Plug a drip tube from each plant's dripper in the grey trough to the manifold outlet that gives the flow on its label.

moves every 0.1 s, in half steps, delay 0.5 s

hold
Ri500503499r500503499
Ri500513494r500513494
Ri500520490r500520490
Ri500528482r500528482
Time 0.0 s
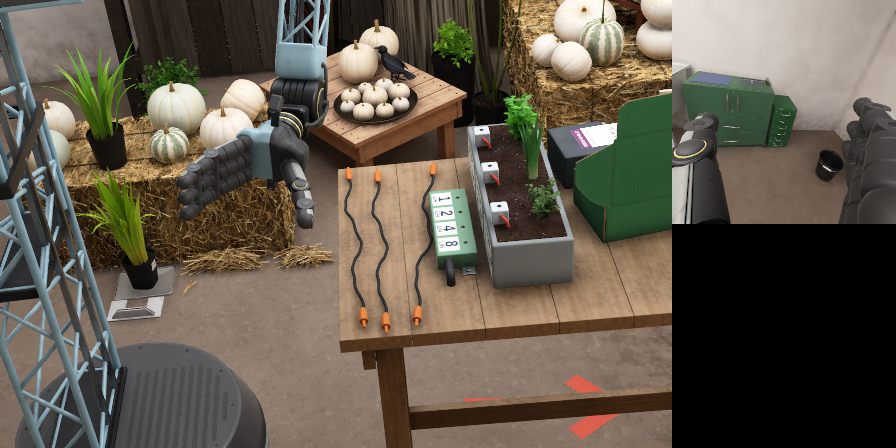C534 R442707571475507403404484524152t500408676i530590678m500590678r470590678e468600694

Ri500522485r500522485
Ri500515489r500515489
Ri500508494r500508494
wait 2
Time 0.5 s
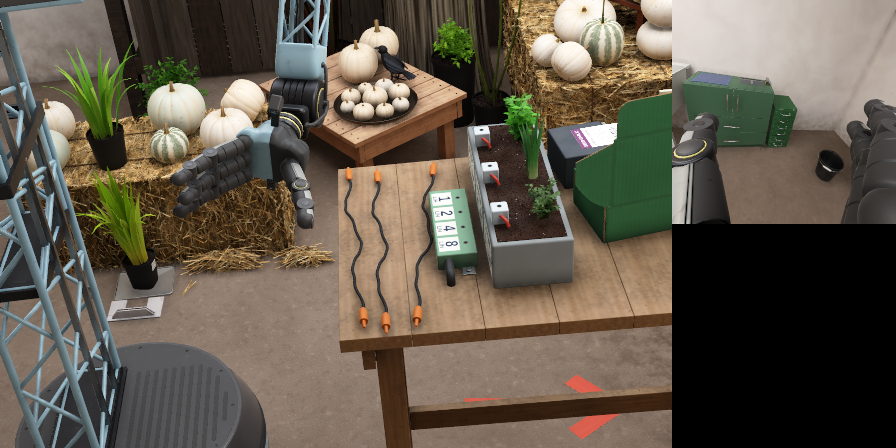C534 R442707571475507403404484524152t500408676i530605672m500590678r470605672e468600694

R502498516504498500500t500504500m500497500
R508496544511494500500t500507500m500493500
R514496578515490501500t500510500m500490500
R518500602522486501500t500511500m500489500
R522504618523482500500t500510499m500490499e481428569
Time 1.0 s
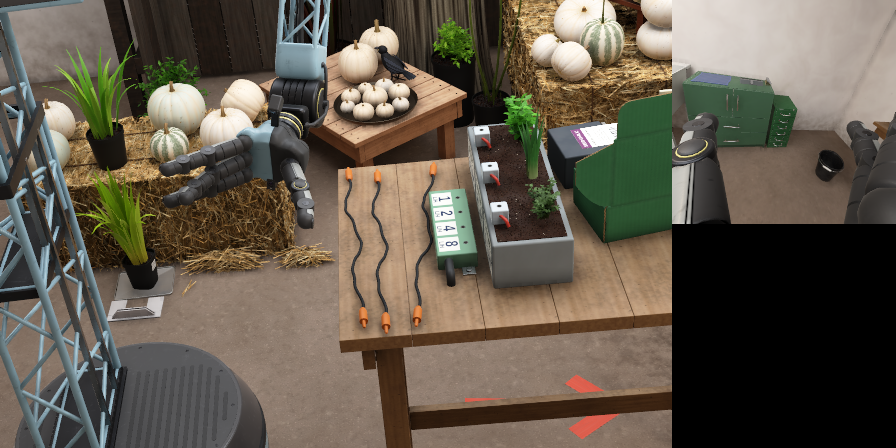C534 R442707571475507403404484524152t500407676i530624657m500590678r470624657e468600694

R523504626526478501500t500508499m500489499
R522506630526478501500t500507499m500490499
R522506630523476500500t500506500m500489500
R524508630523476500500t500507500m500489500e465440566
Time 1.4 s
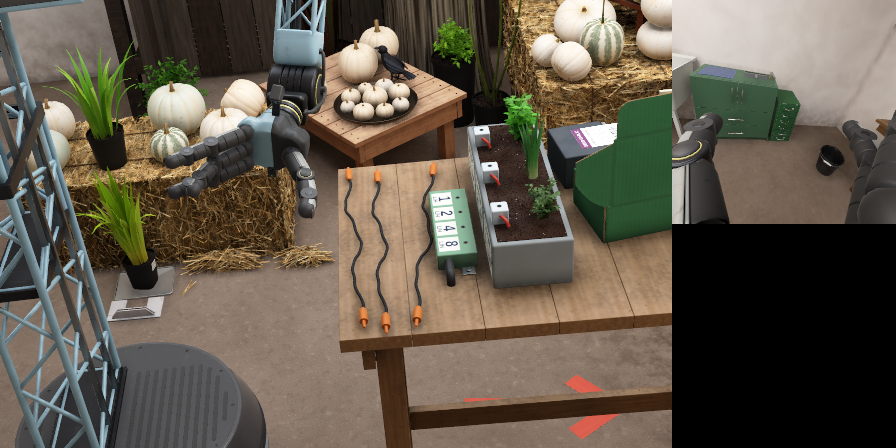C534 R443706579479513403403482519146t500414676i530624658m500583679r470624658e467594700

R524508630521474499500t500507500m500488500e465444560
R524506628521474499500t500508500m500488500
R524506630518472498500t500509500m500488500
R525508631516470498500t500509500m500488498
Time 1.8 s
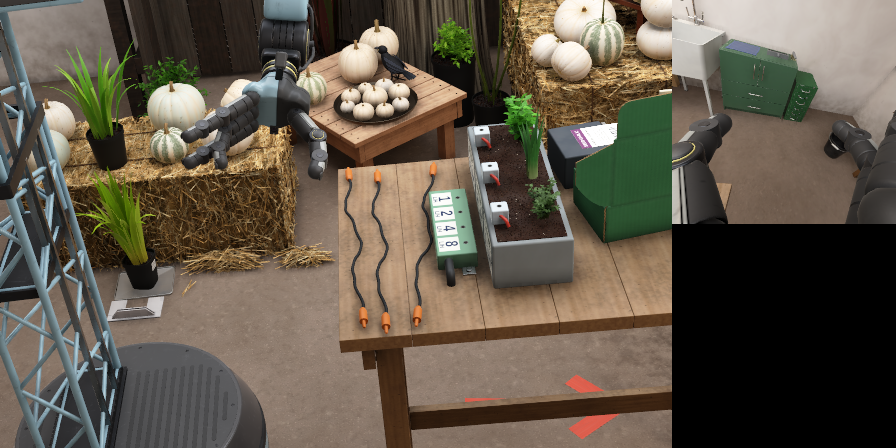C534 R448708605493530405402479501122t500425676i530624658m500570678r470624658e462580716

R524508630516470496500t500509500m500488492
R524506628513470495500t500509500m500488488e462474554
R524508628512470493500t500509500m500489485
R524508630511470494500t500510500m500490489
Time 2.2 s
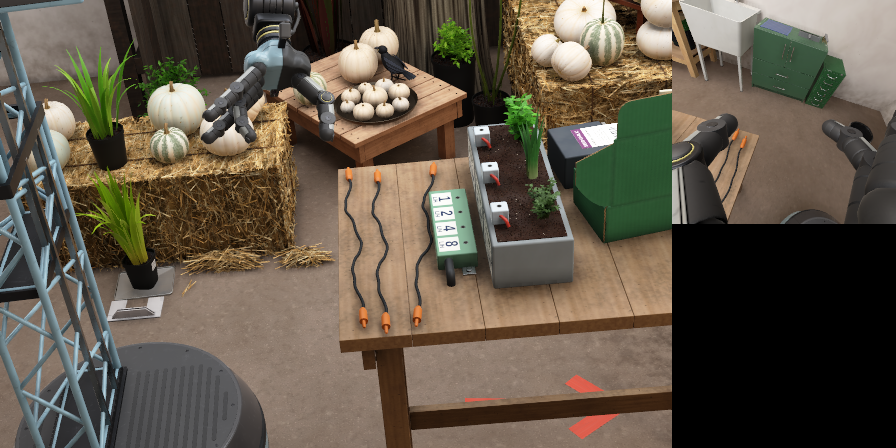C534 R454710632511544411404482480101t500432676i530624658m500556678r470624658e454568730

R526508629510468492500t500509497m500490494
R526508623507470491500t500511492m500490498
R526506612505472492500t500511487m500494499
R529506590504476492500t500511484m500495500
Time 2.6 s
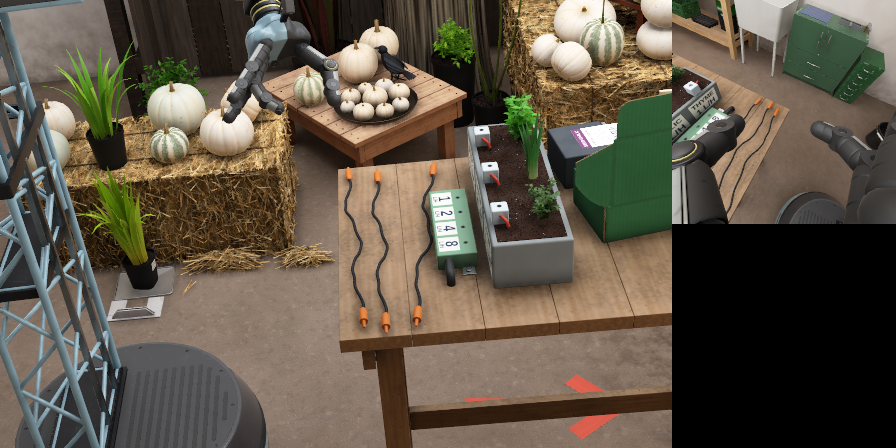C534 R459711660530553421410487458076t500441676i530624658m500540671r470624658e446562743

R528504564504480492500t500510488e489508523
R521504535502486495500t500509493
Rt500508498
Rt500506500
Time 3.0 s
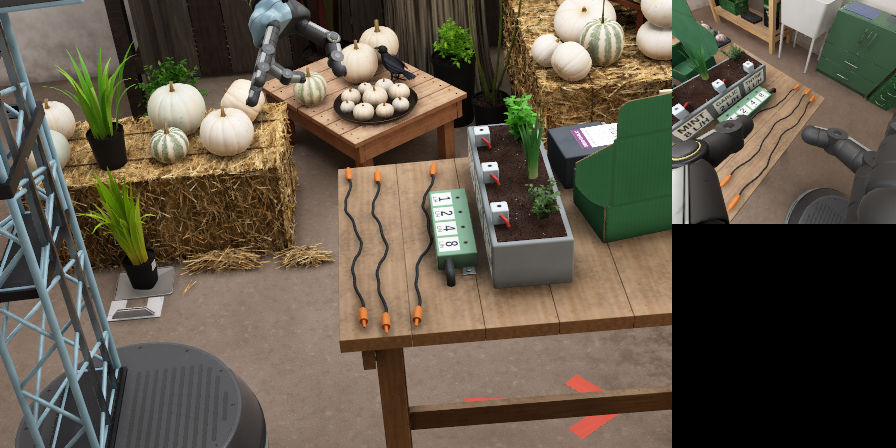C534 R465713687549556433421495439053t500452674i530624658m500528660r470624658e438560756

Rt500506501
Rt500503500m500498499
Rt500505499i500498501m500492497r500498501
Rt500502500i500501499m500501500r500501499
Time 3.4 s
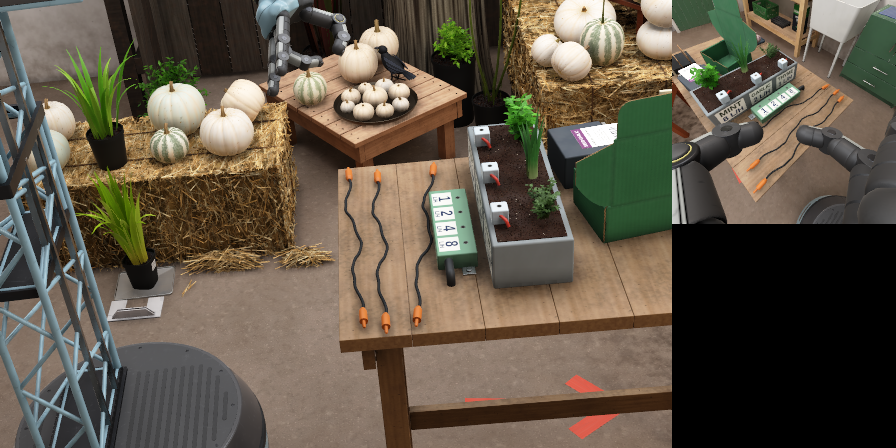C534 R471714702560554441430500428034t500466658i530624658m500524660r470624658e435561762

R501498497i500502498m500502501r500502498
hold
hold
hold
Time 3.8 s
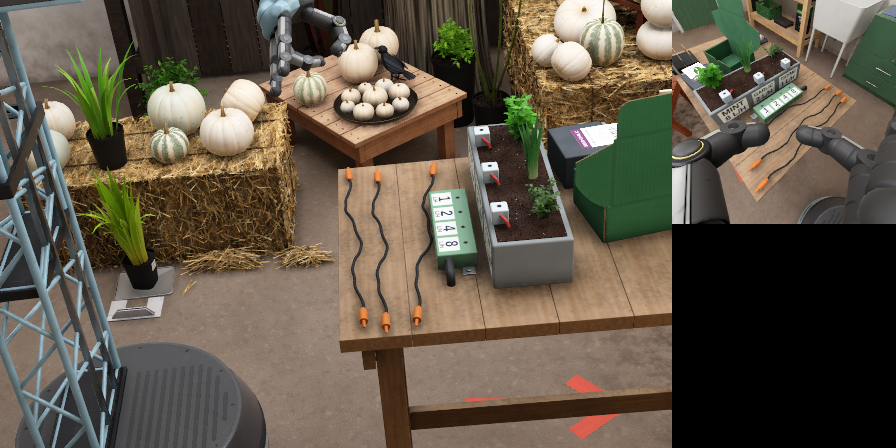C534 R471714702561554442431500428027t500473658i530624658m500523660r470624658e435562762

R500500500502502499500m500499500
R500500500509508495500t500501500m500498499
R499500498519516489500t500503499i500501499m500494498r500501499
R501502497532524482500t500501500i500504497m500499500r500504497
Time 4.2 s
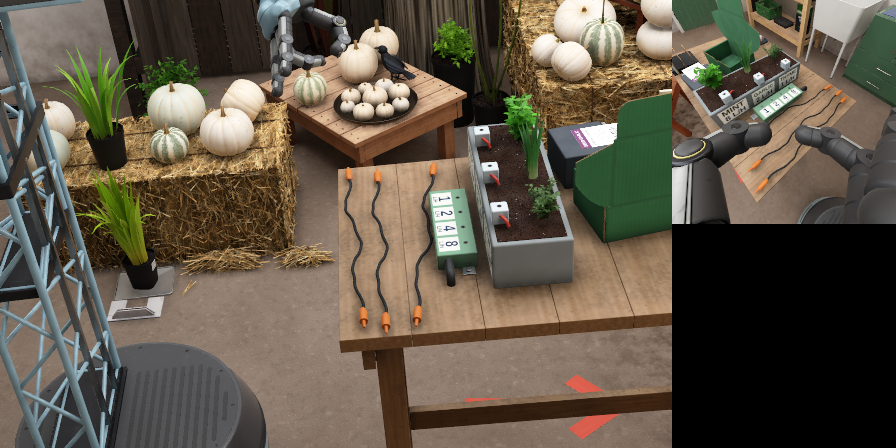C534 R471714702561554442431500428025t500474658i530622660m500523660r470622660e435561761

R500502496539530479500
R502502493543536478500i500503497r500503497
R502502493543538478500
R502504489543540478500m500501500
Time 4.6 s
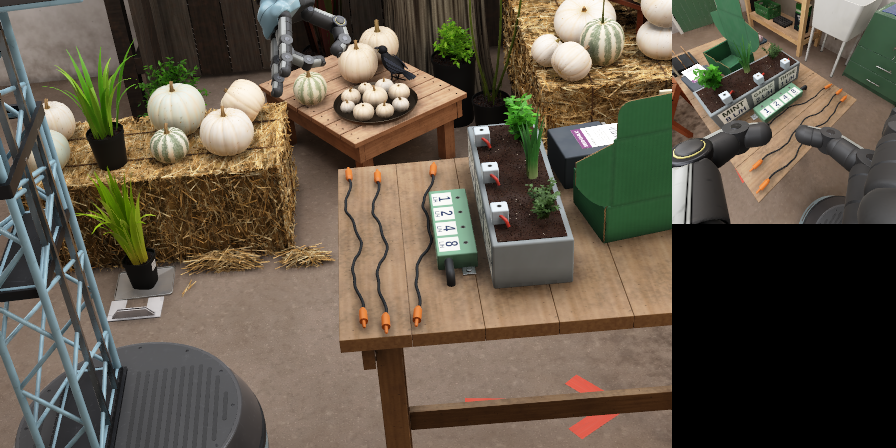C534 R471714702560555442429503429025t500474658i530622659m500522660r470622659e435561761

R502506489543540478500
R505506483544542480500
R504506482542544480500
R504508477540544481500e523484411
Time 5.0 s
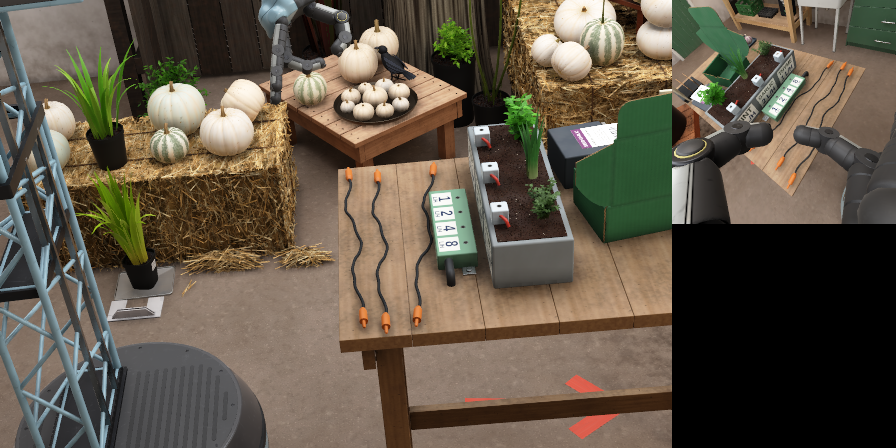C534 R471714701557561445419530450022t500476658i530625657m500521660r470625657e439556751

R505510473540546481500
R508512469540546481500
R509512467538546482500
R510514462536548482500
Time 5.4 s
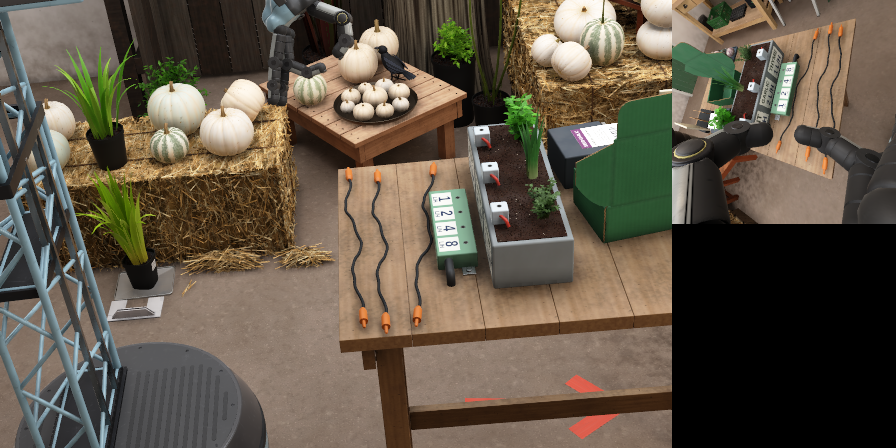C534 R471716699551569448416554488023t500476658i530625657m500522660r470625657e443552737

R509514456535550485500
R511518449535550485500
R513520444533550486500
R514522439531550486500
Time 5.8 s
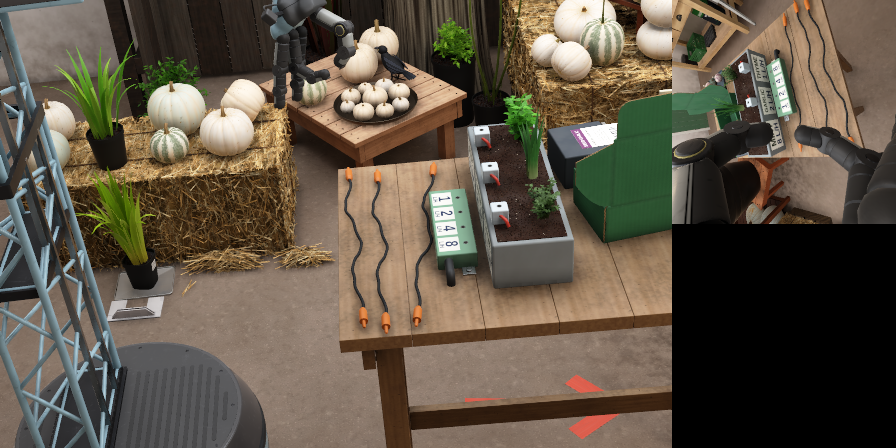C534 R472718694545576453428562532023t500476658i530625657m500522660r470625657e448549719

R514524435529550487500
R515526431529550487500
R517526430527550488500
R519526429527552488500
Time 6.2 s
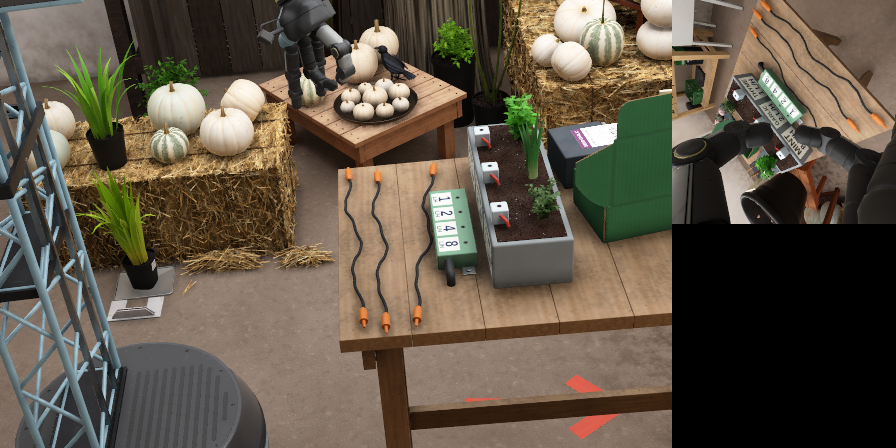C534 R474721685538582458455557569023t500476658i530625657m500522660r470625657e451549699

R519528431526552490500
R519530431524552491500
R521530430524554491500
R521532430523554492500
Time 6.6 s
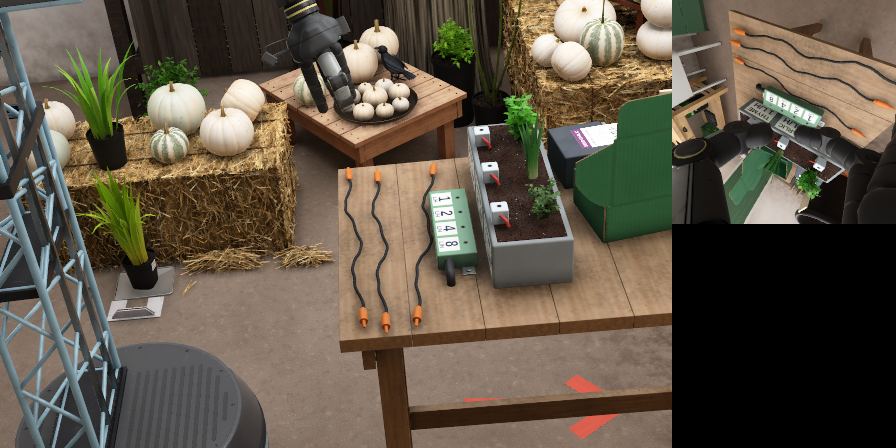C534 R477727672532587463490542590023t500476658i530625657m500522660r470625657e451552677

R524532432523554494500
R524534432521554494500
R524534432519556495500
R526534433518556496500
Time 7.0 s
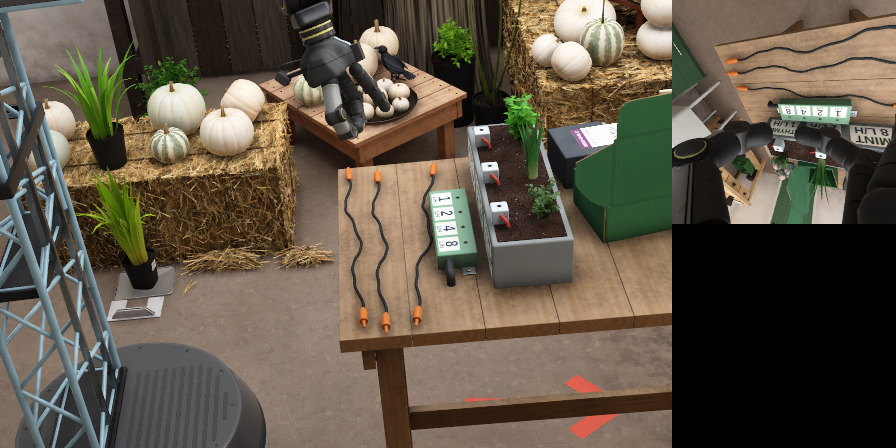C534 R481732658525591468528525593023t500476658i530625657m500522660r470625657e448556656

R526536433518556496500e491540452
R526536433516556496500e489546447
R526538433514554497500e485552442
R528540432514554497500e480560435
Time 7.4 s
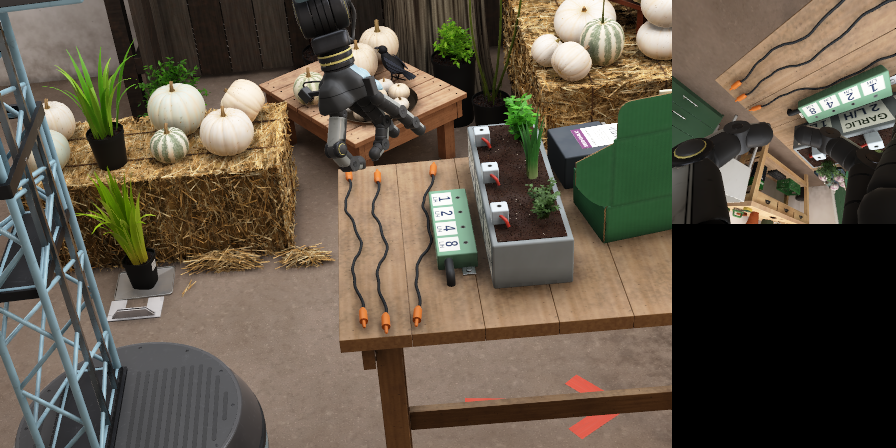C534 R486740644518595474564509577023t500476658i530625657m500522660r470625657e445562642

R528544432513556500500e477570432
R528546430511556500500e475578432
R526552433511556500500e476584441
R522558439508550499500e483586455
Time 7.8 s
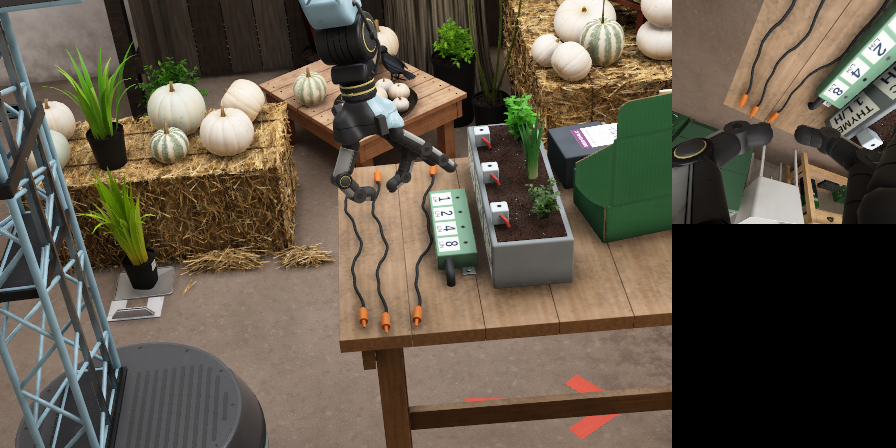C534 R491747630511597480589499545023t500476658i530625657m500522660r470625657e444571632

R521562447506544500500e488586468
R516560462504532500500e495580481
R510554475502518499500e502566493
R504534488499508498500
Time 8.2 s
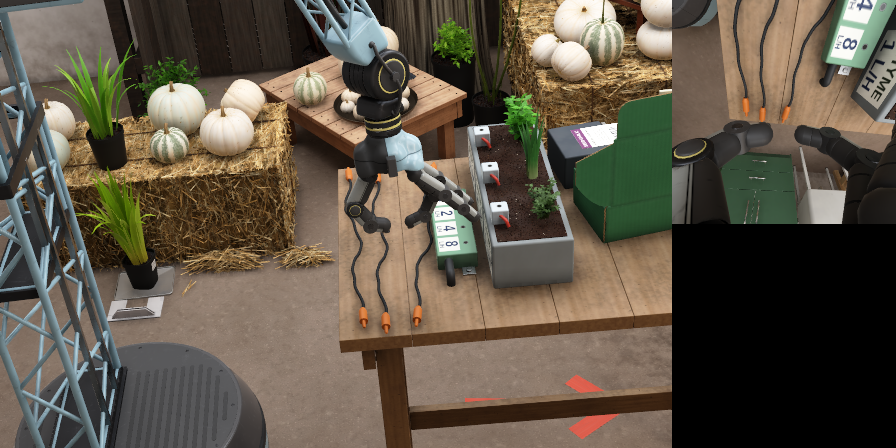C534 R497756616504599485600497506023t500476658i530625657m500522660r470625657e439585618

hold
hold
hold
hold
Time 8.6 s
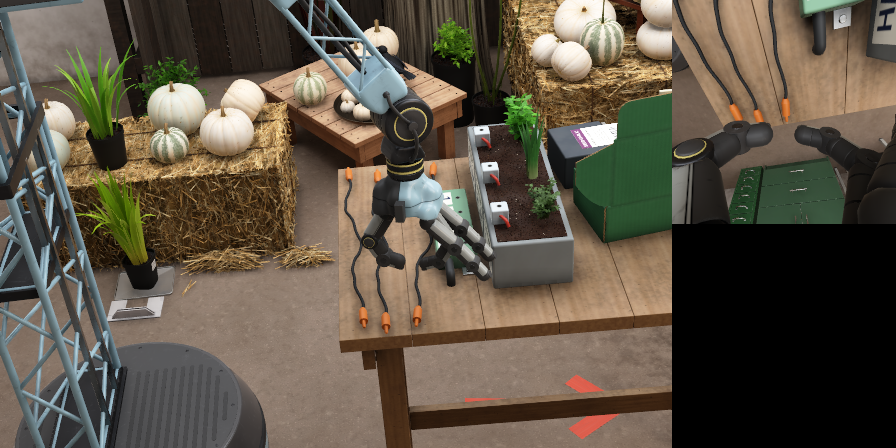C534 R501769605499600490596499473023t500476658i530625657m500522660r470625657e436604610

hold
hold
R500500504
hold
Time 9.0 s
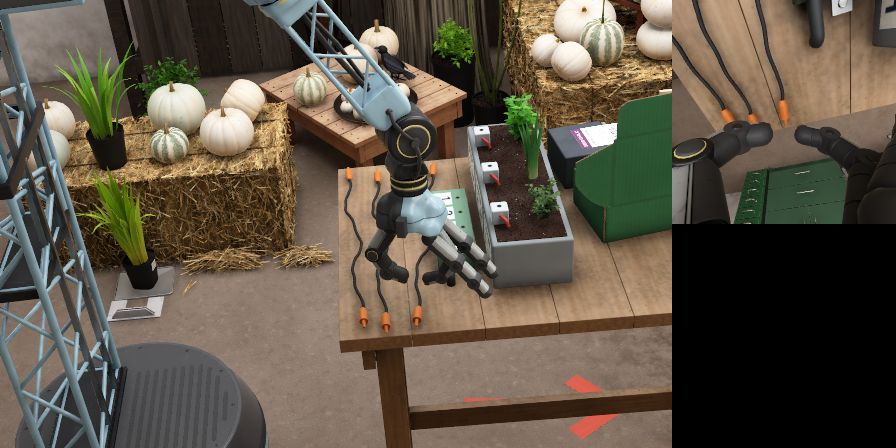C534 R501773603499600490595498470023t500476658i530625657m500522660r470625657e436608610

hold
R500498500
hold
R500500500501496502500t500497500m500504500
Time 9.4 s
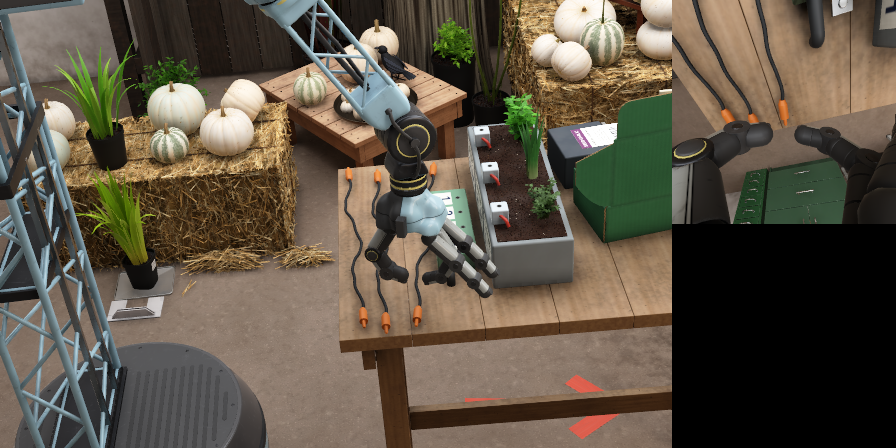C534 R501773603499600490595498470023t500476658i530625657m500522660r470625657e436608610

R500504500503488501500t500496500m500505500
R499506498504482500500t500496500
R499508496505478502500
R499510498507474502500
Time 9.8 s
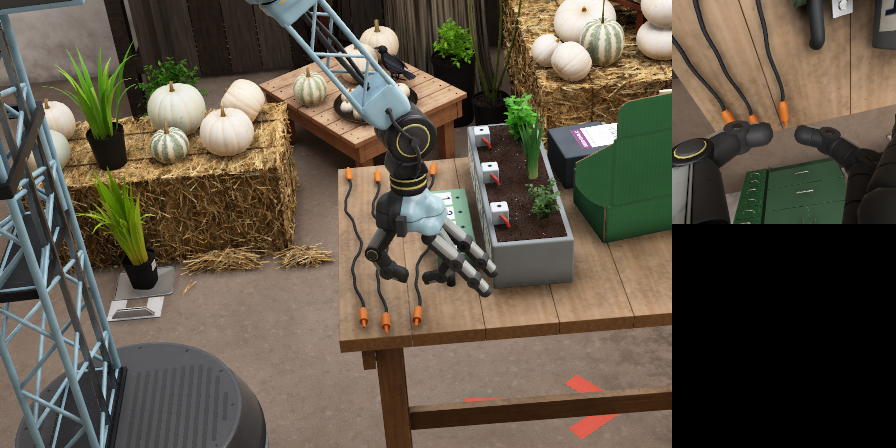C534 R501773604499600490595498470023t500476658i530625657m500522660r470625657e437608610

R500514500507468502500
R501514497509464501500
R499516498510460503500
R499516498511460500500e468544471
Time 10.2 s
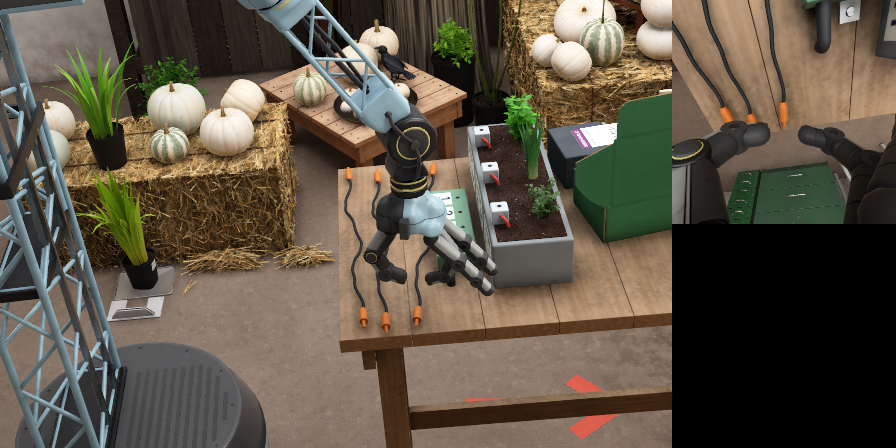C534 R501774603499600492598499479031t500472658i530625657m500526660r470625657e435609609

R499516498511462500500e464542473
R500514496508466499500
R499516498508470499500
R502518499506476498500
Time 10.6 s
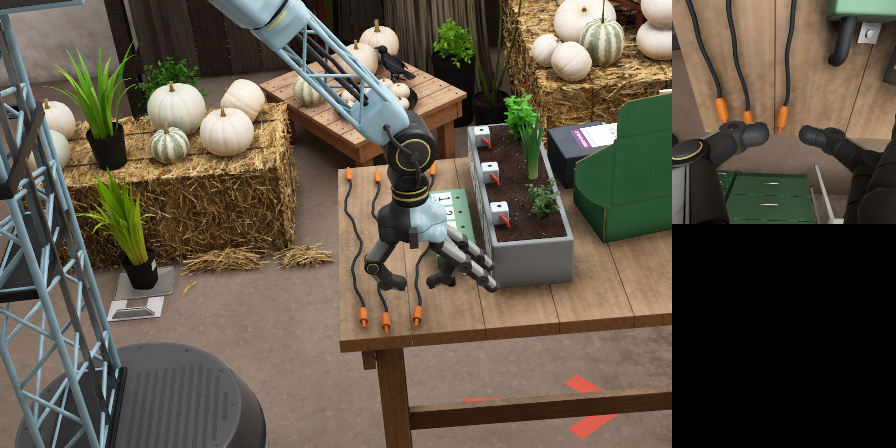C534 R501777603498600498600502503032t500472658i530625657m500527660r470625657e431615604

R499526498506480498500
R499528498504486499500
R498530501502492499500
R501522502
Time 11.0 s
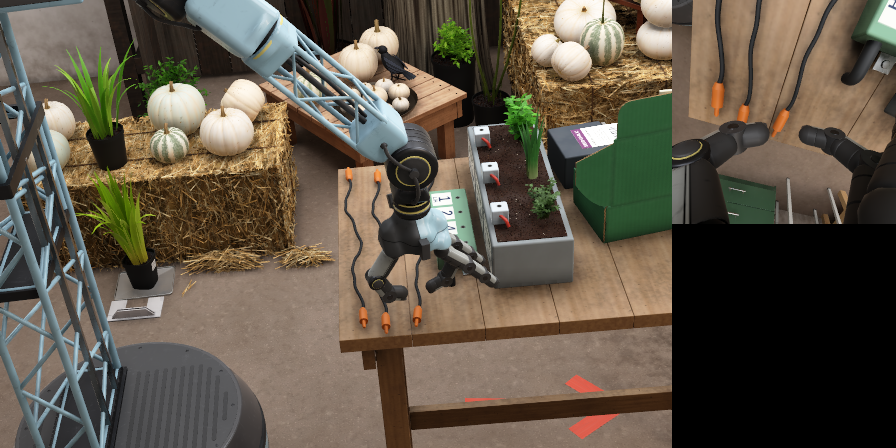C534 R501780603498600504596501529032t500472658i530625657m500527660r470625657e425624600

hold
hold
hold
hold
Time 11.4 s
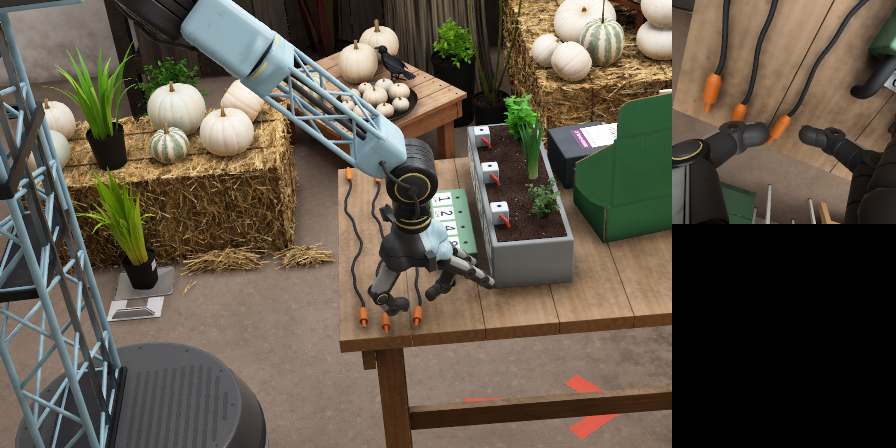C534 R501785602498600507591499542032t500472658i530625657m500527660r470625657e423631599

R500502500
R500506500
R501508502
R501508502
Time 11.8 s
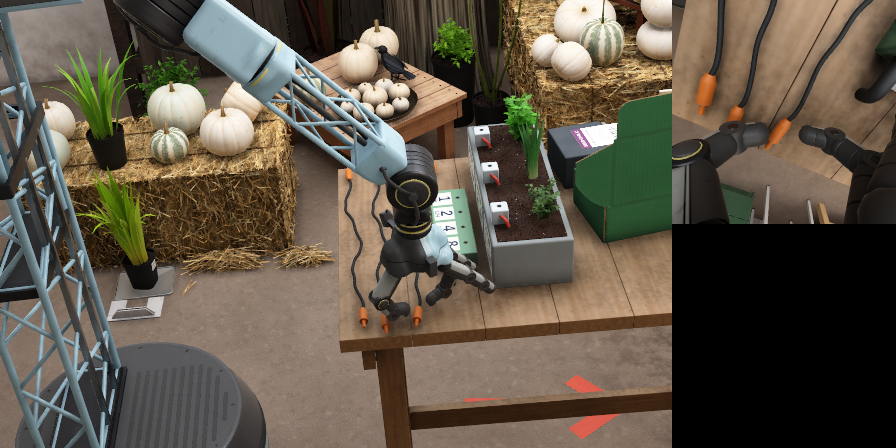C534 R501788603498600507591499542032t500472658i530625657m500527660r470625657e423633599

R500510500
R500510500
R500510500
R500500500
R498496501
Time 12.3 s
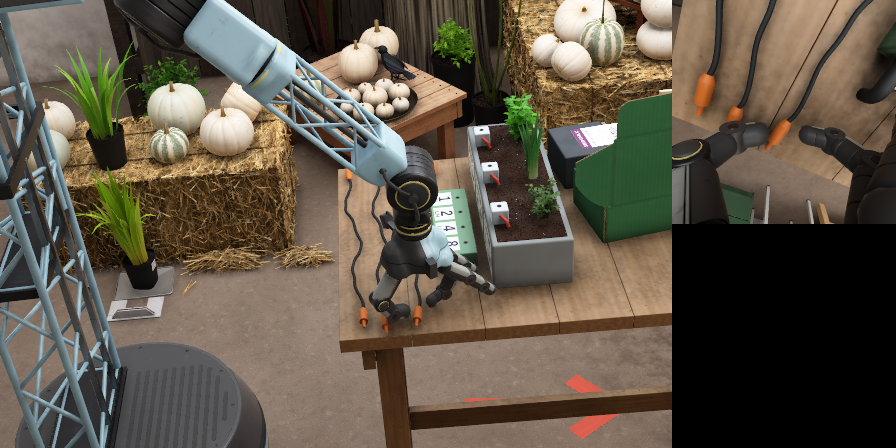C534 R501789603498600507591499542032t500472658i530625657m500527660r470625657e423634600

hold
hold
hold
hold
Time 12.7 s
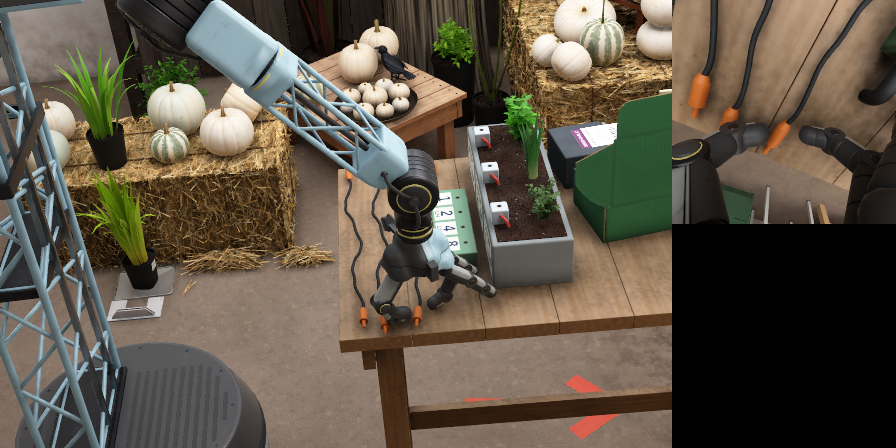C534 R501790603498600507591499542032t500472658i530625657m500527660r470625657e424636601

Rt500504500m500498500
Rt500507500m500495500
hold
Rt500504500m500495500
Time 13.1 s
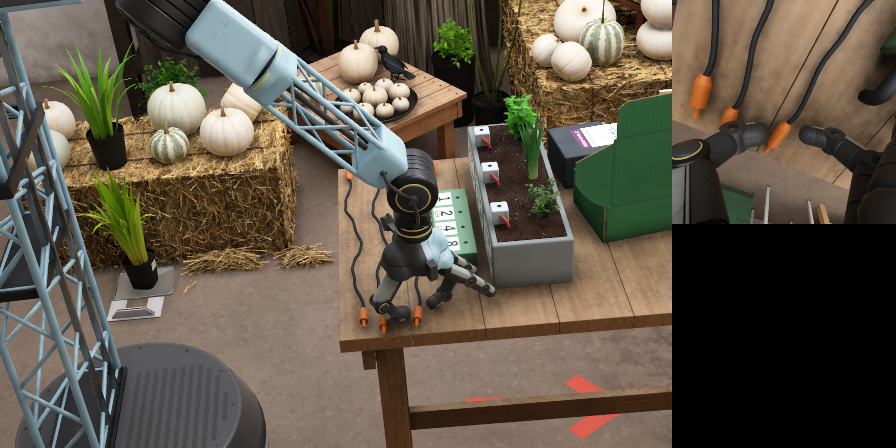C534 R501790603498600507591499542032t500472658i530625657m500527660r470625657e424635600

Rt500502500m500495500
Rt500502500m500495500
Rt500502500m500495500
Rt500503500m500495500
Rt500504500m500495500
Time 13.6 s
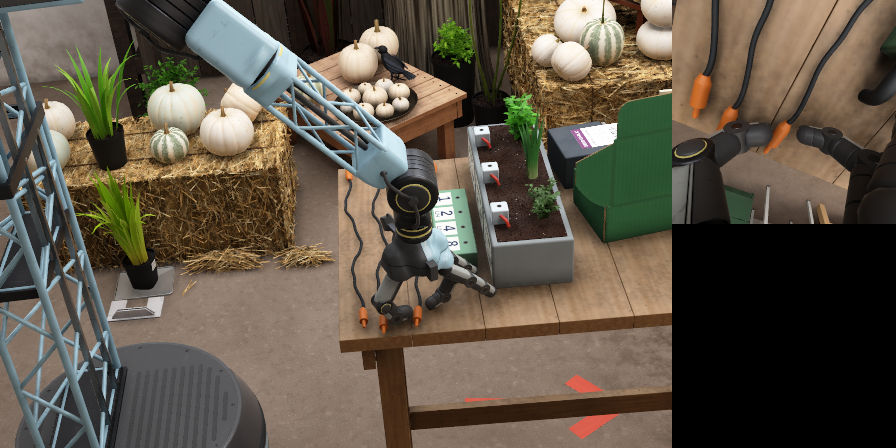C534 R501790603498600507591499542023t500476658i530625657m500523660r470625657e424635600

Rt500504500m500495500
R500502500t500504497i500499501m500493496r500499501
R500504500t500511492i500493506m500482488r500493506
Rt500518487m500472479
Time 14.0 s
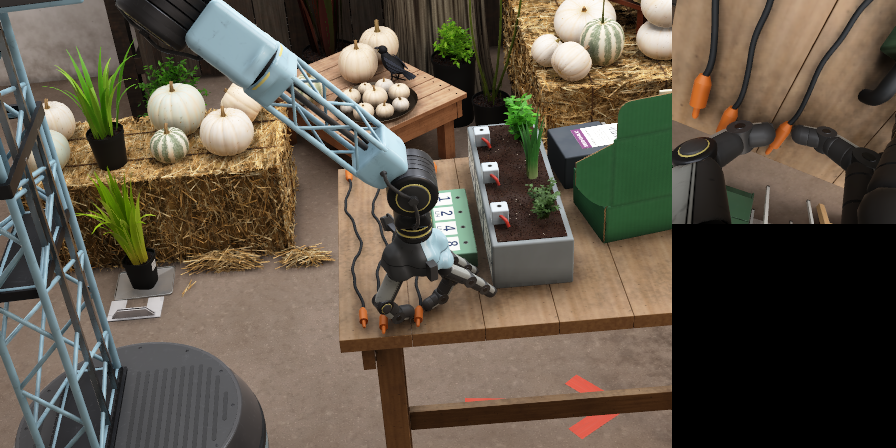C534 R501790603498600507591499542016t500479658i530625657m500518660r470625657e424635600

R500504500t500519487i500493506m500471478r500493506
Rt500520487i500492506m500469477r500492506
R500504500t500519489i500492506m500470480r500492506
Rt500519488i500492506m500470479r500492506
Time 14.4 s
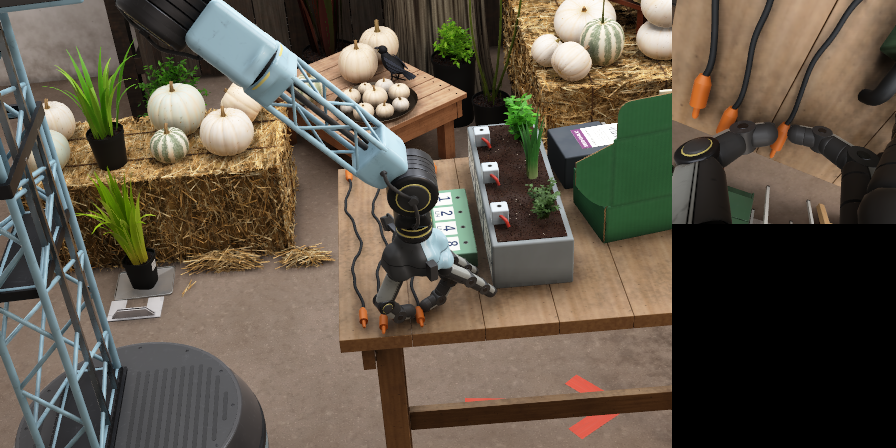C534 R501790603498600507591499542009t500481659i530625657m500514660r470625657e424635600

Rt500521486i500492505m500467475r500492505
Rt500522485i500492505m500466473r500492505
Ri500493504r500492505
Ri500492505r500492505
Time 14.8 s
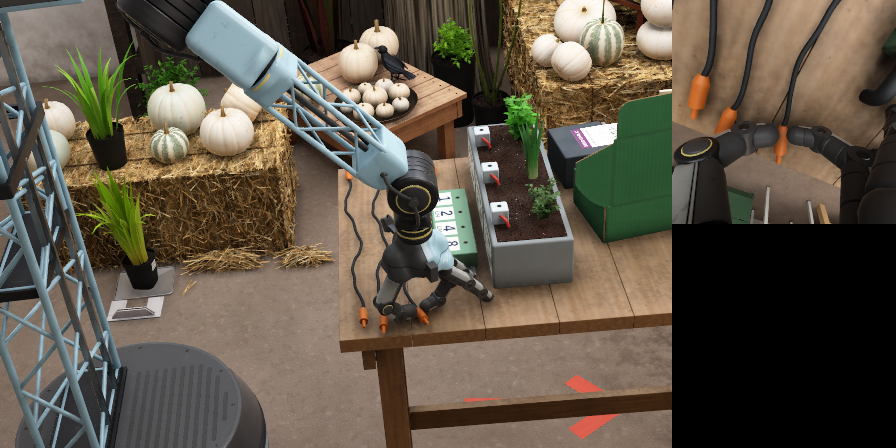C534 R501790603498600507591499542007t500483657i530617664m500513659r470617663e424636601

hold
Ri500493504r500492505
R500500500500500500500
R500500500500500504500i500495503r500492505e523490517
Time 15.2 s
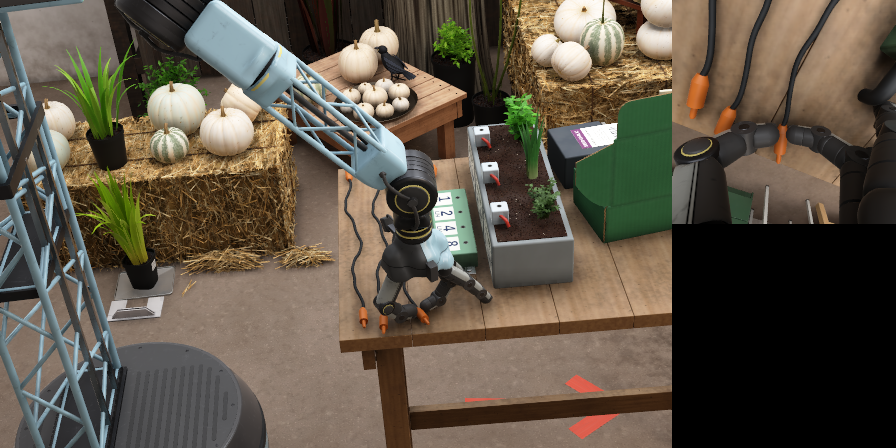C534 R502790603499600507591498542006t500483657i530608670m500512659r470613666e424635600

Ri500495502r500492505e541480532
R501504504i500496502m500466472r500492505e544472537
Re544478537
Ri500495502r500492505e542482538
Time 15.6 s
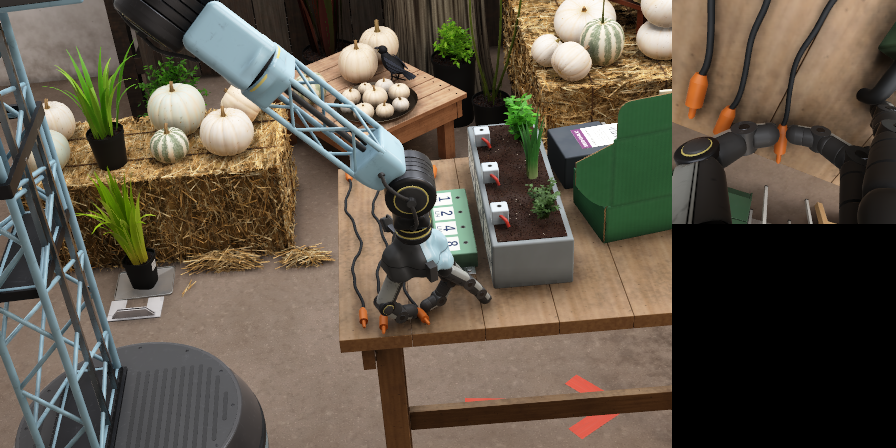C534 R502790603500600508591496542006t500483657i530605671m500512660r470611667e423635600

Re540484539
Re538486539
Ri500494503r500494504e538492539
Re533492539
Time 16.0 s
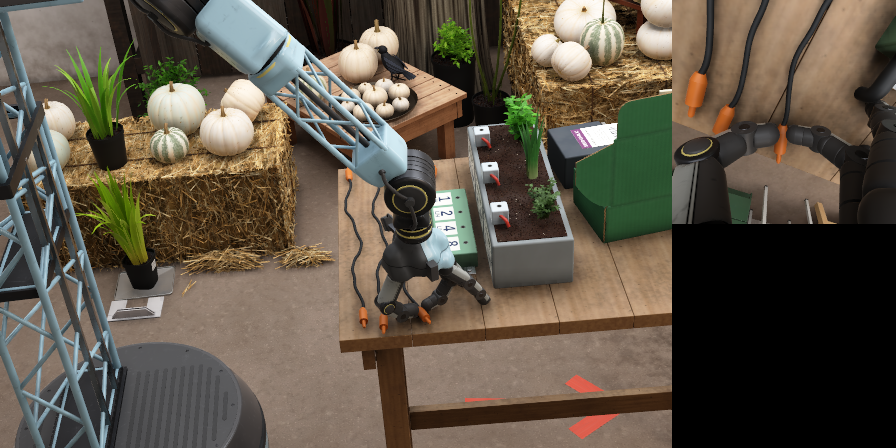C534 R502790603500600508591496542006t500483658i530602673m500512660r470607670e428631603

Rr500495503e534494541
Rr500497502e535496543
Re536498544
Re533498543
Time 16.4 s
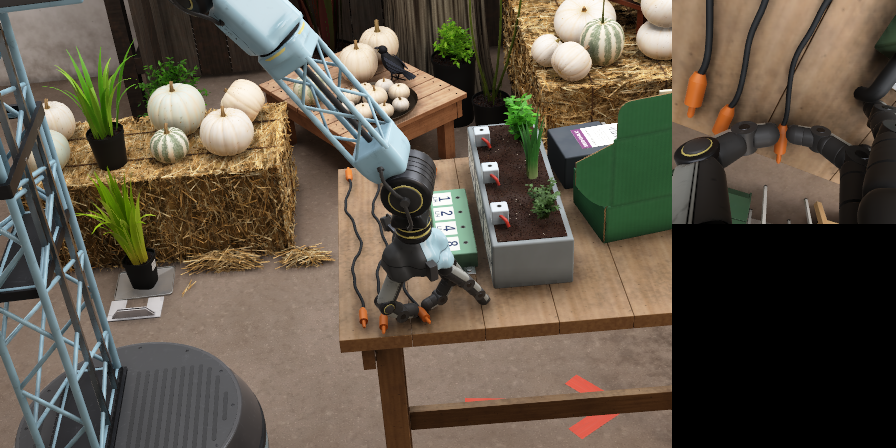C534 R502789603501600508591496542006t500483658i530599674m500512660r470606671e434626608

Ri500496502r500498501e533502543
R497506503e534502545
Re532502546
Rr500496502e532504548
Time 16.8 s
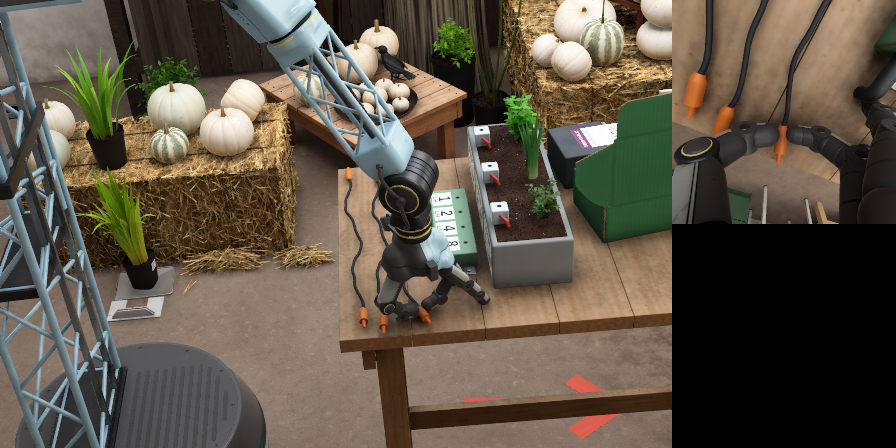C534 R502789603501600508591496542006t500483658i530598675m500512660r470606671e439624614

Re529506545
Re530508547
Rr500494503e529506551
Re528510547
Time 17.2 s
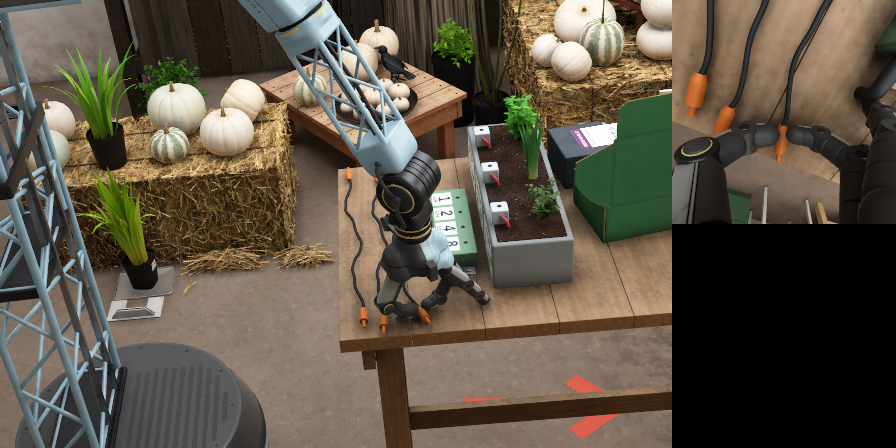C534 R502789603501600508591496542006t500483658i530599675m500512660r470607671e444622620

R497508503r500493504e526512548
Rr500492504e527514550
R497508503498500505500e527516550
Re526516552
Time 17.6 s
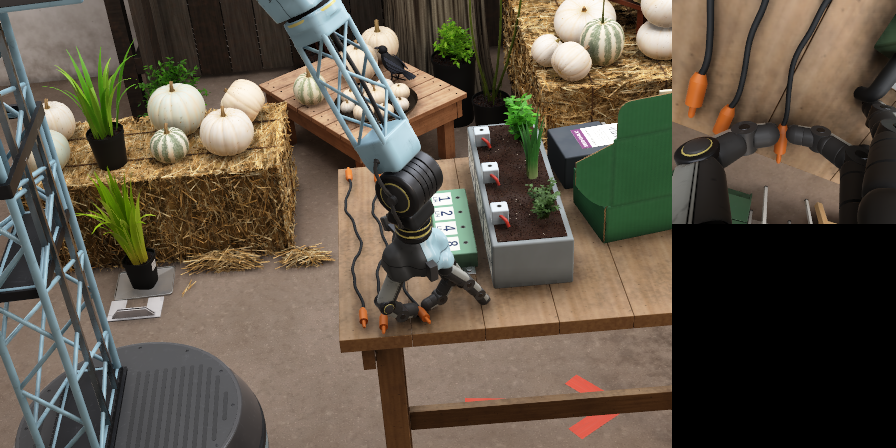C534 R502789603500600508591496542006t500483658i530599675m500512660r470607670e448621626

Rr500492505e527520556
Re524520555
Re524524555
Rr500494503e525528561
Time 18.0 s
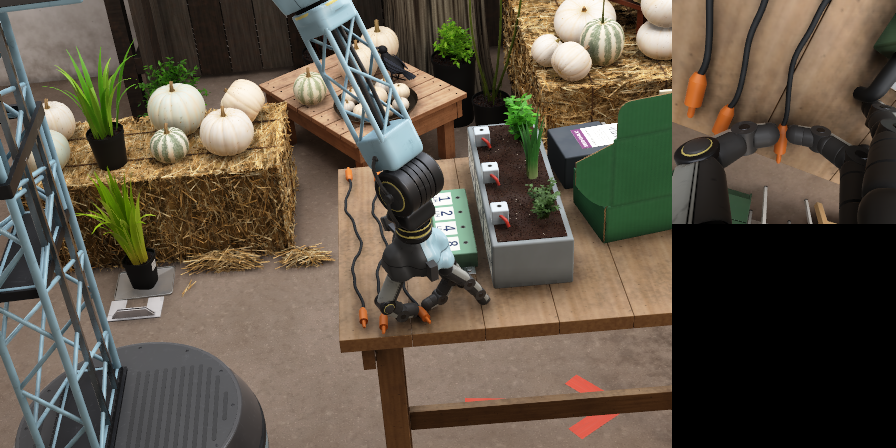C534 R502789603501600508591496542006t500483658i530598675m500512660r470606671e452621633

Rr500495503e522528560
Re520530561
Re518532561
Re518538561
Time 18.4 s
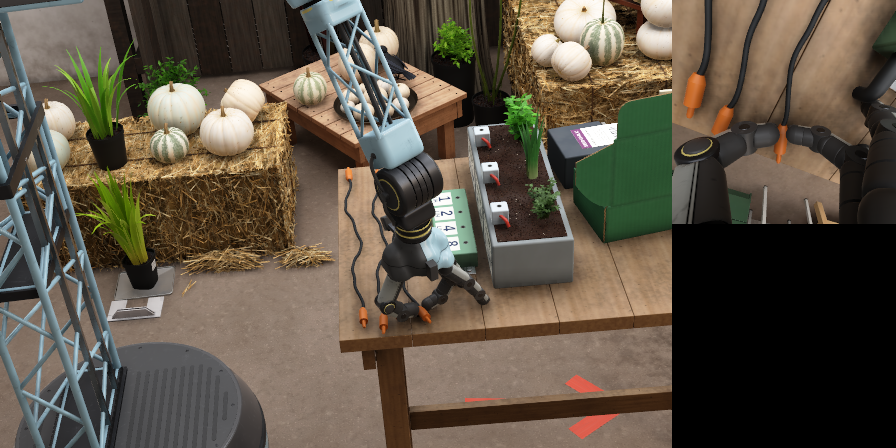C534 R502789603501600508591496542006t500483658i530597675m500512660r470605672e456622640

Rr500496502e517542562
R496504501500500504500e512532555
R491484499501506502500e508496529
R485464495504514494500r500495503e503456490
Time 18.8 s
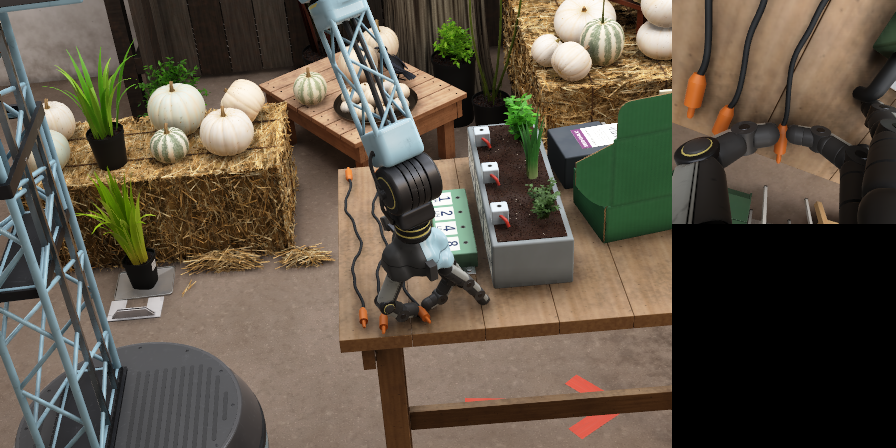C534 R502789603501600508591496542006t500483658i530598675m500512660r470605672e459625648

R481454484512524481500r500495502e485424435
R476456475519532472500
R474460465524536468500e459442394
R475460462528538466500m500466471r500496502e457466405
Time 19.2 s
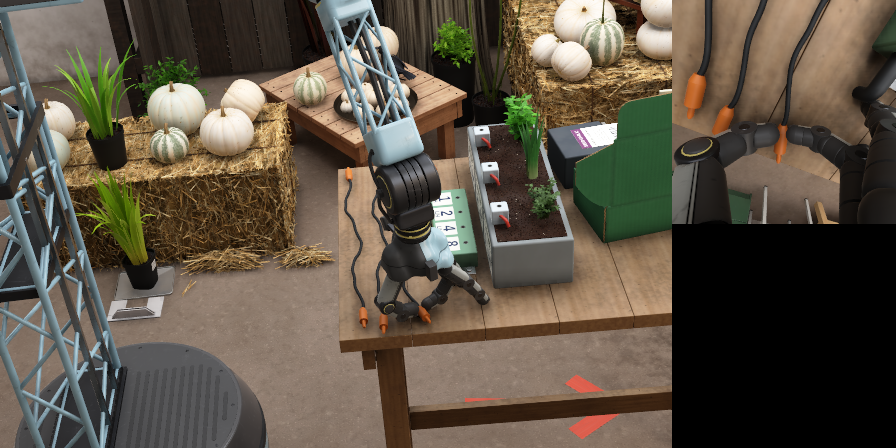C534 R502789603501600509591495541006t500483658i530597675m500512660r470605672e462629657

R475456460532538467500e443476393
R477448460536538465500e429472383
R481442466539536467500e425476389
R491440486541532468500
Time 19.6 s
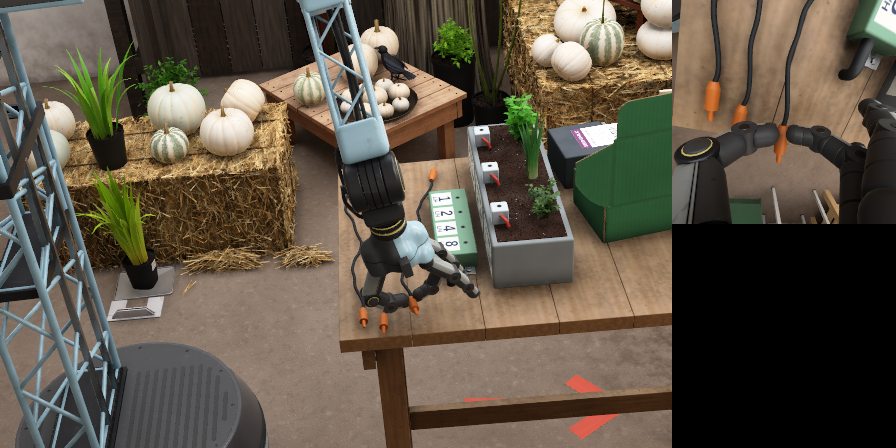C534 R498780599518597516595479522006t500483658i530595676m500512660r470598675e459616646

R511442524542528470500
R526446554543526471500
R540452579542524474500
R546456592539520477500
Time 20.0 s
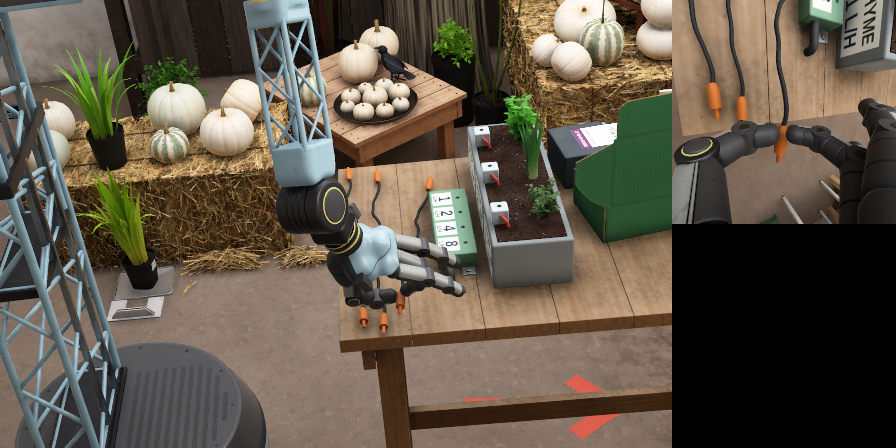C534 R494771592546584528589455489006t500483658i530595676m500512660r470595676e448609625

R551460603537516480500e496510495
R552462607535512481500
R555466608535510481500
R555466603535510481500
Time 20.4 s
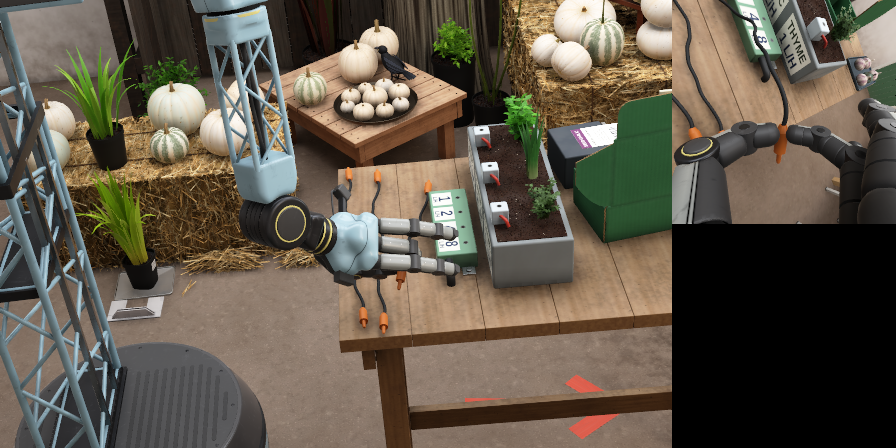C534 R497759598568563537573447458006t500483658i530595676m500512660r470595677e436605610

R556466601538510482500
R558462594542508480500
R559464572546506479500
R556464543550504475500
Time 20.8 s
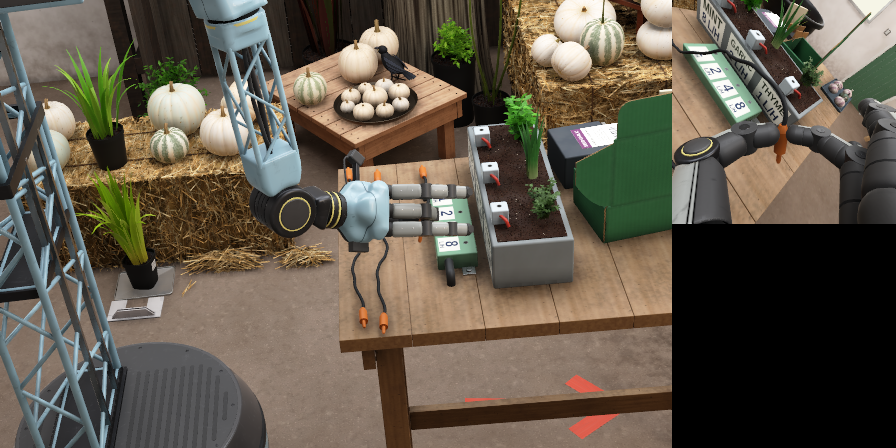C534 R509750619580543542560451437006t500483658i530595676m500512660r470595677e434606608

R552468496552502474500e482596492
R547478459550500475500
R548506450540498481500
R548536463527498488500
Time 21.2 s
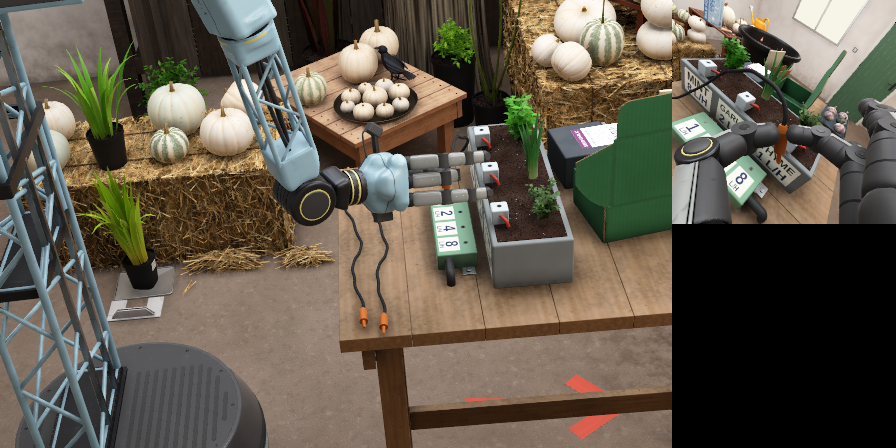C534 R521742640587520545549464421006t500483658i530595676m500512660r470595677e434613608

R544548480514500493500
R533546492
R516528498
hold
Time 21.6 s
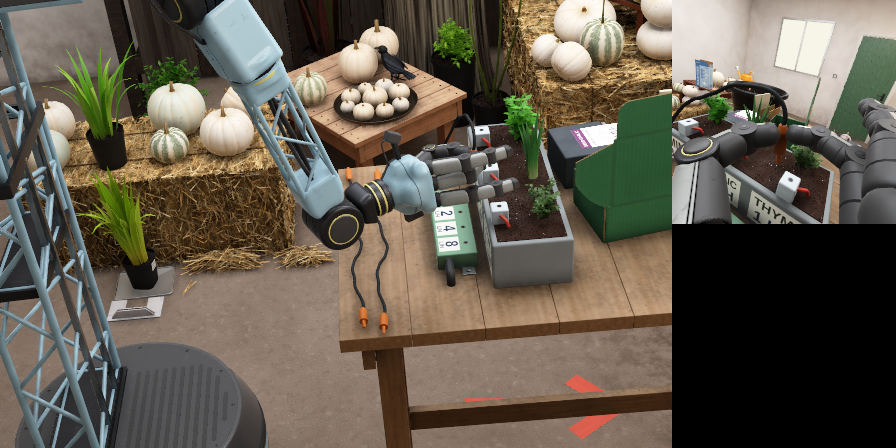C534 R532736638588489545544486411006t500483658i530595676m500512660r470595677e431631606

R500502500t500521486i500499500m500467473r500499500
Rt500518489i500496502m500471478r500496501
Rt500515491i500493503m500475482r500494502
Rt500511493i500493503m500480486r500493502
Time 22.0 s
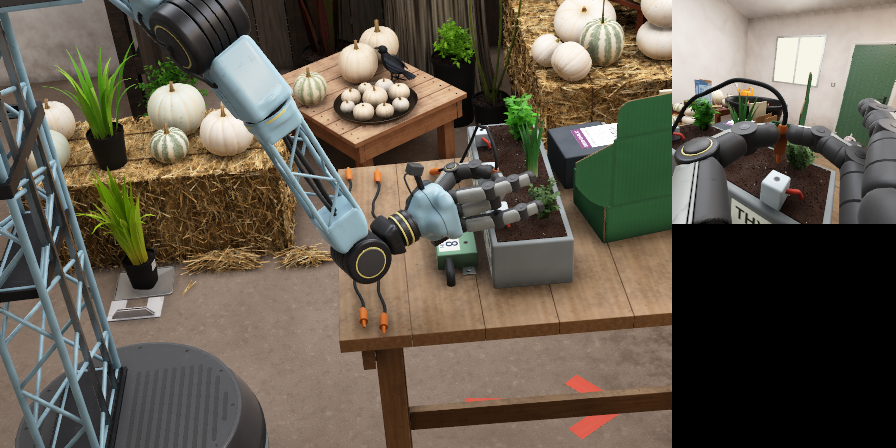C534 R540744634587481545544493411006t500483658i530595676m500512660r470595677e430651612

Rt500510495i500497501m500482488r500498501e510496509
Ri500502499r500502499e523492521
Ri500504498r500505499e533490531
Rt500511494i500505498m500481487r500504498e534492534
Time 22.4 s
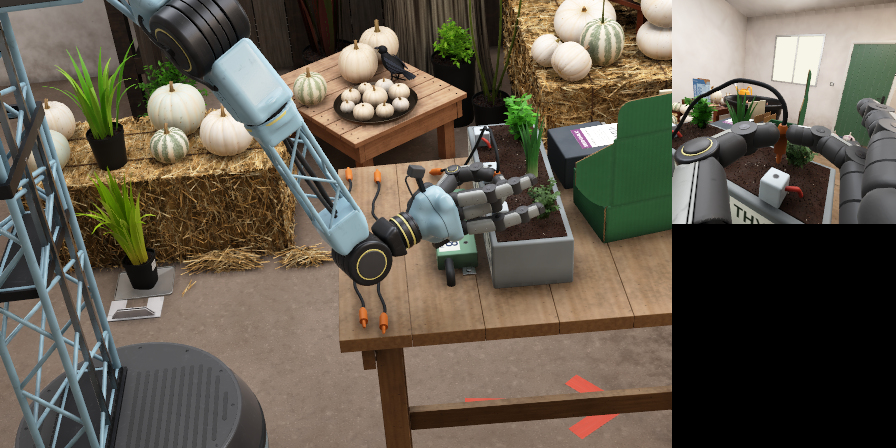C534 R540745634588481544544492410006t500483658i530593677m500512660r470592677e430653612

R501500502e533494537
Rr500501499e531494538
Rt500513492m500477484r500502499e528496536
Rt500516491i500501499m500474481e529498538
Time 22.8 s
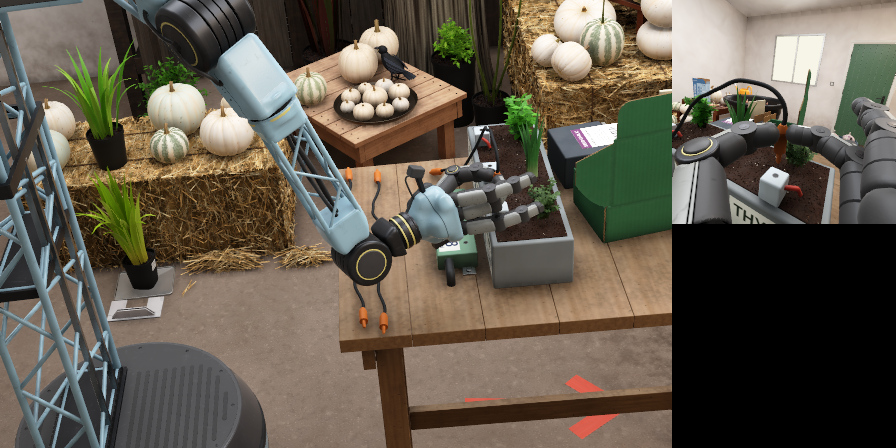C534 R540745634588481544544492410006t500483658i530589679m500512660r470590678e432652614

R501500502502502499500t500519488m500470476e523502534
R501506502t500521486m500467472e509506520
R500510500503504501500e500506506
R499512498t500518488i500497501m500470476r500497501e496508501
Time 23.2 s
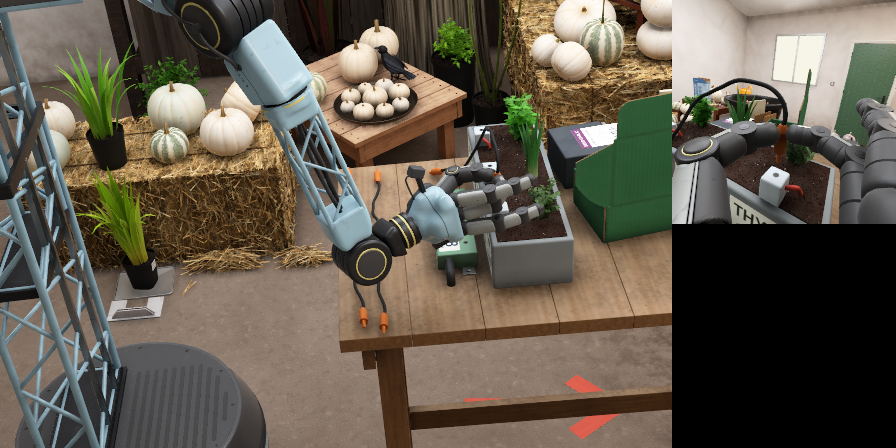C534 R540745634587481545544492411006t500483658i530593677m500512660r470593677e439650622

R500512500t500515491i500492503m500474481r500493503e497510503
R501512502500502500500t500512493m500479485
R499512503t500510494i500497501m500482488r500497502
R500512500i500503499r500502500
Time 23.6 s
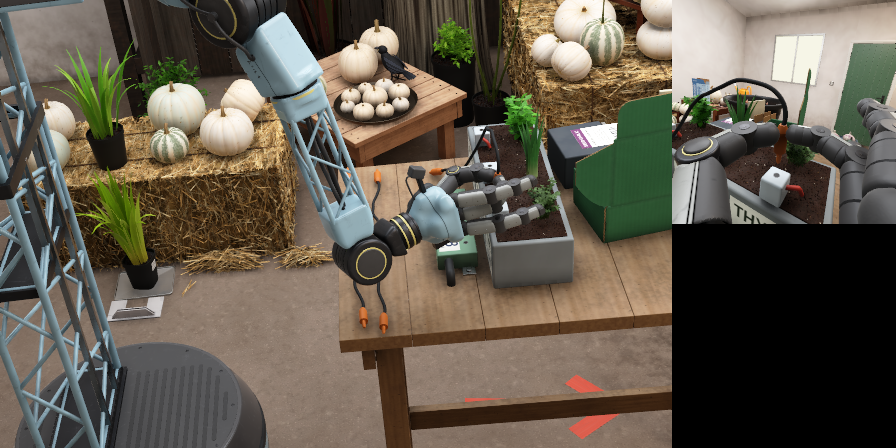C534 R540745634588481544543493410006t500483658i530594676m500512660r470594676e443650628

R503512501t500510495i500505498r500504498
R505510502
R503508503i500504499r500503498e502512510
R501508502e506510515
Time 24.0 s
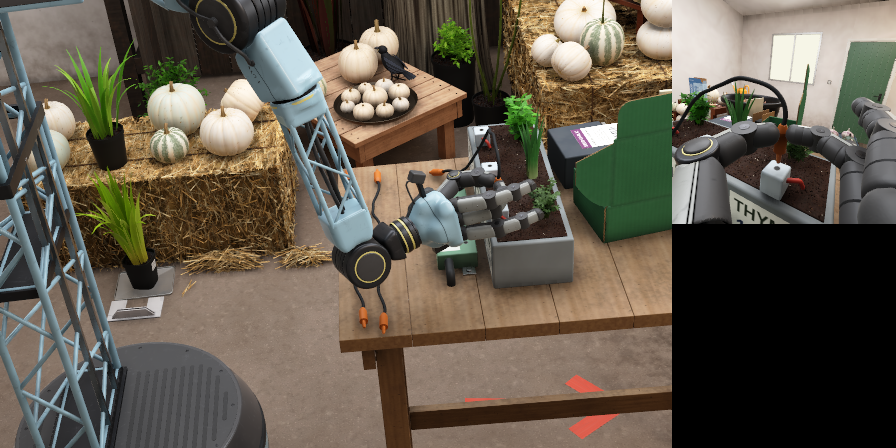C534 R540748634589481542542494409006t500483658i530587679m500512660r470588679e443653629

R498510501e506512517
R499510498t500511494m500481487r500502500e506512517
R499508498t500514492m500477484e502508510
Rt500516490m500474481r500501500
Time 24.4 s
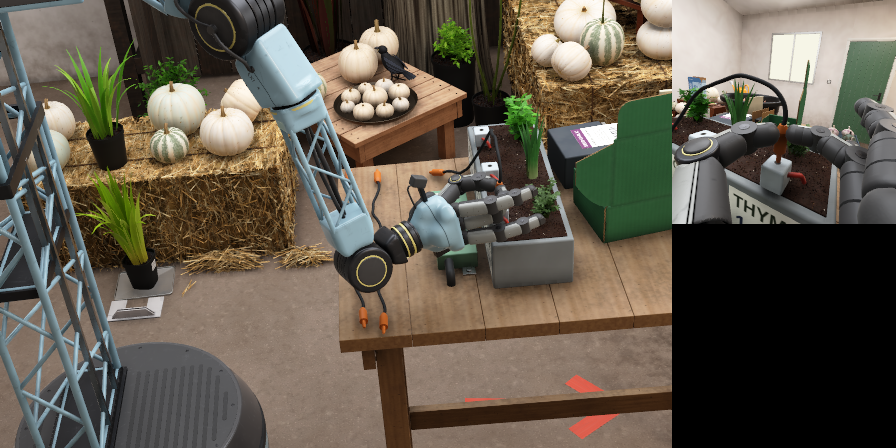C534 R541750634589481542542494409006t500483658i530591677m500512660r470591677e442655629

R498506501t500518488m500471477
Rt500521486m500468474
Rt500523484m500466471
hold
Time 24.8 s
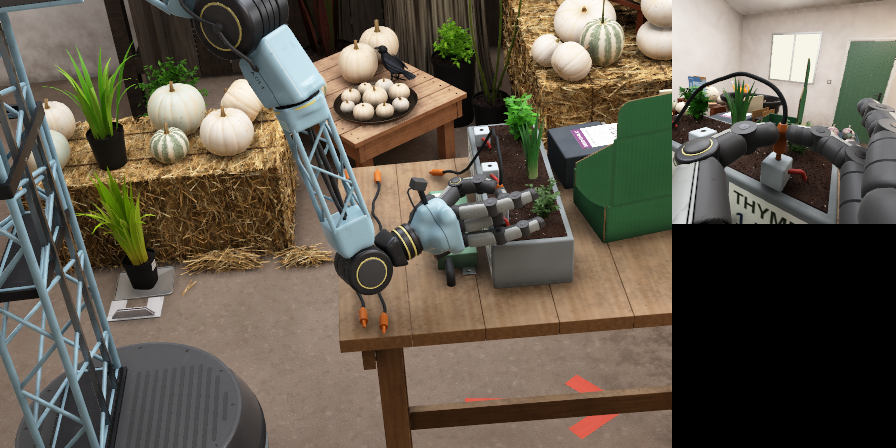C534 R541751634589481542542493409006t500482658i530594677m500512660r470594676e443657632

R500508500t500524484m500464470
hold
hold
hold
R498502501
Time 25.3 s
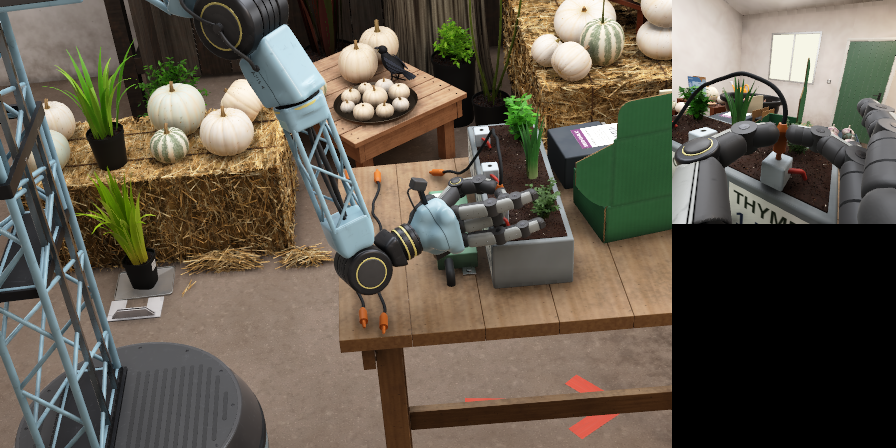C534 R541751634589481542542494409006t500483658i530594677m500512660r470594676e443658633

R498496501
R500492500
R500488500
R500488500t500523484m500465471
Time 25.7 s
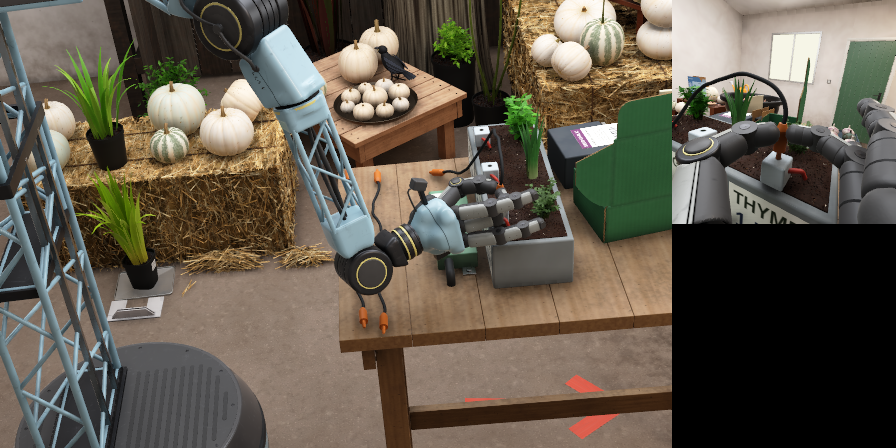C534 R541752634589481542542494409006t500483659i530594677m500512660r470594676e443658633

R500488500t500520487i500496501m500469476r500496502
Rt500517489i500493503m500473480r500492503
Rt500513492m500478485r500493503
R501498502t500512493i500498501m500480487r500498501
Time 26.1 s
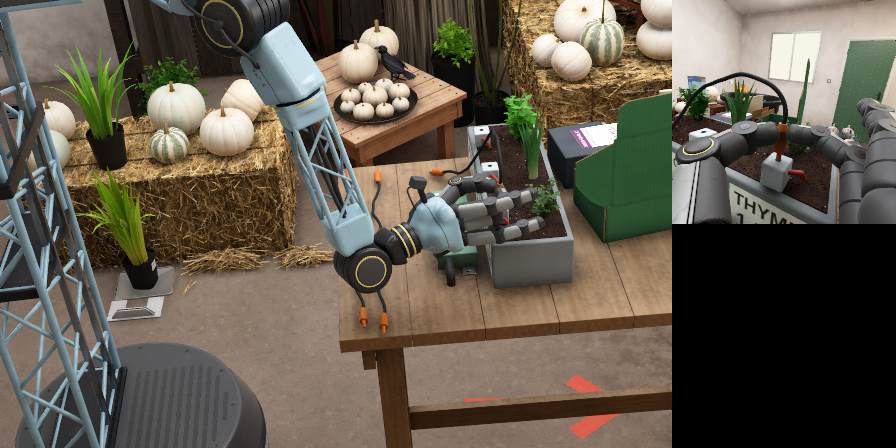C534 R541751634589482542542494409006t500483659i530594677m500512660r470594676e444656632

Ri500502499r500503499
R500498500i500504498r500505498
Ri500505498
Re503498501
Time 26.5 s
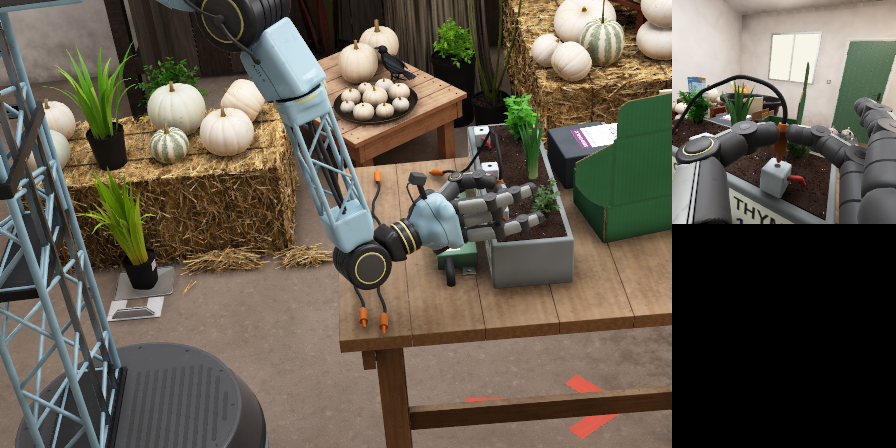C534 R541749634589481542542494409006t500483659i530590678m500512661r470590678e444654632

Rr500502499e506498500
hold
Re505496496
R500498500e507496495
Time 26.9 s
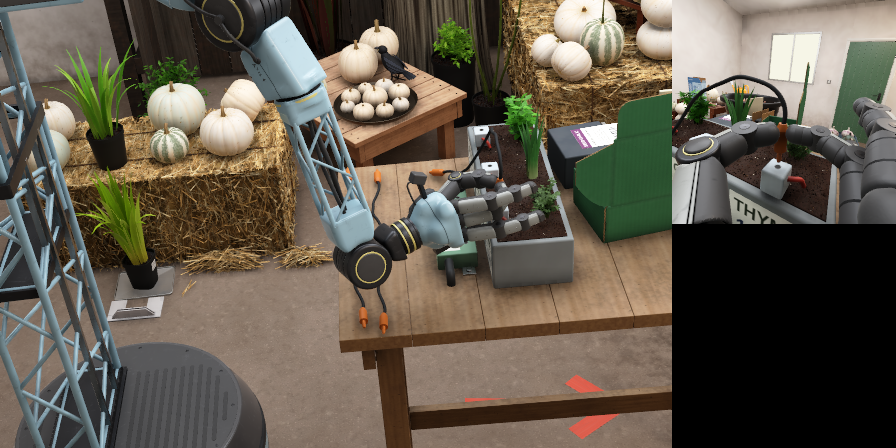C534 R541749634589481542542494409006t500483659i530591678m500512661r470591678e444654632

Re509496497
Re509494497
Re509496497
Re509496497
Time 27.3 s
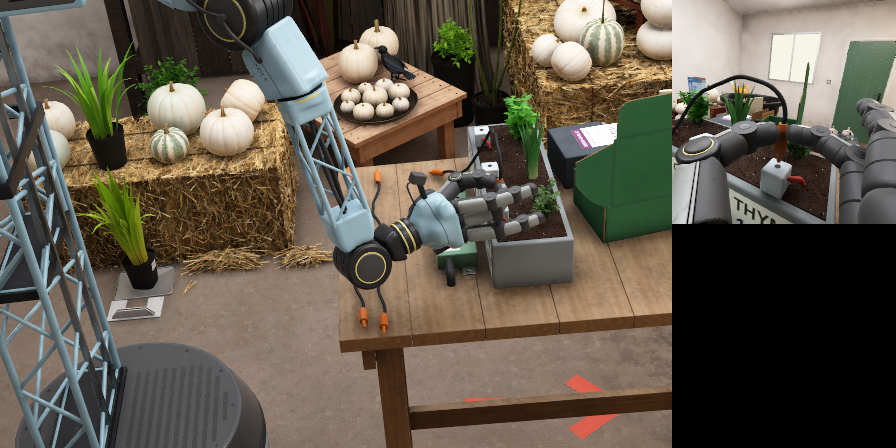C534 R541749634589481542542494409006t500483659i530593677m500512661r470593677e445653632

R498498501e509496497
Re508496497
Re508498497
Re508498497
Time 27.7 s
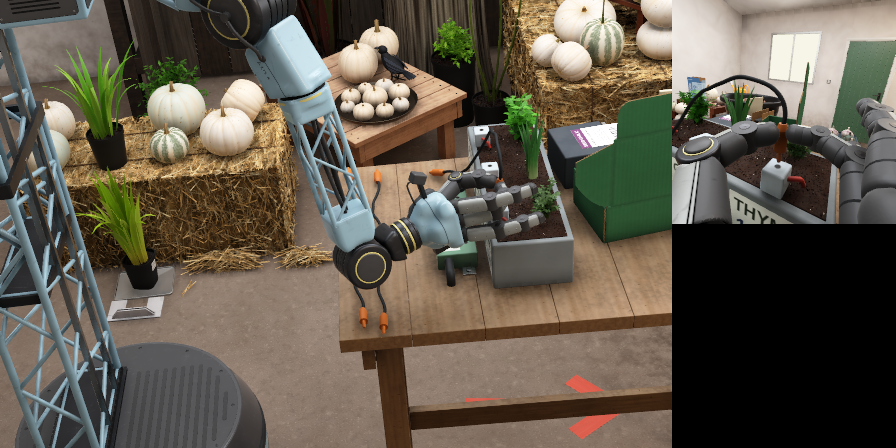C534 R541749634589481542541494409006t500483659i530593677m500512661r470594677e447653631

R501500502500498500500e508498497
Re506498498
R500498500e504498499
Re503500497
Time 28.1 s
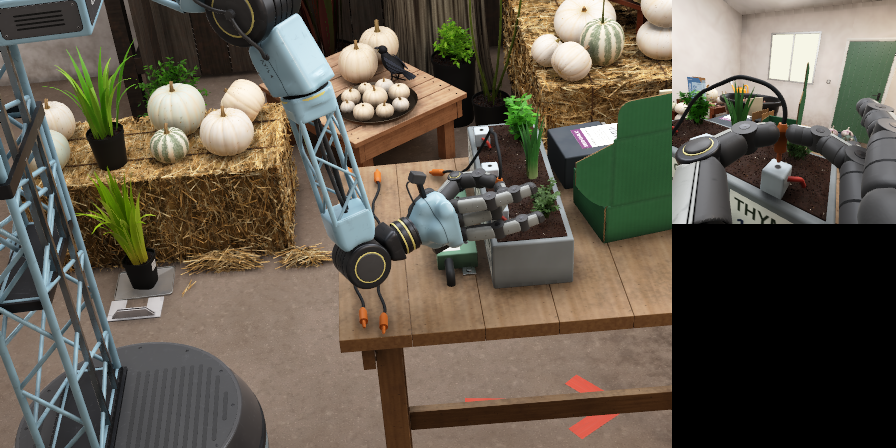C534 R541748634589481542541494409006t500483659i530593677m500512661r470594677e449652630

Re504500499
Re504500500
Re502500499
Re501500497
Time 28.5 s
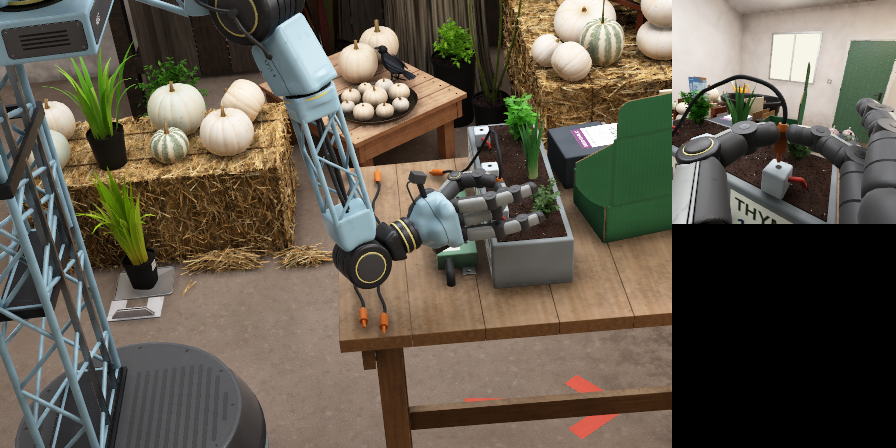C534 R541748634589482542542494409006t500483659i530593677m500512661r470594677e450651630

hold
hold
hold
hold
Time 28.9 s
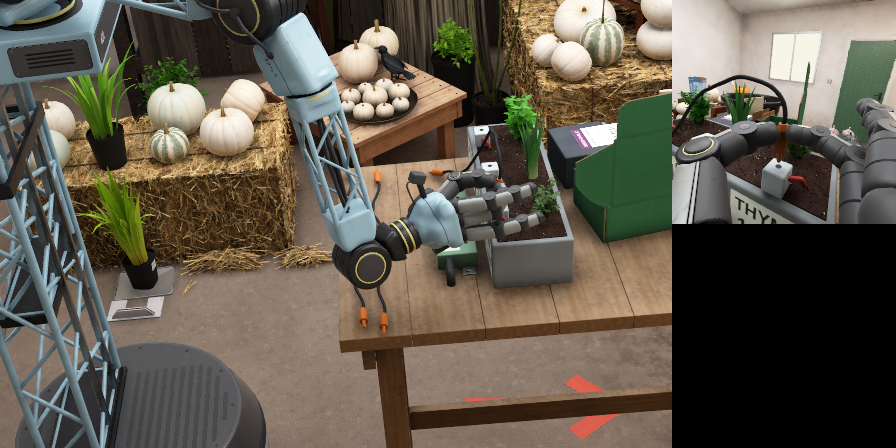C534 R541748634589482542542494409006t500483659i530593677m500512661r470594677e451651630

Re503504501
hold
Re499502503
Re500502500
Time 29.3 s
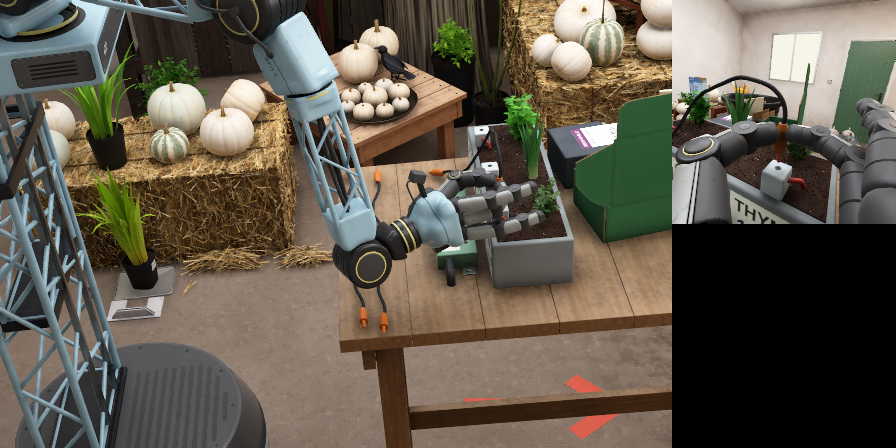C534 R541748634589482543542494410006t500483659i530593677m500512661r470594677e451650630

R498500501e498500501
Re498500501
Re499500503
Re499502503
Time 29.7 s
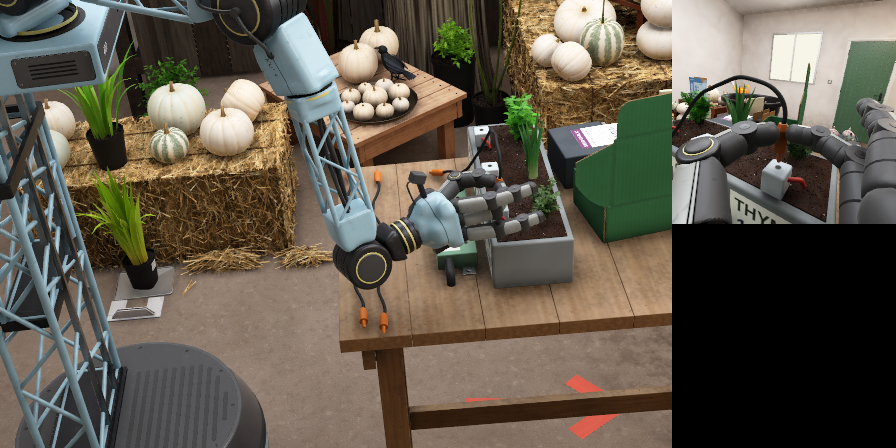C534 R541748634589481543542494410006t500483659i530593677m500512661r470594677e451651630

R501500502e497502503
Re496504501
hold
Re499502503
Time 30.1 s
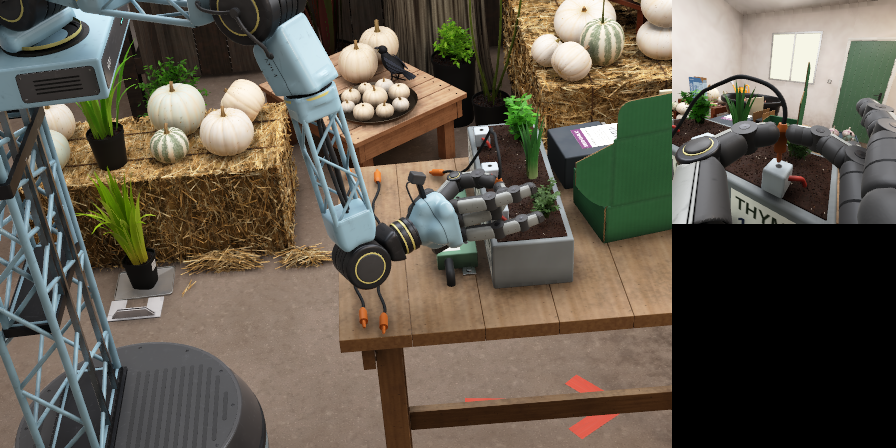C534 R541748634589482542542494409006t500483659i530593677m500512661r470594677e451651630

hold
Re498504501
hold
hold
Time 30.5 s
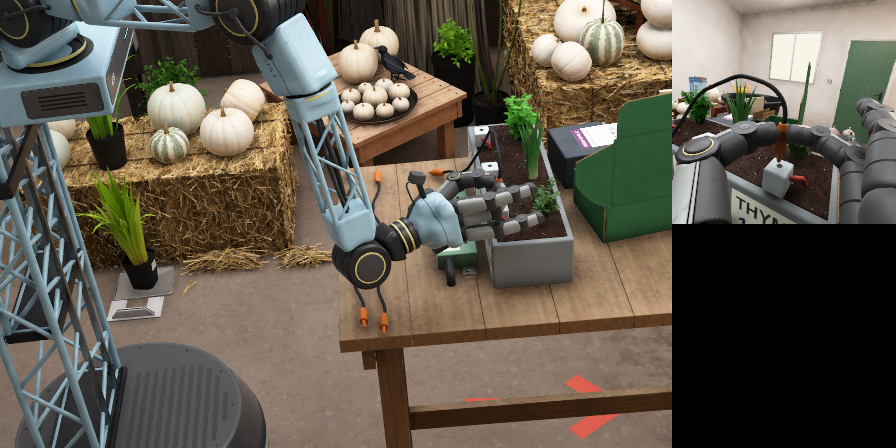C534 R541749634589482542542494409006t500483659i530593677m500512661r470594677e450651631

hold
R500502500
hold
hold
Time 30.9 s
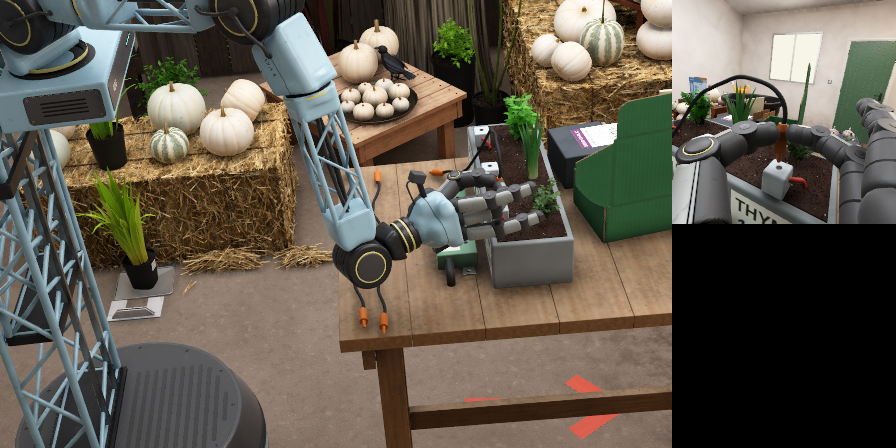C534 R541748634589481542542494410006t500483659i530593677m500512661r470594677e450651631

hold
R499500498
R497502497503500501500
R497502497
R497502497
R499504498
R502508499
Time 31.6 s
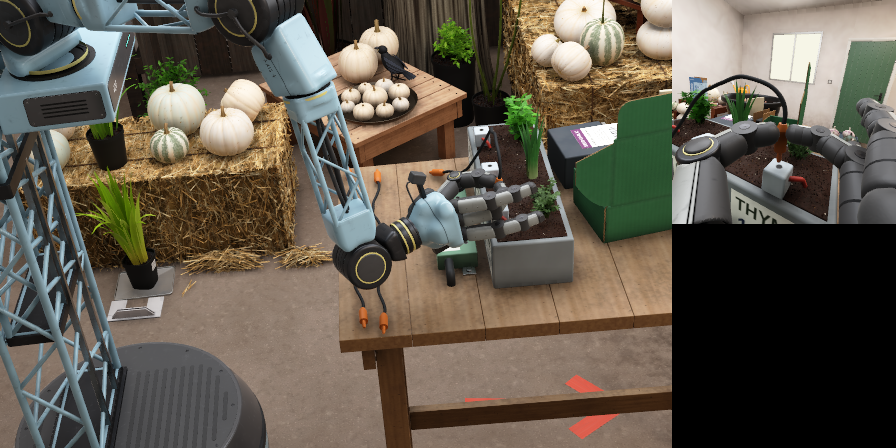C534 R541749634589481543542494410006t500483659i530593677m500512661r470594677e450652631

R503510501
R503508503
R503508501
R500508500
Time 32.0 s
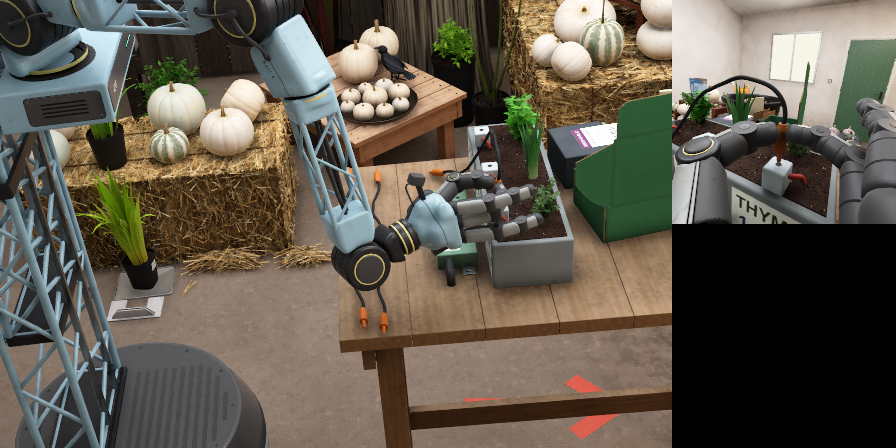C534 R540749633589481542542495409006t500483659i530593677m500512661r470594677e450652630

R497510499
Rt500515491i500501499m500477484r500501499
Rt500517489m500474481
Rt500519487m500471478
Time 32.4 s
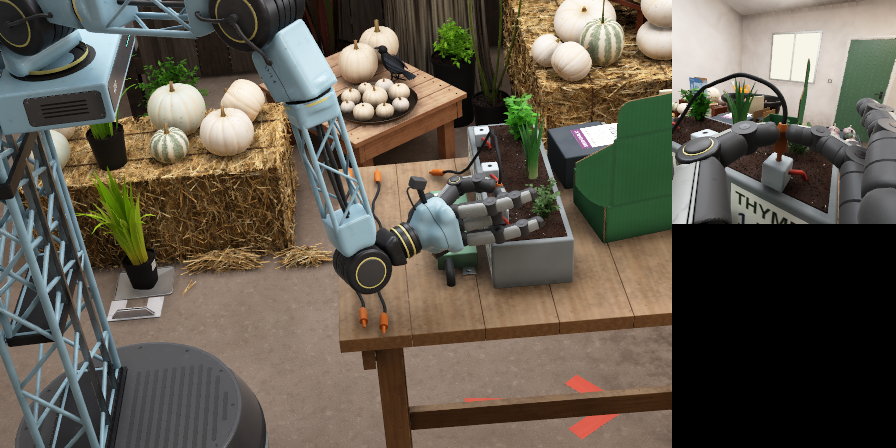C534 R541751634589481542542495409006t500483659i530593677m500512661r470594677e450654630

Rt500521485m500468474
R500508500t500524482m500464469
R500512500
R500516500
R497518499
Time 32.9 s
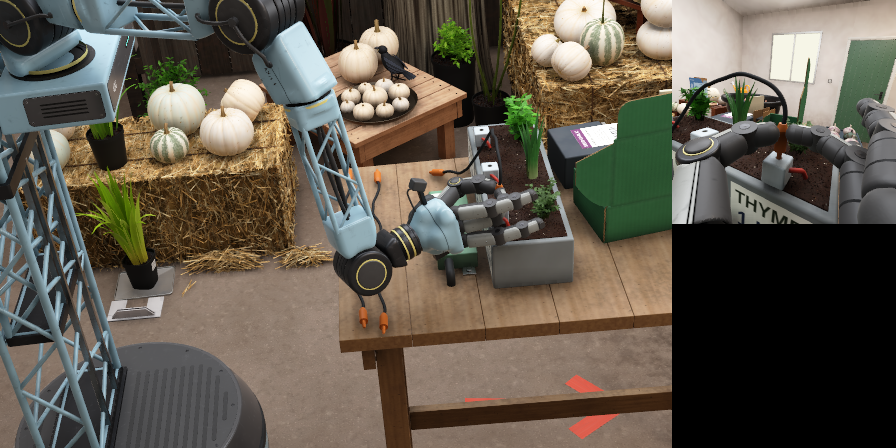C534 R541751634589481542542495409006t500483659i530594676m500512661r470594676e450655630

R500516500
R498518501
R500522500
R497526499
R497528499
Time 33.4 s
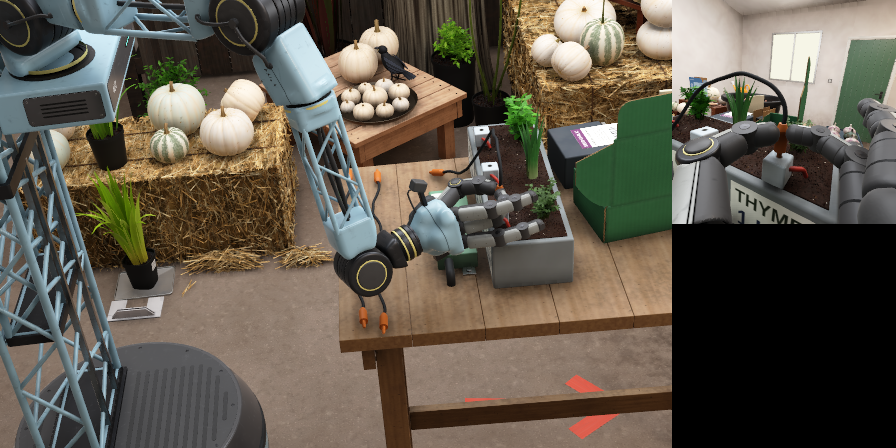C534 R541753634589481542542495409006t500483659i530594676m500512661r470595676e450656630

R502502499
hold
R502492499
hold
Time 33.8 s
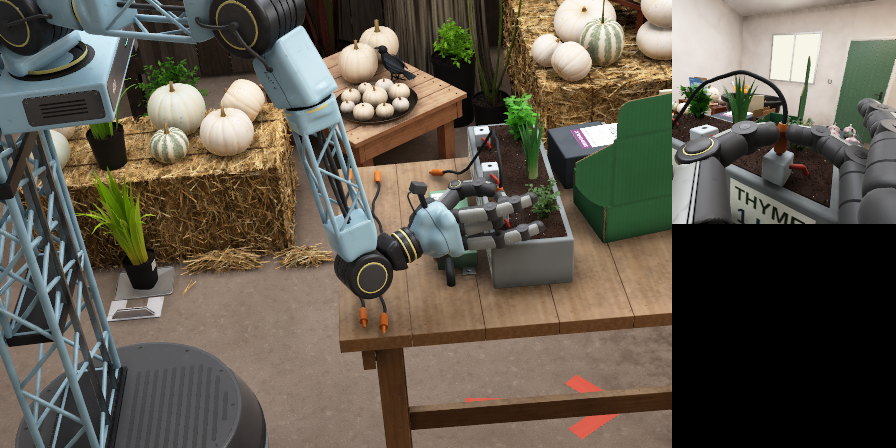C534 R541753634588481542542495410006t500483659i530594676m500512661r470595676e450657630

hold
hold
R500494500
R500494500
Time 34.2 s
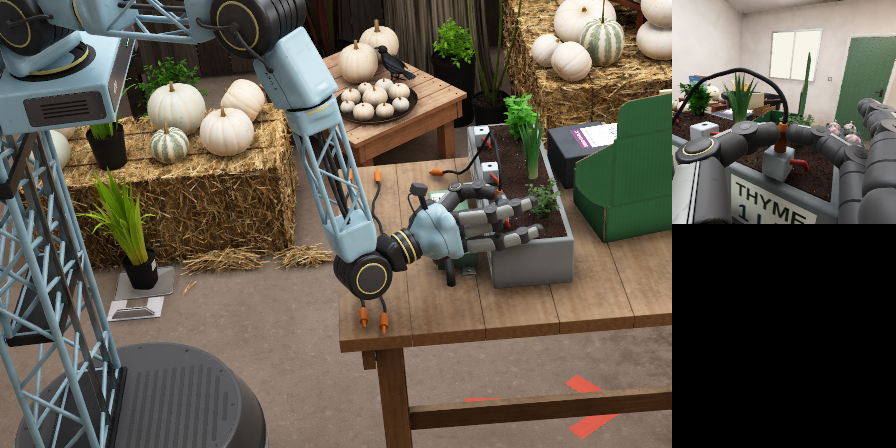C534 R541754634589482542542495409006t500483658i530594676m500512661r470595676e450656630

hold
hold
hold
hold
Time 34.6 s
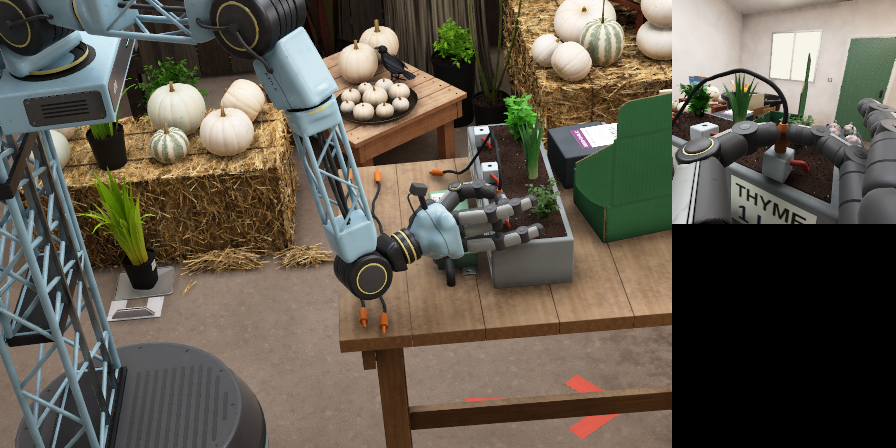C534 R541754634589482542542495409006t500483658i530594676m500512661r470595676e450657629

hold
hold
hold
hold
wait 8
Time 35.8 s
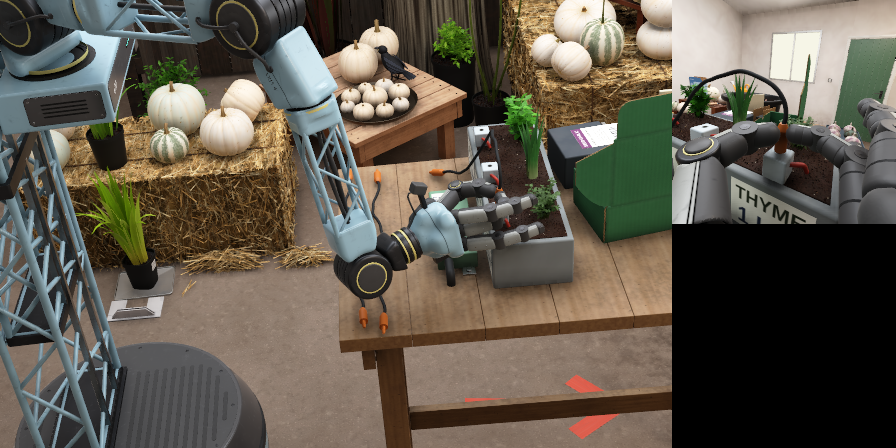C534 R541753634589481542542495409006t500483658i530594676m500512661r470595676e450656629

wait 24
Rt500515491m500475483
R500500500t500503499m500495498
Rt500499500m500500501
Rm500501500
Rt500499500
Rt500499499m500502499
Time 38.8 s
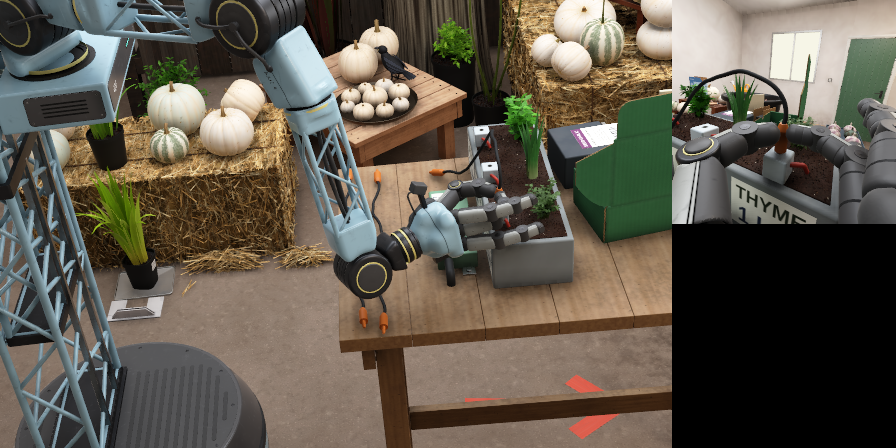C534 R541753634589481542542495409006t500483658i530594676m500512661r470595676e450656629

Rt500496499i500502499m500505499r500502499
Rt500492499i500514493m500510499r500514493
R497498499t500491499i500517491r500520489
R481494494501500508500t500496500i500521488m500505500
R459488487502498518500i500518488r500515490
R438484493505496532500t500502501i500513490r500512491
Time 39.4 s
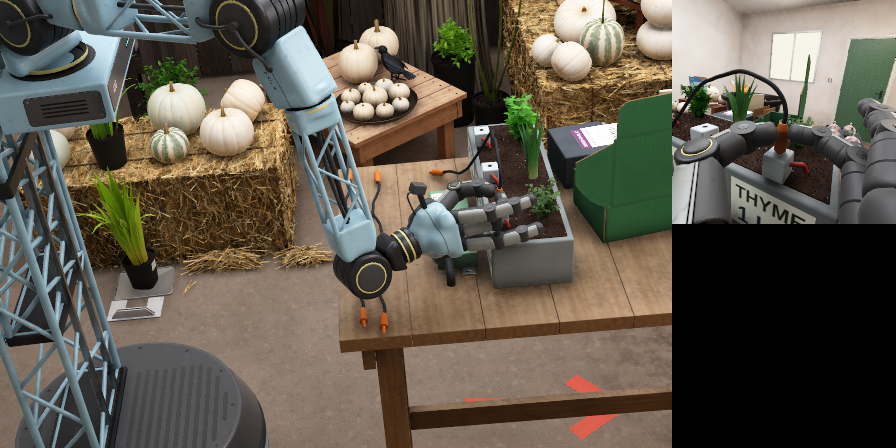C534 R541753634589481542542495409009t500481658i530594676m500514661r470595676e450656629

R426484506508498544500i500507494r500509492e486394520
R423490528509500552500t500501500i500504496r500506495e489384540
R429498550510500556500i500504496e490384555
R439506567508504557500
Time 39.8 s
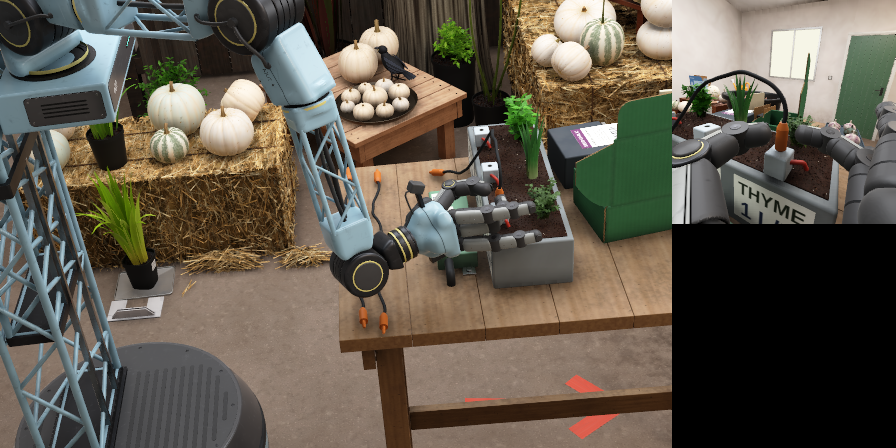C534 R538753633589485542542497409025t500474657i530614666m500523660r470613666e449654629

R449510581508506557500i500505496
R458514588508508557500
R466516592506510557500i500504496
R474518593506514557500i500501499
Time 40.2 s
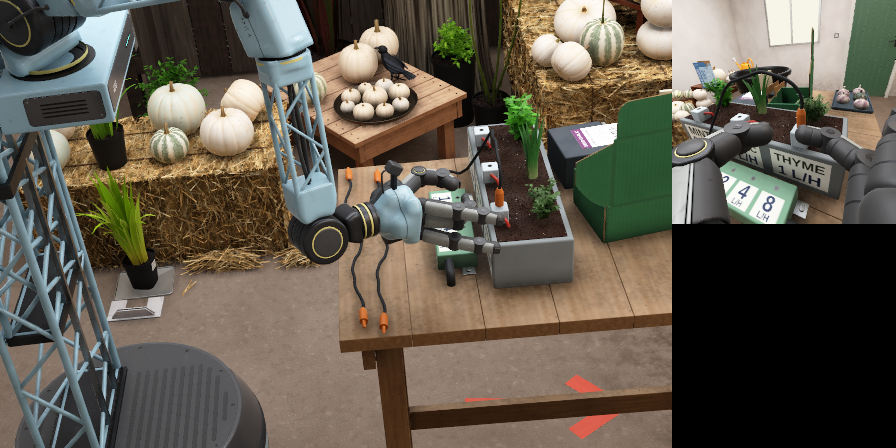C534 R523751636590510542540516410024t500476658i530622660m500523660r470624657e446634632

R482516596504516556500
R490516595501518555500
R500516592500518553500
R508514585499520549500
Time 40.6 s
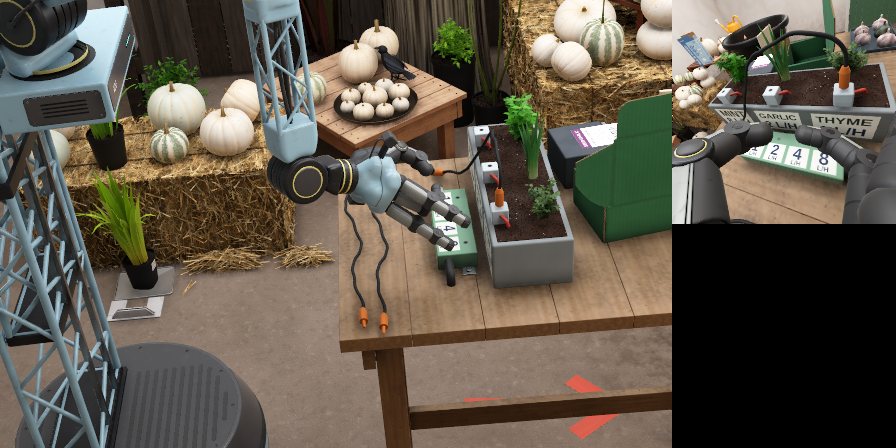C534 R513754651582542539525535410023t500476658i530625657m500523660r470625657e445614647

R512514579498520546500
R516512571497518539500
R517510562495516534500
R513506542496512525500
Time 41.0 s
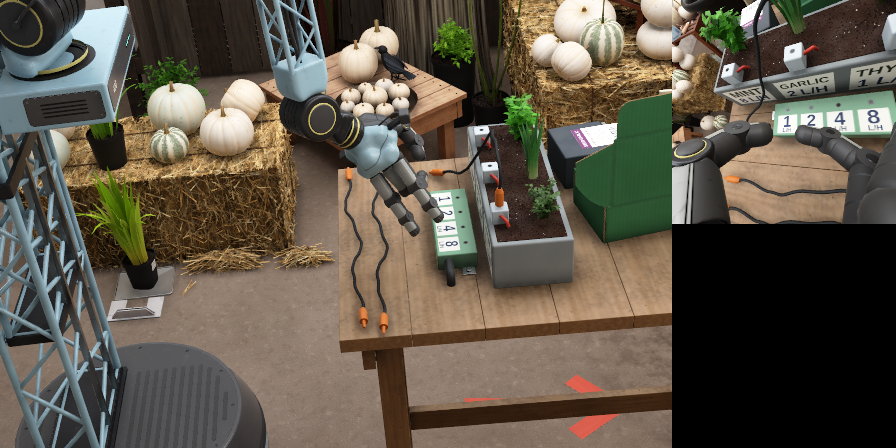C534 R509758670565569532498543410023t500476658i530625656m500522660r470625657e442599666

R509502524497508516500
R506506515500504511500
R504510516499504509500
R505506513498504507500
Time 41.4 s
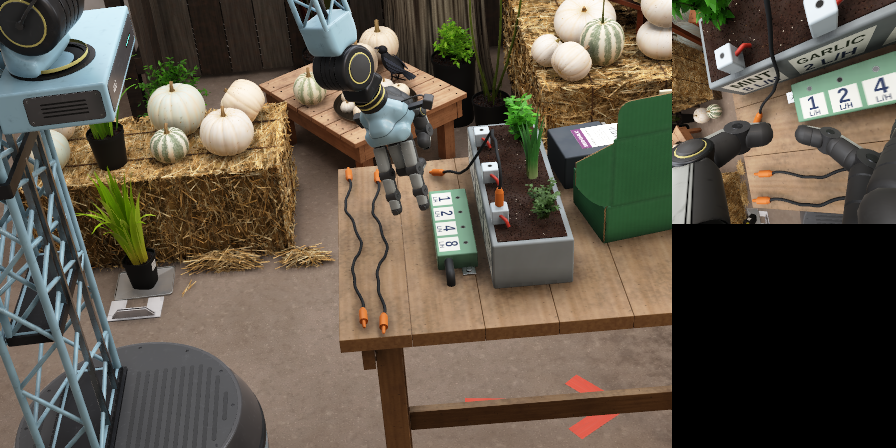C534 R511762686545586523473538412023t500476658i530625657m500522660r470625657e440593676

R509502520497506510500
R513502525497510514500
R517510534498514522500
R517518553496518529500
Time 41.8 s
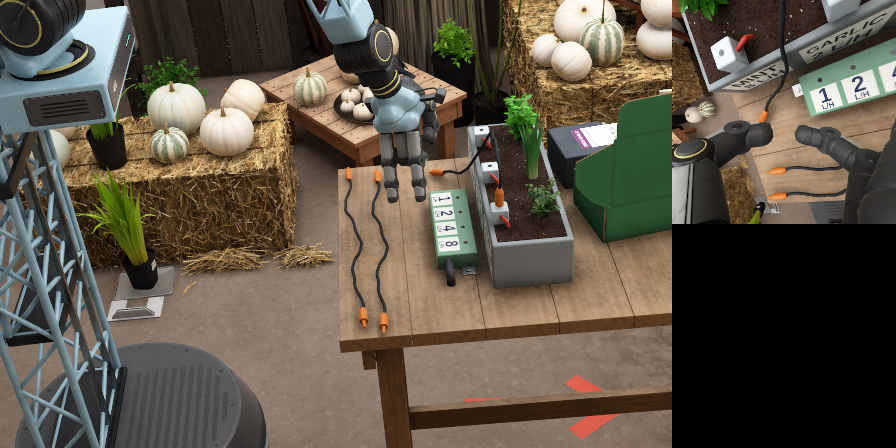C534 R513763691536591519464533413023t500476658i530625657m500522660r470625657e439594668

R519526557493522533500
R519532553489524534500
R513536542488522532500
R508534527489518528500
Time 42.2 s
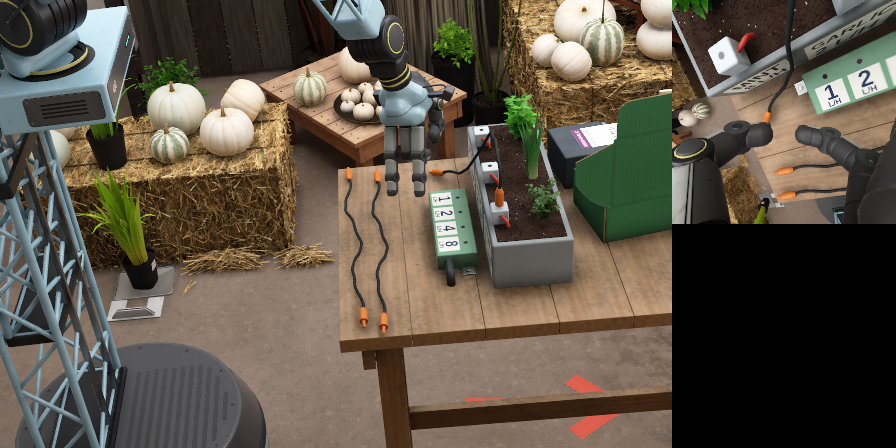C534 R515764695529595514456527415023t500476658i530625657m500522660r470625657e439602650

R502526512492514518500
R501514504
hold
hold
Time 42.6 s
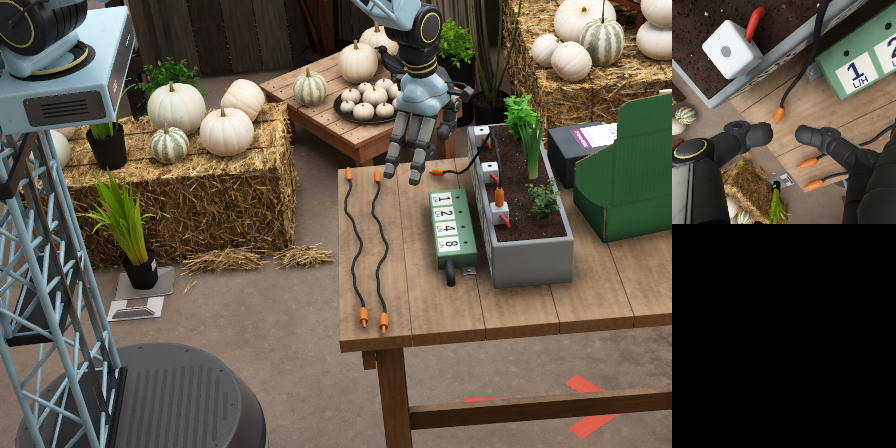C534 R519769706508600506438509422023t500476658i530625657m500522660r470625657e447616650

hold
hold
hold
R499500498
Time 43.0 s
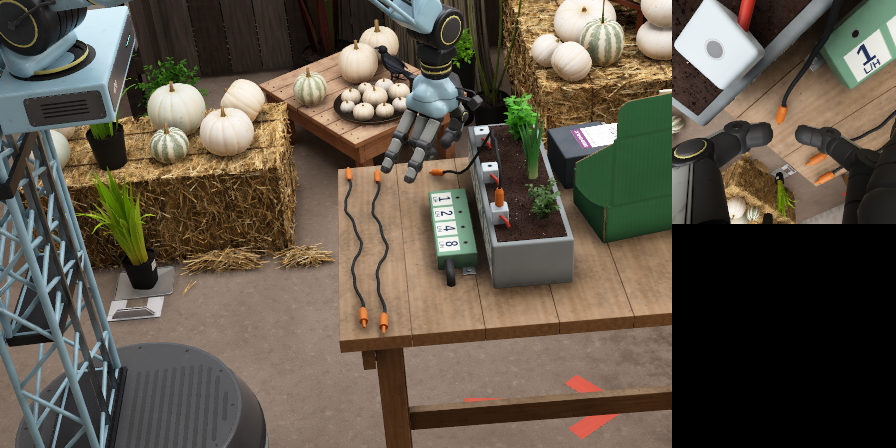C534 R519774709497600501431498427023t500476658i530625657m500522660r470625657e454625656

hold
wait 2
R500518500496500495500
R500538500490500491500
R501554502490500489500
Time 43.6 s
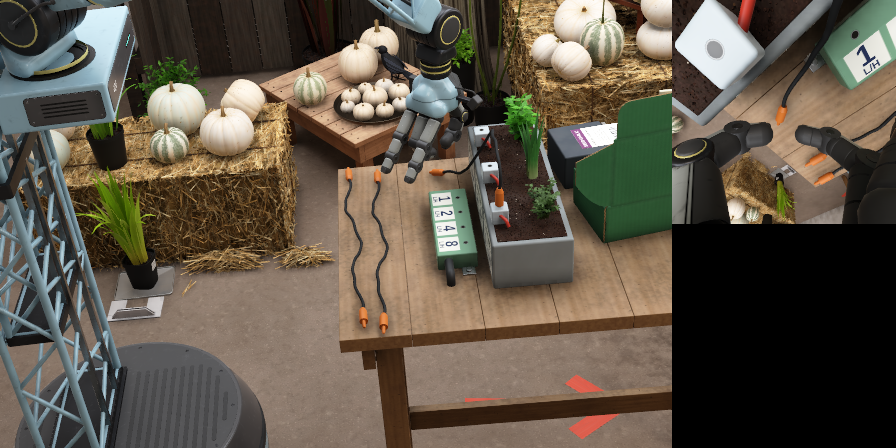C534 R519774708497600501432499427023t500476658i530625657m500522660r470625657e454625657

R503554501490500491500
R501548497
R500534500
R500518500
hold
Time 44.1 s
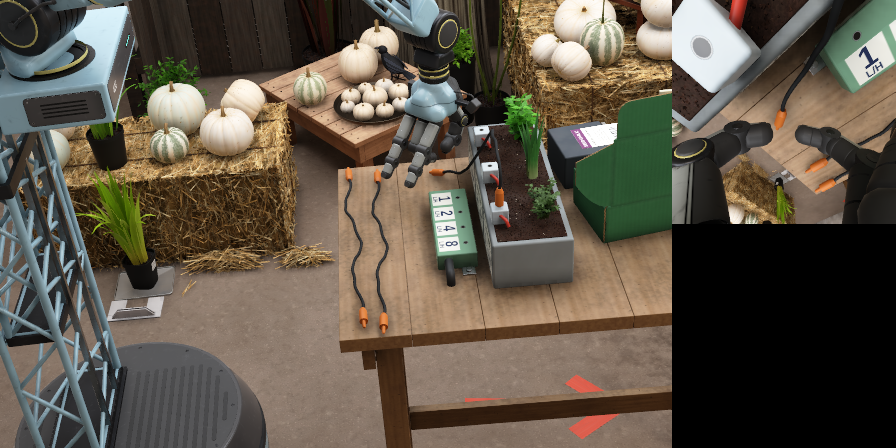C534 R519778708500600498432499427023t500476658i530625657m500522660r470625657e455625660

hold
R500500500
Rt500501500m500498500
Rt500505500m500495499
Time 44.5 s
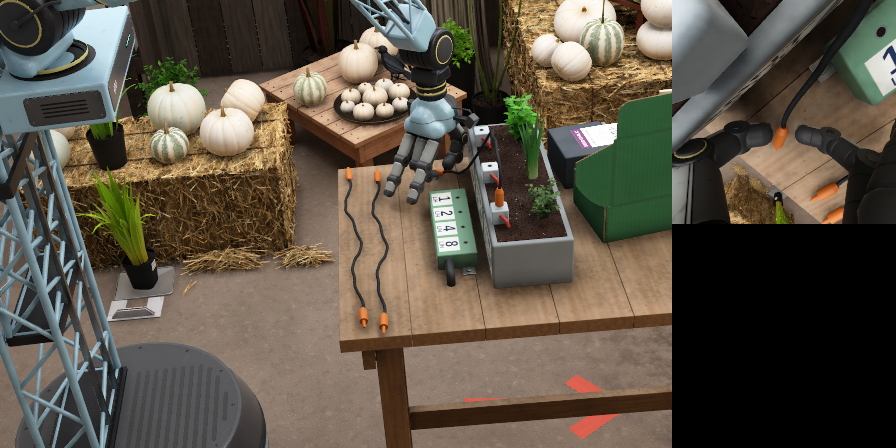C534 R519788708504600494432498427023t500476658i530625657m500522660r470625657e458630665

Rm500495500
Rm500495500
Rt500503500m500495500
Rt500503500m500495500
Rt500499500m500498500
Rt500507495i500497503m500487492r500498502
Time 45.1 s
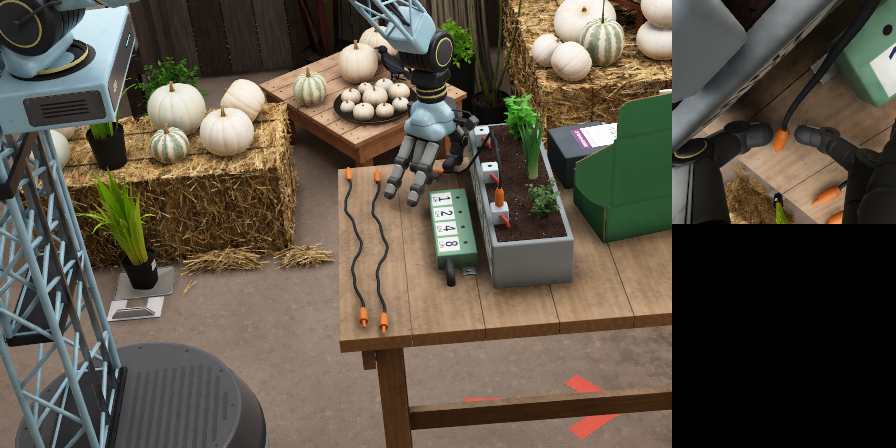C534 R520788708504600494432498427021t500477658i530625657m500521660r470625657e458630666

Rt500515490i500493506m500474482r500495505
Rt500522485i500493506m500466473r500491507
Ri500492506m500468475r500491507
Rt500522487i500492506m500467476r500492506
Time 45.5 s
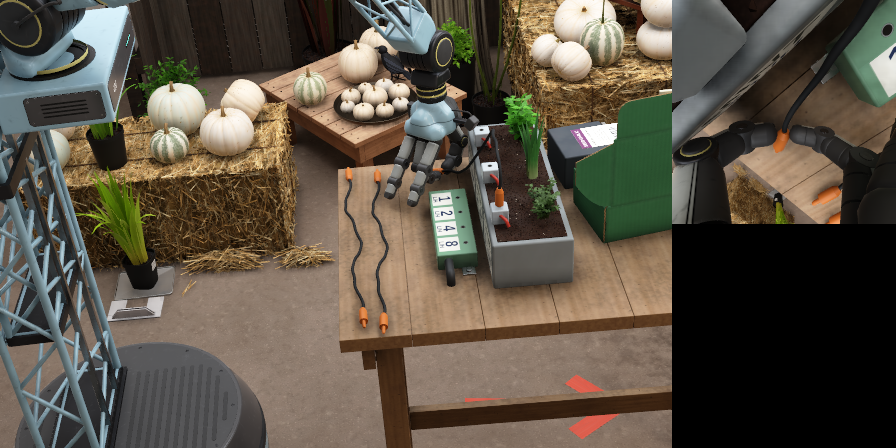C534 R520788708504600494432498427012t500481658i530625657m500516661r470625657e458630666

Ri500492506r500492506
Ri500492505r500492505
Ri500492505m500466475r500492505
R500494500i500492505r500492505
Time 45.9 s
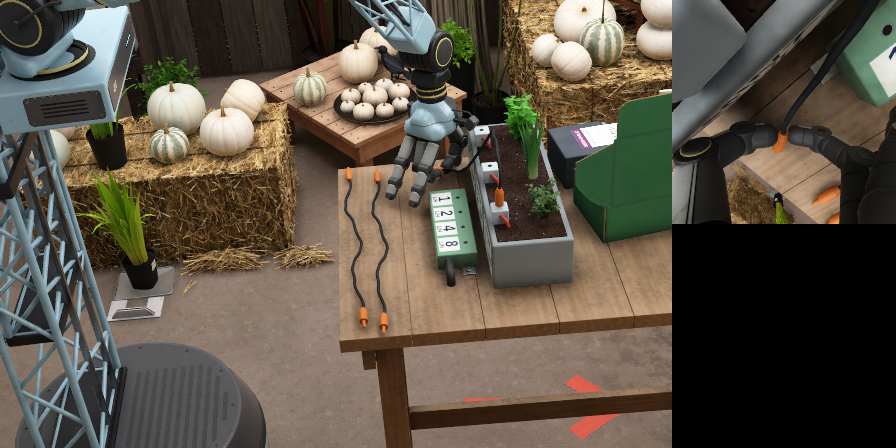C534 R520788708504600494432498427007t500482656i530620661m500513658r470620661e458630666

R499470498499498496500i500492505m500466474r500492505
R499444492495496493500i500492504r500492504
R499428481487494483500
R500432470480490473500e467398574
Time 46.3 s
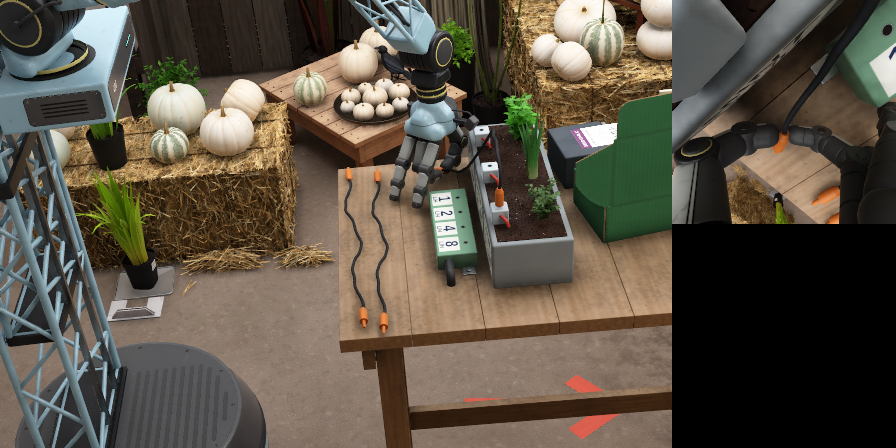C534 R520788708504600494432498427007t500483656i530611668m500513659r470610668e458630666

R500450470476488470500i500496502r500496501e470408598
R498468471477488472500e478434602
R500482470478490476500e484460591
R500486472479492478500
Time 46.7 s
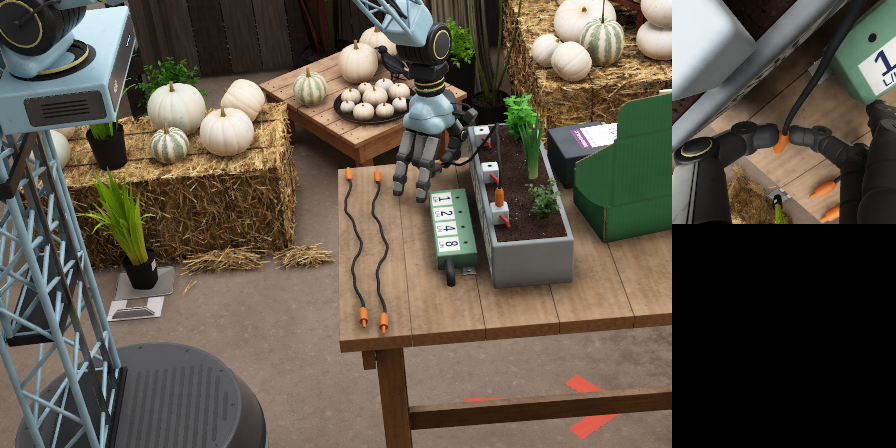C534 R520783707507599492433499426007t500483656i530601674m500513659r470601674e456624666

R499490475479492478500
R500490472478490476500
R500488466473490472500
R501486461467490468500
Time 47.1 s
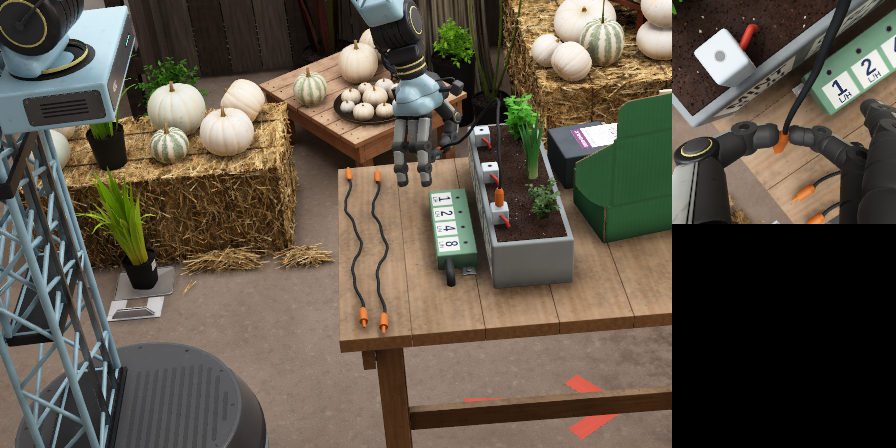C534 R520772701527594480438500421007t500483656i530596676m500513659r470595676e451607683

R502482459463488463500
R504484452460488461500
R507492449458490462500
R512504451462492465500
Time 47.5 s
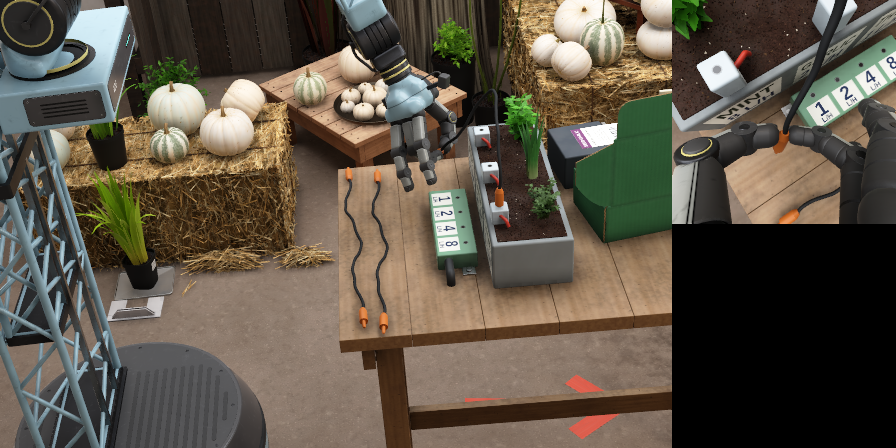C534 R521769695543585469444498417007t500483656i530595676m500513659r470595676e449603694

R516522462471494474500
R519532470482498485500
R512524481491500493500
R504510494
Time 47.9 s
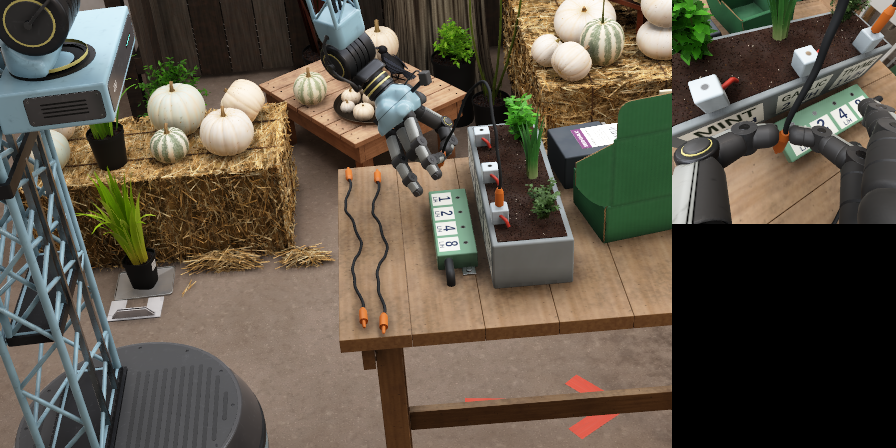C534 R522765686564562456450490414007t500483656i530595677m500513659r470595676e452609699

hold
hold
Rt500522487i500506497m500465474r500505498
Ri500520488r500516491
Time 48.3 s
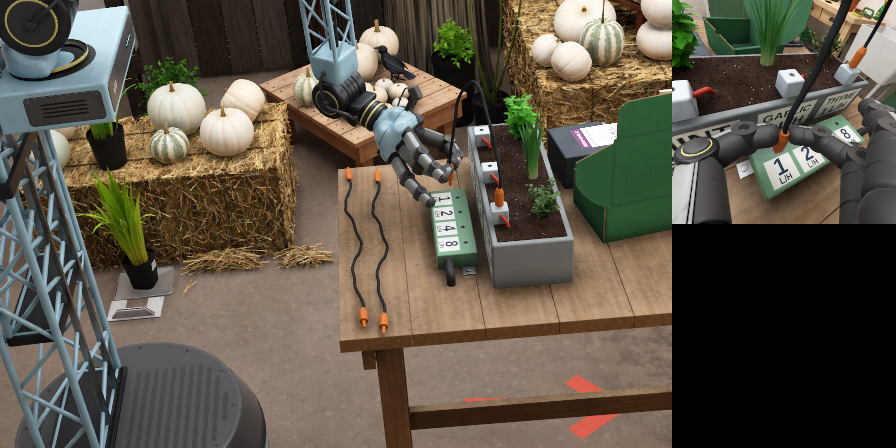C534 R525767677576540449452482414007t500483656i530595677m500513659r470595676e459624704

Ri500522486r500522487
Ri500521485r500521486
Ri500516488r500515489
Rr500511492
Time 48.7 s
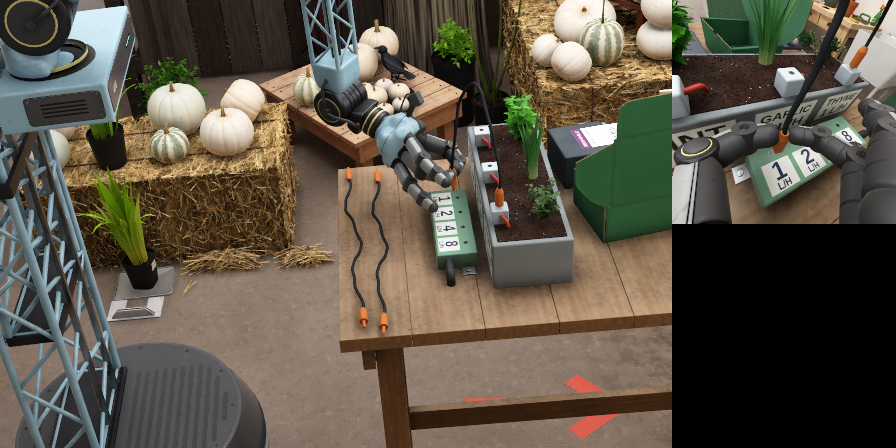C534 R526769676576539448452481415007t500483656i530595677m500513659r470595676e460626705

Ri500506495
Rr500505496
hold
hold
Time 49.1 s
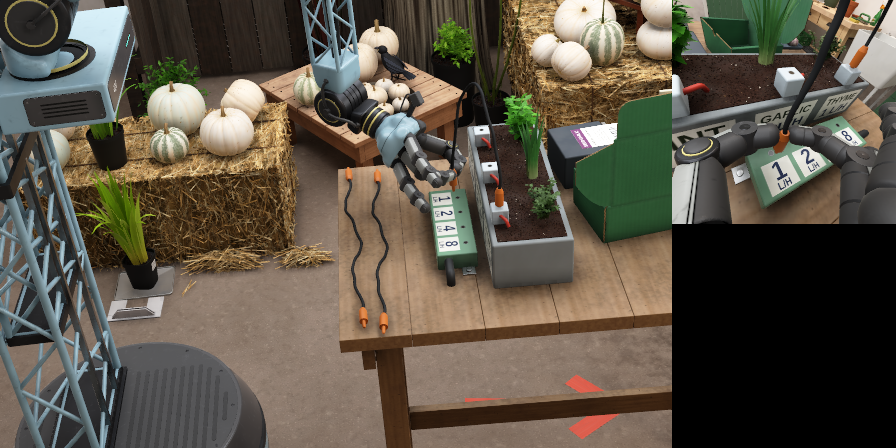C534 R526769676576539448451481415006t500484656i530615664m500513659r470614665e460626705

R502502499
R504506500
R505508502501500497500
R505508502
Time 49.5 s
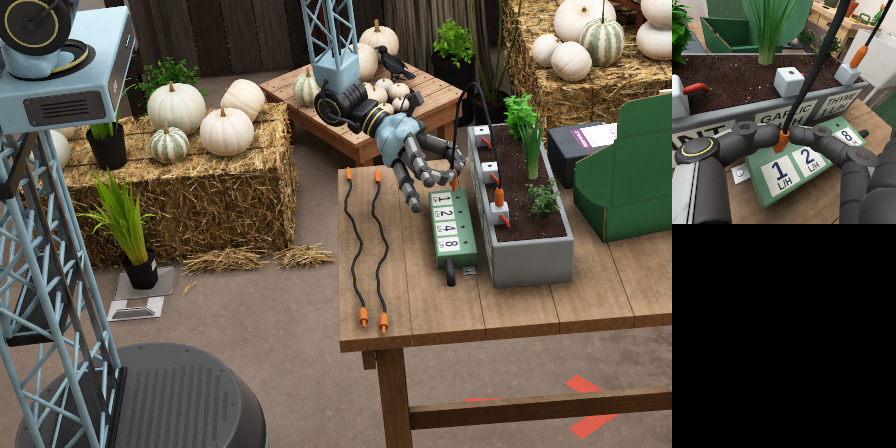C534 R526769676576539448451481415006t500484656i530626656m500513659r470626656e460626705

R505508502
R503508501
R503510501
R502510499
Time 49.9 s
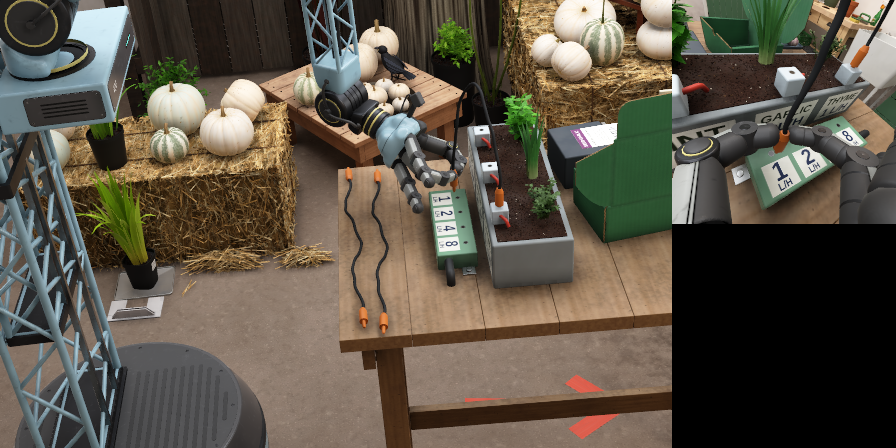C534 R526769676576539448451481415006t500484656i530626655m500513659r470625657e460627705

R502512499
R499510498
R500510500
R500508500
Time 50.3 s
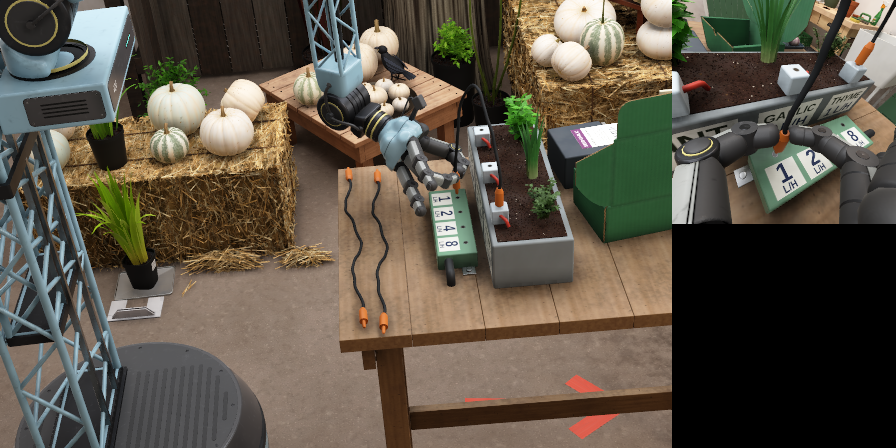C534 R527771677577538448451482415006t500484656i530626655m500513659r470625657e461629705

R500508500
hold
hold
hold
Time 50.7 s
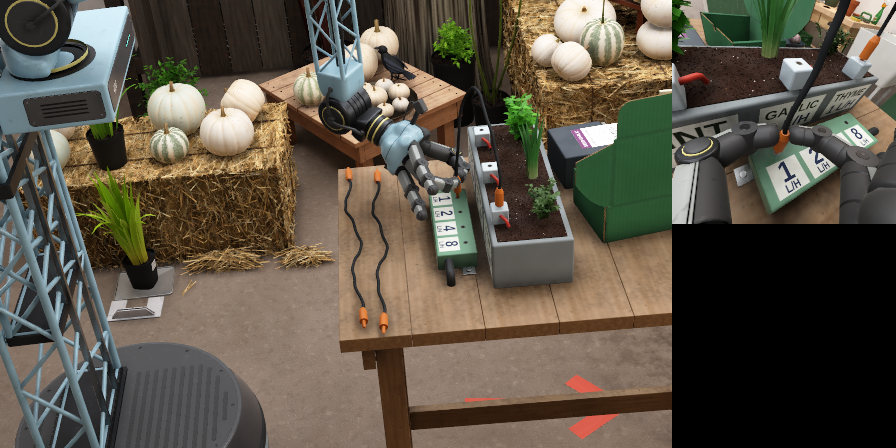C534 R527773677577538448451482415006t500484656i530626655m500513659r470625657e462631705

R500506500
R500510500
R500514500
R500516500
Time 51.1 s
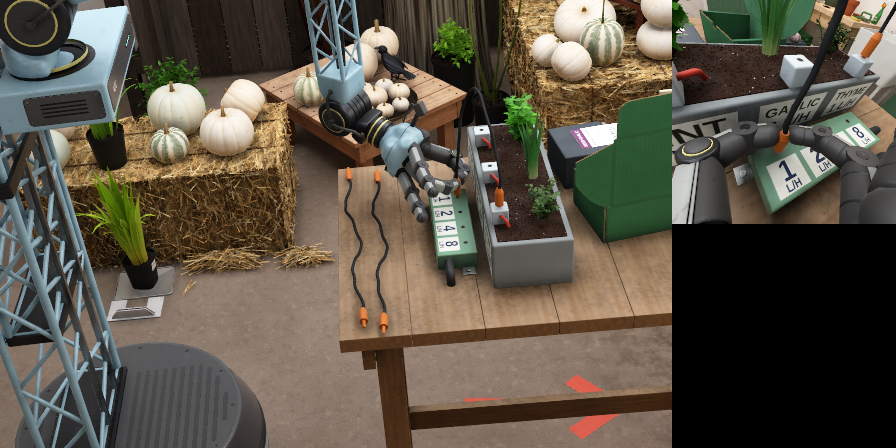C534 R528774677577538448451482415006t500484656i530626655m500514659r470625657e462632705

R500512500
R498514501
R500518500
R500520500
R498524501
R498526501
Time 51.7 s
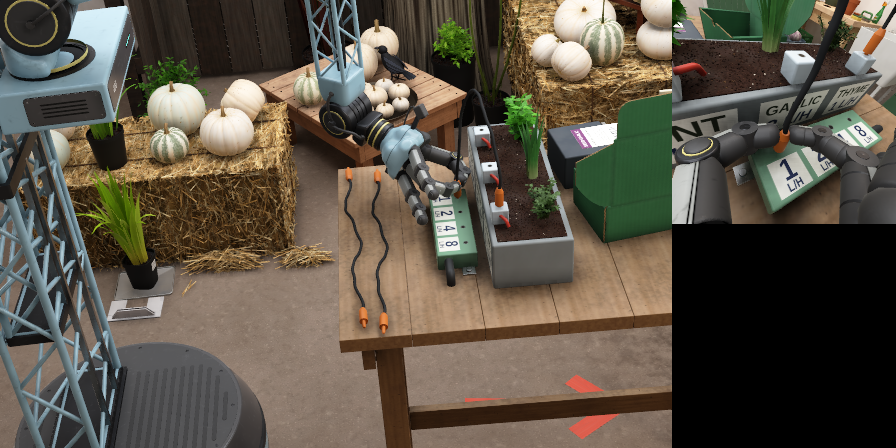C534 R528776677577538448451482415006t500484656i530626655m500514659r470625657e462634705

R498520501
hold
hold
R497514499
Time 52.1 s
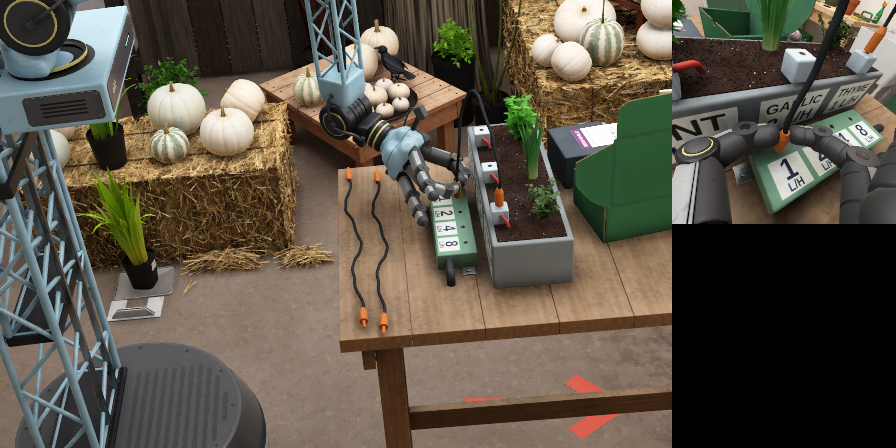C534 R528776677577538448451482415007t500484656i530626655m500514659r470625657e463635705

R497506499
R499500498
R500494500
R500494500
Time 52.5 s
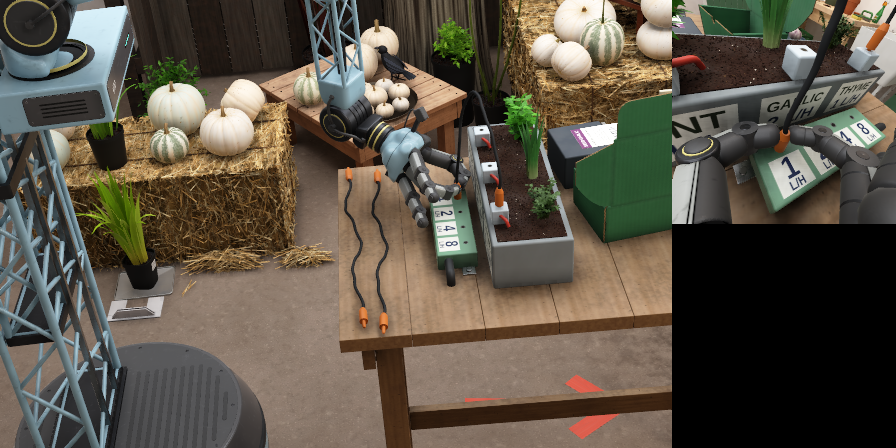C534 R528777677577538448451482415007t500484656i530626655m500514659r470625657e463635705

R500494500
hold
hold
R500496500t500496501i500499501m500504500r500501499
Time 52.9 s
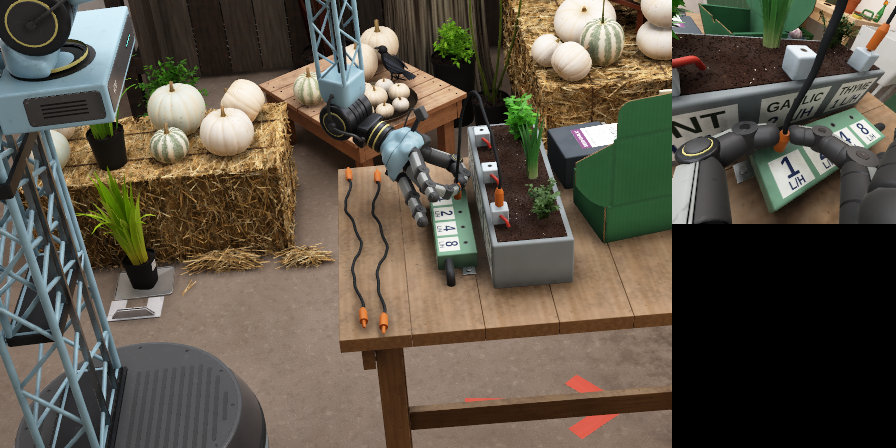C534 R527777677577538448451482414006t500484656i530626655m500514659r470625657e463635705

Rt500492502m500510501
Rt500489502m500512500
Rt500490501i500499501m500511500
Rt500496500m500503500
Rt500500499m500499500
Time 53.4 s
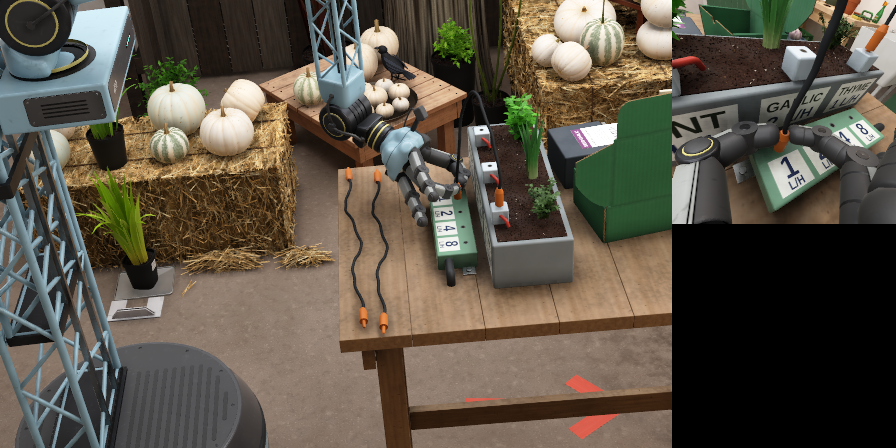C534 R527777677577538448451482415007t500484657i530626655m500513659r470625657e463635705

Rt500502500m500497500
Rt500502500
hold
R498502501
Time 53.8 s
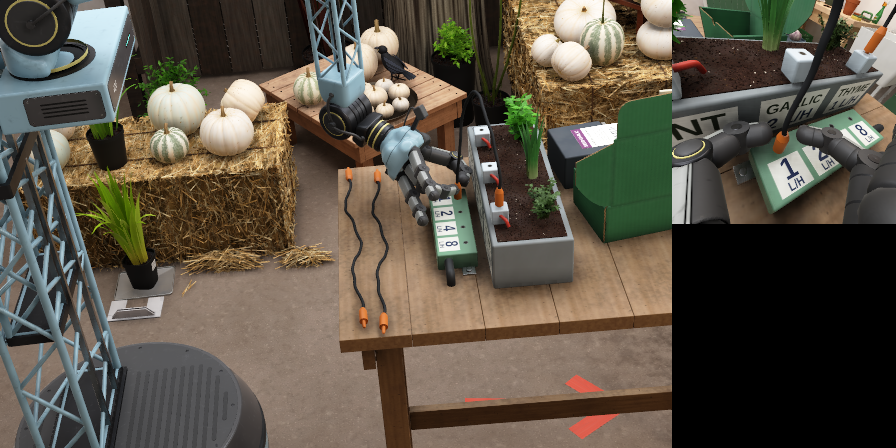C534 R528776677577538448451482415028t500474658i530625656m500525660r470624658e462634705

hold
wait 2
R480488509502494506500t500499500m500501500
R461474515504486511500
R452458503508476516500
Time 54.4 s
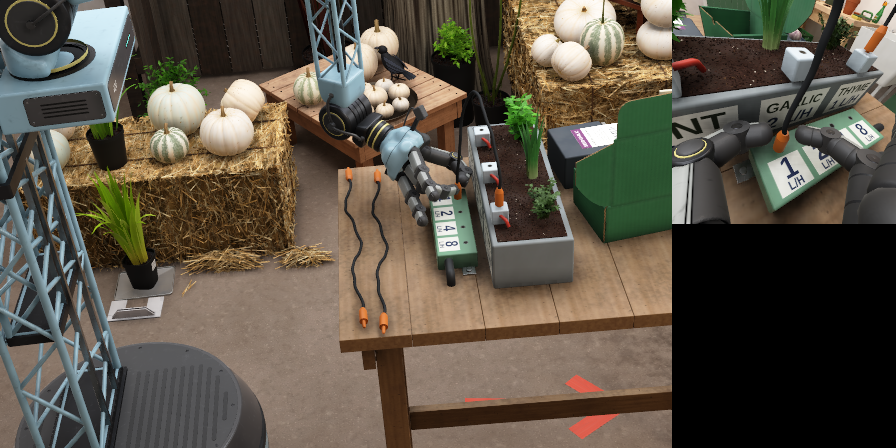C534 R527776677577538448451482415024t500475658i530625657m500522660r470624658e463634705

R460454483509468518500
R476456458511466517500
R491460441510468516500
R502464431509468514500
R508466429508470510500
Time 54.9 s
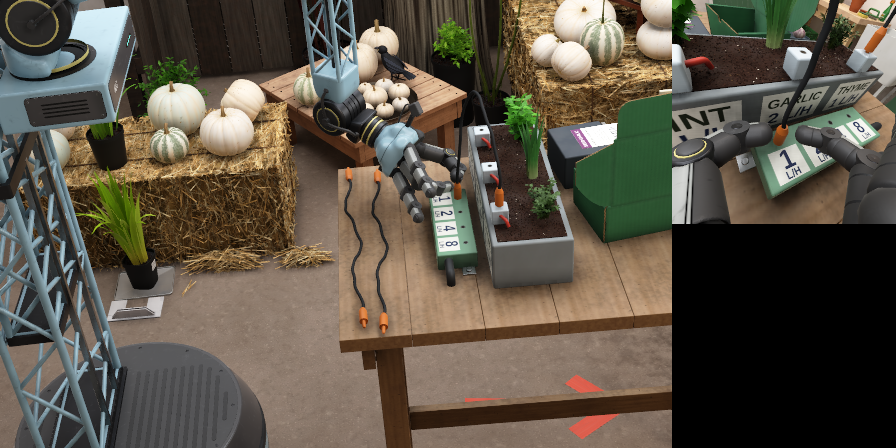C534 R524774679578541452456481412025t500475658i530625657m500523660r470624658e461629704

R509468426507472508500e460458397
R510470430508472505500e458466398
R511472432508472504500e456472397
R509472433508472504500e454480398
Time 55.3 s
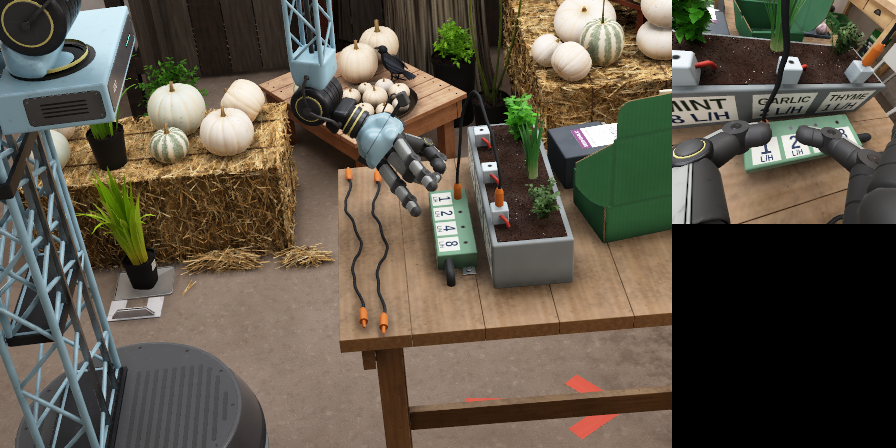C534 R518765673580553473478484404025t500475658i530625657m500523660r470624658e454612689

R511472436507474502500
R511472438506474500500
R509476439506476500500
R510476441508476499500
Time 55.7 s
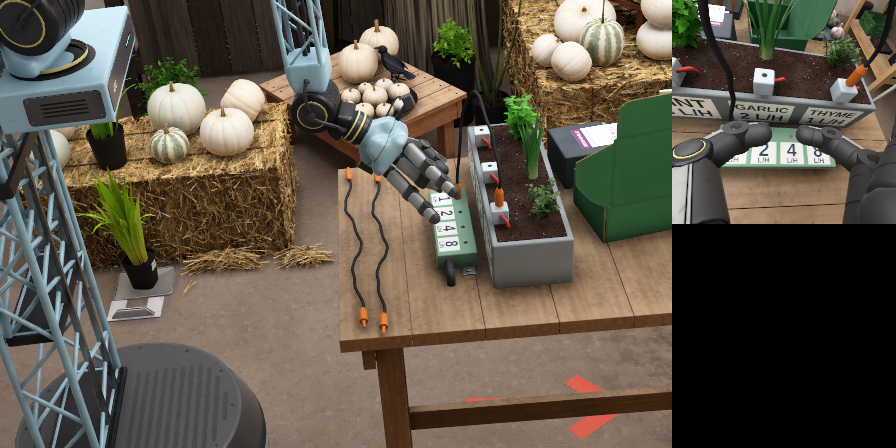C534 R520759659581559492499488401026t500475658i530625657m500523660r470624658e446603669

R509476443508476497500
R510476445507478495500
R514478446507476495500
R518482451508474493500
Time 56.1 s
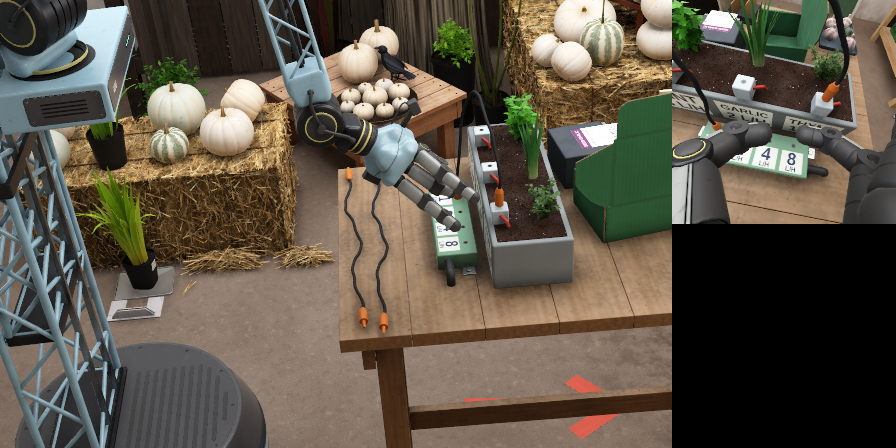C534 R522753647580560509517492402026t500474658i530625657m500523660r470624658e437600650

R524488455509472490500
R531494467509472490500
R535504485509476490500
R533510503507480491500
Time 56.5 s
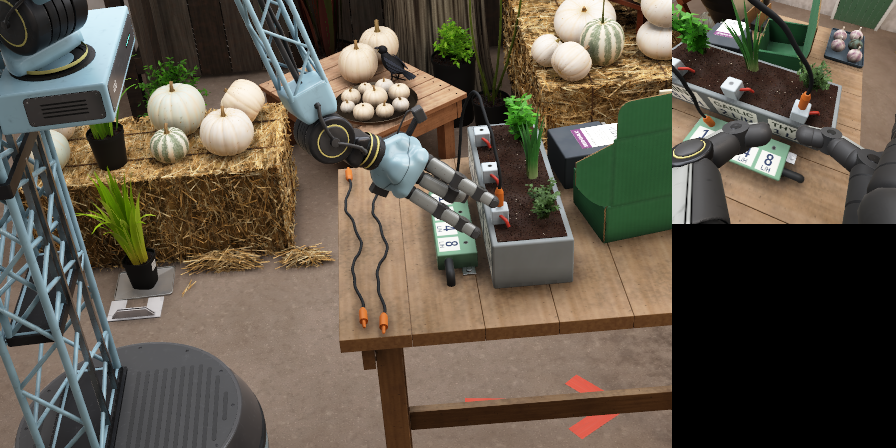C534 R524749636578558525533496406026t500474658i530625657m500523660r470624658e428601634

R521510505504488494500
hold
hold
hold
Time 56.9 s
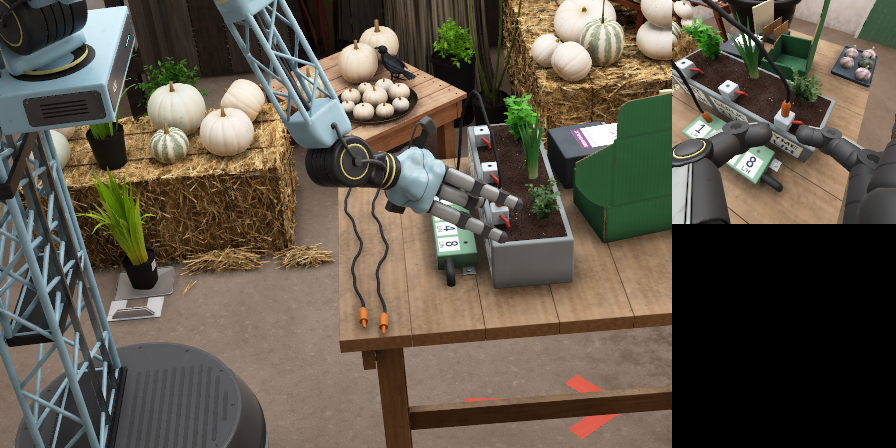C534 R529746627574552543550499414026t500474658i530625657m500523660r470624658e426608623

hold
hold
R507504506
R513510512
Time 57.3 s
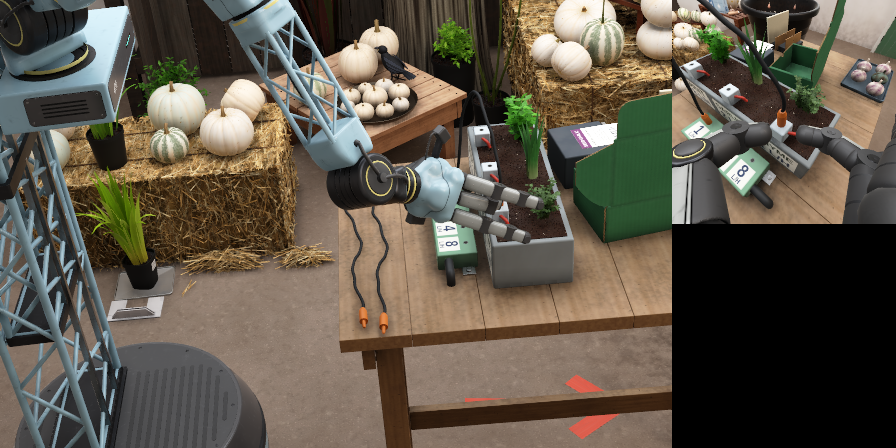C534 R533747628571547552559500419026t500475658i530625657m500523660r470624658e429616621

R522518520
R528520524
R531522525
R530520523
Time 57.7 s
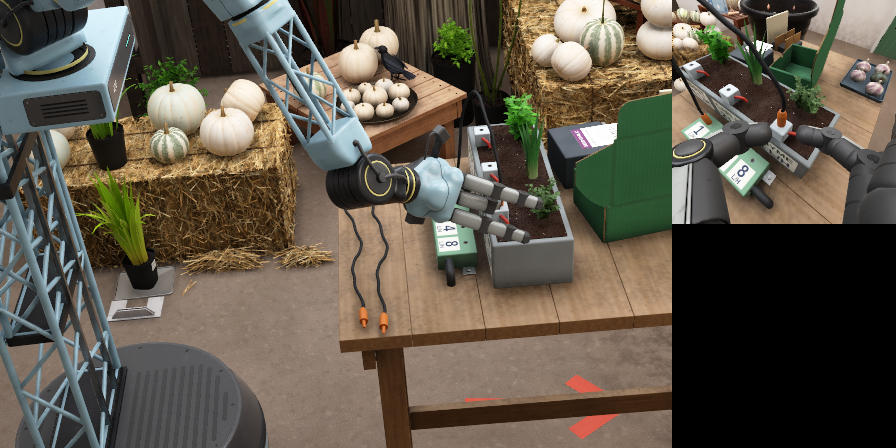C534 R533747628572547551558500419026t500475658i530625657m500523660r470624658e429615621

R523516517
R514512514
R507506508
hold
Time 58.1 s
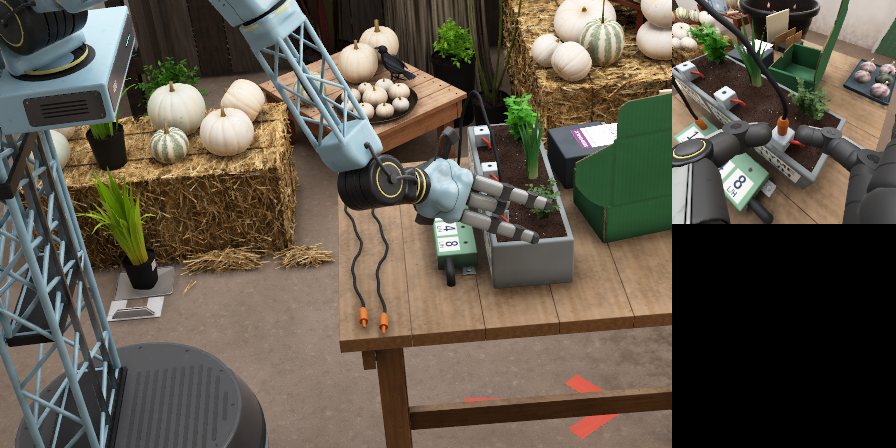C534 R538751632572547552558500419026t500475658i530625657m500523660r470624658e432619622

hold
hold
hold
Rt500502500m500499500r500501499
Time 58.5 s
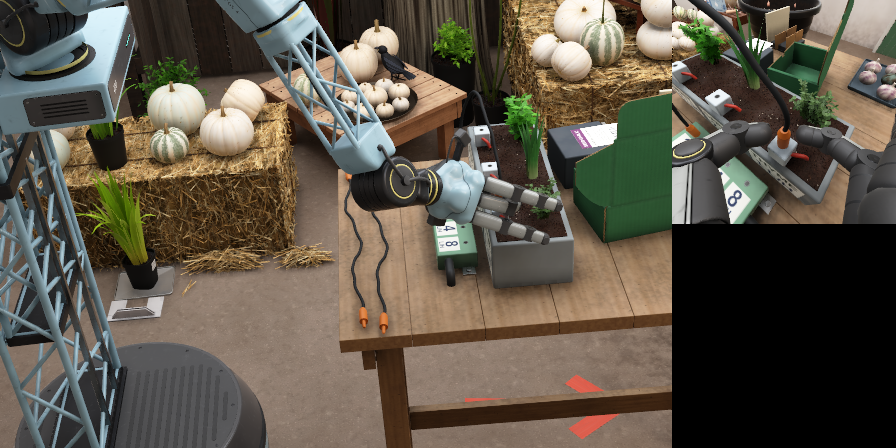C534 R542754635572547552558500419026t500475658i530625657m500523660r470624658e435623624

Rt500505500m500495500
hold
Rt500504500m500495500
Rt500503500m500495500
Rt500503500m500495500
Rt500503500m500495500
Rt500504500m500501500
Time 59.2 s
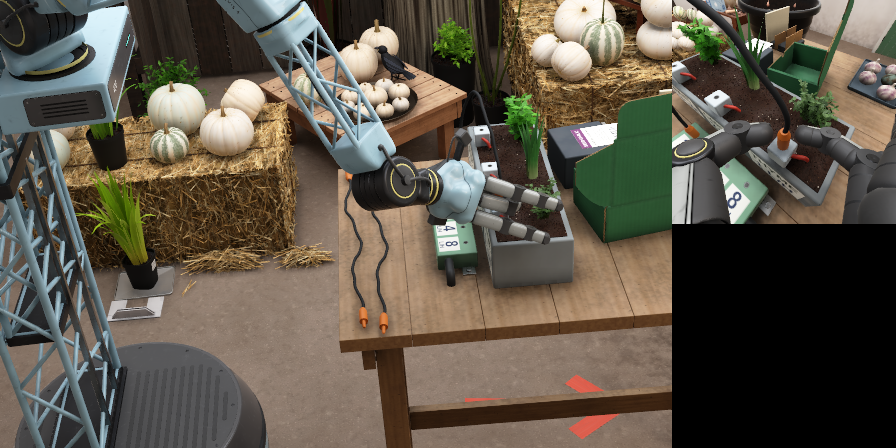C534 R542754635572547551558500419021t500477658i530625657m500521660r470623658e436623624

Rt500503498i500499501m500493497r500501499
Rt500512492i500494505m500479487r500498502
Rt500519486i500493506m500467476r500495504
Rt500521485i500493506m500465473r500492507
Rt500522486i500492506m500465474r500491507
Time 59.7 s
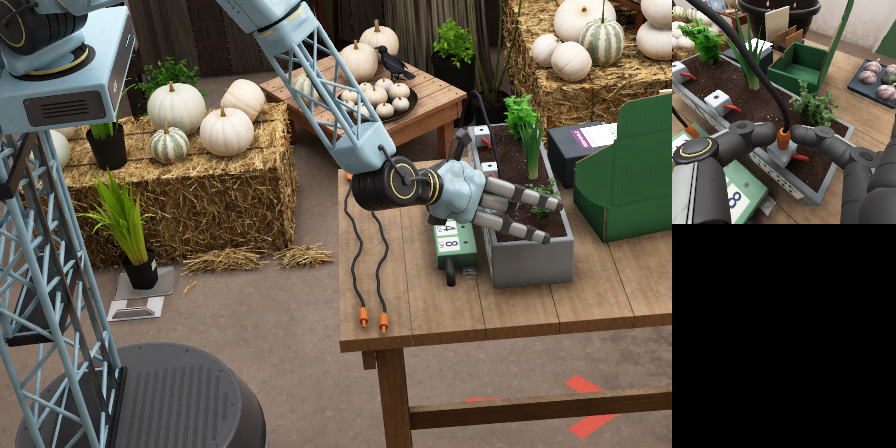C534 R542754635572547551558500419012t500481658i530625657m500516661r470623659e436623624

Ri500492506r500493505
Ri500492506r500495504
Ri500492505r500495503
Ri500492505
Ri500493504r500498501
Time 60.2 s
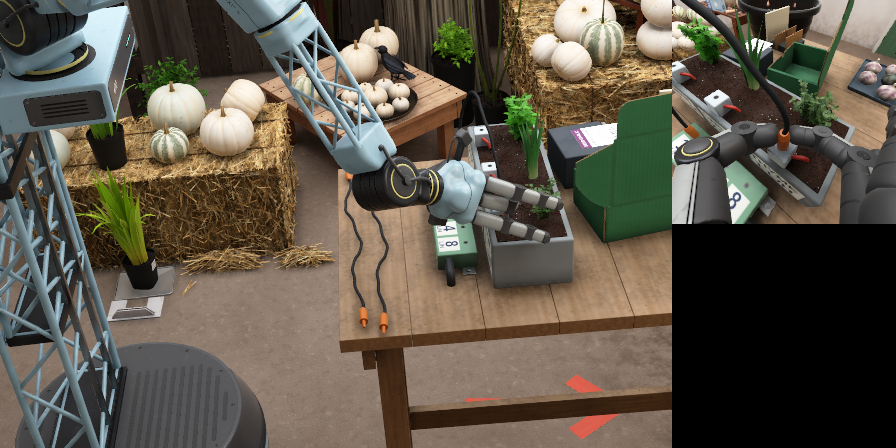C534 R543754635572547551558500419007t500483656i530619662m500514659r470617664e436623624

Ri500492504
hold
R499496498i500494503
Ri500494502
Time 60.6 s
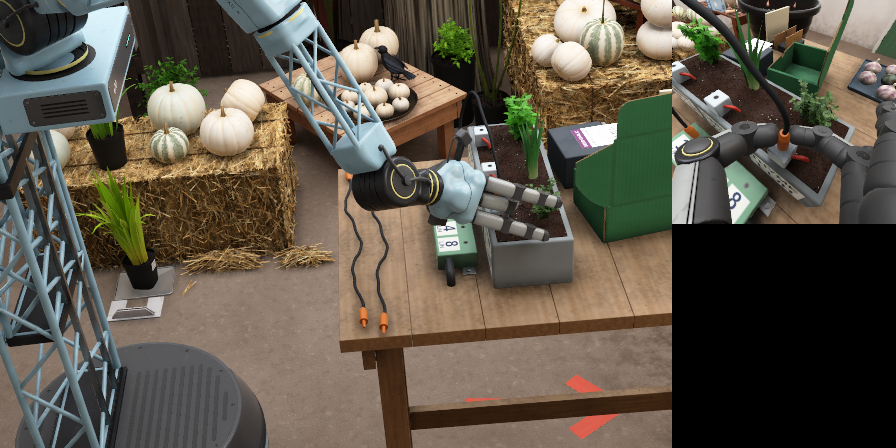C534 R543754635572547551558500419007t500483657i530610669m500514659r470610669e436623624

hold
hold
R498500501
R498504501
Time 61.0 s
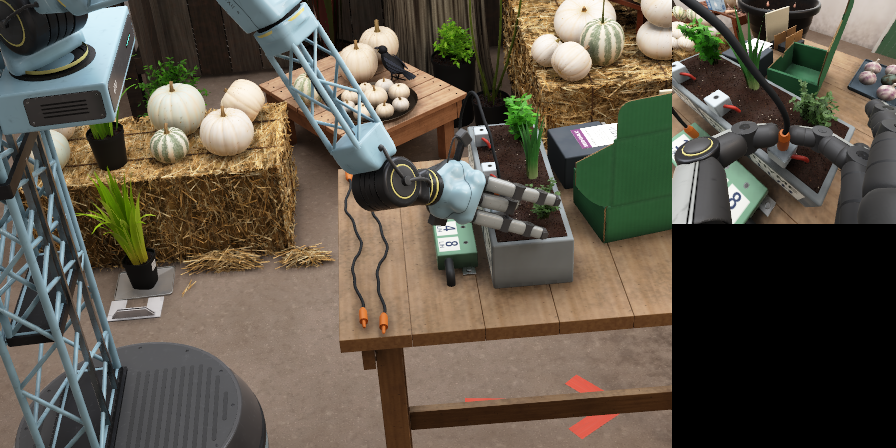C534 R543754635572547551558500419007t500483657i530600674m500514659r470603674e436623624

R498508501500500500500
R498512501
R497516499
R497520499
R497524499
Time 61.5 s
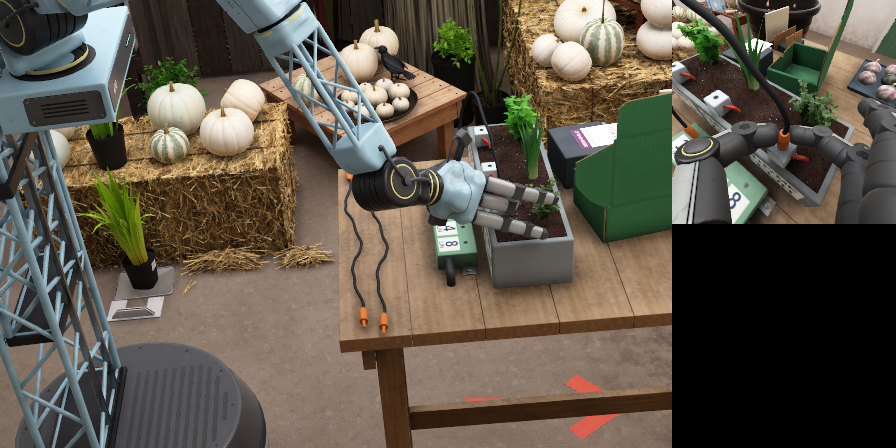C534 R543754635572547551558500419007t500483657i530594676m500514659r470603674e436623624

R497526499
R497524499
hold
hold
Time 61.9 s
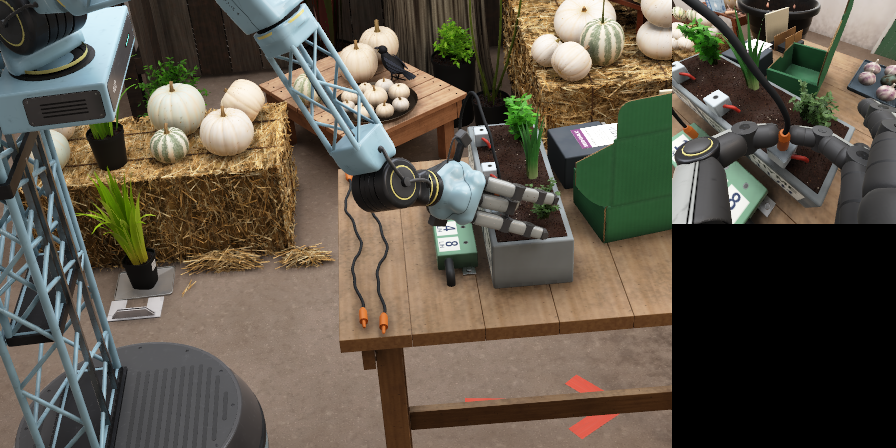C534 R543755635572546551558500419007t500483656i530594676m500514659r470603674e436624623

R497516499
R497512499
R497506499
R497502499
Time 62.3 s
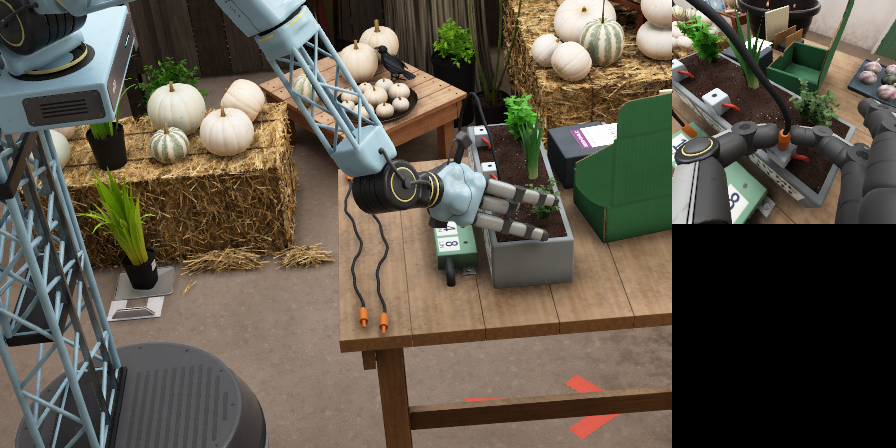C534 R543755635572547551558499419007t500484656i530594676m500514659r470603674e436624623

R497502499
hold
hold
R497500499
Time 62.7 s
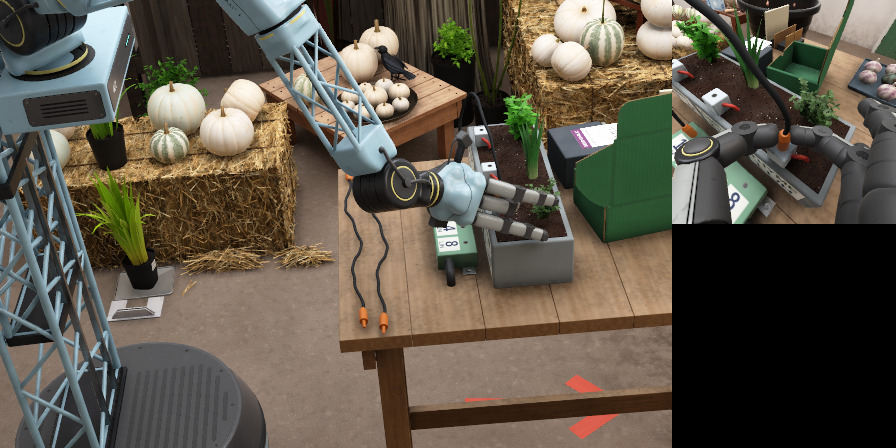C534 R543755635572547551558500419007t500484656i530594676m500514659r470603674e436624624

R497498499
hold
hold
R497496499
R497494499
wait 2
Rt500511494m500480489r500503498
Rt500500499m500499500r500501500
Rt500499500
Rm500500499
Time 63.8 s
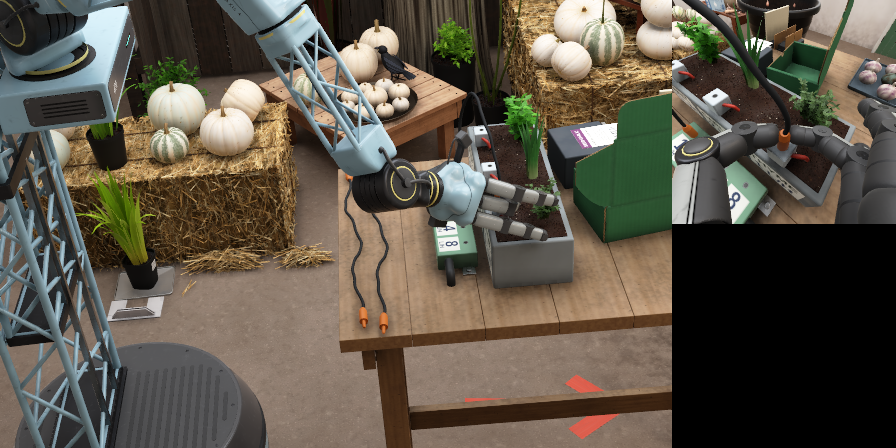C534 R543755635572547551558500419007t500484656i530594676m500514659r470603674e436623624

Rt500500499
Rt500500499i500502499m500500499
Rt500498499i500506498m500501499r500503498
Rm500502499
R500494500
R499482498r500502499
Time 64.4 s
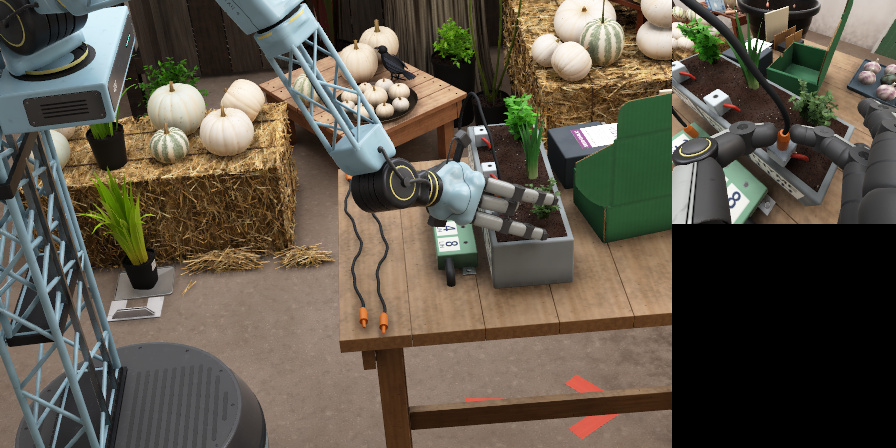C534 R542755635572547551558500419012t500481657i530594676m500516661r470603673e436623624

R497478499t500501501i500507496r500506496
Ri500515491r500512492
Ri500516490r500508494
Rt500500501i500516489r500513489
Ri500511491r500510492
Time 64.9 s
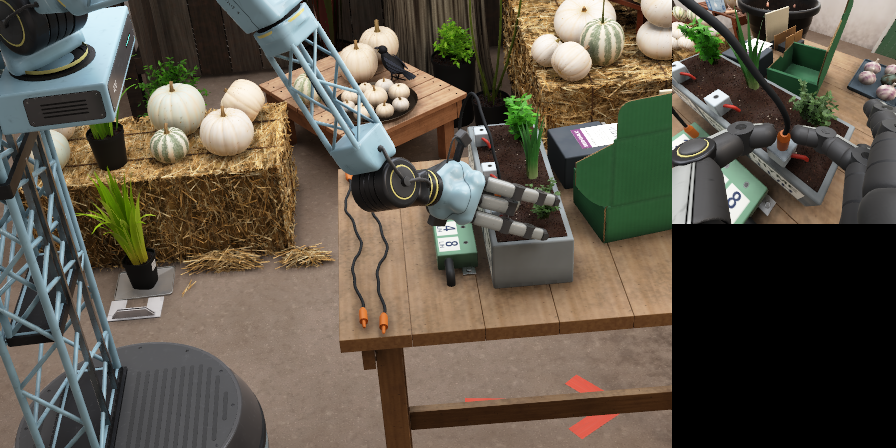C534 R542754635572547551558500419015t500480656i530600674m500518660r470606672e436623624

Ri500508494
Rr500509492
Ri500504496r500505496
R501500502i500502498
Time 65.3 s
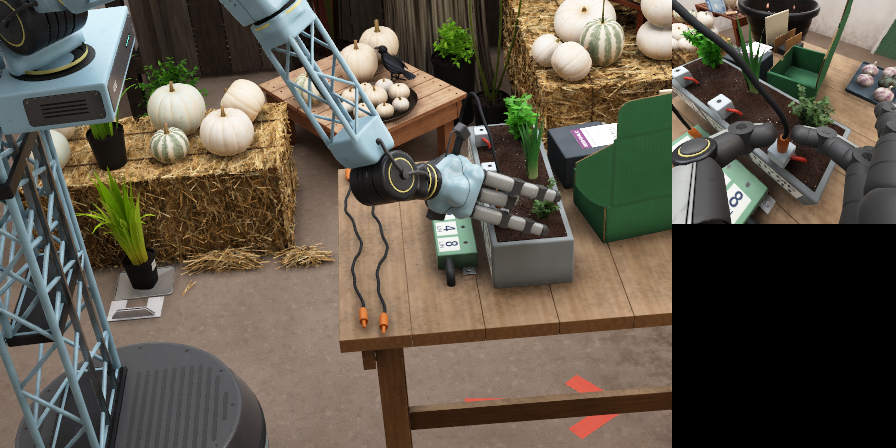C534 R542751635572547551558500419015t500480657i530612667m500518660r470613667e435620624

Rr500502498
hold
hold
Rt500501500m500499500
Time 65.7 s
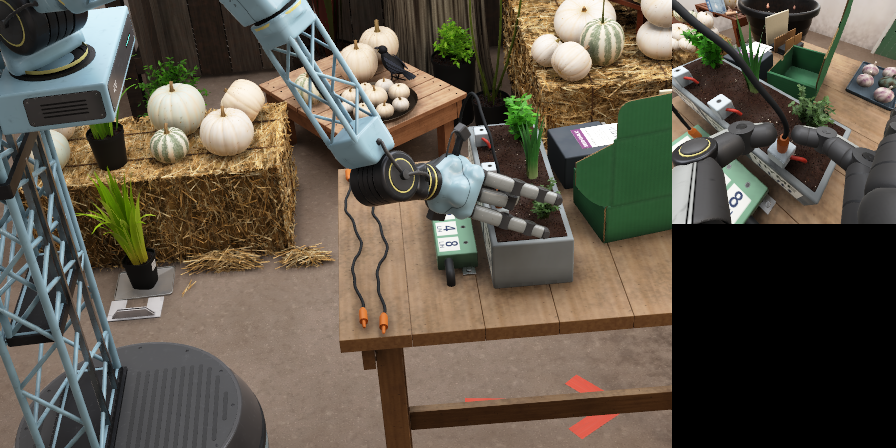C534 R542751635572547551558500419015t500480658i530622659m500518660r470622660e435620624

R500500500t500505500m500496500
hold
Rm500496500
Rt500504500m500496500
Rm500496500
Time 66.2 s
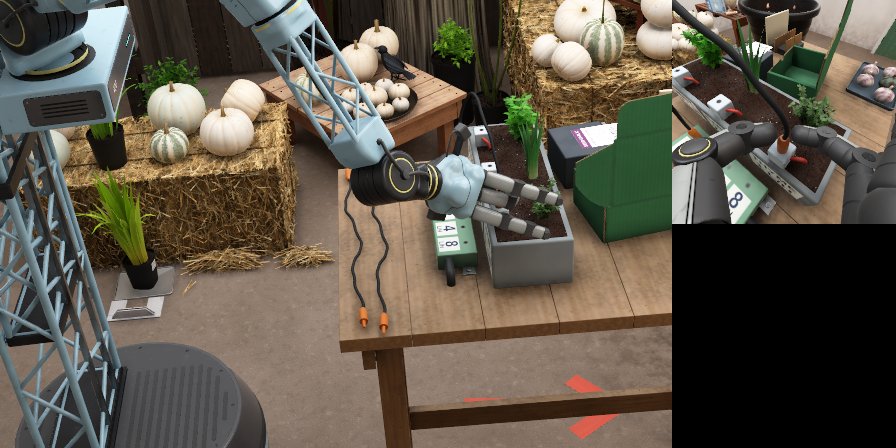C534 R542751635572547551558500419015t500480658i530624657m500518660r470624657e435621624

Rt500499500m500495500
Rt500498500m500495500
Rm500495500
Rm500494500
Rm500497499
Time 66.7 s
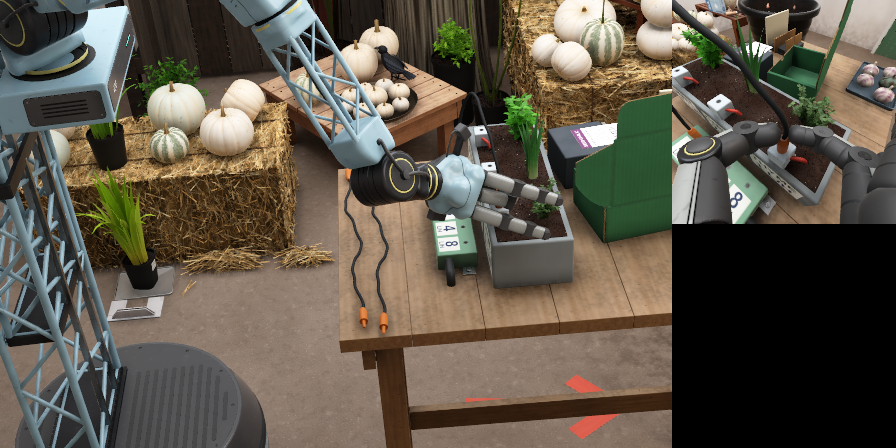C534 R542751635572547551558500419006t500485658i530624657m500514660r470625657e435621624

Rt500510495i500497503m500486491r500497503
Rt500519489i500493506m500473480r500493506
Rt500525483m500465470
Ri500492506r500492506
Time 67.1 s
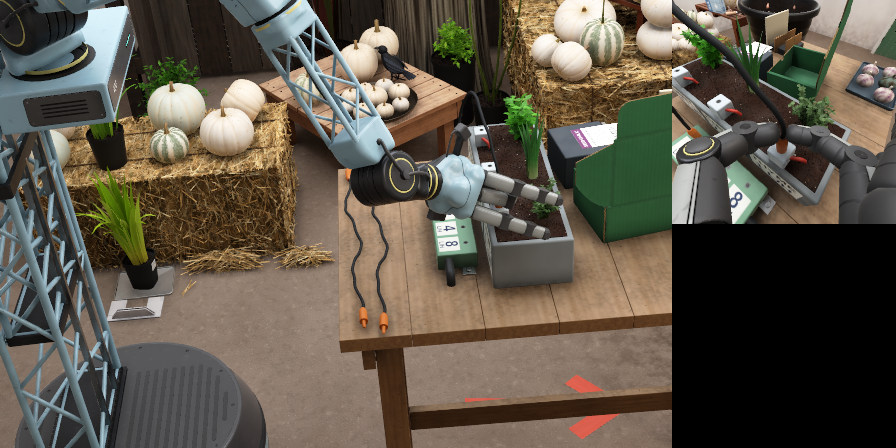C534 R542751635572547551558500419005t500483658i530624657m500511661r470625657e435621624

Ri500492506r500492506
Ri500492506r500492506
Ri500492505m500466473r500492505
Rt500521486i500492505r500492505
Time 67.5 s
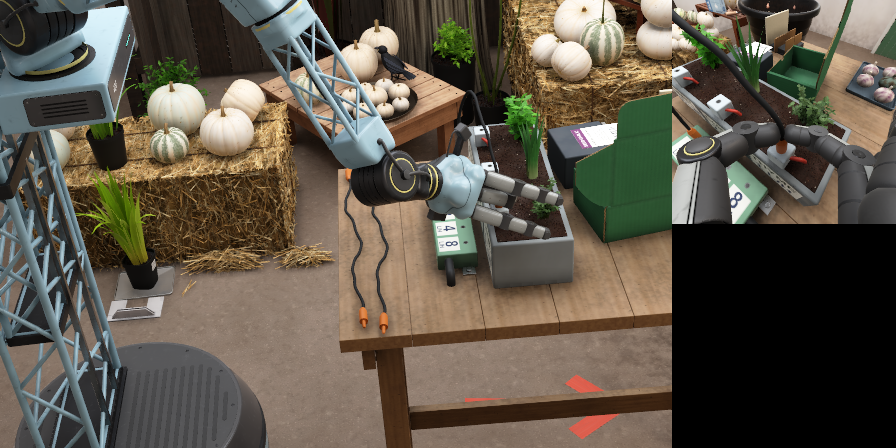C534 R542751635572547551558500419001t500485657i530622659m500509660r470622659e435621624

Ri500492505r500492505
Ri500492505r500492505
R499508498i500493504r500493504
R499512498
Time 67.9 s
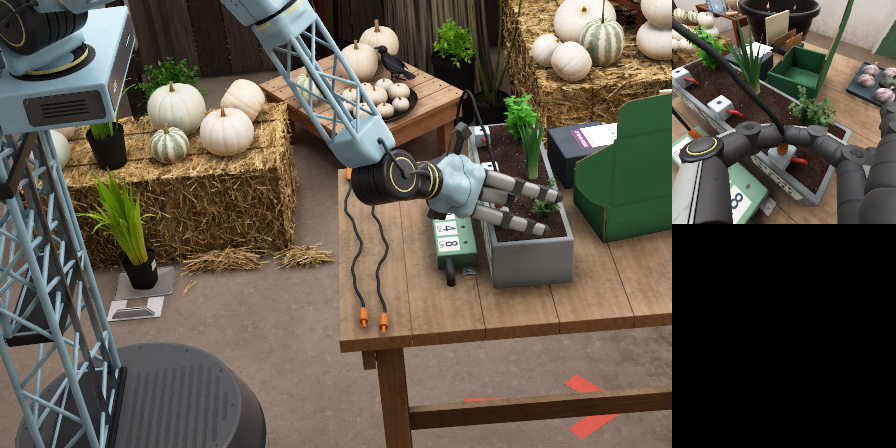C534 R543751635572547552558500419000t500488656i530613667m500508658r470613667e435620625

R499516498
R499522498i500498501r500498501
R499526496i500498501r500498501
R499530496
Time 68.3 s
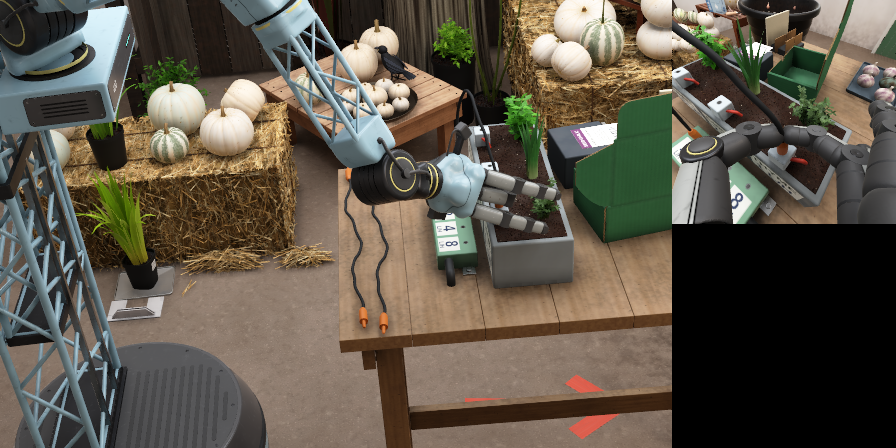C534 R542751635572547552558500419000t500488656i530603672m500508658r470604672e435620625

R497536497
R497540497i500499500r500499500
R504504499
Ri500499500m500467475r500499500
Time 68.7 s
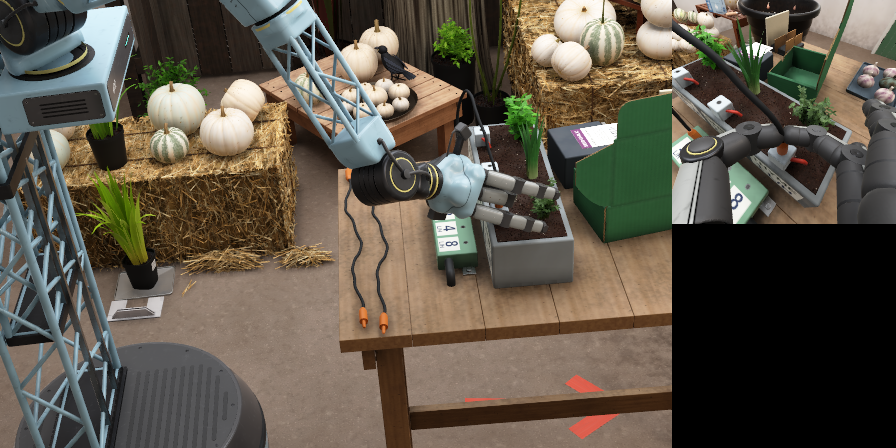C534 R543751635572547552558500419000t500488656i530599675m500508658r470599675e435621625

Ri500498501m500467474r500498501
hold
hold
hold
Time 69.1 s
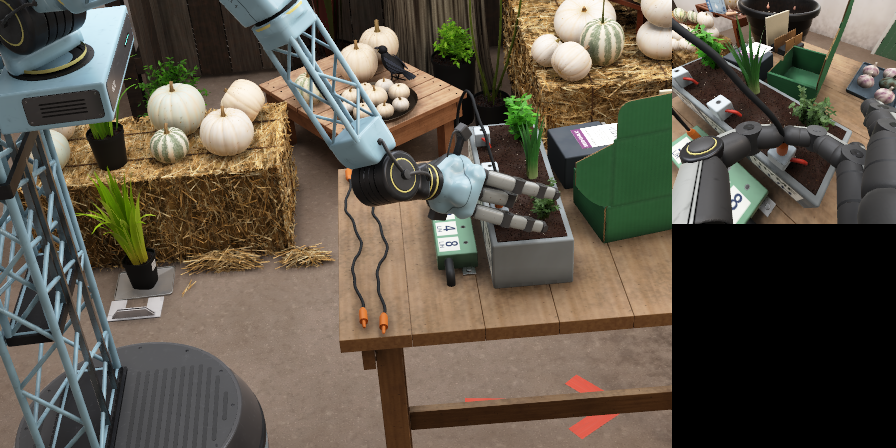C534 R543752636572547551558500419000t500488655i530597676m500508658r470597676e436622625

hold
Rt500517489i500503498m500472479r500503498
R501508497t500505496i500515491m500489491r500515492
Rt500492502i500523486m500508501r500522487
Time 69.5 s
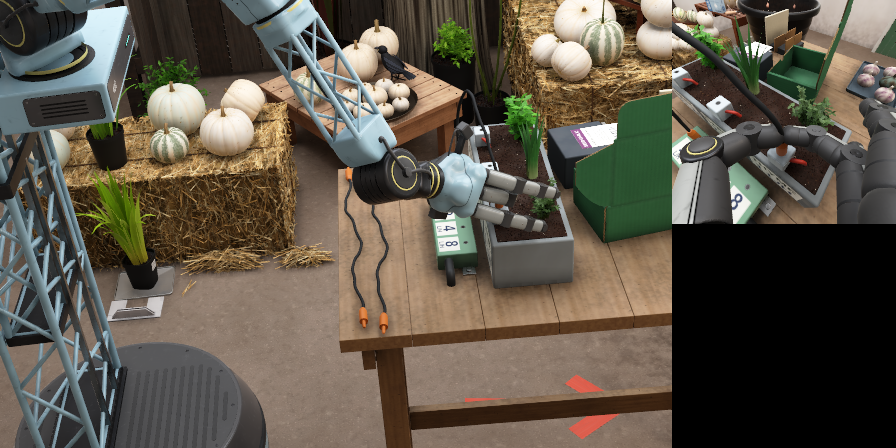C534 R543751635572547551558501419000t500488655i530595676m500507658r470596676e436621625

Rt500488503i500521487m500515502r500522486
R500508500t500488503i500515490m500516502r500515489
Rt500489503i500510492r500511491
Rt500496501m500504501
R500498500t500500499m500499500
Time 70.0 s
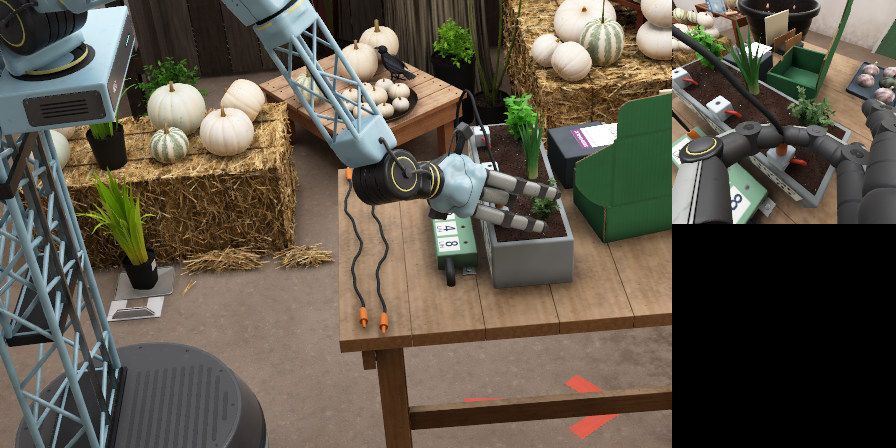C534 R543751635572547551558500419000t500487655i530602672m500508658r470603673e436621625

R500496500t500502499i500503497r500501499
R485488493495496498500i500504496
R464478483490494495500
R442470477480488492500
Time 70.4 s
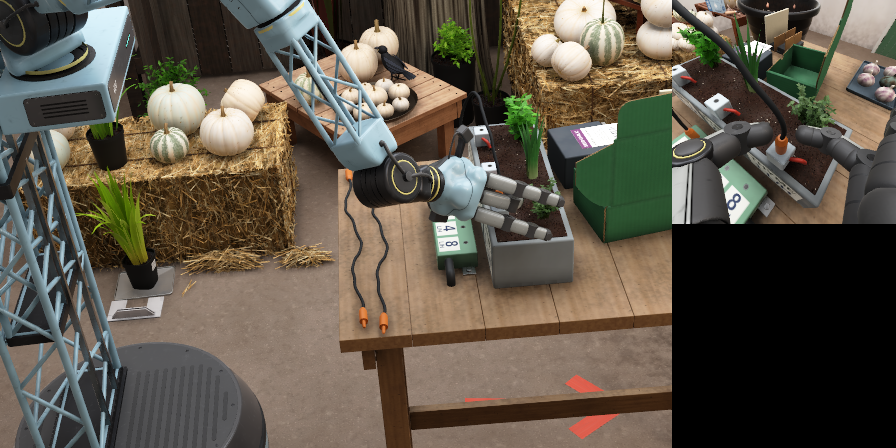C534 R543752635572547551558500419026t500474659i530623659m500524660r470623659e436622625

R427468482471482490500
R421474495462474489500i500503497
R420478508457470486500
R423484518455468487500e468440518
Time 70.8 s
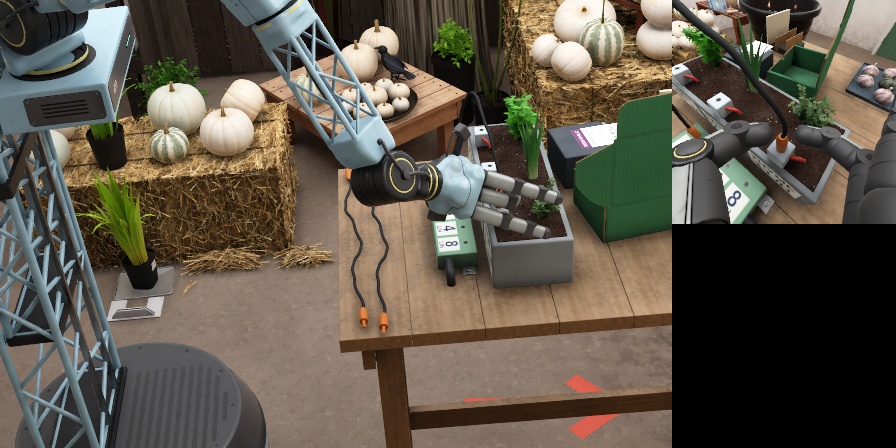C534 R541751634572547551559498420024t500476658i530622660m500522660r470625657e435620625

R426488525457466486500e473446520
R430494530457464486500e479452525
R434498535457462486500i500503497
R438498540457462488500
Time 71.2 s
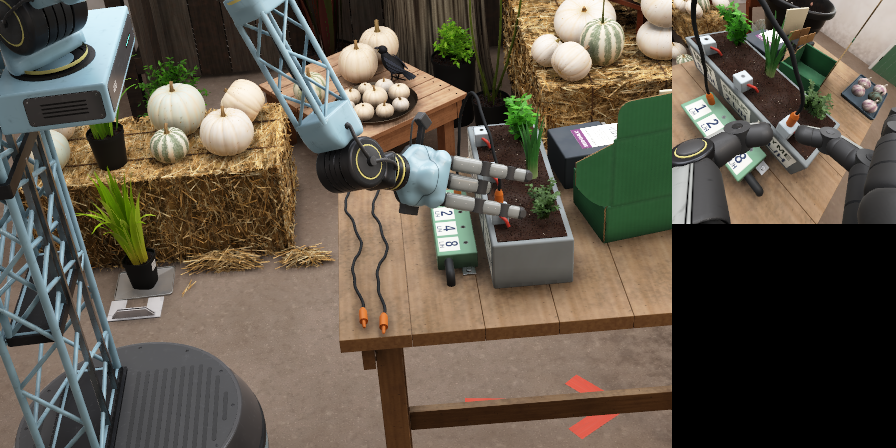C534 R526745631569553550569475431023t500476658i530622660m500522660r470625657e429609626

R439500542460462489500
R442502545462460489500i500503497
R444504544462460489500
R446504545462458489500
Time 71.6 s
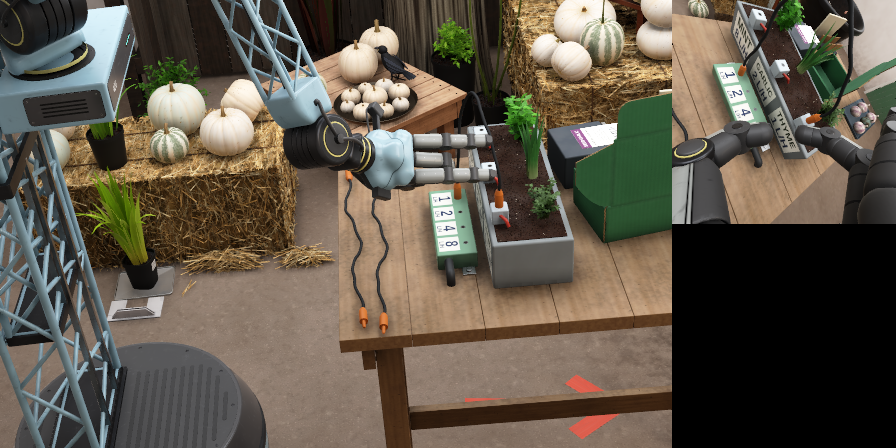C534 R511743636564561547577450461023t500476658i530621660m500522660r470625657e423597630

R449506547462456489500i500503497
R453508547462456489500
R458508548462456490500i500503497
R462508548465454492500i500507494
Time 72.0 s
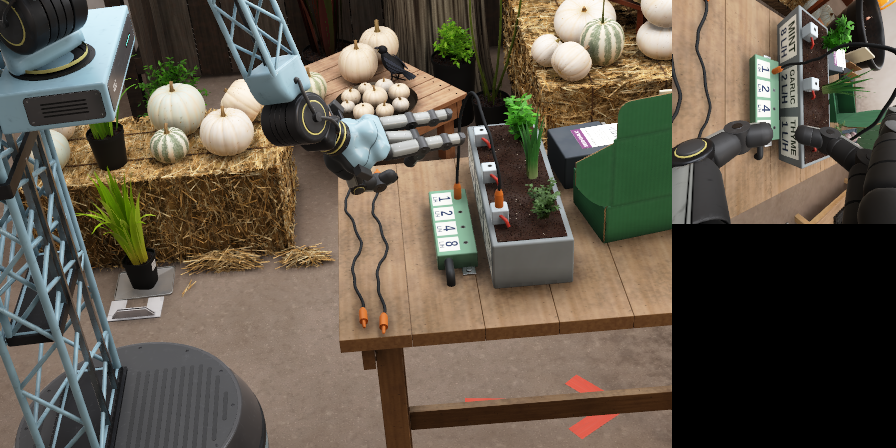C534 R499743645557569545577436499023t500476658i530620662m500522660r470625657e420589636

R465510549465452492500e499482532
R469512548467450491500
R475510548467450491500
R479512548469450492500
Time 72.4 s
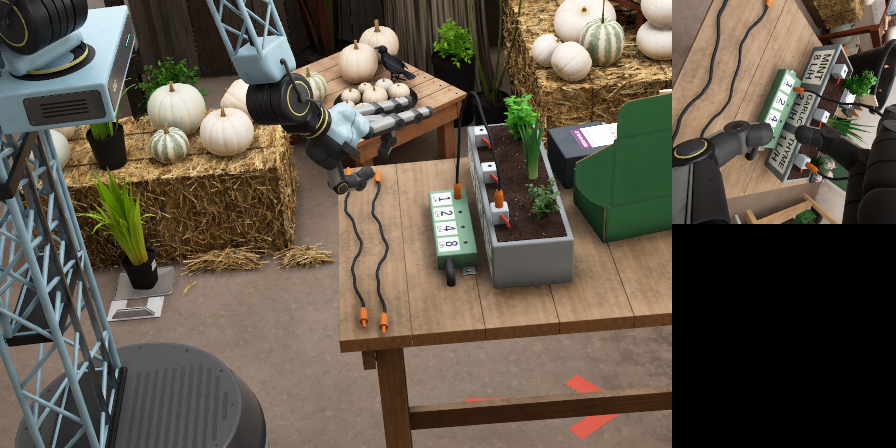C534 R488745654551576541565435540023t500476658i530618663m500522660r470625657e418583643

R484514549469450492500
R488516547470448494500
R492514548472446493500
R499514549475446494500
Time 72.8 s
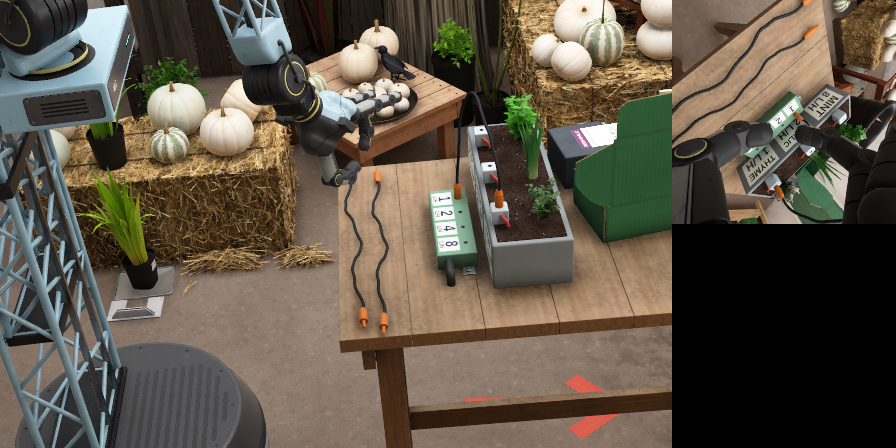C534 R481747664542582538540445574023t500476658i530624658m500522660r470625657e418579650

R503516548475446494500
R507518548475446496500
R512520549477446496500
R515520548480444497500
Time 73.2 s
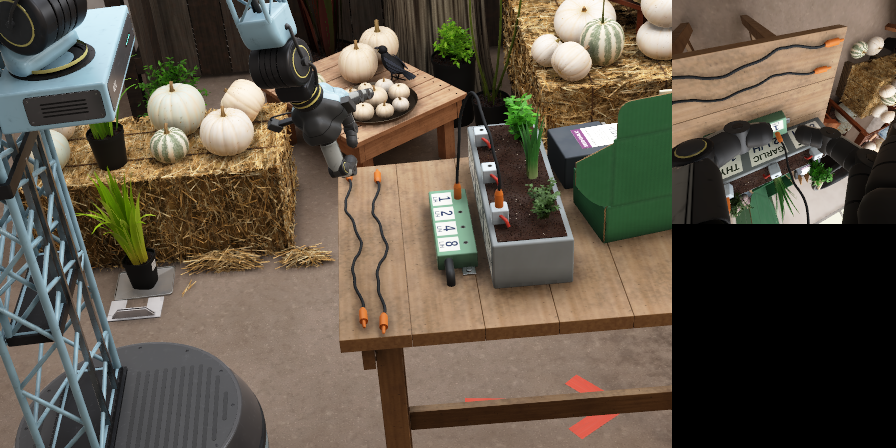C534 R478750674534588533505463593023t500476658i530625657m500522660r470625657e420578658

R519520546480444497500
R519522546480444499500
R520524548482444498500
R520526548485442499500
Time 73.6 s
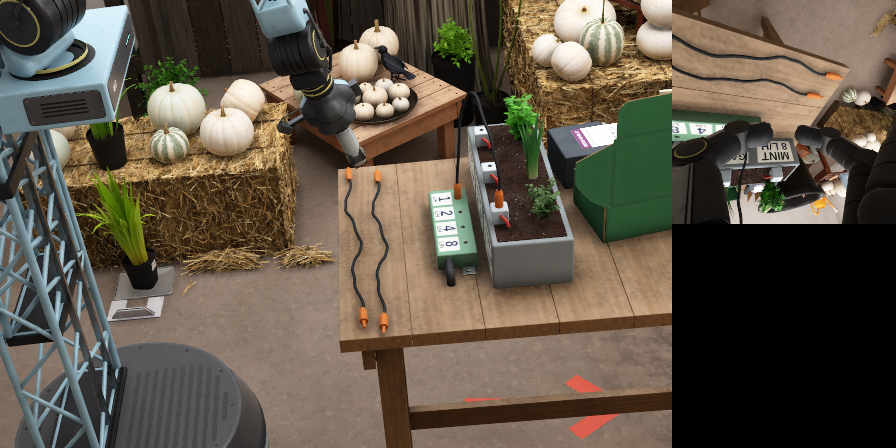C534 R478753684525592529466480592023t500476658i530625657m500522660r470625657e424578667

R521528546485442499500
R521530546487442499500
R518534544487444500500
R517538541490446502500
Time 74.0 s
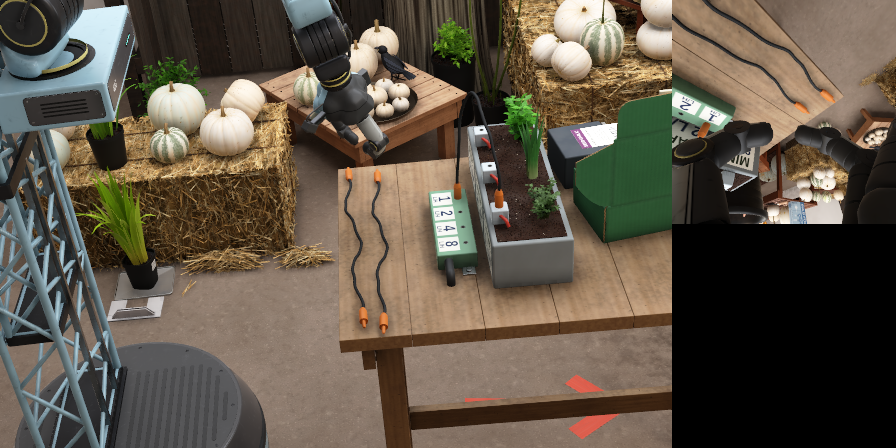C534 R482758693516596524432493573023t500476658i530625657m500522660r470625657e431581680

R515540535492450501500
R510542526494460502500e527540526
R506540517496470501500
R503528509498484501500
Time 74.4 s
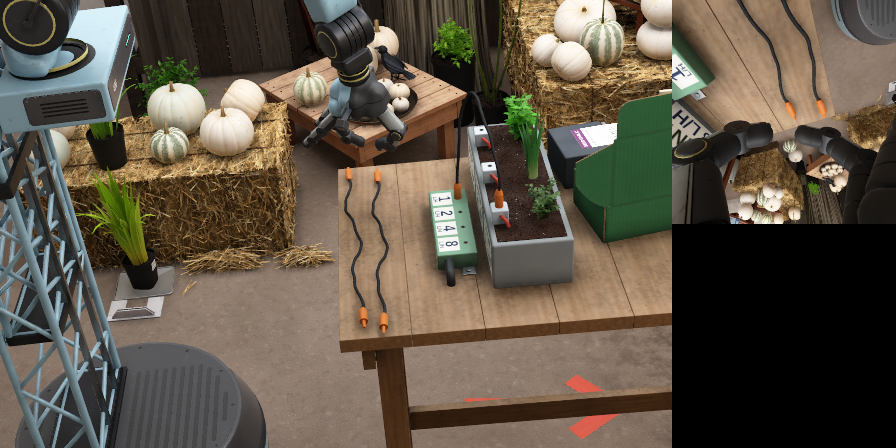C534 R486764703507598520407499538023t500476658i530625657m500522660r470625657e437587696

hold
hold
R500498500500500500500
hold
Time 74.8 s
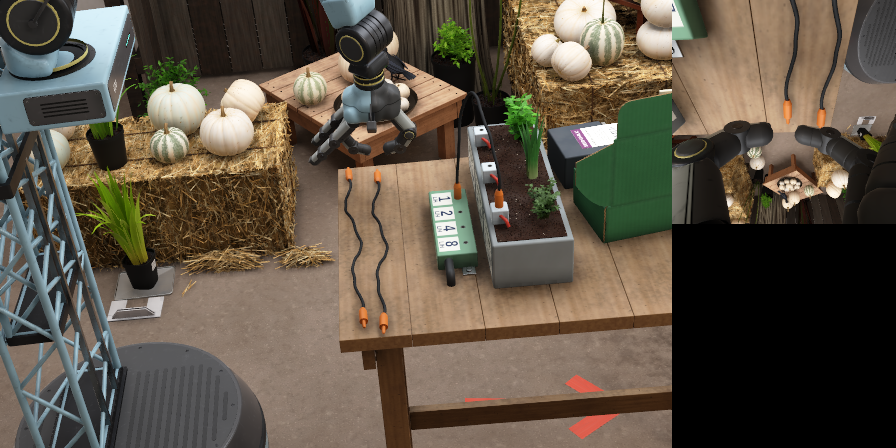C534 R488773709499599515400499505023t500476658i530625657m500522660r470625657e443596706

R500502500
R497516499
R493540498500498500500
R492558501502498499500
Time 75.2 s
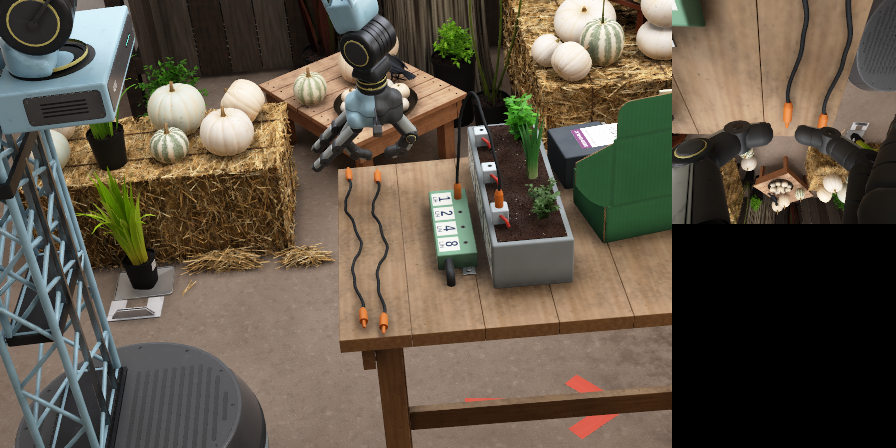C534 R489775710499599515400498501023t500476658i530625657m500522660r470625657e445599707

R490564502502498499500
R492552501
R496540501
R499522503
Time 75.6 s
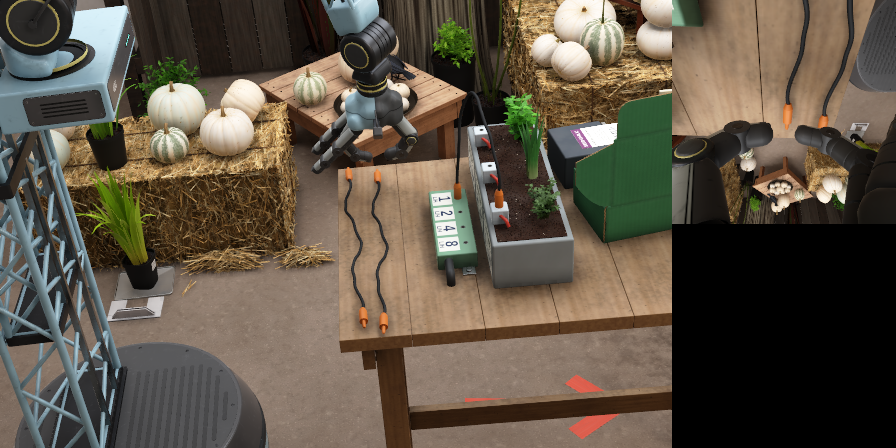C534 R488777710498599515400498500023t500476658i530625657m500522660r470625657e446600707

R500510500
hold
hold
Rt500501501m500498501
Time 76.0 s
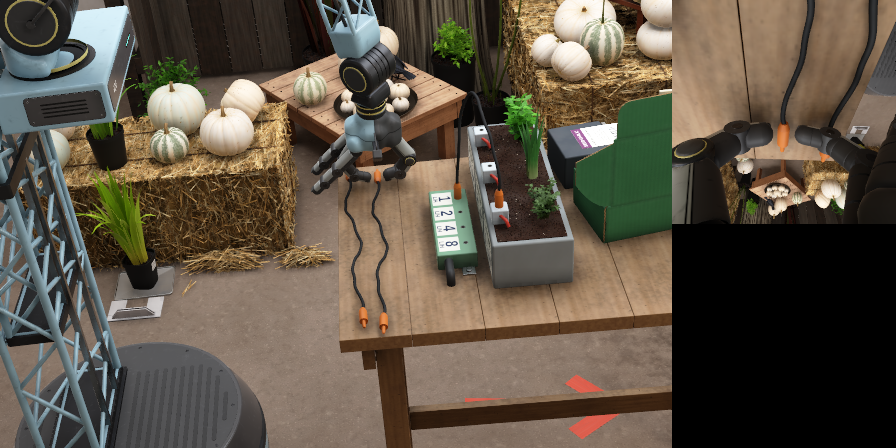C534 R487789711498599516400498499023t500476658i530625657m500522660r470625657e452609703

R498502501t500504501m500496501
hold
R500500500m500496501
Rt500503501m500496501
Rt500503500m500495500
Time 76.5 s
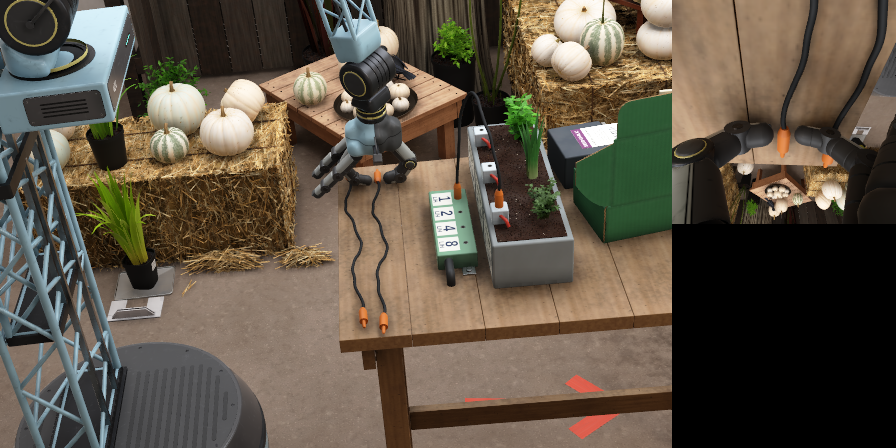C534 R487791711498599516400499499022t500476657i530625657m500522659r470625657e453611702

R500502500t500503500m500495500
Rt500500499m500498499
Rt500509495i500497502m500484491r500496503
R500500500t500517489i500494505m500472480r500493506
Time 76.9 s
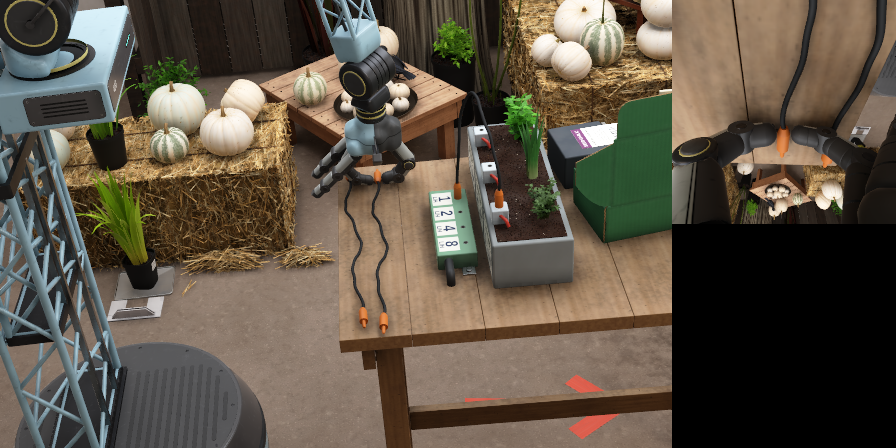C534 R487791711498599516400499499014t500480658i530625657m500518660r470625657e453611702

Rt500522486i500492507m500467474r500493506
Rt500518489i500492506m500473481r500492506
Rt500516491i500492506m500475484r500492506
Rt500512494i500492506m500480489r500492506
Rt500510495i500492505m500484491r500492505
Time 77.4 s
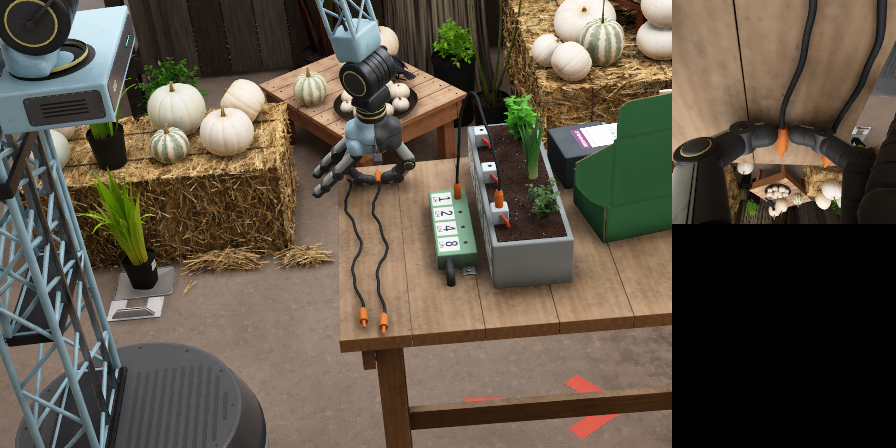C534 R487791711498599516400499499009t500482657i530624658m500514659r470624658e453611702

R499492498499498498500i500492505m500484491r500492505
R500472496493496494500i500492505r500492505
R505452490486492486500i500492505r500492505
R508446482475486477500i500493504m500483490r500492504
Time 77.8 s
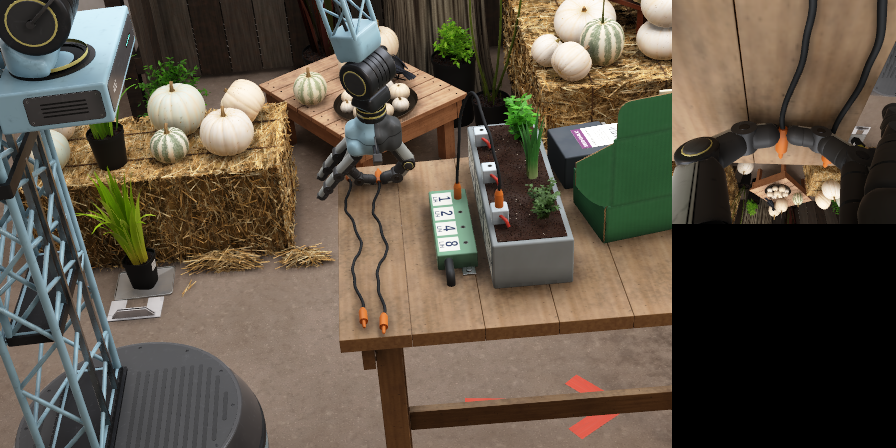C534 R487791711498599516400499499006t500483657i530614665m500513659r470615665e453611702

R512450470466482472500i500496502r500496502
R518458461461478470500t500513492i500499500m500479487r500498501
R519462454457476469500t500516491i500499500m500476485r500497501
R520464444455478470500t500518489i500498500m500473481r500497501
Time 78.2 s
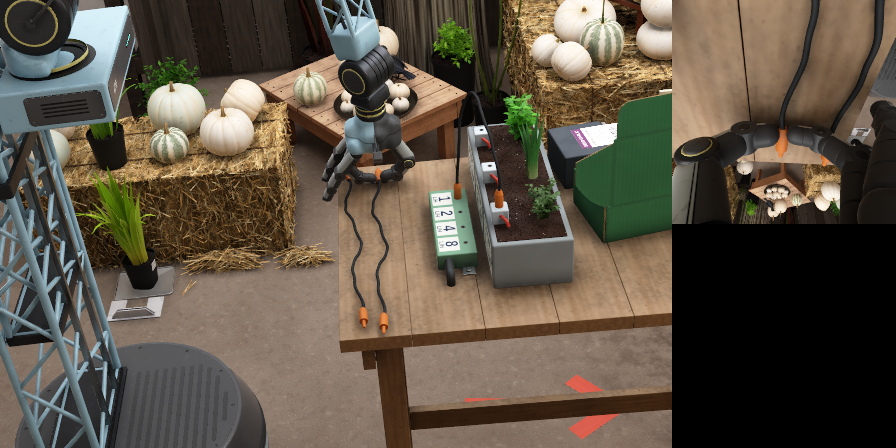C534 R487788710500599514400500498007t500483657i530605671m500513659r470605671e452609703

R519460436453480470500t500520487i500497501m500470478
R517458425452480473500t500522485i500496501m500467474r500498500e477516598
R517454419452482475500m500466474e481524592
R518452415453484477500t500522485m500465474
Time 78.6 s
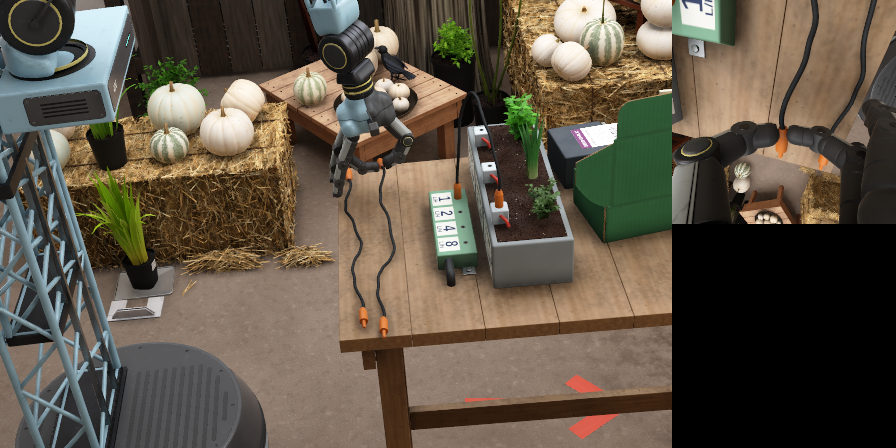C534 R490778704518598495403517483007t500483657i530599675m500513659r470599675e444599714

R517448413454486479500
R518444415454488479500
R521432424454488481500
R522416439456490484500
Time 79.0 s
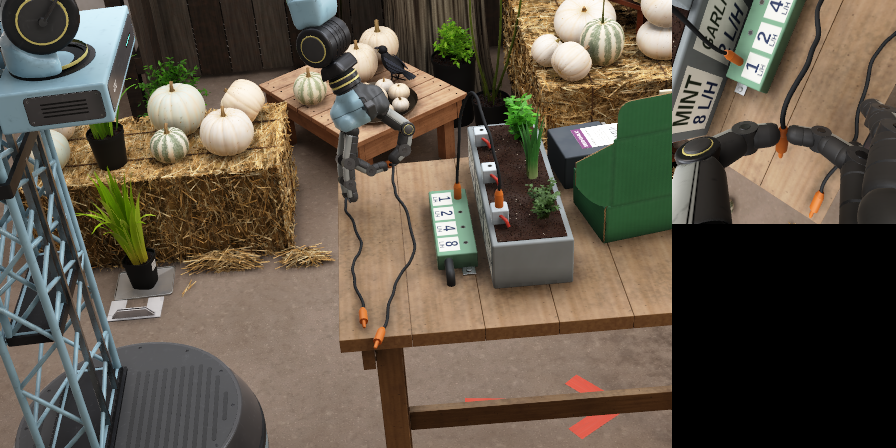C534 R495770691540587470412527461006t500484657i530596675m500513659r470595676e439598730

R525398459460494485500
R526384488470496488500e442480564
R528378517480498492500e425460557
R529380545487500494500
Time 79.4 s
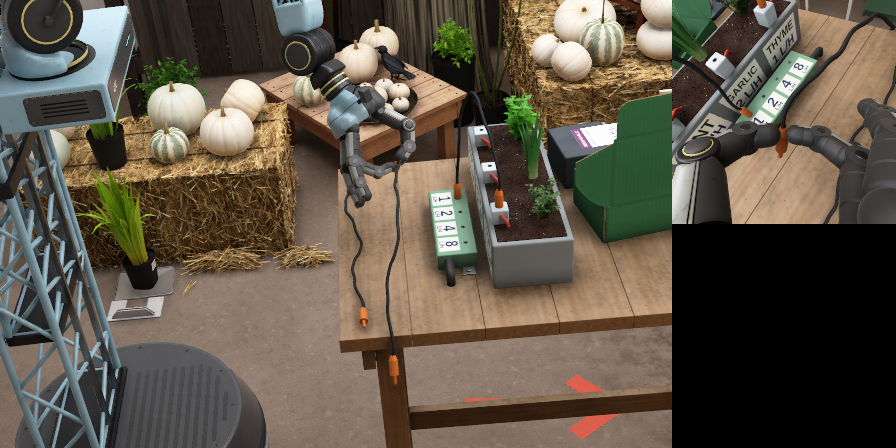C534 R499758673556567451421525443005t500484657i530594676m500512659r470594676e437603743

R533394567490500495500e413458558
R538428591485500495500e425496574
R542466604480498492500e449534583
R541516604476498492500e487568575
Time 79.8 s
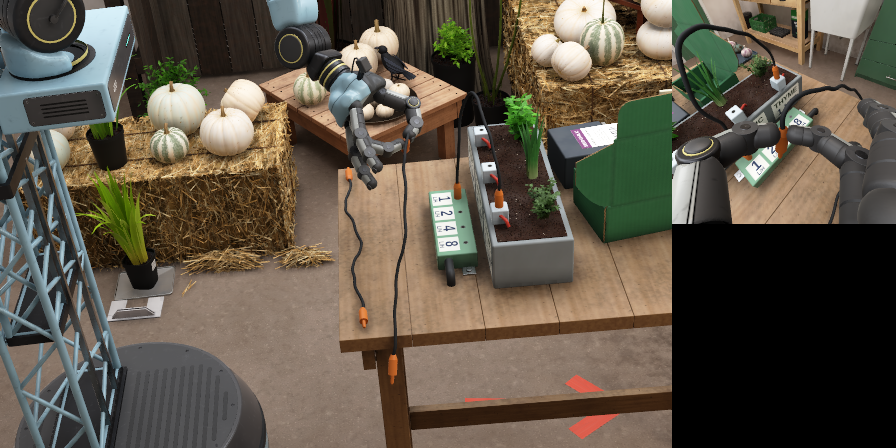C534 R504738664565547440427516433005t500484657i530594676m500512659r470594676e430603754

R537552599476498492500e508594574
R534574592476498492500e513618576
R535578594476498492500t500521486i500500501m500467475r500500501
R543582582480498492500t500519488i500498501m500470479r500498501
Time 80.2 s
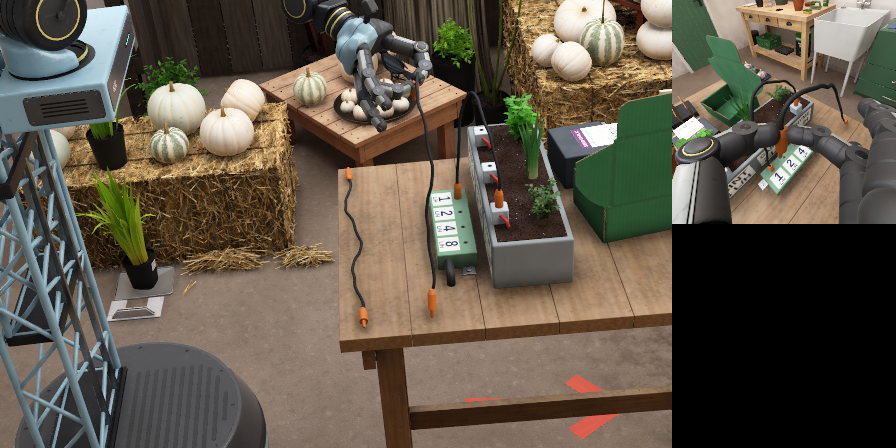C534 R511716677567540437428512431005t500484657i530594676m500512659r470594676e413594765

R557582558485498495500t500516490i500493503m500474483r500494503
R571572508490498497500t500513493m500479487r500493503
R577554467t500514492i500498501m500477486r500497501
R567534450497498499500t500517490i500502499m500474483r500502499
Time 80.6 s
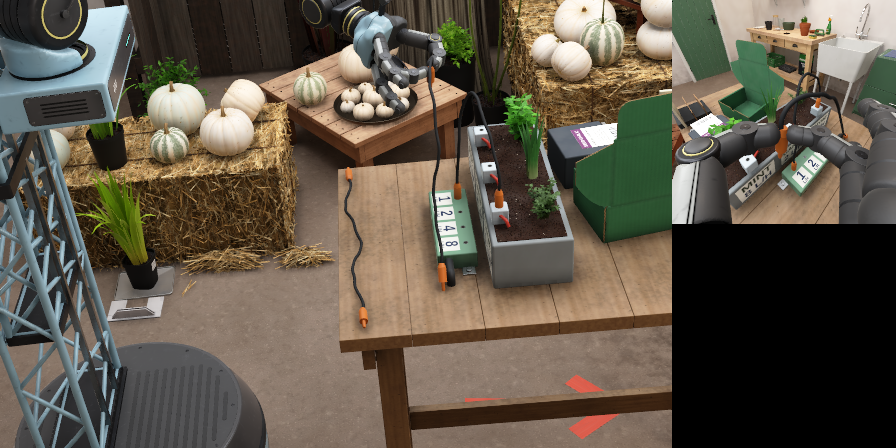C534 R519723697570526433430504429005t500484657i530594676m500512659r470594676e412612780

R549522454t500519488i500504498m500471479r500504498
R526510473t500521486i500504498m500468476r500504498
Rt500523484m500465472r500503499
Rt500522485m500466474
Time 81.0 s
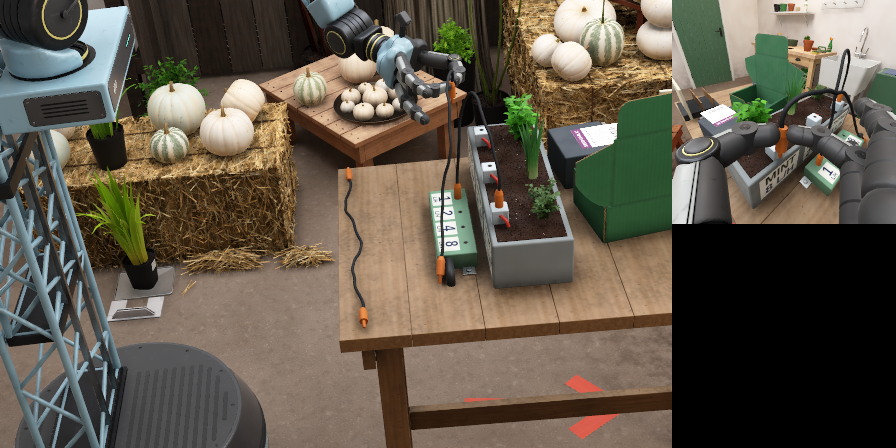C534 R530740709571515431430499428006t500484657i530589678m500512660r470590678e418636787

Rt500519488i500498501m500470479r500498501
Rt500516490i500493503m500474483r500492503
Rt500513492m500479487
Rt500511494i500498501m500482490r500497501
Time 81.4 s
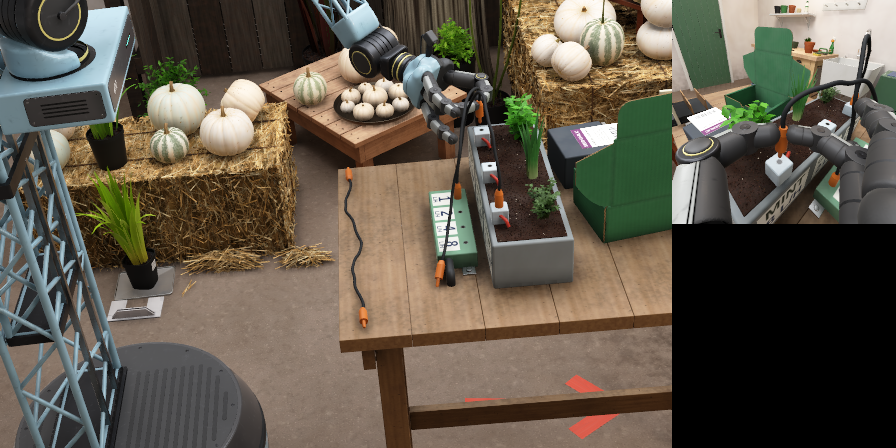C534 R541745701571514431430498428005t500484657i530592677m500512660r470592677e427645783

R500502500i500503499r500503499
R501506502496500501500i500505498r500505498
R501510502494500502500
R501512502i500504499m500482489r500504499
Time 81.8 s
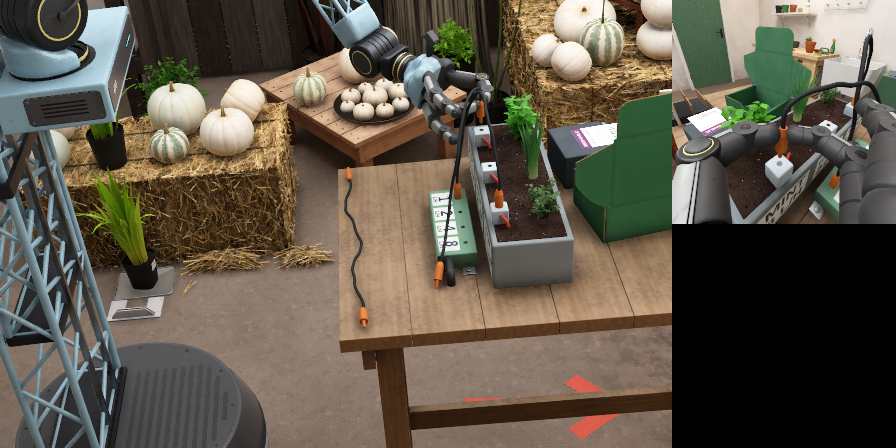C534 R541745701571514431431498428005t500484657i530591677m500513660r470591677e427645783

R500512500
R499512498
R501512497
R501510497
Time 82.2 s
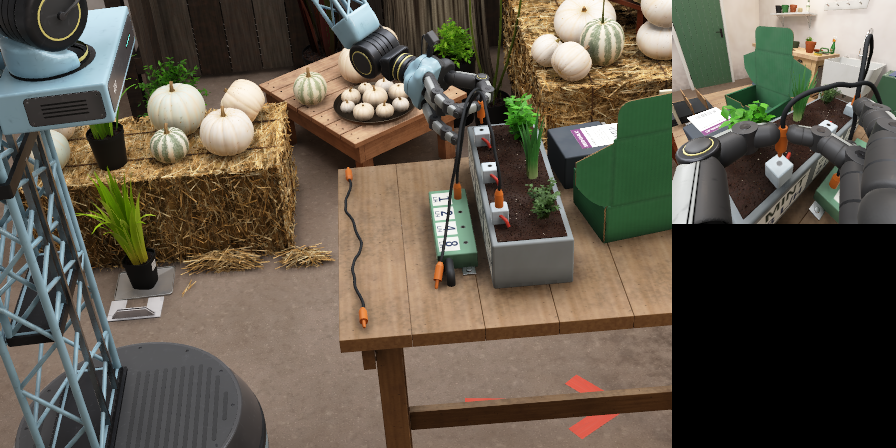C534 R541746701571514431431497428006t500483658i530590678m500513660r470590678e427645783

R501510497
R500510500
R500510500
Rt500512492i500500499m500480487r500501499
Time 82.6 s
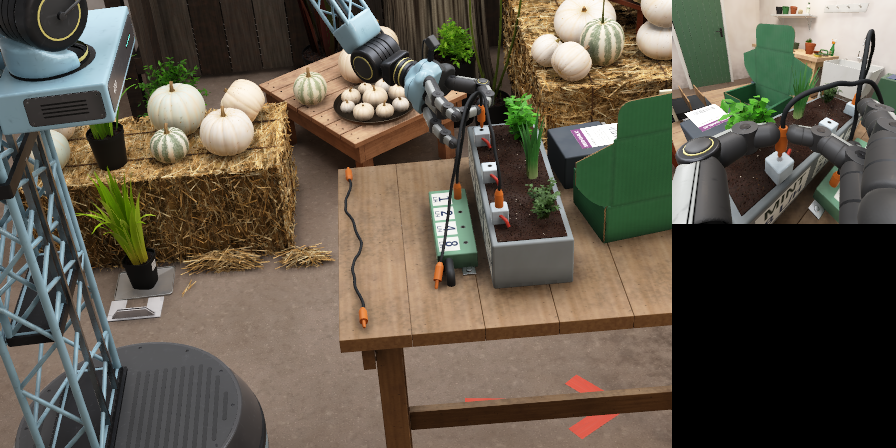C534 R541748701571513431431496428006t500483658i530594677m500513660r470594677e428648783

R500506500t500515491m500477485
Rt500517489m500473481
Rt500519487m500470478
Rt500522484m500466473
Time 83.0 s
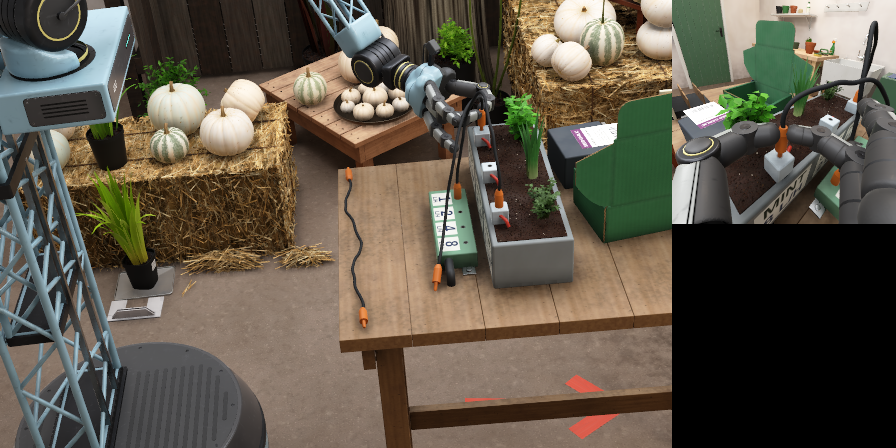C534 R541750701571513431431496428006t500483658i530594677m500513660r470594677e428650783

R500508500t500523484m500465472
R500512500
R500516500
R500520500
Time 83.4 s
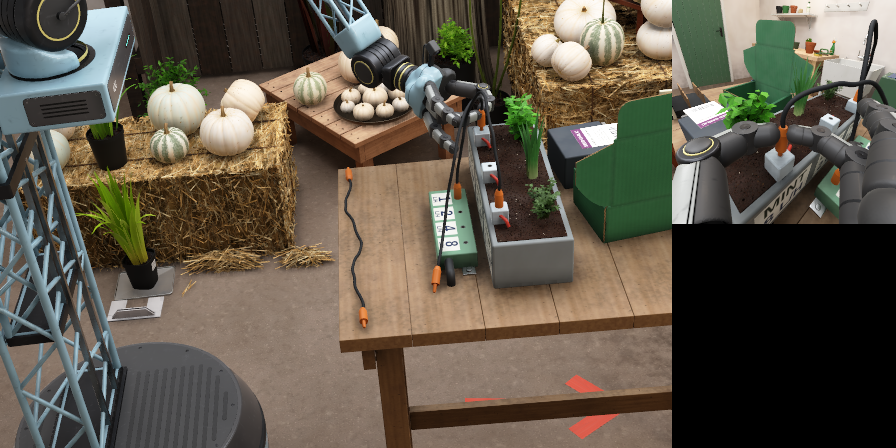C534 R541750701571513431431496428006t500484658i530594676m500513660r470595676e428650783

R500516500
R500518500
R500522500
R500524500
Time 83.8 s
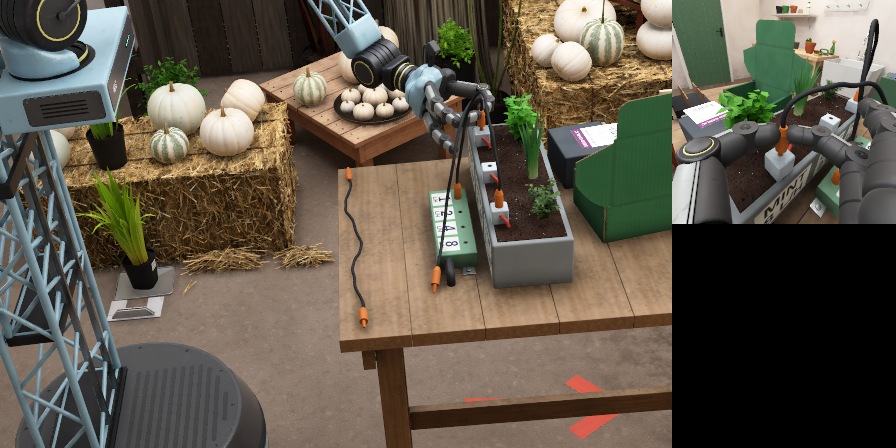C534 R541751701571513431431496428005t500484657i530594676m500513660r470595676e428650783

R498528501
R500530500
hold
R499522498
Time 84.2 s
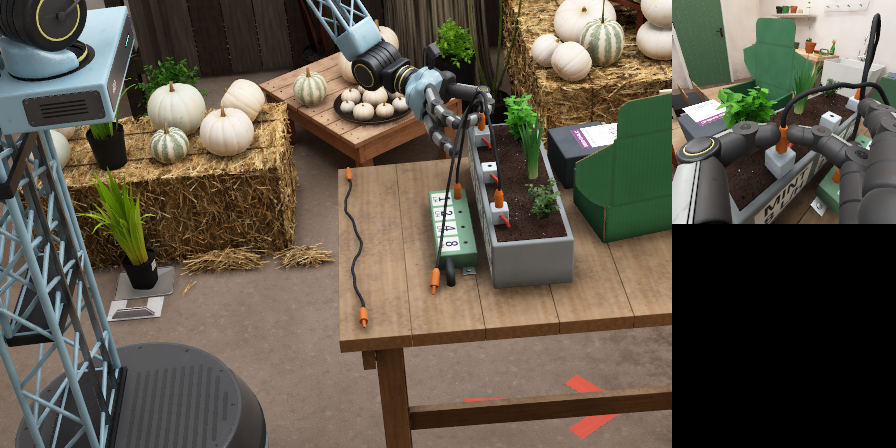C534 R541752701571513431431496428005t500484657i530594676m500513660r470595676e429652783

hold
hold
R499516498
R499510498
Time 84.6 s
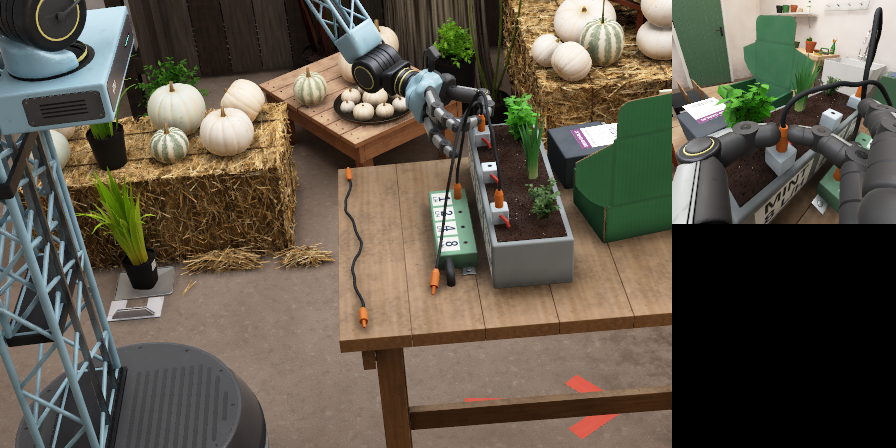C534 R541753701571513431431496428005t500484657i530594676m500513660r470595676e429653783

R499502498
R499498498
R499498498
hold
Rt500520486i500498501m500468476r500498501
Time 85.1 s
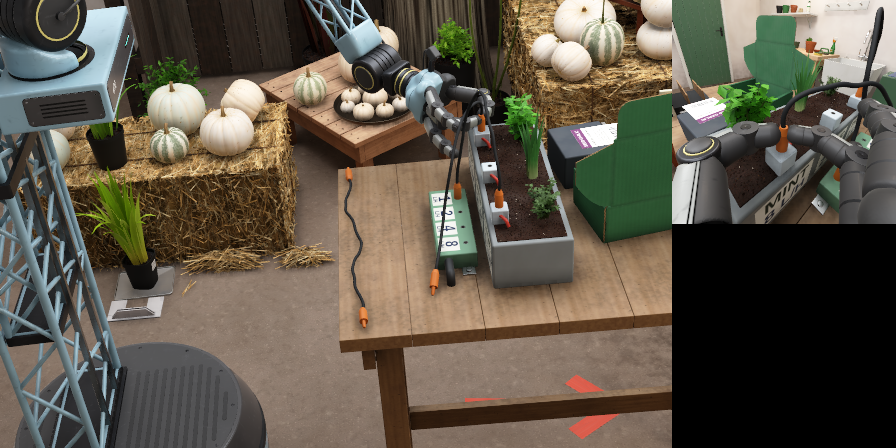C534 R541753701571513431431496428005t500484657i530594676m500513660r470595676e429653783

Rt500517489i500495502m500472481r500495502
Rt500512493i500497502m500480488r500497501
Rt500504498i500501500m500492497r500501500
R501500497t500499500i500503499m500499500r500503499
Rm500501500
hold
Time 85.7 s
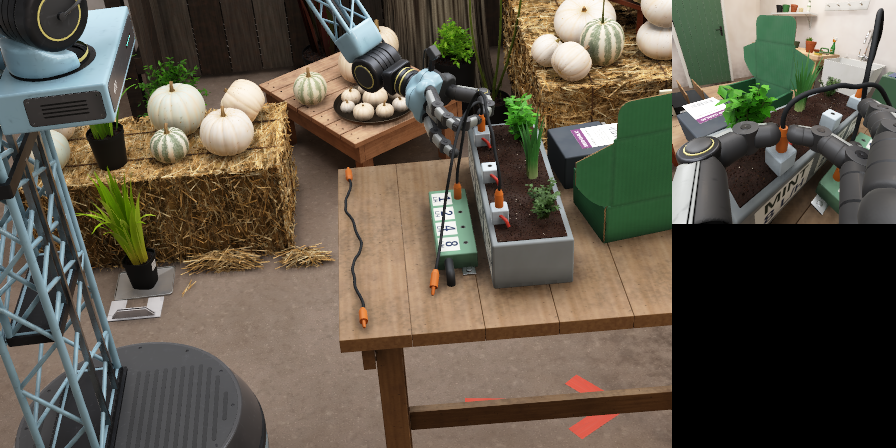C534 R541753701571513431431495428005t500484657i530594676m500513660r470595676e429652783

Rt500500499i500501499
Rt500497500i500502499m500502500r500503499
Rt500498500i500508496r500508496
Rt500495500i500510495m500506500r500510495
R498498501t500491500i500518490m500509499r500516490
R485492518t500491500i500519488m500507500r500516490
R468484541t500496500i500518488r500516489
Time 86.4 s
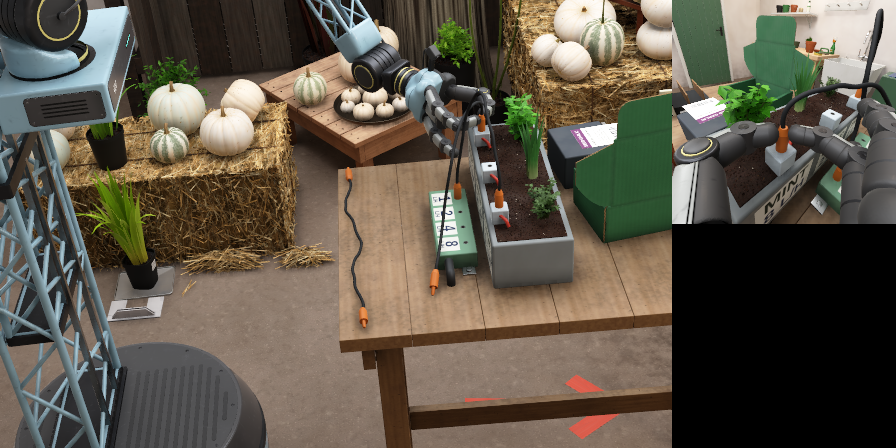C534 R541753701571513431431496428009t500482658i530594676m500515660r470594676e429652783

R454476572i500512491r500513490
R451472593t500501500i500507494r500509493
R452468596507502495500i500504497
R456468589516504492500r500503498
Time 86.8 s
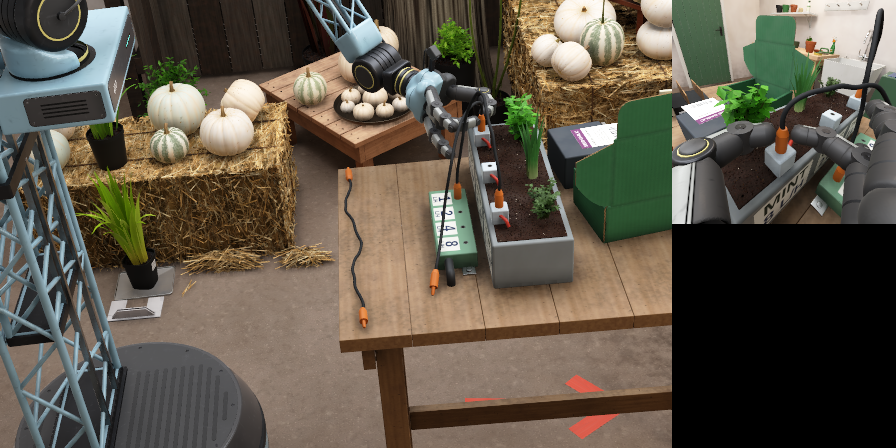C534 R541753701571513431431496428019t500478658i530604671m500519660r470604672e429652783

R459468549531506484500r500501499
R461472504541508478500
R463476475547510476500e484434487
R464480466547512478500r500503497
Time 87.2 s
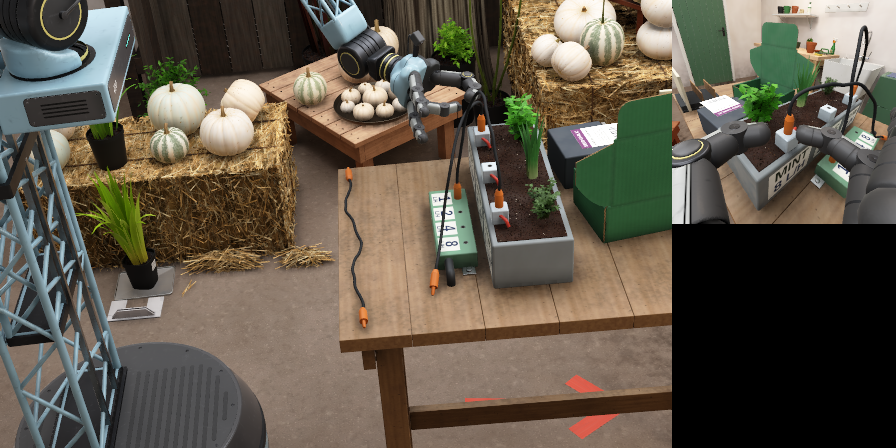C534 R533749714572513431431496428027t500473657i530622659m500523660r470621659e420645789

R468480465547512478500
R469482462546512479500
R468480460544514480500
R468482460544516480500i500500499
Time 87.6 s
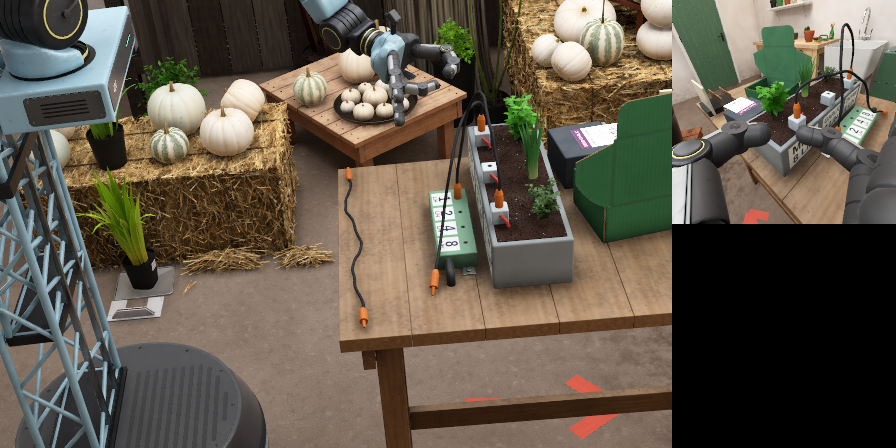C534 R524742725571519432429517431027t500474657i530624657m500523660r470623659e412633791

R468482460544516480500
R470482460542518482500i500501499
R470480458542518482500
R471480457542520482500
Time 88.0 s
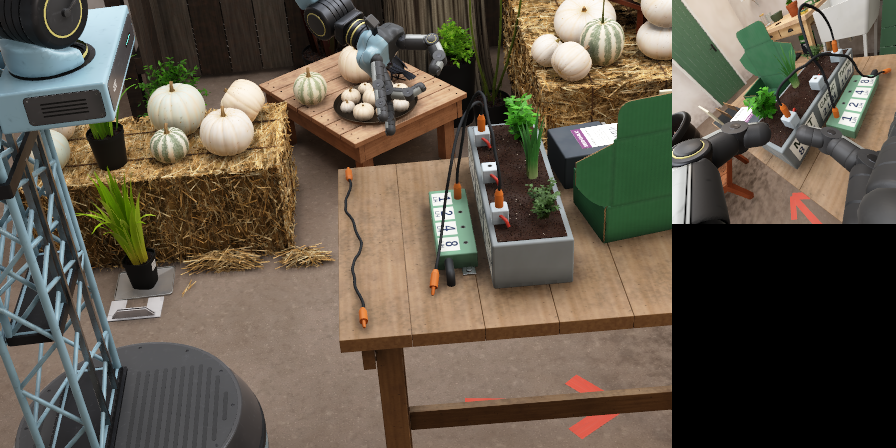C534 R517739718570531435430549448027t500474657i530624657m500523660r470622659e409621788

R469482456544522482500
R471482455545522483500
R470484453547524483500
R472484453549528482500
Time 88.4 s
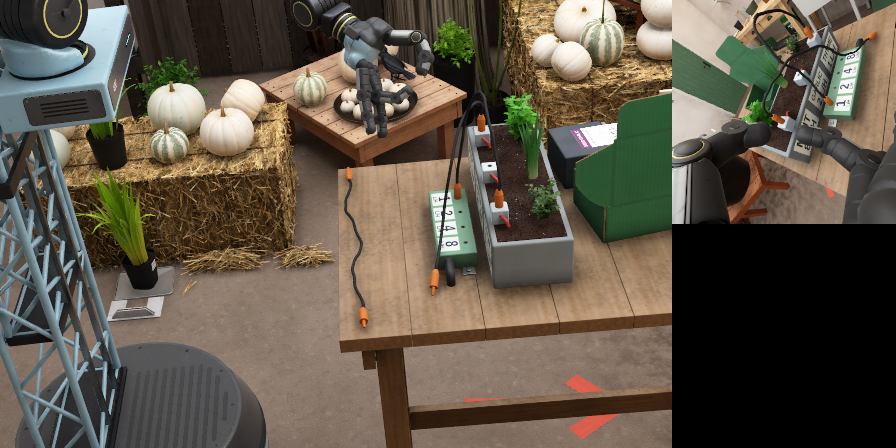C534 R511735710568541439435571475027t500474657i530624657m500523660r470623659e408609782

R473486450549530482500
R475488450548530485500
R477492449548532485500
R481492449548534485500
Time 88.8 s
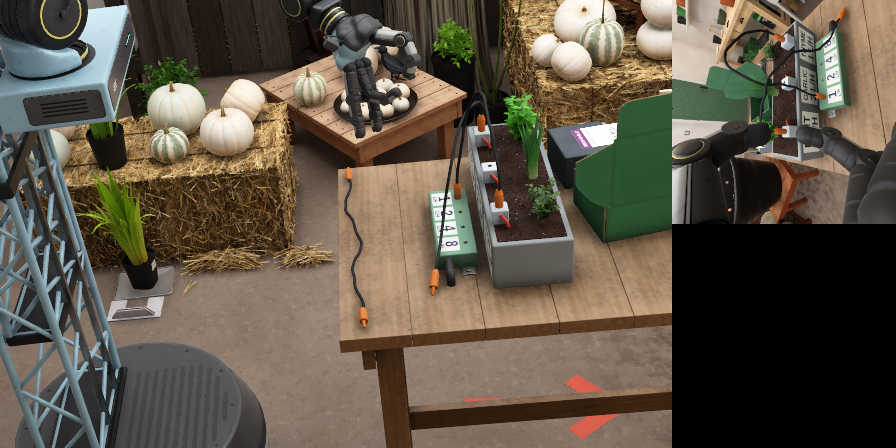C534 R504731701565551443444582509027t500474657i530625656m500523660r470623659e409595769

R483496449548536486500
R486498450546536487500e501464404
R488500451545536488500e499472415
R490502457541534489500e500476419
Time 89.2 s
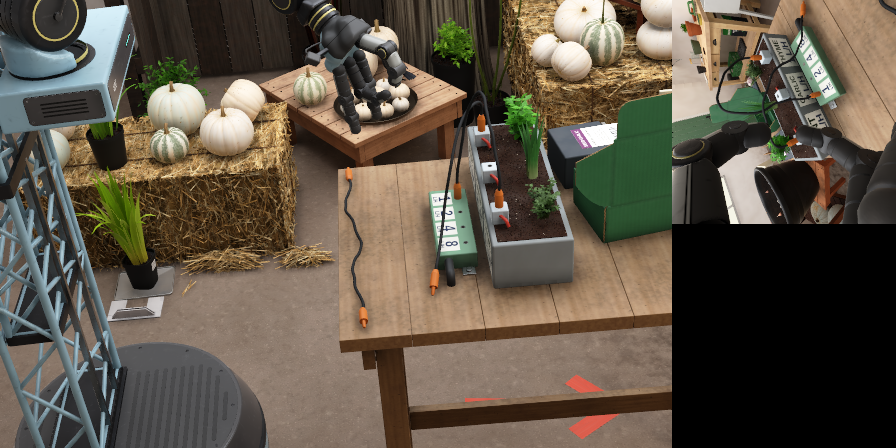C534 R498729692561561449461579548027t500474657i530625657m500523660r470623659e412581749

R493502458538534492500e503480416
R497506456536534493500e504484418
R499506456536534493500e502488418
R499508458536534493500
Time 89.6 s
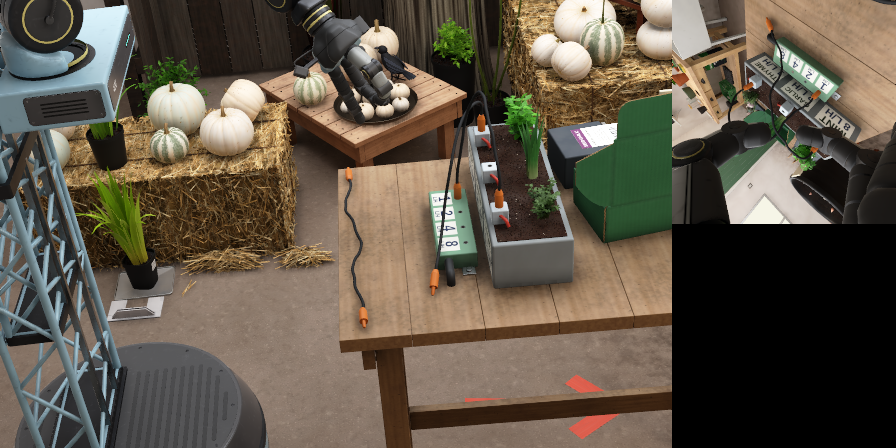C534 R495728681556571457485560579027t500474657i530625657m500523660r470623659e413572728

R499510458537536495500
R501514455537538495500
R504516454537540497500
R508518452537542497500
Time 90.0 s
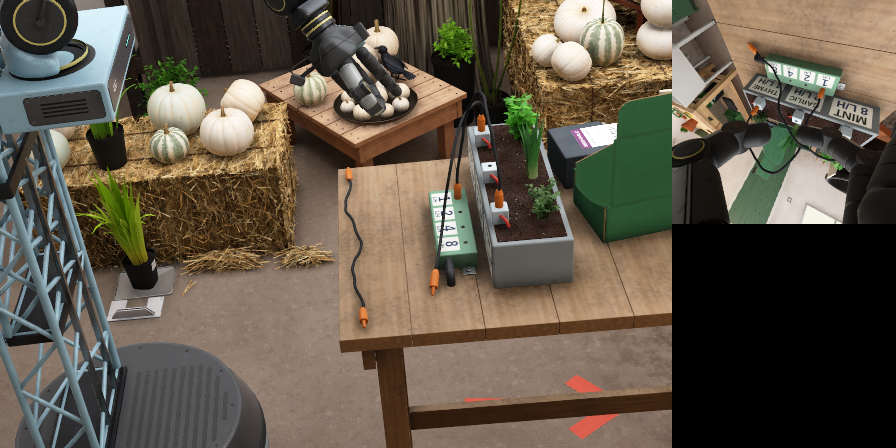C534 R493729672551578464511536593027t500474657i530625657m500523660r470623659e414568711

R509522450538546499500
R511524449538548499500
R516526450537548501500
R516530450535548502500
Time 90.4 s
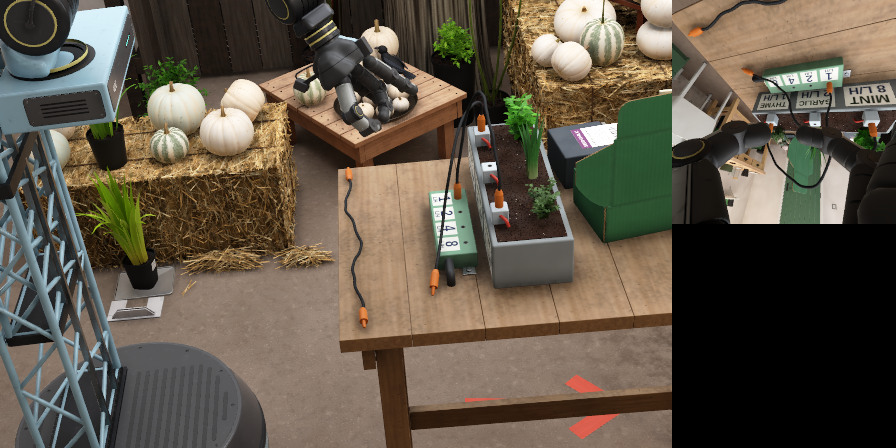C534 R493732664546584472537511592027t500474657i530625657m500523660r470623659e414567695

R519532453533548503500
R518534451534550505500e547538500
R520534450532550505500e552544509
R520536450531550508500e557552509
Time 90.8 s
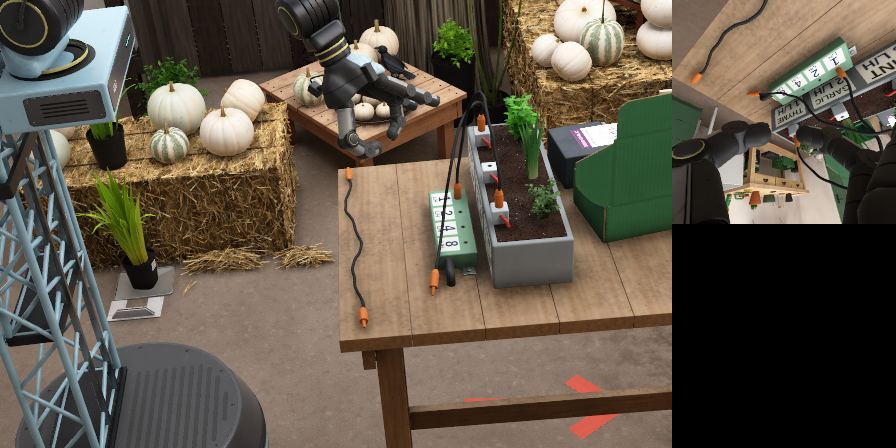C534 R494736654540590481565487575027t500474657i530625657m500523660r470623659e417570680

R523538451529550509500
R522538449527550509500
R520542450528552511500
R521544452526552512500
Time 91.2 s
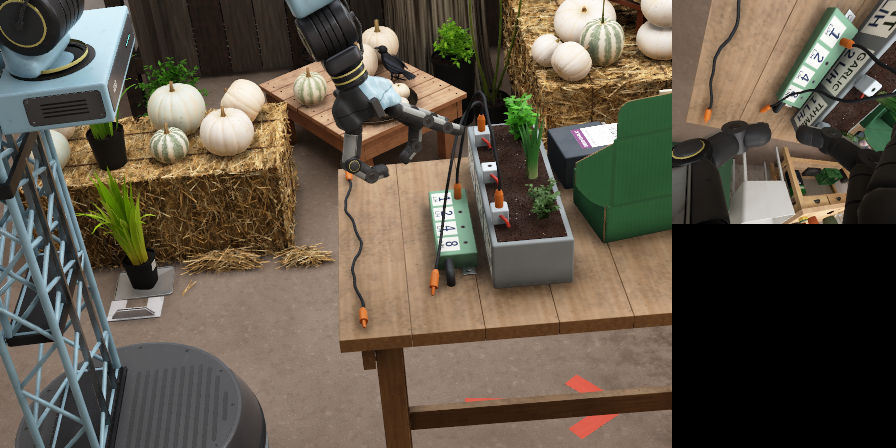C534 R498743644532594491587474542027t500474657i530625657m500523660r470623659e425576677

R521548454524552513500e552576479
R522552456522548513500e547576472
R519556459520544514500e545580471
R517558470517536511500
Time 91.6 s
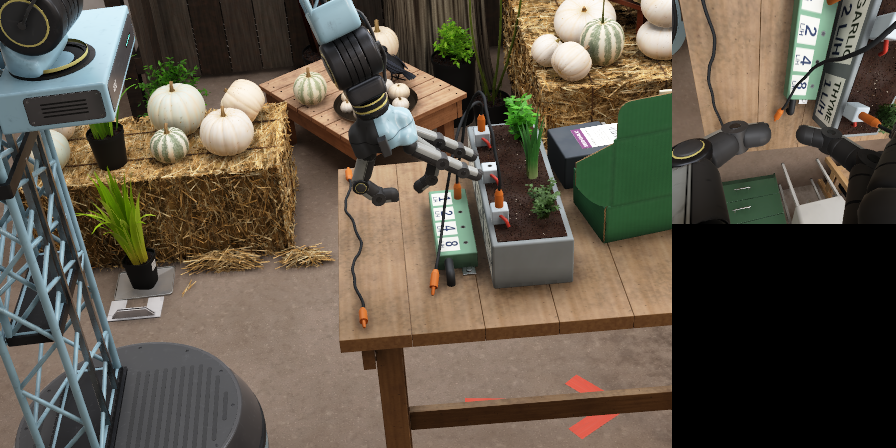C534 R502751633524597501597476502027t500474657i530625657m500523660r470623659e437588679

R513556484511526507500
R509540490505514502500
R505520496500506500500
hold
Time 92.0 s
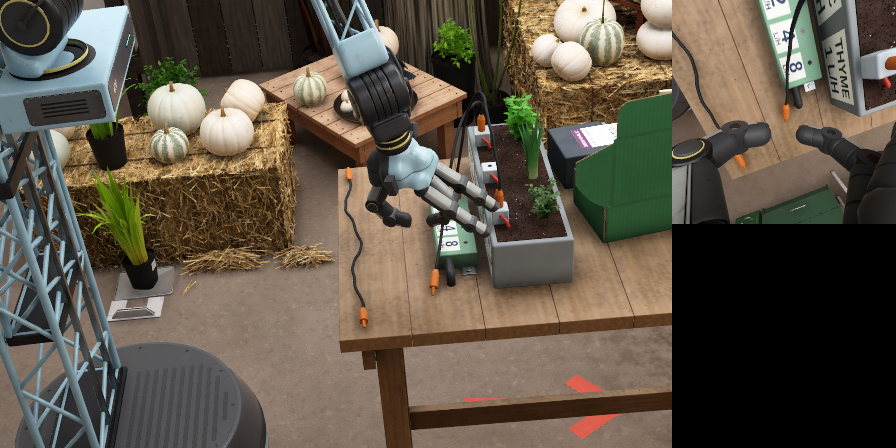C534 R506761624517598510592488463027t500474657i530625657m500523660r470623659e448604676

R498498501500500500500
hold
hold
R504522505496502501500
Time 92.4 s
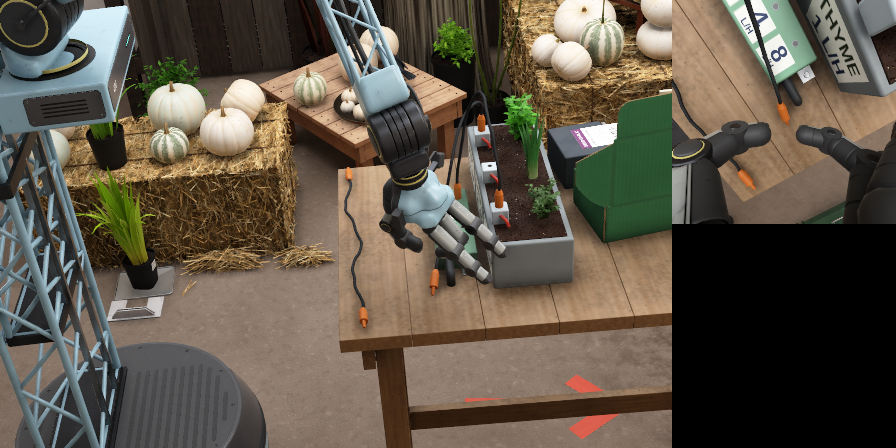C534 R509772620513598516583498445027t500474657i530625657m500523660r470623659e455617672

R506546511493506505500
R507562514491506505500e523546521
R505562513493504505500e520544514
R503550508
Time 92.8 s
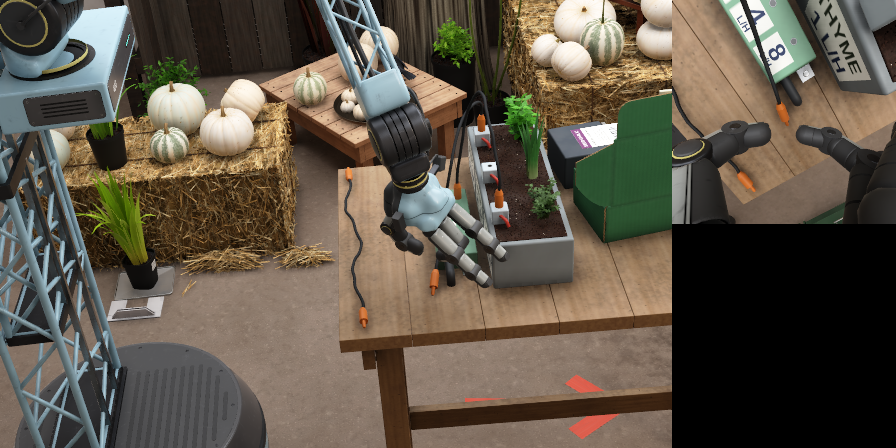C534 R509772619513598516583498444027t500474657i530625657m500523660r470623659e455618672

R504536505
R501518504
R501506504
hold
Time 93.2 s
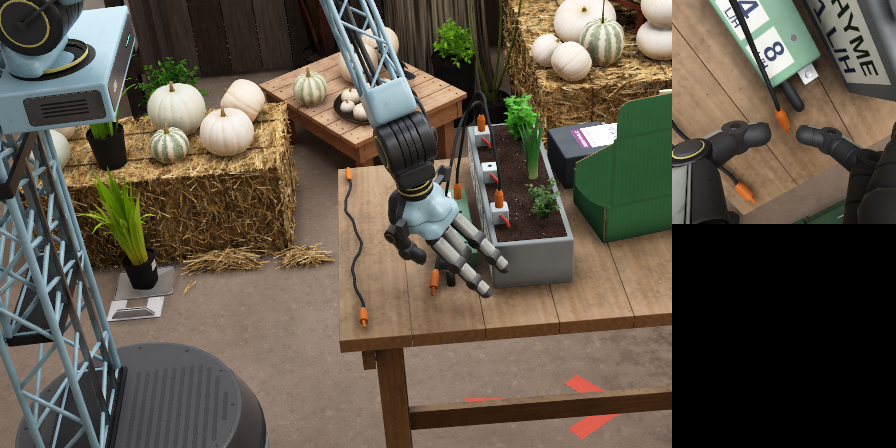C534 R510780621511599512581499442027t500474657i530625657m500523660r470623659e458624675

hold
Rt500503501m500497501r500502498
Rt500505501m500496501
Rt500505500
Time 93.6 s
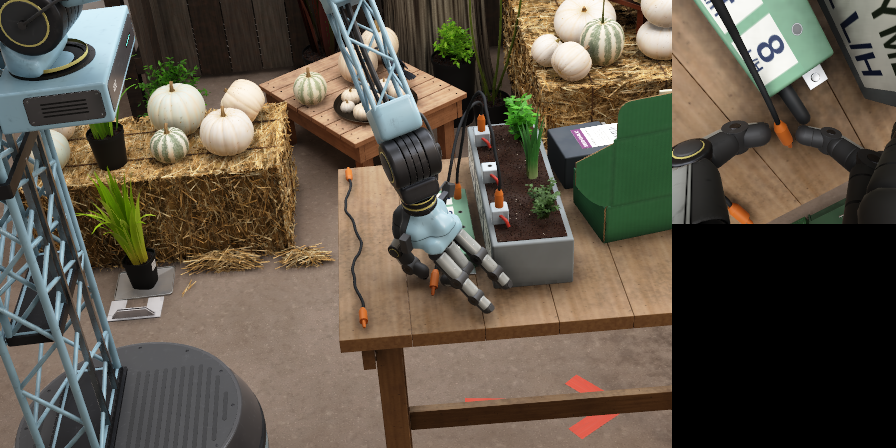C534 R510788622510599511581498441026t500474657i530625657m500523659r470623659e460630675

Rt500505500m500495500
Rm500495500
Rt500503500m500495500
Rt500504500m500495500
Rt500499499m500499499
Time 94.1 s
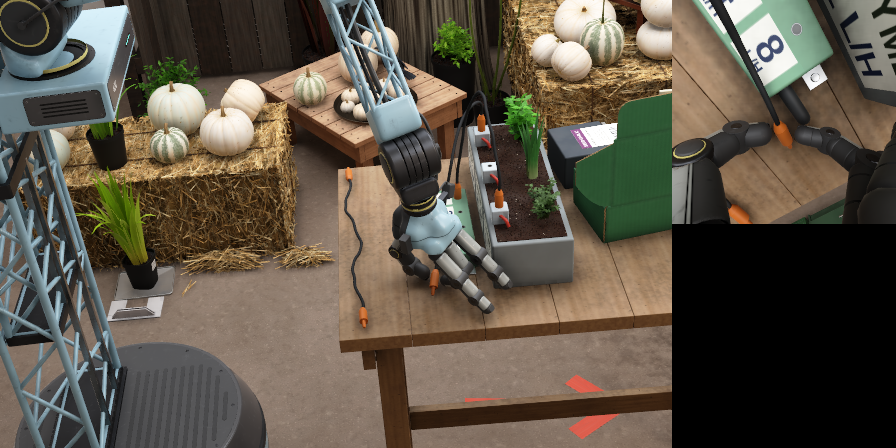C534 R510788622510599510581498441023t500475658i530625657m500521660r470622659e460630675

Rt500507495i500496503m500486492r500501499
Rt500516489i500493506m500473481r500498502
Rt500522485i500493506m500465473r500494505
Ri500492506m500469477r500492506
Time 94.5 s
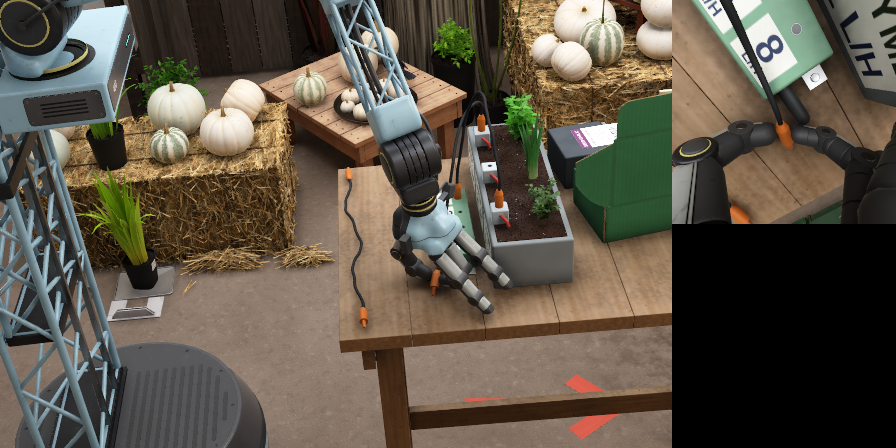C534 R510788622510599510581498441015t500480658i530625657m500518661r470622660e460630675

Rt500521487i500492506m500467477r500491506
Ri500492506m500467476r500493505
Ri500492505r500492505
Rt500521486i500492505r500492505
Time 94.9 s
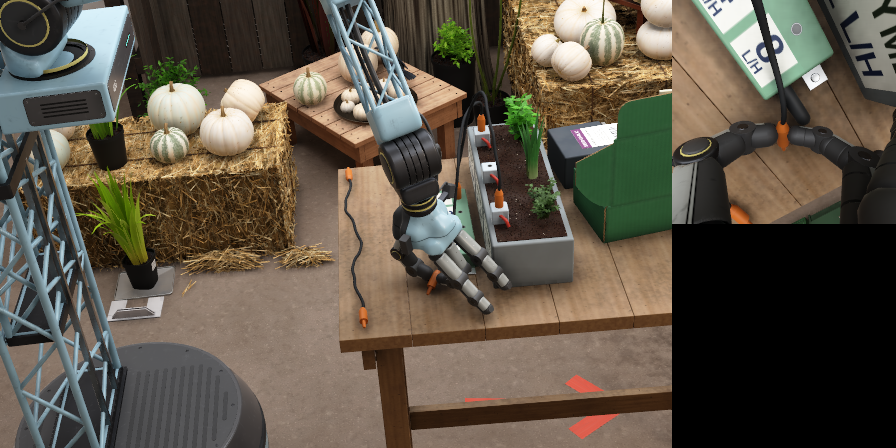C534 R510788622510599511581498441008t500482656i530622659m500513658r470620661e460630675

Ri500492505
R500488504501504497500i500492505r500493504
R500466506501508491500i500492505r500493504
R503448508503514480500
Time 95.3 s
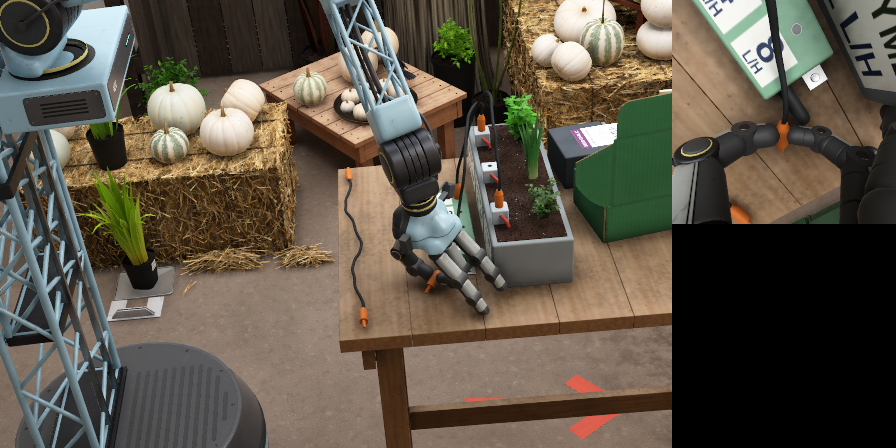C534 R510788622510599510581498441006t500483657i530613666m500513659r470611668e460630675

R503438509506520470500i500496502m500467474r500496502e450412446
R503444509508524469500e444416429
R507456512509522471500e448434428
R508470516509518473500t500520487i500498500m500468476r500497501e457456435
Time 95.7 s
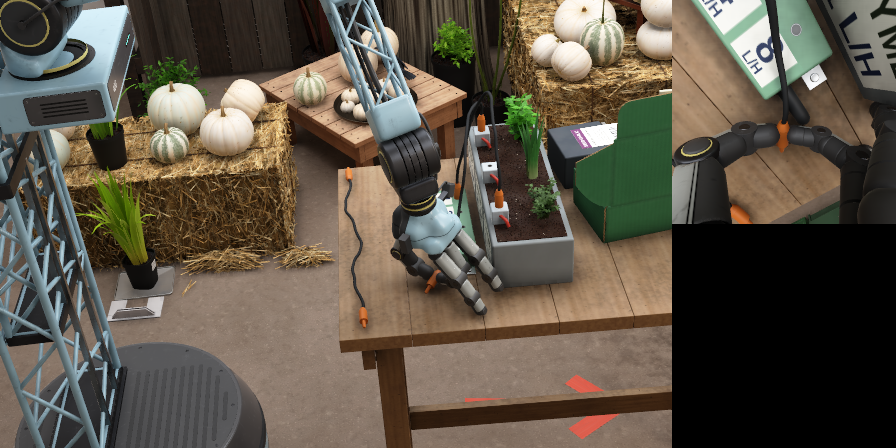C534 R510788622511599510580497440006t500483657i530604672m500513659r470605671e460629675

R508482516508516476500t500517489i500497501m500472480r500496502
R507488514508516476500t500518489m500471479
R509490518510516475500i500497501r500496501
R509490520513518472500i500498501r500498500
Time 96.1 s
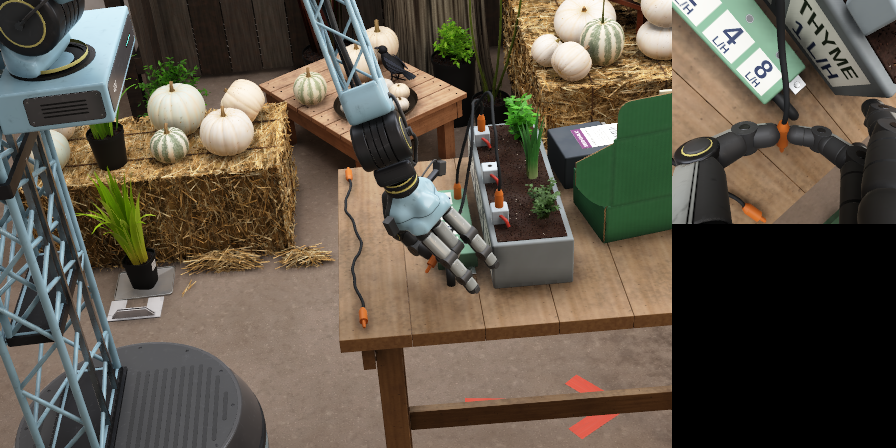C534 R512776624530595511569486429006t500483657i530598675m500513659r470599675e451613667

R512488521517520466500t500516490m500474482r500498500
R515486524522522460500t500514492m500477485
R519484529526524456500t500516490m500474482
R521484533529526451500t500518489i500501500m500471479r500501500
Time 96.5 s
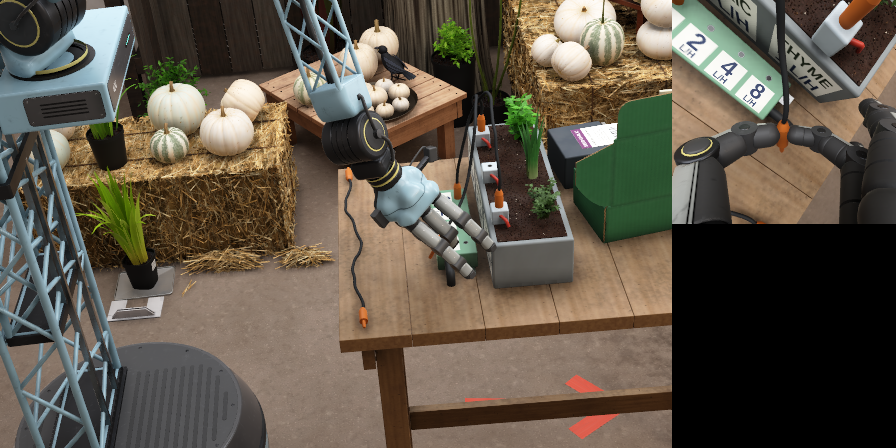C534 R514772627548587511556479420006t500483657i530595676m500513659r470596676e445607657

R523486532532524448500t500520486m500468475
R526496529533520450500t500521486m500467474
R528510524532514454500t500523485m500465473e520602444
R528522519528510460500i500500499
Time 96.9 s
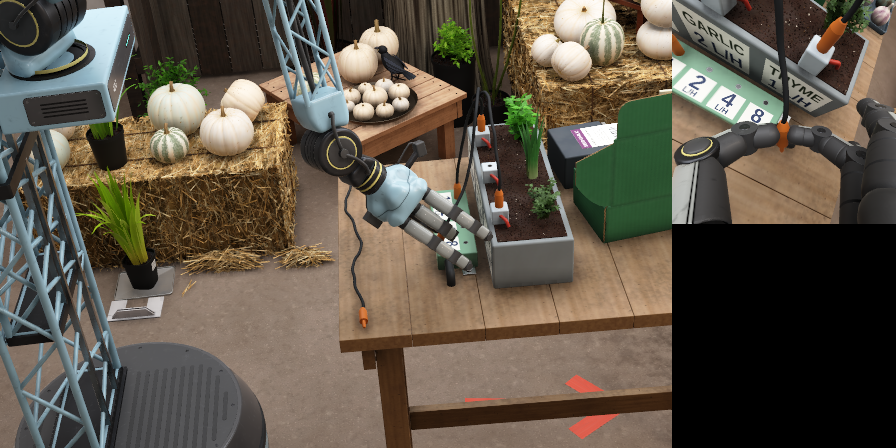C534 R517769632568572512539477411006t500483657i530593677m500513659r470593677e445609655

R524530513522506468500
R517524506514504480500
R507512502
R501502504503500497500t500521486m500466474
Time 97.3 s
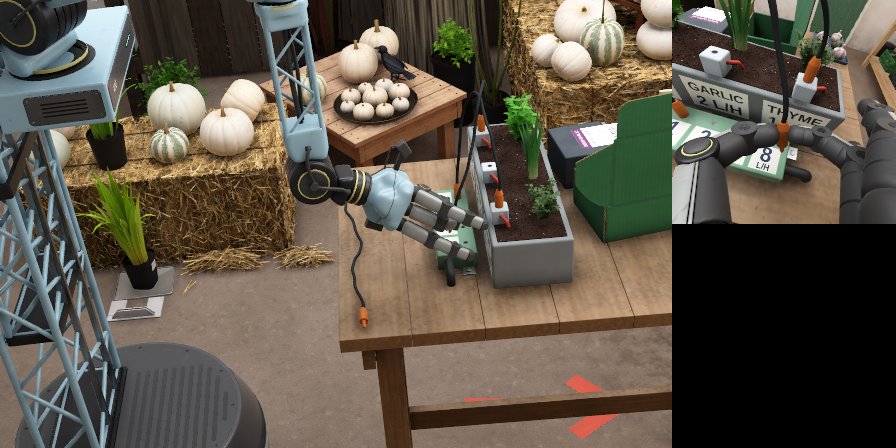C534 R522765638590543510517487402006t500483657i530595677m500513659r470594676e448620646

Rt500518488i500496502m500470478r500496501
Rt500515491i500492503m500474483r500492503
Rt500512493m500479487
Rt500510495i500498501m500481489r500498501
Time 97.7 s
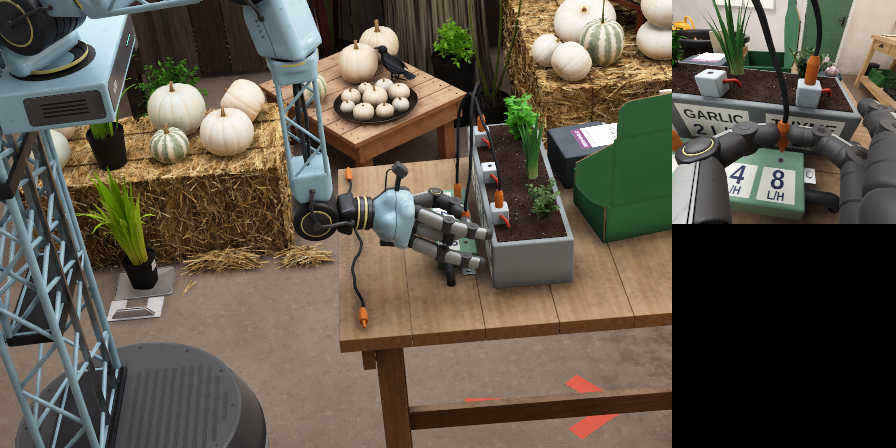C534 R527770640597522509510500400006t500484657i530594676m500513660r470594677e451639638

R503500501i500503499r500503499
R503500501t500511494i500505499r500505498
hold
Ri500503499r500504499
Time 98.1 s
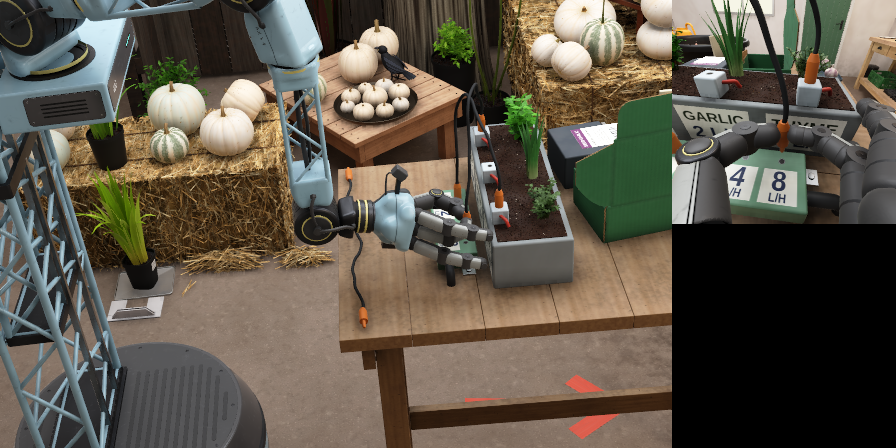C534 R527770641598520510510501400006t500484657i530591677m500513660r470591678e451640637

hold
Ri500508496r500507497
Ri500522488r500520488
Ri500522487r500522487
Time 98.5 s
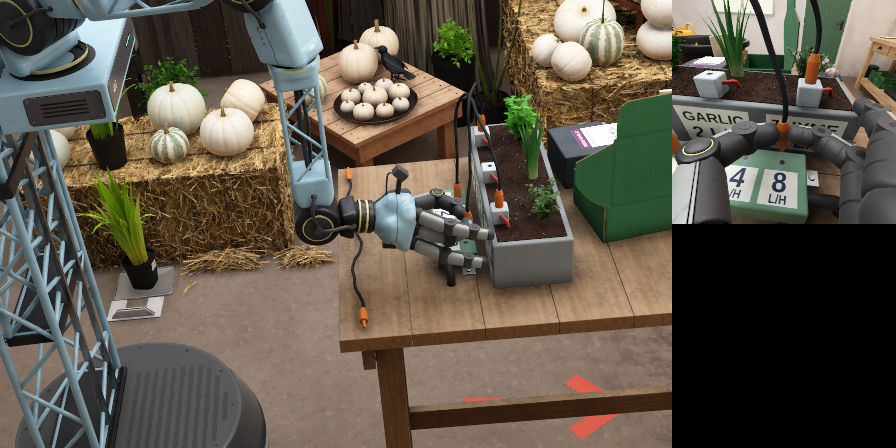C534 R528770641597520510510501400006t500483658i530591678m500513660r470590678e451640637

Ri500521485r500522486
Ri500516487r500517487
Rr500511491
hold
hold
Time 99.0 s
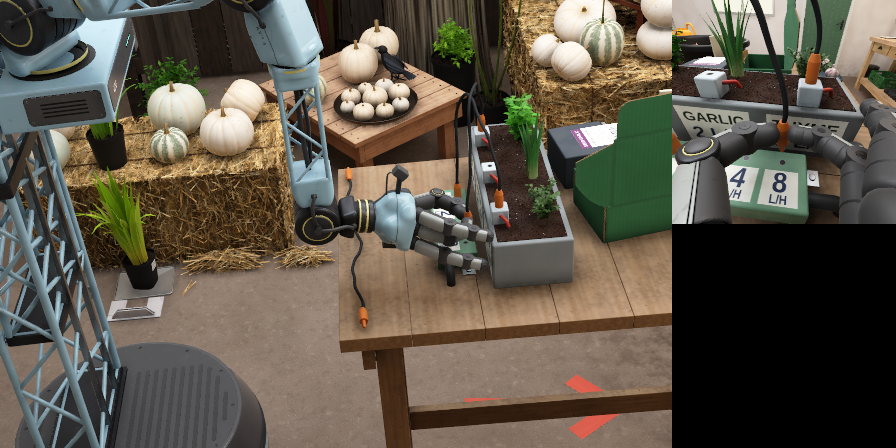C534 R528770641597520510510501400006t500483658i530601674m500513660r470599674e451640637

hold
hold
R498502501
R496506500
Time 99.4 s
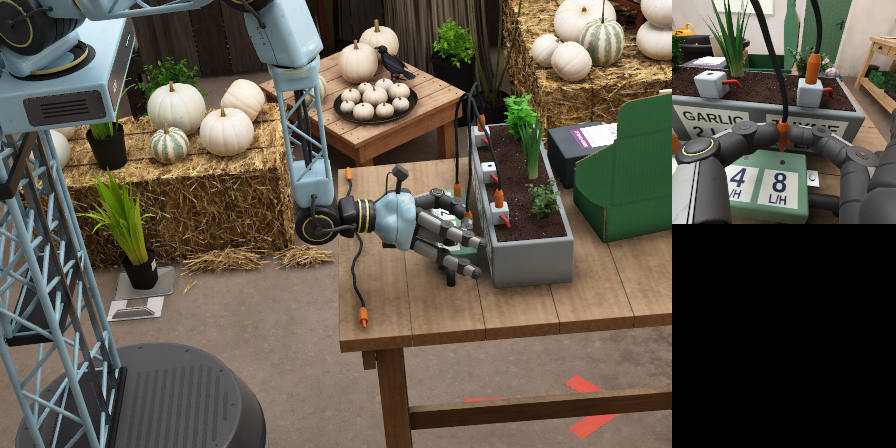C534 R528770641597520510510501400006t500483658i530624657m500513660r470623659e451640637

R495510498501500502500
R495510498
R495510498
R496510500
R497510499
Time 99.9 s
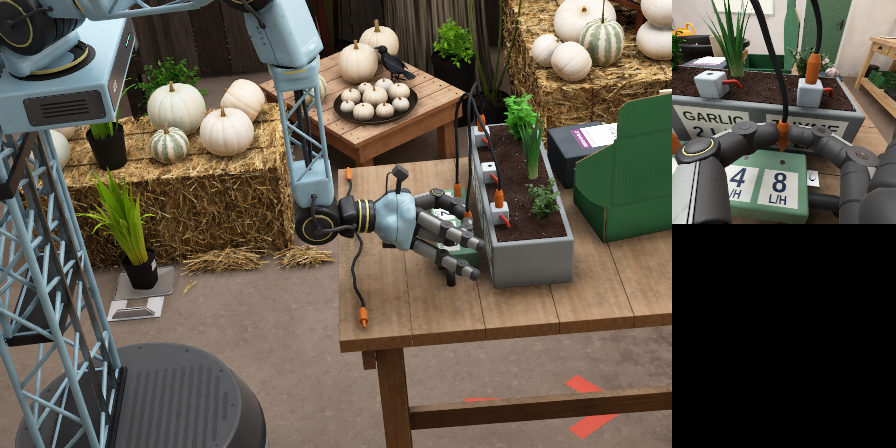C534 R528770641597520510510501400006t500483658i530626656m500513660r470626656e451640637

R500510500
R502510499
R503510501
R500510500
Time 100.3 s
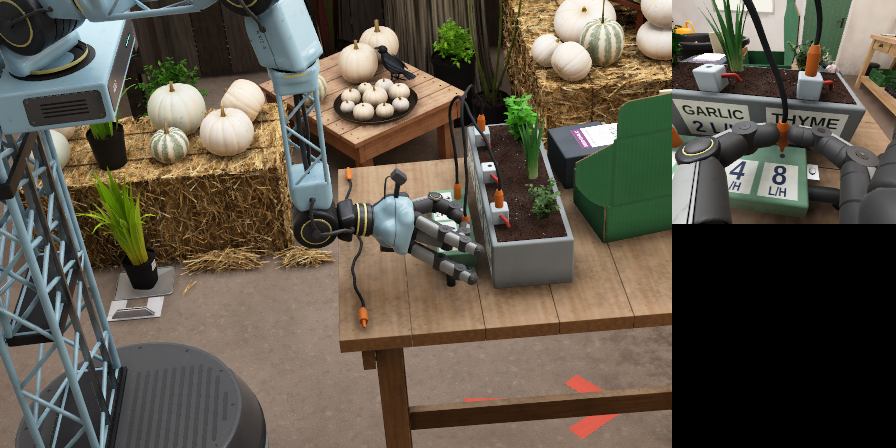C534 R526773641597521510510501400006t500483658i530626656m500513660r470626656e451642637

R500510500
R500510500
R500510500
hold
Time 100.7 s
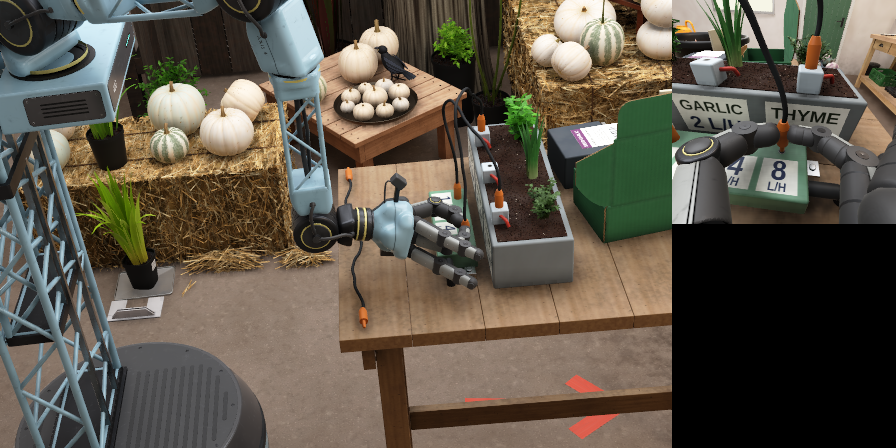C534 R526775640597521510510501400006t500483658i530626656m500513660r470626656e451644636

hold
hold
hold
R502504499
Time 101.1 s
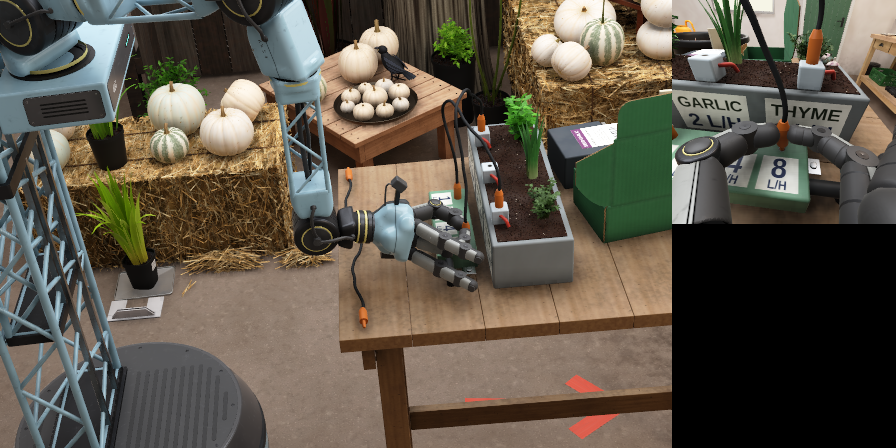C534 R526776641597521510510501400006t500483658i530626656m500513660r470626656e452645636

R502508499
R500512500
R500514500
R500516500
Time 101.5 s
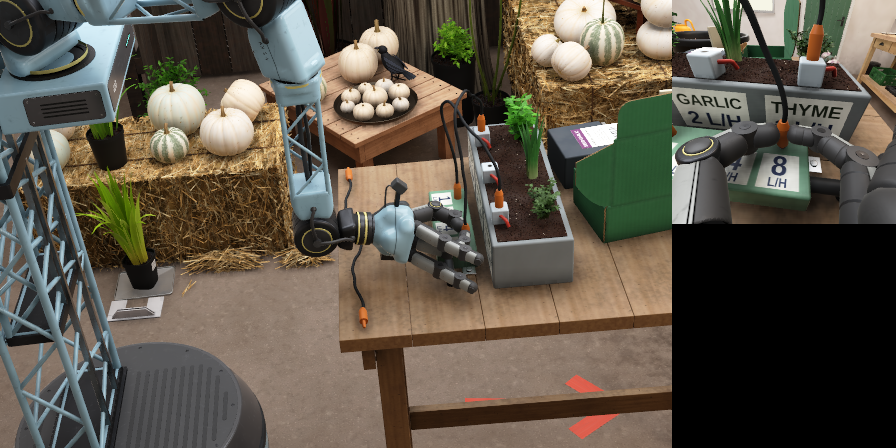C534 R526777641597521510510501400006t500483658i530626656m500513660r470626656e452646636

R500518500
R500522500
R500522500
R502522499
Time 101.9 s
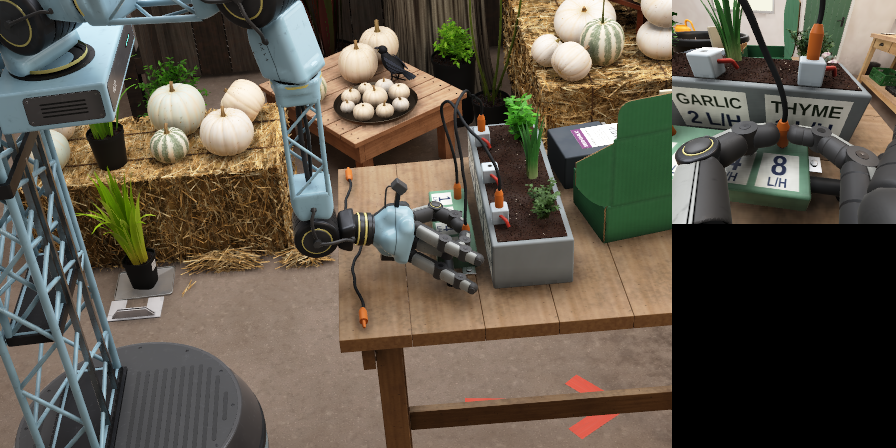C534 R526777641597521510510501400006t500483658i530626656m500513660r470626656e452647636

R502522499501500502500
hold
R502516499
hold
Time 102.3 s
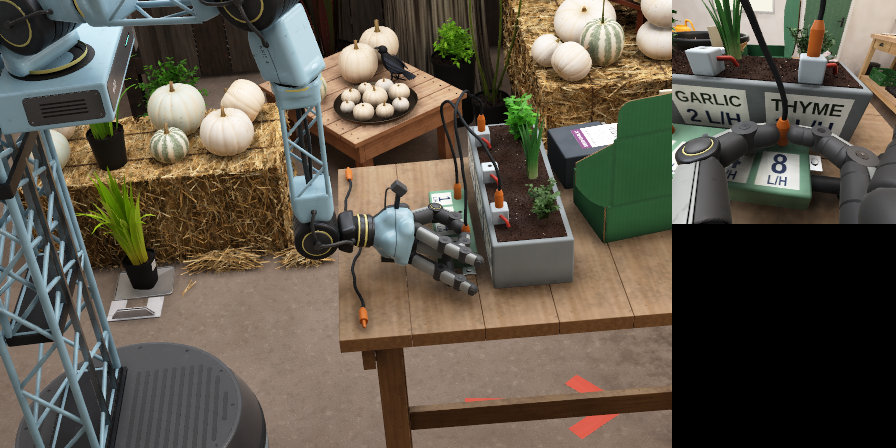C534 R526778641597520510510501400006t500483658i530626656m500513660r470626656e452648636

hold
R502506499t500506497m500489495
R502500499t500501500m500499500
R502498499t500499500m500501500
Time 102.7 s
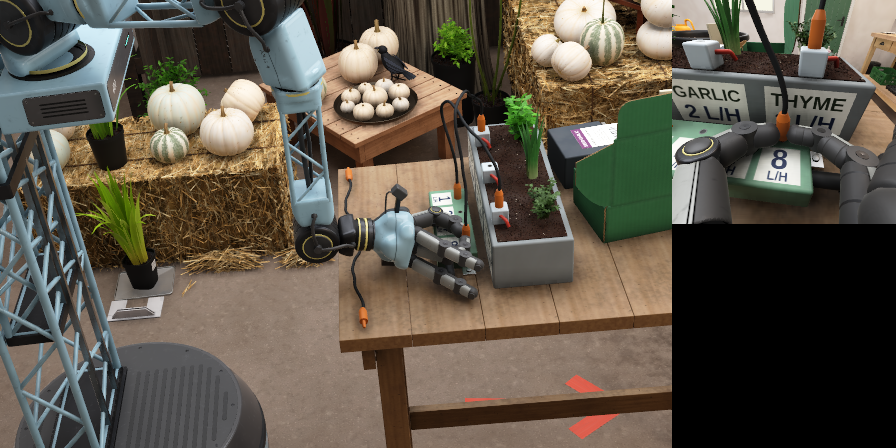C534 R526780641597520510510501401006t500483657i530626656m500513660r470626656e452649635

R502494499
R503478501t500499500m500501500e502482510
R503460501t500499500m500501500
R503466501t500495500m500504500
R502484499t500492500i500499501m500508499r500499501
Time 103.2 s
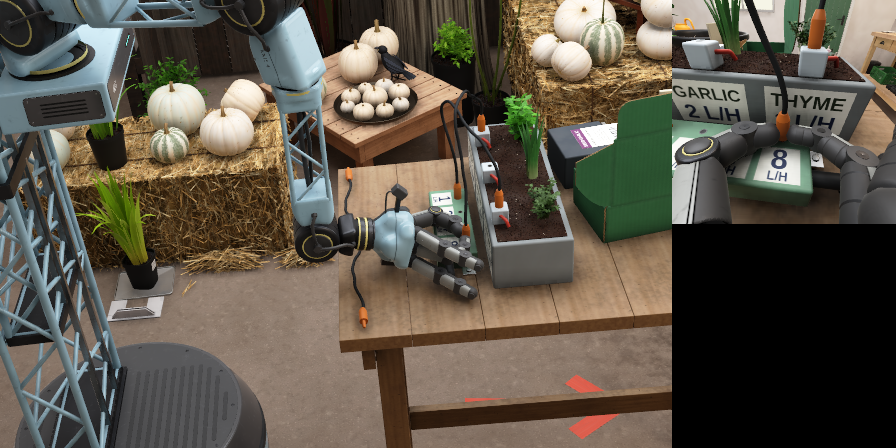C534 R526780641597521510510501400007t500483658i530626656m500513660r470626656e452649635

Rt500494500m500507500
Rt500498500m500504500
hold
R503498501
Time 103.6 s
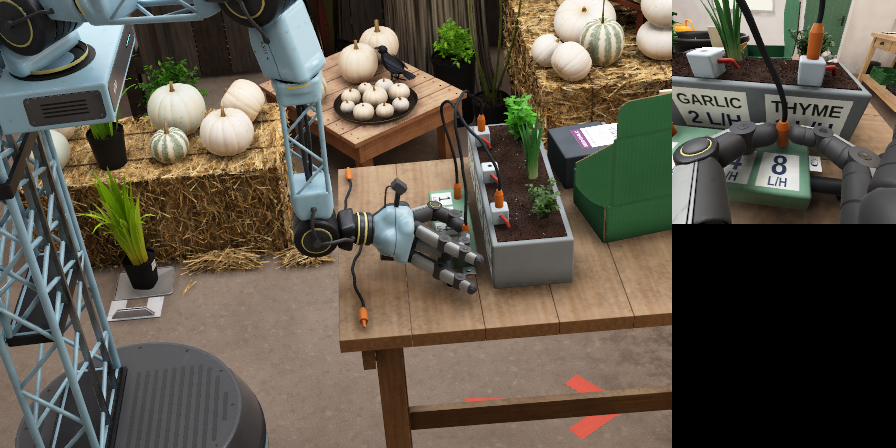C534 R526776641597521510510501400011t500481658i530626656m500515660r470626656e452645637

R506496500
hold
R503498501
hold
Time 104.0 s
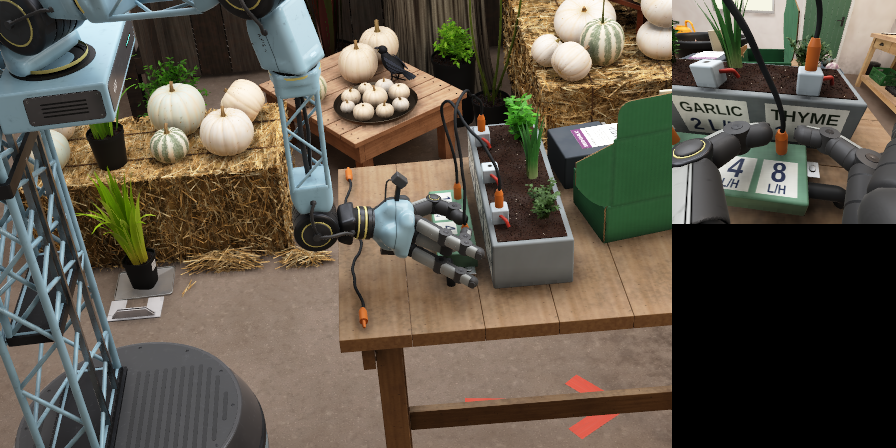C534 R527774641597521510510501400023t500475658i530625656m500522660r470625656e451643637

hold
Rt500503500m500498500
Rt500506500m500495500
R499500498t500506500
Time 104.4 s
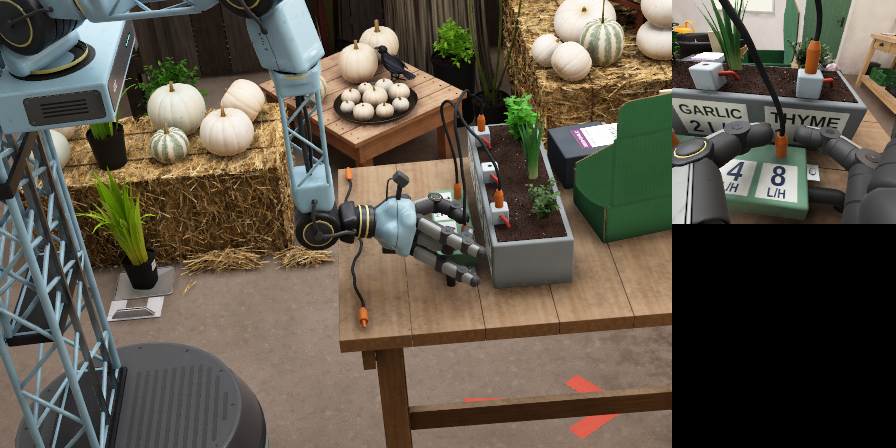C534 R527773641597521510510501400022t500476658i530625657m500522660r470625656e451642637

Rm500495500
Rt500503500m500495500
Rt500498500m500495500
Rm500495500
Rt500497500m500495500
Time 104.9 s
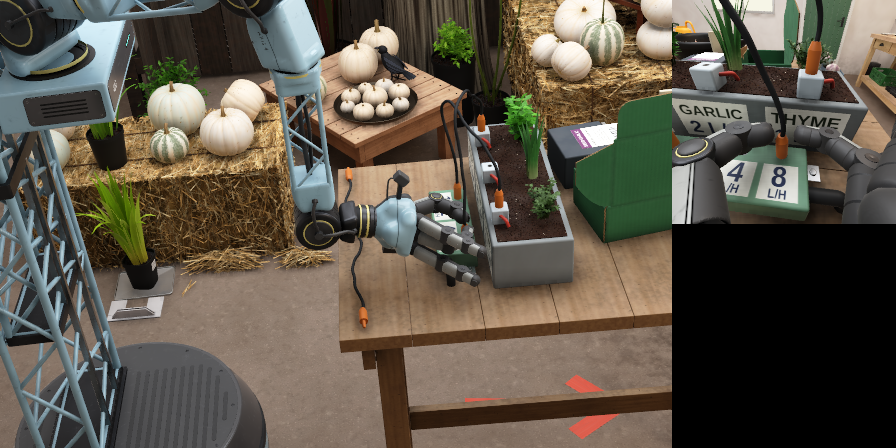C534 R528773641597521510510501400019t500478658i530625657m500520660r470625656e451642637

Rm500495500
Rm500495500
Rt500509496i500496503m500488493r500497502
Rt500517492i500493506m500479486r500493506
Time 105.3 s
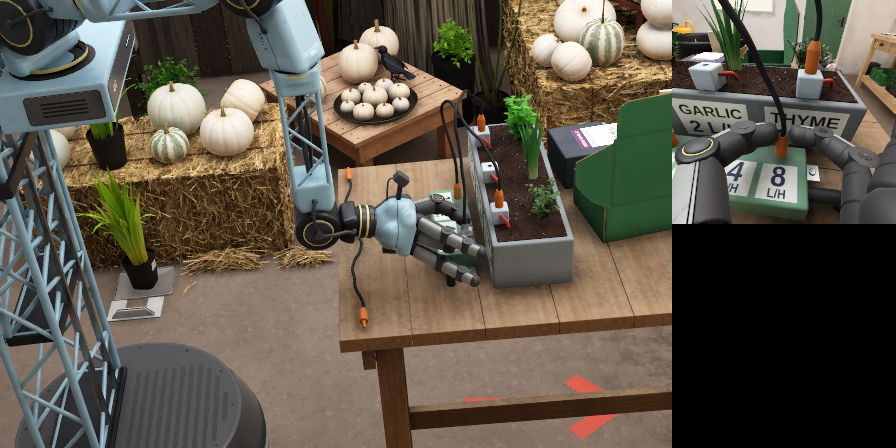C534 R528773641597521510510501400009t500482658i530625657m500514660r470625656e451642637

Rt500514493i500493506m500483488r500492507
Ri500492506r500492506
Rt500512494i500492506m500482489r500492506
Rt500513493i500492506m500481488r500492506
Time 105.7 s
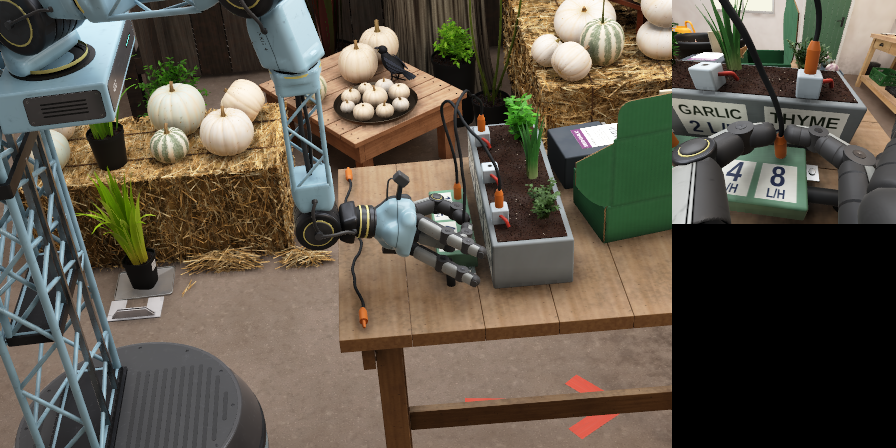C534 R528773640597521510510501400007t500479658i530625657m500510661r470625656e451642637

Ri500492505r500492505
Rt500514493i500492505m500480487r500492505
Rt500514492i500492505m500479486r500493504
Rt500515492i500492505r500492504
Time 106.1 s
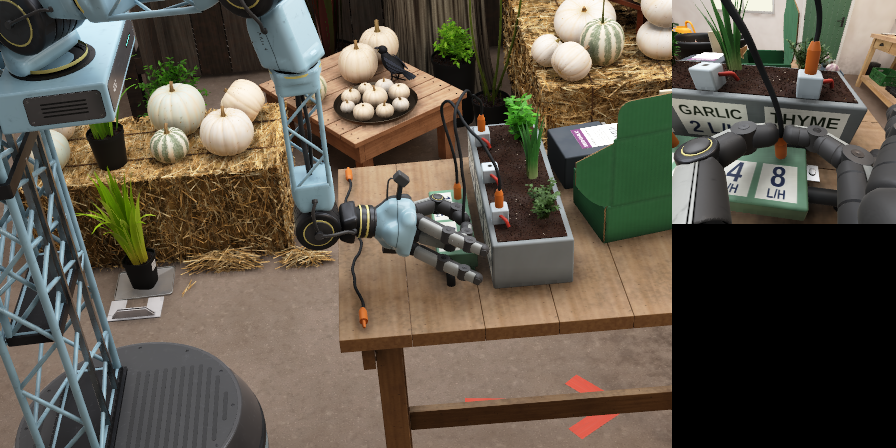C534 R528773641597521510510501401003t500482657i530618663m500508659r470618663e451642637

Ri500492505m500477485r500493504
Rt500516491i500494503m500477484r500493503
R499502498m500476484r500494503
Rt500518489m500474481
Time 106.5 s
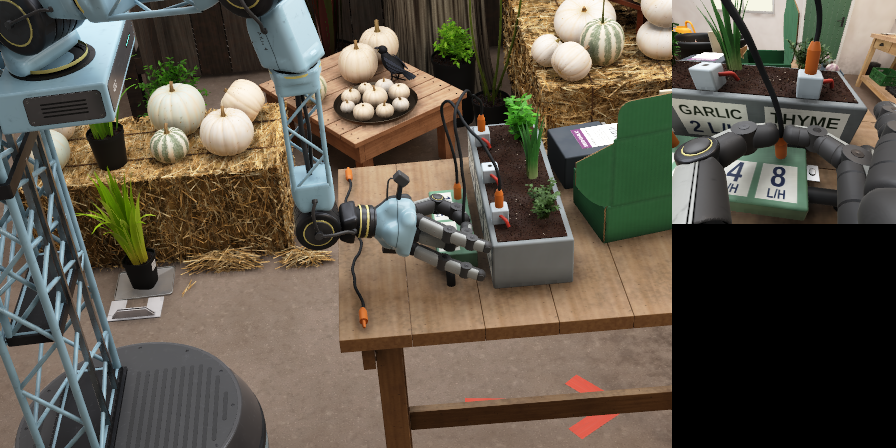C534 R528773641597521510510501401002t500483657i530608670m500509660r470607670e451642637

Rt500519488i500497501m500472479r500497501
Rt500521487i500497501m500469476
Rt500523485i500496501m500466473
R500504500t500523484m500465471
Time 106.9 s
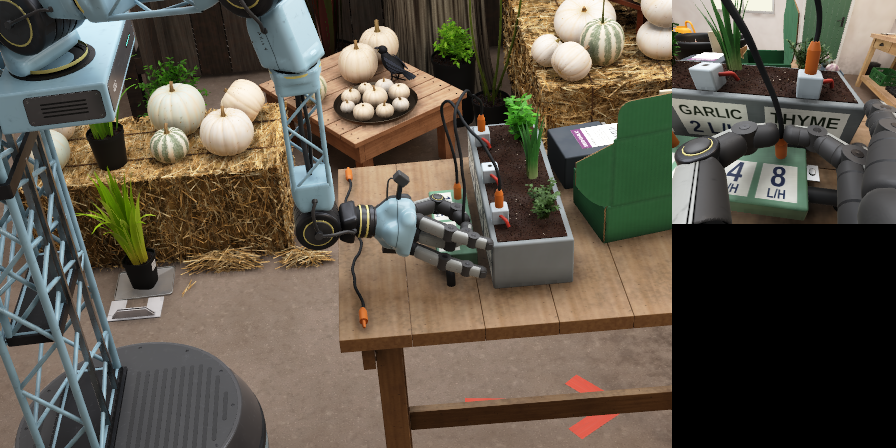C534 R528773641597521510510501400002t500483657i530600674m500509660r470599674e451642637

R500508500t500523484
R500514500i500498501
R500518500
R499522498
R499526498
R499530498
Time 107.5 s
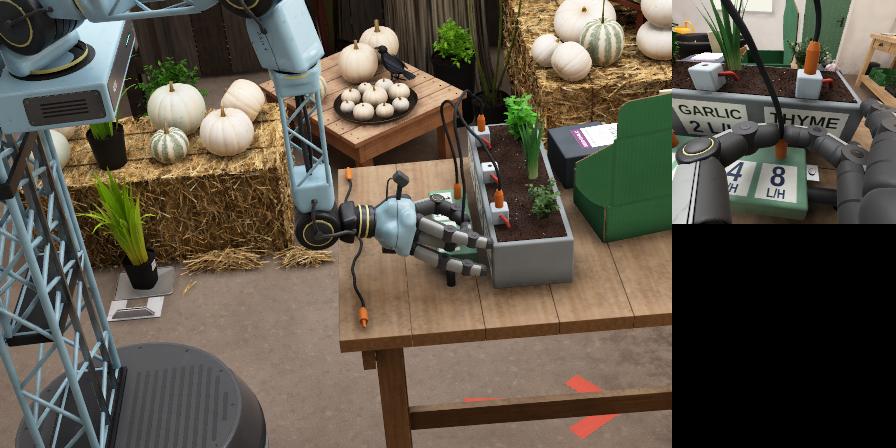C534 R527773640597521510510501400001t500484657i530596675m500509659r470594676e451642637

R500534500
R500532500
R500536500
R499540498
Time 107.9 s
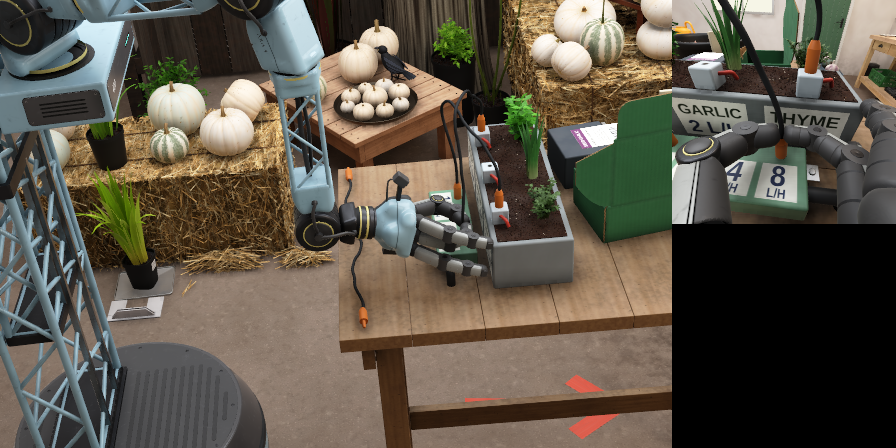C534 R528774640597520510510501400001t500484657i530596675m500509659r470594676e452643637

R502504499501498502500
hold
R502506499
hold
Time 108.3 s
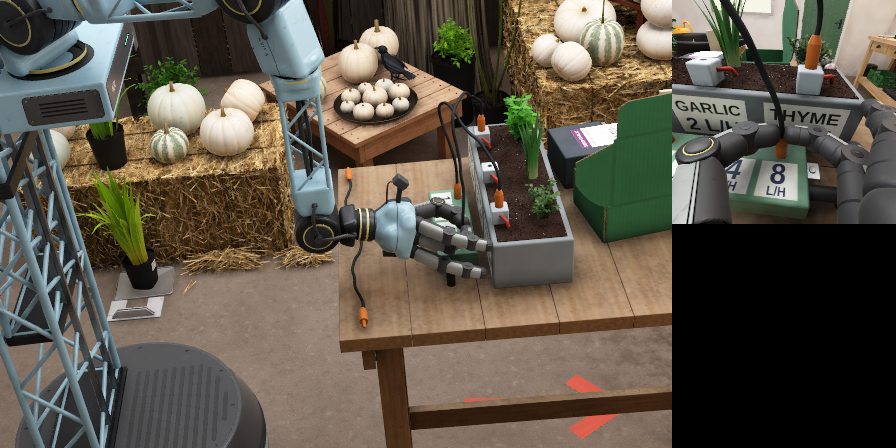C534 R528775640598520509509500400001t500484657i530597675m500509659r470594676e452645637

hold
hold
R497500499503496501500
R497496499
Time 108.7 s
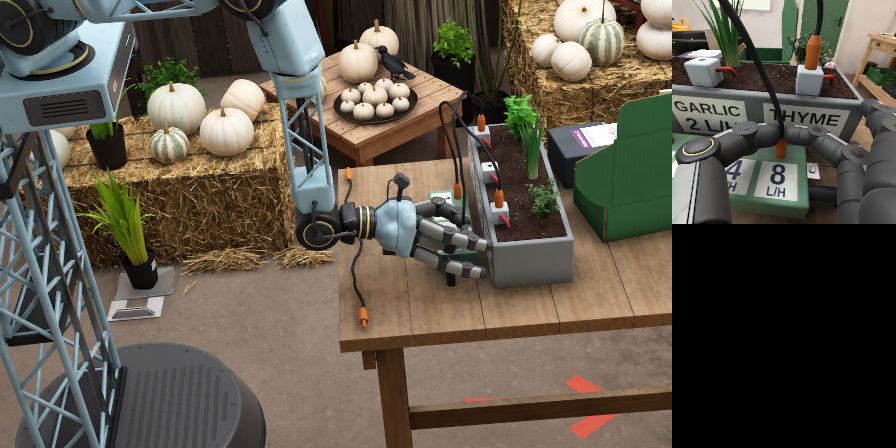C534 R528775640597521508508500400001t500484657i530597675m500509659r470594676e452644637

hold
R500496500
hold
hold
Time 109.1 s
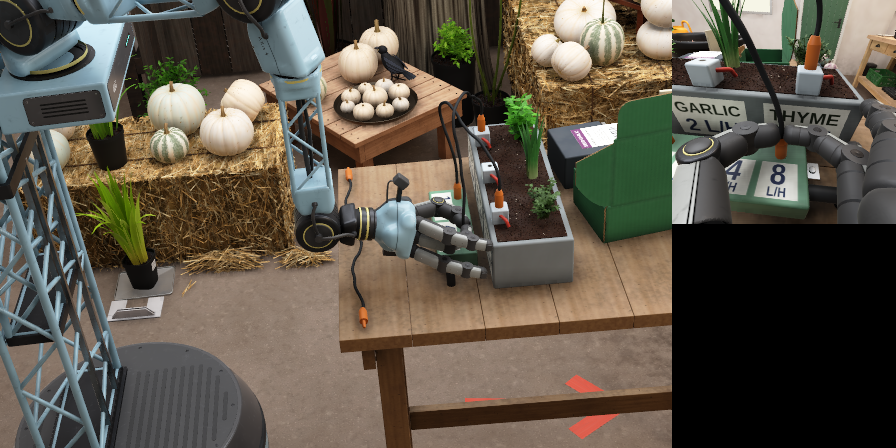C534 R528775640598520508508501400001t500484657i530596675m500509659r470594676e452644637

hold
R500498500t500523485i500499501m500466472r500501500
Rt500516490i500506497m500475481r500508496
Rt500503497i500509495m500495494r500517491
Rt500493500i500521488m500511500r500526484
Rt500491501i500524484m500514501r500522486
Rt500490502i500519486m500515501r500515488
Rt500494501i500508493m500508501
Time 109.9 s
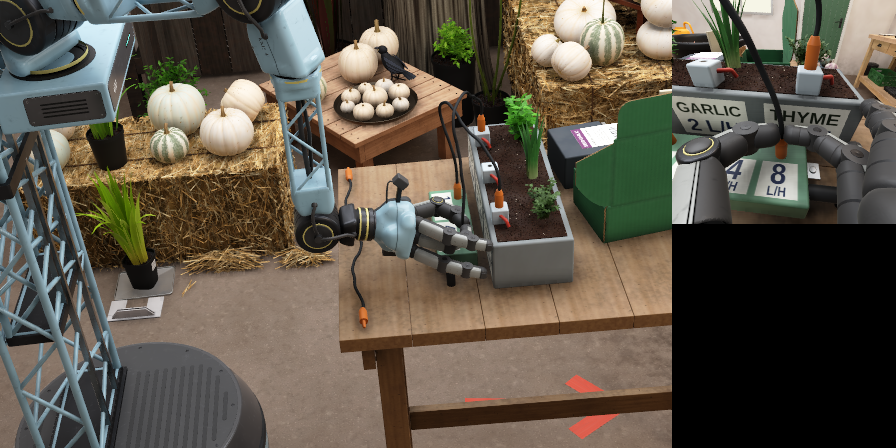C534 R527774640598520509509501400001t500484657i530597675m500509659r470595676e451644636

Rt500498500i500503497m500502500r500504496
R498504501i500503497m500499500r500503497
Rt500501500m500498500r500503497
Ri500506494
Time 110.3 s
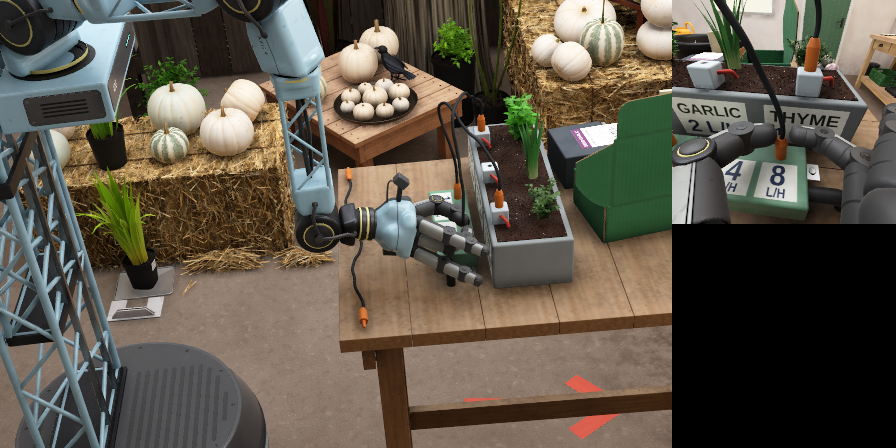C534 R528774640597520510510502400017t500479657i530619662m500519660r470621661e451644636

Rr500503497
Rr500503497
Rr500506495
R490496502494500502500
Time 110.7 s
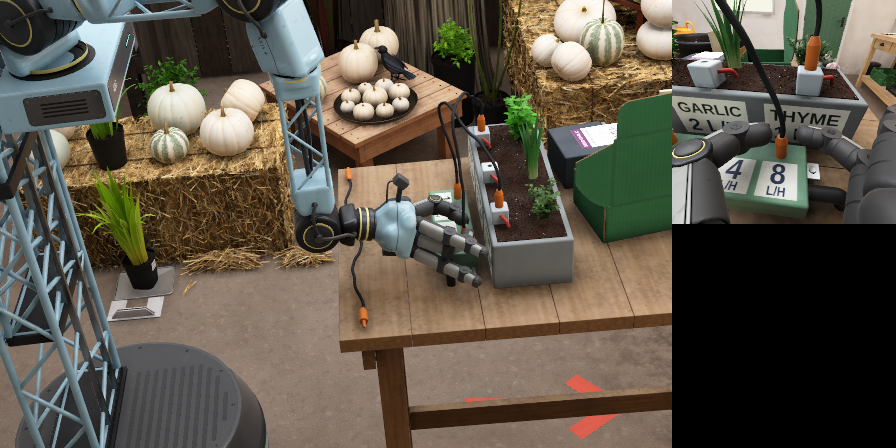C534 R527774640597521510510502401025t500475657i530618663m500523660r470620661e451644636

R471492502484500508500i500506495
R452486509474498516500
R439482520465496521500i500503497
R434482535458494526500i500503497e511422583
R436484551453492528500
R441488564453490530500
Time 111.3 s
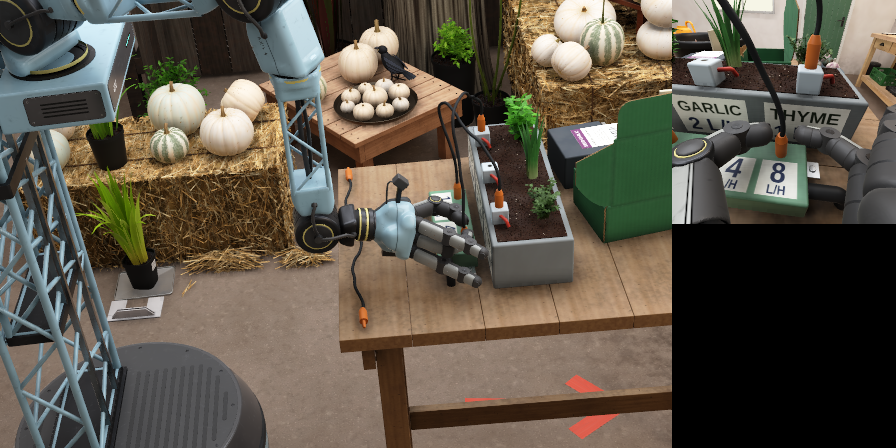C534 R527774640597521510510501401023t500475658i530619662m500522660r470621660e451643636

R446492573456488531500
R453492575458488530500e499436620
R459494579460486530500e492442618
R461496578462486529500
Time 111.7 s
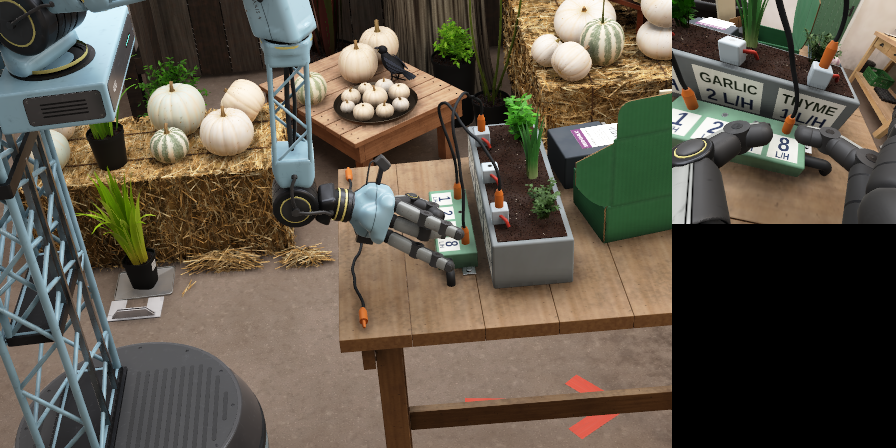C534 R515772644593536506514479403023t500475658i530623659m500522660r470624657e452630647

R463498578465486528500
R466496576467486527500
R467498572470484528500
R468496569472484527500
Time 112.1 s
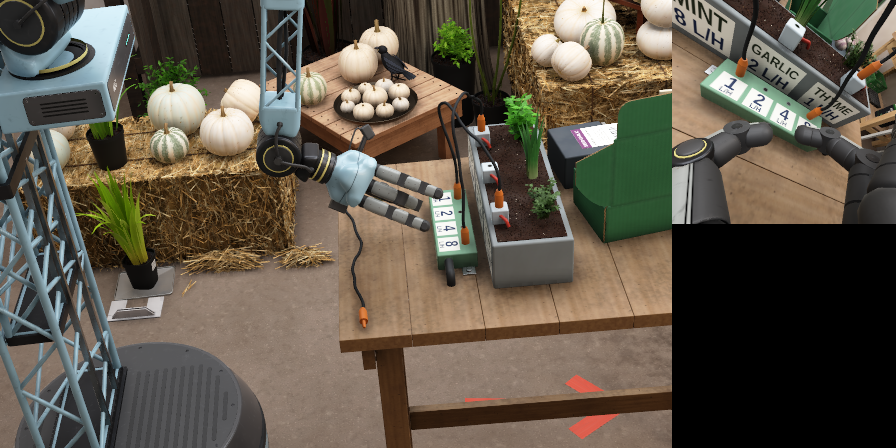C534 R504770658584555499529454416023t500475658i530625657m500522660r470624657e454616670

R468496569472484527500
R469498567474486527500
R472498564476486526500e454480619
R473498561477484525500e452486618
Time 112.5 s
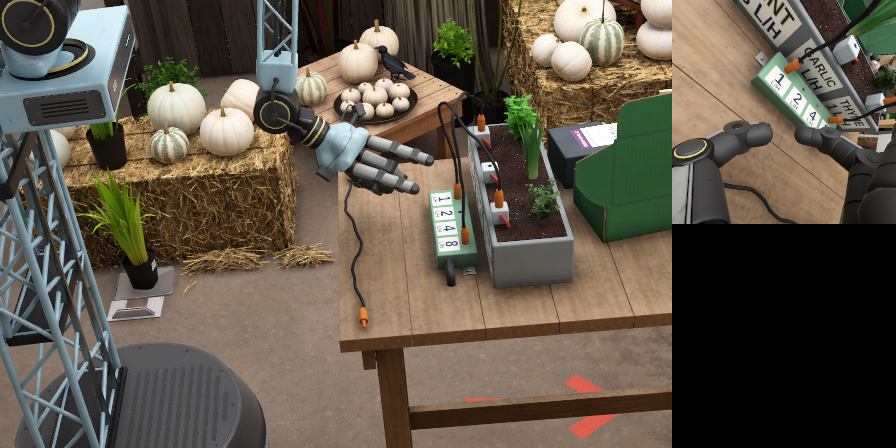C534 R496769673572568491547442433023t500475658i530625657m500522660r470624657e451607695

R472498562477482525500e447488616
R472498564477484525500e443490606
R472498564478484527500e442492596
R472498562480482527500
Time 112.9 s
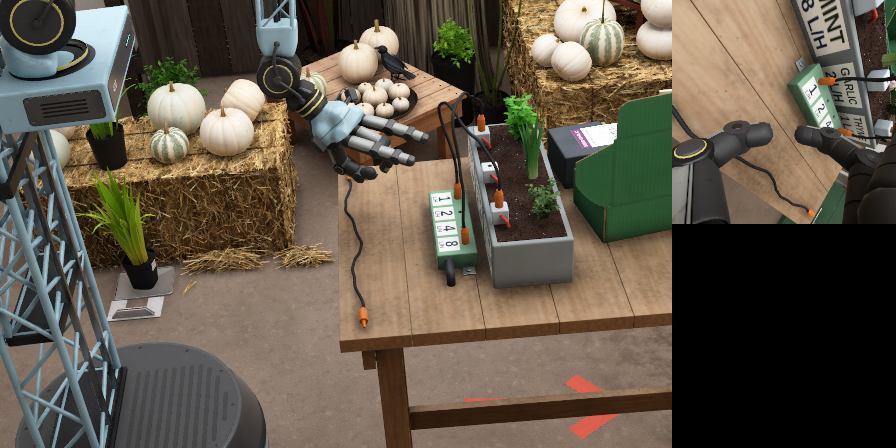C534 R489769687560579485565441451023t500475658i530625657m500522660r470624657e444600719

R472500557482482526500
R472502557481482528500
R473506559480478533500
R472508562478474538500
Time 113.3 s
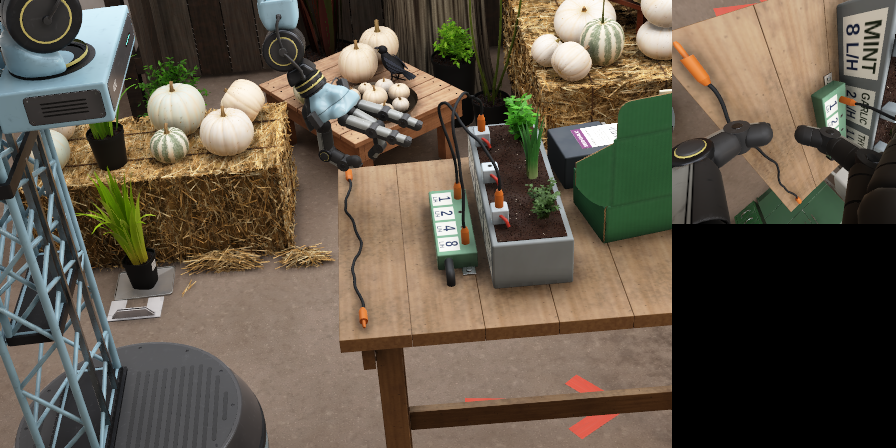C534 R483769699548585478579447469023t500475658i530625657m500522660r470624657e434598741

R474516552478474540500
R481520541480474539500
R489524523485478533500
R496522508490482525500
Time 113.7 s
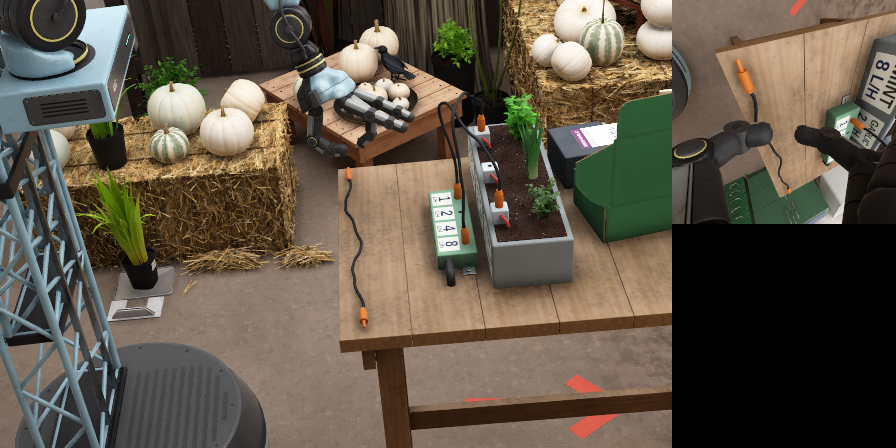C534 R476769711534590472591461486023t500475658i530625657m500522660r470624657e422599760

R498514501495490515500
hold
hold
hold
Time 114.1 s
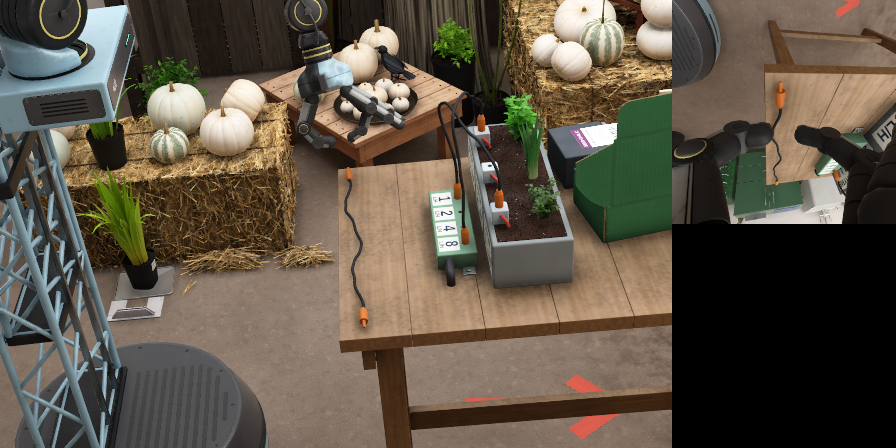C534 R471772722515592463599487508023t500475658i530625657m500522660r470624657e412606776

R500500500
hold
R500498500
hold
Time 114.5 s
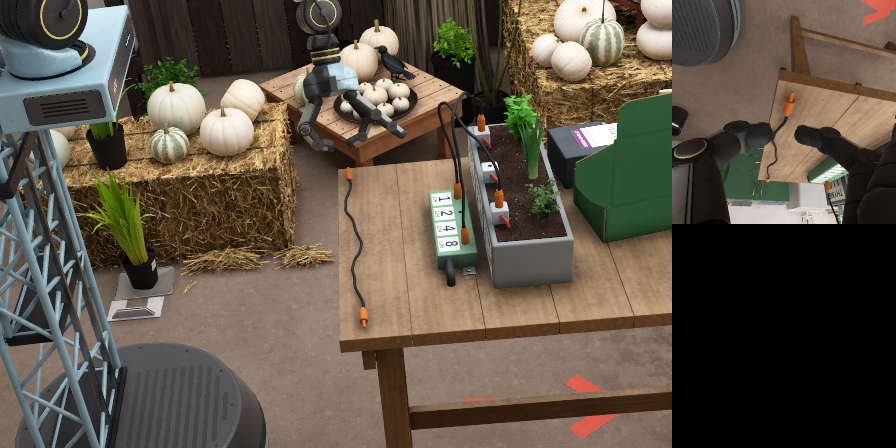C534 R470775723507591459599500517023t500475658i530625657m500522660r470624657e414611778

hold
hold
R499494498502488506500
R497486499504476511500
R495480498504464516500
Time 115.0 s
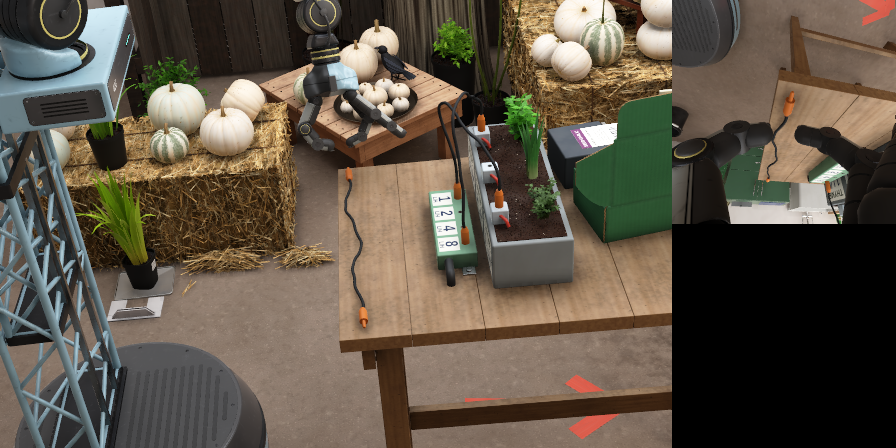C534 R470775723507591459599500517023t500475658i530625657m500522660r470624657e414611778

R490478497505454519500
R486480497506448521500
R483484494508444523500
R480488492508442523500
R476490494508442521500
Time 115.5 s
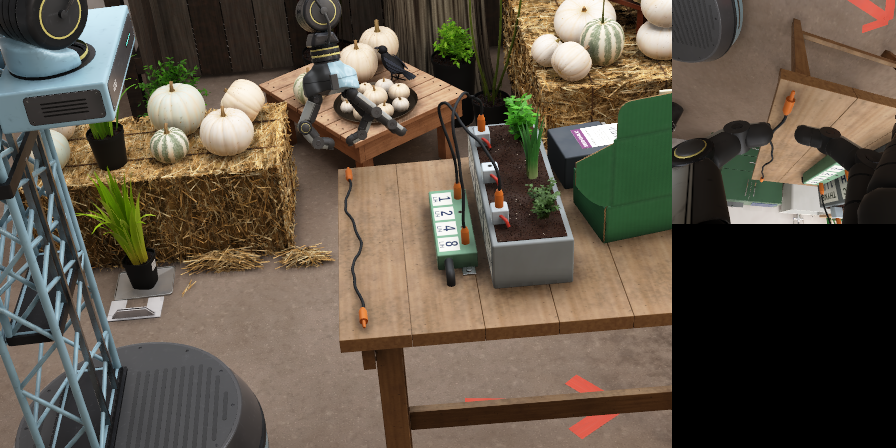C534 R470773723507592461597503525023t500475658i530625657m500522660r470624657e415608775

R476494494508442521500
R474496493509444518500
R478496491509442518500
R479496491508442516500
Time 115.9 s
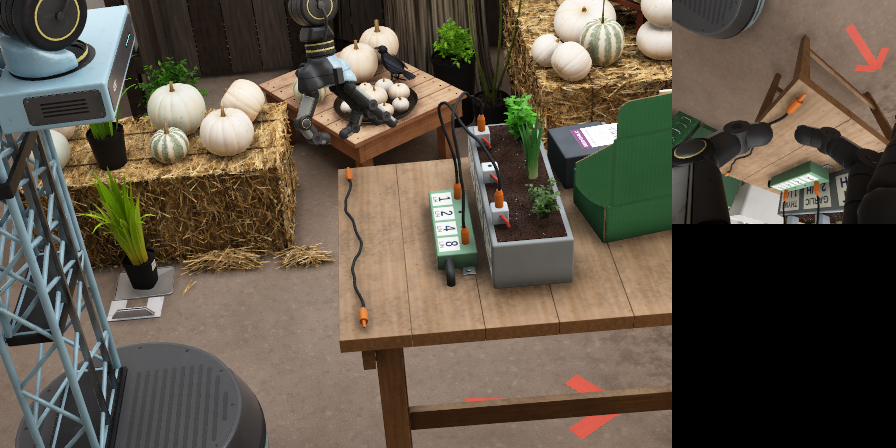C534 R467770722506594467580515558023t500475658i530625657m500522660r470625657e418598763

R486496492510442516500
R488498492509442514500
R495498491509440514500
R500498494510440511500
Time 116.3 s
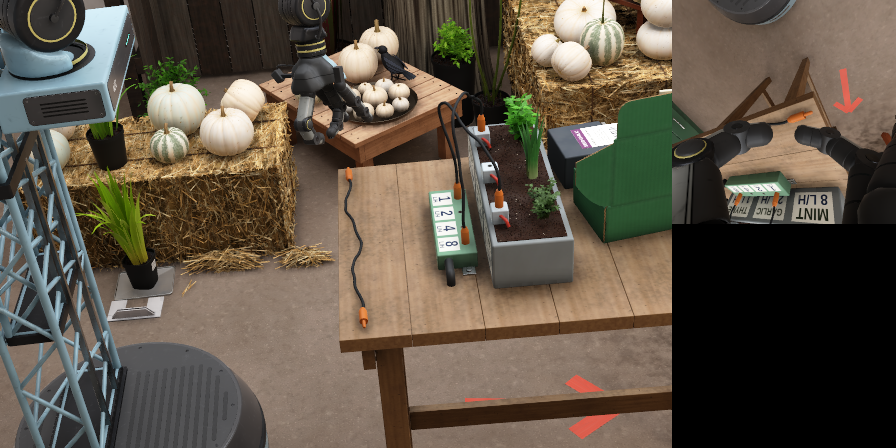C534 R462768721505597475546520586023t500475658i530625657m500522660r470625657e423591749

R507496491510440511500
R511496490510442509500
R518496491511440507500
R523498492511440507500
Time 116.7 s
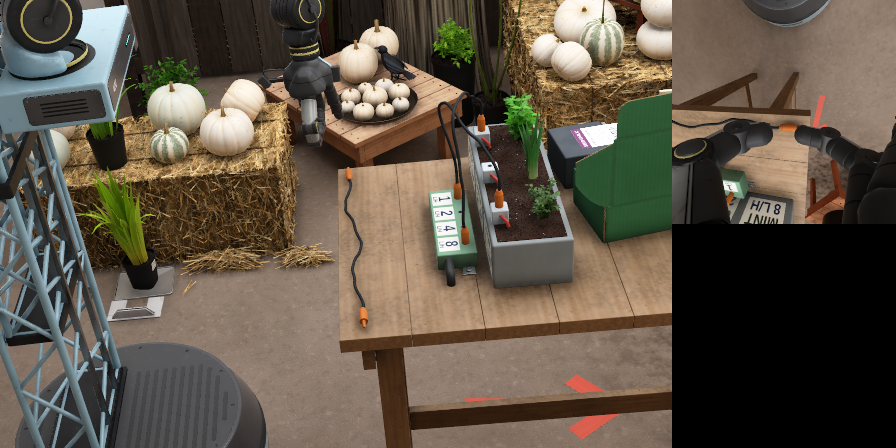C534 R459768720503598482503518598023t500475658i530625657m500522660r470624657e427587735

R526498490511442507500
R529500492510442505500
R530502493511442502500
R530504493511440502500
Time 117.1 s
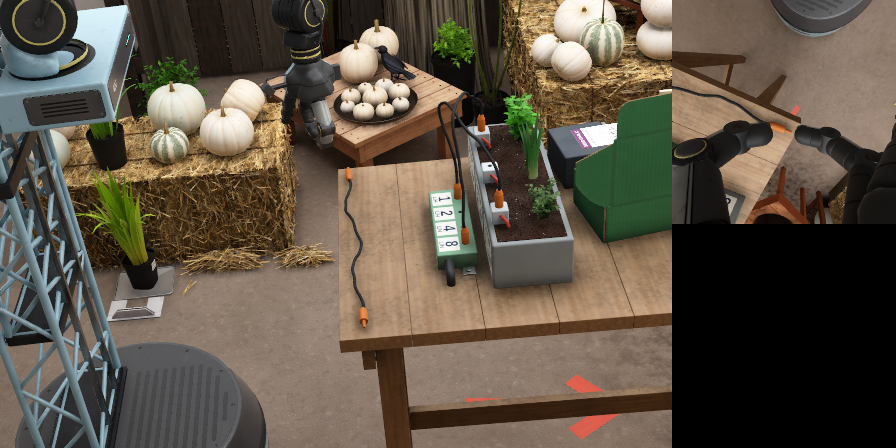C534 R459767718502599490460510591023t500475658i530625657m500522660r470624657e432585718

R527508492513440500500
R525514493513440500500
R520520497512444498500
R516526498512450498500
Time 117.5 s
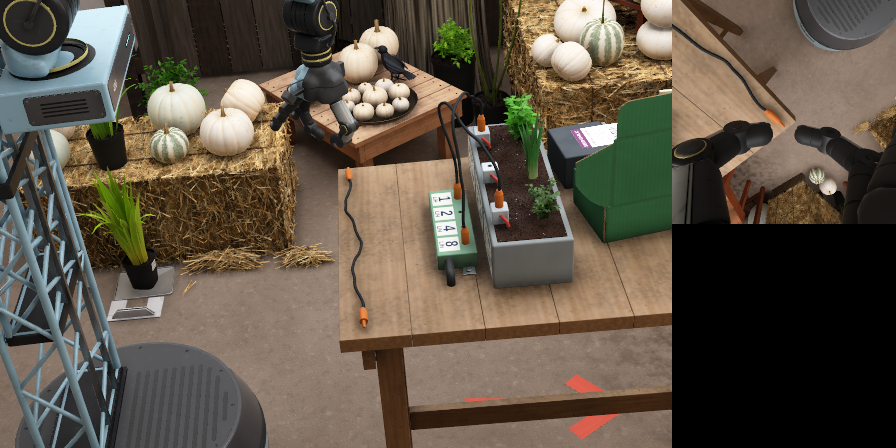C534 R464767717500600498425502566023t500475658i530625657m500522660r470624657e436586698

R510526498509460497500
R504524499506472498500
R501514502504484499500
hold
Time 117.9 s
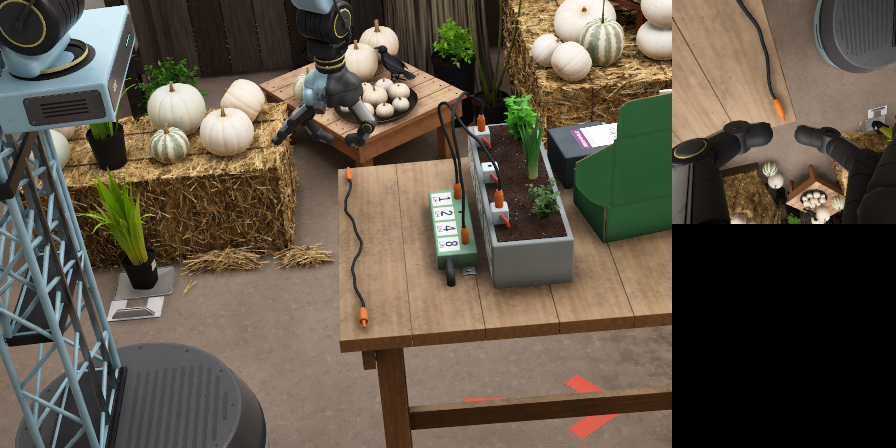C534 R470768716499600505404497527023t500475658i530625657m500522660r470625657e440593677

hold
hold
hold
R500526500
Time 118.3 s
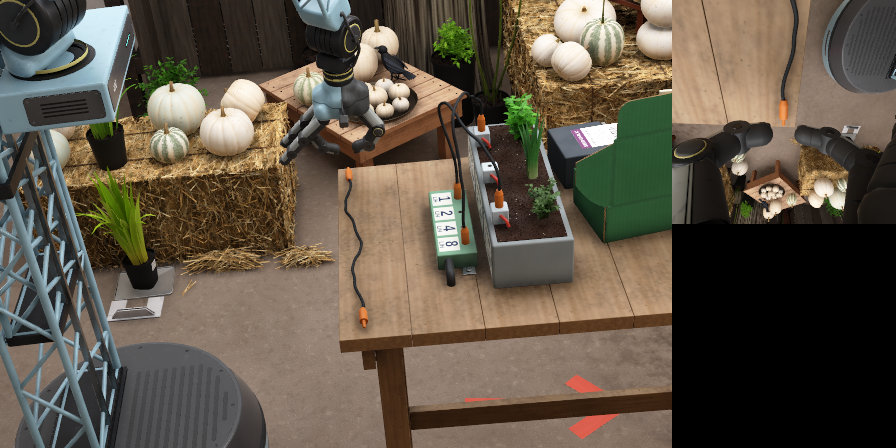C534 R472773716498599511400498497023t500475658i530625657m500522660r470624657e444601665

R497550499497500499500
R496566501
R499560503
R498550501
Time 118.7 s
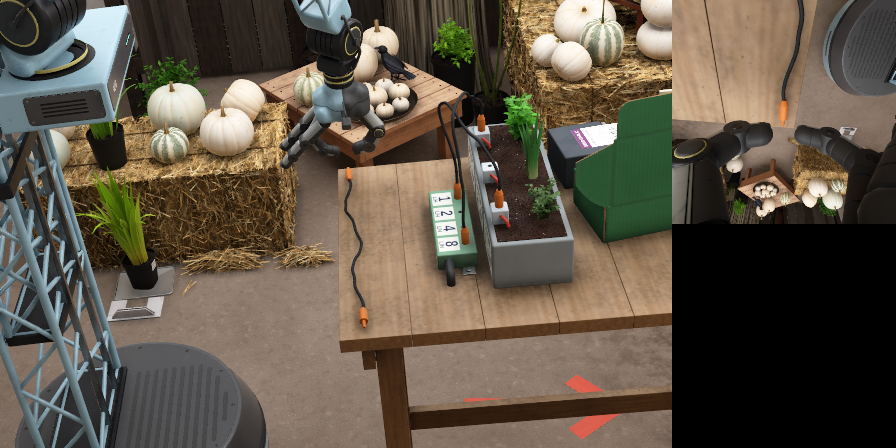C534 R472774716498599512400498494023t500475658i530625657m500522660r470624657e444602664

R500536500
R498520501
hold
hold
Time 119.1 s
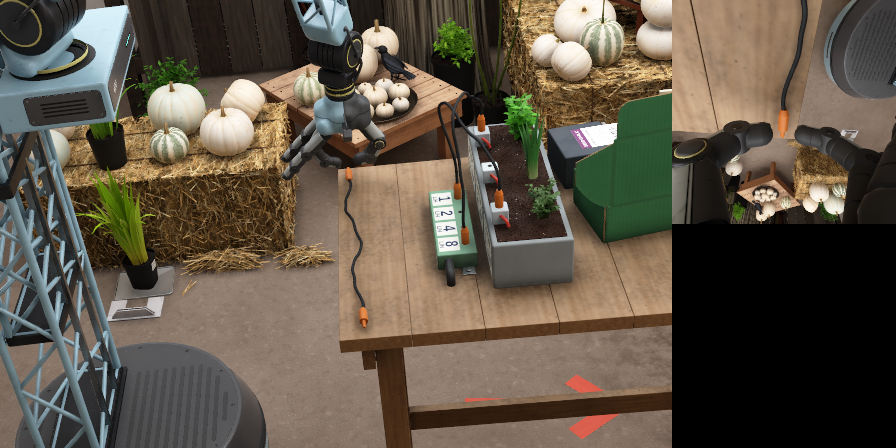C534 R472783716498599511400498494023t500475658i530625657m500522660r470624657e449607669

Rt500503501m500497501
R500500500t500504501m500496501
hold
Rt500504500m500495500
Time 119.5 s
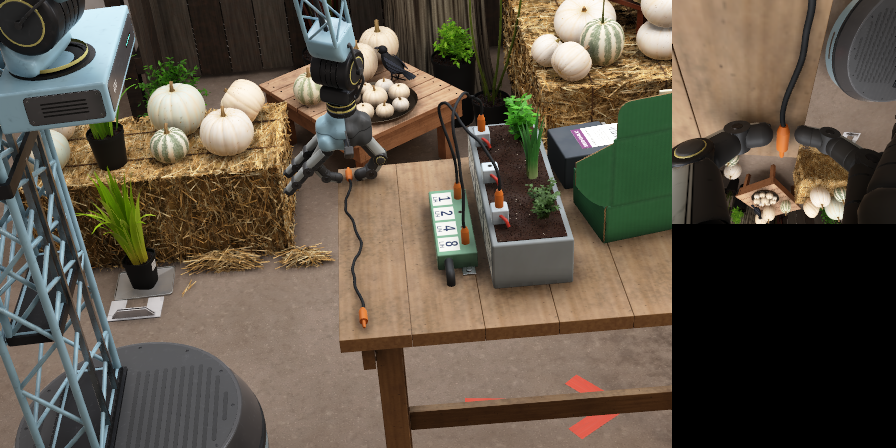C534 R472791716498599511400498494023t500476657i530625657m500522660r470625657e453612674

Rt500503500m500495500
Rt500503500m500495500
Rt500498500m500499500
Rt500507496i500496503m500487493r500498501
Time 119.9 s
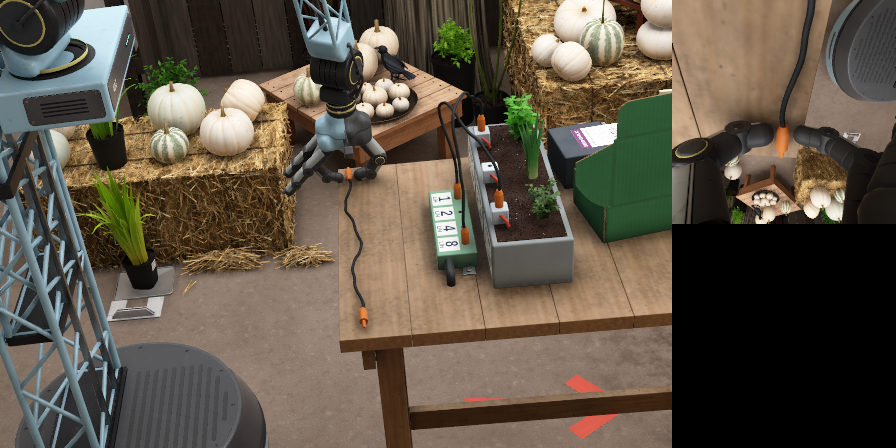C534 R472791716498599511400499495019t500478658i530625657m500520660r470625657e453612675

Rt500516490i500493506m500474482r500495504
Rt500522485i500493506m500466473r500492507
R500498500i500492506m500469476r500492506
Rt500523486i500492506m500467476r500492506
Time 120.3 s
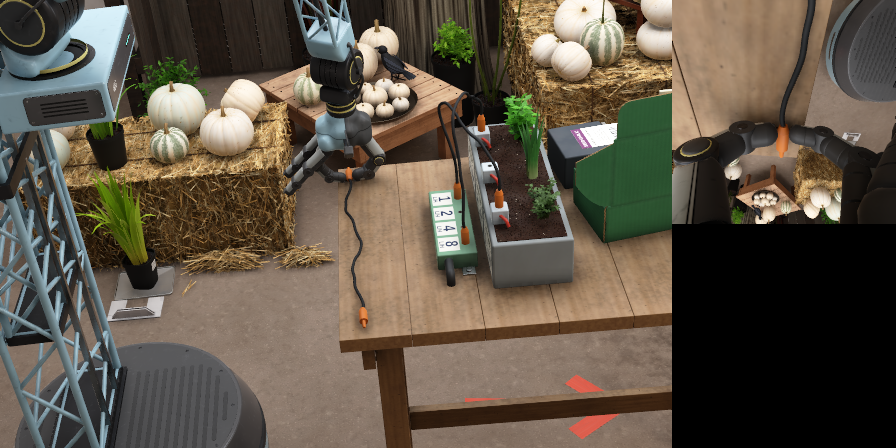C534 R472791716498599511400499495011t500481658i530625657m500515660r470625657e453612675

Ri500492506r500492506
Ri500492505r500492505
Ri500492505m500466475r500492505
R501486497497498497500i500492505m500466474r500492505
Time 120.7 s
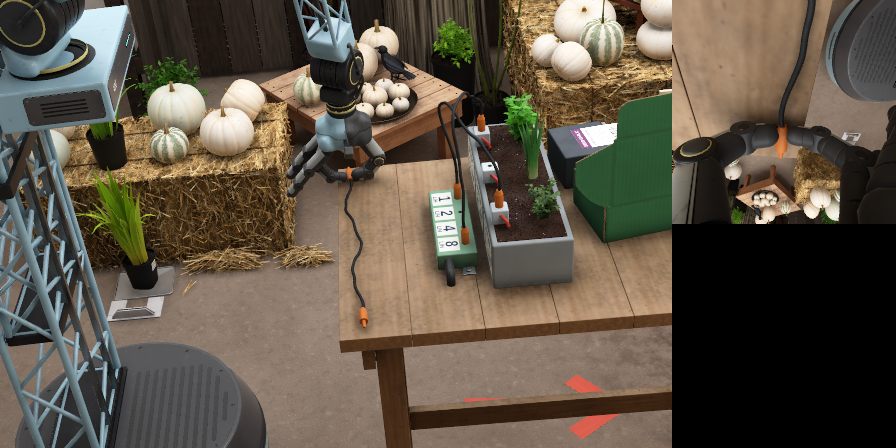C534 R472791716498599511400499494006t500482656i530619662m500512658r470619662e453612675

R502462495492494495500i500492505r500492505
R507440489485488488500i500492505r500493504e468432563
R515432477475480484500e460426583
R521432469467472480500e457430586
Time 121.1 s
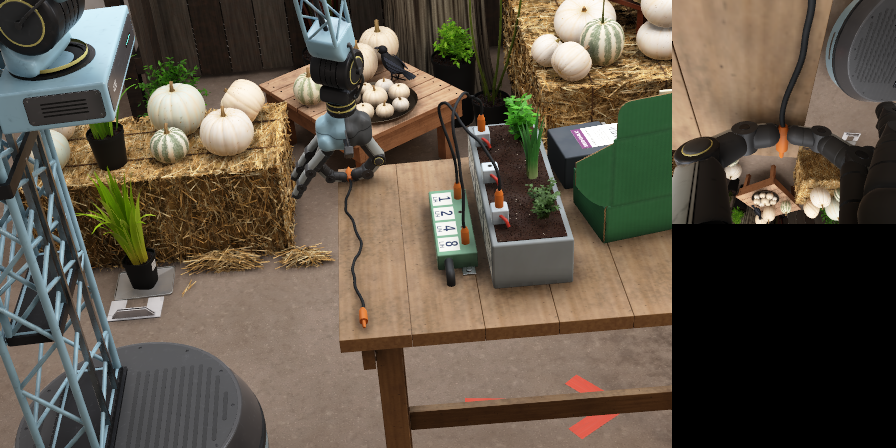C534 R472791716498599511400499494006t500483657i530609669m500513659r470609669e453612675

R527436464461468480500e460444587
R530442459456466480500r500498501e465458590
R532448459453466481500
R530452459451468482500
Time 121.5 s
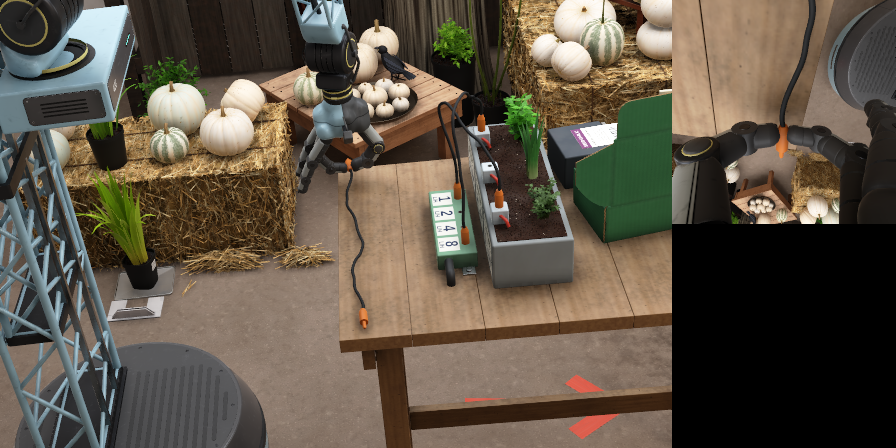C534 R473782714503600504401504488006t500483657i530600674m500513659r470600674e449604682

R528456455451470482500
R529458451449470478500
R528462449451470476500
R526466450452472473500
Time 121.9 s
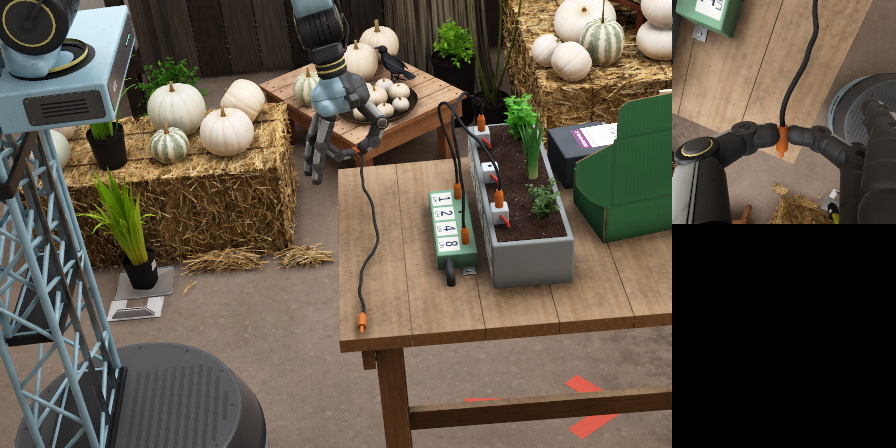C534 R479769706519596479408511463006t500483657i530598676m500513659r470598675e441592699

R526468448451474471500e524548553
R525470446450476469500e533564554
R526474443451478467500e541580553
R534476441455480463500
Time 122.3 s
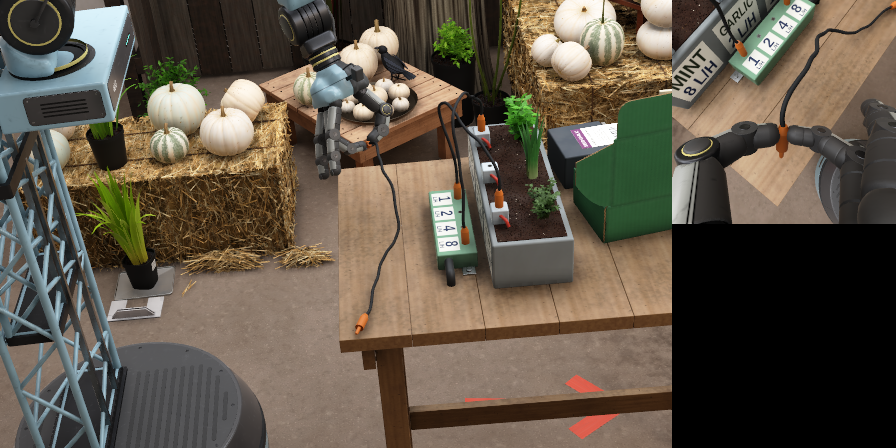C534 R486760696539581456420506441006t500483657i530598676m500513659r470597676e437590712

R545478437458484460500e546608560
R559480436467486461500e543606546
R572482440477488466500e540588515
R571486448488490473500e534562488
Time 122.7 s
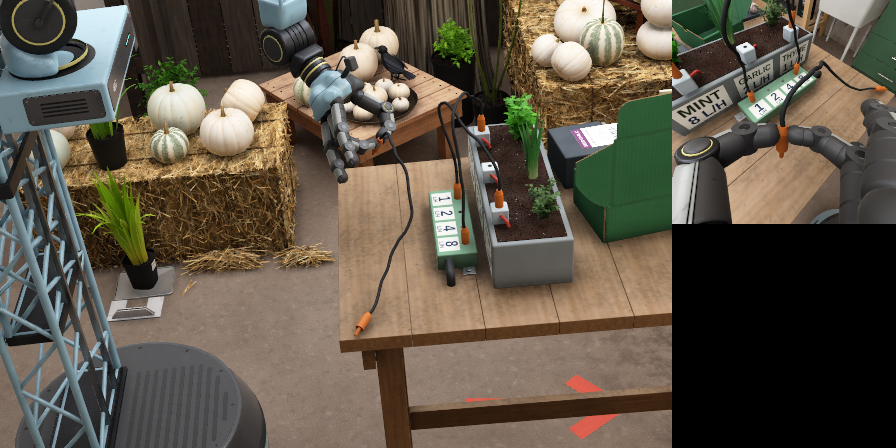C534 R491752684562554442433498426006t500483657i530598676m500513659r470597676e441597722

R559490459497494480500
R540496475501496487500
R519498489
hold
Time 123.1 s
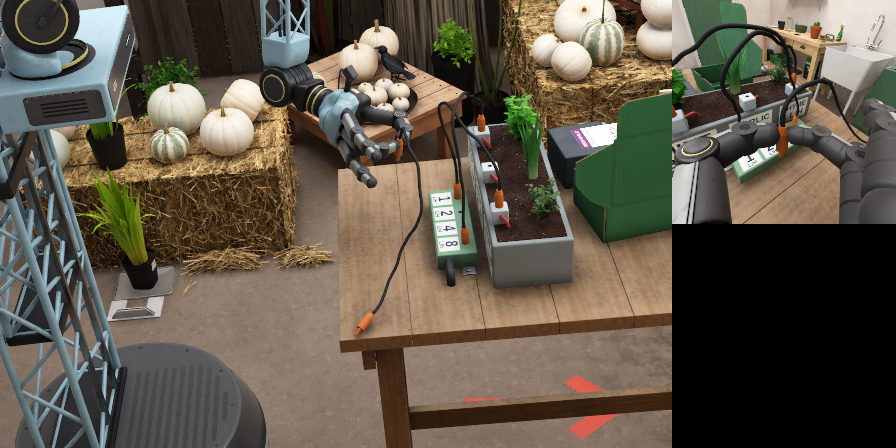C534 R502747672578521441441494420006t500483657i530598676m500513659r470597676e449616732

hold
hold
hold
hold
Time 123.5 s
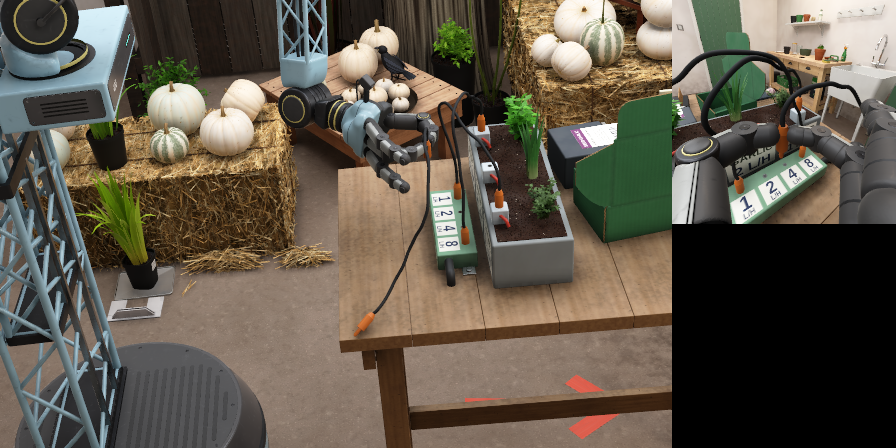C534 R513745665582510444444500417006t500483657i530598676m500513659r470597676e454624729

R516502498
R533502496
R550504497
R559504498501500502500t500523485i500500499m500465473e504502488
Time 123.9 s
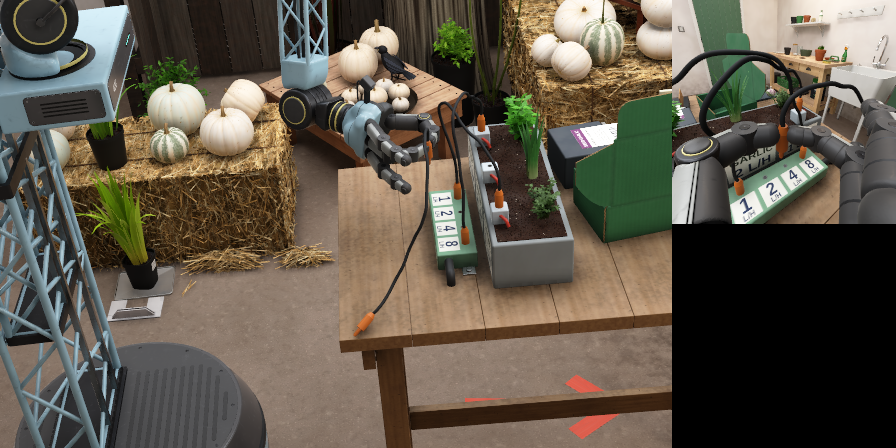C534 R513745665582509444444500417006t500483657i530598676m500513659r470597676e454625729

R570502500e505502485
R573500503e505504490
R569500509i500497501e504506494
R559500515e503506497
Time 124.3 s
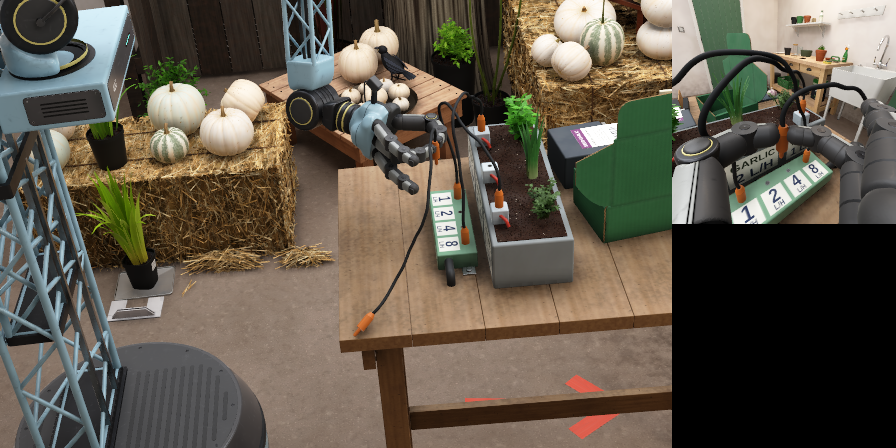C534 R518745664582509444444500417006t500483657i530598676m500513659r470597676e455625728

R545500511
R531500510
R517500506
hold
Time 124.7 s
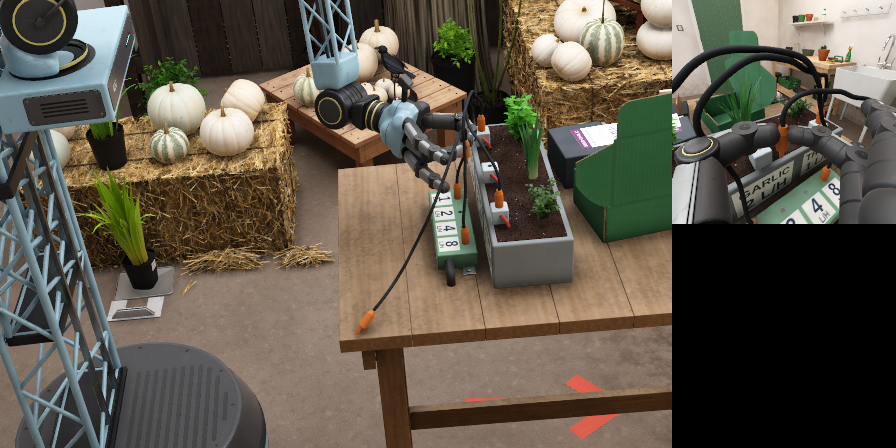C534 R532746664582510444444500417006t500484657i530597675m500513659r470597676e456626726

hold
hold
hold
R500502500501500502500
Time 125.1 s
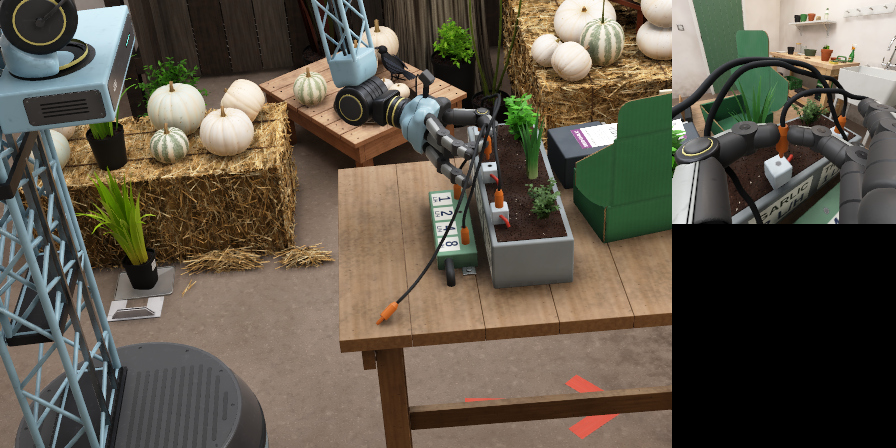C534 R541746667582510444444500417006t500484657i530595676m500513659r470597676e456628726

R501506497
R501510497500500504500
R500512500
R498512501
R500512500
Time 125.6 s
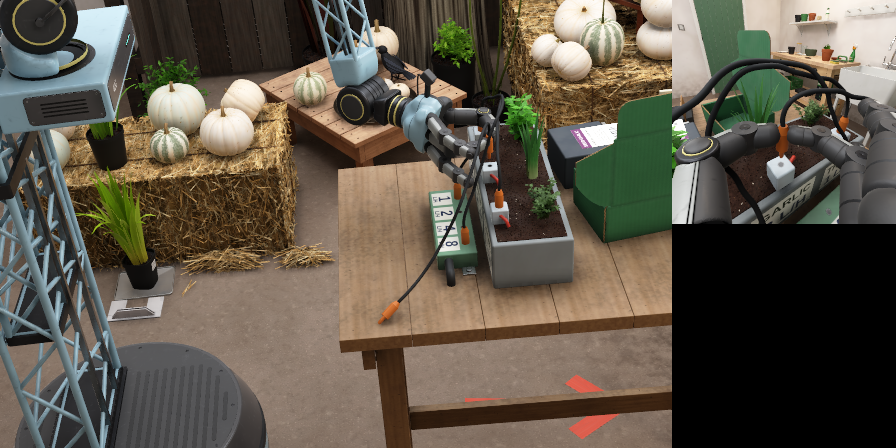C534 R541746667582510444444500417006t500484657i530595676m500513659r470597676e456628726

R501512497
R501510497
R502510499
R502510499
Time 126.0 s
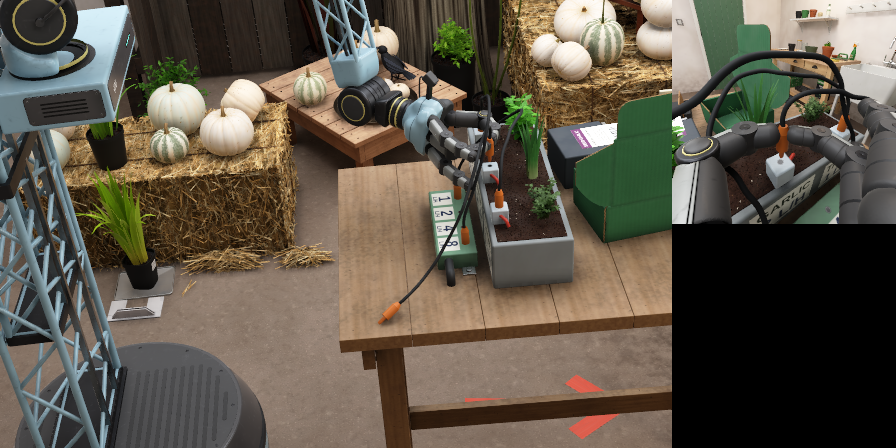C534 R542748667582512444444499417006t500484657i530595676m500513659r470597676e457628726

R500510500
R499510498500500500500
hold
hold
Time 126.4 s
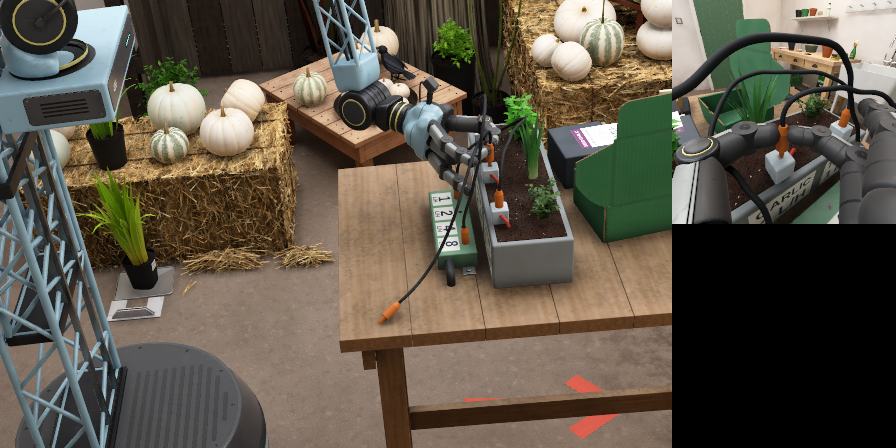C534 R542751667582512444444498417006t500484657i530594676m500513659r470597676e457631726

hold
R500508500
R500512500
R500518500
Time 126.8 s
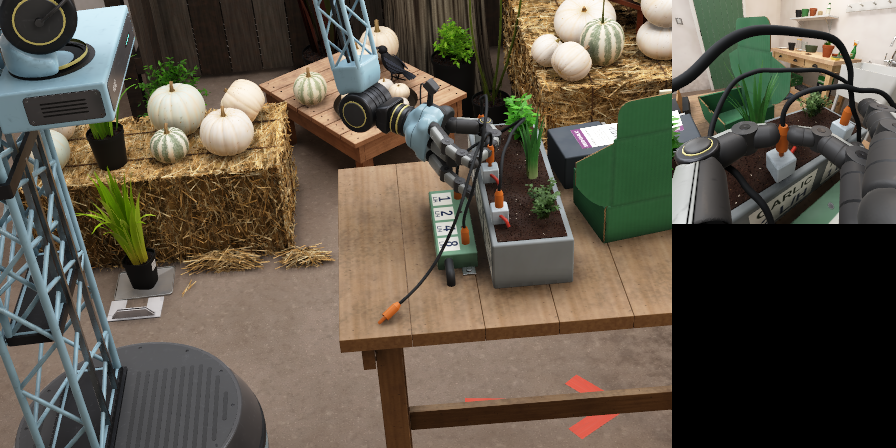C534 R542752667582512444444499417006t500484657i530594676m500513659r470597676e458632726

R499520498
R497518499
R499522498
R500524500
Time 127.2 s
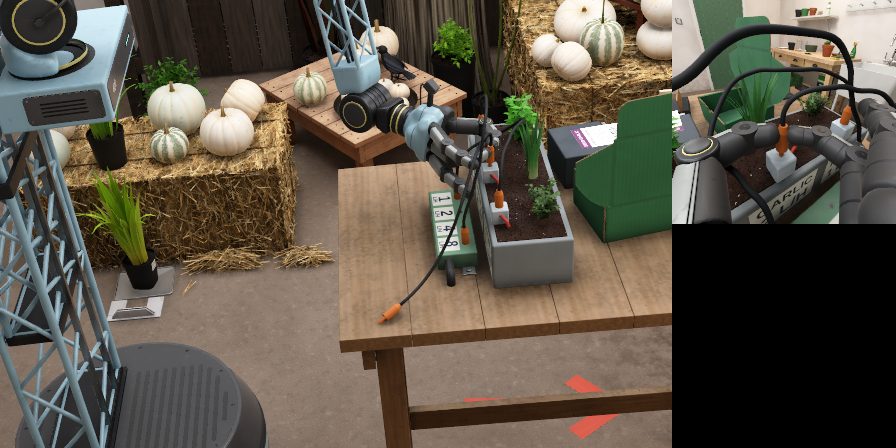C534 R542752667582512444444499417006t500484657i530594676m500513659r470597676e458632726

R499526498e508520493
R499530498
R501530497
R501528497
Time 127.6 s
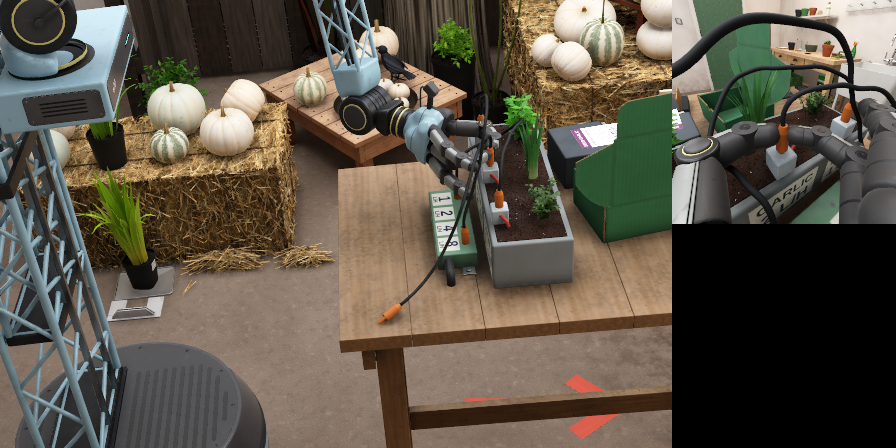C534 R542753667582512444444499417006t500484657i530594676m500513659r470597676e458634727

R501528497
R504504499
hold
hold
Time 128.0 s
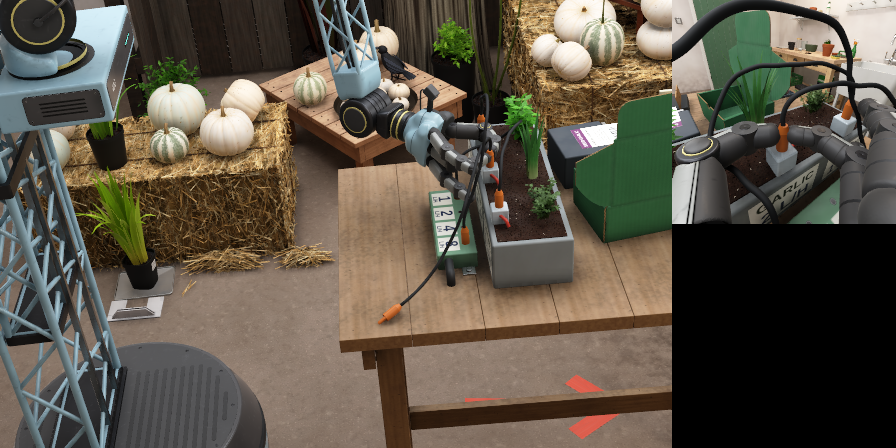C534 R542754667582511444444499417006t500484657i530594676m500513659r470597676e459635726

R501504497
hold
hold
R501506497
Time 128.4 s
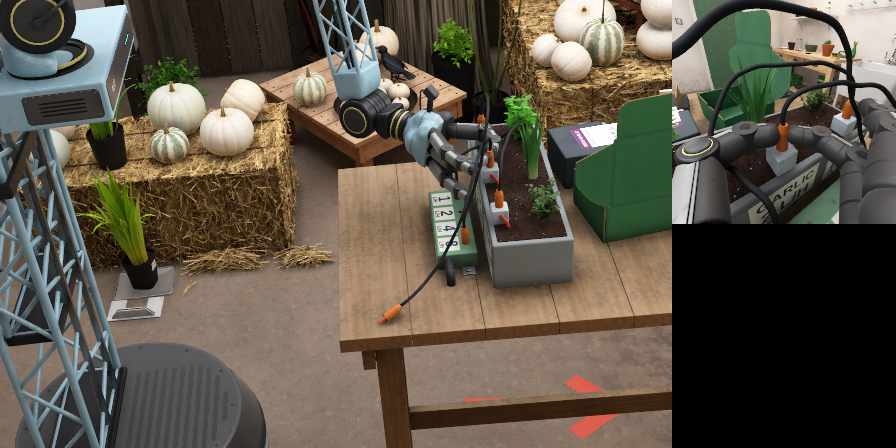C534 R542755667582512444444499417006t500484656i530594676m500513659r470597676e459634726

R501510497
R501514497
R501518497
R501522497
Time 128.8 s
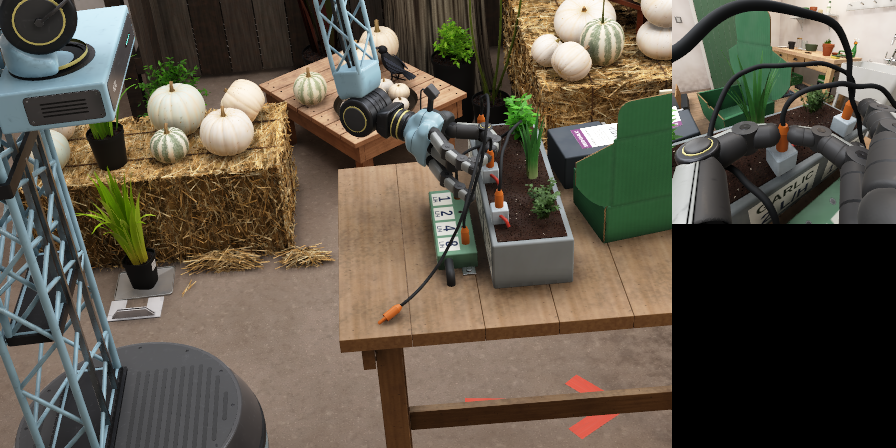C534 R542754667582512444444499417006t500484657i530594676m500513659r470597676e459634726

R501524497
R501528497
hold
R502502499
hold
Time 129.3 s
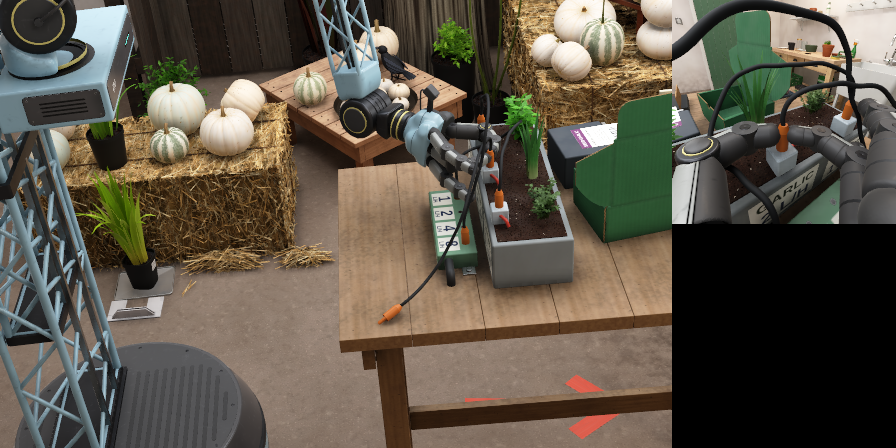C534 R542755667582511444444499417006t500484656i530594676m500513659r470597676e459635726

hold
R501504497
hold
hold
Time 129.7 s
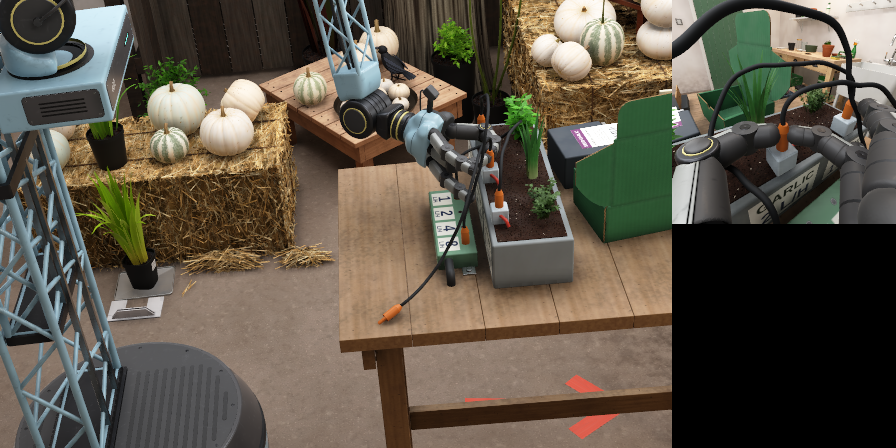C534 R542755667582511444444499417006t500484656i530594676m500513659r470597676e459636726

R501500497
R501496497
hold
hold
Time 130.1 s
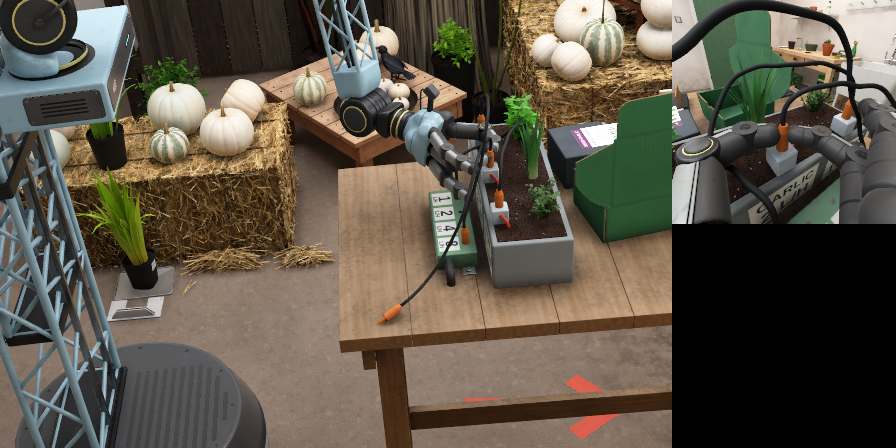C534 R542755667582512444444499417006t500484657i530594676m500513659r470597676e459635727

R501498497t500520487i500503499m500468476r500502499
Rt500509494i500514493m500482489r500513492
R501500497t500497500i500521488m500502499r500517490
Rt500492502i500516490m500509501r500522485
Rt500492501i500516489m500511501r500516489
Rt500492502i500513490m500510502r500512490
R498500501t500497501m500501501r500506495
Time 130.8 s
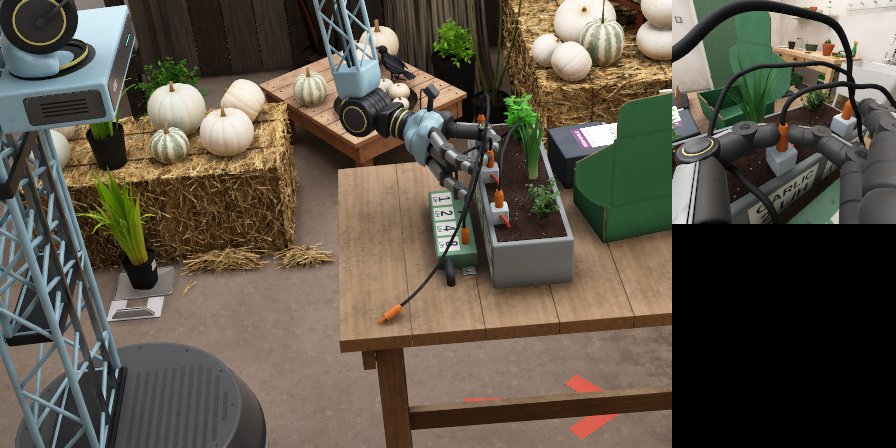C534 R542754667582512444444499417006t500484657i530595676m500513659r470597676e458634727

R477494508t500496500m500501500
R453486517t500496500r500503497
R420480519e485468516
R395480509r500501499e484464514
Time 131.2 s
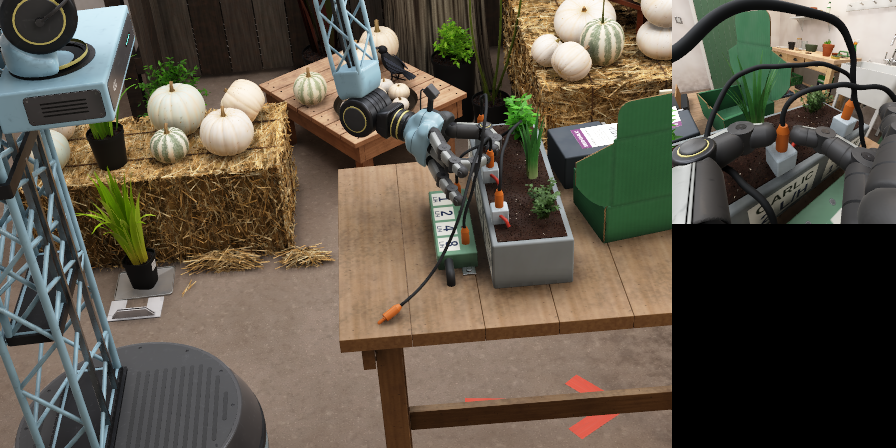C534 R542754667582512444444499417018t500478658i530615665m500519659r470619662e459635727

R378482498500502506500t500499500r500503497e483462511
R371480490502502510500
R388474475503502520500t500501500r500503497e468434512
R415468459504502535500t500502500
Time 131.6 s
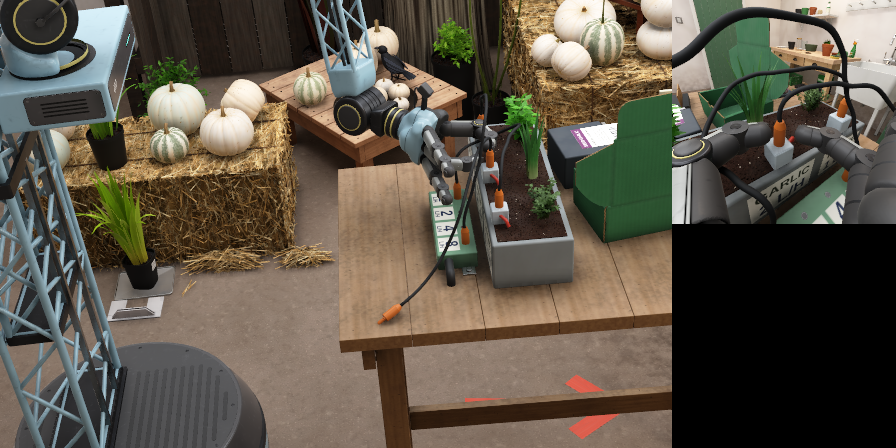C534 R537753668582512444444499417026t500473658i530624658m500523660r470624658e457632729

R446464452507504542500
R469464450508504544500t500502500
R486466450508502544500t500502500
R497466452508500544500
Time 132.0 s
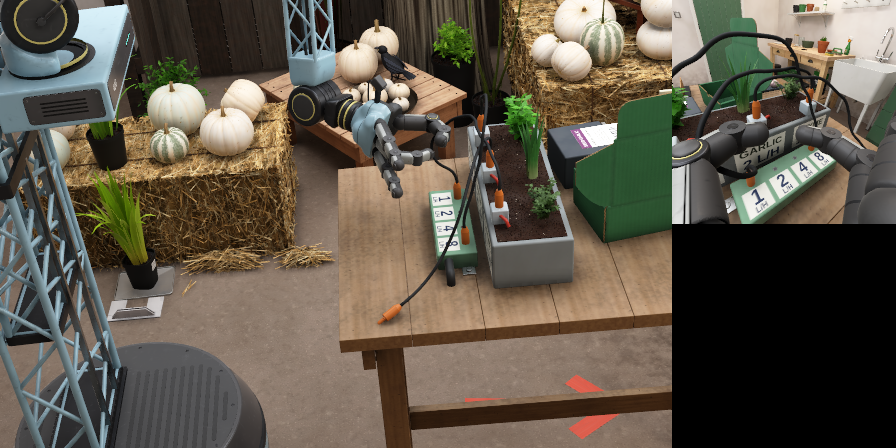C534 R514749669581516444444497417029t500471658i530624658m500523660r470623659e453624731

R500468455509500541500
R503468456508500540500
R506472459508500540500
R505476462508500538500
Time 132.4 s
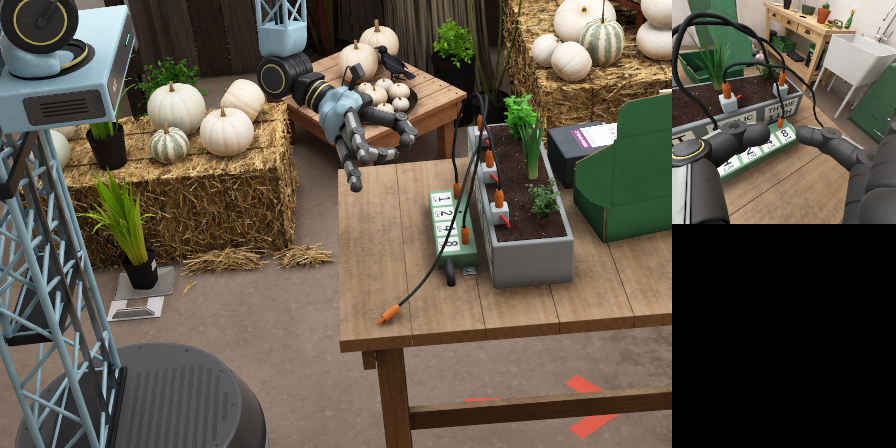C534 R500743660573539444445486418027t500473658i530624658m500523660r470622659e444603725

R506482464509500535500
R506490464511498534500
R506494464511498534500
R506498464508498533500
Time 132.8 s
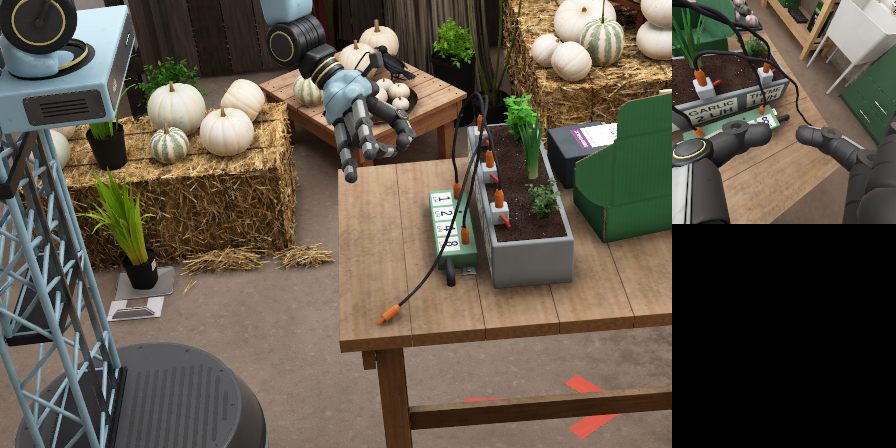C534 R500736651559561447451475417026t500474658i530624658m500523660r470622659e432585716

R508500465508496533500
R507506461509496537500
R507512455513496540500
R508520452513496542500
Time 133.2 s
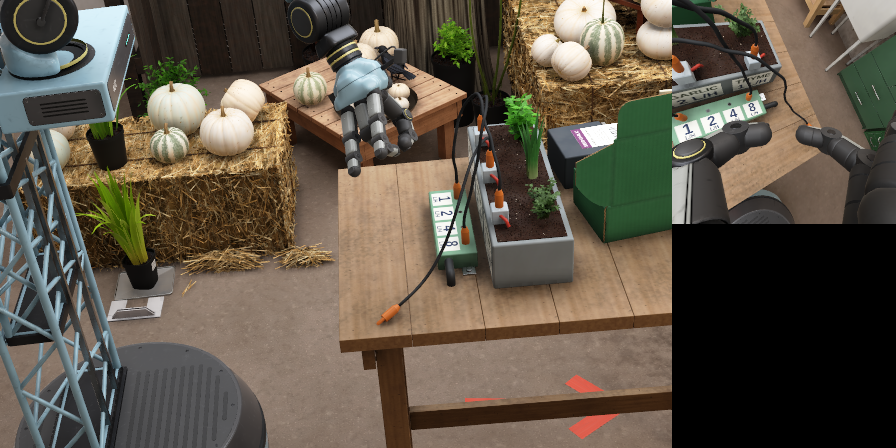C534 R501733643542577451459468415026t500474658i530624658m500523660r470622659e427580718

R508530448514496544500
R507540444515496548500
R508550442518494549500
R508560442520494548500
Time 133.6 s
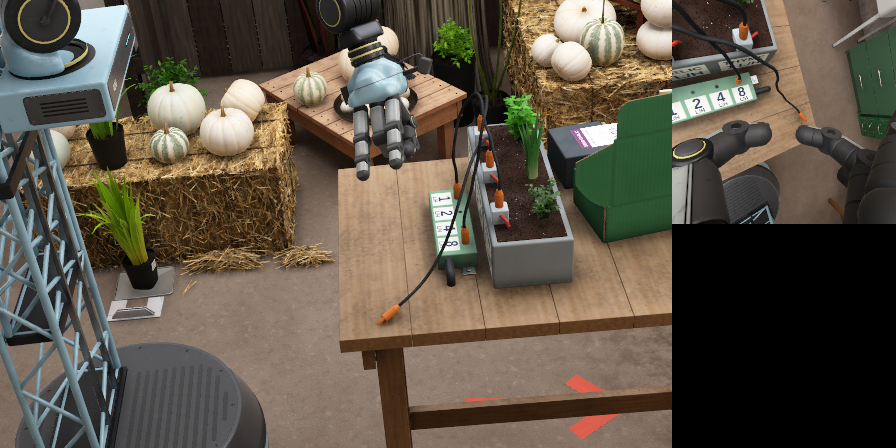C534 R502733635523588458470465411026t500474658i530624658m500523660r470622659e433590727

R506568442522494547500
R505570445521496546500
R505570449520496544500
R502568452521496539500
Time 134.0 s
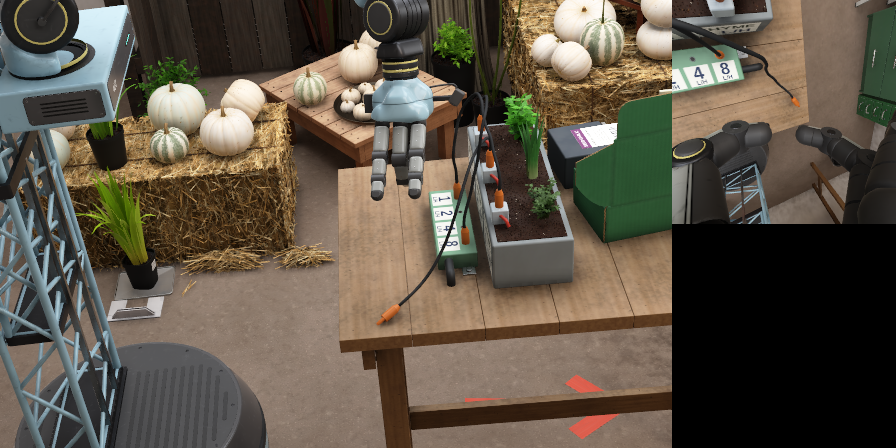C534 R502739625494594467483467407026t500474658i530624658m500523660r470622659e447606721

R499570456520496537500
R494568462519496534500
R488566468517498528500
R484558478512498521500e497602439
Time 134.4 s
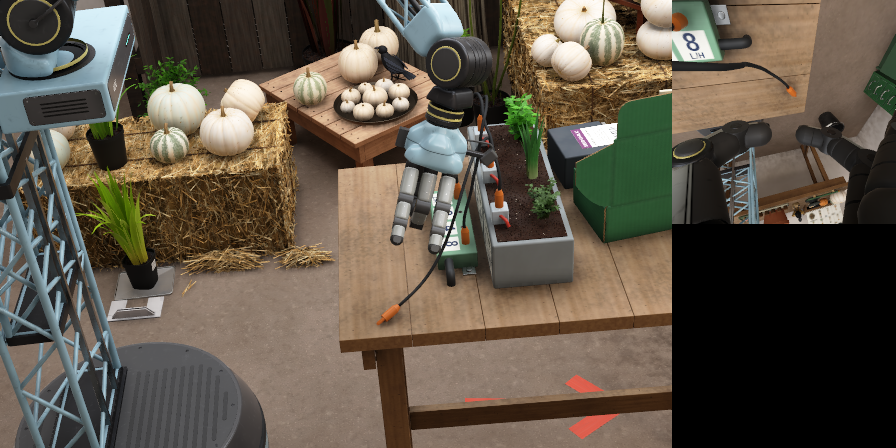C534 R503752613463591480497477403026t500474658i530624658m500523660r470622659e461629701

R483546487509498514500
R490526497505500507500e497546491
hold
R500500500500500500500
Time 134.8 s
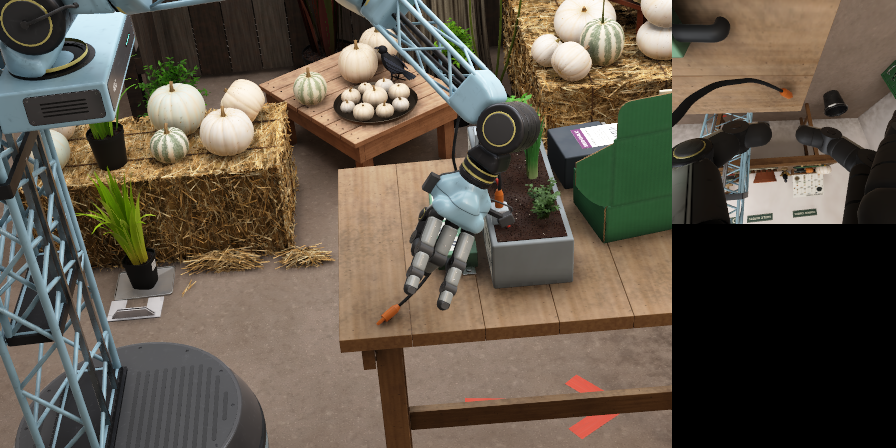C534 R502766604439579490504491400026t500474658i530624658m500523660r470622659e467657679

hold
hold
R494506502500498496500
R490512502502496489500e508474538
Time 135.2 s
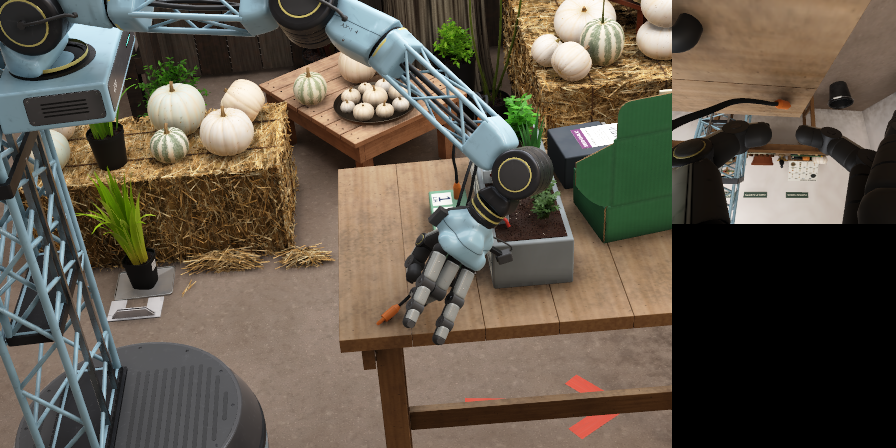C534 R499775601431572495506499400026t500474658i530624658m500523660r470622659e466674670

R484518504502492482500e512470555
R482520502501490480500e509472565
R478524504502490478500e506470564
R477526502502490478500e502466557
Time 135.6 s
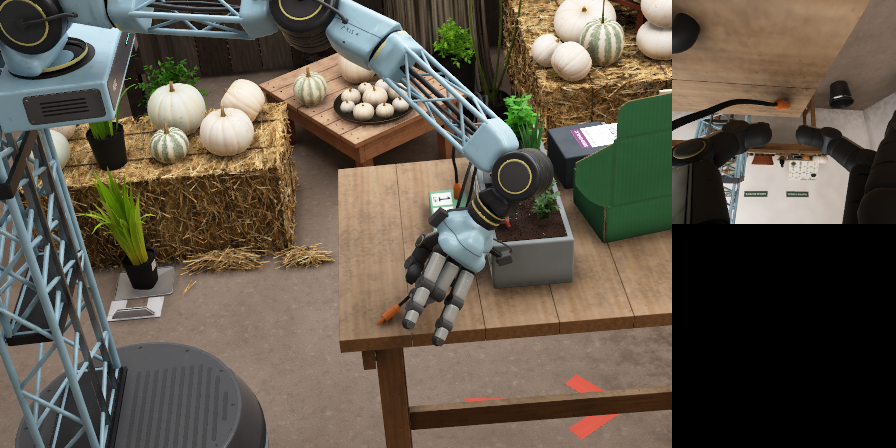C534 R499776601430572495506499400026t500474658i530624658m500523660r470622659e466674670

R477528500499490481500e501468542
R477532502499492485500
R481534501
R487528499500498496500
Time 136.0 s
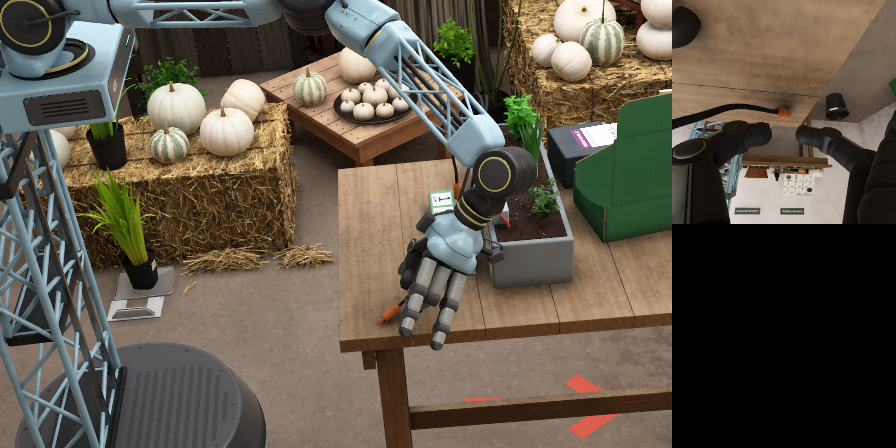C534 R496779602439579493510500401026t500474658i530624658m500523660r470622659e468669679

hold
R498504501
hold
hold
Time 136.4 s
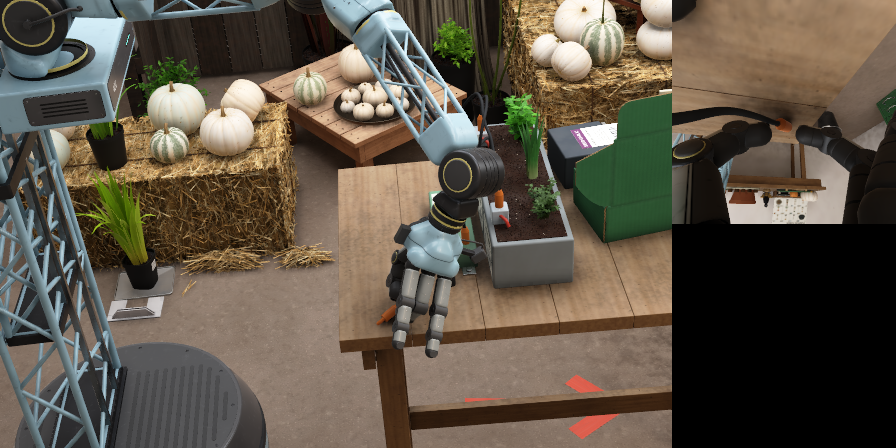C534 R492786602450586491517499401026t500474658i530624658m500523660r470622659e468664688

Rt500501500m500498500r500502498
Rt500504500m500495500
hold
Rt500504500m500495500r500503497
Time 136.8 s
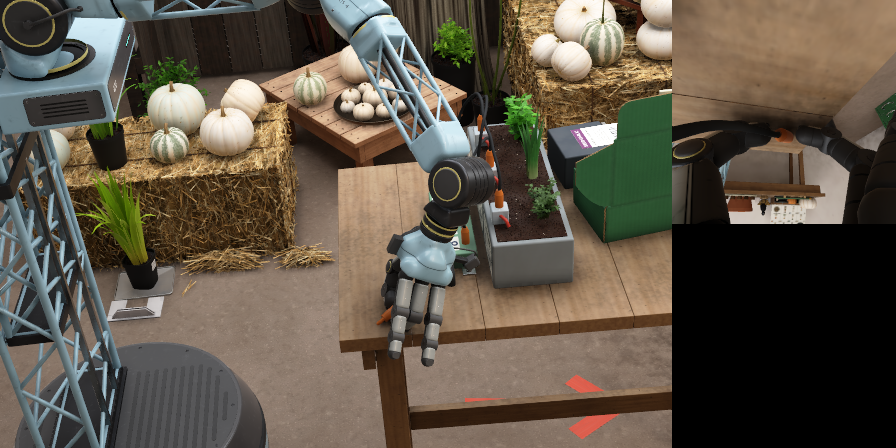C534 R490789602452587490518499402026t500474658i530624658m500523660r470622659e468664688

Rt500504500m500495500
Rm500495500
Rt500504500m500495500
Rt500502498i500501499m500494497r500503497
Rt500510494i500498502m500482489r500500499
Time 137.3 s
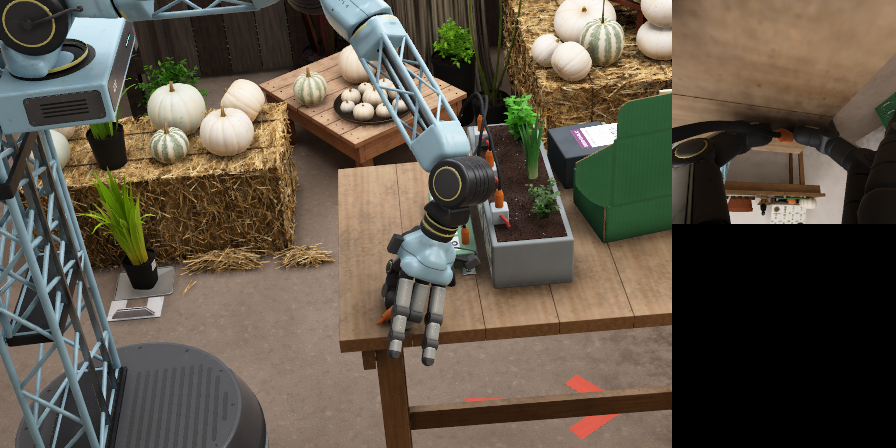C534 R490789602452587490518499402020t500477658i530624658m500520660r470621660e468664688

Rt500517488i500494505m500472479r500497503
Rt500519488i500491507m500471478r500494505
Rt500520488i500490508m500470478r500494505
Rt500519490i500493505m500470479r500493505
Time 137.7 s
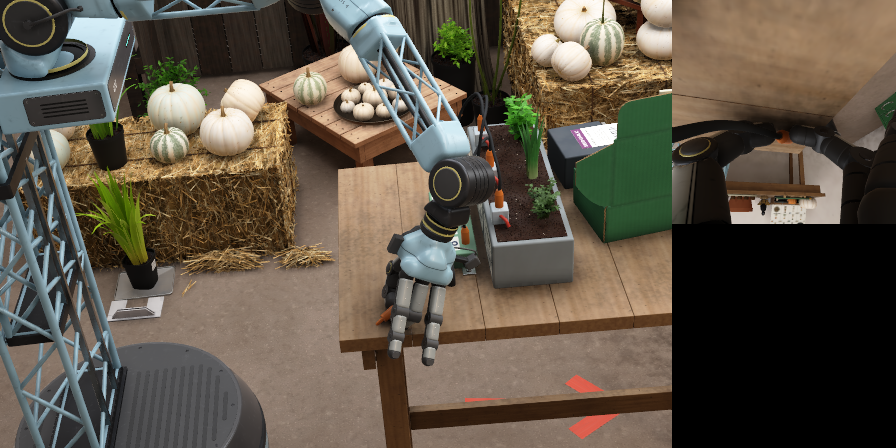C534 R490789602452587490518499402013t500479658i530624658m500516661r470621660e468664688

Rt500516493i500496503m500473483r500493505
Rt500512495i500494504m500477487r500492505
R498496501t500509496i500494504m500482490r500493505
R499474503497500499500t500508496i500497502m500483490r500496502
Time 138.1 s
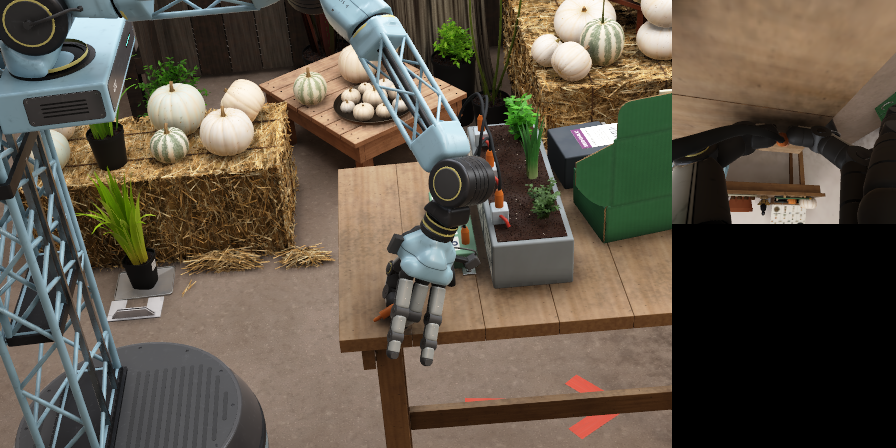C534 R490789602452587490518499402007t500482655i530617664m500512658r470617664e468664688

R496446508493502494500i500500499r500497501
R491420521489500487500t500510495i500502498m500481488r500499500
R485406533483500483500t500509496m500483490r500497501
R483408551476500477500t500510495m500481488r500495502
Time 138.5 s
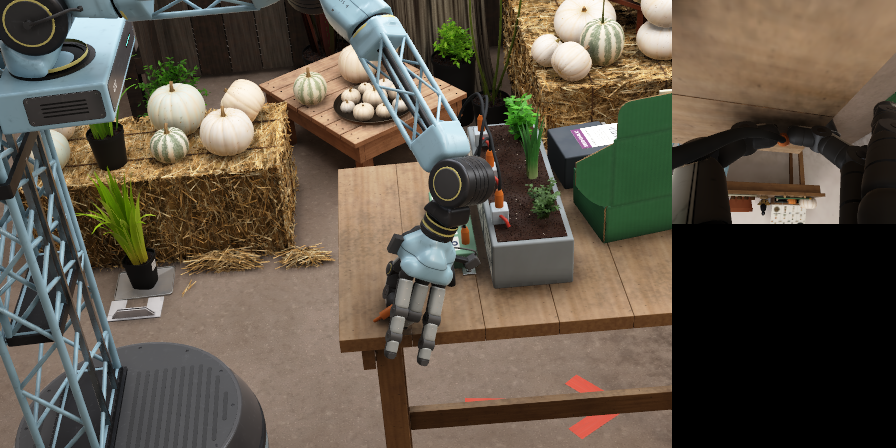C534 R490789602452587490518499402007t500483656i530609670m500513659r470609670e468664688

R483422568473502472500i500506496m500480488
R489446585473508467500t500514493m500476484r500495502
R497468597476514464500t500516491m500473481r500496502
R505490600481518460500t500518490m500470478
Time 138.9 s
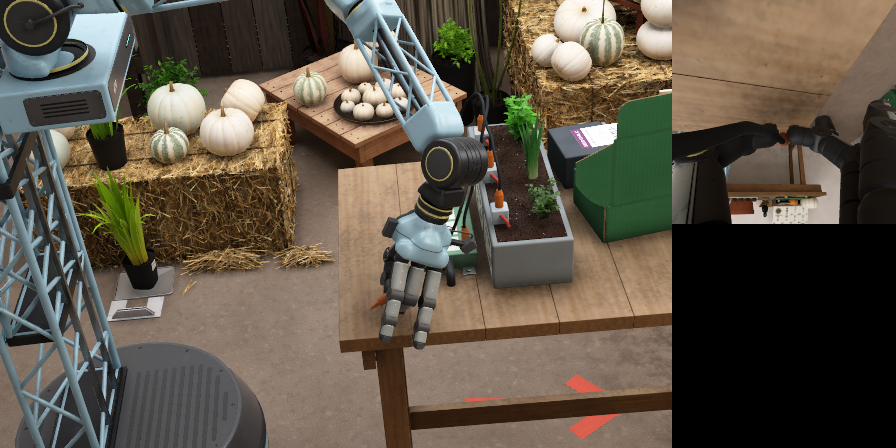C534 R489780603456589487517494402007t500482656i530603673m500513659r470603673e467655695

R510502603485520459500t500520488m500467474e450458597
R516510601491520459500m500466473e454456572
R521514597497520456500e460444540
R523514579502518459500m500467474r500499500e469432497
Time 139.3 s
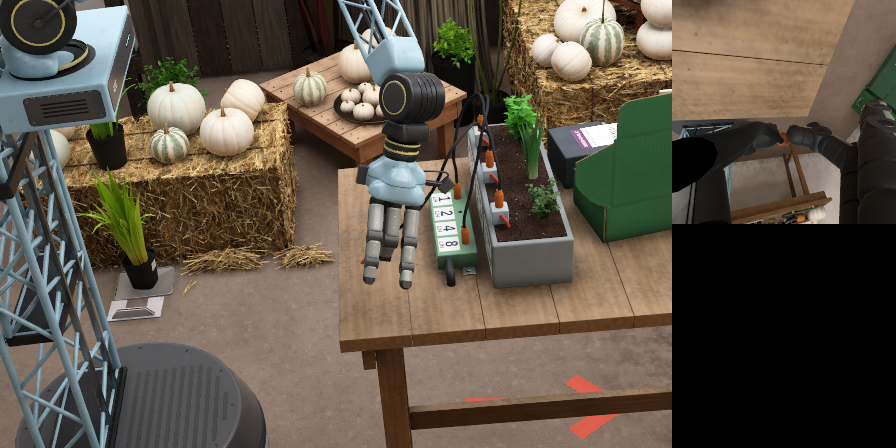C534 R487764616474592472512474404007t500482656i530602674m500513659r470598675e460634720

R524512564503514463500t500519489m500468475e480418446
R525510546506510470500t500520488m500466473e491414401
R517502530505508479500t500519489i500505497m500468475e495420382
R502506516505506490500t500520488m500466473e500470447
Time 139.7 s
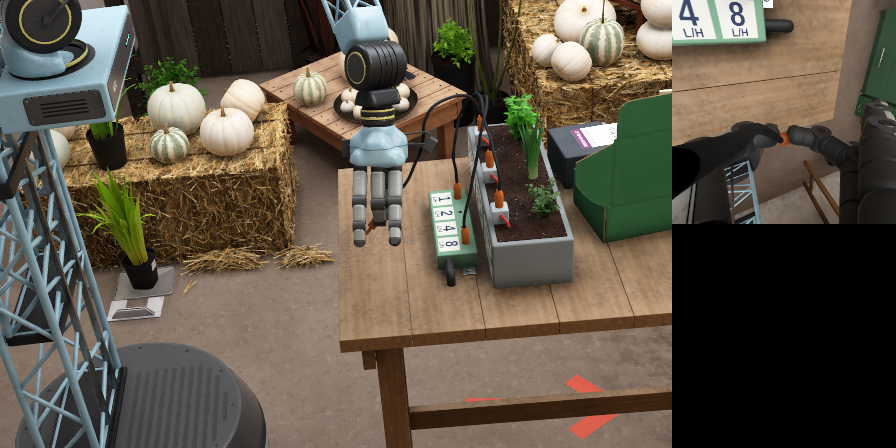C534 R490764637498593463489463408006t500483656i530602674m500512659r470595676e450623740

R493512511505506496500t500518490i500504497m500469476r500499501e501528544
R505508513504502494500t500516491m500472479e498570616
R521494516504500488500t500518489m500468475r500499500e488580630
R528492517506502481500t500520488i500504497m500466473e485580616
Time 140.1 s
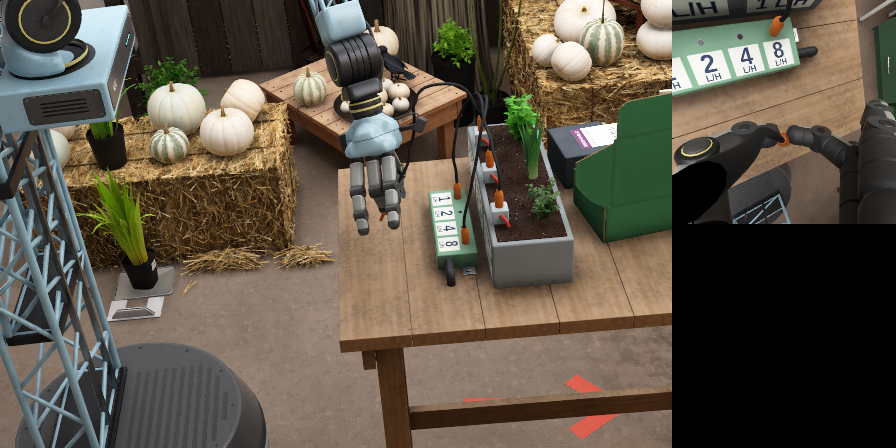C534 R495767651519591464470470410006t500483656i530602674m500512659r470594676e445608733

R530500523508506476500r500501499e485582604
R536508529510508471500e486592595
R546508528514508467500e487604586
R560506525515508465500e493598562
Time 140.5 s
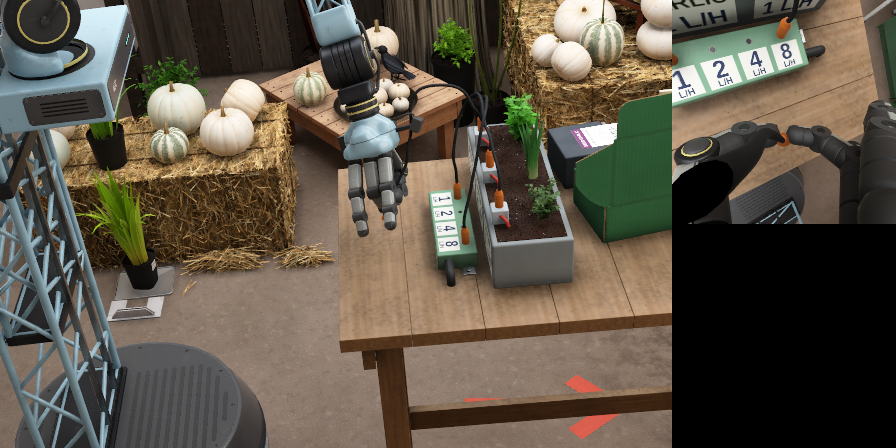C534 R496768655523591465465475410006t500483656i530603673m500512659r470593677e445610736

R575508524517506464500e502582535
R586510513514506469500e507588525
R592510502513504478500e508606523
R581506496508502486500e506598517
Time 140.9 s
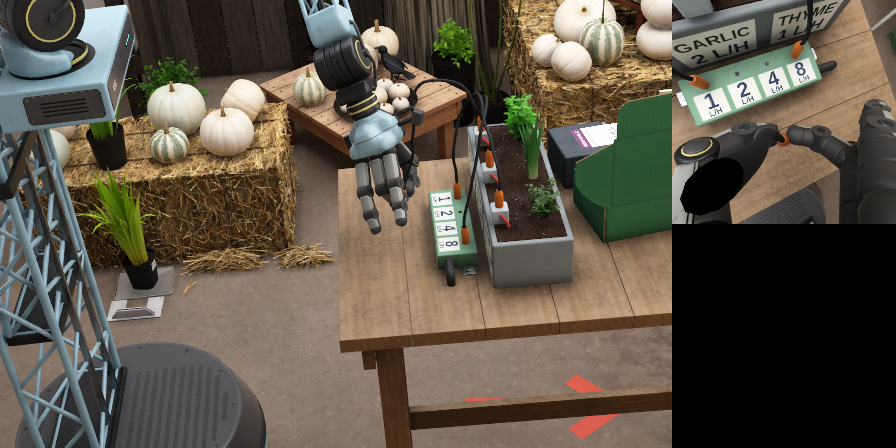C534 R502768659536588470458486410006t500483656i530601675m500512659r470593676e442627757

R563504492504502492500t500522486m500465473r500501500e507574506
R535500491e504542500
R514502497e501520502
R506502500499500498500
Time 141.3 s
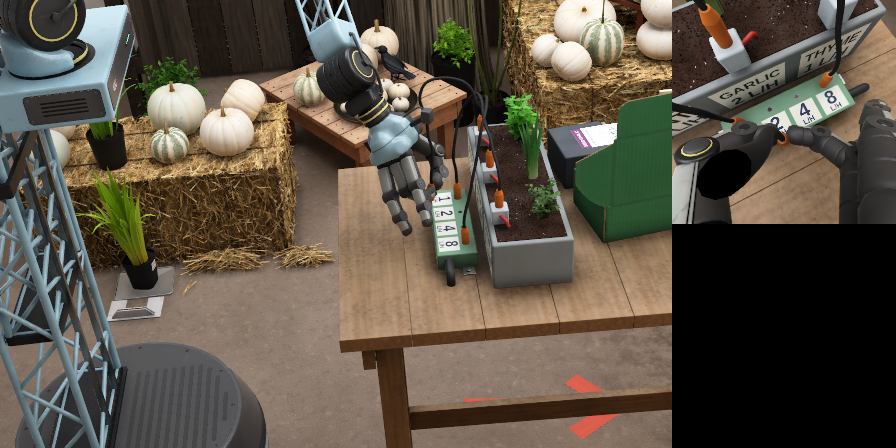C534 R518769664554581477453506412006t500483656i530601675m500512659r470594676e442644766

hold
hold
Rt500521487i500509494r500506497
Rr500519489
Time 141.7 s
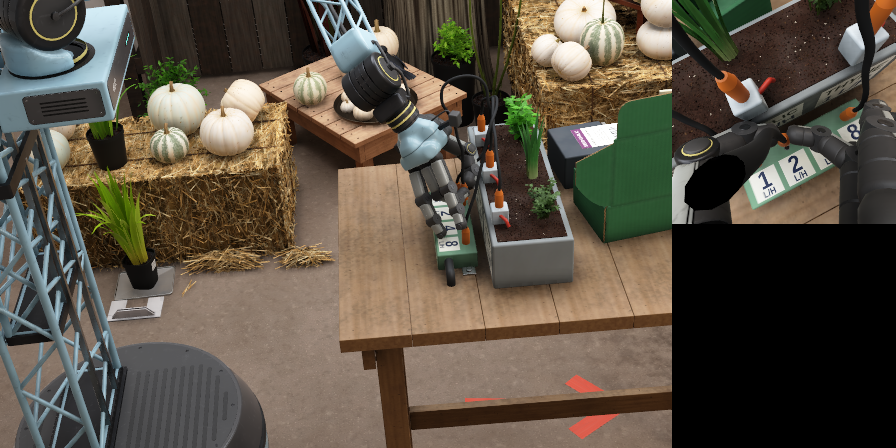C534 R531770663559578479453513413005t500484656i530601674m500513659r470595676e443659768

Ri500509494r500522487
Ri500509494r500521486
R502504499i500509494r500516488
Ri500509494r500511491
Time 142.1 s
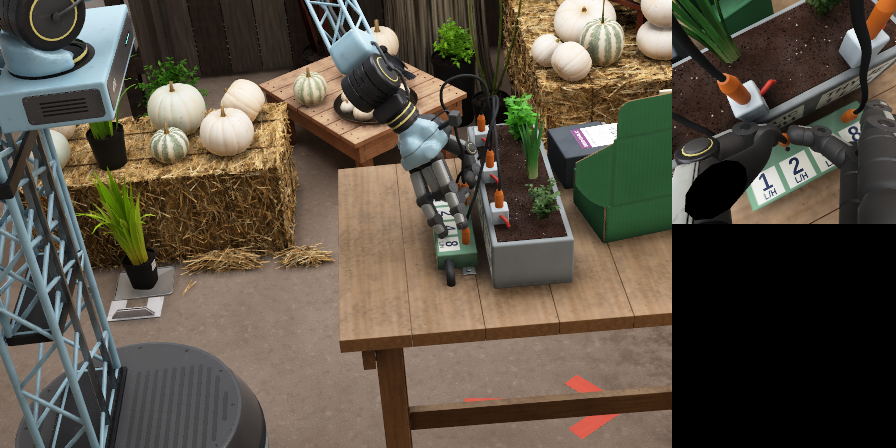C534 R531769663560578480453513413005t500484655i530602674m500513659r470595676e443661768

Ri500509492
Ri500510492
hold
hold
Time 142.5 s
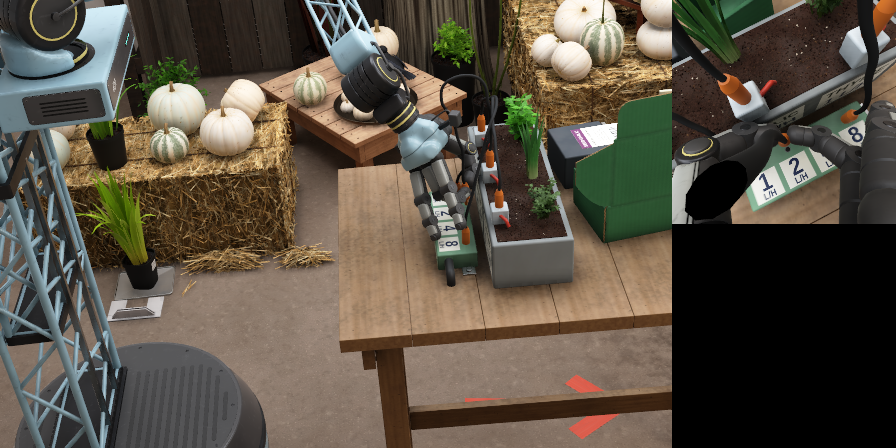C534 R531769663560577480453513413005t500484655i530607671m500513659r470615664e443661768

R500506500499502503500
R496508501e495512508
R494512502497502503500e489526517
R491514503e489530517
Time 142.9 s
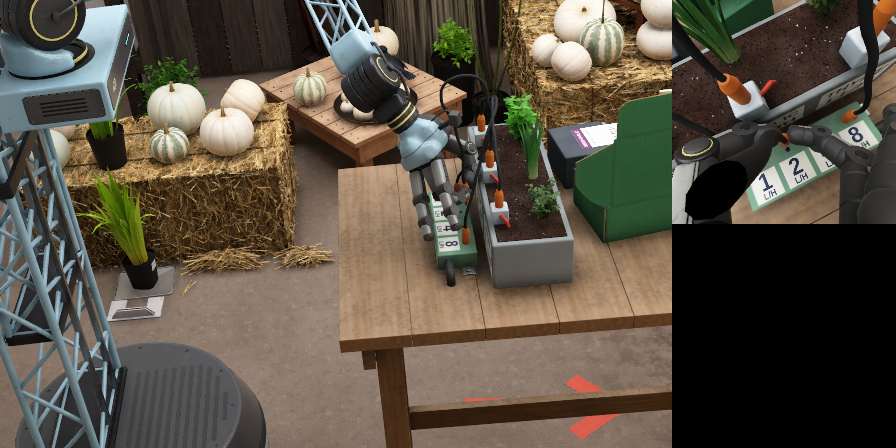C534 R531769663560577480453514413005t500484655i530618662m500513659r470626656e443661768

R493514505498502505500e488526515
R492514503498502505500e492520512
R492512503497500503500e492510512
R496506501496500501500
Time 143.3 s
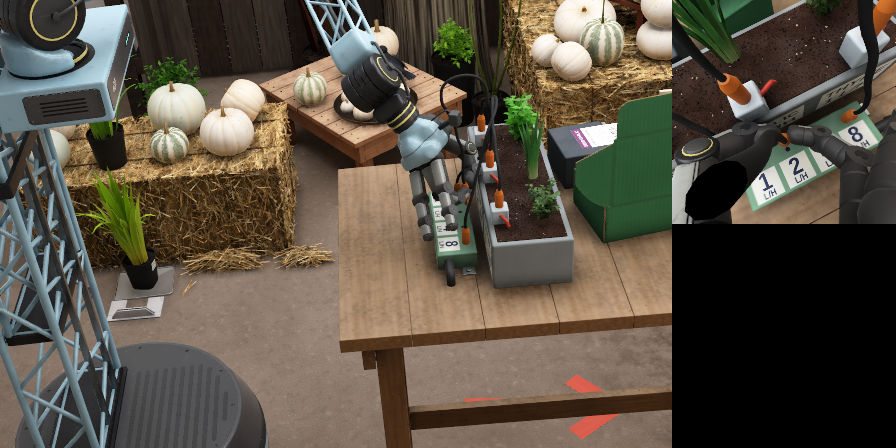C534 R531769663560578480453513413005t500484655i530623659m500513659r470626656e443662769

R496512500
R498510501
R498514501
R497514499
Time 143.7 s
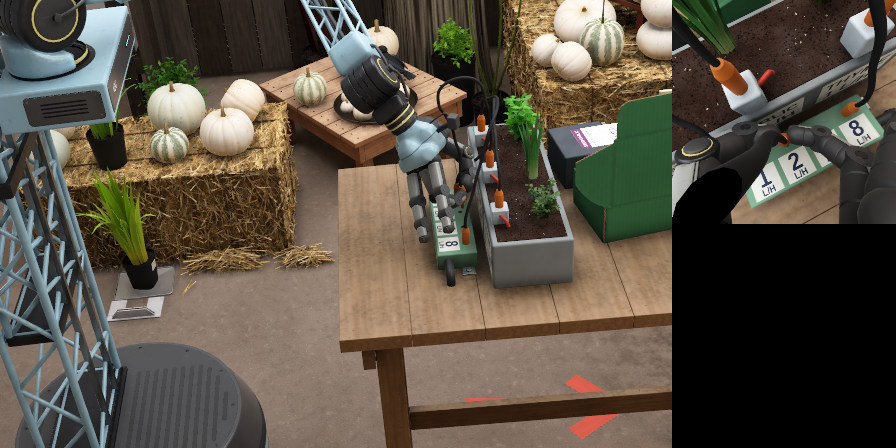C534 R529772664558579479452512413005t500484656i530622659m500513659r470626656e441667772

R499514498
R499512498
R499510498
hold
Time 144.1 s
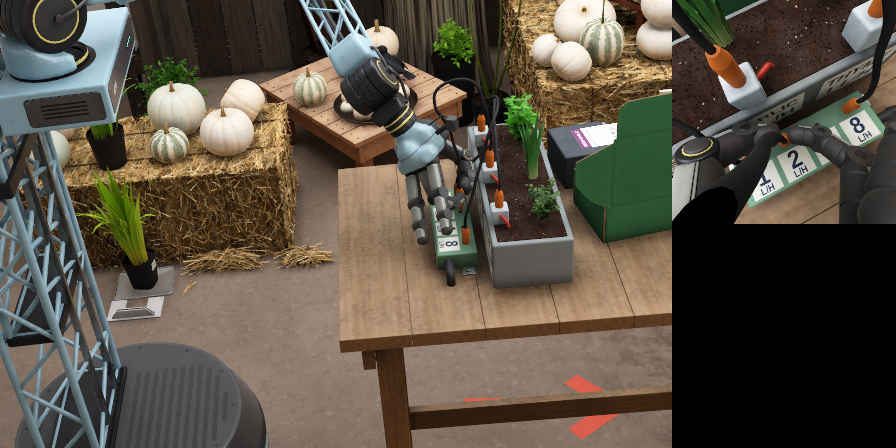C534 R529773664558579478452510413005t500484656i530622659m500513659r470626656e440668772

hold
R500510500
R500514500
R497518499
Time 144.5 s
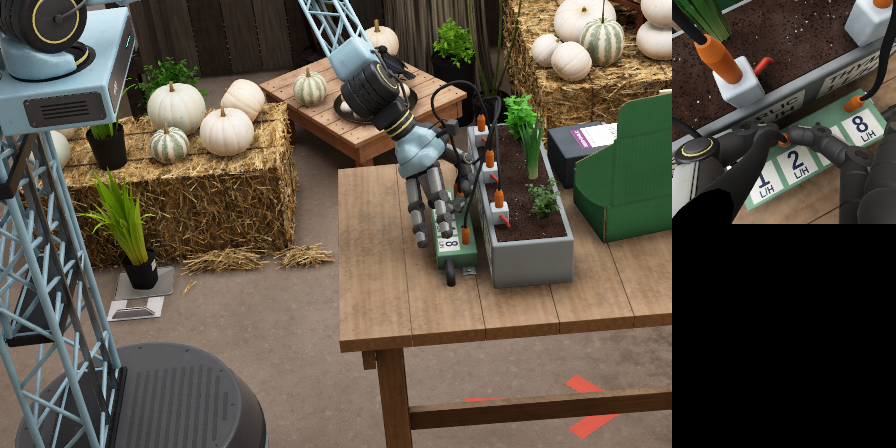C534 R529775664558579478452511413005t500484655i530622659m500513659r470626656e441669772

R497520499
R499520498
R499520498
R499524498
R498526501
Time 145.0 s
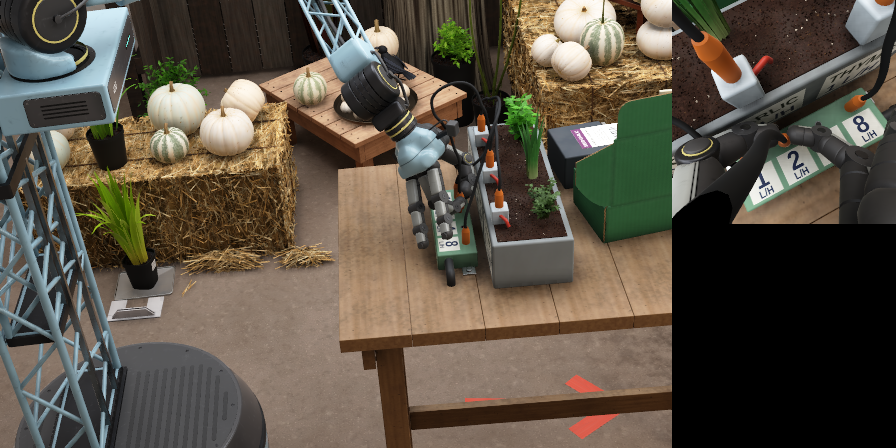C534 R529776664557579478452511413005t500484655i530622659m500513659r470626656e441670772

R498528501
R500532500
R500532500
hold
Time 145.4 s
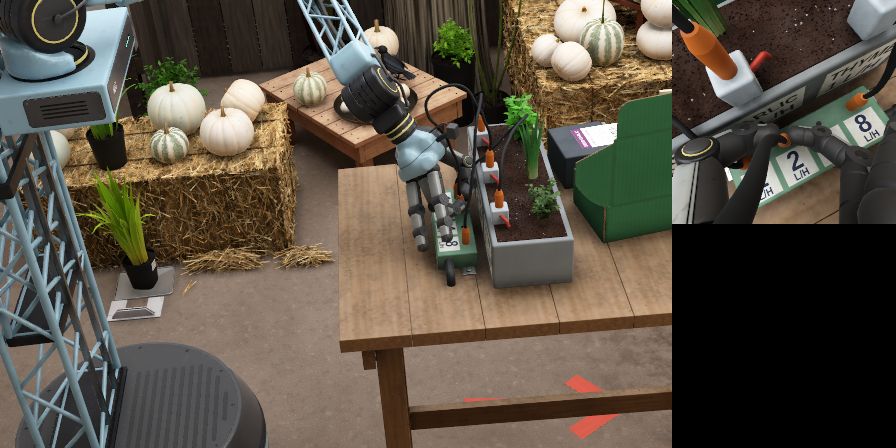C534 R529777664557579478452511413005t500484655i530622659m500513659r470626656e441671772

hold
R500518500
R498510501
R500504500
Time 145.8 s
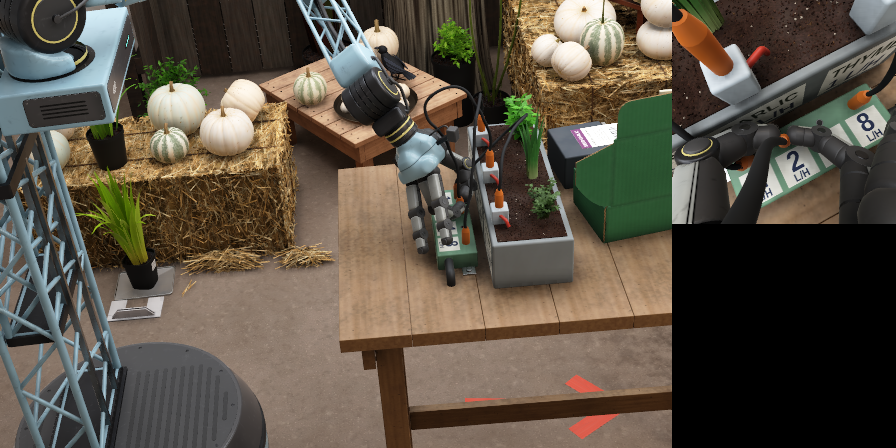C534 R529779664557579478452511413005t500484654i530622659m500513658r470626656e441672771

R500500500
R500500500
hold
hold
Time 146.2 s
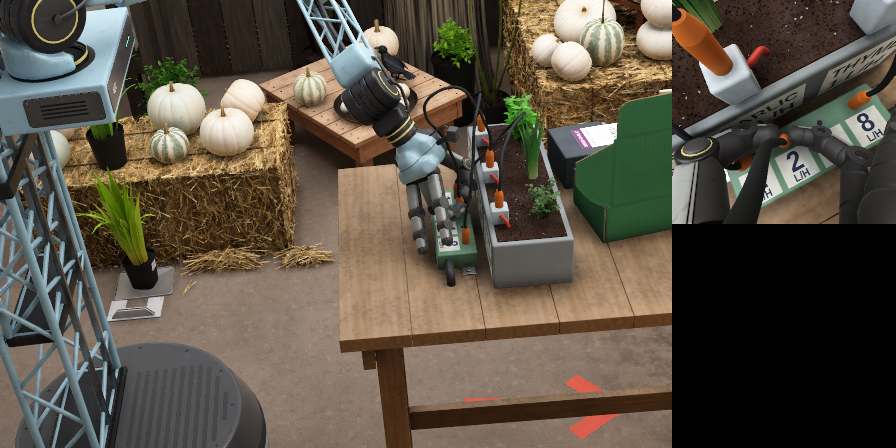C534 R529778664557579478452511413005t500484654i530622659m500513658r470626656e441672771

R500498500
R500496500
hold
hold
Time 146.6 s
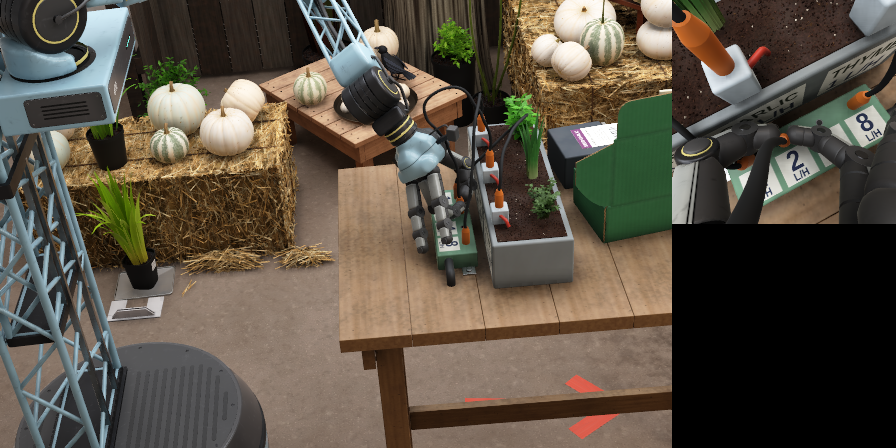C534 R528778664557579478452511413005t500484655i530622659m500513659r470626656e441672772

Rt500496503i500502498m500504501r500499501
Rt500491503m500510501
R500500500t500489503m500513500
R500504500t500490502i500503497m500512500
Rt500492501m500503500
Rt500494501m500498500
Ri500504496
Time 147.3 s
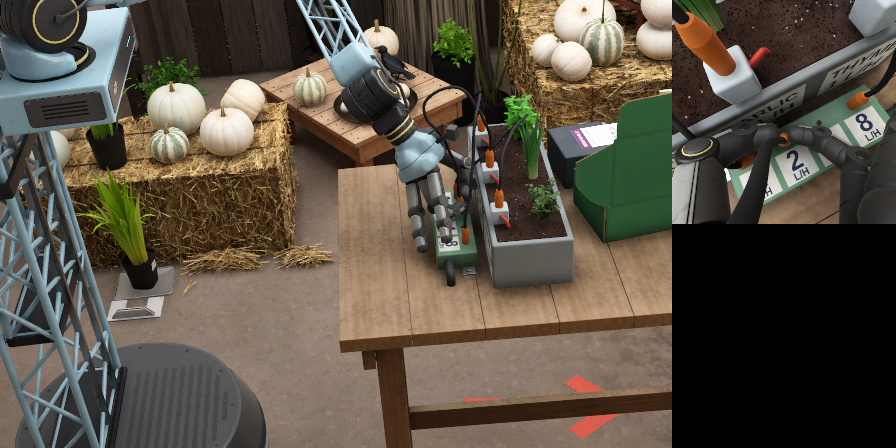C534 R528778664557579478452511413008t500483657i530622659m500514660r470626656e441672772

R498490505
R490476508
R477468513t500498500
R466468517t500499500
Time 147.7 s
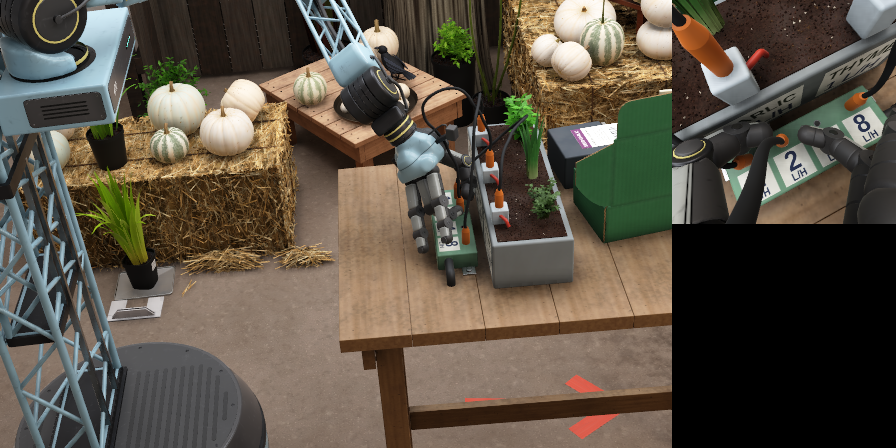C534 R528778664558579478452510413027t500475658i530622659m500525660r470625657e441672772

R452472520t500501500
R440478522498502501500
R427484529t500502499
R420486532496502501500t500503499e434524565
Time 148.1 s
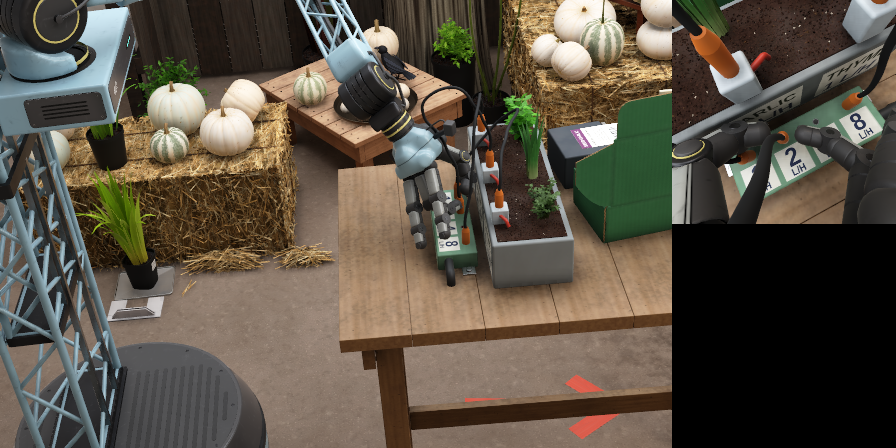C534 R527774665558579478452510413026t500473659i530622659m500522660r470625657e440670773

R417484535494504502500e422528571
R420478542492506501500
R429472543493506498500
R437470542492506501500t500501500
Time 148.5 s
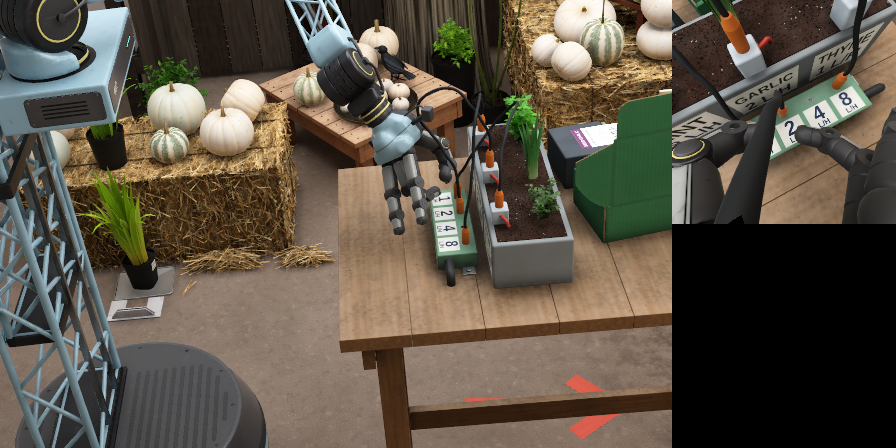C534 R516769669557578477452510413026t500473659i530622659m500522660r470625657e434666780

R446472539492506501500
R452472537494506500500
R459476532494504500500
R467476527494504500500
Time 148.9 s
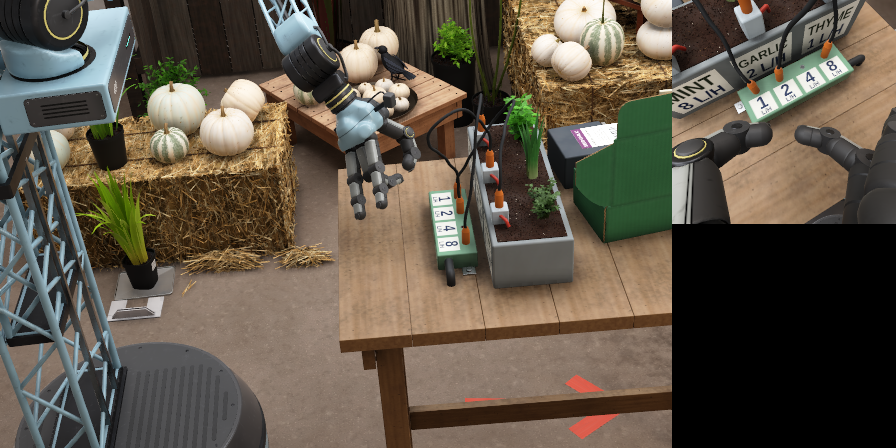C534 R500764677557577472449506414023t500475658i530622659m500522660r470625657e419669793

R474482522496504500500
R479484518496504501500
R487492511498502501500
hold
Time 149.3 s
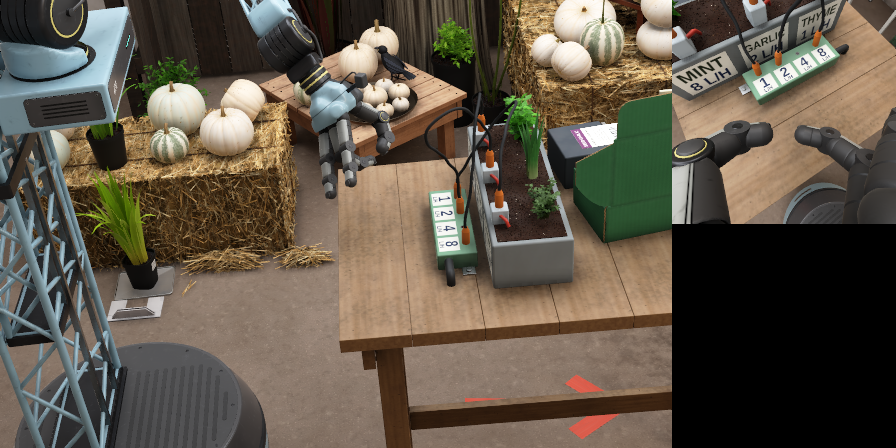C534 R488758685556575466446502416023t500476658i530622659m500522660r470625657e403663803

hold
hold
hold
hold
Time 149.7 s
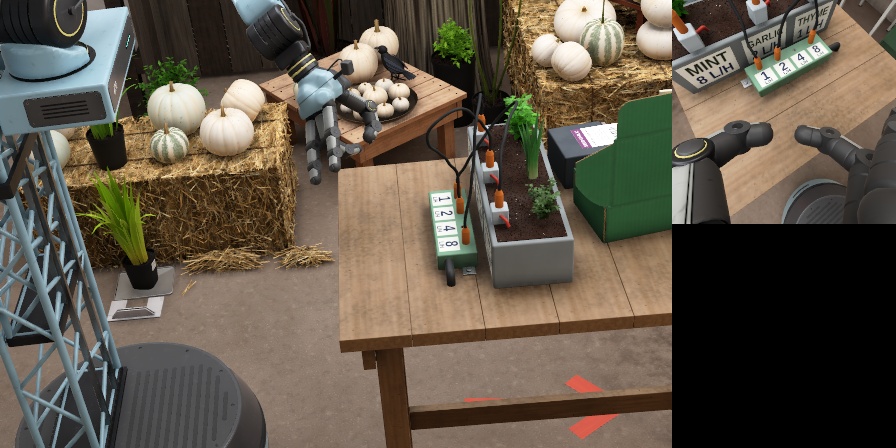C534 R483754689555574462444499417023t500476658i530622659m500522660r470625657e393657808

hold
hold
hold
hold
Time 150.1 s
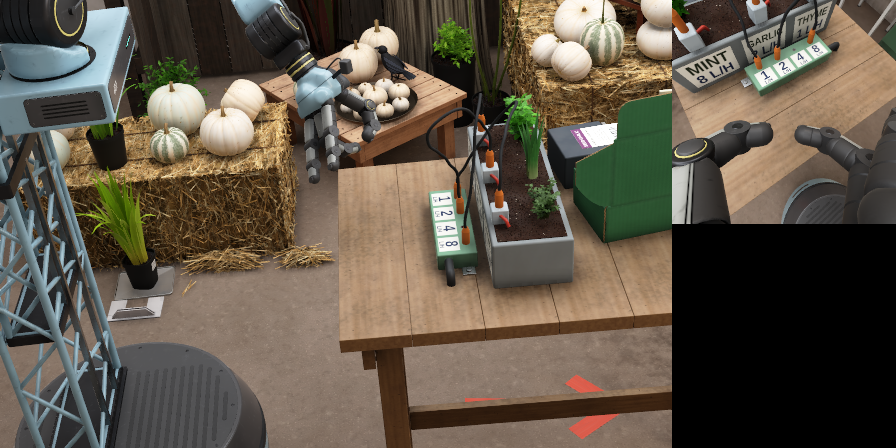C534 R483754689555574462444499417023t500476658i530622659m500522660r470625657e392657808

hold
hold
hold
hold
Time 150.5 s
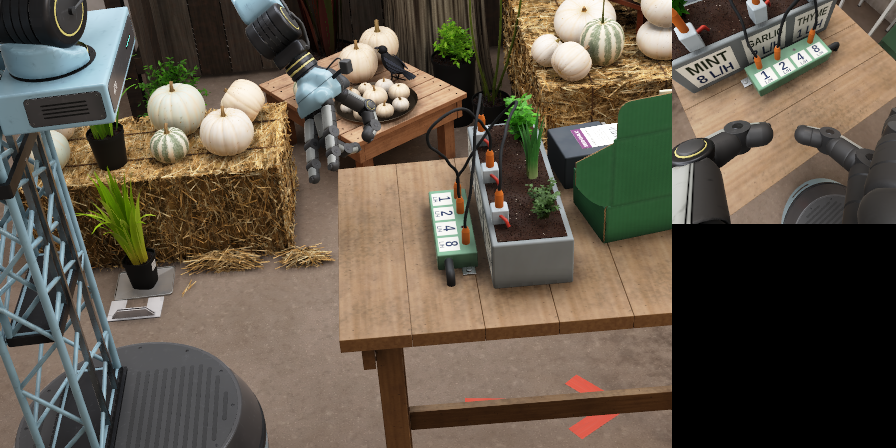C534 R483754689555574462444499417023t500476658i530622659m500522660r470625657e392657808

hold
hold
hold
hold
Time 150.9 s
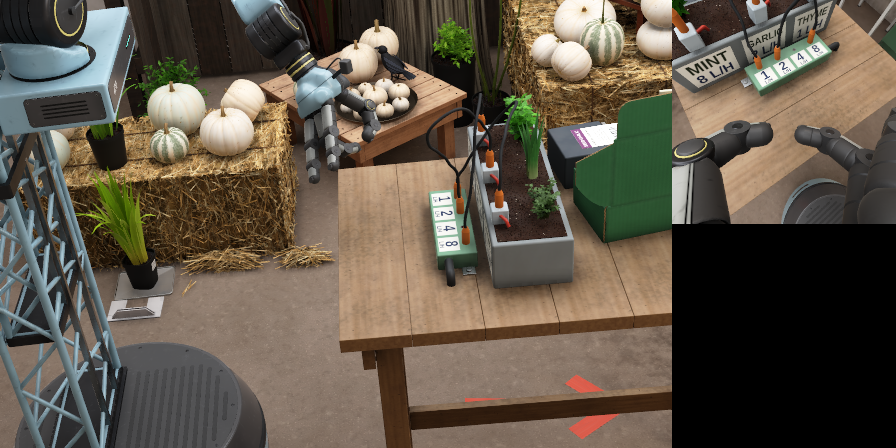C534 R483754689555574462444499417023t500476658i530622659m500522660r470625657e392657808

done
